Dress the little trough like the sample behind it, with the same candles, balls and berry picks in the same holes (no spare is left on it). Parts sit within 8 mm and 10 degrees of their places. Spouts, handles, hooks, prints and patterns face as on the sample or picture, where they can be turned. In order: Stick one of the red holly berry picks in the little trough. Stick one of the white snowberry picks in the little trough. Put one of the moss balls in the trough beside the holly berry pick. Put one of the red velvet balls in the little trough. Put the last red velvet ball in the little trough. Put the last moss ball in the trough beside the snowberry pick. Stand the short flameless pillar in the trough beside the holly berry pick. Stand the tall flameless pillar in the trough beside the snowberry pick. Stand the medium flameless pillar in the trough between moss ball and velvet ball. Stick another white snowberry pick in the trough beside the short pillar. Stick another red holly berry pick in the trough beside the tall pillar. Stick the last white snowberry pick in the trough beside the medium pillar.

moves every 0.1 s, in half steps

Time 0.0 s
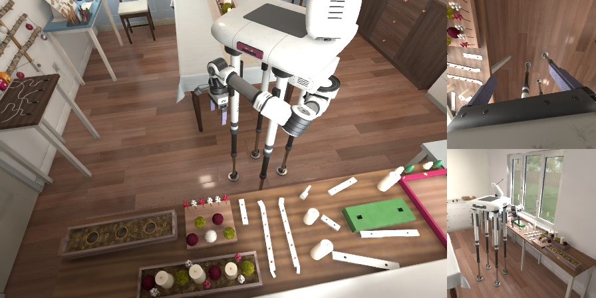C554 R482685434495599487454510589110e555648390

hold
E510497
E536488
E569477
E596468
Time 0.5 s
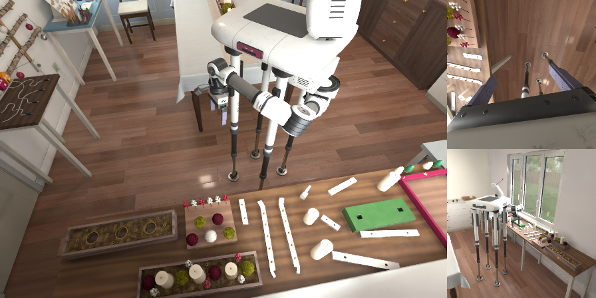C554 R482685434495599487454510589110e555648390

E605464
E592469
E561479
hold
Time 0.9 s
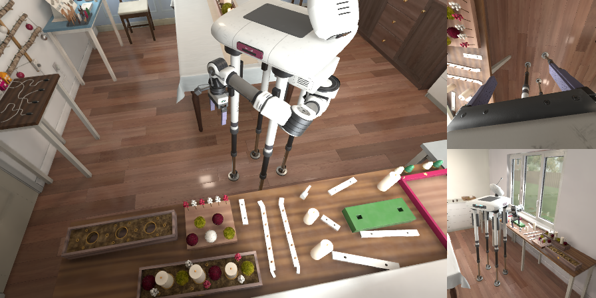C554 R482685434495599487454510589110e555648390

hold
hold
hold
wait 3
B499499499
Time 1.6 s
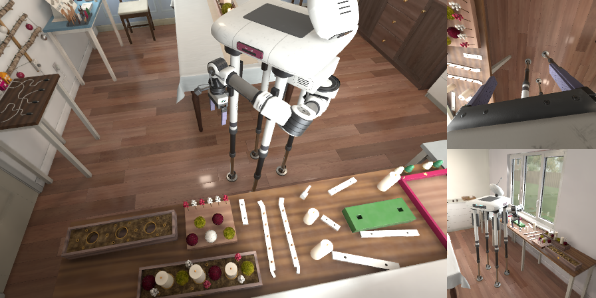C554 R482685434495599487454510589110e555648390

B498496498
B496493496
B493489493
B491487491
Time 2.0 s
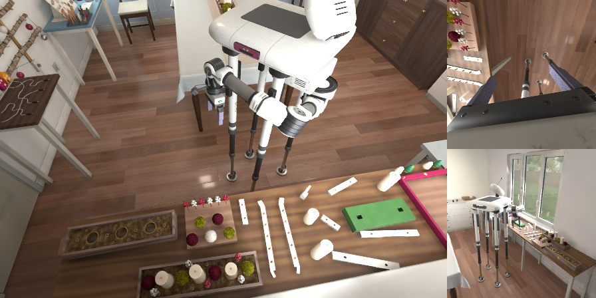C554 R479685434495599487455510589110e551648389

B490484490
B488481489
B486478486
B484476484
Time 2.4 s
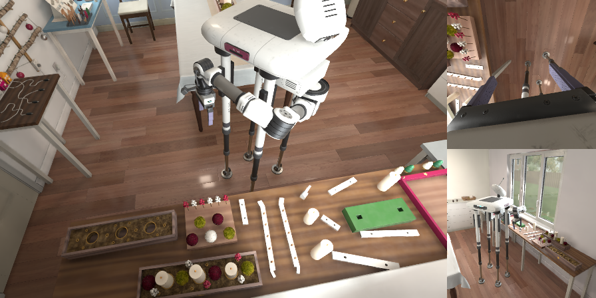C554 R466685434495599487459510591110e539648387

B483473483
B482471482
B480468480
B478466478
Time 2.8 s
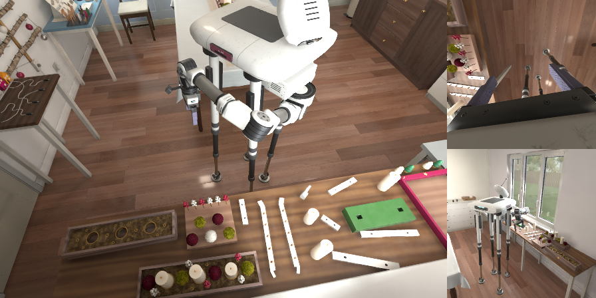C554 R449685435494599487464510593110e520648384

B476464477
B475462476
B474461475
B474459474
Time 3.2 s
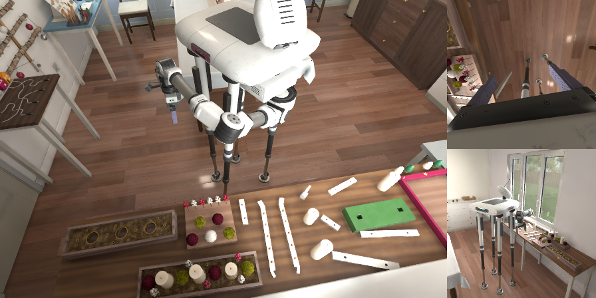C554 R427685438493599488470510595110e494648382

B473458473
B472456472
B470455471
B469454471
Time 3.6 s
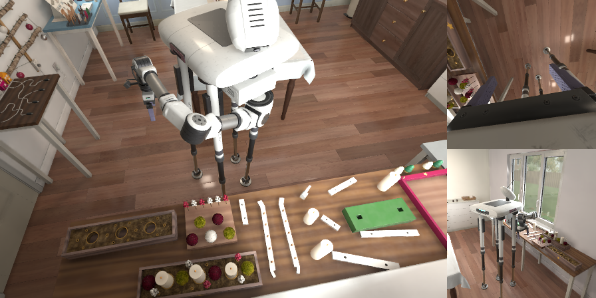C554 R401685443492599488478510597110e465648382

B469453471
B469453470
B469452469
B469452469
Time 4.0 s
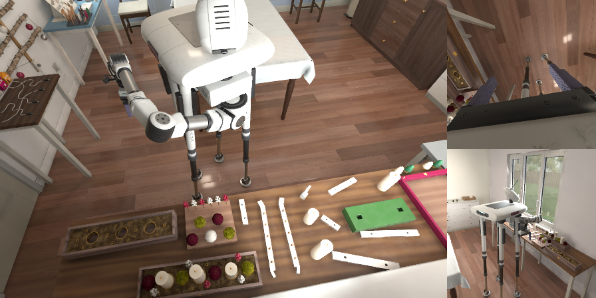C554 R374685451491599489487510599110e433648385

B469452470
B469453470
B469453470
B469454470
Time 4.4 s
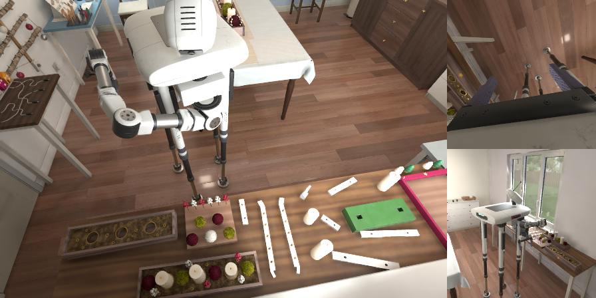C554 R352685460490599490494510599110e401648390

B470454471
B471455472
B472456472
B472458473
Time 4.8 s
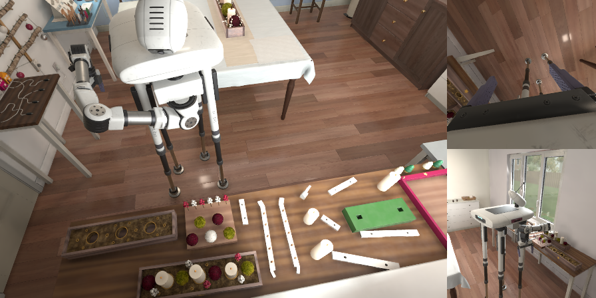C554 R325685473489599491503510599110e371648398

B473459474
B474461475
B476463476
B477465477
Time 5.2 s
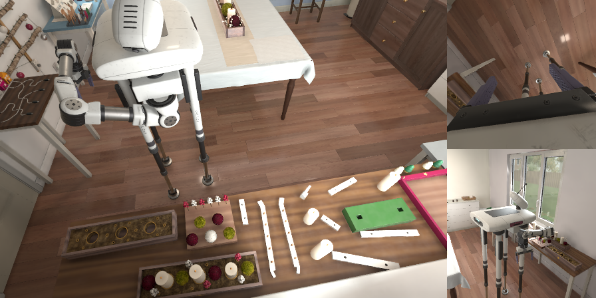C554 R305685485489599492510510599110e345648407

B479466479
B480468480
B481471482
B483474483
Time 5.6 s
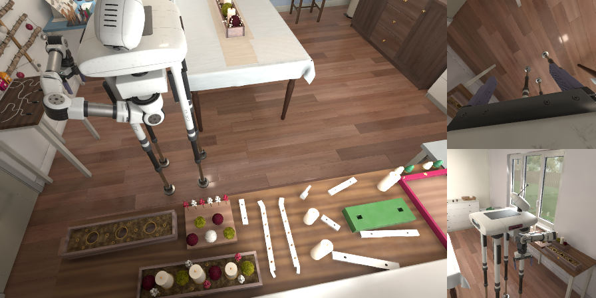C554 R290685495488599492516510598110e325648415

B485477485
B487479487
B488481489
B490484490
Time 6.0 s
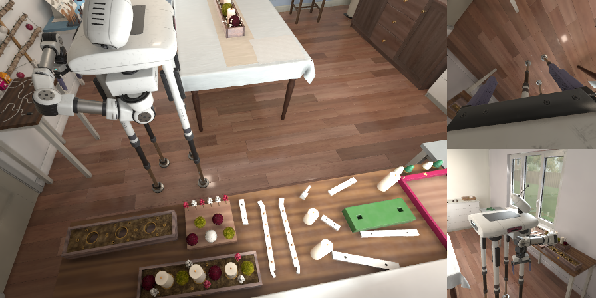C554 R281685502488599493519510598110e312648421

B492487492
B494491494
B496494496
B498497497
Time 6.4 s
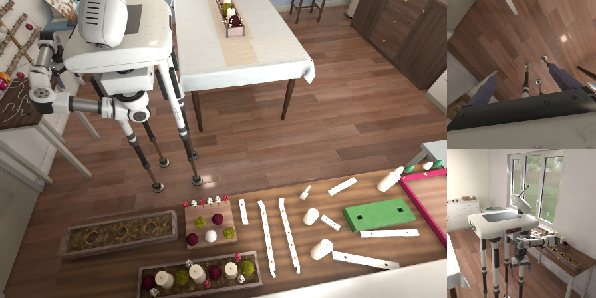C554 R277685505488599493521510597110e306648425

hold
hold
hold
hold
hold
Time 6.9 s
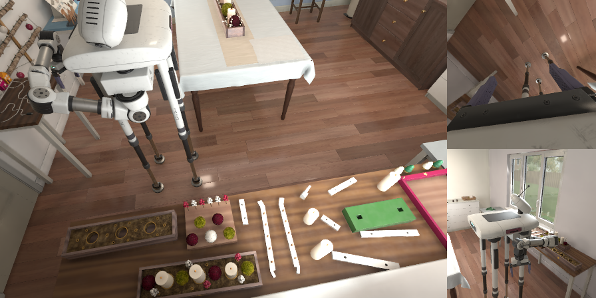C554 R277685505488599493521510597110e306648425

R503500489500498500460
R509500473498494501460
R517500448497488503460
R523500425497484505500
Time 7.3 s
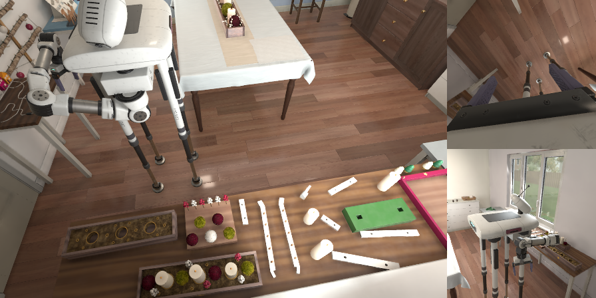C554 R279685500487599491517511598109e308647420

R528500405497480505500
R531502394495476503460e546500411
R534500389495474503460e553502413
R536500389495474503460e559504413
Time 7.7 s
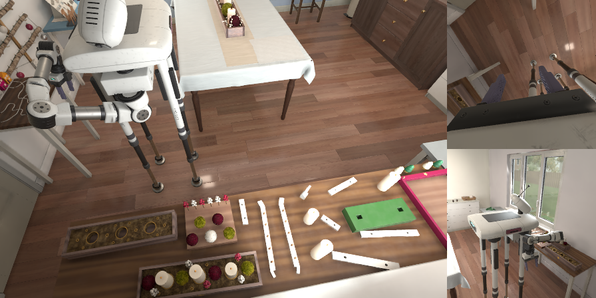C554 R286685476485598486498514599070e317646403

R536500389495476505460e566502416
R534500389493476506460e571506419
R534500387493474504465e577508423
R534500387495474503500e582514426
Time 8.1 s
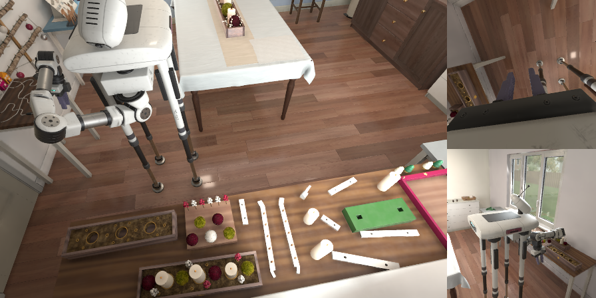C554 R293685453484597480480517597030e332648386

R536500387495474505500e600496432
R536502389495476505500e614486440
R539500390495476503500e612496447
R539502390495476503500e607512452
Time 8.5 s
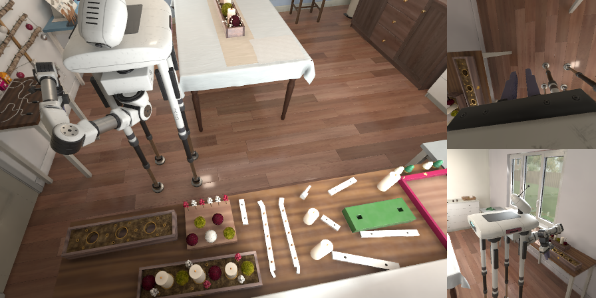C554 R301686431484595474463519591018e353647373

R541504390495476505500e621498465
R543504391493476506500e625498472
R545502392493474506500e619508480
R546506394495476505500e622504492
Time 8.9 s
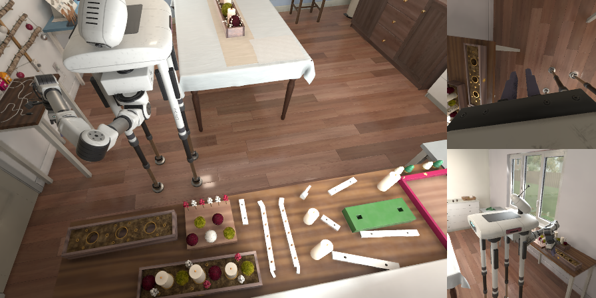C554 R309686411485594469449520584018e378649366

R548506394495476505500e622506498
R550506395495476503500e613514503
R553510397495476505500e614508517
R555510396495476505500e612506524
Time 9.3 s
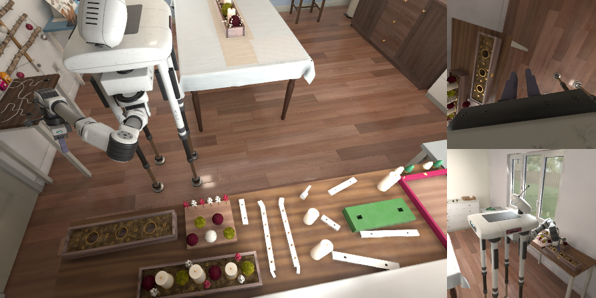C554 R321688387488592463433520572018e402651367

R558508399495476505500e597518521
R556510400495476505500e583534517
R558514399495478505500e583520529
R562514400495478503500e586502541
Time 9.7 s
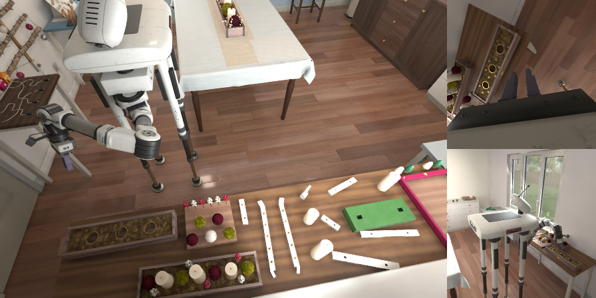C554 R333691367491591459422519559018e422656372

R565512404493478504500
R564514406493476506500
R566516406495478505500
R568516407495478505500
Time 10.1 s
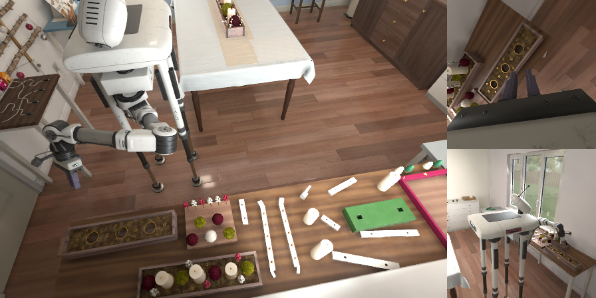C554 R346694347495589454413518545018e436659379

R569518409495478505500
R571518410495478505500
R573518410495478503500
R573518412495478503500
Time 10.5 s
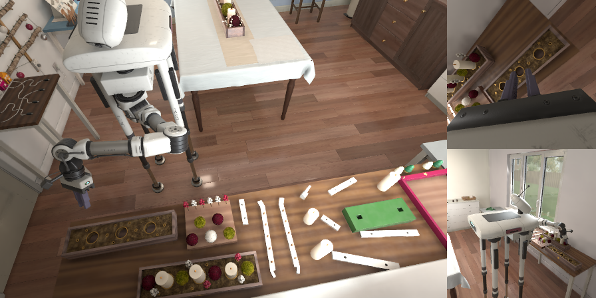C554 R361697329499587451406516530018e444664384

R574520414495480503500e525528516
R576522415495480505500e523530515
R577522417495480505500e520530513
R577522419495480503500
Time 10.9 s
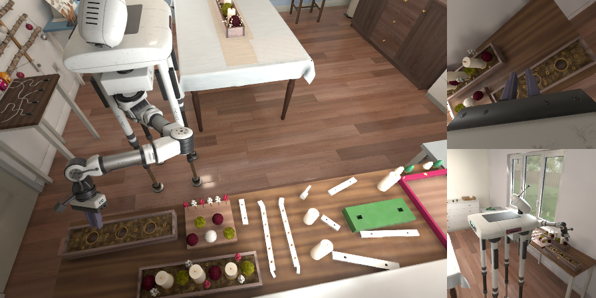C554 R377702312503586449402513516018e449670387

R580522420495480503500
R582522422495480503500
R582524422495480505500
R581524424495482505500
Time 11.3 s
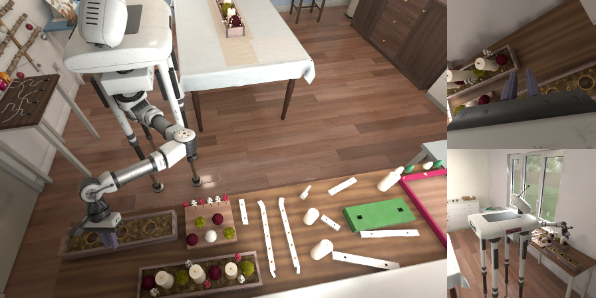C554 R394707295508585448401510502018e451675388

R582526426495482503500
R583526426495482503500
R584526428495482503500
R586526429495482503500
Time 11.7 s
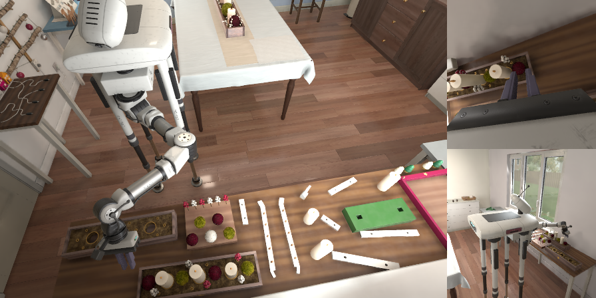C554 R411713281512584447401507489018e451679387

R586526429495482503500
R586524429495482503500
R585526431495482505500
R585526431495482503500
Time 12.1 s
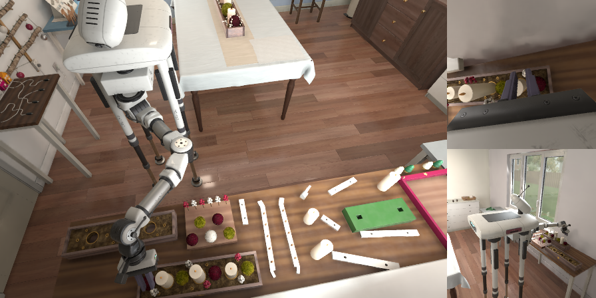C554 R430719267516583447403503476018e447682383

R581524432495482503500
R576522438495484503500
R563518448497488503500
R549514458496490501500
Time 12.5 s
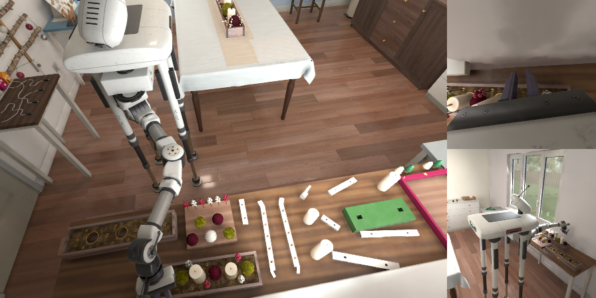C554 R445724255520582447406501466018e439684376

R530508471496492501500
R518504483
R508500490
hold
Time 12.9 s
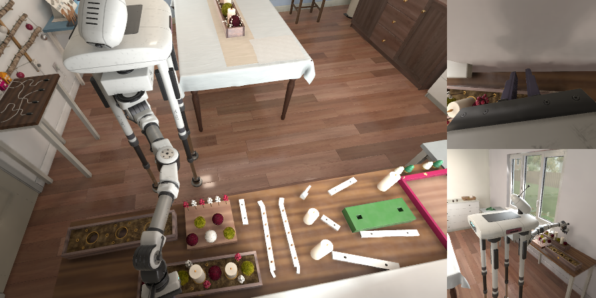C554 R449725252521582447407500463018e434684373

hold
R498498499
hold
hold
hold
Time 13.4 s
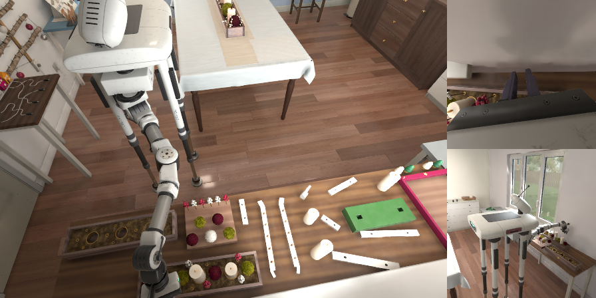C554 R448725252521582446407500463018e433684373

R499500511
R497498526
R494496547
R491492567
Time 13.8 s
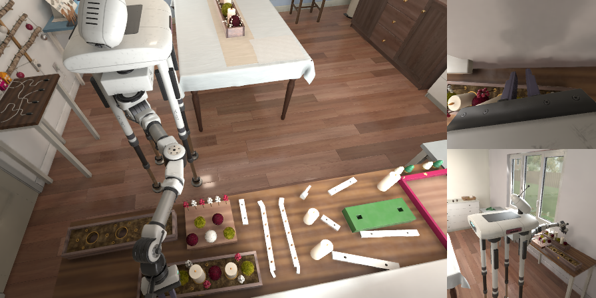C554 R447724258522581446407500463018e440685377

R493488589500502500500
R497482602498504501500
R501480610496504501500
R501478610496504499500
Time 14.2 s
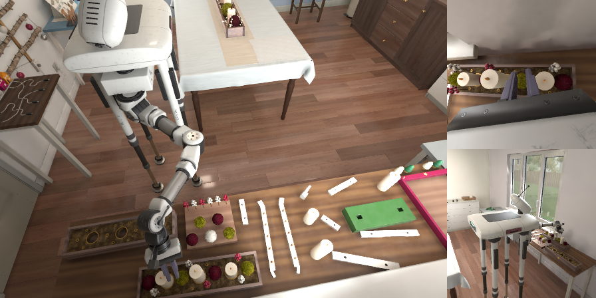C554 R447719279521580443406500465018e457685395

R503476609496506499500
R505476609496506499500
R507478610496506499500
R506478608496506499500
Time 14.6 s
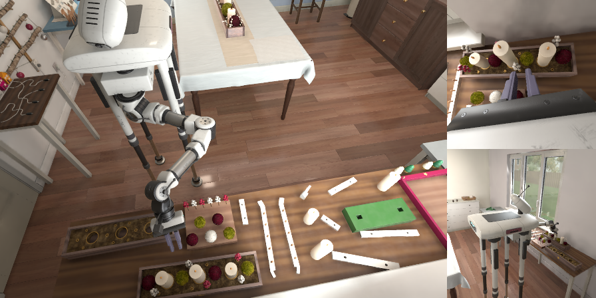C554 R447714301520577439405500469018e469685415

R509480609496508499500e533520607
R509484609496508499500
R509490609494508500500
R507494610494506500500
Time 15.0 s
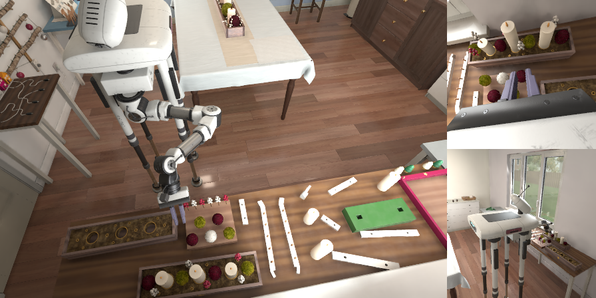C554 R449711323517574434403499474018e474689438

R505506611494506500500
R503518609493506498500
R497536602496506499500
R492552593496506499500
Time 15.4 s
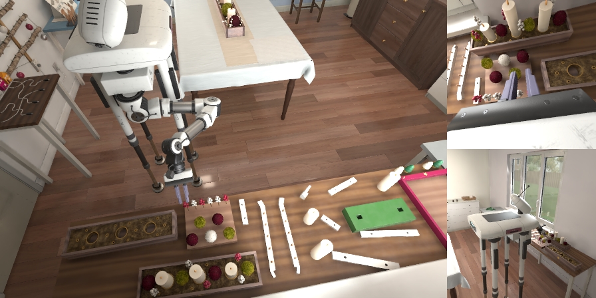C554 R449715345516570431403500478018e473697463

R489572582496506499500
R485584568496506499500
R483586550496506499500
R483582536
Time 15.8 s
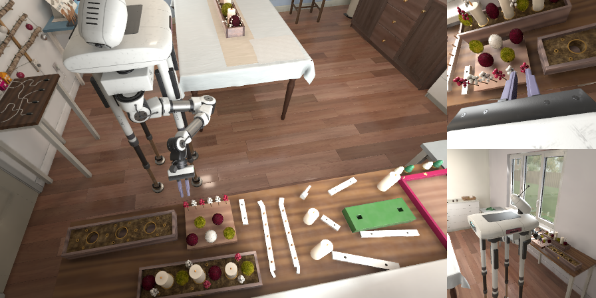C554 R446732357514567427402500481018e464711482

R487574520498502501500
R489564507
R495544497
R498526492
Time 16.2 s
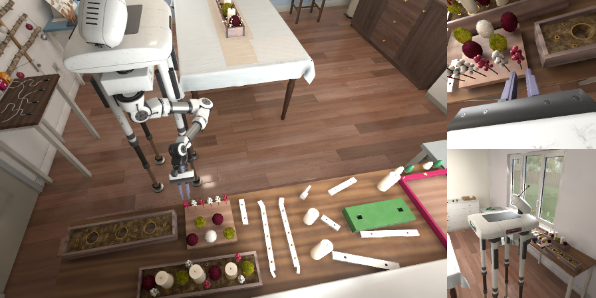C554 R444743358513567427402500482018e459720487

R500512494
R501504496
R501500498
hold
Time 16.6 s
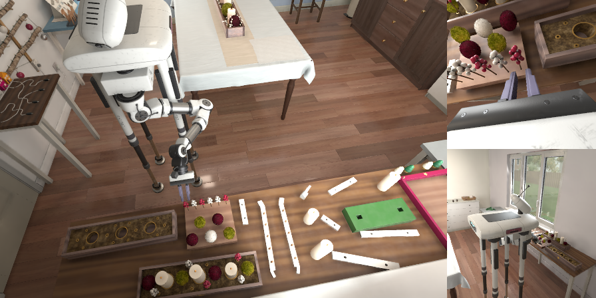C554 R444744358513567427402500482018e459721486

hold
R505502495
R507504486
R509512473
R511518464
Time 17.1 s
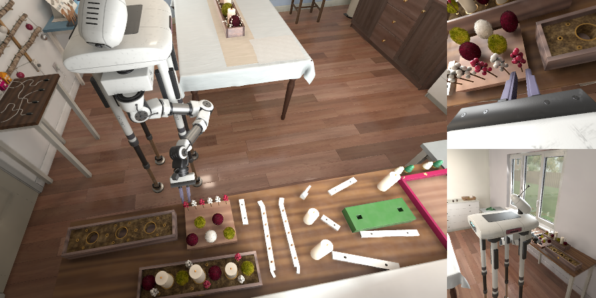C554 R445745355513567427402500482018e460721483

R509522464
R507522471
R505518480
R503512487499502498500
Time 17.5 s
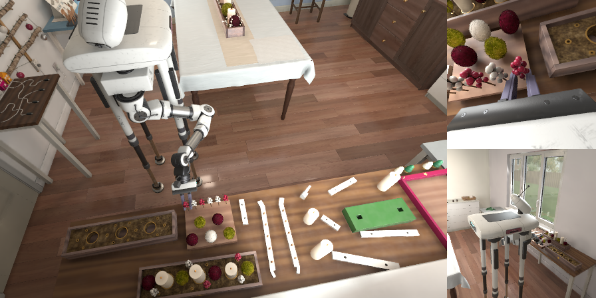C554 R447750349513567427402500482018e461724478

hold
R499502498500500500500
R500500500
R500500500500500500496
hold
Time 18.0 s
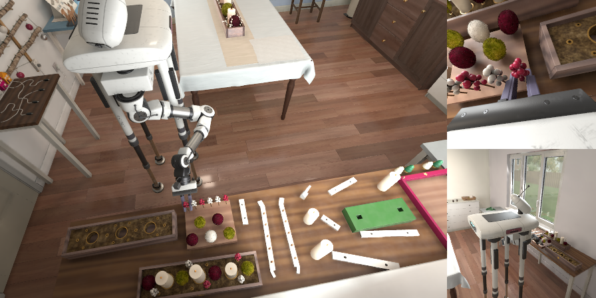C554 R447750348513567427402500482018e461724477

R500500500500500500496
hold
R500500500500500500496
hold
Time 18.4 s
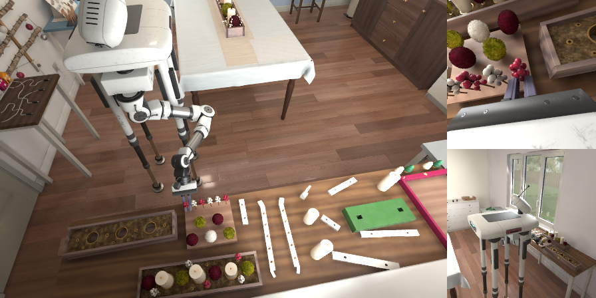C554 R447750348513567427402500482010e461724477

R500500500500500500497
hold
R500500500500500500497
hold
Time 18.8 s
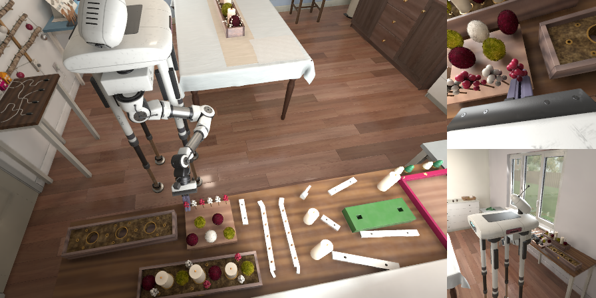C554 R447750348513567427402500483002e461724477

hold
hold
hold
R502500501500500500505
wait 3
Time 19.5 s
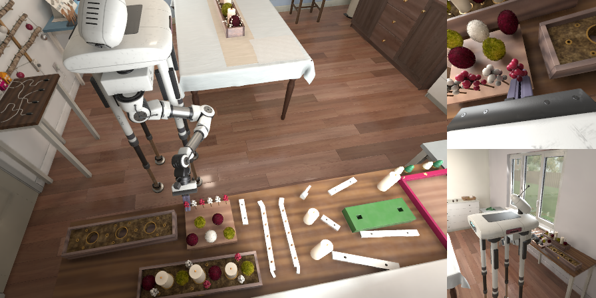C554 R447750348512567427402499483002e461724477

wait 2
R502490499
R502478499
R502466499e513476494
R502460499
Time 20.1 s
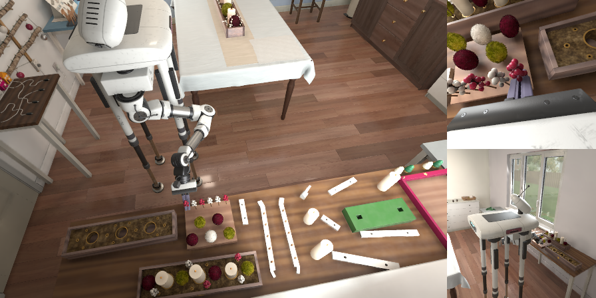C554 R447747348512567427402499483002e462722477

R498454499
R488450495
R463448485
R437450474
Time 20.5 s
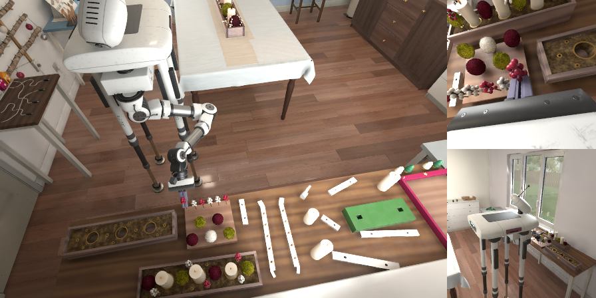C554 R444737347513567427402500483002e466717472

R416458465
R404466460
R395476458499500498500e514492374
R393482458e504490368
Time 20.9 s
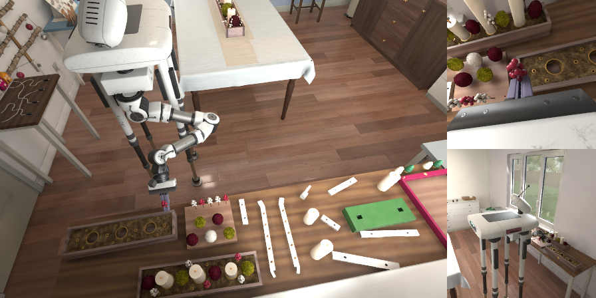C554 R425730339513567427402500482002e469716450

R393486458e493492365
R392490461e480494366
R392496461
R393498463
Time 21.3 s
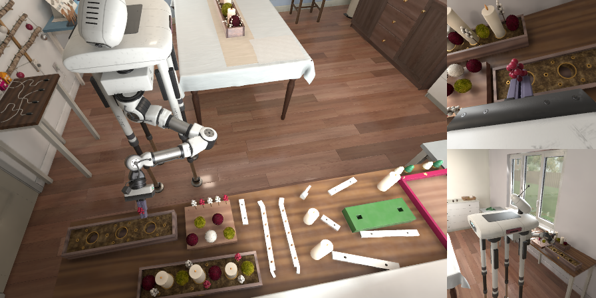C554 R403727331513567427402500482002e466714423

R393502463498500501500
R393504463e439490382
R393506463e444454385
R394506462e441424388
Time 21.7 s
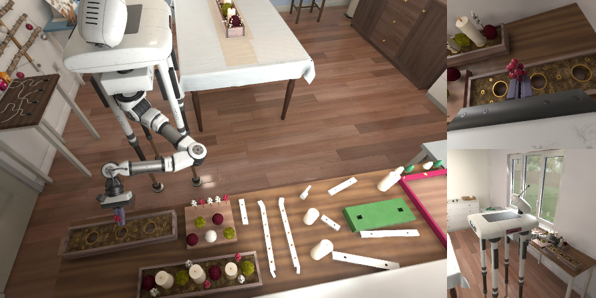C554 R381728323513567427402500482002e454711398

R394506460e432418394
R395508458e421438405
R395510456e411464416
R399510455e408472428
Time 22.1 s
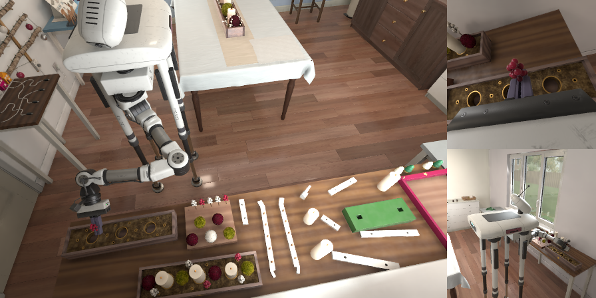C554 R359730314513567427402500482002e439698378

R404512458e410464437
R414512459
R433518466
R452522476
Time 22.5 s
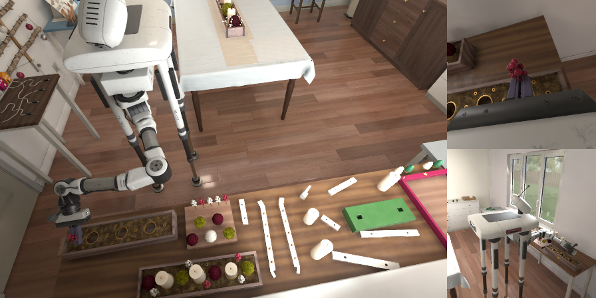C554 R342733306513567427402500482002e422694367

R476524488
R491520496
R500512500
R500506500
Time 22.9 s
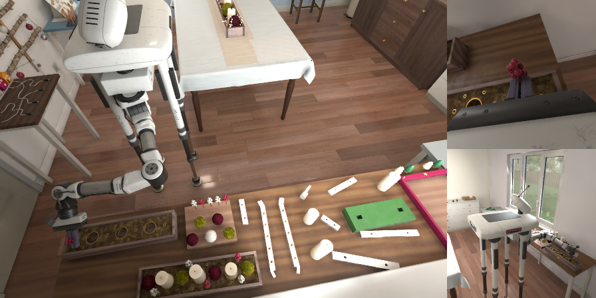C554 R338737304513567427402500483002e419696366

hold
R500502500499500498500
hold
hold
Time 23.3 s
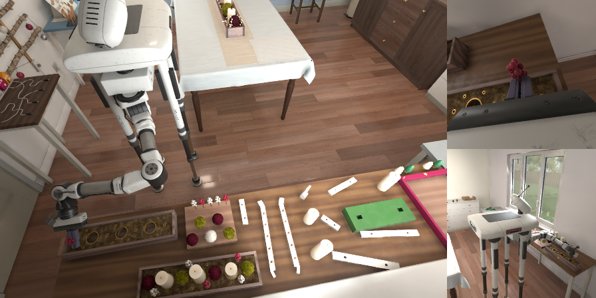C554 R338738304513567427402500483002e418696366

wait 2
R498504499
R496508499
R498510501
R500510500
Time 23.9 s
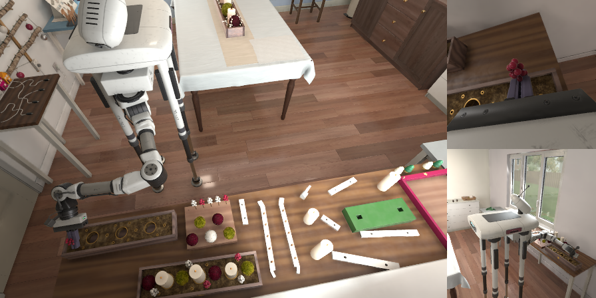C554 R338739304513567427402500483002e418697366

R500512500
R500512500
R500512500
R502512499
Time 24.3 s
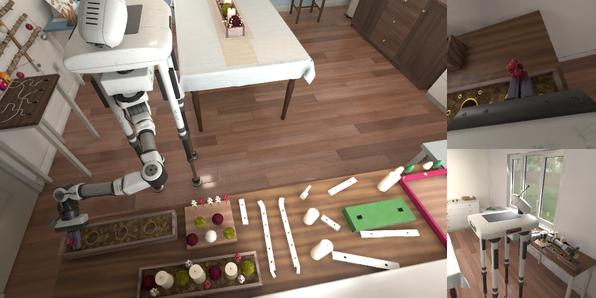C554 R338741304513567427402500483002e418698366

R502512499
R500512500
R500512500
R500512500
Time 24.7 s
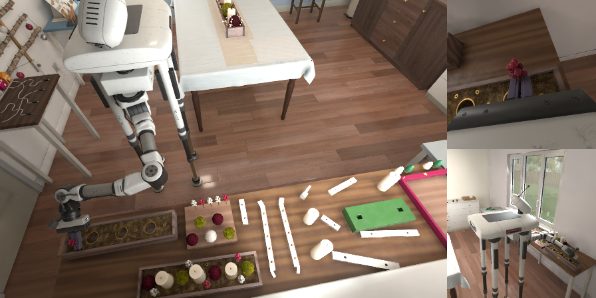C554 R338744304513567427402500483002e418699366

R502512499
R502512499
R502512499
R500510500
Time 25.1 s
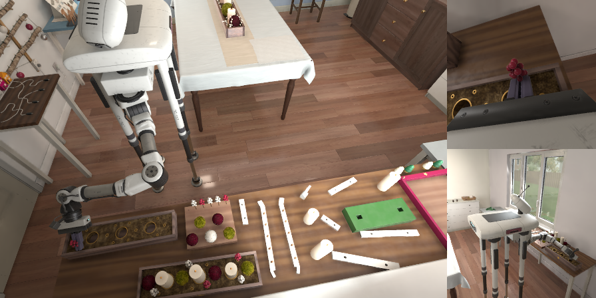C554 R338746304513567427402500483002e418700366

hold
hold
hold
R502500499500500500510
R502500499500500500509
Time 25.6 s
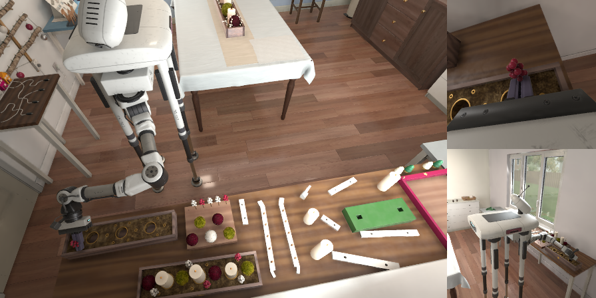C554 R338747304513567427402500483002e418701366

hold
R500500500
hold
hold
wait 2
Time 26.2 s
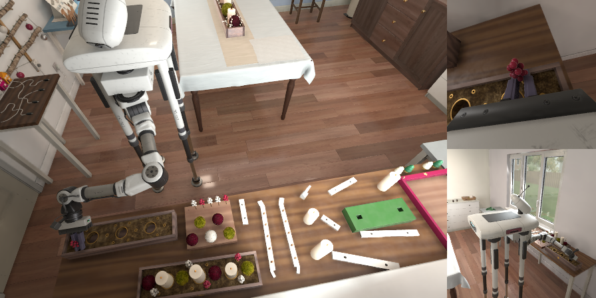C554 R338747304513567427402500483011e418701366

hold
hold
hold
hold
R499494511
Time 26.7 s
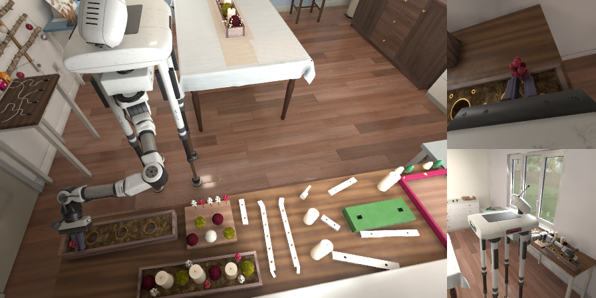C554 R338747304513567427402500483011e418701366

R498486521
R494478533
R494474539e501470496
R494472545e498448492
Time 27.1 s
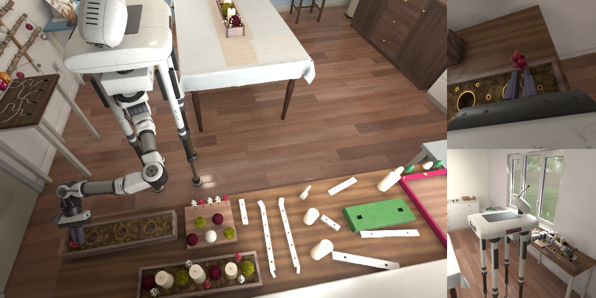C554 R337743309513567427402500483011e418698366

R500468548e500436494
R510460553500498500500e512432499
R527452555500498500507
R552448546
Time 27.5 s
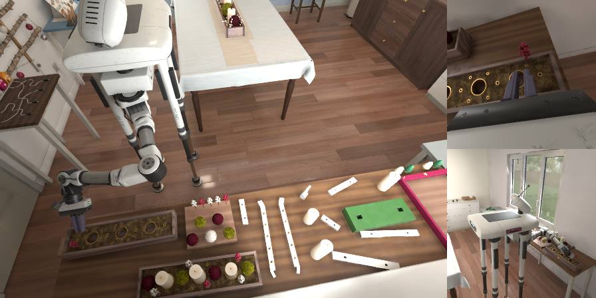C554 R339734321513566426402500482011e420686366

R577450531502496499500e572448536
R595454514
R602460503502496499500
R609466497
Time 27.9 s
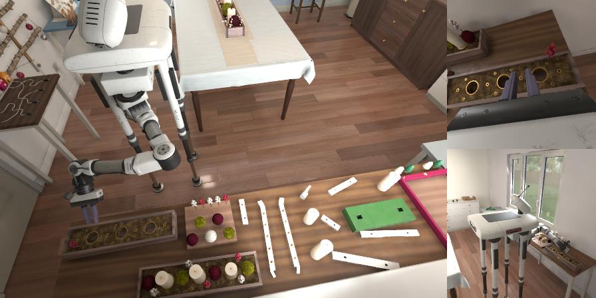C554 R356725325515567427402500480018e437677375

R611468495500496500500
R611470495500496500500
R609470495500496500500
R610472499500496500500
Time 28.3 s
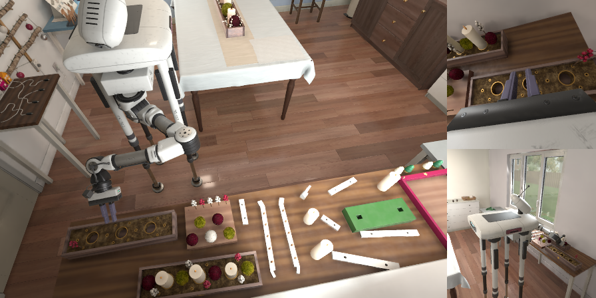C554 R379719324516567427402500478018e455674393

R611474503500496500500
R612476507500496500500e557492605
R611480511500496500500e550490609
R610484518500496500500
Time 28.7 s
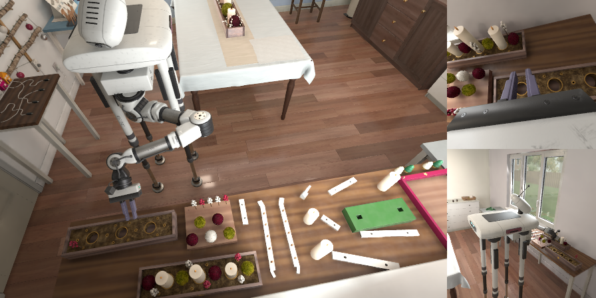C554 R402713325518567428403500475018e468673415

R610492524500496500500
R608498533500496500500
R604506540500496500500
R597518551500496500500
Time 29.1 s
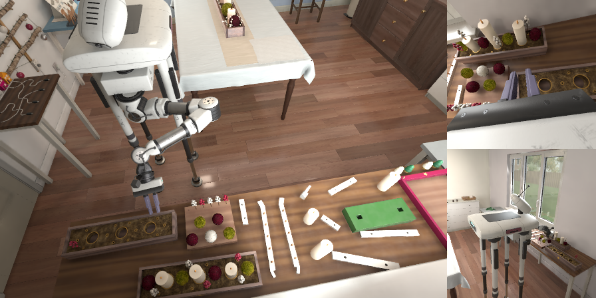C554 R424713332520567428404500473018e474676439

R588532559500496500500e503524619
R578544568500496500500
R571552572
R559558573500498500500
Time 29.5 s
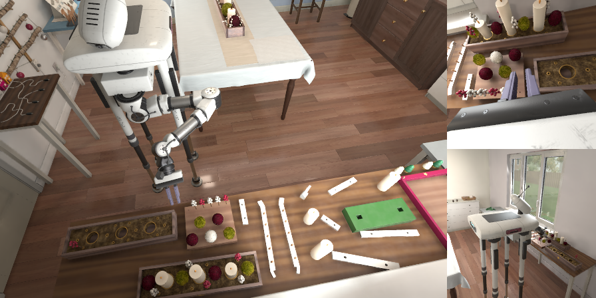C554 R441721345522566429404500471018e474682464

R550562569502496499500
R539564560e474532588
R534562549e473528569
R527560532e479528545
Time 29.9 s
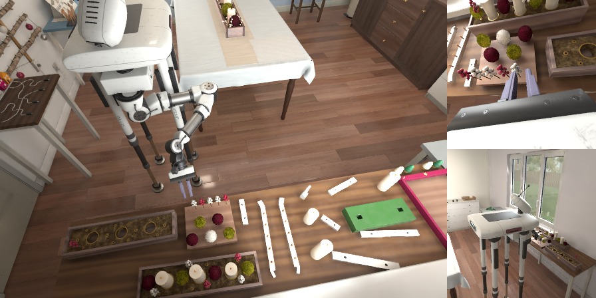C554 R449733358523567429405501469018e468689483

R523556515
R515540500
R508524492501498502500
R504510491
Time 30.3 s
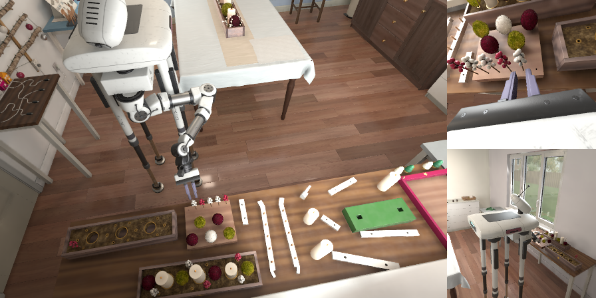C554 R453742359523567429405500469018e467695485

hold
hold
R500500500
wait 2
R502508491
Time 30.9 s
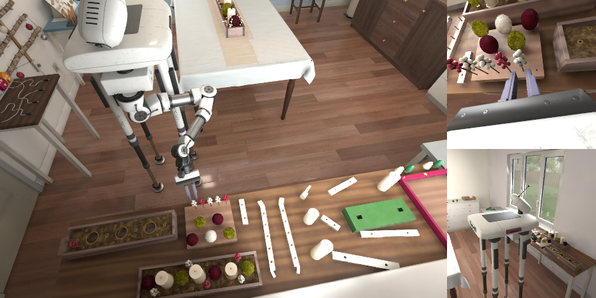C554 R453742358523567430405500468018e467695485

R505518480
R510530468
R513536463
R510530468
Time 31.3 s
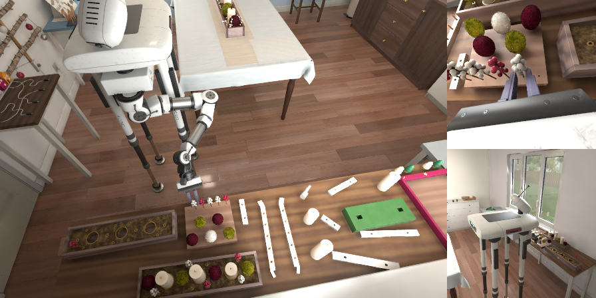C554 R455749352523567430405500468018e468700479

R507518479
R504508491
hold
hold
R500500500499500498496
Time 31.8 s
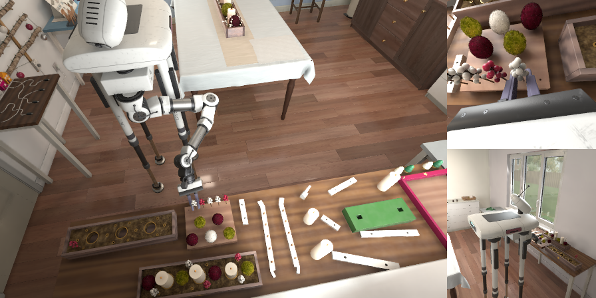C554 R456750350523567430405500468018e469702476

hold
R500500500500500500496
Re502492499
R502500499500500500496
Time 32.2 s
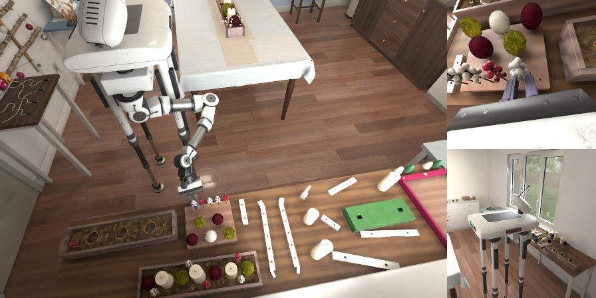C554 R456750350524567430405500468014e469702476

hold
R500500500500500500496
hold
R500500500500500500497
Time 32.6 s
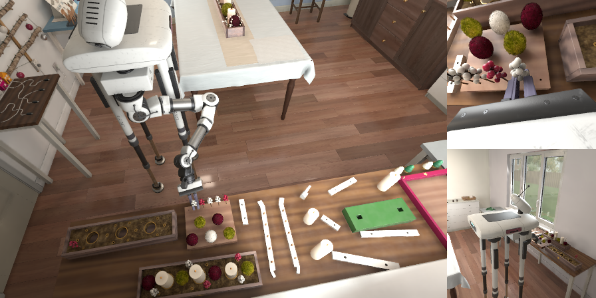C554 R456750350524567430405500468010e469702476

hold
hold
R500500500500500500497
hold
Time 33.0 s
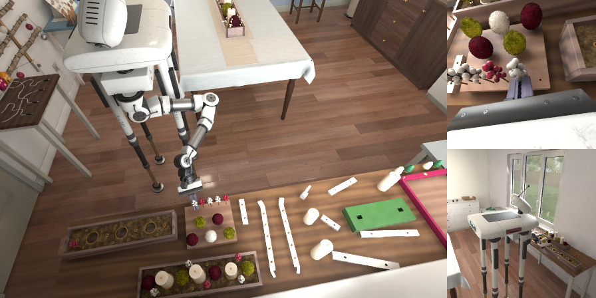C554 R456750350524567430405500468003e469702476

hold
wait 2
R500500500500500500505
R500498500
R500490500
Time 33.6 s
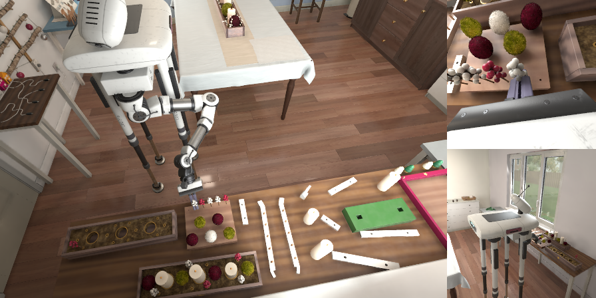C554 R456750350523567429405500468002e469702476

R500478500
R500468500
R500462500
R495458497
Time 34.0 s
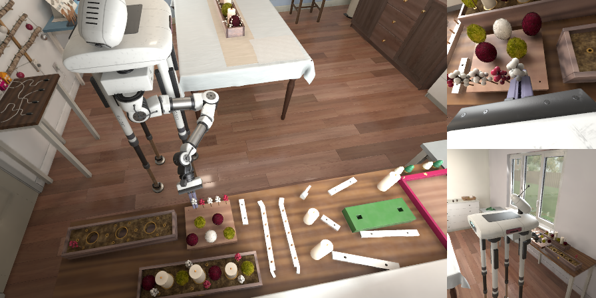C554 R456745350523567429405500468003e470698476

R488458493e509468487
R466460482
R441460473
R419462462
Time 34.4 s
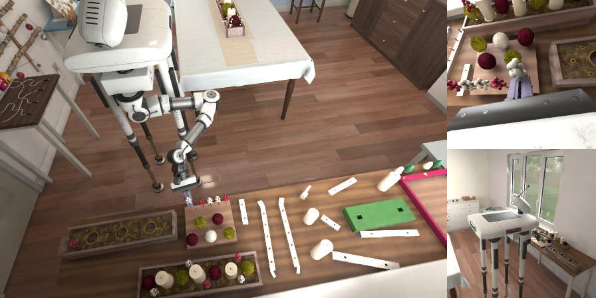C554 R449736347523567430405500468003e472694470

R409464454e517496394
R402472450e513496378
R402480450e505498374
R402490450e493500367
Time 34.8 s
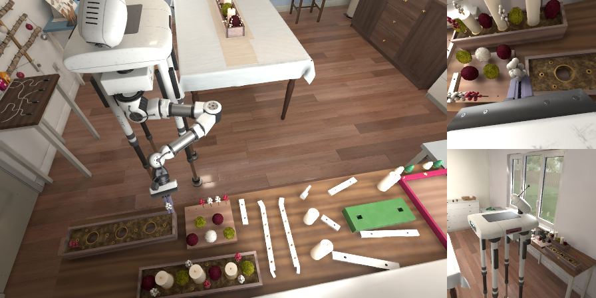C554 R430730337523567430405500468003e475693446

R401494448
R400500446
R400504446498502499500
R401508448
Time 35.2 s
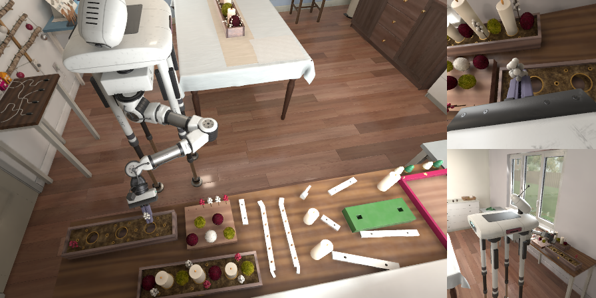C554 R410730326523567429405500469003e469695419

R403510448e443506381
R408512450500500500500e440504392
R418514456e440506409
R435518468
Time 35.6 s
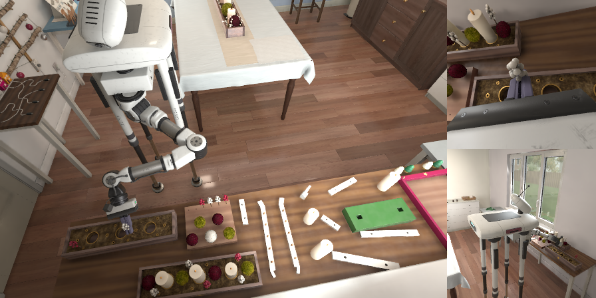C554 R391733316523567429405500469003e458696397

R454520477
R476520488
R491518496
R500512500
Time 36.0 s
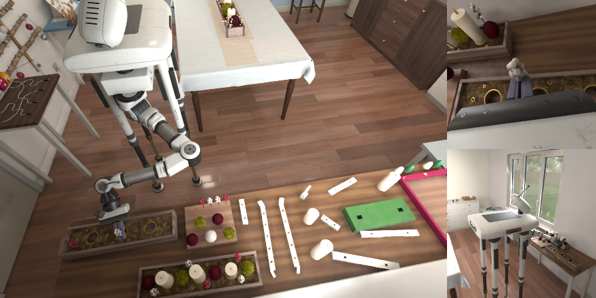C554 R384737313523567429405500469003e453698391

R502506499
hold
hold
hold
R500502500
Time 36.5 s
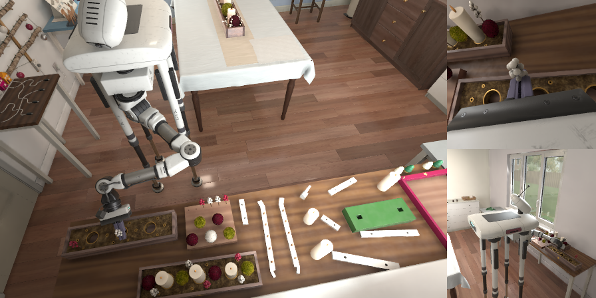C554 R385737313523567429405500469003e453699391

R500506500
R501510498
R502510499
R500512500
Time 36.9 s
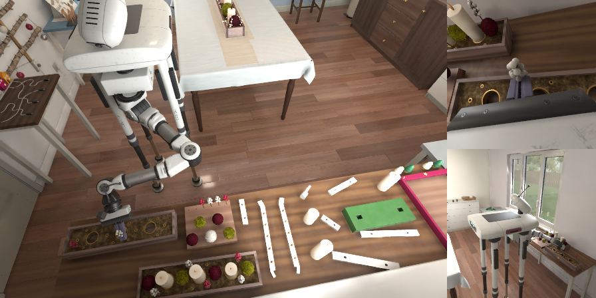C554 R385739312523567429405500469003e453700391

R498512501
R500512500
R500512500
R502512499
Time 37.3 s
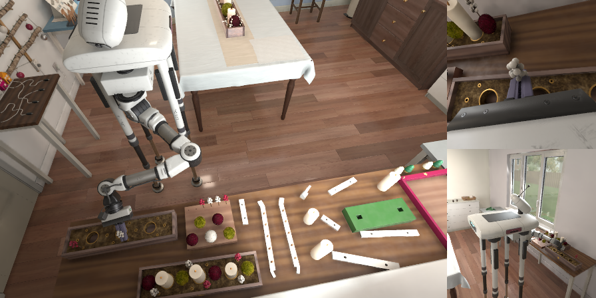C554 R385742313523567429405500469003e453701392

R500512500
R500512500
R500512500
R502512499
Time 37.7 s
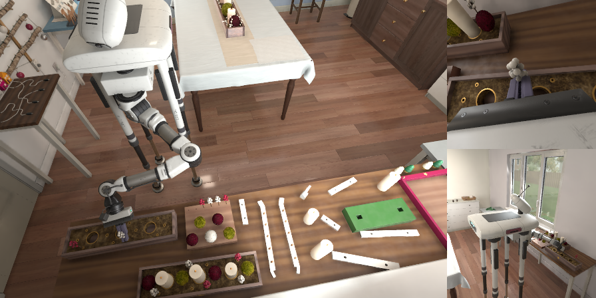C554 R385744312523567429405500469003e453702392

R502512499
R502512499
R500512500
R500510500
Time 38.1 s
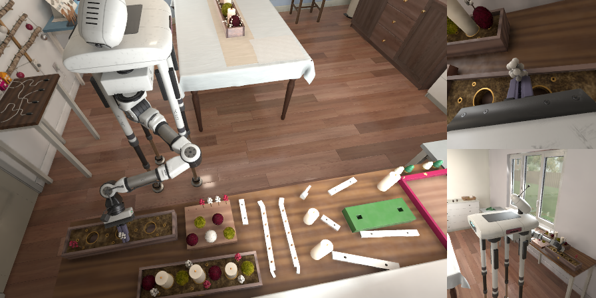C554 R385746312523567429405500469003e453703392

hold
hold
R500500500
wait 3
R500500500500500500510
R500500500500500500509
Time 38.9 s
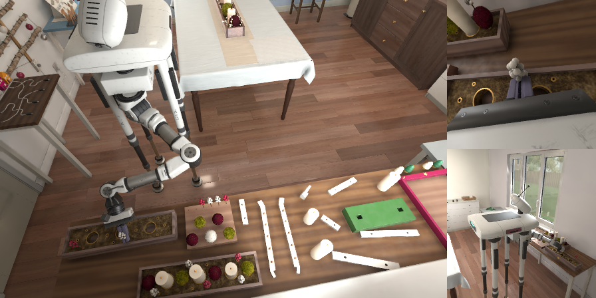C554 R385746312523567429405500469003e452704392

hold
hold
hold
hold
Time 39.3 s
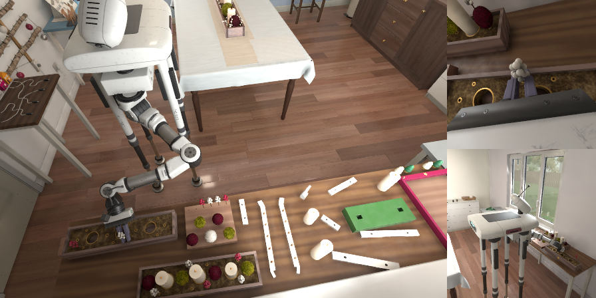C554 R385746312523567429405500469012e452704392

hold
hold
hold
R498496509
R495490520
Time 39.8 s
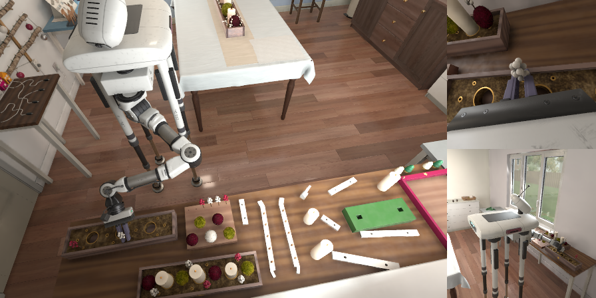C554 R384746314523567429405500469012e453703392

R492484531
R493480537500498500500
R510488543500494500500
R531500545499490498500e520478520
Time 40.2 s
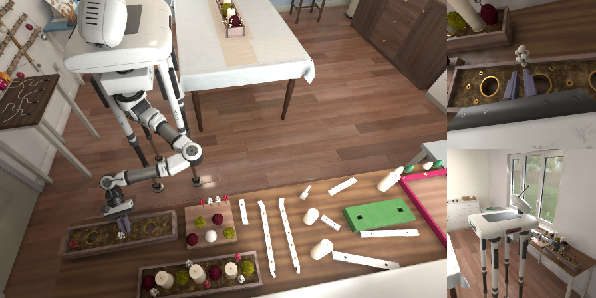C554 R385743322525567430406500467012e454703394

R560504546499482498500e531456529
R582498544499474498540e536434534
R594486533498468499540e531418531
R596472519497464497540e523416525
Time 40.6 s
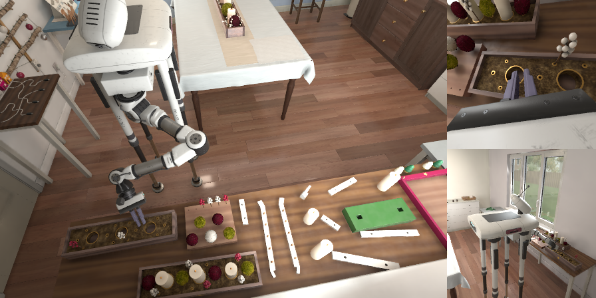C554 R401742329538565434414500450015e461691400

R594468510497462497540e511420518
R591470506497462497540e509434518
R589478509497462497526e507438519
R590482511497462497500e505452519
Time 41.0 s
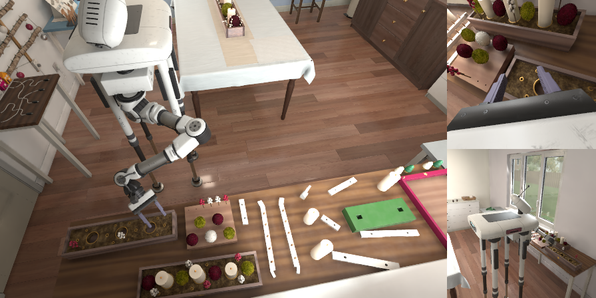C554 R420736331556563446430501429063e463677404

R595490514497462497500e503452520
R598500517497462497500e506460523
R601510520497464497500e509478527
R597518523498468499500
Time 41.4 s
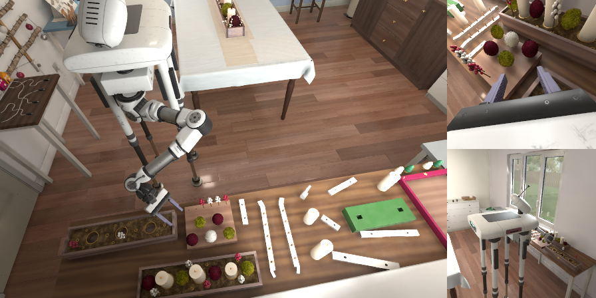C554 R437737334568561459448500414063e464669409

R586520520498476499500
R568520515499484498500
R545518506
R525514500500498500500
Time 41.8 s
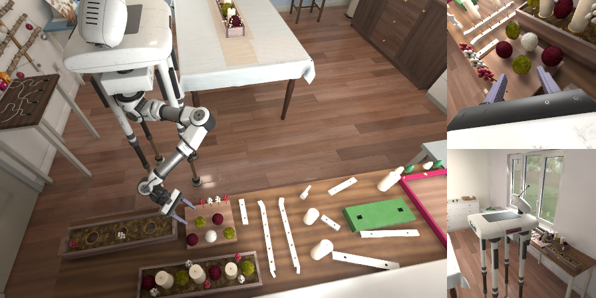C554 R452741338573560468459500409063e467671415

R510508497
R504504499
hold
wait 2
R505506497
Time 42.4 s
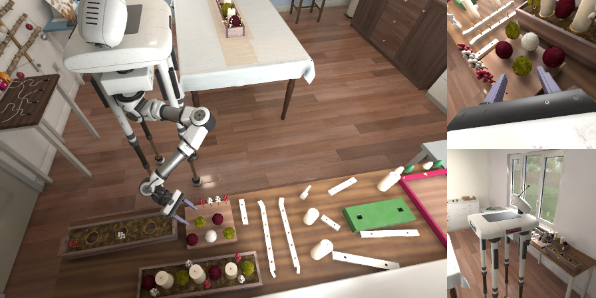C554 R453742337573560468460500409063e468671416

R515512494
R526522489
R535530484
R537532484
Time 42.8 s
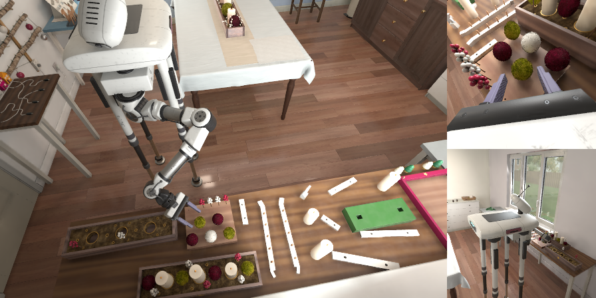C554 R458746335573560468460500409063e468674417

R533528485
R522518490500500500500
R515512494
hold
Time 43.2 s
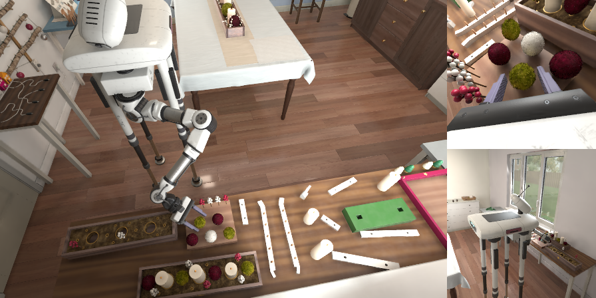C554 R463750333573560468460500408063e469676417

R503502497
hold
R500500500500500500478
hold
hold
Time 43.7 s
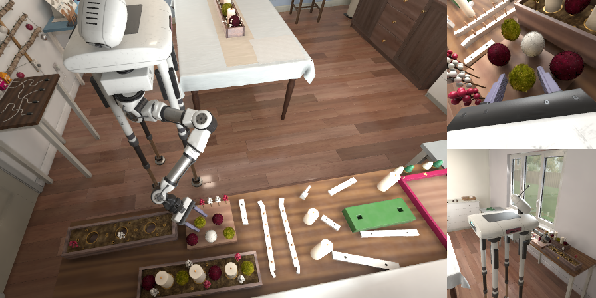C554 R464751333573560468460500408063e469676417

hold
hold
hold
hold
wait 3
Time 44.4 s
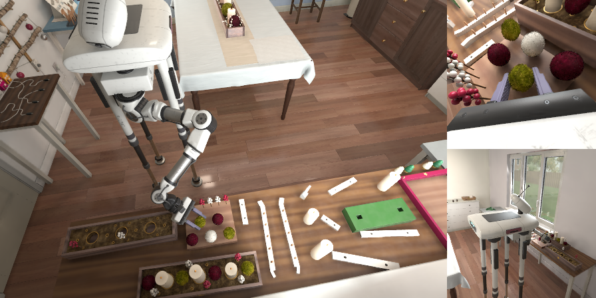C554 R464750333573560468460500408045e469676417

R500490500
R500478500
R500466500
R500462500e497470505
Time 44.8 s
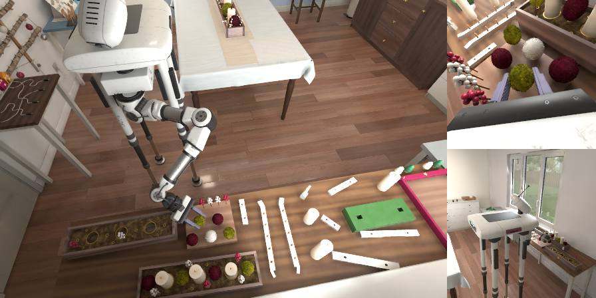C554 R464746333573560468460500408045e469674418

R495460497
R485458498500502500500
R461454494500504500500
R436452493500506500500
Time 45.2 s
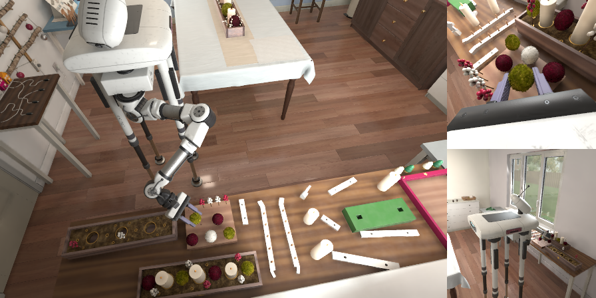C554 R458736332572560466458500409045e468668418

R412456489500510500500
R399462488500514500500
R391470488500516500500
R390476491500518500500
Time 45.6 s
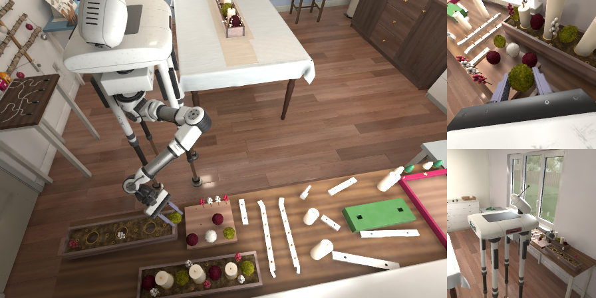C554 R438729330569560459449500414045e464665409

R388482491500520500500e466490443
R386486493500522500500
R384490494500522500500
R385496496500524500500
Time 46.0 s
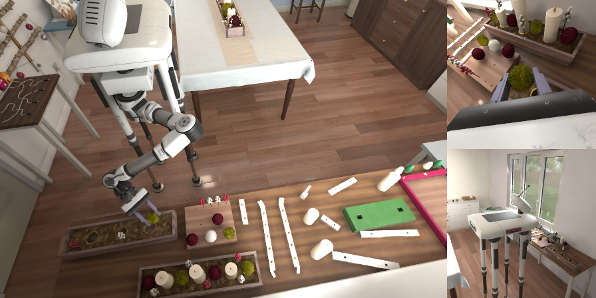C554 R417727328563560451438500422045e456664397

R385500496500524500500
R385502496500524500500e442484439
R385504496500526500500e430468440
R385504496500526500500e429478443
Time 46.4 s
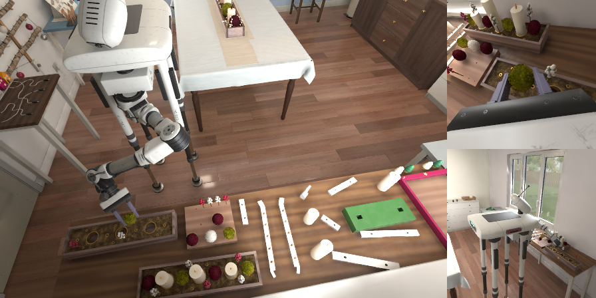C554 R391727327552560439424500435045e444662385

R384506498500524500500e430502442
R383510496501524502500e432512446
R384510494501524502500
R384510494500524500500
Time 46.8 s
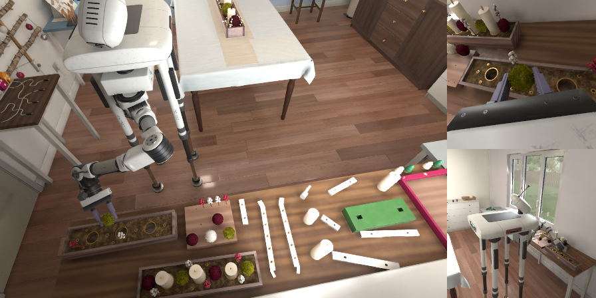C554 R367729327541560431414500449045e430663373

R384512492500522500500
R385512488500520500500
R387512481500518500500
R391512474500518500500
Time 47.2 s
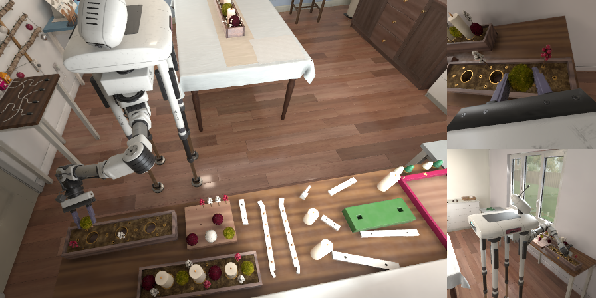C554 R343731323532560427408501461045e412667365

R405514462501514502500
R422514451501512502500
R451514451498508501500e464506491
R478516458498506501500
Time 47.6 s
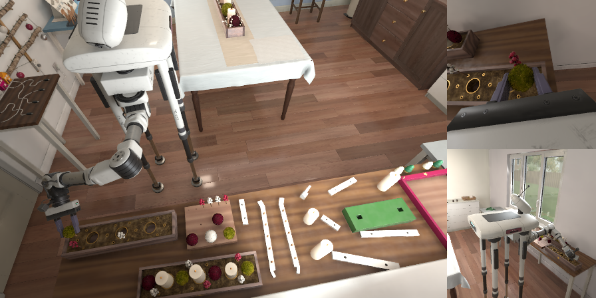C554 R330734314526560424405500468045e400670361

R495518474
R499518490
R499512498
hold
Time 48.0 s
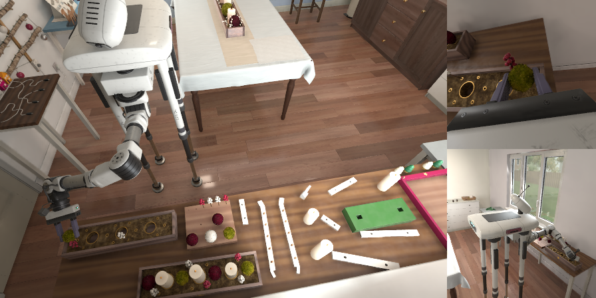C554 R329737312525560424405500469045e399672360

R500502500
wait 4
R499502502
R497506503
R499510502
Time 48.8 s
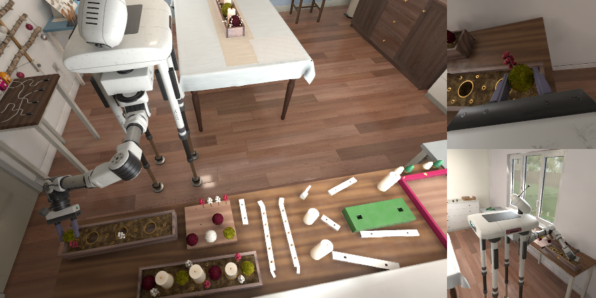C554 R329738312525560424405500469045e399673360

R500512500
R500512500
R500512500
R500512500
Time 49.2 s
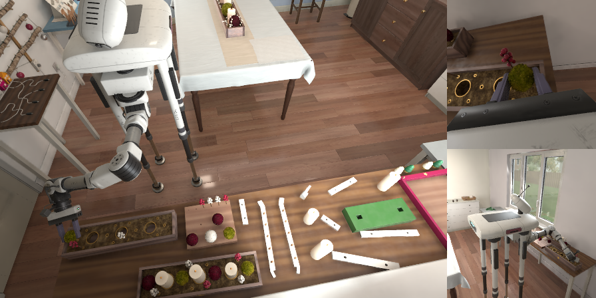C554 R329740312525560424405500469045e398674360

R500512500
R500512500
R500510500
R500510500
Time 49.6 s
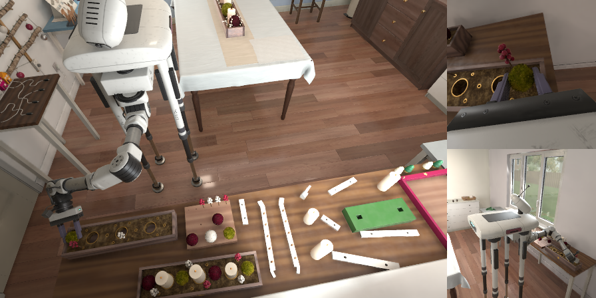C554 R329743312525560424405500469045e398675360

R500512500
R500512500
R500512500
R500512500
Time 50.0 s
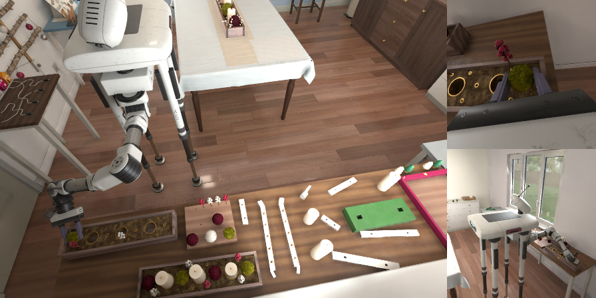C554 R329745312525560424405500469045e398677360

R500510500
hold
hold
R502500499500500500511
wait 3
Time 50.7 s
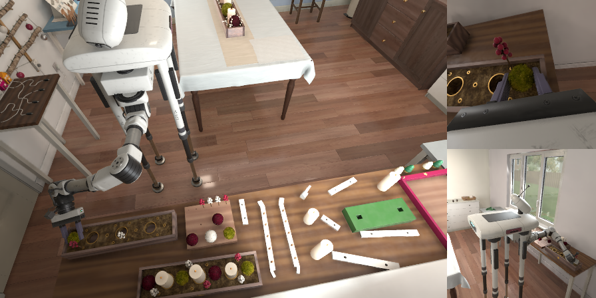C554 R329746312525560424405500469045e398678360

hold
hold
hold
hold
R496490507
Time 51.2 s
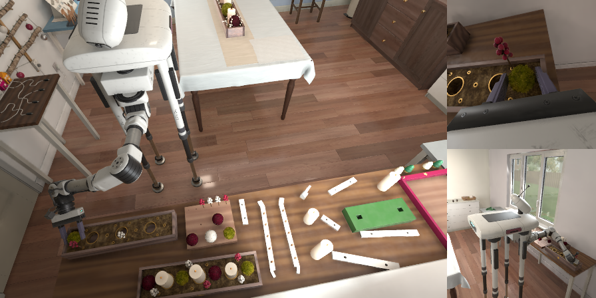C554 R329746312525560424405500468056e398678360

R494480516
R490466525
R490460532
R497458534
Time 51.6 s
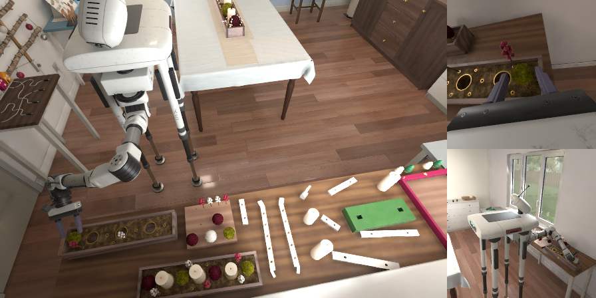C554 R327739318525560424405500469056e397675360

R511464532
R539470531502498499500
R570476531502496499509e559470517
R595482530500494500500
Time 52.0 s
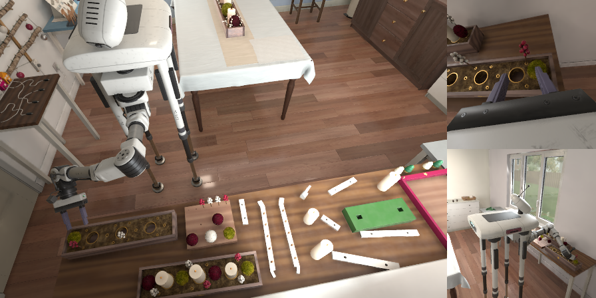C554 R337733324526560425405500467056e404670362

R607488529500494500500
R613494527500492500500
R614498523500492500500
R617506518499492498500
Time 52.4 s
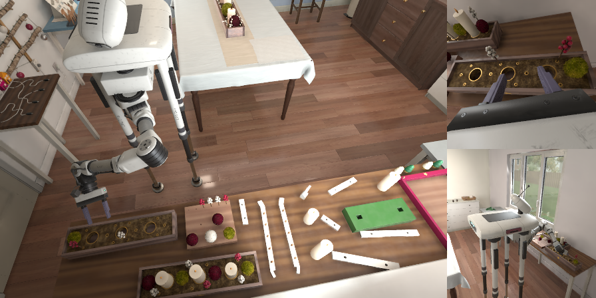C554 R360732330529560426407499463065e424665370

R618512516501490498500
R617516510502490499500e588484565
R615518504500490500500e581482569
R616518500500490500500e576484573
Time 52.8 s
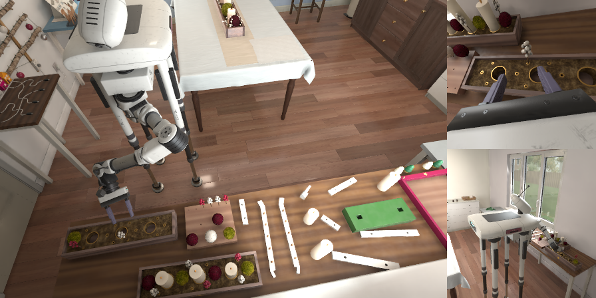C554 R384735331535560428410500457065e442662383

R617516495500490500500e570488576
R616512491500490500500e563486578
R615512489500490500500e554486579
R615510488502490499500e548486578
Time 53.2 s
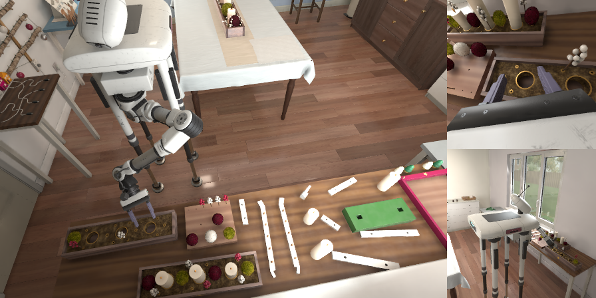C554 R404737330539560430413500451065e456659399

R617508487502492499500e544490579
R616506485500492500500e539494576
R614504486500494500500e542516580
R610506485500494500500e539524574
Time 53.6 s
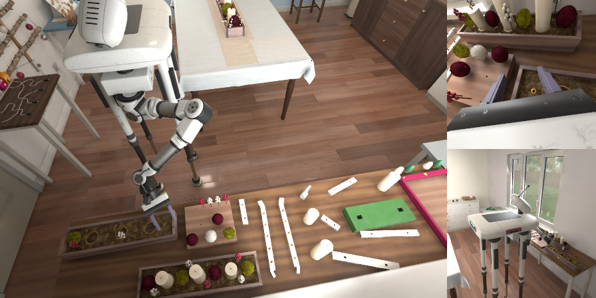C554 R431739327543561433416500446065e464659415

R604506484500494500500e526514559
R587506485e513502540
R569504486e508500529
R544506486e503504512
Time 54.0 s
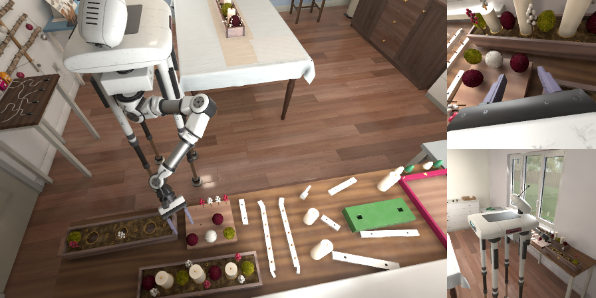C554 R448740324545561434417500444065e468661425

R522508490
R506506492
hold
R499500498
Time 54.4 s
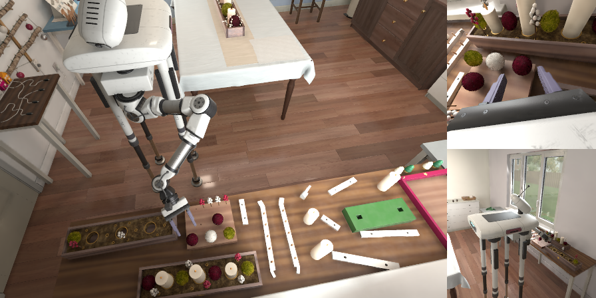C554 R449741322545560434417500444065e469662425

R500500500500498500500
hold
hold
hold
R505506495
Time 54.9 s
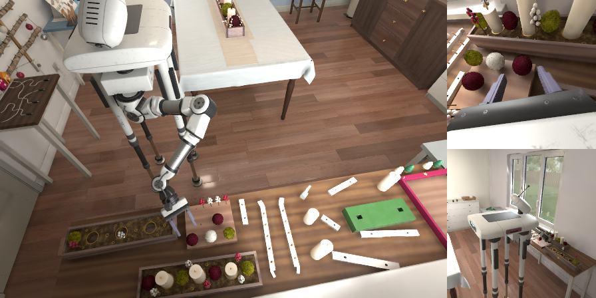C554 R449741322545561434417500444065e469662425

R509514487
R517526477
R520532468
R522534465e498524476
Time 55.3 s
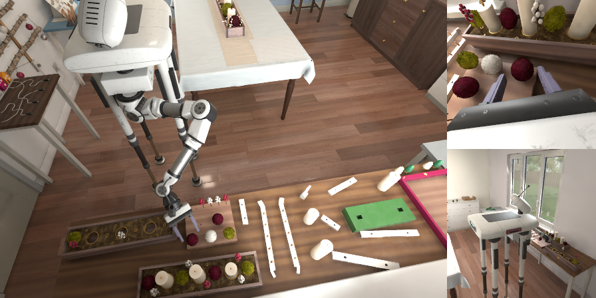C554 R453747317545561434417500444065e469666422

R521528470
R515520479
R509512487
hold
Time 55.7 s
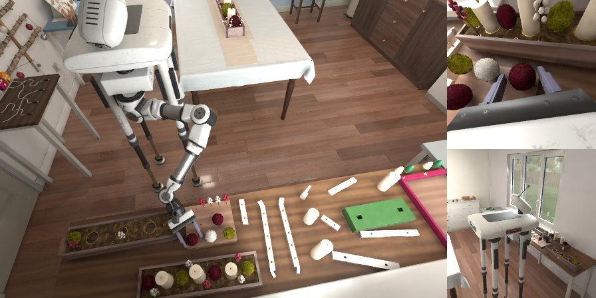C554 R456750313545561434417500444065e469669419

R501502498
hold
R502500499500500500481
R500500500
hold
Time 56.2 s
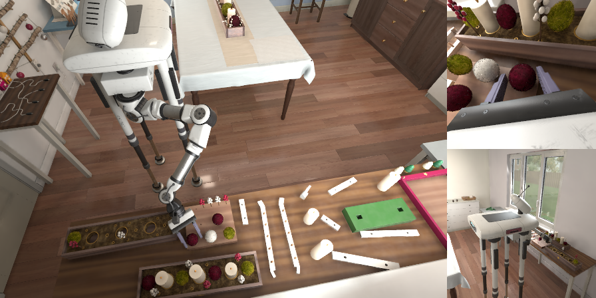C554 R456751313545561434417500444061e469670419

hold
hold
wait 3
R500490500
R500476500
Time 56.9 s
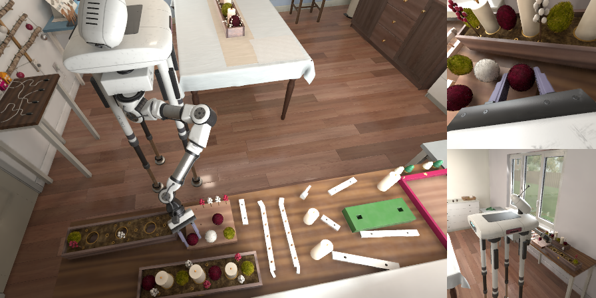C554 R456749313545561434417500444050e468669419

R500464500
R498458501e496466507
R492454500e493462506
R482450503500502500500e491460506
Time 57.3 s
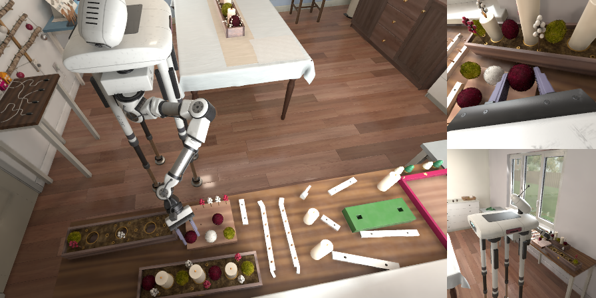C554 R455741313545561434417500444050e468663420

R455450508500506500500
R425450514500508500500e499490504
R402458520500510500500e499502496
R392466523500512500500e494496485
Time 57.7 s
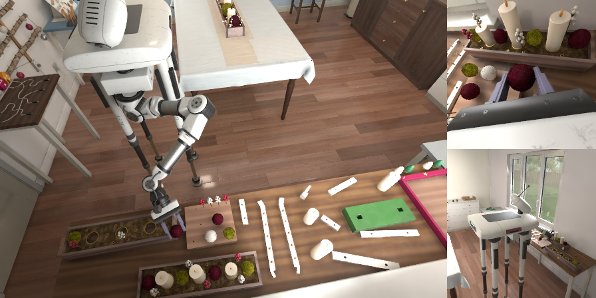C554 R442732316542561432415500448050e467659421

R386474525500514500500e487486475
R385478527500516500500e483486467
R386486529500516500500e481490462
R386490529500518500500e478494456
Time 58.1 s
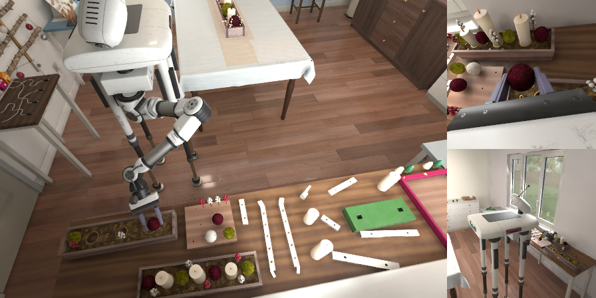C554 R419727321534560428410500457050e464657415

R384498529500518500500e473500447
R383502528500518500500e469504438
R382506522500518500500e462510427
R381510513500516500500e450516416
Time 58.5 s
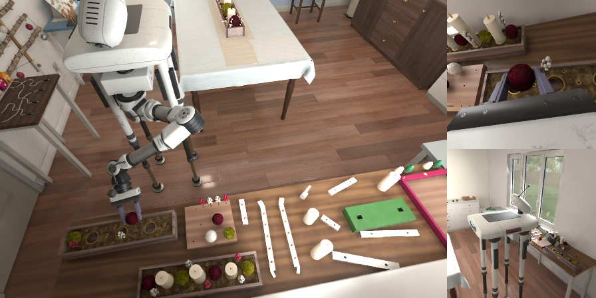C554 R392727327524560424404501471050e457658402

R383514496500516500500e441522410
R385516481500514500500e432524411
R392518469501512502500e428526418
R403520462501510502500e429524428
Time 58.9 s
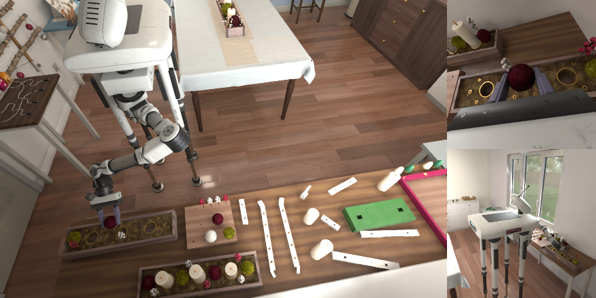C554 R369731323517560422402500479050e444662384

R426524462500508500500e437510444
R450524470e452508461
R474522482e473510478
R490520492e489512489
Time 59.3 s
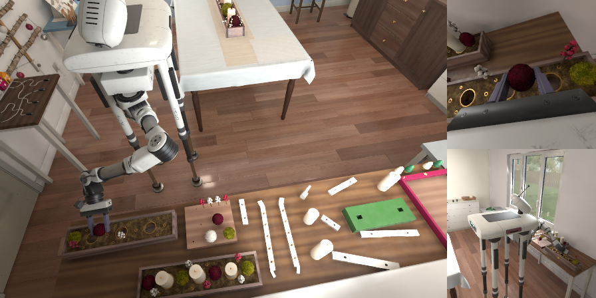C554 R360736317515560422402501482050e433665375

R499514498500502500500
hold
hold
R500500500
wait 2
R500502500
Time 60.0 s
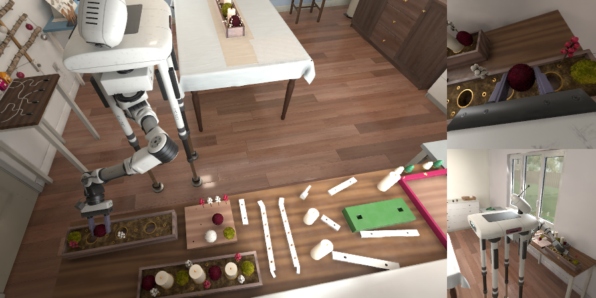C554 R360737317514560422402501483050e433666375

R498504501
R498508501
R498508501
R498510501
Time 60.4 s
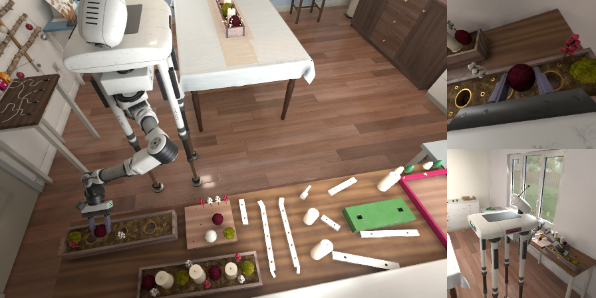C554 R359739317514560422401501483050e433667374

R500512500
R500512500
R501512502
R501512502
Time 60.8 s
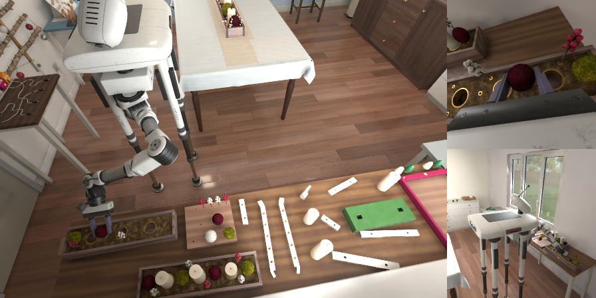C554 R359741318514560422402501483050e432669374

R500512500
R500512500
R500510500
R500510500
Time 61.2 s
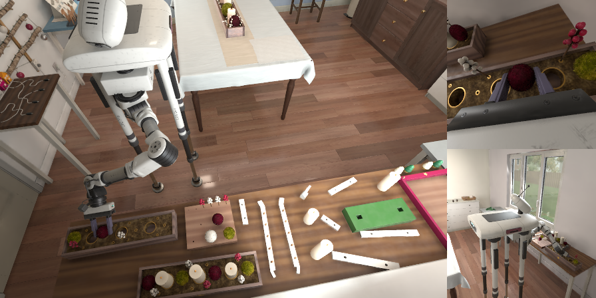C554 R359743318514560422402501483050e432670373

R500512500
R500512500
R502512499
R502508499
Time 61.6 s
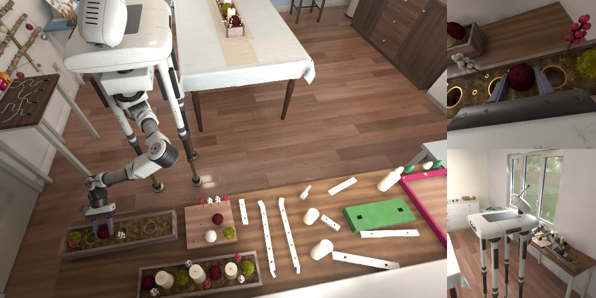C554 R359746318514560422401500483050e432672373

hold
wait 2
R500500500500500500510
R500500500500500500508
hold
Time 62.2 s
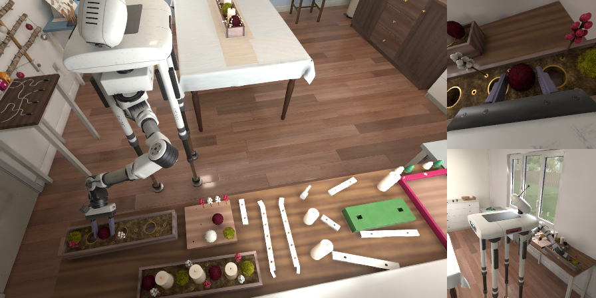C554 R359746318514560422401500483060e432672373

hold
R500500500
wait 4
R498492509
R498480517e497482503
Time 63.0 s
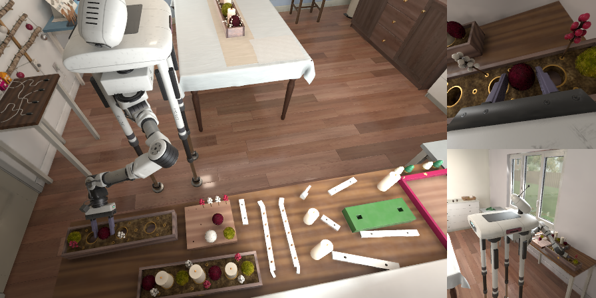C554 R359745319514560422401500483058e432672373

R495466526
R494456533
R502456539500496500500
R517458539501494502500
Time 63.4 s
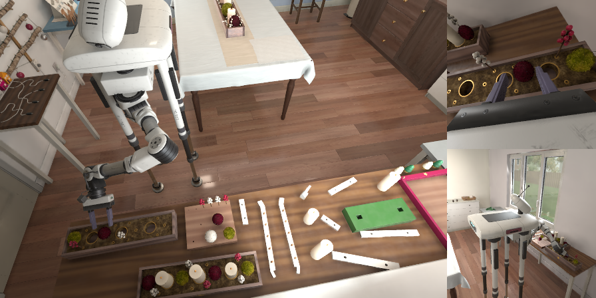C554 R359738325514560422402500482058e433667375

R544460540503488503500
R575462540505482505507e558468553
R599474529506474507500e572474566
R611486513506468509500e573484571
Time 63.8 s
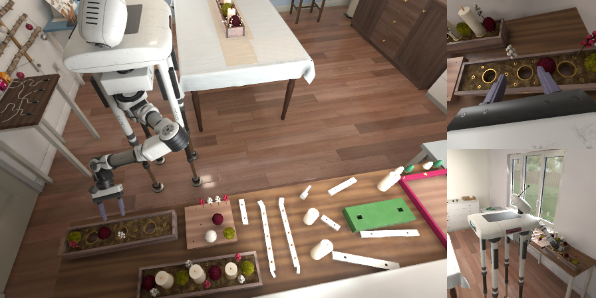C554 R375730332523564426405497468065e443661384

R613498498509464510500e564496568
R609502489509464510500e554500562
R602508485509464510500e545508552
R596510486509464510500e534512543
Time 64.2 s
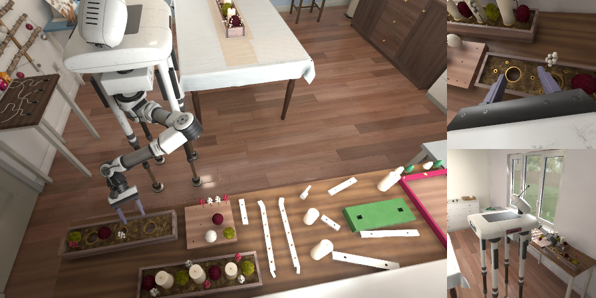C554 R394730331534570436415493448065e455661397

R592510488509464510500e529508538
R590508488507464511500
R588506489507464511500
R587506493509464510500
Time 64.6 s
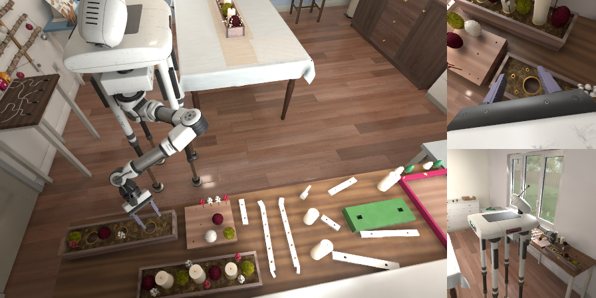C554 R413732328542576451432491427065e461664405

R586506497509464510500
R587504499509464510500
R588500503509464510500
R589498507509464510500
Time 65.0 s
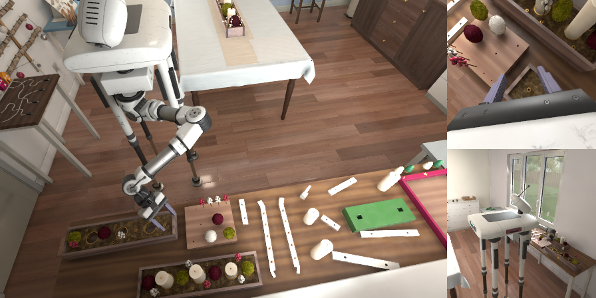C554 R431733328547582468453492412065e464666411

R592496512507464511500
R595496516507464511500
R601496520509464510500
R606496523509464510500
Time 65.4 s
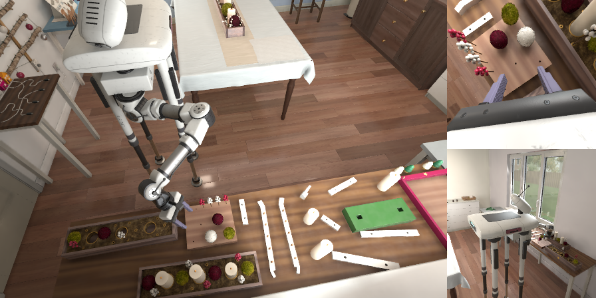C554 R453732332546588487481496402065e467667417

R607500527508468508500
R605506528506472507500
R587516522503480505500
R564526516503488503500
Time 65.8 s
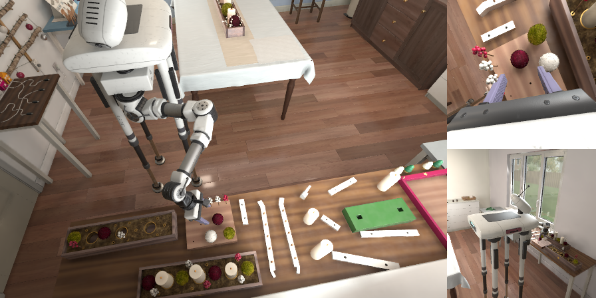C554 R473735337542591498499499400065e470668424

R539526508502494501500
R519520503
R506512500
R502506499
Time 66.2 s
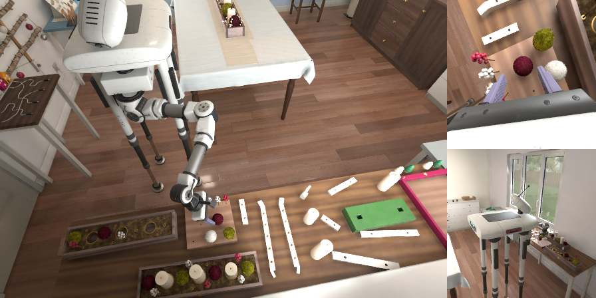C554 R477738338542591500500500400065e471671425

hold
hold
hold
R501508498
R506518498
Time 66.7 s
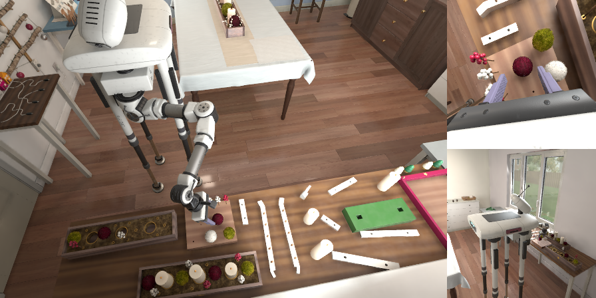C554 R477739338542591500500500400065e471671424

R512536497
R518546497
R520548497
R520542499
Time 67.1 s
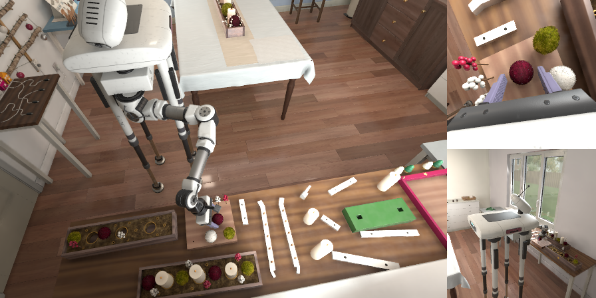C554 R480748337542591500500500400065e471676424

R515530500
R508518500
R504508501
hold
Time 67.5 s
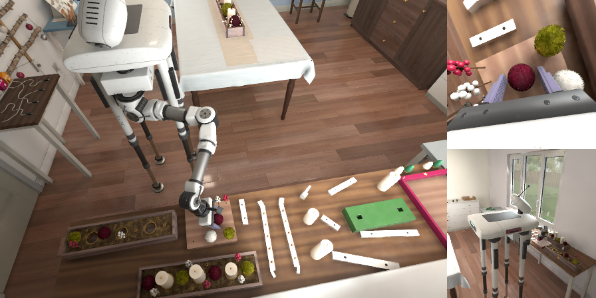C554 R482752337542591500500500400065e471678424

hold
R500500500500500500482
hold
hold
hold
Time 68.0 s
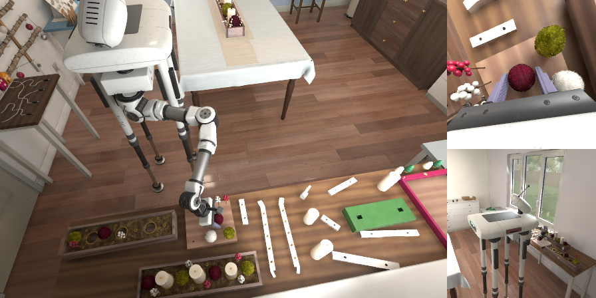C554 R482752337542591500500500400050e471678424

hold
hold
R500500500500500500496
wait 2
R500490500
R500478500
R500466500
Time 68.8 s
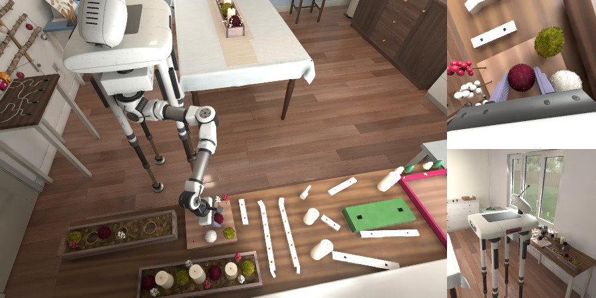C554 R482750337542591500500500400050e471677424

R498460501
R493456498500502500500
R482456495500504500500
R457454487500514500500
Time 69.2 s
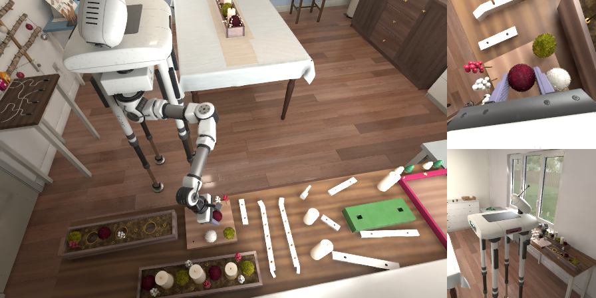C554 R481741337542591499499500400050e471673424

R431452481500524500500
R416458481500532500500
R413466484500536500500
R414476490501538502500
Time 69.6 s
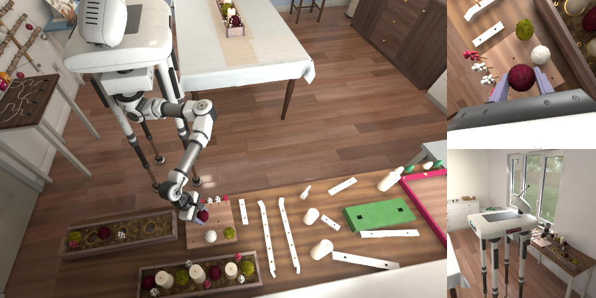C554 R465733333542590490478499402050e470667423

R417482493502538501500
R420488497502538499500
R418494497500538500500
R417500498500540500500
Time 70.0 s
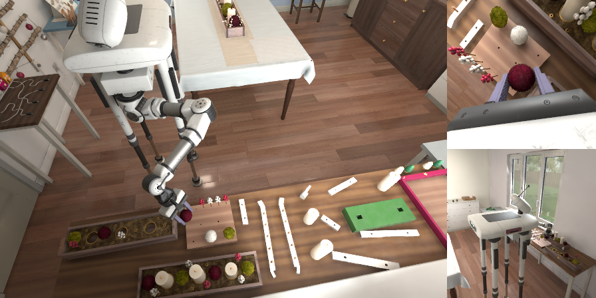C554 R448730332538590480453500412050e469665422

R412506497501538502500
R407514494501536502500
R407522492501534502500
R423528492500526500500
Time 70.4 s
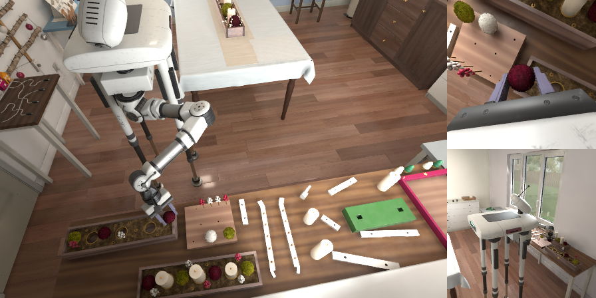C554 R432731331532591472434500425050e467666417

R445530494500516500500
R468528498500508500500
R487522499
R498514501
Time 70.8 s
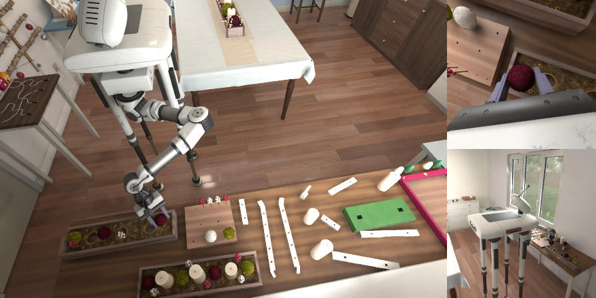C554 R422738330529590469426500433050e466669413

hold
R502502499
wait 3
R499500498
R498502499
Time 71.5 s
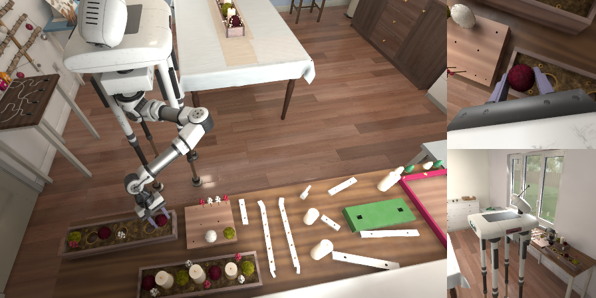C554 R422738330529590469426500433050e466669413

R498506499
R498510501
R498512501
R500512500
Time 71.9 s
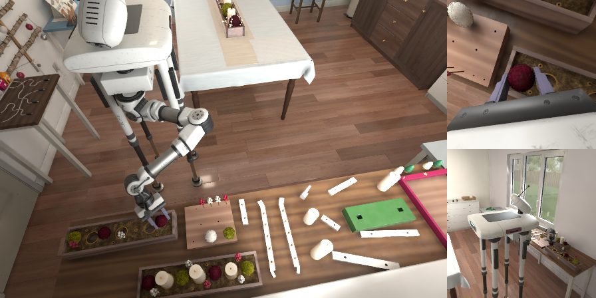C554 R422740330529590469426500432050e466670412

R500510500
R500510500
R500512500
R500512500
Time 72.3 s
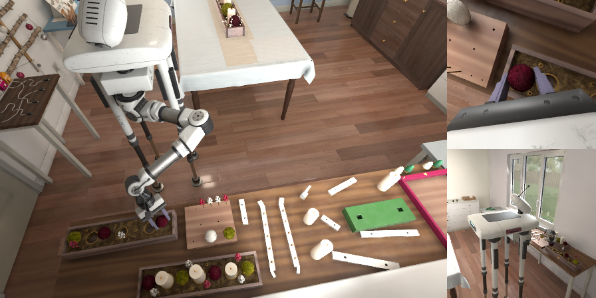C554 R422743330529591469426500433050e466671412

R500512500
R500512500
R500512500
R500510500
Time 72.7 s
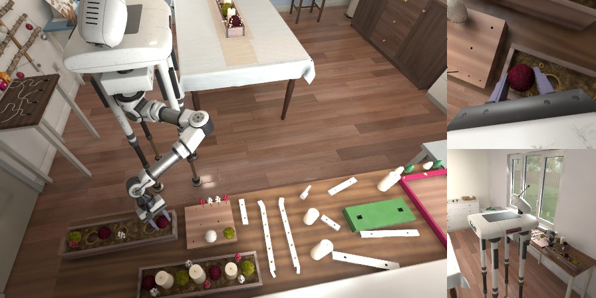C554 R422745330529591469426500432050e466673411

R500510500
R500512500
R500510500
hold
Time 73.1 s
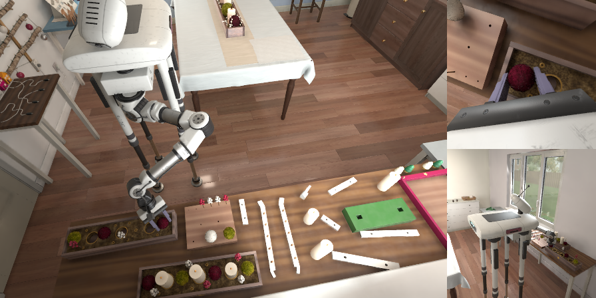C554 R422747330529590469426500432050e466674411

hold
R500502500500500500510
R500502500500500500508
hold
hold
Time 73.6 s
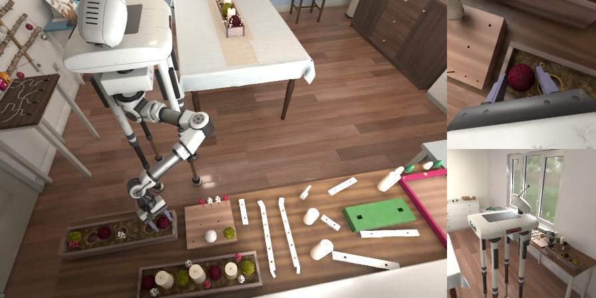C554 R422747330529590468426500432060e466674411

hold
hold
hold
hold
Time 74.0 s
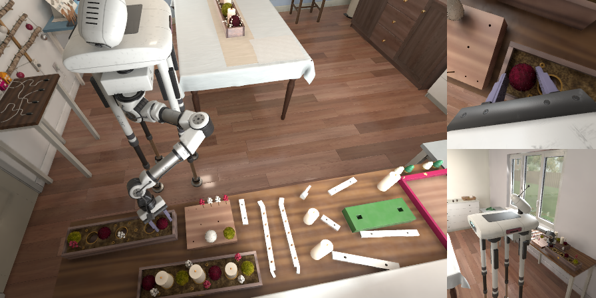C554 R422747330529590468426500432058e466674411

hold
R499490502
R495478505
R492464508
R491454511
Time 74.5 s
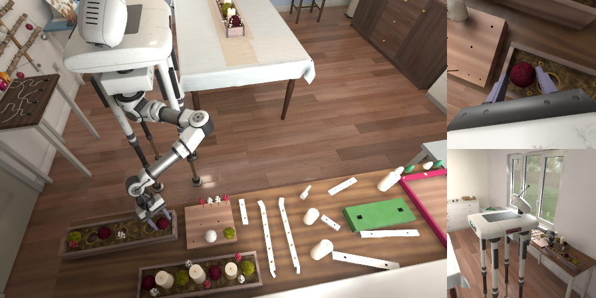C554 R421744331529590468426500432058e466672412

R489450511500504500500
R491450511498508501506
R491456506494516500500
R492462502490522501500
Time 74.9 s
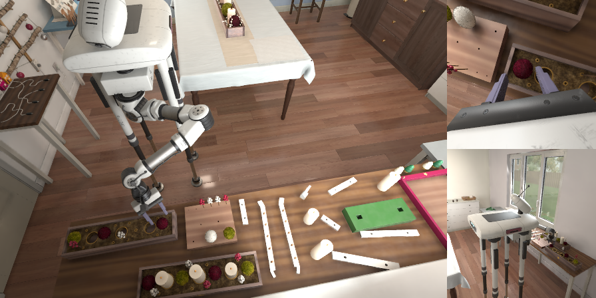C554 R419733333527590465422499437064e467667415

R491468496489526499500
R489470491489528499500
R486478485489524499500
R486486485492520500500
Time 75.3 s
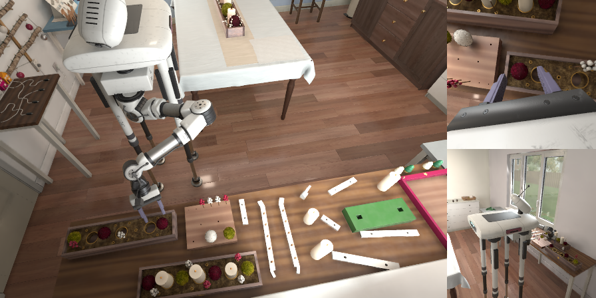C554 R417727331520586454412495452064e468665421

R487490489494514500500
R492488492
R495490497498504501500
hold
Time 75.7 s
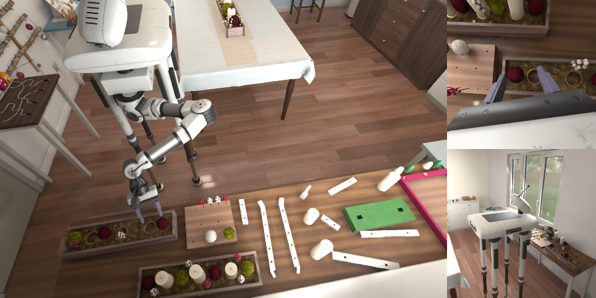C554 R415725330517585450409494459064e469665421

hold
hold
hold
B500502500
B501506500
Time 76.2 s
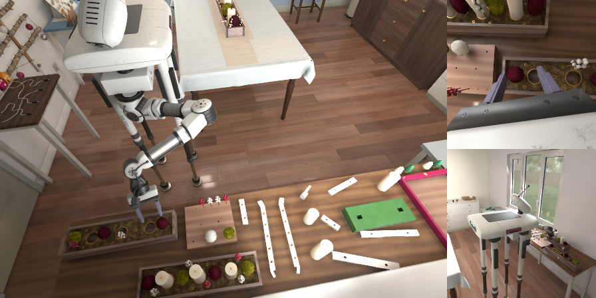C554 R415725330517585450409494459064e469666422

B501511500
B501515500
B502519500
R500500500 B502523500
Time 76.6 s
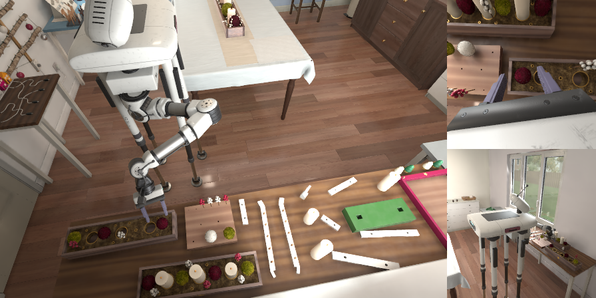C554 R420725330517585450409494459064e475666422

B503528501
B503531501
B503534501
B503537500
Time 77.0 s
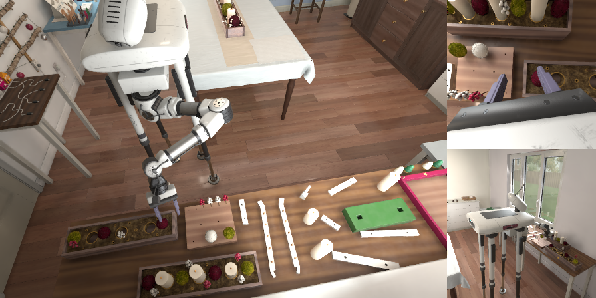C554 R435725331517585450409494459064e487666423

B504540500
B504542500
B504544501
B504545501
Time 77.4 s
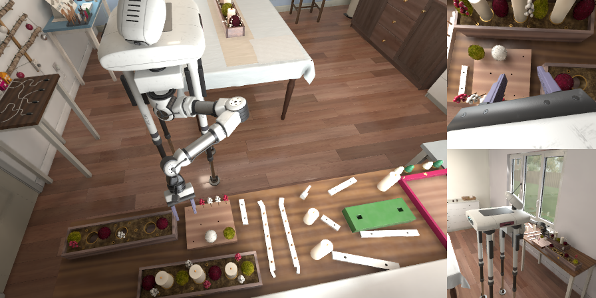C554 R453725332517585450409494459064e504666424

B504546501
B504547500
B505547500
B505546500
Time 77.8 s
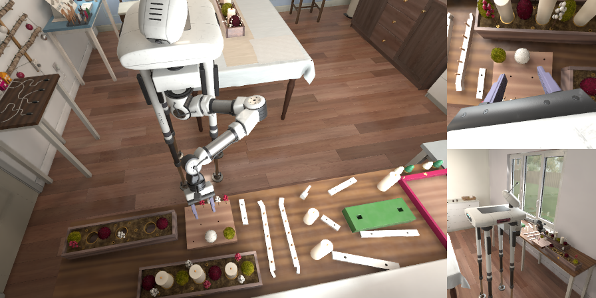C554 R472725334517585450409494459064e523666426

B504545501
B504545501
B504543501
B504541500
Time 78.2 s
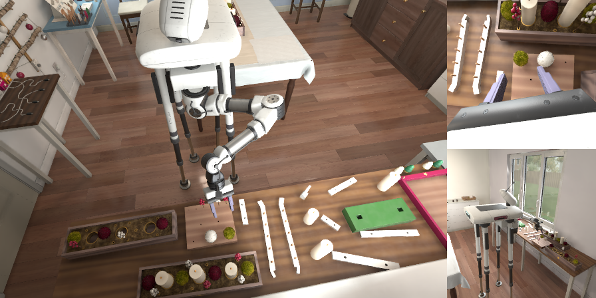C554 R491725335517585450409494458064e542666427

B504538500
B503536500
B503533501
B502529501
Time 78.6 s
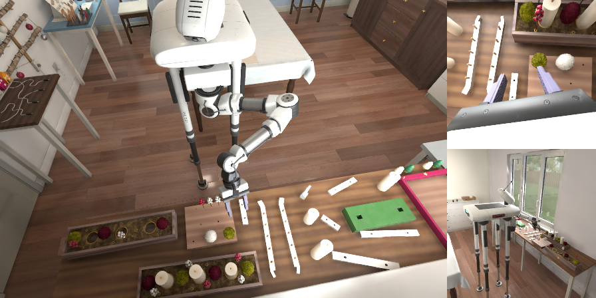C554 R504725336517585450409494458064e557666428

B502525500
B502521500
B502517500
B502513500
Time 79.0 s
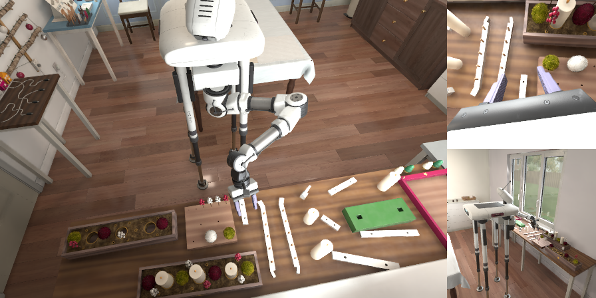C554 R514725337517585450409494458064e566666429

B501509500
hold
hold
hold
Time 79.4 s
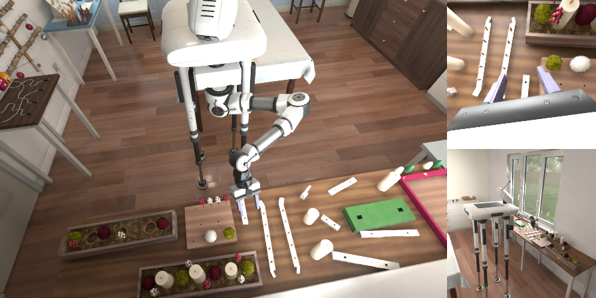C554 R515725337517585450409494458064e569666429

hold
hold
R496504499498504501500
R491510496496508499500
R488516493494516500500
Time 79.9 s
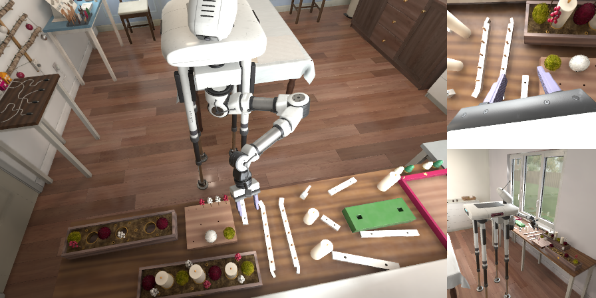C554 R515725337516584449409493460064e569667429

R483520492492522500500
R483520492489528499500
R483520492487532497500
R483518492485534498500
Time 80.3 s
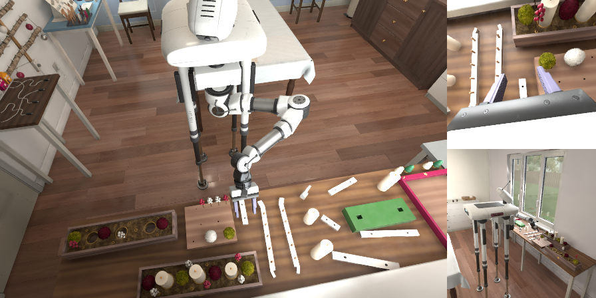C554 R511730335507580440403492479064e571672432

R483518492485536500500
R485516491485536500500
R485518491485534500500
R485516491485534500500
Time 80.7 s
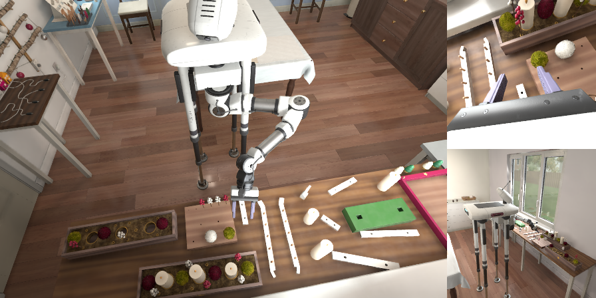C554 R508733333491573432400492504064e573678438

R485516489485534500500e503510518
R485514489487534497500e504500514
R483514490487534497500e503502510
R480516493485534500500e499500502
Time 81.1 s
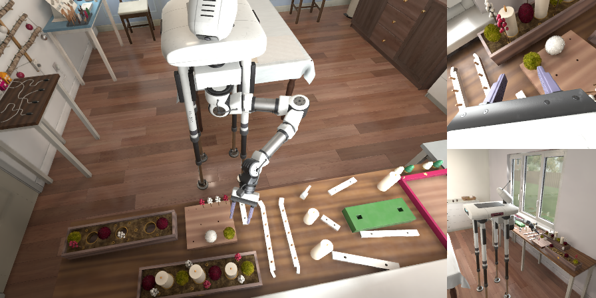C554 R505736331478567430404495526064e573679441

R480518495487532499500e500492500
R480514501489526499500e499490498
R481514505492520500500
R484514502494514502500
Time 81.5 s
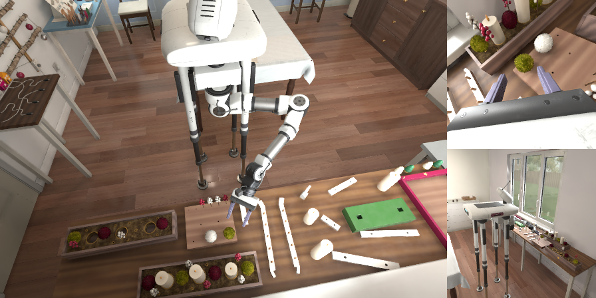C554 R500740330463561430412499547064e573678441

R489510497
R493508496500502500500
hold
R499502498
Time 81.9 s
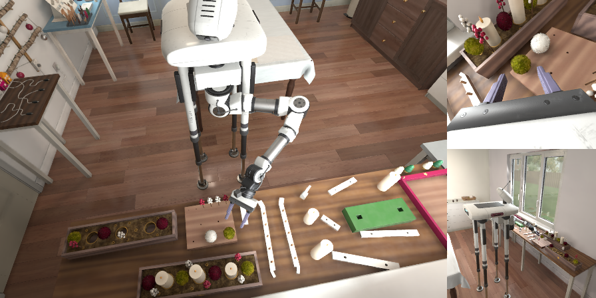C554 R499741330460560431413500550064e573679440

hold
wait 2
R496504493
R494510485
R487520473
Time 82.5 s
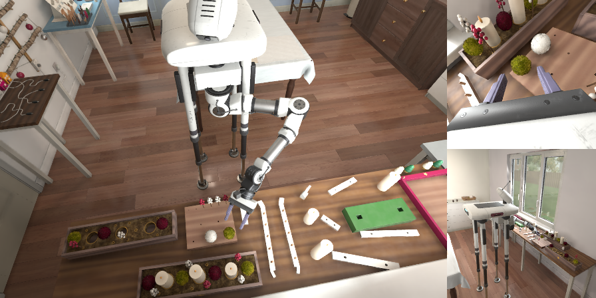C554 R498742328460560431413499549064e573681438

R482528463
R480530462
R481528468
R486520477
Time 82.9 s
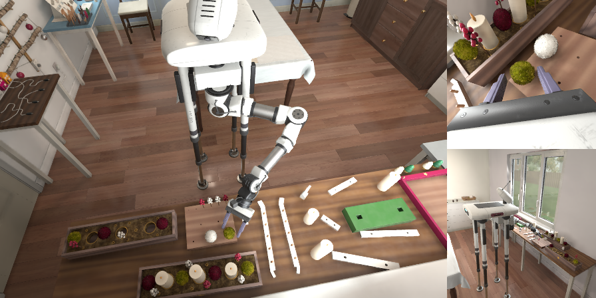C554 R494748321460560431413499550064e571688430

R492512486
R496504493
hold
hold
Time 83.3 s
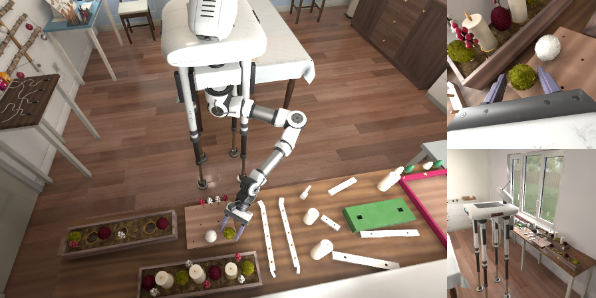C554 R493749319460560431413499549064e570691428

R500500500499500498478
hold
R500500500500500500500
hold
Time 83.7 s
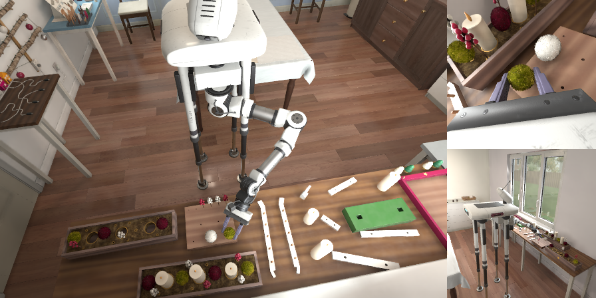C554 R493749319461560431413500549047e570691428

hold
hold
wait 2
R500490500e499484496
R500478500
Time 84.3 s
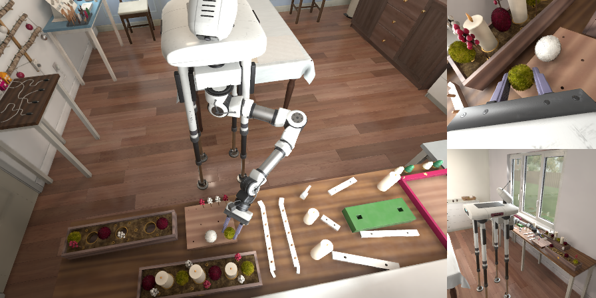C554 R493748319461560431413500549046e570690428

R500464500
R500458500
R494450502
R485442504500498500500e497462497
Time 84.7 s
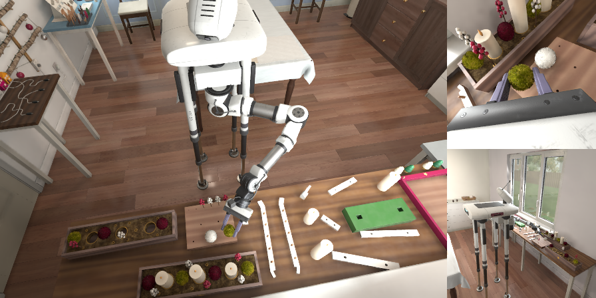C554 R492739319461560431413500549046e570683428

R459436509500496500500e495478489
R432434516500494500500e491496475
R410442519500492500500e487512458
R400450520498490501500e473516435
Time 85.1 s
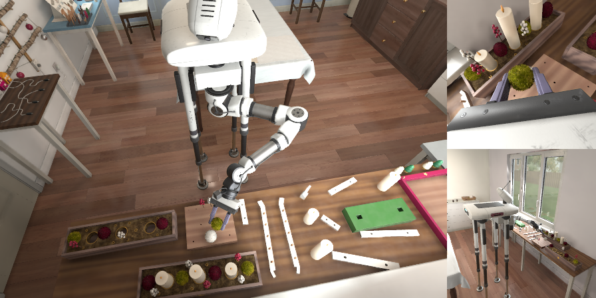C554 R478727323464561429411500545046e569680423

R394462520498488501500e465518420
R391466518500486500500e450514404
R388472515500486500500e435506395
R387474509500486500500e421498388
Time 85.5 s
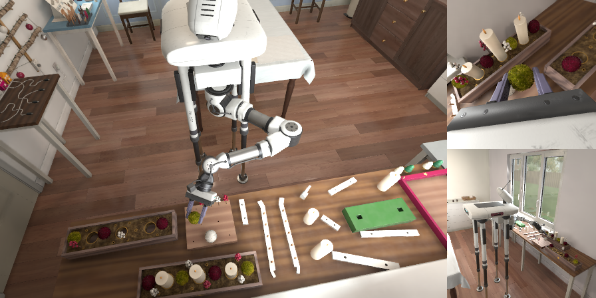C554 R456720326471560426407500536046e559683404

R386482505500486500500e402494387
R386484499498484501500e389492391
R385498497498484499500e380500399
R386502493498484501500e373500411
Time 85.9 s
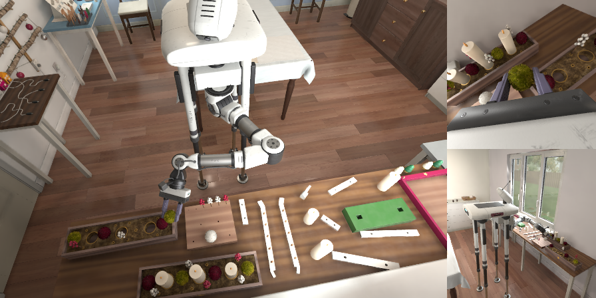C554 R433718325480560423403500526046e537682382

R386514493500486500500e369504425
R388524492500486500500
R390532492500488500500
R393536493498488501500
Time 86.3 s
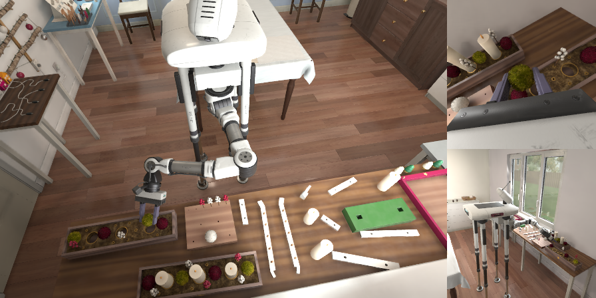C554 R410723324487561421401500516046e510684369

R398542496498490501500
R404546496498492501500
R422544496500494500500
R444540498
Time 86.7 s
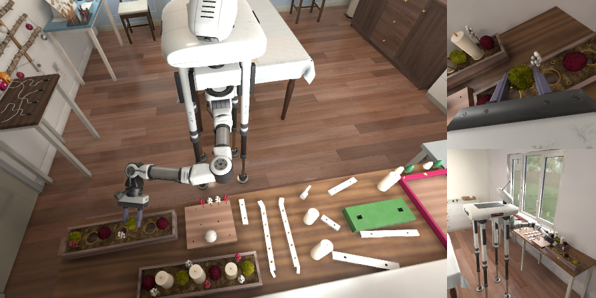C554 R393731323492560421401500510046e487690365

R471532499
R487522499
R498512499
R500506500
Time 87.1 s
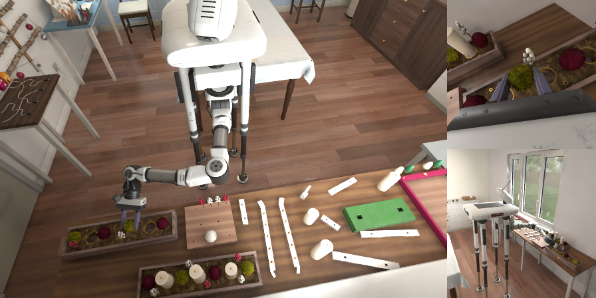C554 R389737323492560421400500510046e483693365

hold
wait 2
R501502502
R502506501
R504510501
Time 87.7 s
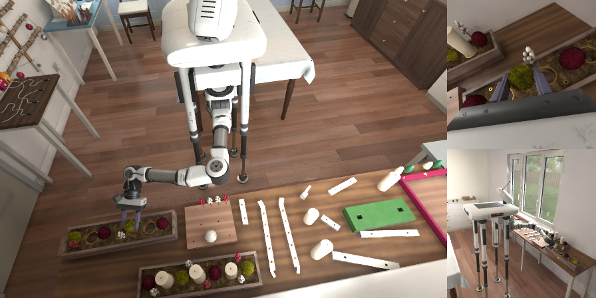C554 R389737323492560421401500510046e483693365

R504510499
R502510499
R500512500e498498501
R500512500
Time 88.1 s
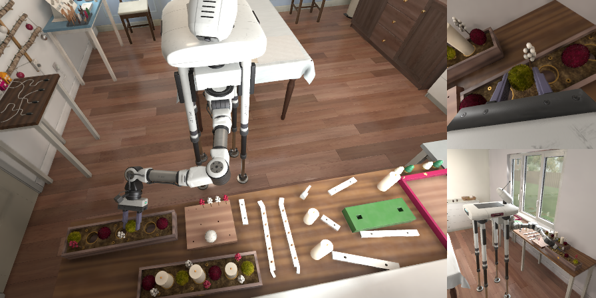C554 R390740323492560421401500510046e484694366

R500512500
R500514500
R500512500
R500510500
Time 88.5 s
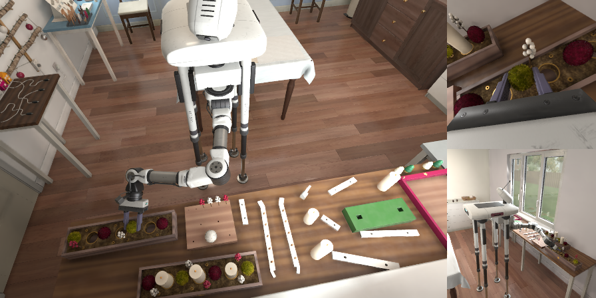C554 R390742323492560421401500510046e483694366

R500510500
R500512500
R500512500
R500512500
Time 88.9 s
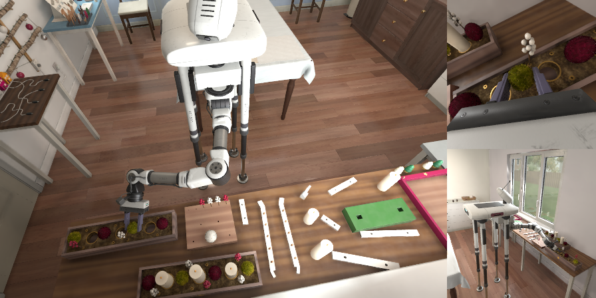C554 R390744323492560421401500510046e483696366

R500512500
R500510500
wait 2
R500504500500500500511
hold
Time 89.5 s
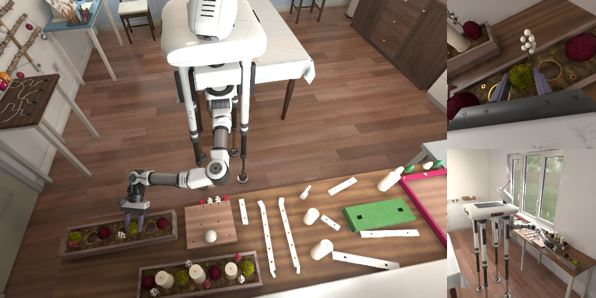C554 R390746323492560420401500510046e483697366

hold
hold
hold
hold
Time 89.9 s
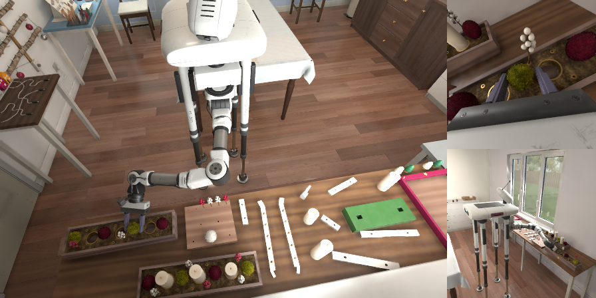C554 R390746323492560420401500510057e483697366

hold
hold
R500490508
R500478516
R503464528
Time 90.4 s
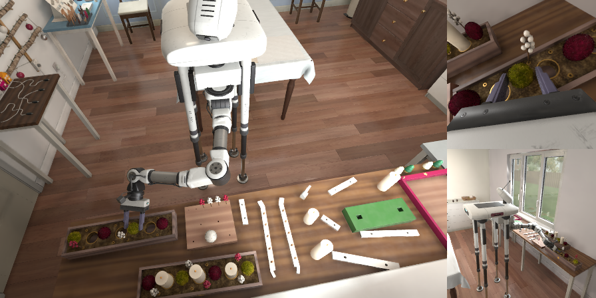C554 R390743325492560420401500510057e483696366

R507458533
R513456534500498500500e507460496
R527462530502496499500e515444496
R556468525502494499500
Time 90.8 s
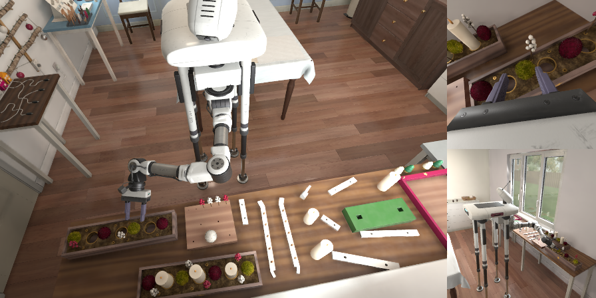C554 R394735332493560421400500509057e485689365

R584472521502490499511e566468501
R605478516500488500500e579448508
R615482513500484500500e584448513
R621486512502482499500e594466519
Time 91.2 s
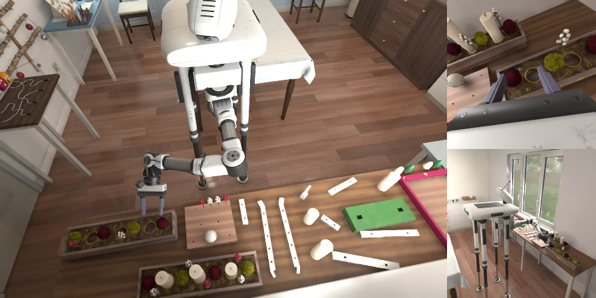C554 R415730335500560420400499500068e500679367

R623490511502480501500e595482525
R624492509502478501500e585456532
R624494509502476499500e584450536
R624496507502476499500
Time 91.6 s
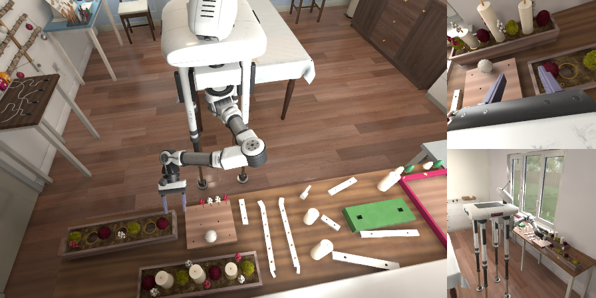C554 R440729337511561422401499485068e519672373

R622498507502474501500
R624500507502472499500
R624500507502472499500
R624504507504472499500e582488559
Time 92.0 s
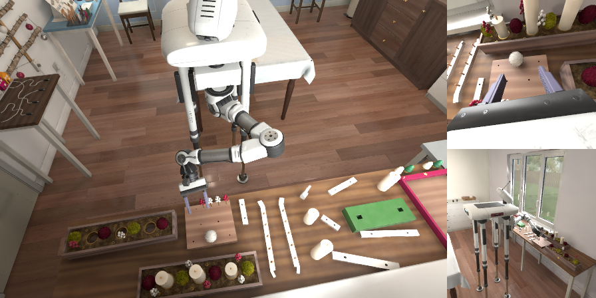C554 R466729339525563426406498467068e536671383

R622504507502472501500
R622506507502472501500
R622506509502472501500
R622506509502472499500
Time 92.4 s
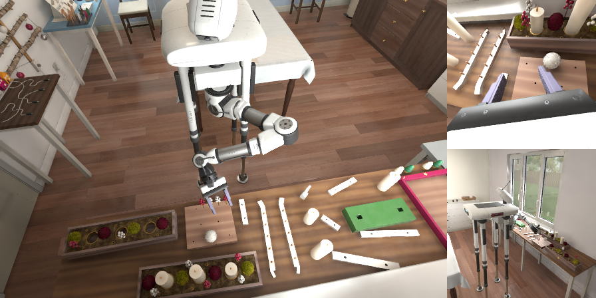C554 R491730341538564434414498449068e552670397

R622506509502472499500
R622506509502472499500e551492578
R622506509502474501500e547486583
R621504512502476501500
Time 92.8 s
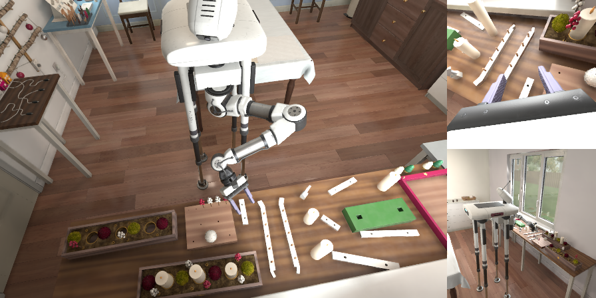C554 R516731343549565443425499434068e563668413

R621504512502476499500
R619502512502476499500
R619502514502478499500
R619500514502480501500e520490575
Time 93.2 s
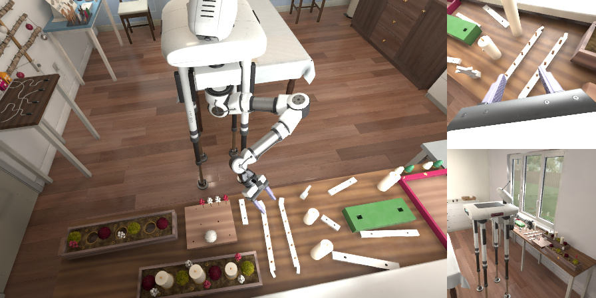C554 R540732346558566452437500423068e569667430

R619498514500482500500e515488573
R617498513500484500500
R611498512500486500500
R596498510500490500500
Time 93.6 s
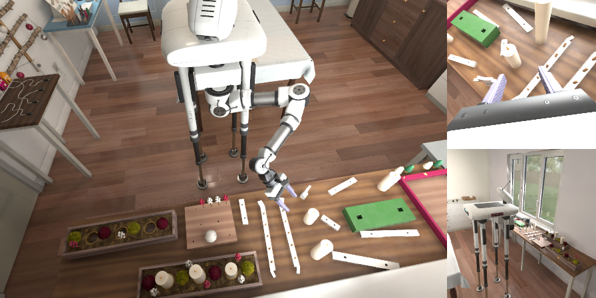C554 R564731348562567459446500416068e572666444

R576502507500494500500
R548506502
R526508495500498500500
R511506495
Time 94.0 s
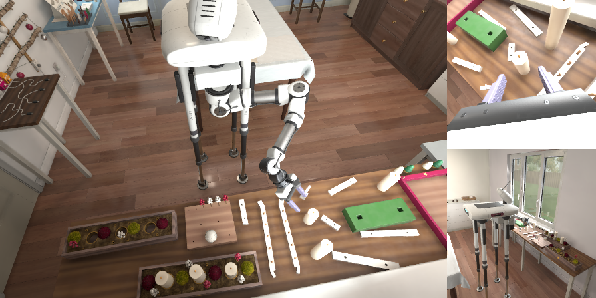C554 R573732348563567461448500415068e573667449

R503504497
R500502500
hold
hold
R507508496
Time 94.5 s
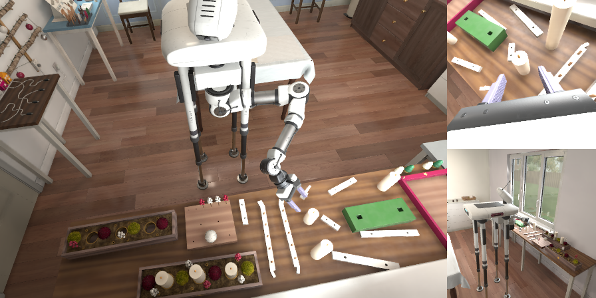C554 R573733348563567461448500415068e573667449

R516516492
R529528484e502510491
R540536479
R541540477
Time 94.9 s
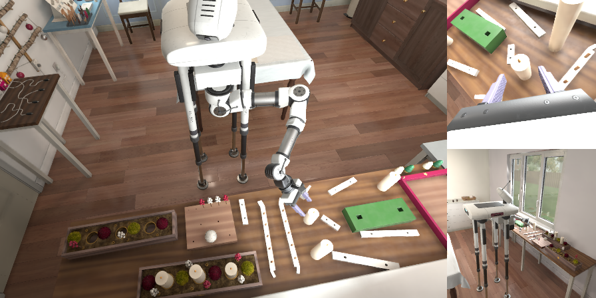C554 R579738345563567461448500415068e573670447

R541540477
R538538480
R532534481
R523524486
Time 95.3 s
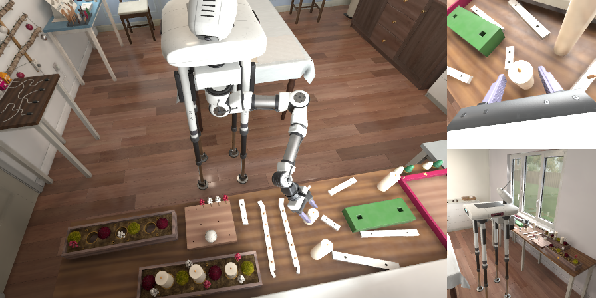C554 R587747341563567461448500415068e574676445

R514514490
R507506496
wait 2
R500500500500500500473
hold
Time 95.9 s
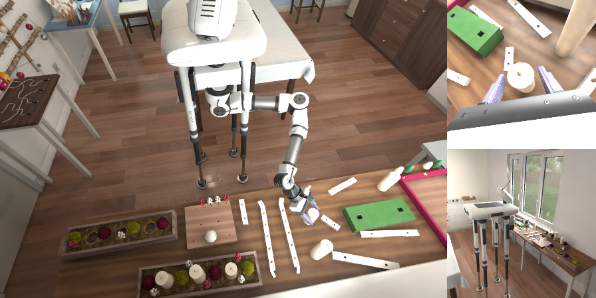C554 R588748340563567461448500415068e574677444

hold
hold
hold
hold
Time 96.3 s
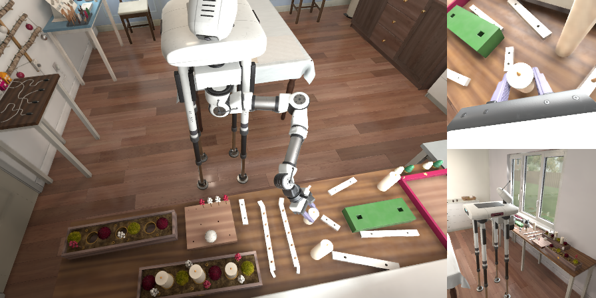C554 R588748340563567461448500415045e574677444

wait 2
R500490500
R498476499
R489460497500502500500
R472452495500504500500
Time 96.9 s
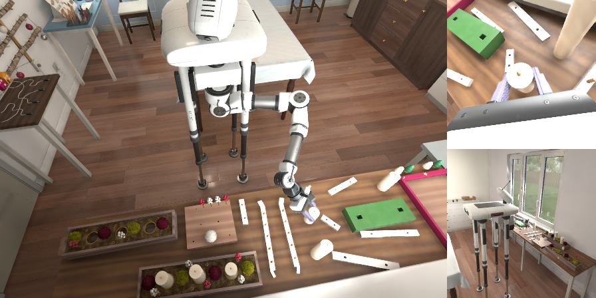C554 R588744339563567461447500415045e573675444

R444450490500508500500e493464489
R416452487500510500500e490462478
R396460484500512500500
R388468484502514499500
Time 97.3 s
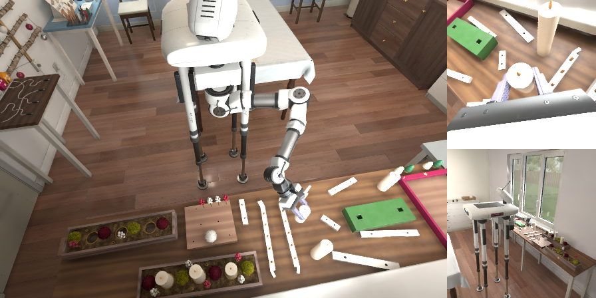C554 R575735337561567457443500418045e572668441

R386474484500518500500
R386478484500518500500
R386480484500520500500e486486454
R385484487500522500500e483484451
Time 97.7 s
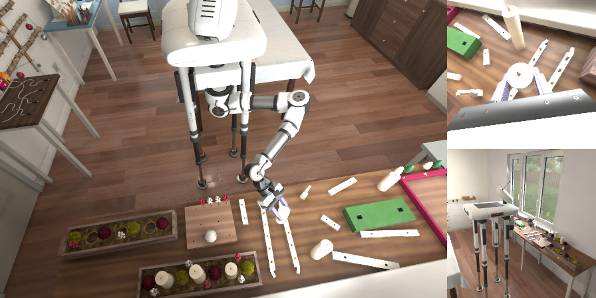C554 R549729334554567449432500427045e570666432

R383484489500522500500e483486451
R383484489501524502500e481492449
R382484492500524500500e478494446
R382486492500526500500e475494444
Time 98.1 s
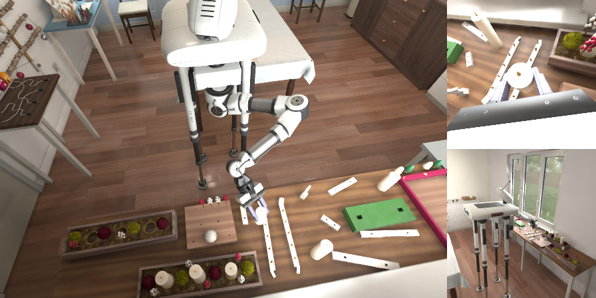C554 R528726332546567442422500438045e565664422

R381486494500528500500e473492445
R381486496500528500500
R382486498500528500500
R382486498501528502500
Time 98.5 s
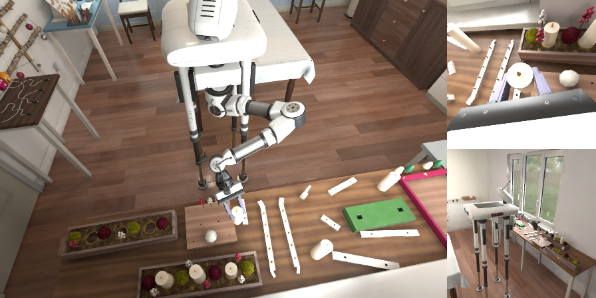C554 R501723331533567433410500456045e559663410

R382486500501530502500e456492443
R380486500500530500500
R379486503500532500500
R381488502500532500500
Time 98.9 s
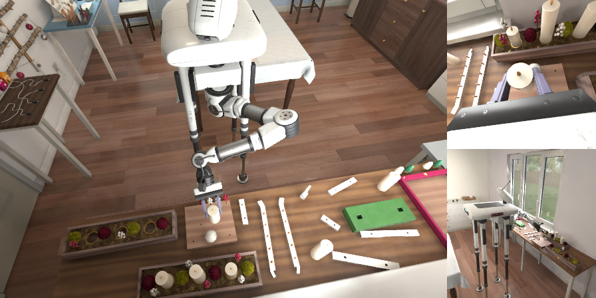C554 R476720331518567428403500476045e550661398

R381488502500532500500
R379486503500530500500e440496445
R379486503500530500500e437494448
R381488502501530502500e438494454
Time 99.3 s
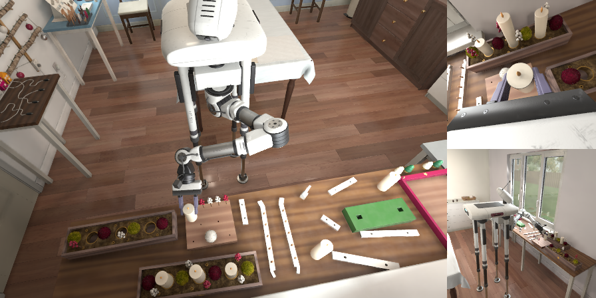C554 R451717331502567426400501497045e537661386

R381490502501532502500
R381488502500532500500
R380488500500530500500
R380488500498528501500e428502463
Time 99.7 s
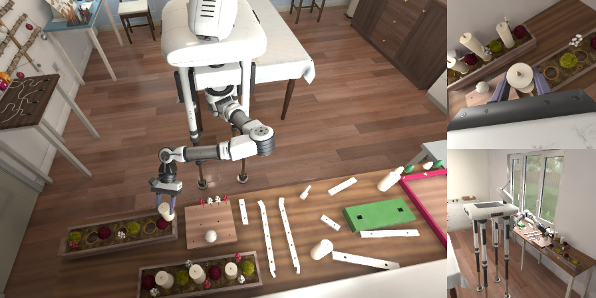C554 R430716332488567427401501517045e524661377

R380490498499528502500e427502467
R382490498500530500500e426502472
R383490494500528500500e425506474
R383490489500526500500e422508477
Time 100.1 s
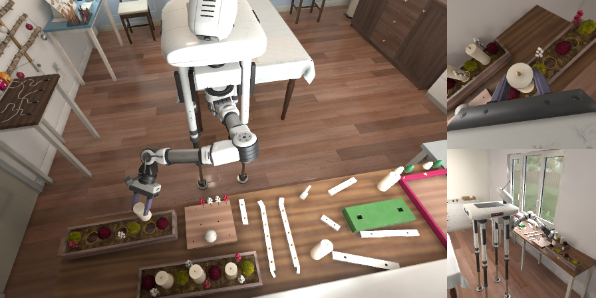C554 R402713331472567431408500538045e508662371

R383490487501526502500e425512480
R384492483501524502500e421514483
R385494479498524501500e416514487
R386496474498522501500e417516491
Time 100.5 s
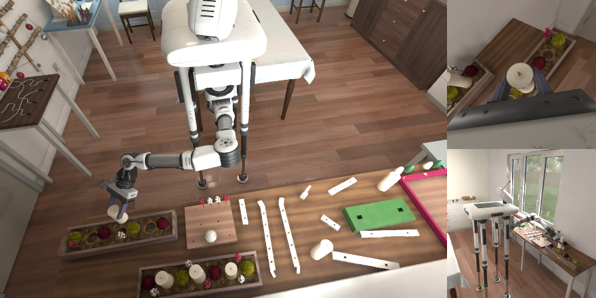C554 R378712327460567437416500554045e491664368

R389500471498520501500e412520494
R392508466501518502500e413526498
R395524463501518502500
R403538461500516500500
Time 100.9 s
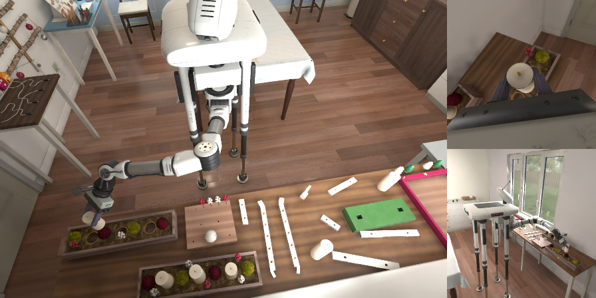C554 R356714321452567444424500565045e473669367

R423554466498514501500
R446564475498510501500
R471568483498508501500
R485562491
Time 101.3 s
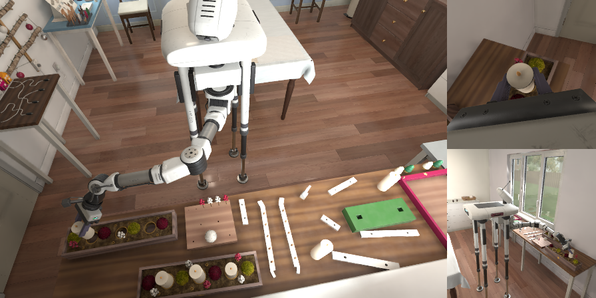C554 R343726316448567447429500571045e461679368

R497546495501502502500
R499528498
R502514499
R502506499
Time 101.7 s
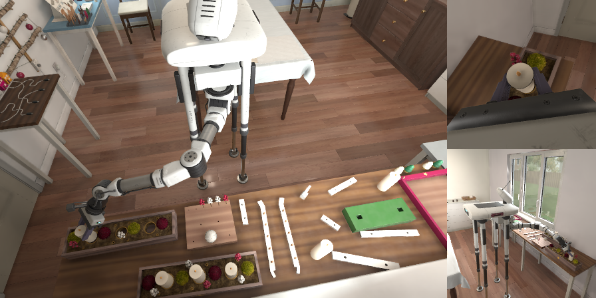C554 R343733315447567448430500571045e460683368

R502502499
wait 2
R500500500
R498502501
R496506501
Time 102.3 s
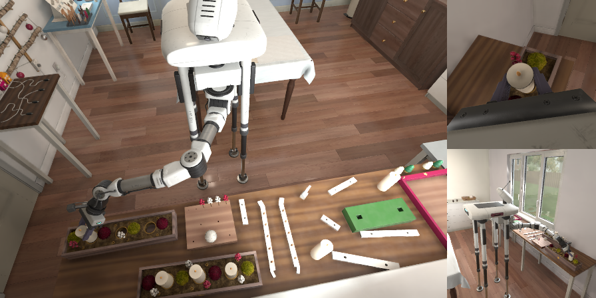C554 R343734315447567448430500571045e460683368

R496508501
R500510500
R502510499
R502512499
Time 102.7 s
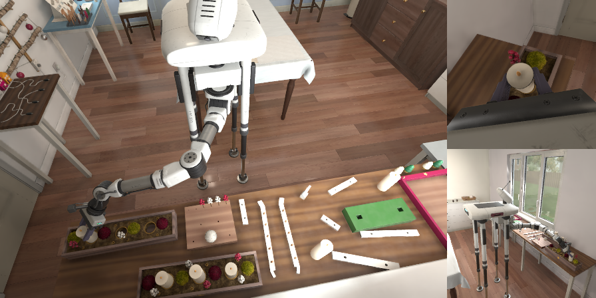C554 R342736315447567448430500571045e460684368

R500512500
R500514500
R500500500
hold
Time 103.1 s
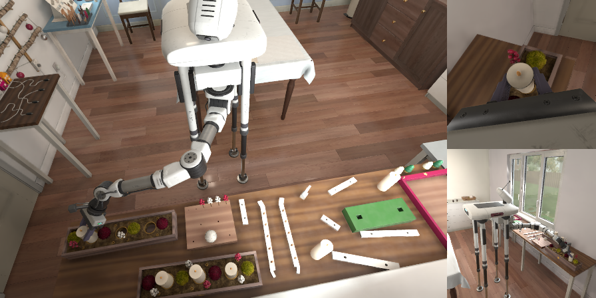C554 R342736315447566448430500571045e460685368

hold
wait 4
R499502498
R499506498
R500510500
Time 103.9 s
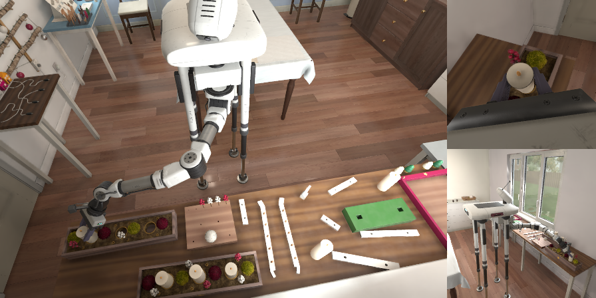C554 R342736315447567448430500571045e459685369

R500514500
R498520501
R499524498
R500502500
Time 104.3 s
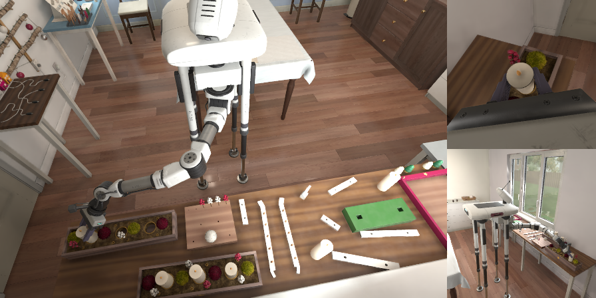C554 R342736315446566447430500571045e459685369

hold
hold
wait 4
R500498500
R500496500
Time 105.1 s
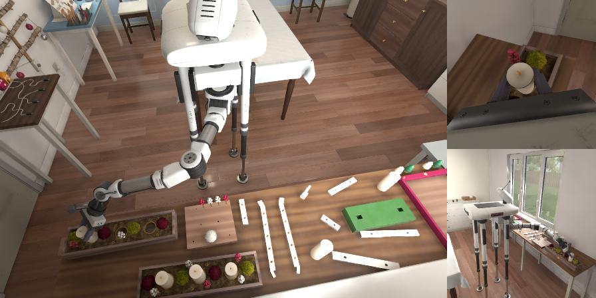C554 R342736315447567448430500571045e459685369

R502494501
R505496503
R502502501
R500508500
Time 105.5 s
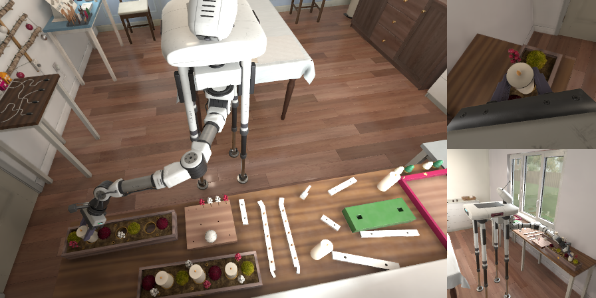C554 R343736315447567448430500571045e460685368

R500512500
R500514500
R500500500
hold
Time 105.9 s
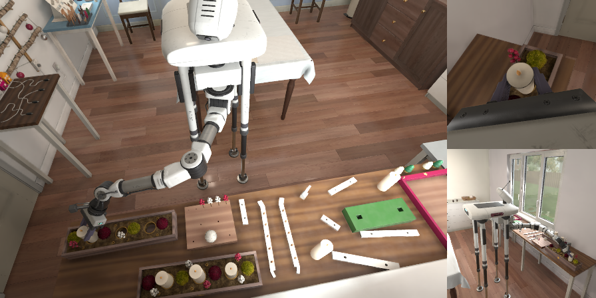C554 R343736315447566448430500571045e460685368

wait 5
R500502500
R500504500
R500508500
R500512500
R500516500
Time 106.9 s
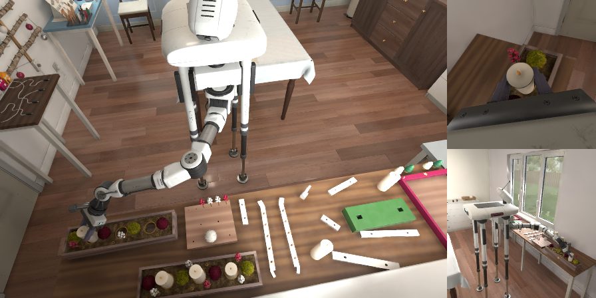C554 R343736315447566448430500571045e460685368

R500522500
R500526500
R500502500
hold
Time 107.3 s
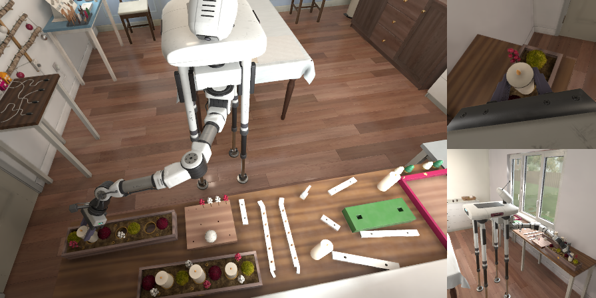C554 R343736315447566447430500571045e460685368

hold
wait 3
R500500500
R500498500
R498496501
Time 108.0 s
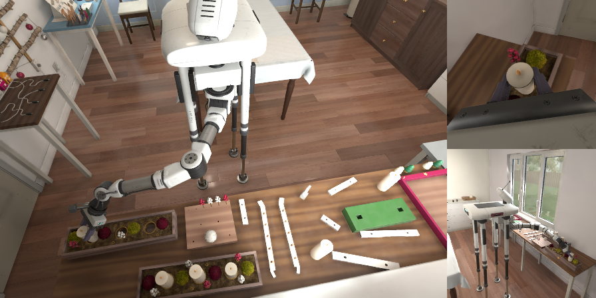C554 R343736315447567448430500571045e460685368

R497494503
R495498503
R497506503
R500510500
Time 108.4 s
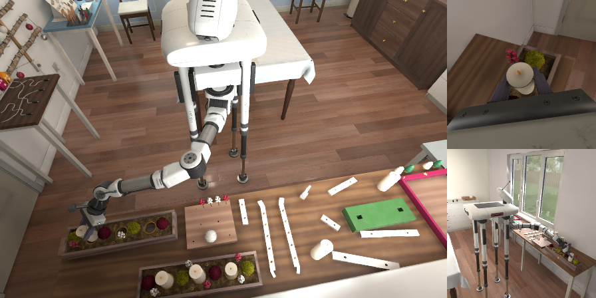C554 R342736316447567448430500571045e459685369

R502512499
R502516499
R500500500500500500500
hold
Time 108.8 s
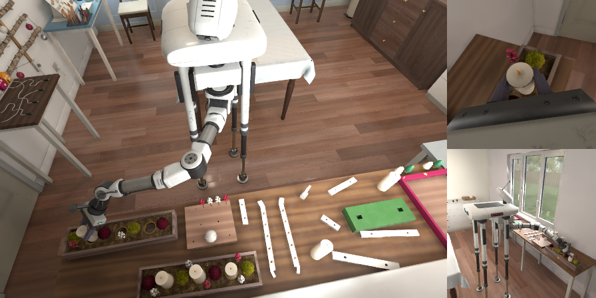C554 R342736316446566448430499571045e460686368

hold
R500500500
hold
hold
R500500500499500498500
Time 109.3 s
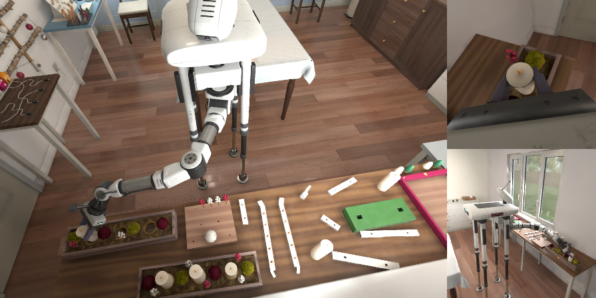C554 R342736316446566448430499571045e460686368

R500502500
R500504500
R502508499
R502514499
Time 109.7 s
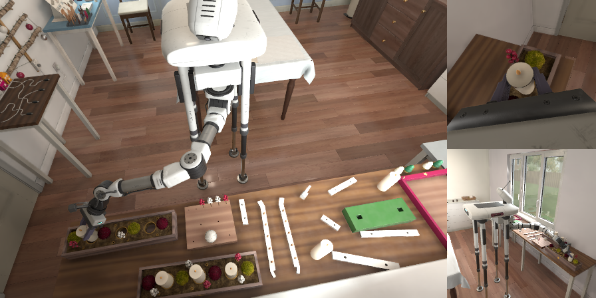C554 R342736316446566448430500571045e459685369

R501518498
R501522498
R500502500
hold
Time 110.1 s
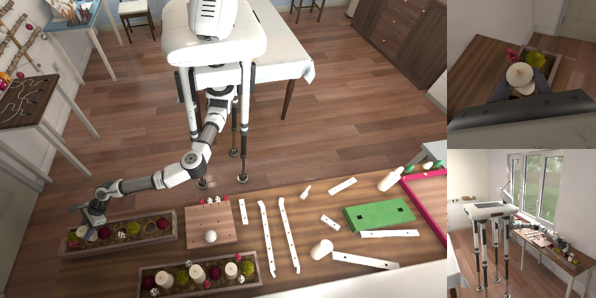C554 R342736316447566448430500571045e460686368

hold
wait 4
R500498500
R499496498
R500494492
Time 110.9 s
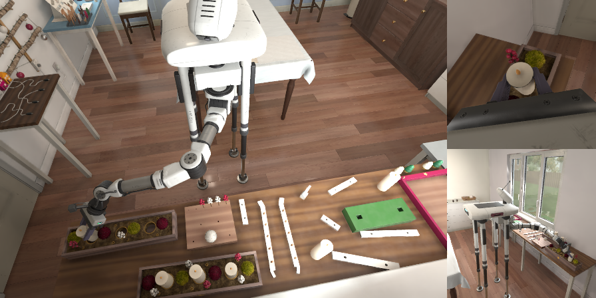C554 R342736316447567448430500571045e459685369

R499496490
R500504494
R499510498
R500512500
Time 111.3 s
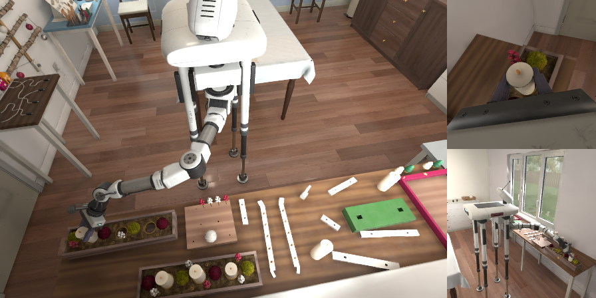C554 R342736314447567448430500571045e459686369

R500514500
R500502500
hold
hold
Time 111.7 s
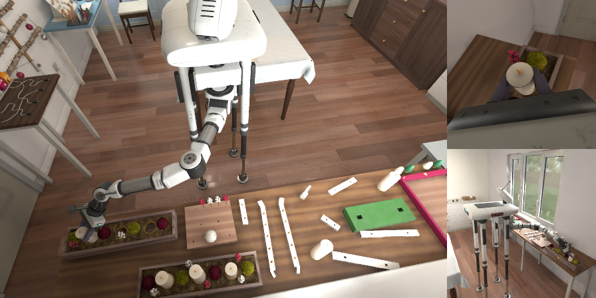C554 R342736314447567448430500571045e459686369

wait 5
R500504500
R500508500
R500512500
R500516500
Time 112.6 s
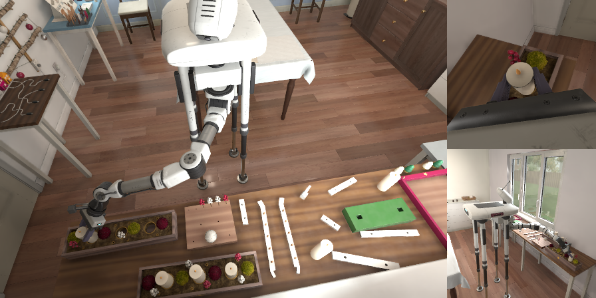C554 R342736314447566447430500571045e459686369

R500520500
R499524498
R499502498500500500500
R501502498502500499500
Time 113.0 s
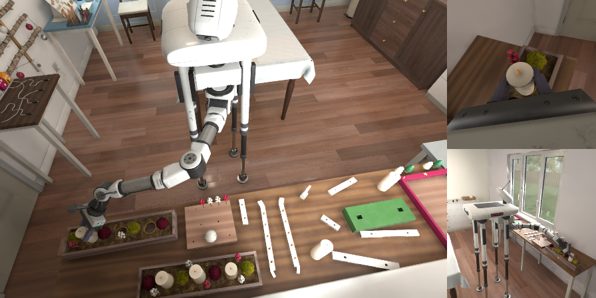C554 R342737315447566447430501571045e459686369

hold
hold
hold
hold
R500500500502500499500
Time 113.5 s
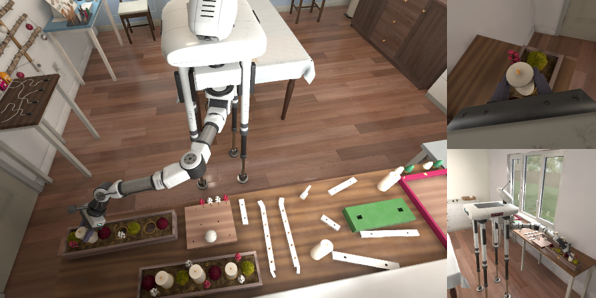C554 R342737314447566447430501572045e459686369

R500496500
R499494502499500504500
R499490504496500507500
R499494504494500508500
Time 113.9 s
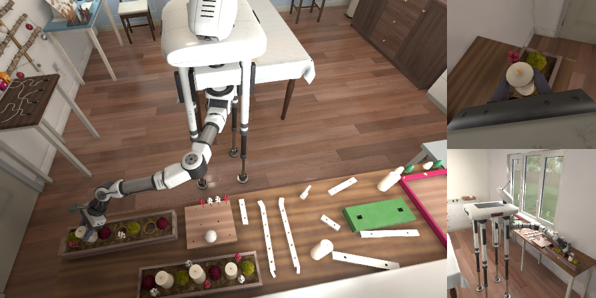C554 R342735315445564446430499571045e460686368

R499496502494500508500
hold
R502500499499500502500
hold
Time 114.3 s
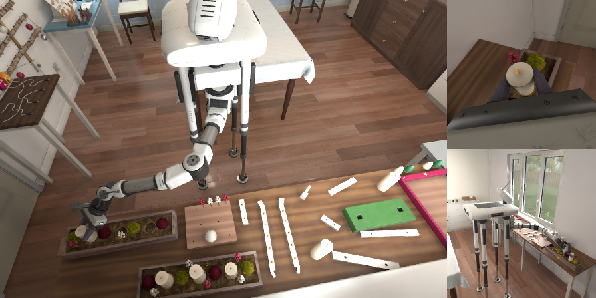C554 R342735315443561445430499571045e462687368

R500500500
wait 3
R499498498
R497500497
R498504499
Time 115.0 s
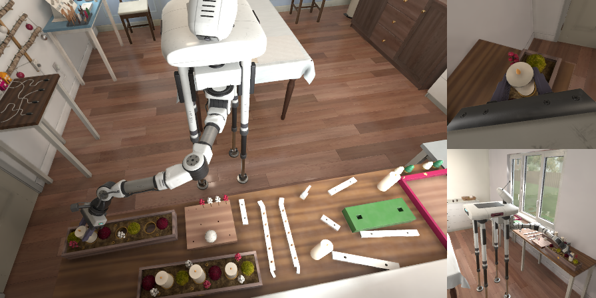C554 R341735315443561445430499571045e461687368

R500508500
R500510500
R500510500
R500512500
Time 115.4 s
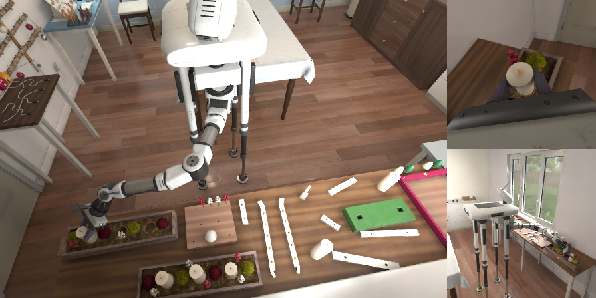C554 R341737315443561445430499571045e461689368

R500512500
R500512500
R500510500
R500510500
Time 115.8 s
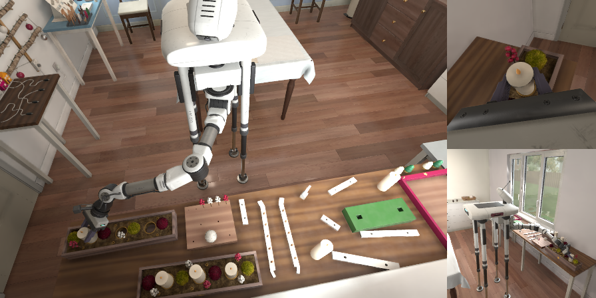C554 R341740315443561445430499571045e461690368

R500510500
R501510502
R501510502
R500510500
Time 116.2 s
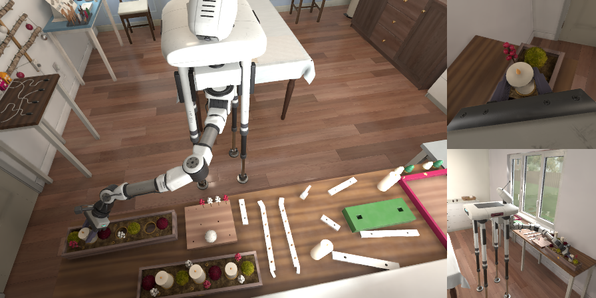C554 R341742315443561445430499571045e461691368

R500510500
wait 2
R500500500
hold
R500500500500500500510
R500500500500500500506
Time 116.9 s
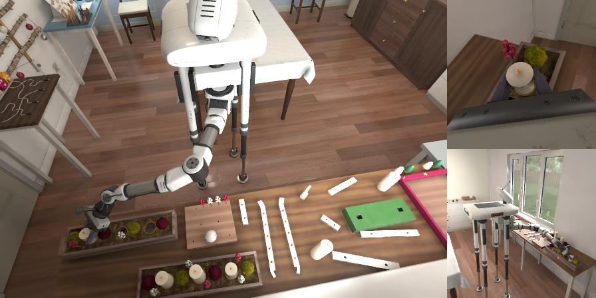C554 R341743315443561445430499571045e461692368

hold
hold
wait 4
R505490505
R511480512
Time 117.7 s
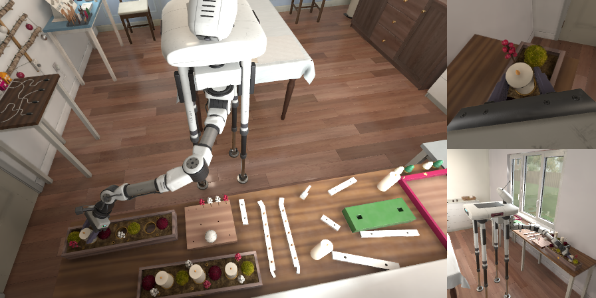C554 R342743315443561445430499571051e461692368

R519464516
R524456521
R532450520
R544452517500498500500e547464490
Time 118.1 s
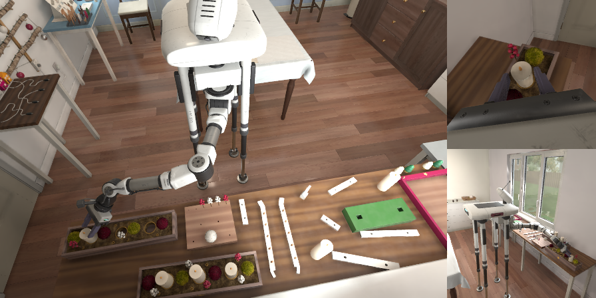C554 R346734319443561445430499571051e468687367

R567452509500494500500
R587452502500490500516
R604456495500488500500e592468497
R611464491500486500500e596468502
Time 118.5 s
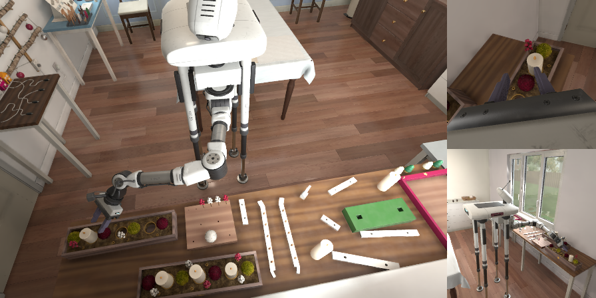C554 R363724320446560441426499567051e483680365

R615470490499484498500
R615474490499482498500
R617478490500482500500
R619484489500480500500e590484522
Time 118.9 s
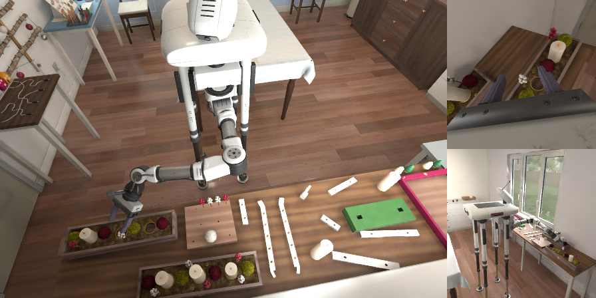C554 R386718319453560435419500558067e503676367

R621488489498478501500e588482527
R622492491498478499500
R622494491500476500500
R622498493500476500500
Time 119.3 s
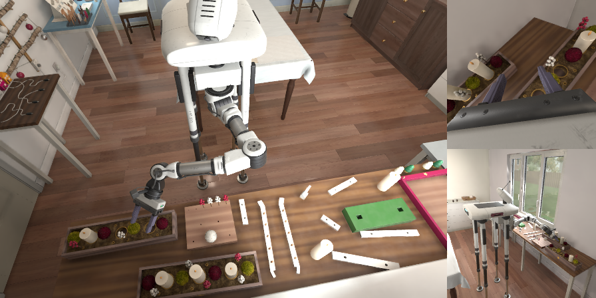C554 R411716317464559428411500545067e521674374

R620502493500474500500e577496540
R620504493498474499500e573496543
R623506495498474499500e568496546
R623508495499472498500e568500548
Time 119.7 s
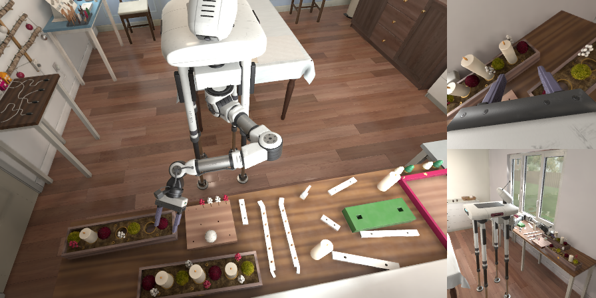C554 R436716316477558422404500528067e536674382

R623508495500472500500e565504551
R621508497498472501500e559504553
R622510499498472501500e558500557
R621510497498472499500
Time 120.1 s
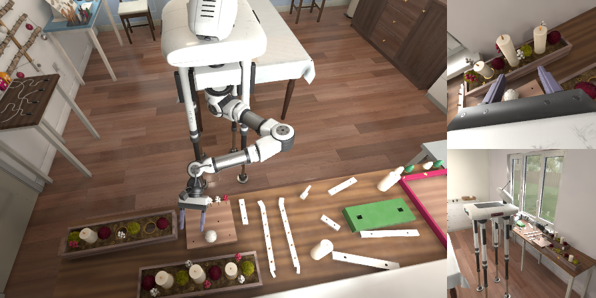C554 R461718315493557418400500509067e549674394

R622510499499474498500
R622510499500474500500
R622510501498472501500e542504559
R620512502498472501500e538504558
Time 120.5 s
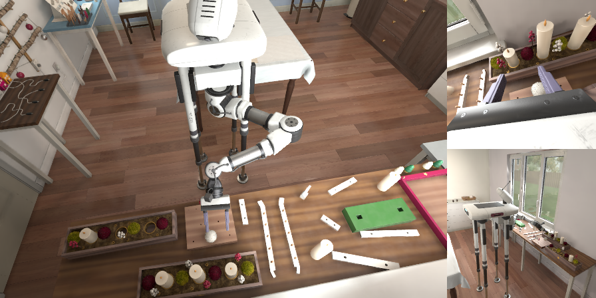C554 R483720315507557418400500492067e559676406

R620510502498474499500e537502561
R622510501499476498500e535504563
R623508503499476498500e528502559
R621506503498476501500e526502559
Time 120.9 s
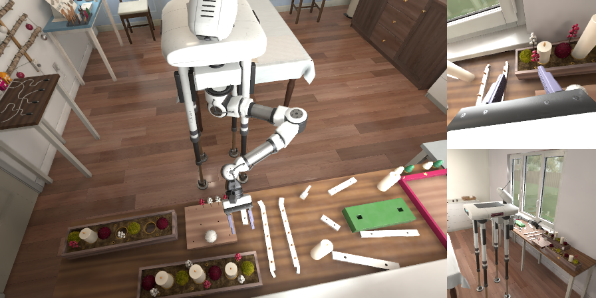C554 R511722316523556420404501472067e566676419

R621506503498476501500e523502558
R621504505498478501500e522504558
R619502506500480500500e519500557
R617500506500482500500e516502554
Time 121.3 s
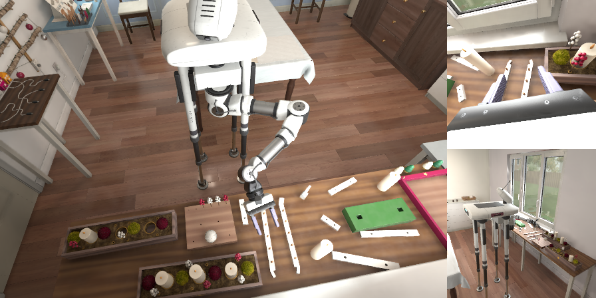C554 R533723317534555424409500459067e571677431

R619502506499482498500e513502548
R619500506498484499500e510498547
R615498505498486501500e507496542
R609496505500488500500e505496536
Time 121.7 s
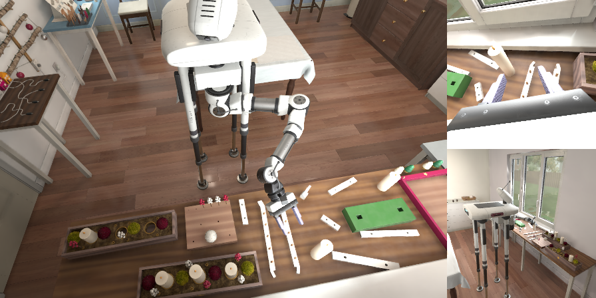C554 R560723318544555428415500448067e573677440

R594498502500492500500e505502528
R574500499499494498500e502498516
R546504494
R522510490
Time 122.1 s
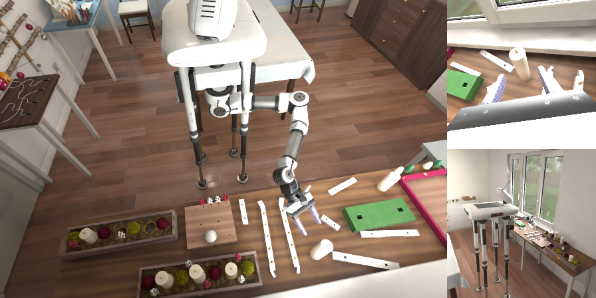C554 R576724318547554431417500444067e573677444

R508502492
hold
R499500498
hold
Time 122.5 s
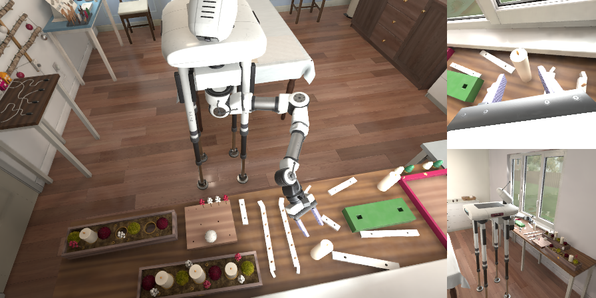C554 R577724317547554431417500444067e573677443

hold
hold
R505506495
R512512484
R523522471
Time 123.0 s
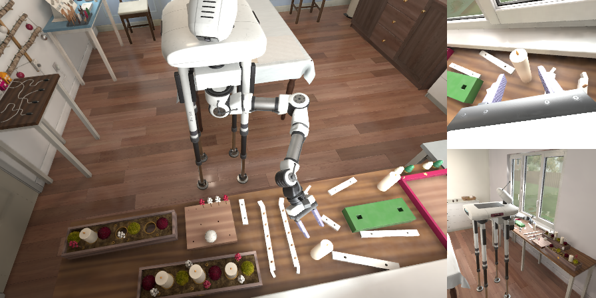C554 R578725316547554431417500444067e573678442

R531528461
R534532456
R530530457e494518462
R527530462e495518464
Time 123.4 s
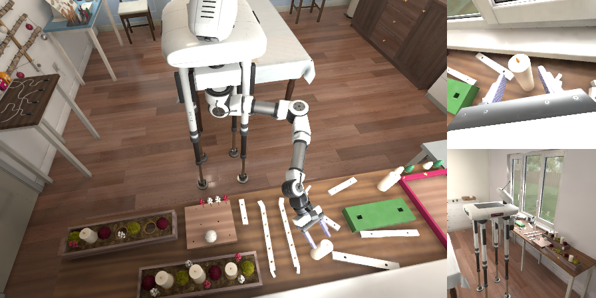C554 R584731307547555431417500444067e572683435

R524526465e492516469
R516524475e494514479
R510508483
R507502494
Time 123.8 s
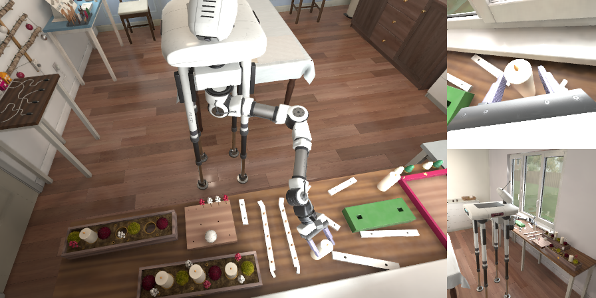C554 R588736302547554431417500444067e571685430

R503502497
hold
hold
R500500500498500501474
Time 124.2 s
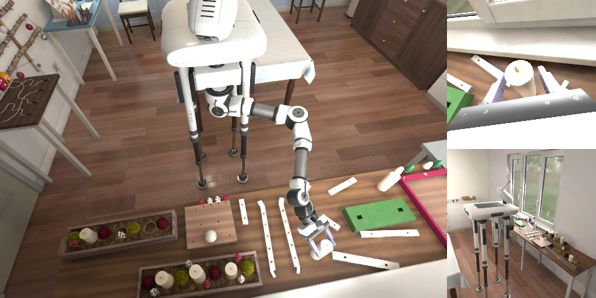C554 R589736302547554431417500444067e571685429

R500500500
R500500500500500500500
hold
hold
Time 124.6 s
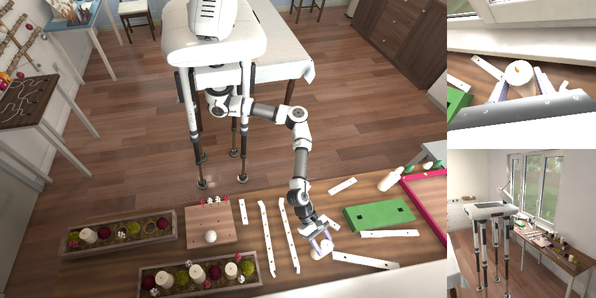C554 R589736301547554430417500444046e571685430

hold
hold
R500500500500500500495
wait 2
R500490500
R498476501
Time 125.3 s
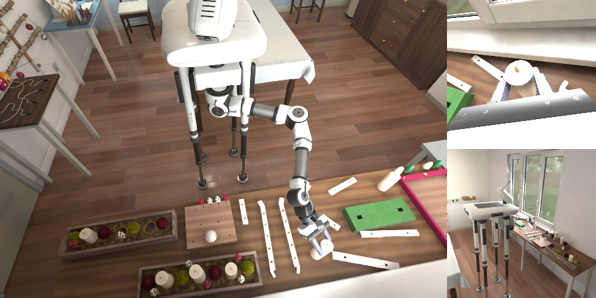C554 R589735301547554430417500444045e571685430

R487456499
R473444501
R444440500500502500500e497460497
R418444501e496464493
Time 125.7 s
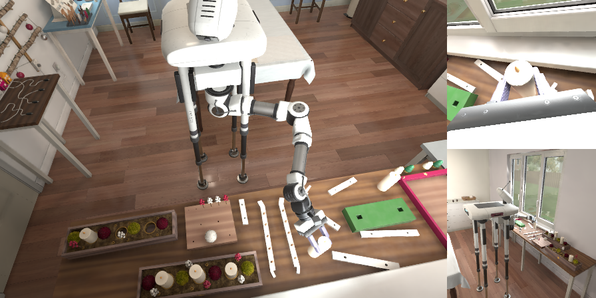C554 R583725302547554430417500444045e571679430

R397454502500504500500e492466486
R389464504500504500500
R386474507500504500500
R386474507500504500500
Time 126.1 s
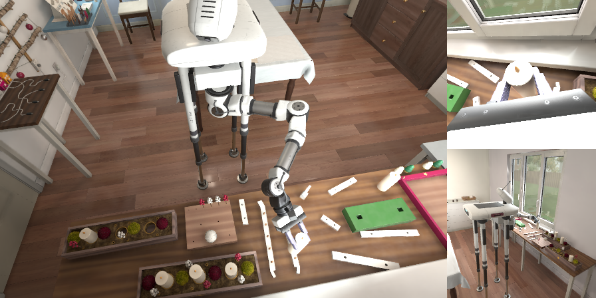C554 R558717303545554429415500447045e569674426

R385478510500506500500e485480467
R385480511500506500500e482476463
R386482513500506500500
R386484515500506500500
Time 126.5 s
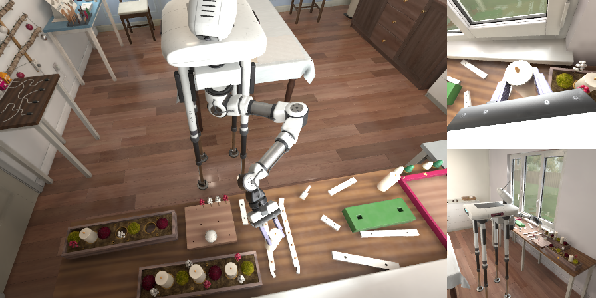C554 R535713305542554427413500450045e566670419

R385486518500508500500
R385486518500508500500e473486453
R385486520500506500500e465484445
R386486522500506500500e462486444
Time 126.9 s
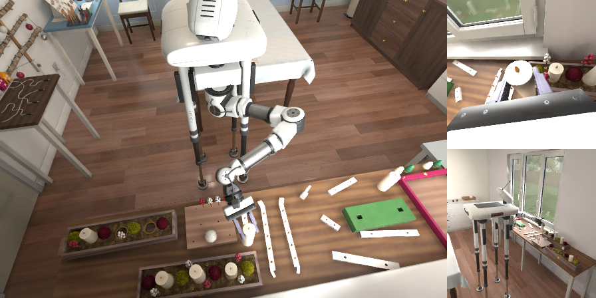C554 R511710309538554425411500455045e560668409

R384488524500508500500e458490443
R386488524500508500500e454490442
R386488524500508500500e447490439
R387490526500508500500e443490439
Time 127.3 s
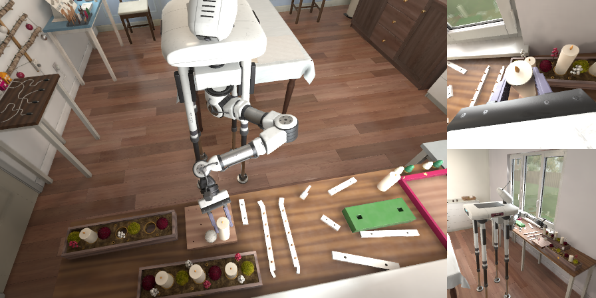C554 R490708313534554423409500459045e551666397

R385492528500508500500e436492438
R385490528500508500500e432496439
R385490528500508500500e425494441
R385492528500508500500e419494443
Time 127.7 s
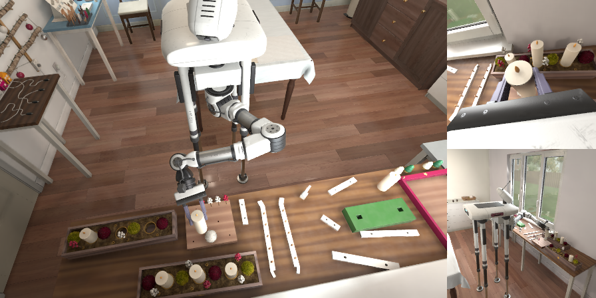C554 R464706320530554421406500465045e536664384

R385492528498508501500e412486449
R387492527501508502500e404466459
R387492527500508500500e400464464
R385494528500508500500e398482465
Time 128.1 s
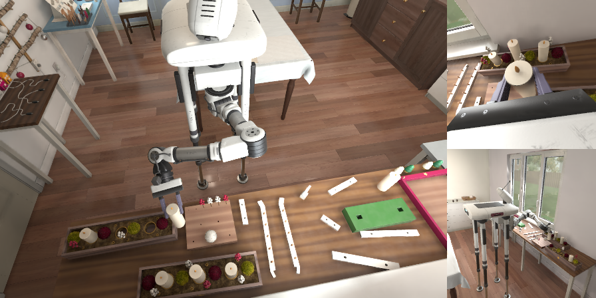C554 R441704325525554420405500470045e517659375

R385496528500508500500e396500467
R387496527501506502500e396504474
R385496526499506502500
R384498524498508501500
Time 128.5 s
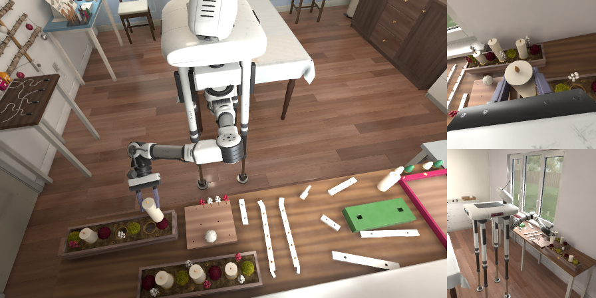C554 R417704331521554419403499474045e496660369

R384498522500508500500
R385500520500506500500
R384504514500506500500e393494509
R385508503498506501500e395484519
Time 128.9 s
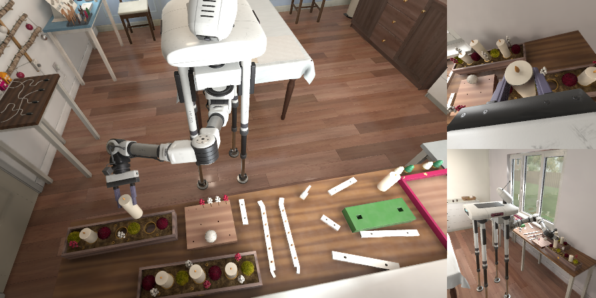C554 R393705334518554418402500479045e473660369

R392512489
R406522473501504502500
R432536452500506500500
R459546438
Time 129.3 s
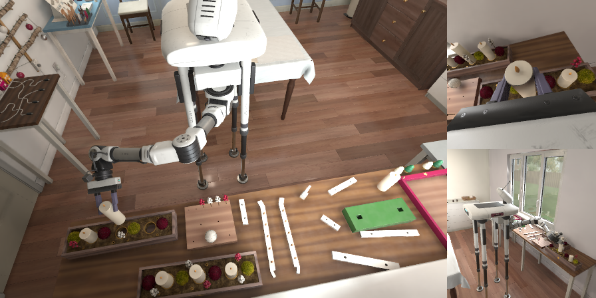C554 R376710327516554418402500481045e456663372

R483552442
R499554455
R506544474501502502500
R505528488
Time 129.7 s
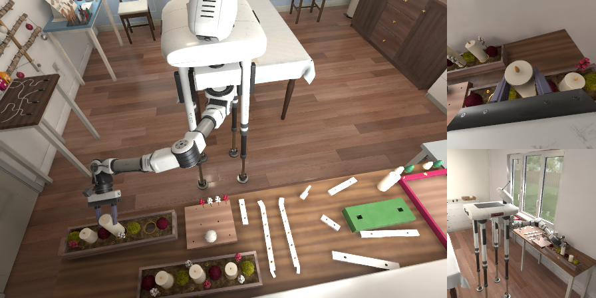C554 R375720319515554417402499482045e454670372

R502514499
hold
R500502500
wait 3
R502500499
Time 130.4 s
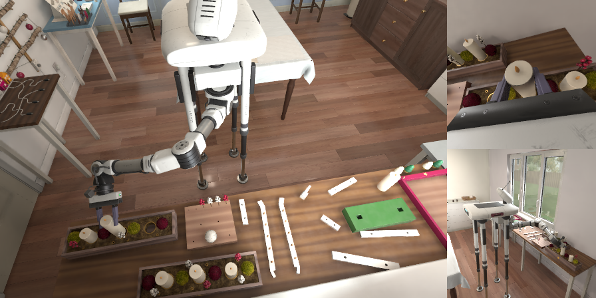C554 R375722319515555417402499482045e454671371

R502504499
R502508501
R502510501
R502510499
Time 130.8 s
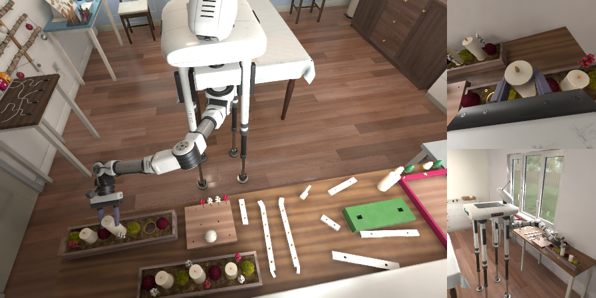C554 R376723319515555417402499482045e455671371

R500510500
R498510501
R500510500499500498500
R500512500
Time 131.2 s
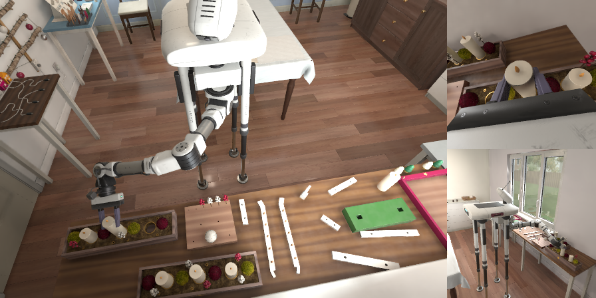C554 R375726319515554417402500482045e454673371

R500512500
R500512500
R502510499
R502510499
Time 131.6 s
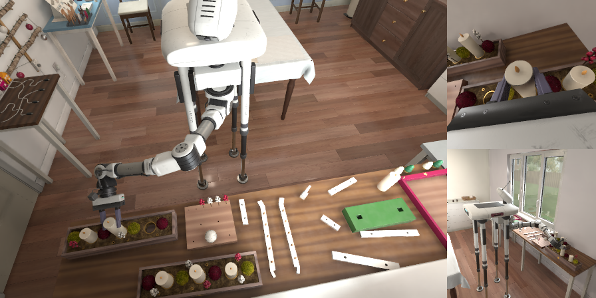C554 R375728319515554417402500482045e454674371

R500512500
R500512500
R500510500
R500508500
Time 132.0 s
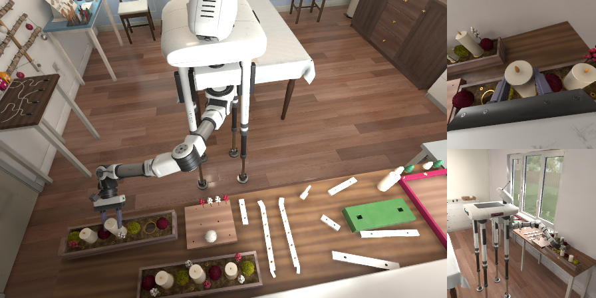C554 R375730319515554417402500482045e454675371

hold
hold
R500502500500500500510
R500502500500500500507
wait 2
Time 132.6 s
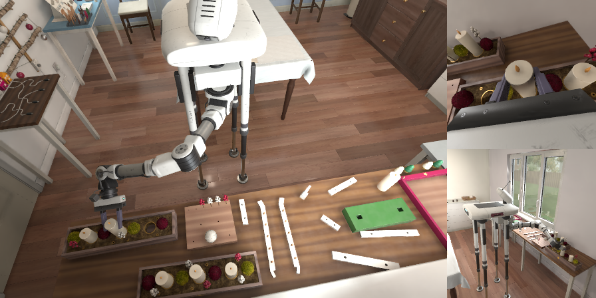C554 R375731319515554417402500482055e453676371

hold
R500498500
hold
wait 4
R500492506
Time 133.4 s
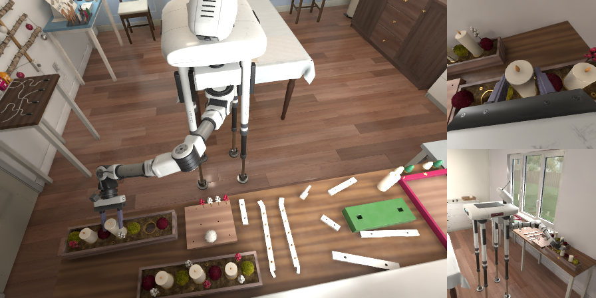C554 R375731319515554417402500482052e453676371

R498480515
R495466528
R495458535
R499454537
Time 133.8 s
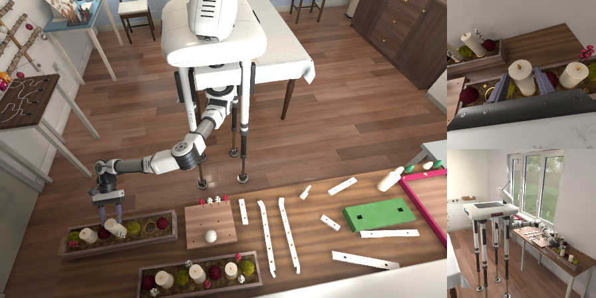C554 R375725324515554417402500482052e453672371

R510454537500498500500
R537460532
R565468526500496500515
R593478515500494500500
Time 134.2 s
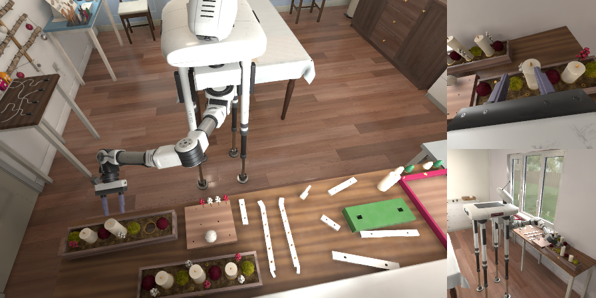C554 R381716331516554417402500481052e460667370

R608486511500494500500e590470487
R617494506502492499500
R619498504502492499500
R618504502502490499500
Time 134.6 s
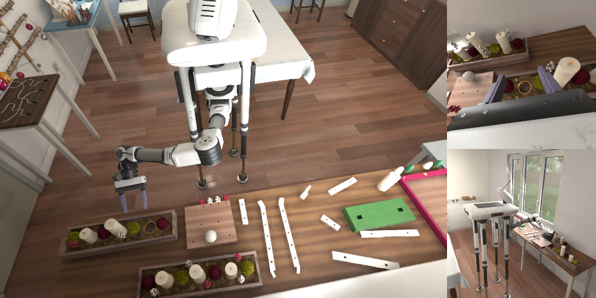C554 R404714333519554418403499477067e479661368

R618504502500490500500
R618506502499490498500
R618506502499490498500
R619506504502488499500
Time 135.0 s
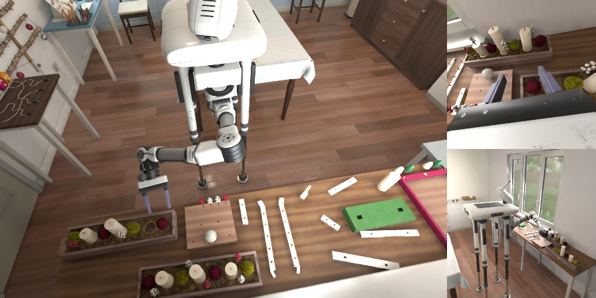C554 R428715334524554419404500471067e499659370

R619506504502488499500
R617506506500488500500
R617508506500488500500e594486542
R618508508500488500500
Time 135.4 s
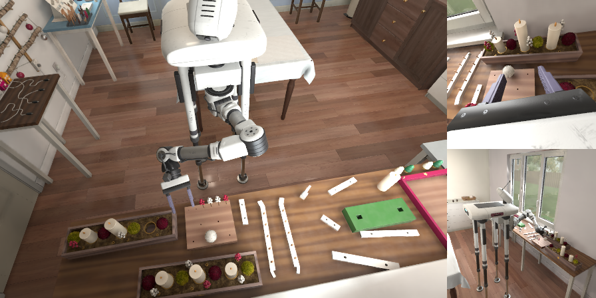C554 R452716335531554422407499463067e520657377

R618508510502486499500
R617506513502486499500
R617506513500486500500
R617506513499486498500
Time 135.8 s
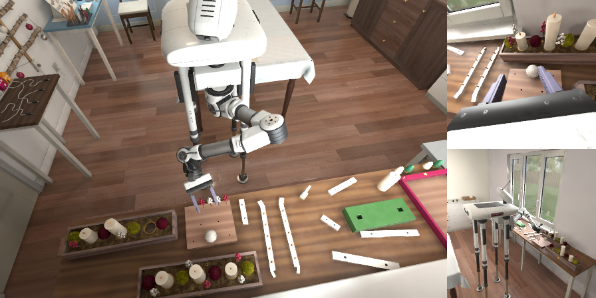C554 R476717337538554425411499455067e539656389

R618508515500486500500e575486580
R618508517500486500500
R617508519500486500500
R617508519502486499500e568514594
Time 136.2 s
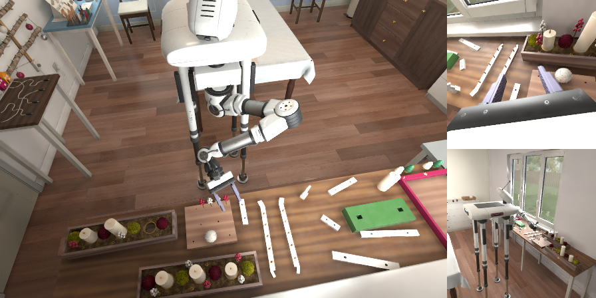C554 R500719341545554429416499446067e554654407

R615508520502486499500e569530598
R617508521500486500500
R615508521500486500500
R616508523500486500500
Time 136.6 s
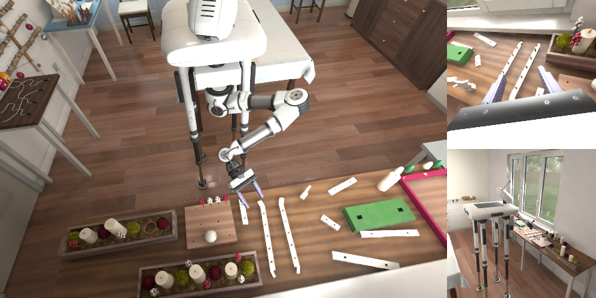C554 R521720344551555433421499439067e566658428

R616506523500486500500e524494601
R616506525500486500500e515492595
R615506528500486500500e509492591
R615508530500486500500e506498585
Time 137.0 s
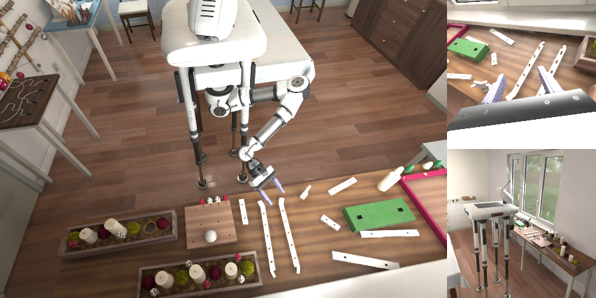C554 R548722350558555439428500431067e570656448

R615508530500486500500e502500580
R613506530500486500500e498500573
R612506533500486500500e495500567
R612506533500486500500e501524568
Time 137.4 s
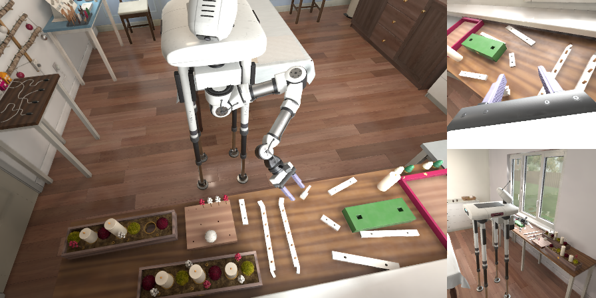C554 R571723356563555445435500424067e570656463

R612506533500488500500e503542567
R612506535500488500500e499532560
R611506537499488498500e493514545
R611506537499488498500e492502539
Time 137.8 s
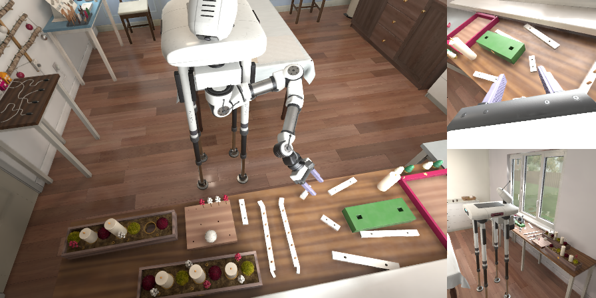C554 R594725364568555451442500419067e570662475

R611506537500488500500e493502535
R612506539500488500500e494502531
R610506540500490500500e495506522
R608504540500490500500e496506518
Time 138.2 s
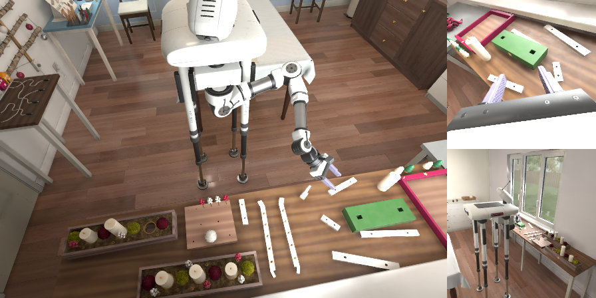C554 R617726372572555457449500414067e568663481

R608504540500490500500e499508511
R608504540499492498500e500508506
R610506541499492498500e502508499
R610504541500492500500e503510497
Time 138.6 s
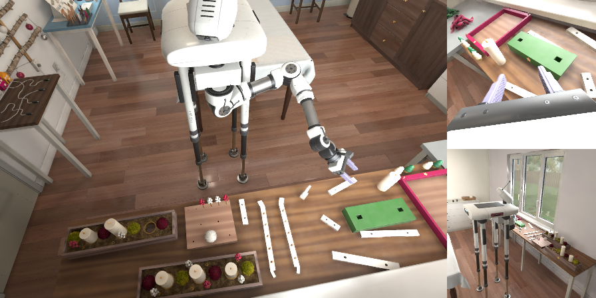C554 R639727380574554461454500411067e568664482

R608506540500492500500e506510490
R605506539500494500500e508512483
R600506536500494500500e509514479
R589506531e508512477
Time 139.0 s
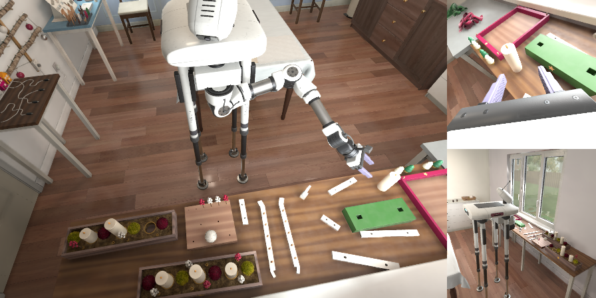C554 R661729388576555465458500409067e570667479

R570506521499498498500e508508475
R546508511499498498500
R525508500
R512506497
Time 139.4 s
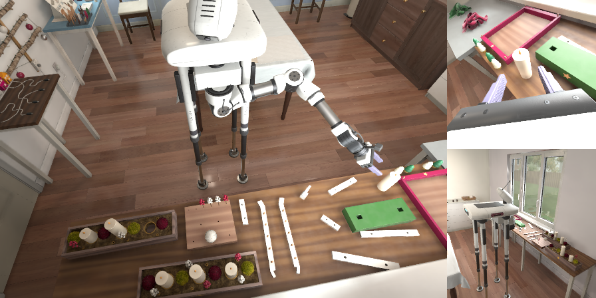C554 R671730391577554466460500409067e571669475

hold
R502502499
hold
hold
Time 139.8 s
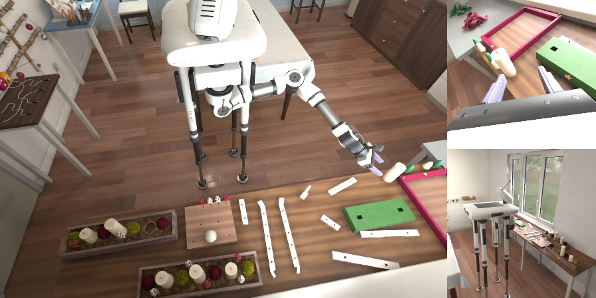C554 R673731391577554466460500408067e571669474

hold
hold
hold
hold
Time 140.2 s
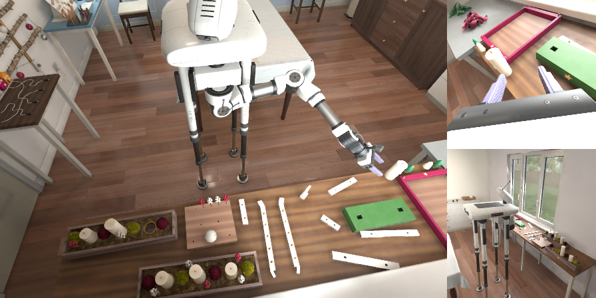C554 R673731391577554466460500408067e571669474

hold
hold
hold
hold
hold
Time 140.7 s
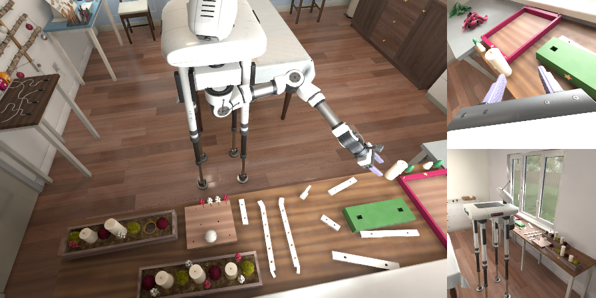C554 R673731391577554466460500408067e571669474

R508500506500498500500
R521502515499496498500
R539506531498490494500
R554510542498482492500
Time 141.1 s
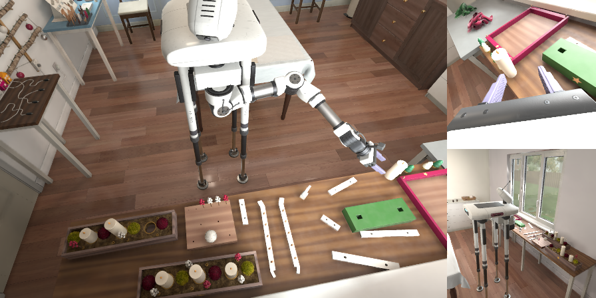C554 R678732395580552470464500407067e572671474

R557510545496480493500
R550508541498484492500
R537506530498490494500e503514489
R522504515e503506489
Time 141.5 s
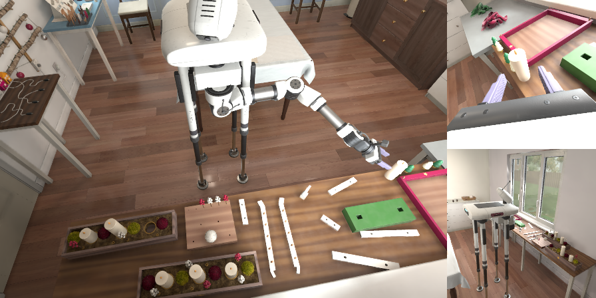C554 R687734402584549477473500404067e573678472

R512502505
R504502501500498500500
hold
hold
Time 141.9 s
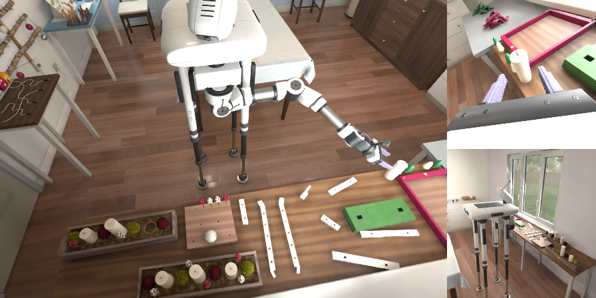C554 R688734402585549478475500403067e573678471

hold
R508504500
R520508497
R533514493
R545518490
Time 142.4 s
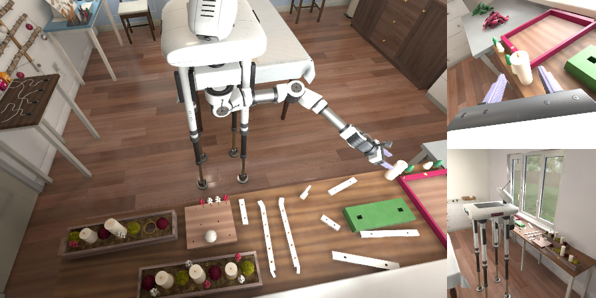C554 R692736402585549478475500403067e574680467

R548524487
R548524487
R544520486
R538516488499500498500
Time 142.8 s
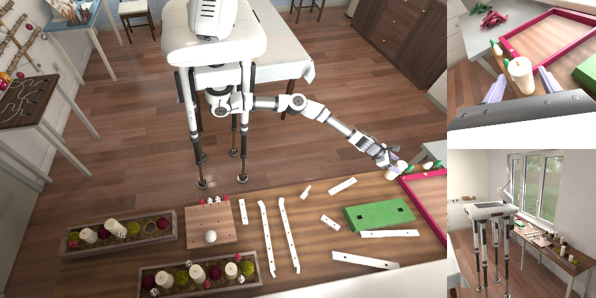C554 R702741400584549478475500403067e575688452

R527512491
R517508495
R510502497
hold
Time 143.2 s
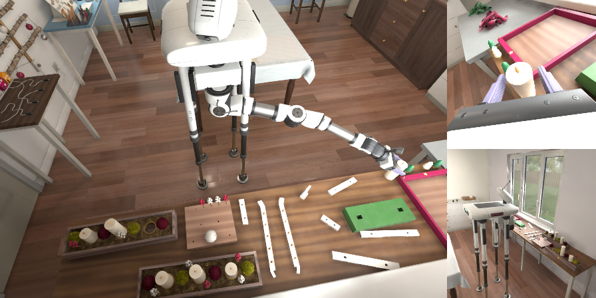C554 R705743398584549478475499403067e573695442

R502500501
hold
R500500500500500500474
hold
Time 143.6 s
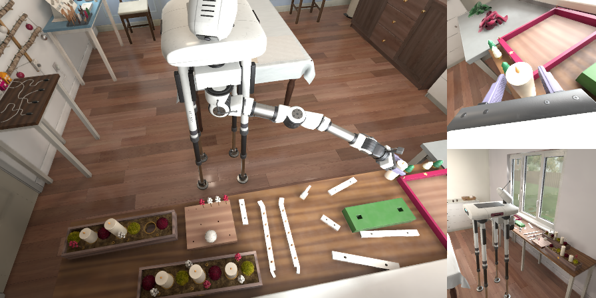C554 R706743399584549478475500403067e573696441

hold
hold
hold
hold
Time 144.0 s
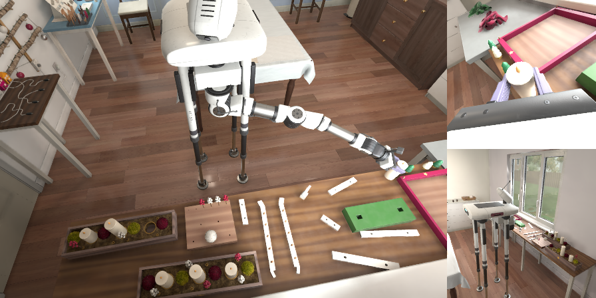C554 R706743399584549478475500403045e573695441

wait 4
R500490500
R498478499
R486470495500502500500
R469472494
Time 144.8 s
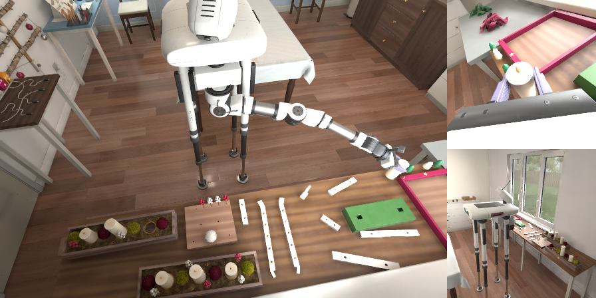C554 R705739398584549477474500403045e574691445

R443476488500504500500
R421476483501506502500e500416585
R405474477501508502500
R395472472499508502500
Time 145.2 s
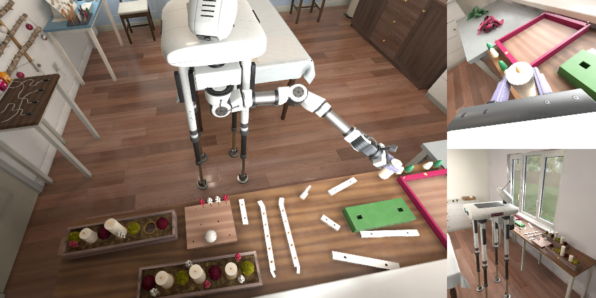C554 R691734394584549475471500404045e574676462

R390472467498510501500e485452570
R390470467500512500500e484456558
R390472467500512500500e484460548
R389472465501512502500e482462542
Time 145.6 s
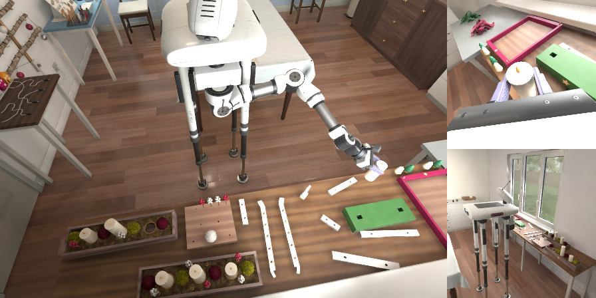C554 R668727388582548468464500407045e571667475

R389472463501514502500e482464536
R389472463501516502500e483466529
R389474463498516501500e484472527
R388476461498516501500e489494530
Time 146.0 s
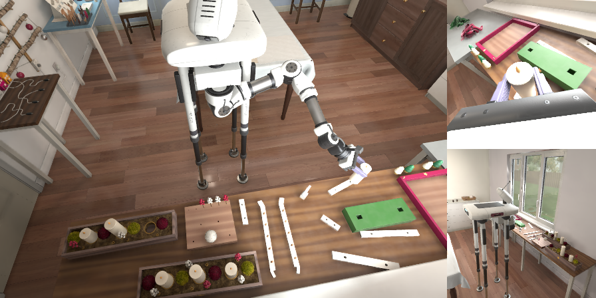C554 R645722381578548460454500411045e567660481

R388474459500516500500e493504527
R390476460500518500500e492496519
R388476459500520500500e493496514
R388476459501520502500e499512511
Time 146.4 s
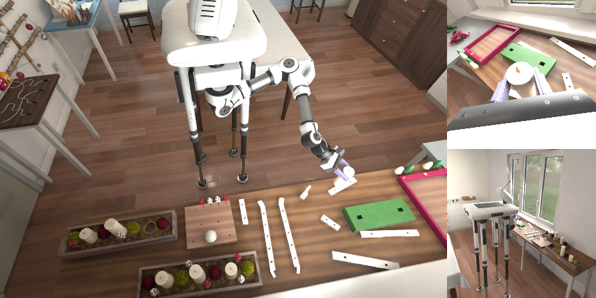C554 R623717373573548451444500417045e566659486

R388478459501520502500e500510508
R390476459500520500500e500496494
R388478459500520500500e500486485
R387480457500520500500e503484481
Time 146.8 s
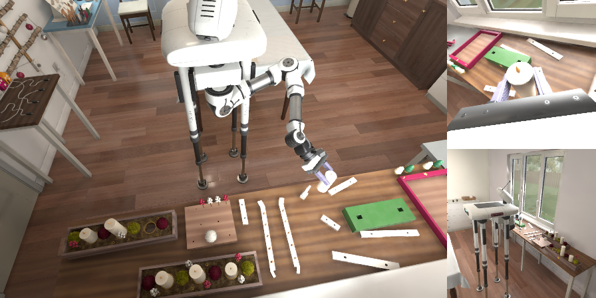C554 R600712365565548441433500426045e566659486

R387480457500520500500e511514480
R388482459500520500500
R388482459498522501500
R386482460500522500500e510492460
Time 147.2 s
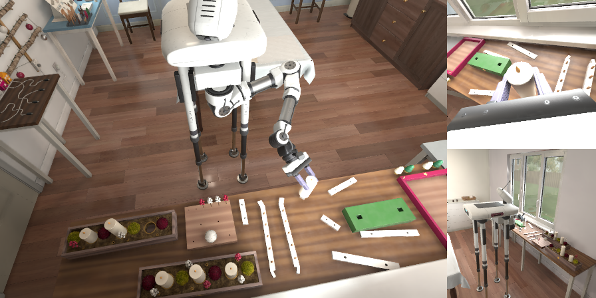C554 R577708356556548432423500436045e568661481

R386482460500522500500e508484452
R387484461500522500500e506480445
R387486462498522501500e507486440
R385486462500522500500e507488432
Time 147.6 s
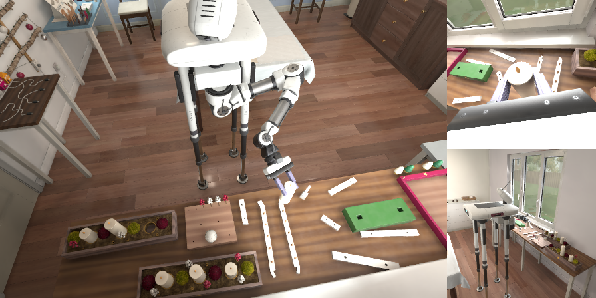C554 R556705349546548425415500447045e570658470

R385486462500522500500e504486427
R385486462500522500500e500486419
R383488464500522500500e499490416
R384488466500522500500e503522410
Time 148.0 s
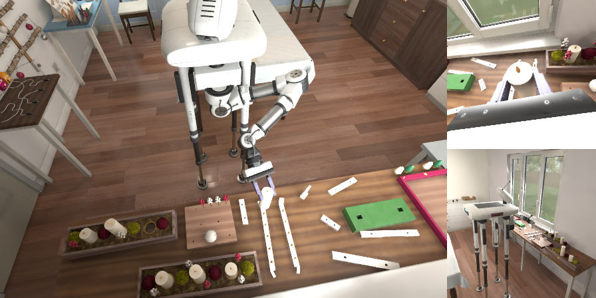C554 R529702341533548419407500463045e570655453

R384488468500522500500e500530407
R382492469501520502500e491516401
R383492471500520500500e476494399
R381492473498520501500e468490401
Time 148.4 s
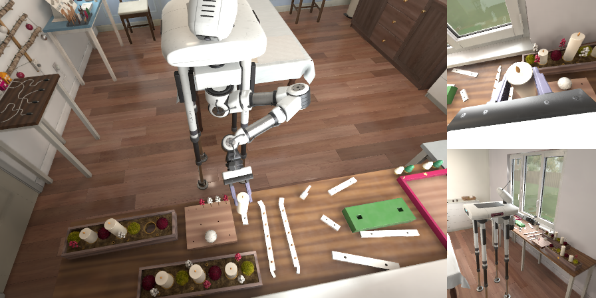C554 R505700334520549415403500477045e568658433

R382492475498520501500e462490402
R382494477500520500500e456490404
R381494480500520500500e448490406
R380496484500518500500e445492409
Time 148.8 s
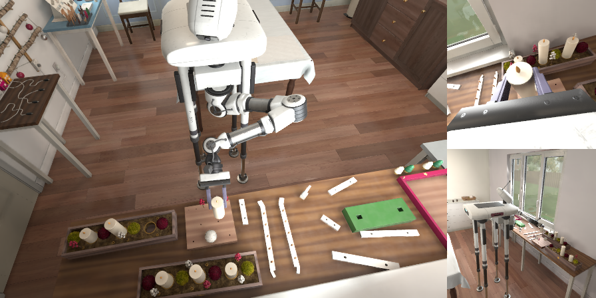C554 R481699329508548413400500491045e559656413

R381498486500518500500e437496411
R381498486500518500500e430498415
R381500488498518501500e425498420
R382504492498516501500e423498425
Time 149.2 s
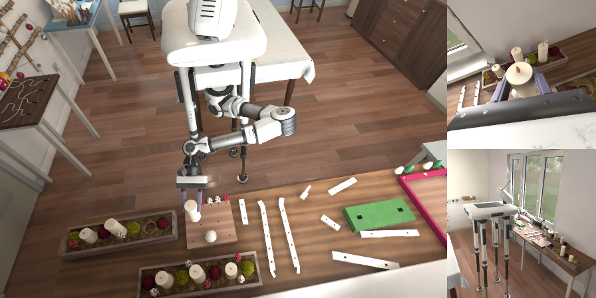C554 R457699326498548412400500503045e545655395

R381508494500516500500
R381512496500514500500
R383520496500514500500
R385526497500512500500e411518443
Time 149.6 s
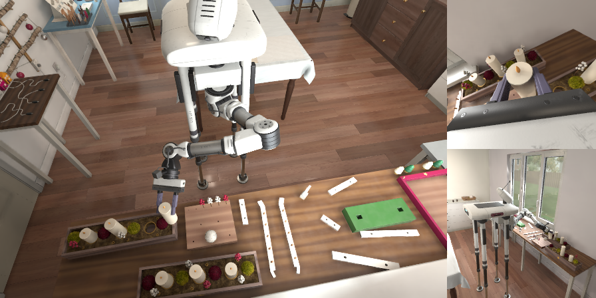C554 R432702325489548413401500513045e527658381

R390540500500512500500e408522450
R395550503498512501500e410528455
R414564502498510501500e419524466
R435574503500508500500e435528474
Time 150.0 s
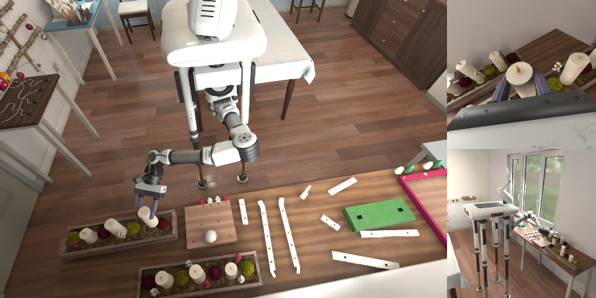C554 R411712325482548414402500520045e509662371

R459574502500506500500e456536481
R478570502501506502500e478540487
R492552500
R498532501
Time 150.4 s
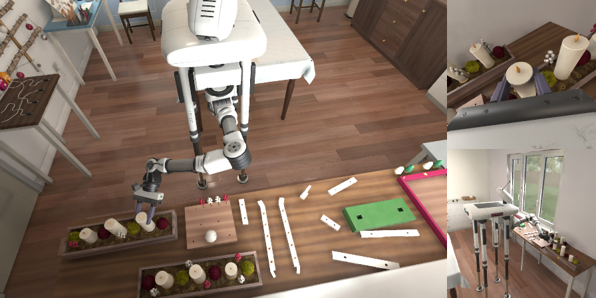C554 R405726325479548415403500524045e503670368

R500514500
R500508500
hold
hold
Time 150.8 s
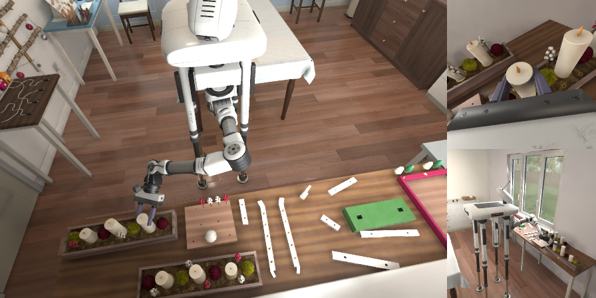C554 R405728325479548415403500524045e502671368

hold
R498498501
R496498501
R496500501
R498506501
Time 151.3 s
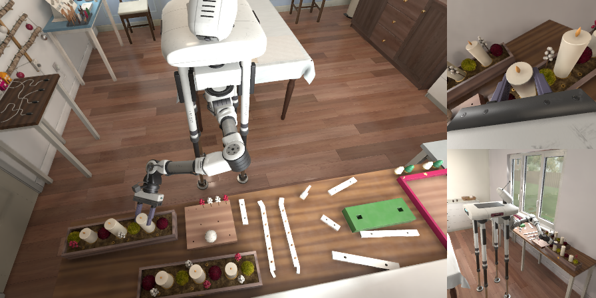C554 R404728325479548415403500524045e502671368

R498510501
R500510500
R500510500
R500510500
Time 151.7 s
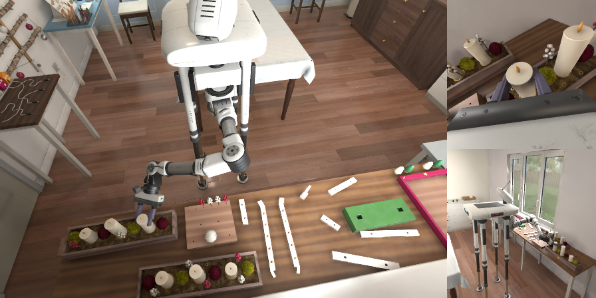C554 R404731325479548415403500524045e501673368

R500512500
R500512500
R500510500
R500510500
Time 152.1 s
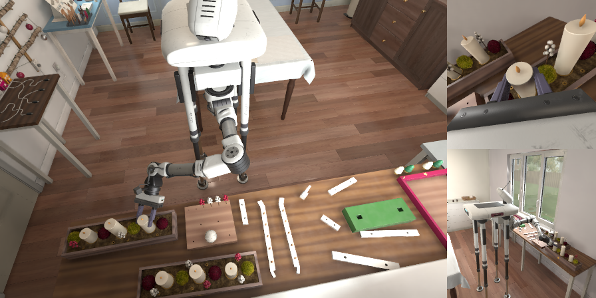C554 R404733325479548415403500524045e501674367

R500510500
R500510500
R500510500
R500512500
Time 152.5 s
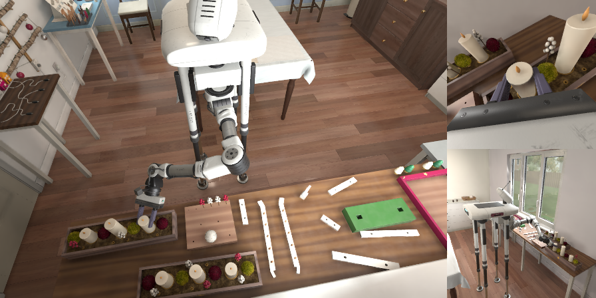C554 R404735325479548415403500524045e501676367

R500510500
R500500500
hold
hold
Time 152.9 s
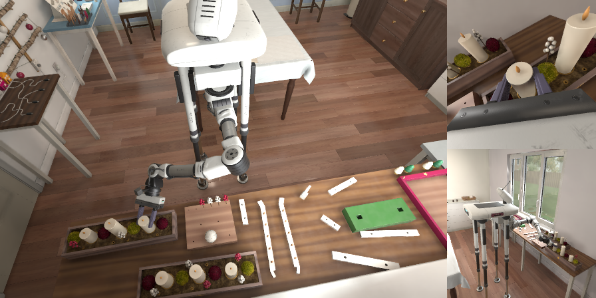C554 R404735325479548415403500524045e501676367

hold
hold
hold
R500500500500500500510
R500500500500500500506
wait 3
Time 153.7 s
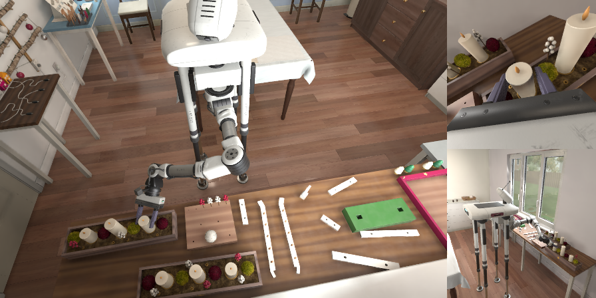C554 R404735325479548415403500524055e501676367

hold
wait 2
R502492508
R504482515
R507470527
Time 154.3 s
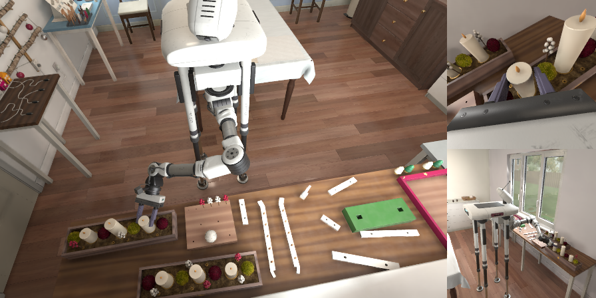C554 R404734326479548415403499524051e501675367

R509462533
R512460538
R516464543501500498467
R527476555e517476508
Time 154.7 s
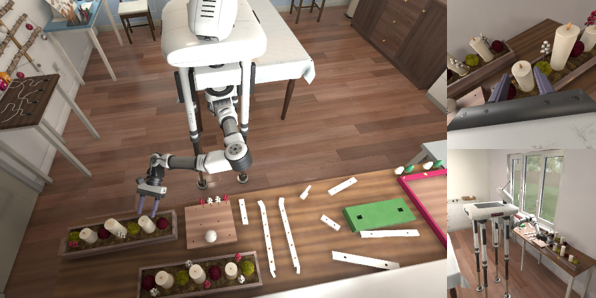C554 R407727333479548415403500524051e504671368

R540488564e521482509
R543502563e527492507
R538510552e520502505
R526512537e513504503
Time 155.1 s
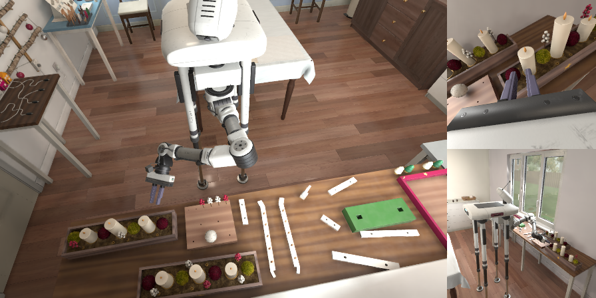C554 R415725346479548415403500524018e509669370

R514506523e504502501
R507502511
R503502503
hold
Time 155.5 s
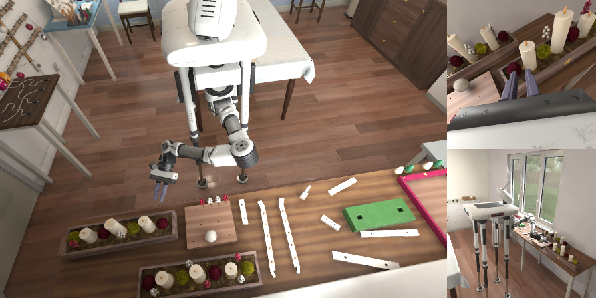C554 R417726349479548415403500524018e509669370

hold
hold
B500498500
B499493500
B499488500
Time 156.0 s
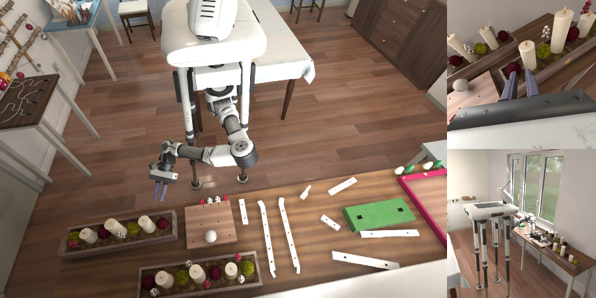C554 R416726349479548415403500524018e508669370

B498483500
B498479500
B497474500
B497470499
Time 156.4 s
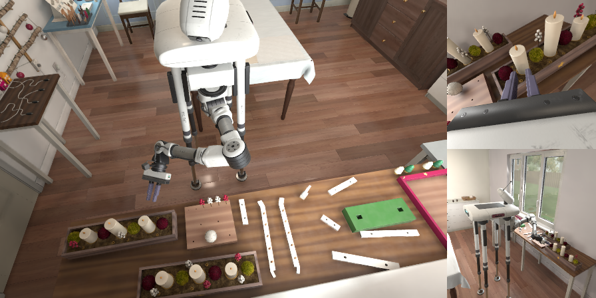C554 R409726349479548415403500524018e500669369

B496466499
B496463499
B495460500
B495458500
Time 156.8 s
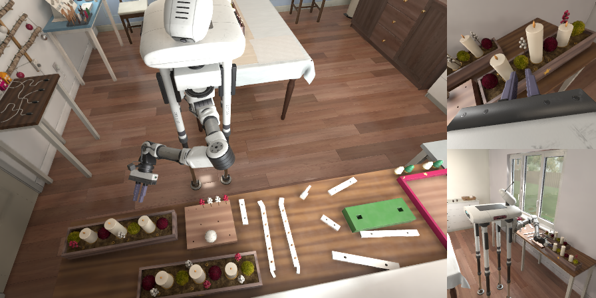C554 R392726348479548415403500524018e485669369

B495456500
B496455499
R500500500 B495454499
B495454499
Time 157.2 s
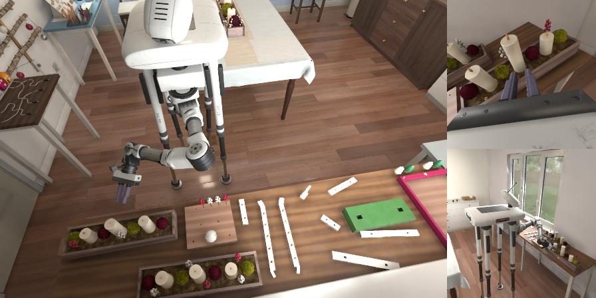C554 R374726347479548415403500524018e466669368

B495455500
B495456500
B495457500
B495458499
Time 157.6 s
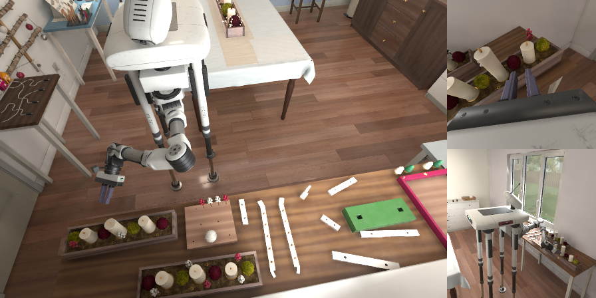C554 R355726346479548415403500524018e448669367

B496461499
B496464499
B497468500
B497471500
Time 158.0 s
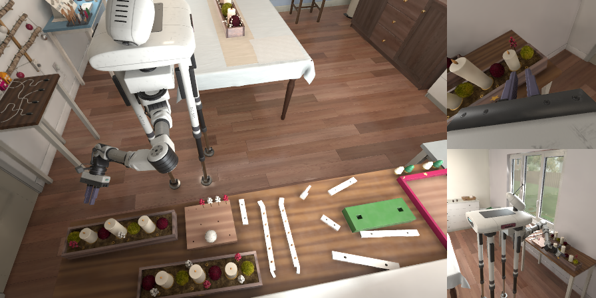C554 R340726346479548415403500525018e432669366

B498475500
B498480500
B498485500
B498490500
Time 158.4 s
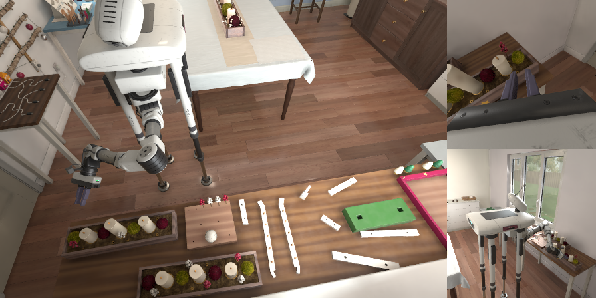C554 R331726345479548415403500525018e423669365

B499494500
hold
hold
hold
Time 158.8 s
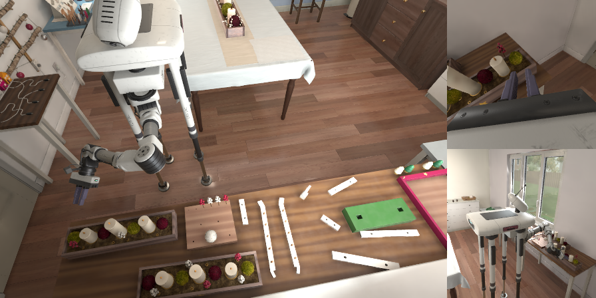C554 R329726345479548415403500525018e422669365

hold
R502500499
R512498497
R525496491
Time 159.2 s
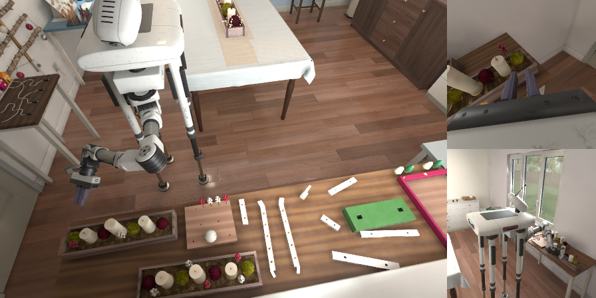C554 R331726345479548415403500525018e423669366

R541484475502498499500
R556470456502496499500
R572456443502496501500
R582452443502494501500e595456561
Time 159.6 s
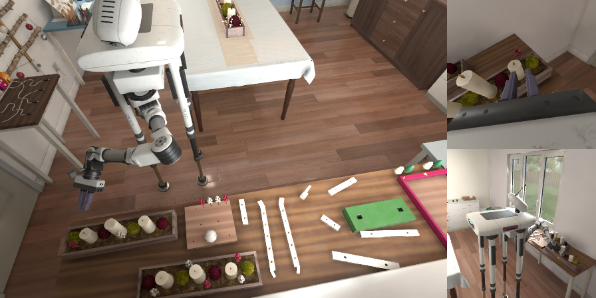C554 R343719336480550415403500522018e437665372

R592452448504494499500e594452572
R598454457504492499500e589460578
R605460468504492501500e591476585
R608466477504492501500e594510587
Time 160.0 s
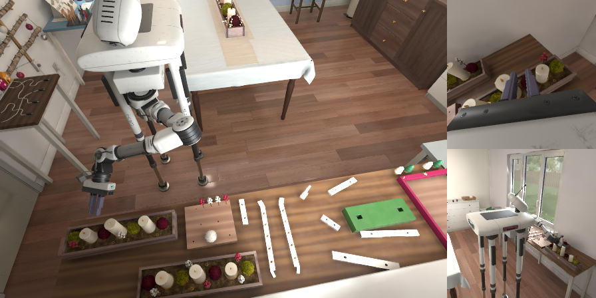C554 R364710328485552416401499517018e456657388

R612470484506490500500e588518590
R615472490506490500500e576506598
R615476496504490499500e563488603
R616480502504490499500e554486608
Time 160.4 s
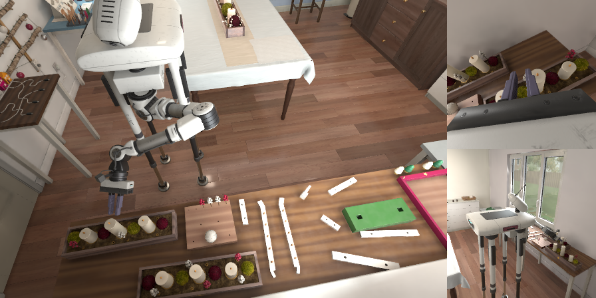C554 R387705326491555417401499510018e472658408

R618486506506490500500e546490610
R619490510506488500500e540492609
R616496516506488500500e531496608
R615500521506488498500e525498607
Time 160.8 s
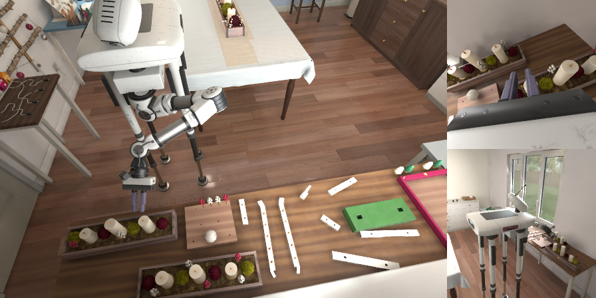C554 R411703329497558419400499503018e481656431

R615506527506490500500e517500609
R615514533506490500500e510502607
R610522541506490500500e505508604
R606530546506488498500e502514599
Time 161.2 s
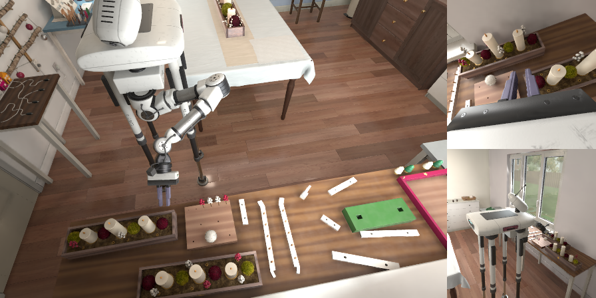C554 R434706337503562421400499495018e483657453

R599540552504490499500e495516597
R592548556504490501500
R585554560506490500500
R579560564506492500500
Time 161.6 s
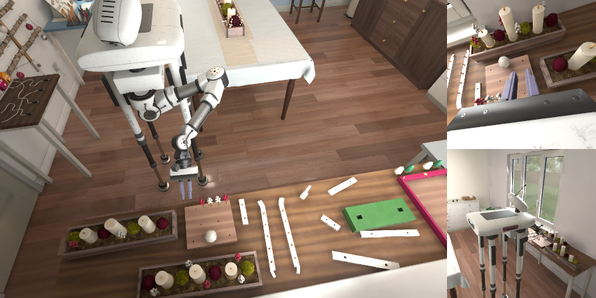C554 R453716348509565424401499488018e482661472

R573566565504492499500e482528579
R569572562504492499500e481528569
R559574557504494499500
R552572546
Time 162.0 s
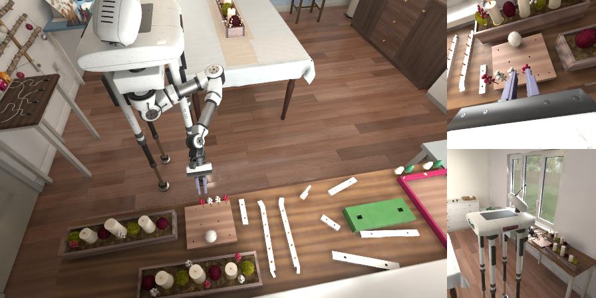C554 R466731360512566426401500484018e478668487

R541568528502496499500
R530562513
R516544498
R508524492e507512488
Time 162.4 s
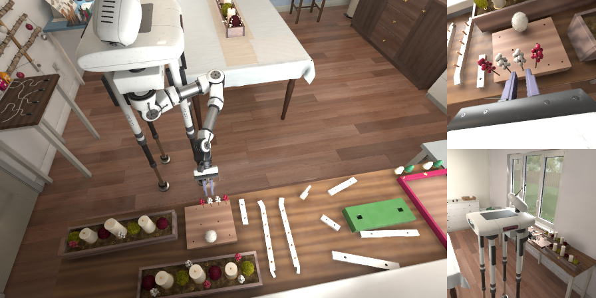C554 R471742362513566426402500482018e478677491

R502510491e507500486
R501504496e503498489
R501500498e501500498
Re500502500
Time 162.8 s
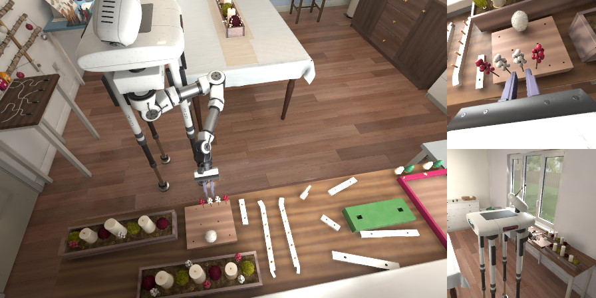C554 R472743361513567427402500482018e479677489

hold
hold
hold
R502510491
R505518480
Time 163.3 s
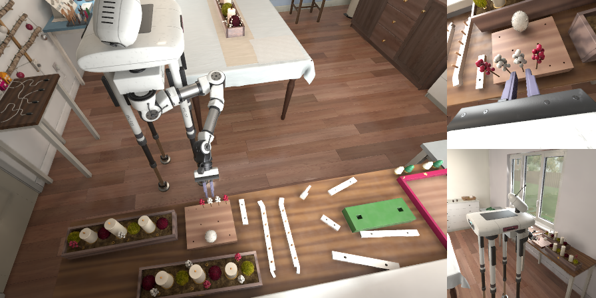C554 R472743361513567427402500482018e479678489

R506530467
R506534461
R506530467
R505518480
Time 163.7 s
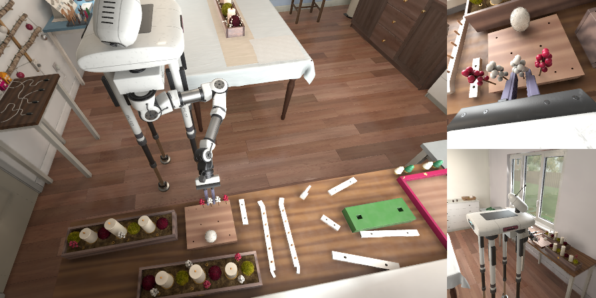C554 R473749354513567427402500482018e482686482

R501508489
R501504496
hold
hold
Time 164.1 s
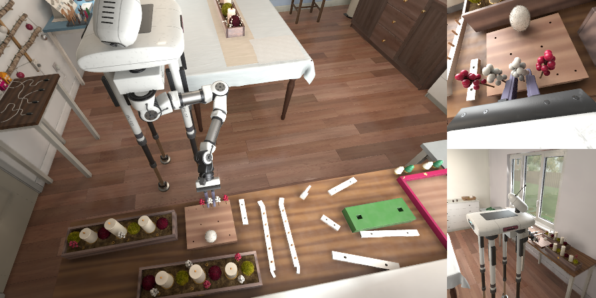C554 R473750353513567427402500482018e483687481

R500500500500500500496
hold
R500500500500500500496
R500500500500500500496
hold
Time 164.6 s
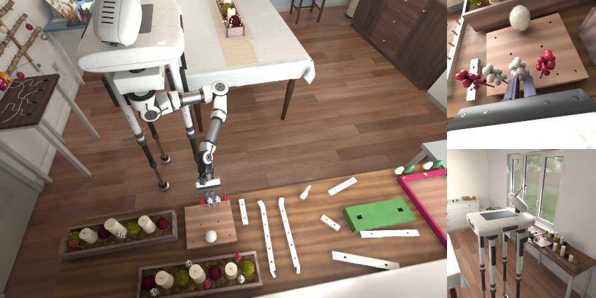C554 R473750353513567427402500482010e483687481

R500500500500500500497
hold
R500500500500500500497
hold
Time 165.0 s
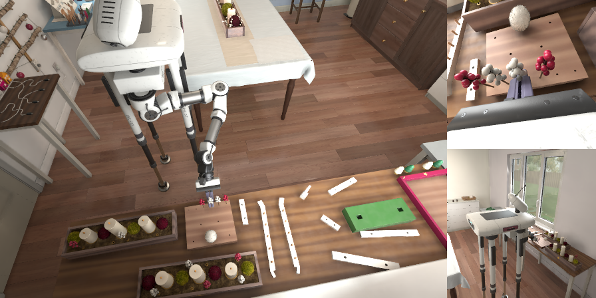C554 R473751352513567427402500482002e483687481

hold
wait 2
R500500500502500499505
R500498500
R500488500500500500500
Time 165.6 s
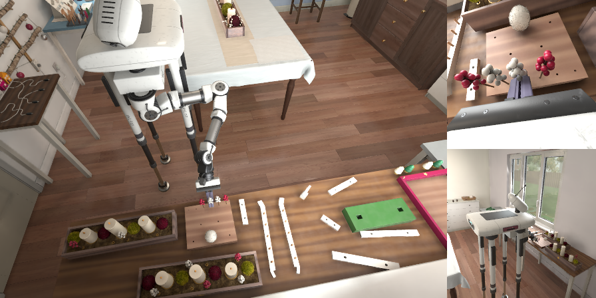C554 R473751352513567427402500482002e483687480

R500478500
R500466500e499464498
R502458499
R502450499
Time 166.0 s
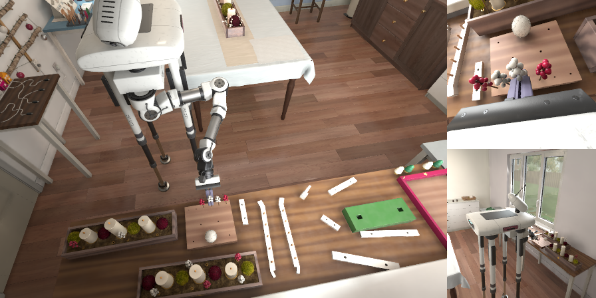C554 R473745352513567427402500482002e483680480

R500446500
R497436497
R495428495e490430501
R492420494e486424495
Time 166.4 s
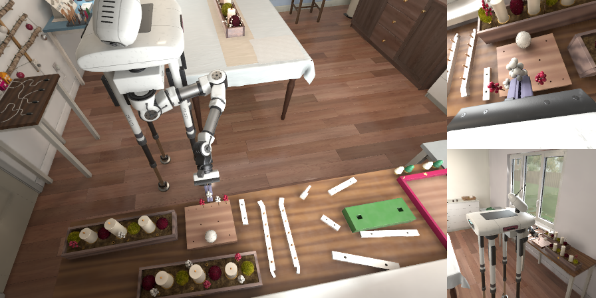C554 R473731352513567427402500482002e481669480

R487414489e483424492
R474410480e488438485
R457414470e500474475
R438432461e511492456
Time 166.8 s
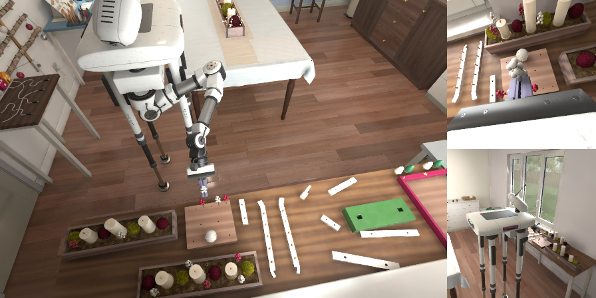C554 R468714349513567427402500482002e479657477

R419456453e515492432
R406482451e516488413
R398500453e515496401
R394512460e509500394
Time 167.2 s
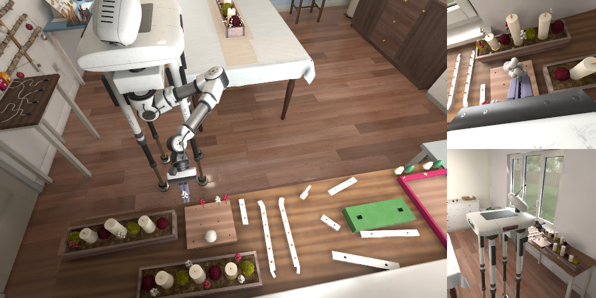C554 R449708339513567427402500482002e482655461

R390516468e504500391
R387514474e495496389
R385510481e494518384
R385506487e489532381
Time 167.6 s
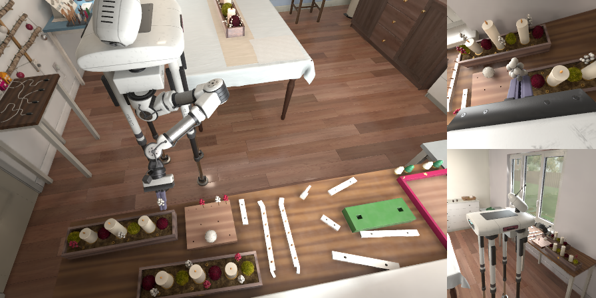C554 R427711333513567427402500482002e482656438

R384502494
R385500498499500498500
R384500500
R383500503
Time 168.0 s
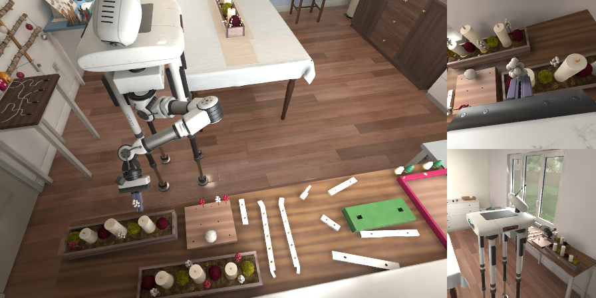C554 R403711332513567427402500482002e475658414

R385500502e424482388
R384500500e415484392
R385504498e406490397
R384508494e399498403
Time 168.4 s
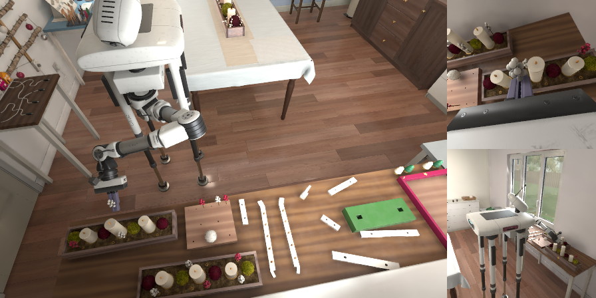C554 R379712333513567427402500482002e458655391

R386512491498502501500e396506412
R386520485e389512420
R389526480
R394536475
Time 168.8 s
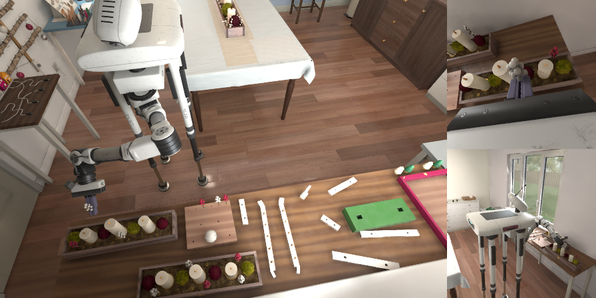C554 R356716330513567427402500483002e436657374

R400546473
R414558473
R429566476e421538469
R452568482e441524481
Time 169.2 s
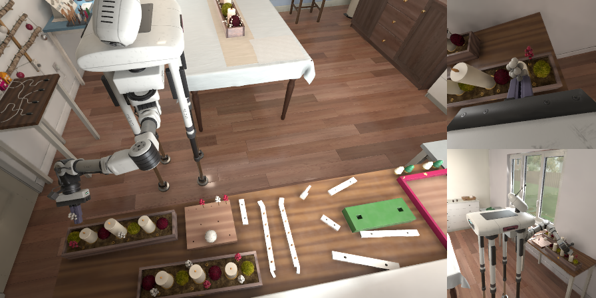C554 R338727324513567427402500483002e417664365

R472564489e461522488
R490548494e480520493
R499530498
R500514500
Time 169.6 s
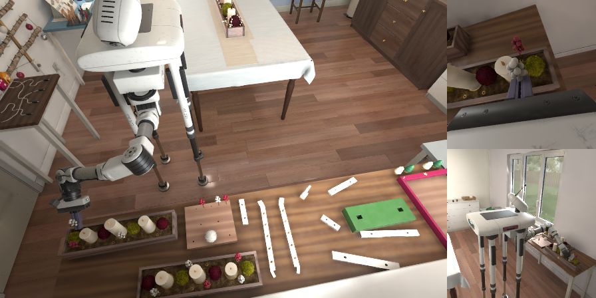C554 R334737323513567427401500483002e411668363

hold
R500502500
hold
hold
R500502500
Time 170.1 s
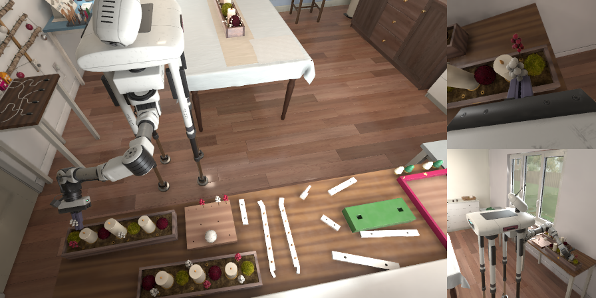C554 R334738323513567427401500483002e411669363

R500506500
R500508500
R500510500
R500510500
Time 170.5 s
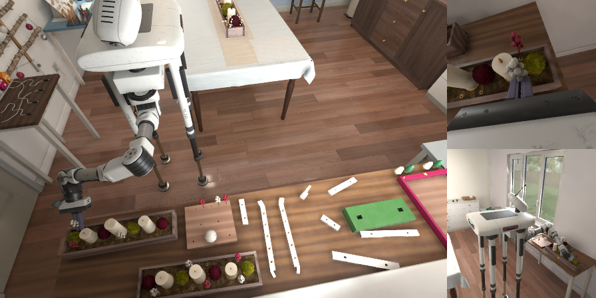C554 R334740323513567427401500483002e411670363

R500512500
R500512500
R500512500
R500512500
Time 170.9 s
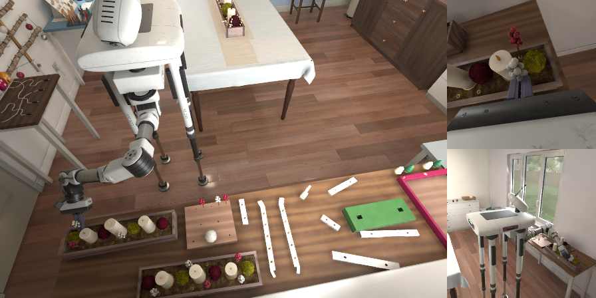C554 R334742323513567427401500483002e411671363

R500512500
R500512500
R500512500
R500510500
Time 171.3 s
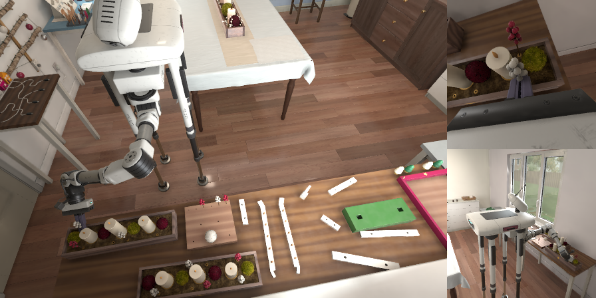C554 R334745323513567427401500483002e410673362

R500510500
R500512500
R500512500
R500510500
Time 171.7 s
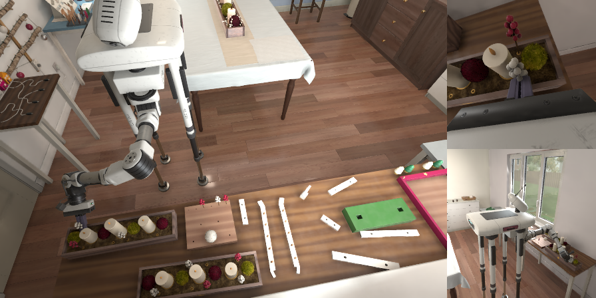C554 R334747323513567427401500483002e410674362

hold
hold
R500504500500500500510
R500504500500500500509
hold
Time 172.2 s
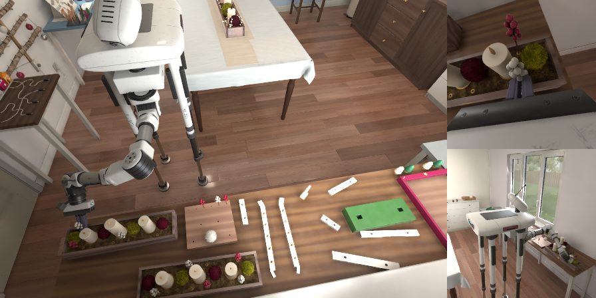C554 R334747323513567427401500483012e410674362

hold
hold
hold
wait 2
R499492511
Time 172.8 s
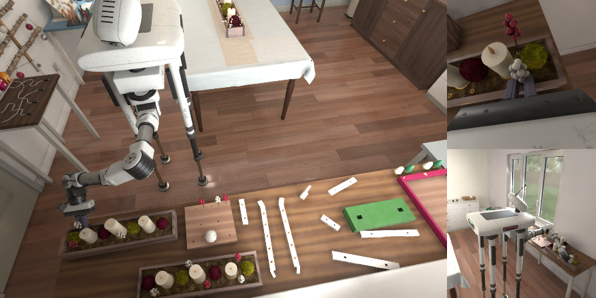C554 R334747323513567427401500483011e410674362

R498486523
R493476537
R494472545
R499466552
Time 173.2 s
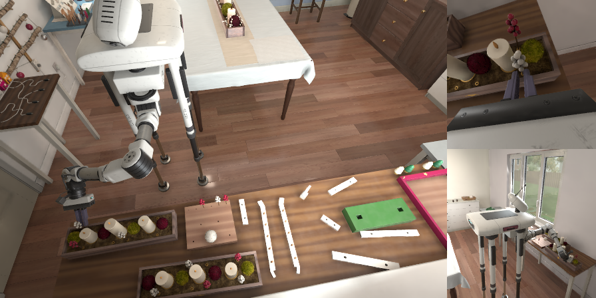C554 R333743329512567427401500483011e409672362

R515462554500500500507
R540456547500502500500
R566456536e566456522
R590458517500502500500
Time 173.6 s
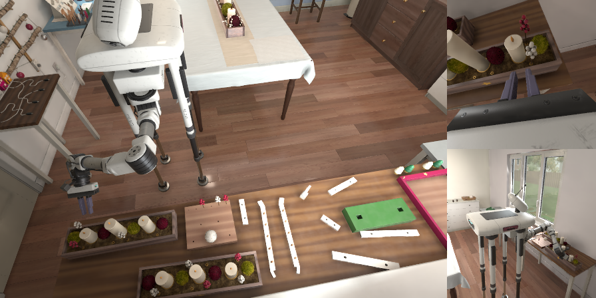C554 R340735339511567426401500484018e417666365

R604462501502504499500
R611462489502504499500
R611464483500506500500
R610464477500506500500e632498585
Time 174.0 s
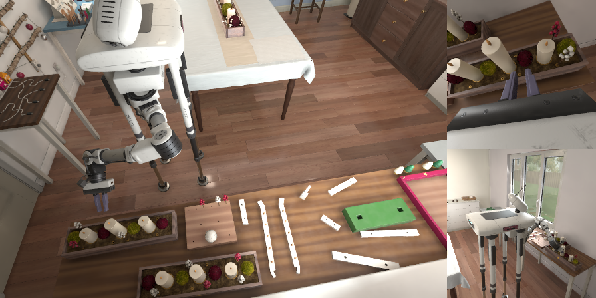C554 R362727338509567426401499488018e442658377

R607460475502506499500e627506594
R607456475502506499500
R606452478499506498500
R606452480498506501500
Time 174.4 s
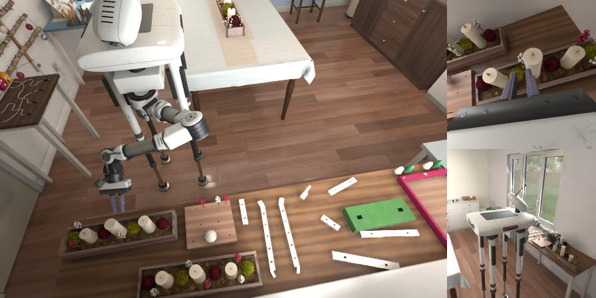C554 R384717333506567426400500492018e465657398

R605456484500506500500
R609458491500508500500e562490630
R610464500500508500500e552492633
R613474513500506500500e543502638
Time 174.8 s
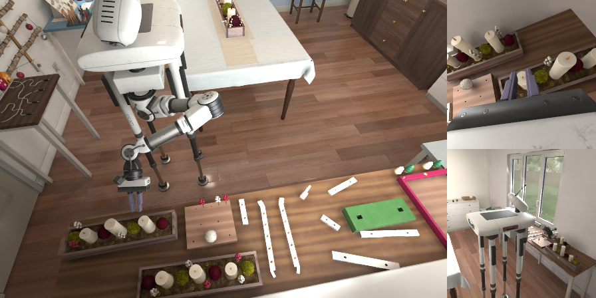C554 R406709331502567426400500497018e479655424

R614488523500506500500e533512638
R609502537500508500500e525520640
R606516546501508502500e515524639
R598530556501506502500
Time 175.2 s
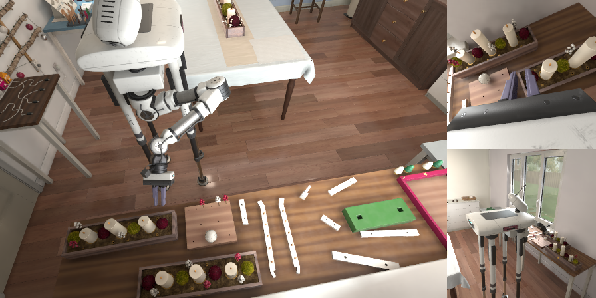C554 R429708338498567426400500503018e484659453

R593540562500506500500
R586546566500506500500
R584554564500506500500e476520610
R579562564
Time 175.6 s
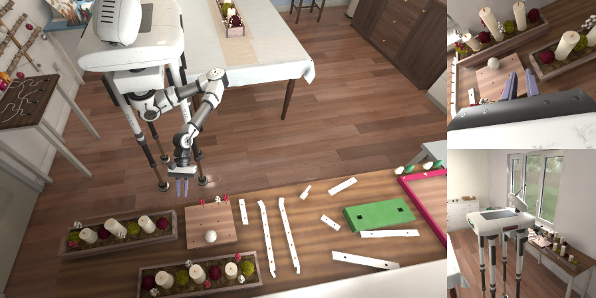C554 R447717351495567426400500507018e481665478

R576566560502504499500
R570572552502504499500
R563578541500504500500
R544576517
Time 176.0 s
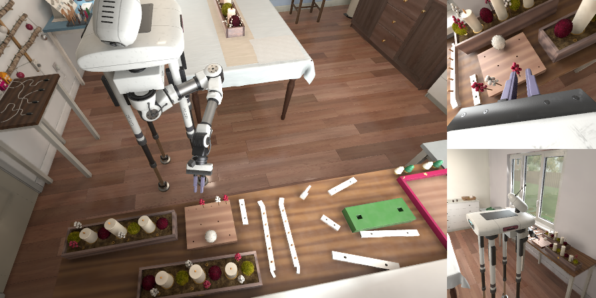C554 R461732362493567426400500510018e477670492

R526564497
R510544485
R503526487
R499510490
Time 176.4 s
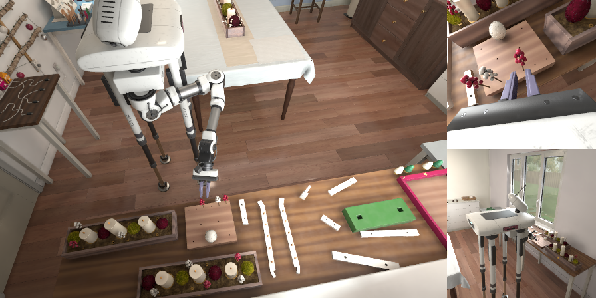C554 R465742360492567426401499510018e479678490

hold
R501500498
hold
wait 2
R497508490
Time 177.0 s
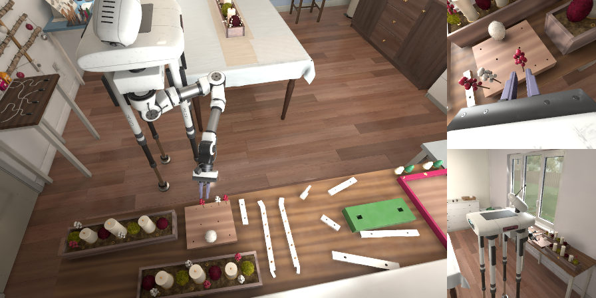C554 R465742360492567426400500510018e479678489

R497518480500502500500
R496532468
R494536462
R495530466
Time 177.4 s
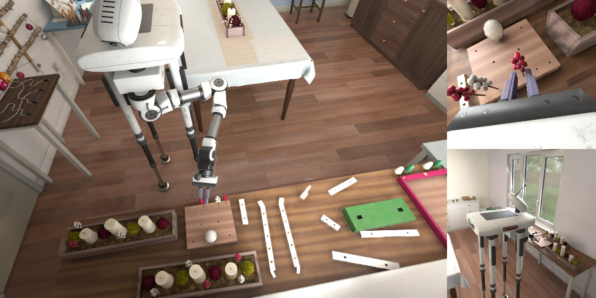C554 R464747355492567426401500511018e482685483

R499518480e508516475
R500508492
R499504496
hold
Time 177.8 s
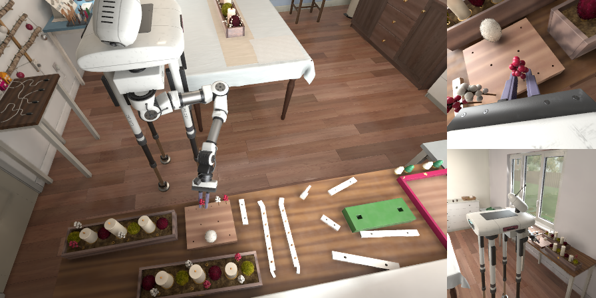C554 R464750351492567426401500511018e483687480

hold
R500500500500500500496
hold
R500500500500500500496
hold
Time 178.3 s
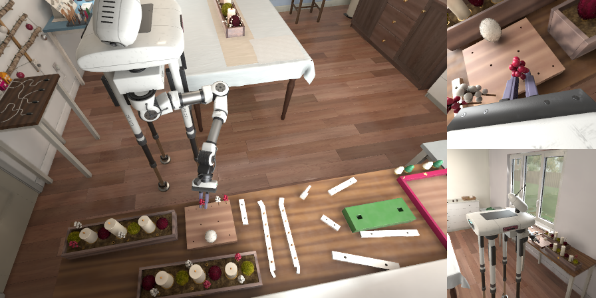C554 R464750351492567426401500511014e483687480

R500500500500500500496
hold
R500500500500500500496
hold
R500500500500500500497
hold
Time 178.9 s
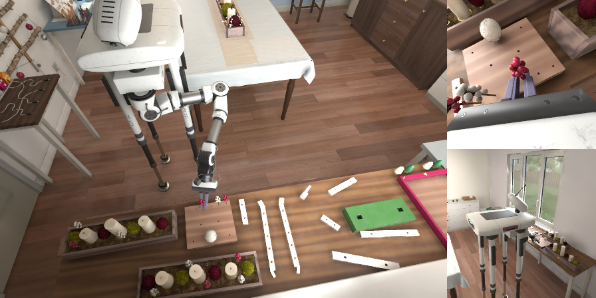C554 R464750351492567426401500511010e483687480

hold
hold
R500500500500500500497
hold
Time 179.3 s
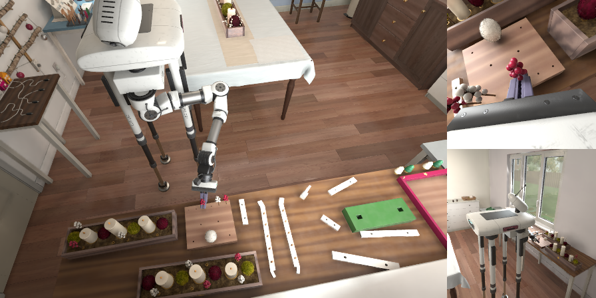C554 R463750351492567426401499511003e483687480

hold
hold
R500488500
R500476500499500498505
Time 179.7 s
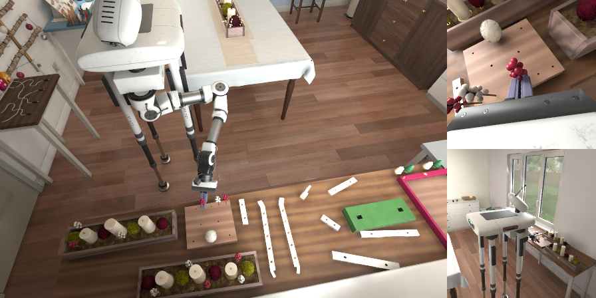C554 R463749351492567426401500511002e483687480

R500466500
R499460498500500500500
R497452495
R486446487
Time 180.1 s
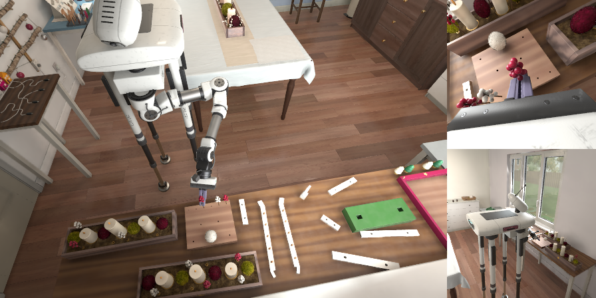C554 R463742351492567426401500511002e483681480

R466438474
R443434459
R427434453e514474436
R415438453
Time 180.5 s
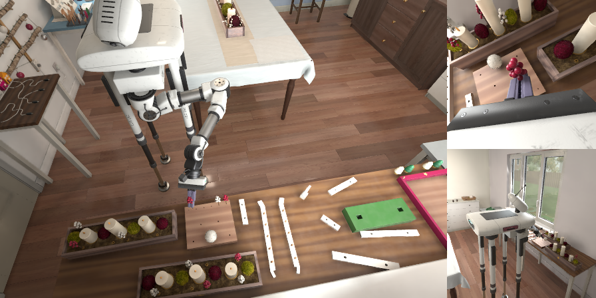C554 R451727342492567426401500511003e485676471

R408444457
R400450461
R397456470e502482408
R392462477e497478405
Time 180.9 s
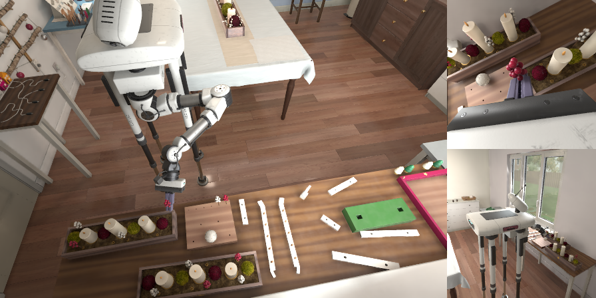C554 R431717335492567426401500510003e487672454

R390468482e495480404
R387472487e487482396
R388476491e480478394
R387478495
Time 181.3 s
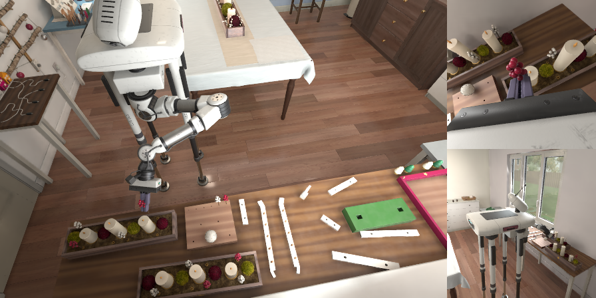C554 R410712333492567426401500510003e484668433

R385482498
R384484498
R385484498499500498500e437468382
R387484495e426464387
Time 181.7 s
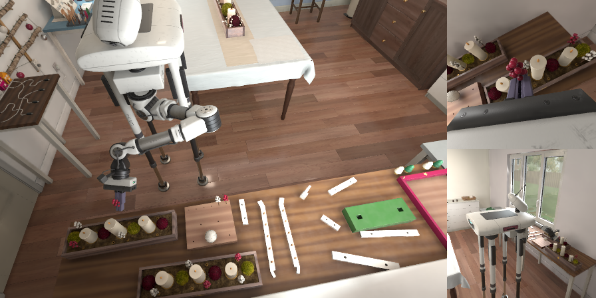C554 R387709332492567426401500510003e475663409

R397490493
R410502489
R434524487
R455548487
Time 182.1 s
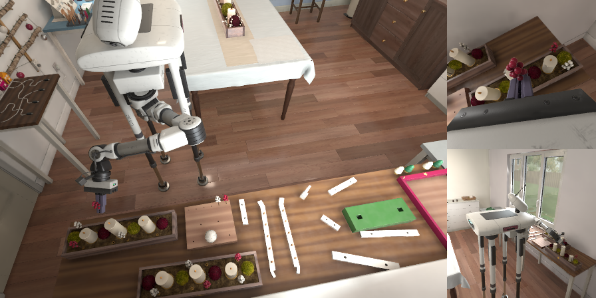C554 R367711330493567426401500510003e460660391

R475570490
R488580493e484540473
R495578495e493538481
R498568499e494536485
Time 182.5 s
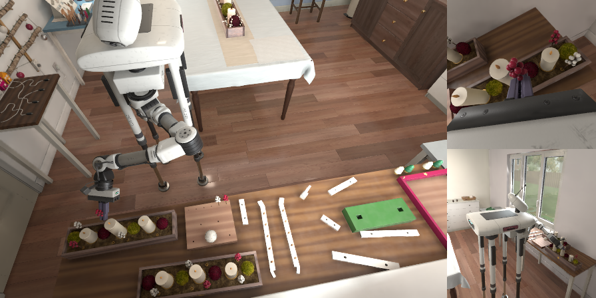C554 R365726328492567426401500510003e456668385

R498562501e494536487
R500556500
R502542499
R500528500
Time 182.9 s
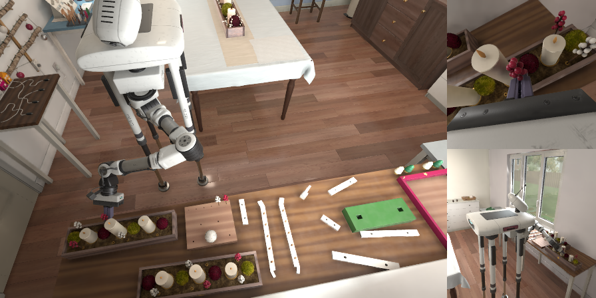C554 R365736328492567426401500510003e456675383

R500514500
R500506500
hold
hold
R500500500
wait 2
R500502500
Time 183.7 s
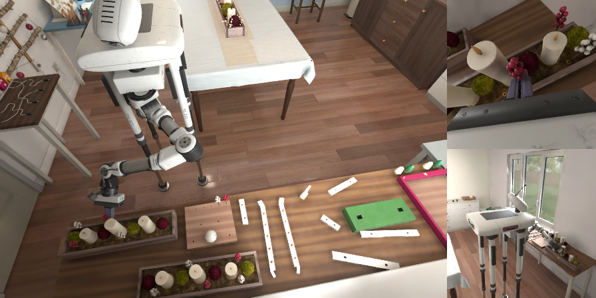C554 R365738328492567426401500510003e456676382

R500506500
R500508500
R499510498
R499510498
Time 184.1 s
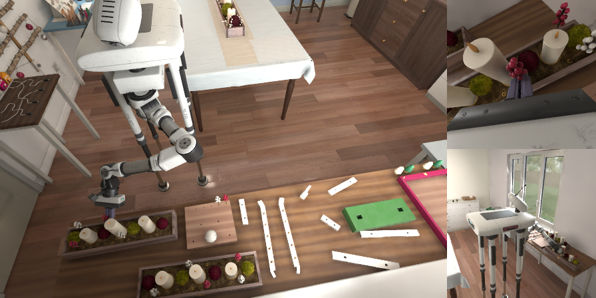C554 R364739328492567426401500510003e455677382

R500512500
R500512500
R502512499
R502512499
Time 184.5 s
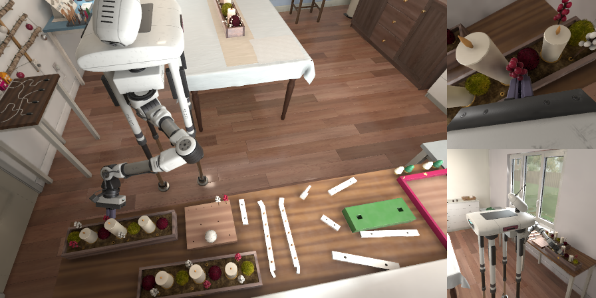C554 R365742328492567426401500510003e455679382

R500512500
R500512500
R499510498
R500510500
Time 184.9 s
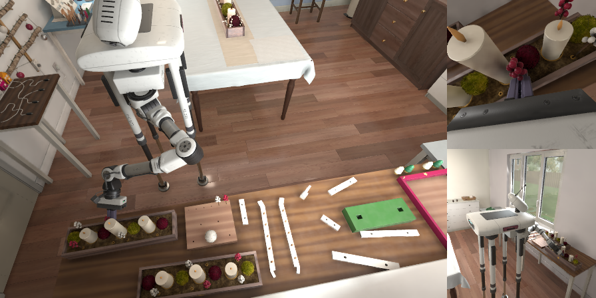C554 R364744328492567426401500510003e455681382

R500512500
R500514500e499502498
R499512498
R499508498
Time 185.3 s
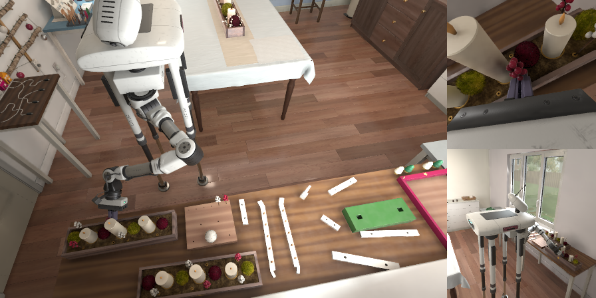C554 R364746328492567426401500510003e455681381

hold
hold
R500500500
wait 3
R500500500500500500510
R500500500500500500509
hold
hold
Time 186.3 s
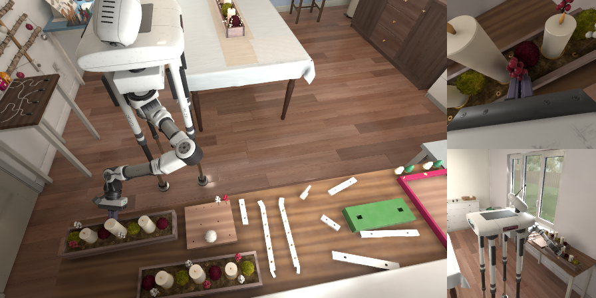C554 R364746328492567426401500510008e455682381

hold
hold
hold
hold
R503496510
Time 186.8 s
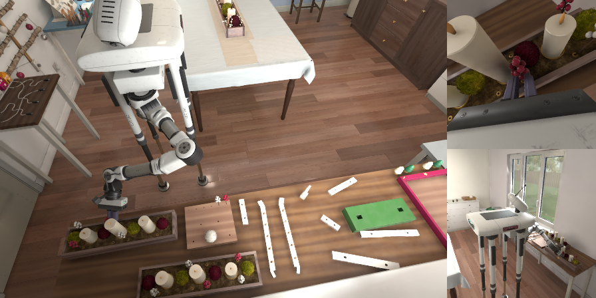C554 R364746328492567426401500510012e455682381

R503490520
R504482532
R506474538
R512470536500498500500
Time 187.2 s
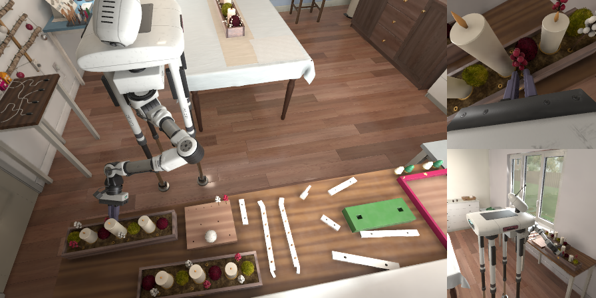C554 R365743334492567426401500510012e457680383

R522468527
R531466516500496500500e524470527
R543464505500494500506
R558458493500490500500
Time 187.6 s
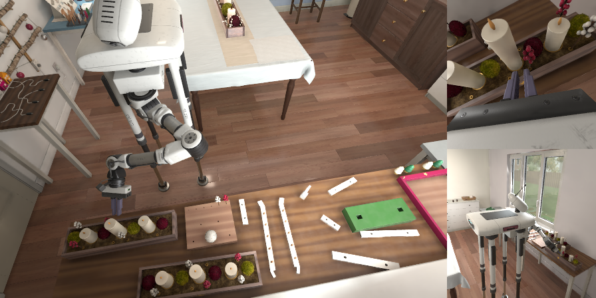C554 R371736338494567426400500507012e462675388

R575454486500488500500
R588450480500484500500
R598452480500480500500e546460577
R603454481500478500500e542460580
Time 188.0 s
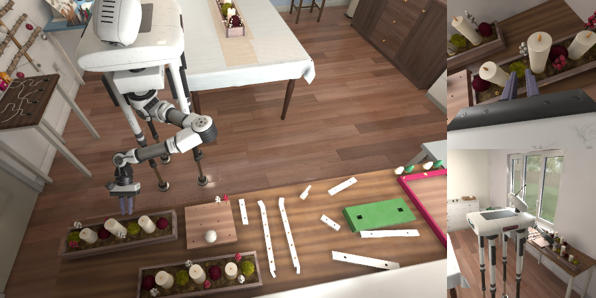C554 R389726334502567426400500497018e472668402

R607456488500476500500
R609460496500476500500
R613464503499474498500
R613472511499474498500e527480586
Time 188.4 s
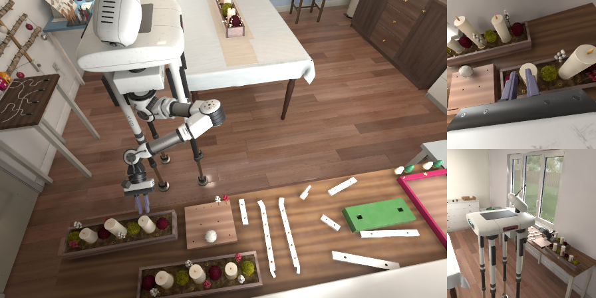C554 R411718333515567427402500480018e479663419

R613478519500472500500e523484587
R613486528500472500500e522492589
R613496534500472500500e518498588
R610508539500474500500e513506586
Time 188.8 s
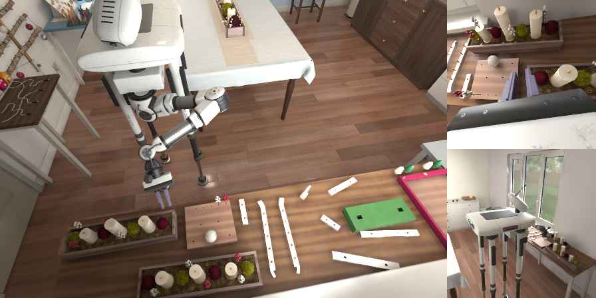C554 R434715339529567431408500461018e483661438

R605520544500474500500e510512582
R600534550499476498500e510522582
R595546553499476498500e506526577
R587556553500478500500e505534573
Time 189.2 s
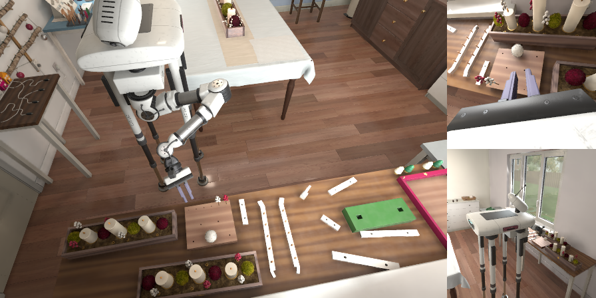C554 R455721348540567437416500446018e485665455

R581562553500480500500e501536566
R574568551500482500500e500540562
R568570546500486500500e496540555
R555564537500490500500
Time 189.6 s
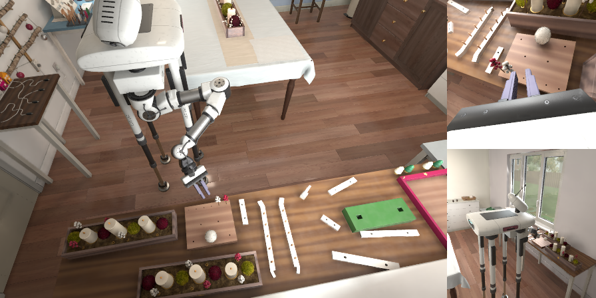C554 R470734359548567443423499436018e485673468

R542554526500492500500
R527536509
R516522498
R507510494
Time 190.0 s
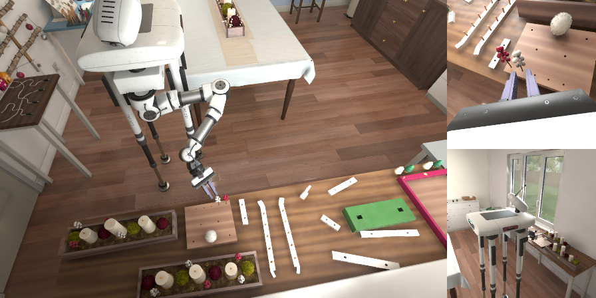C554 R477743361550566444426499433018e485678472

R503504497
hold
hold
hold
R506508492
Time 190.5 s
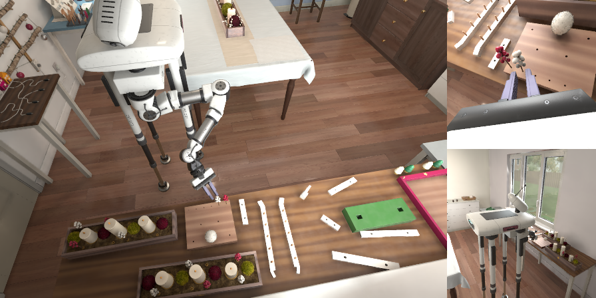C554 R477743361550567444426499433018e485679472

R515516486
R523528477
R528532472e506516476
R520528476
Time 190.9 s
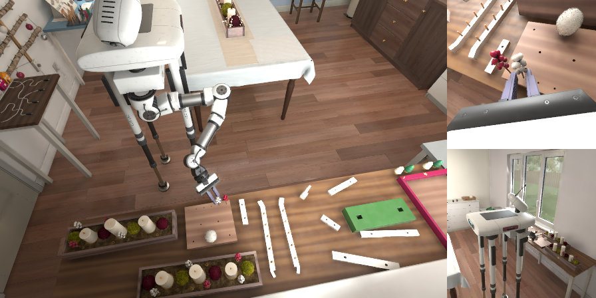C554 R482749356550567444426499433018e486682468

R512518484
R507508494
hold
hold
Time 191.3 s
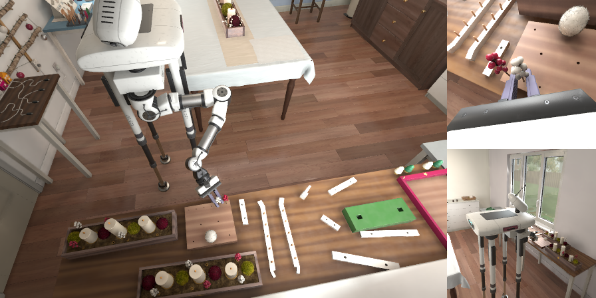C554 R483751355550567444426499433018e486683467

R500500500500500500496
hold
R500500500500500500496
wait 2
R500500500500500500496
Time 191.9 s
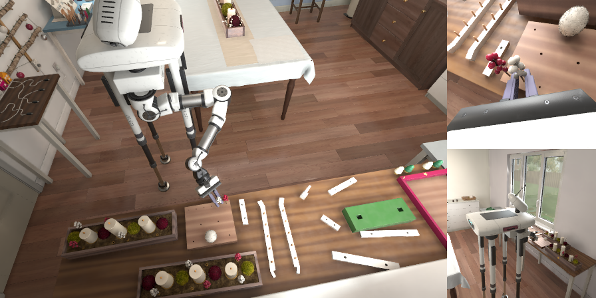C554 R483751355550567444426499433014e486683467

hold
hold
R500500500500500500497
hold
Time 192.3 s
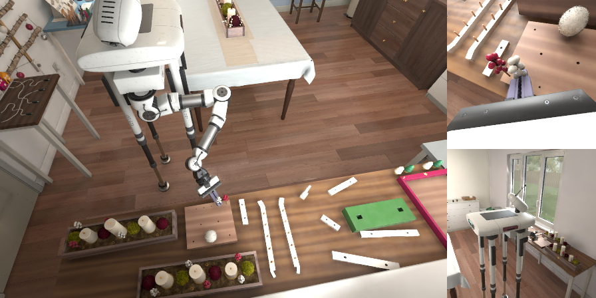C554 R483751355550567444426499433003e486683467

R500500500500500500497
hold
hold
R500490500
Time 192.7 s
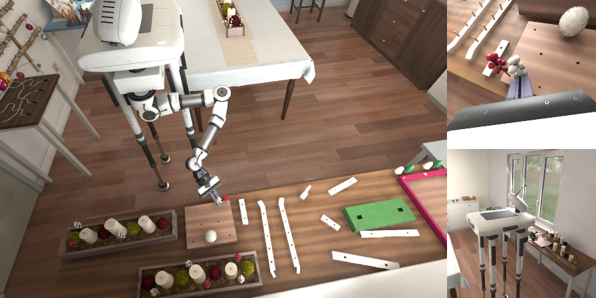C554 R483750355550567444426499433002e486683467

R500478500
R500466500502500499505
R499462498
R493462496
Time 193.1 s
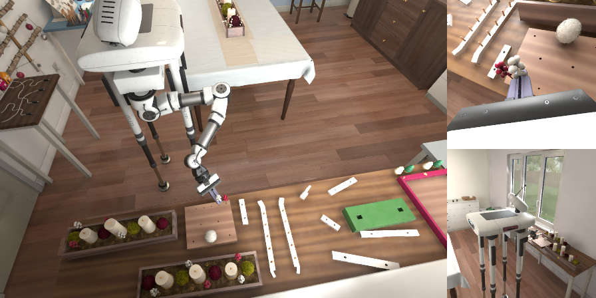C554 R483744354550567445426500433002e486679467

R483466492e501474487
R457472480e505482464
R433474468e506492436
R411480462e506504414
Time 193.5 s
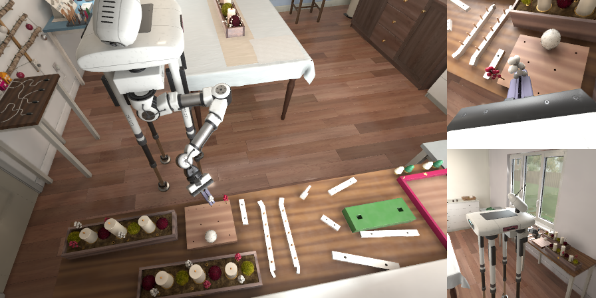C554 R473738350550567445426500433003e487676460

R400478461e505502403
R391478465e498504391
R388480470e490504387
R387482481e482506387
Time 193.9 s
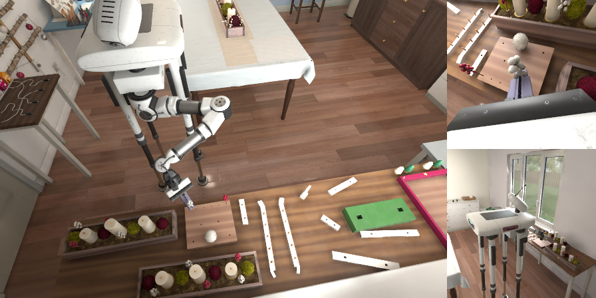C554 R451734343550567445426500433003e487676439

R387480489498500499500e474504387
R384486494e469508386
R386492493e455488380
R393502485e438452376
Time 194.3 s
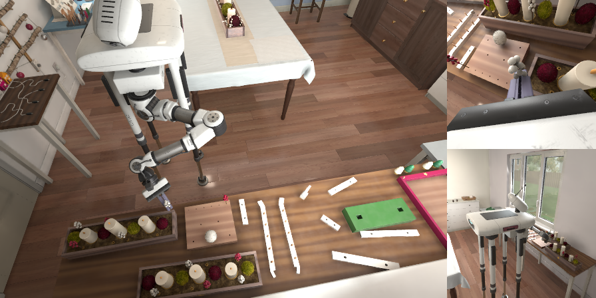C554 R428731342550566444426499433003e480676415

R403512478e427446383
R425520475e434462408
R448524477e447476435
R475524484e470490465
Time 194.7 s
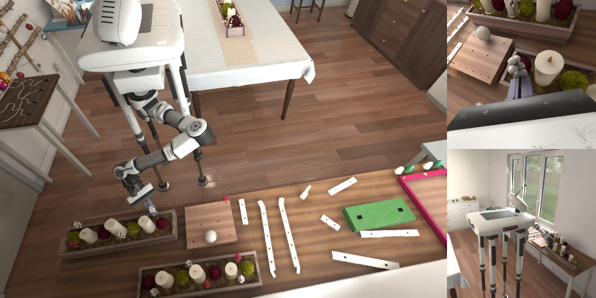C554 R414736337550566444426500433003e467668395

R490520494
R500514500
R500508500
hold
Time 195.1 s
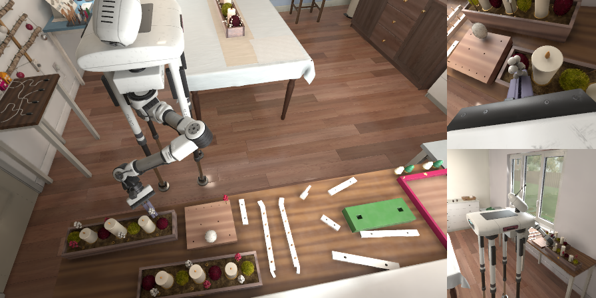C554 R413738337550567444426500433003e465669393

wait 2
R501500502
R499504504
R499506504
R501510502
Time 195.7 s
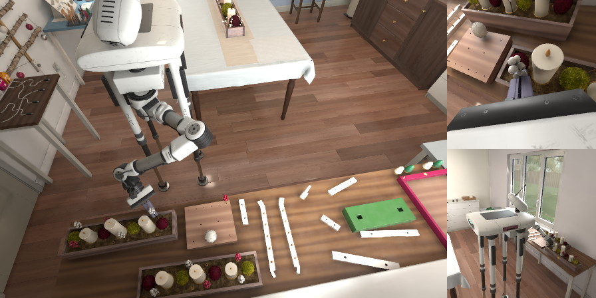C554 R413739337550567444426500433003e465669393

R500512500
R500512500
R500510500
R500510500
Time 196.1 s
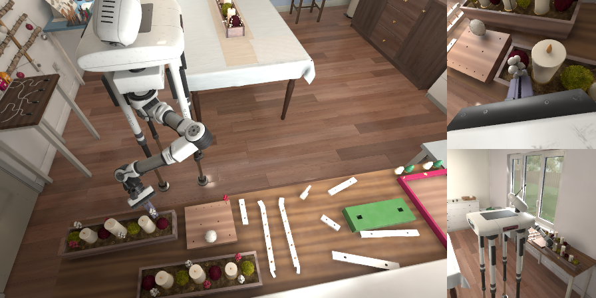C554 R413741337550567444426500433003e465670393

R500512500
R500512500
R500512500
R500512500
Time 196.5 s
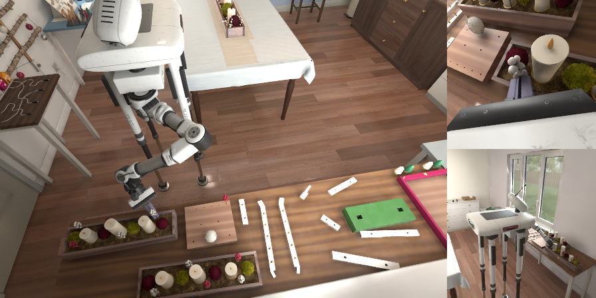C554 R413743337550567444426500433003e465672392

R500512500
R500512500
R500512500
R502512499
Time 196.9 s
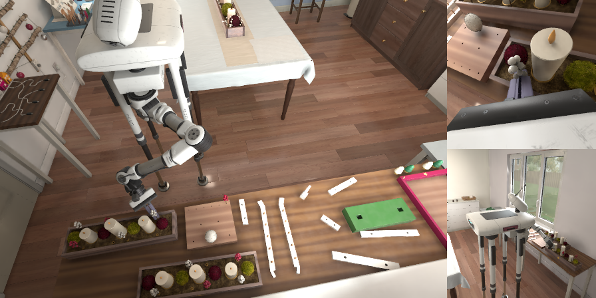C554 R413746337550567444426500433003e465673391

R502508499
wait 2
R500504500500500500510
R500504500500500500509
hold
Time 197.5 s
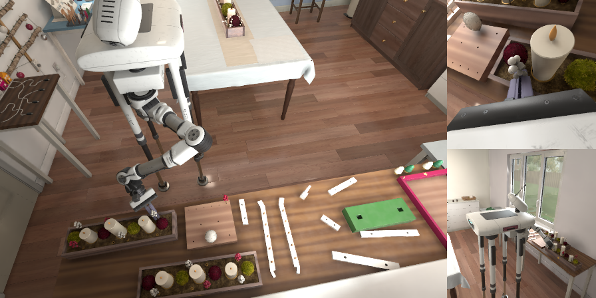C554 R413747337550567444425499433005e465674391

hold
hold
R500498500
hold
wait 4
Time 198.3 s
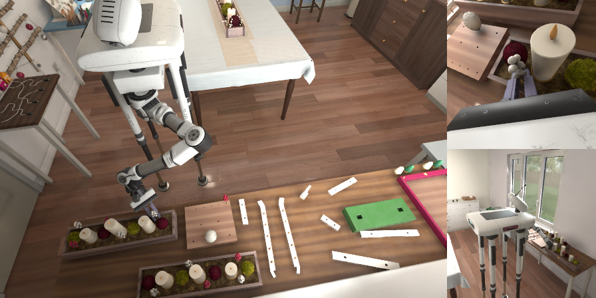C554 R413747337549567444425500433012e465674391

R495494505
R487488514e492490494
R478480525e480472487
R473476532e473458483
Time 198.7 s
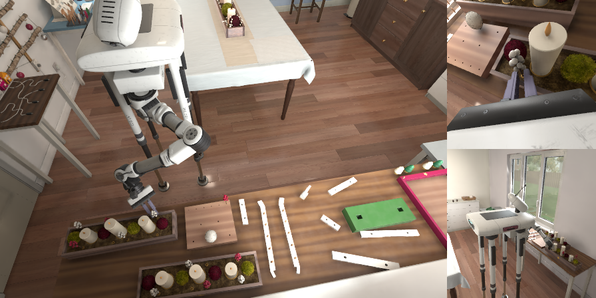C554 R410744340549567444425499433012e463672390

R470474535e474464482
R470472533500500500540
R470464529500500500540e480476489
R475450521500498500540e476444494
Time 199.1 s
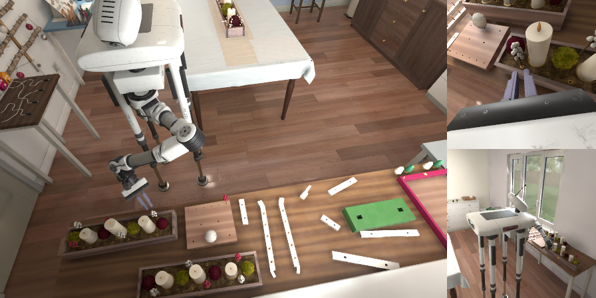C554 R404739346549567444425499434012e458665387

R478430518500498500540e481432505
R483418515502500499540e490438517
R494424510502500499540
R503436503500500500537
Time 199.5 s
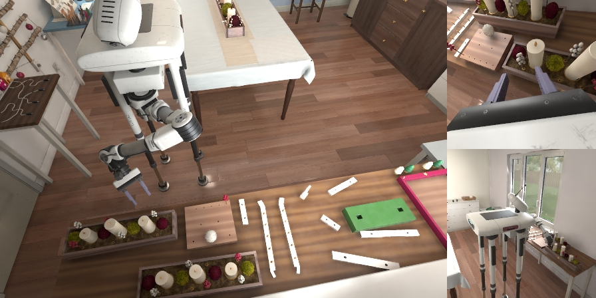C554 R401724350550567445425500433056e456653390

R504456501
R502472499
R502488499
R502496499
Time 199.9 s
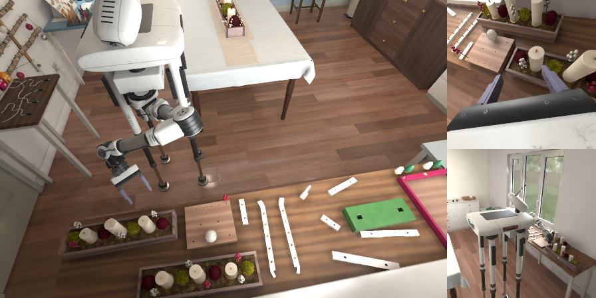C554 R402717350549567444425500433080e458650393

hold
hold
hold
hold
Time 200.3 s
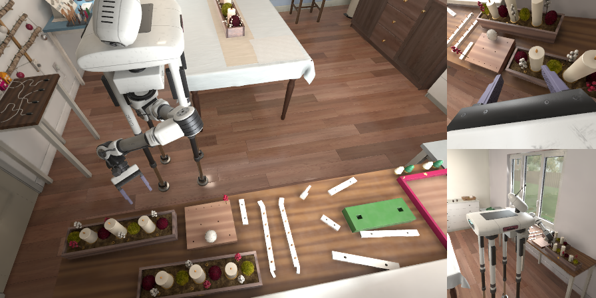C554 R402717350550567444425500433080e458650393

hold
hold
hold
hold
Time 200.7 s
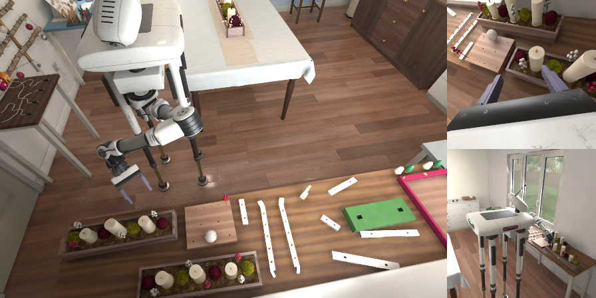C554 R402717350550567444425500433080e458650393

done
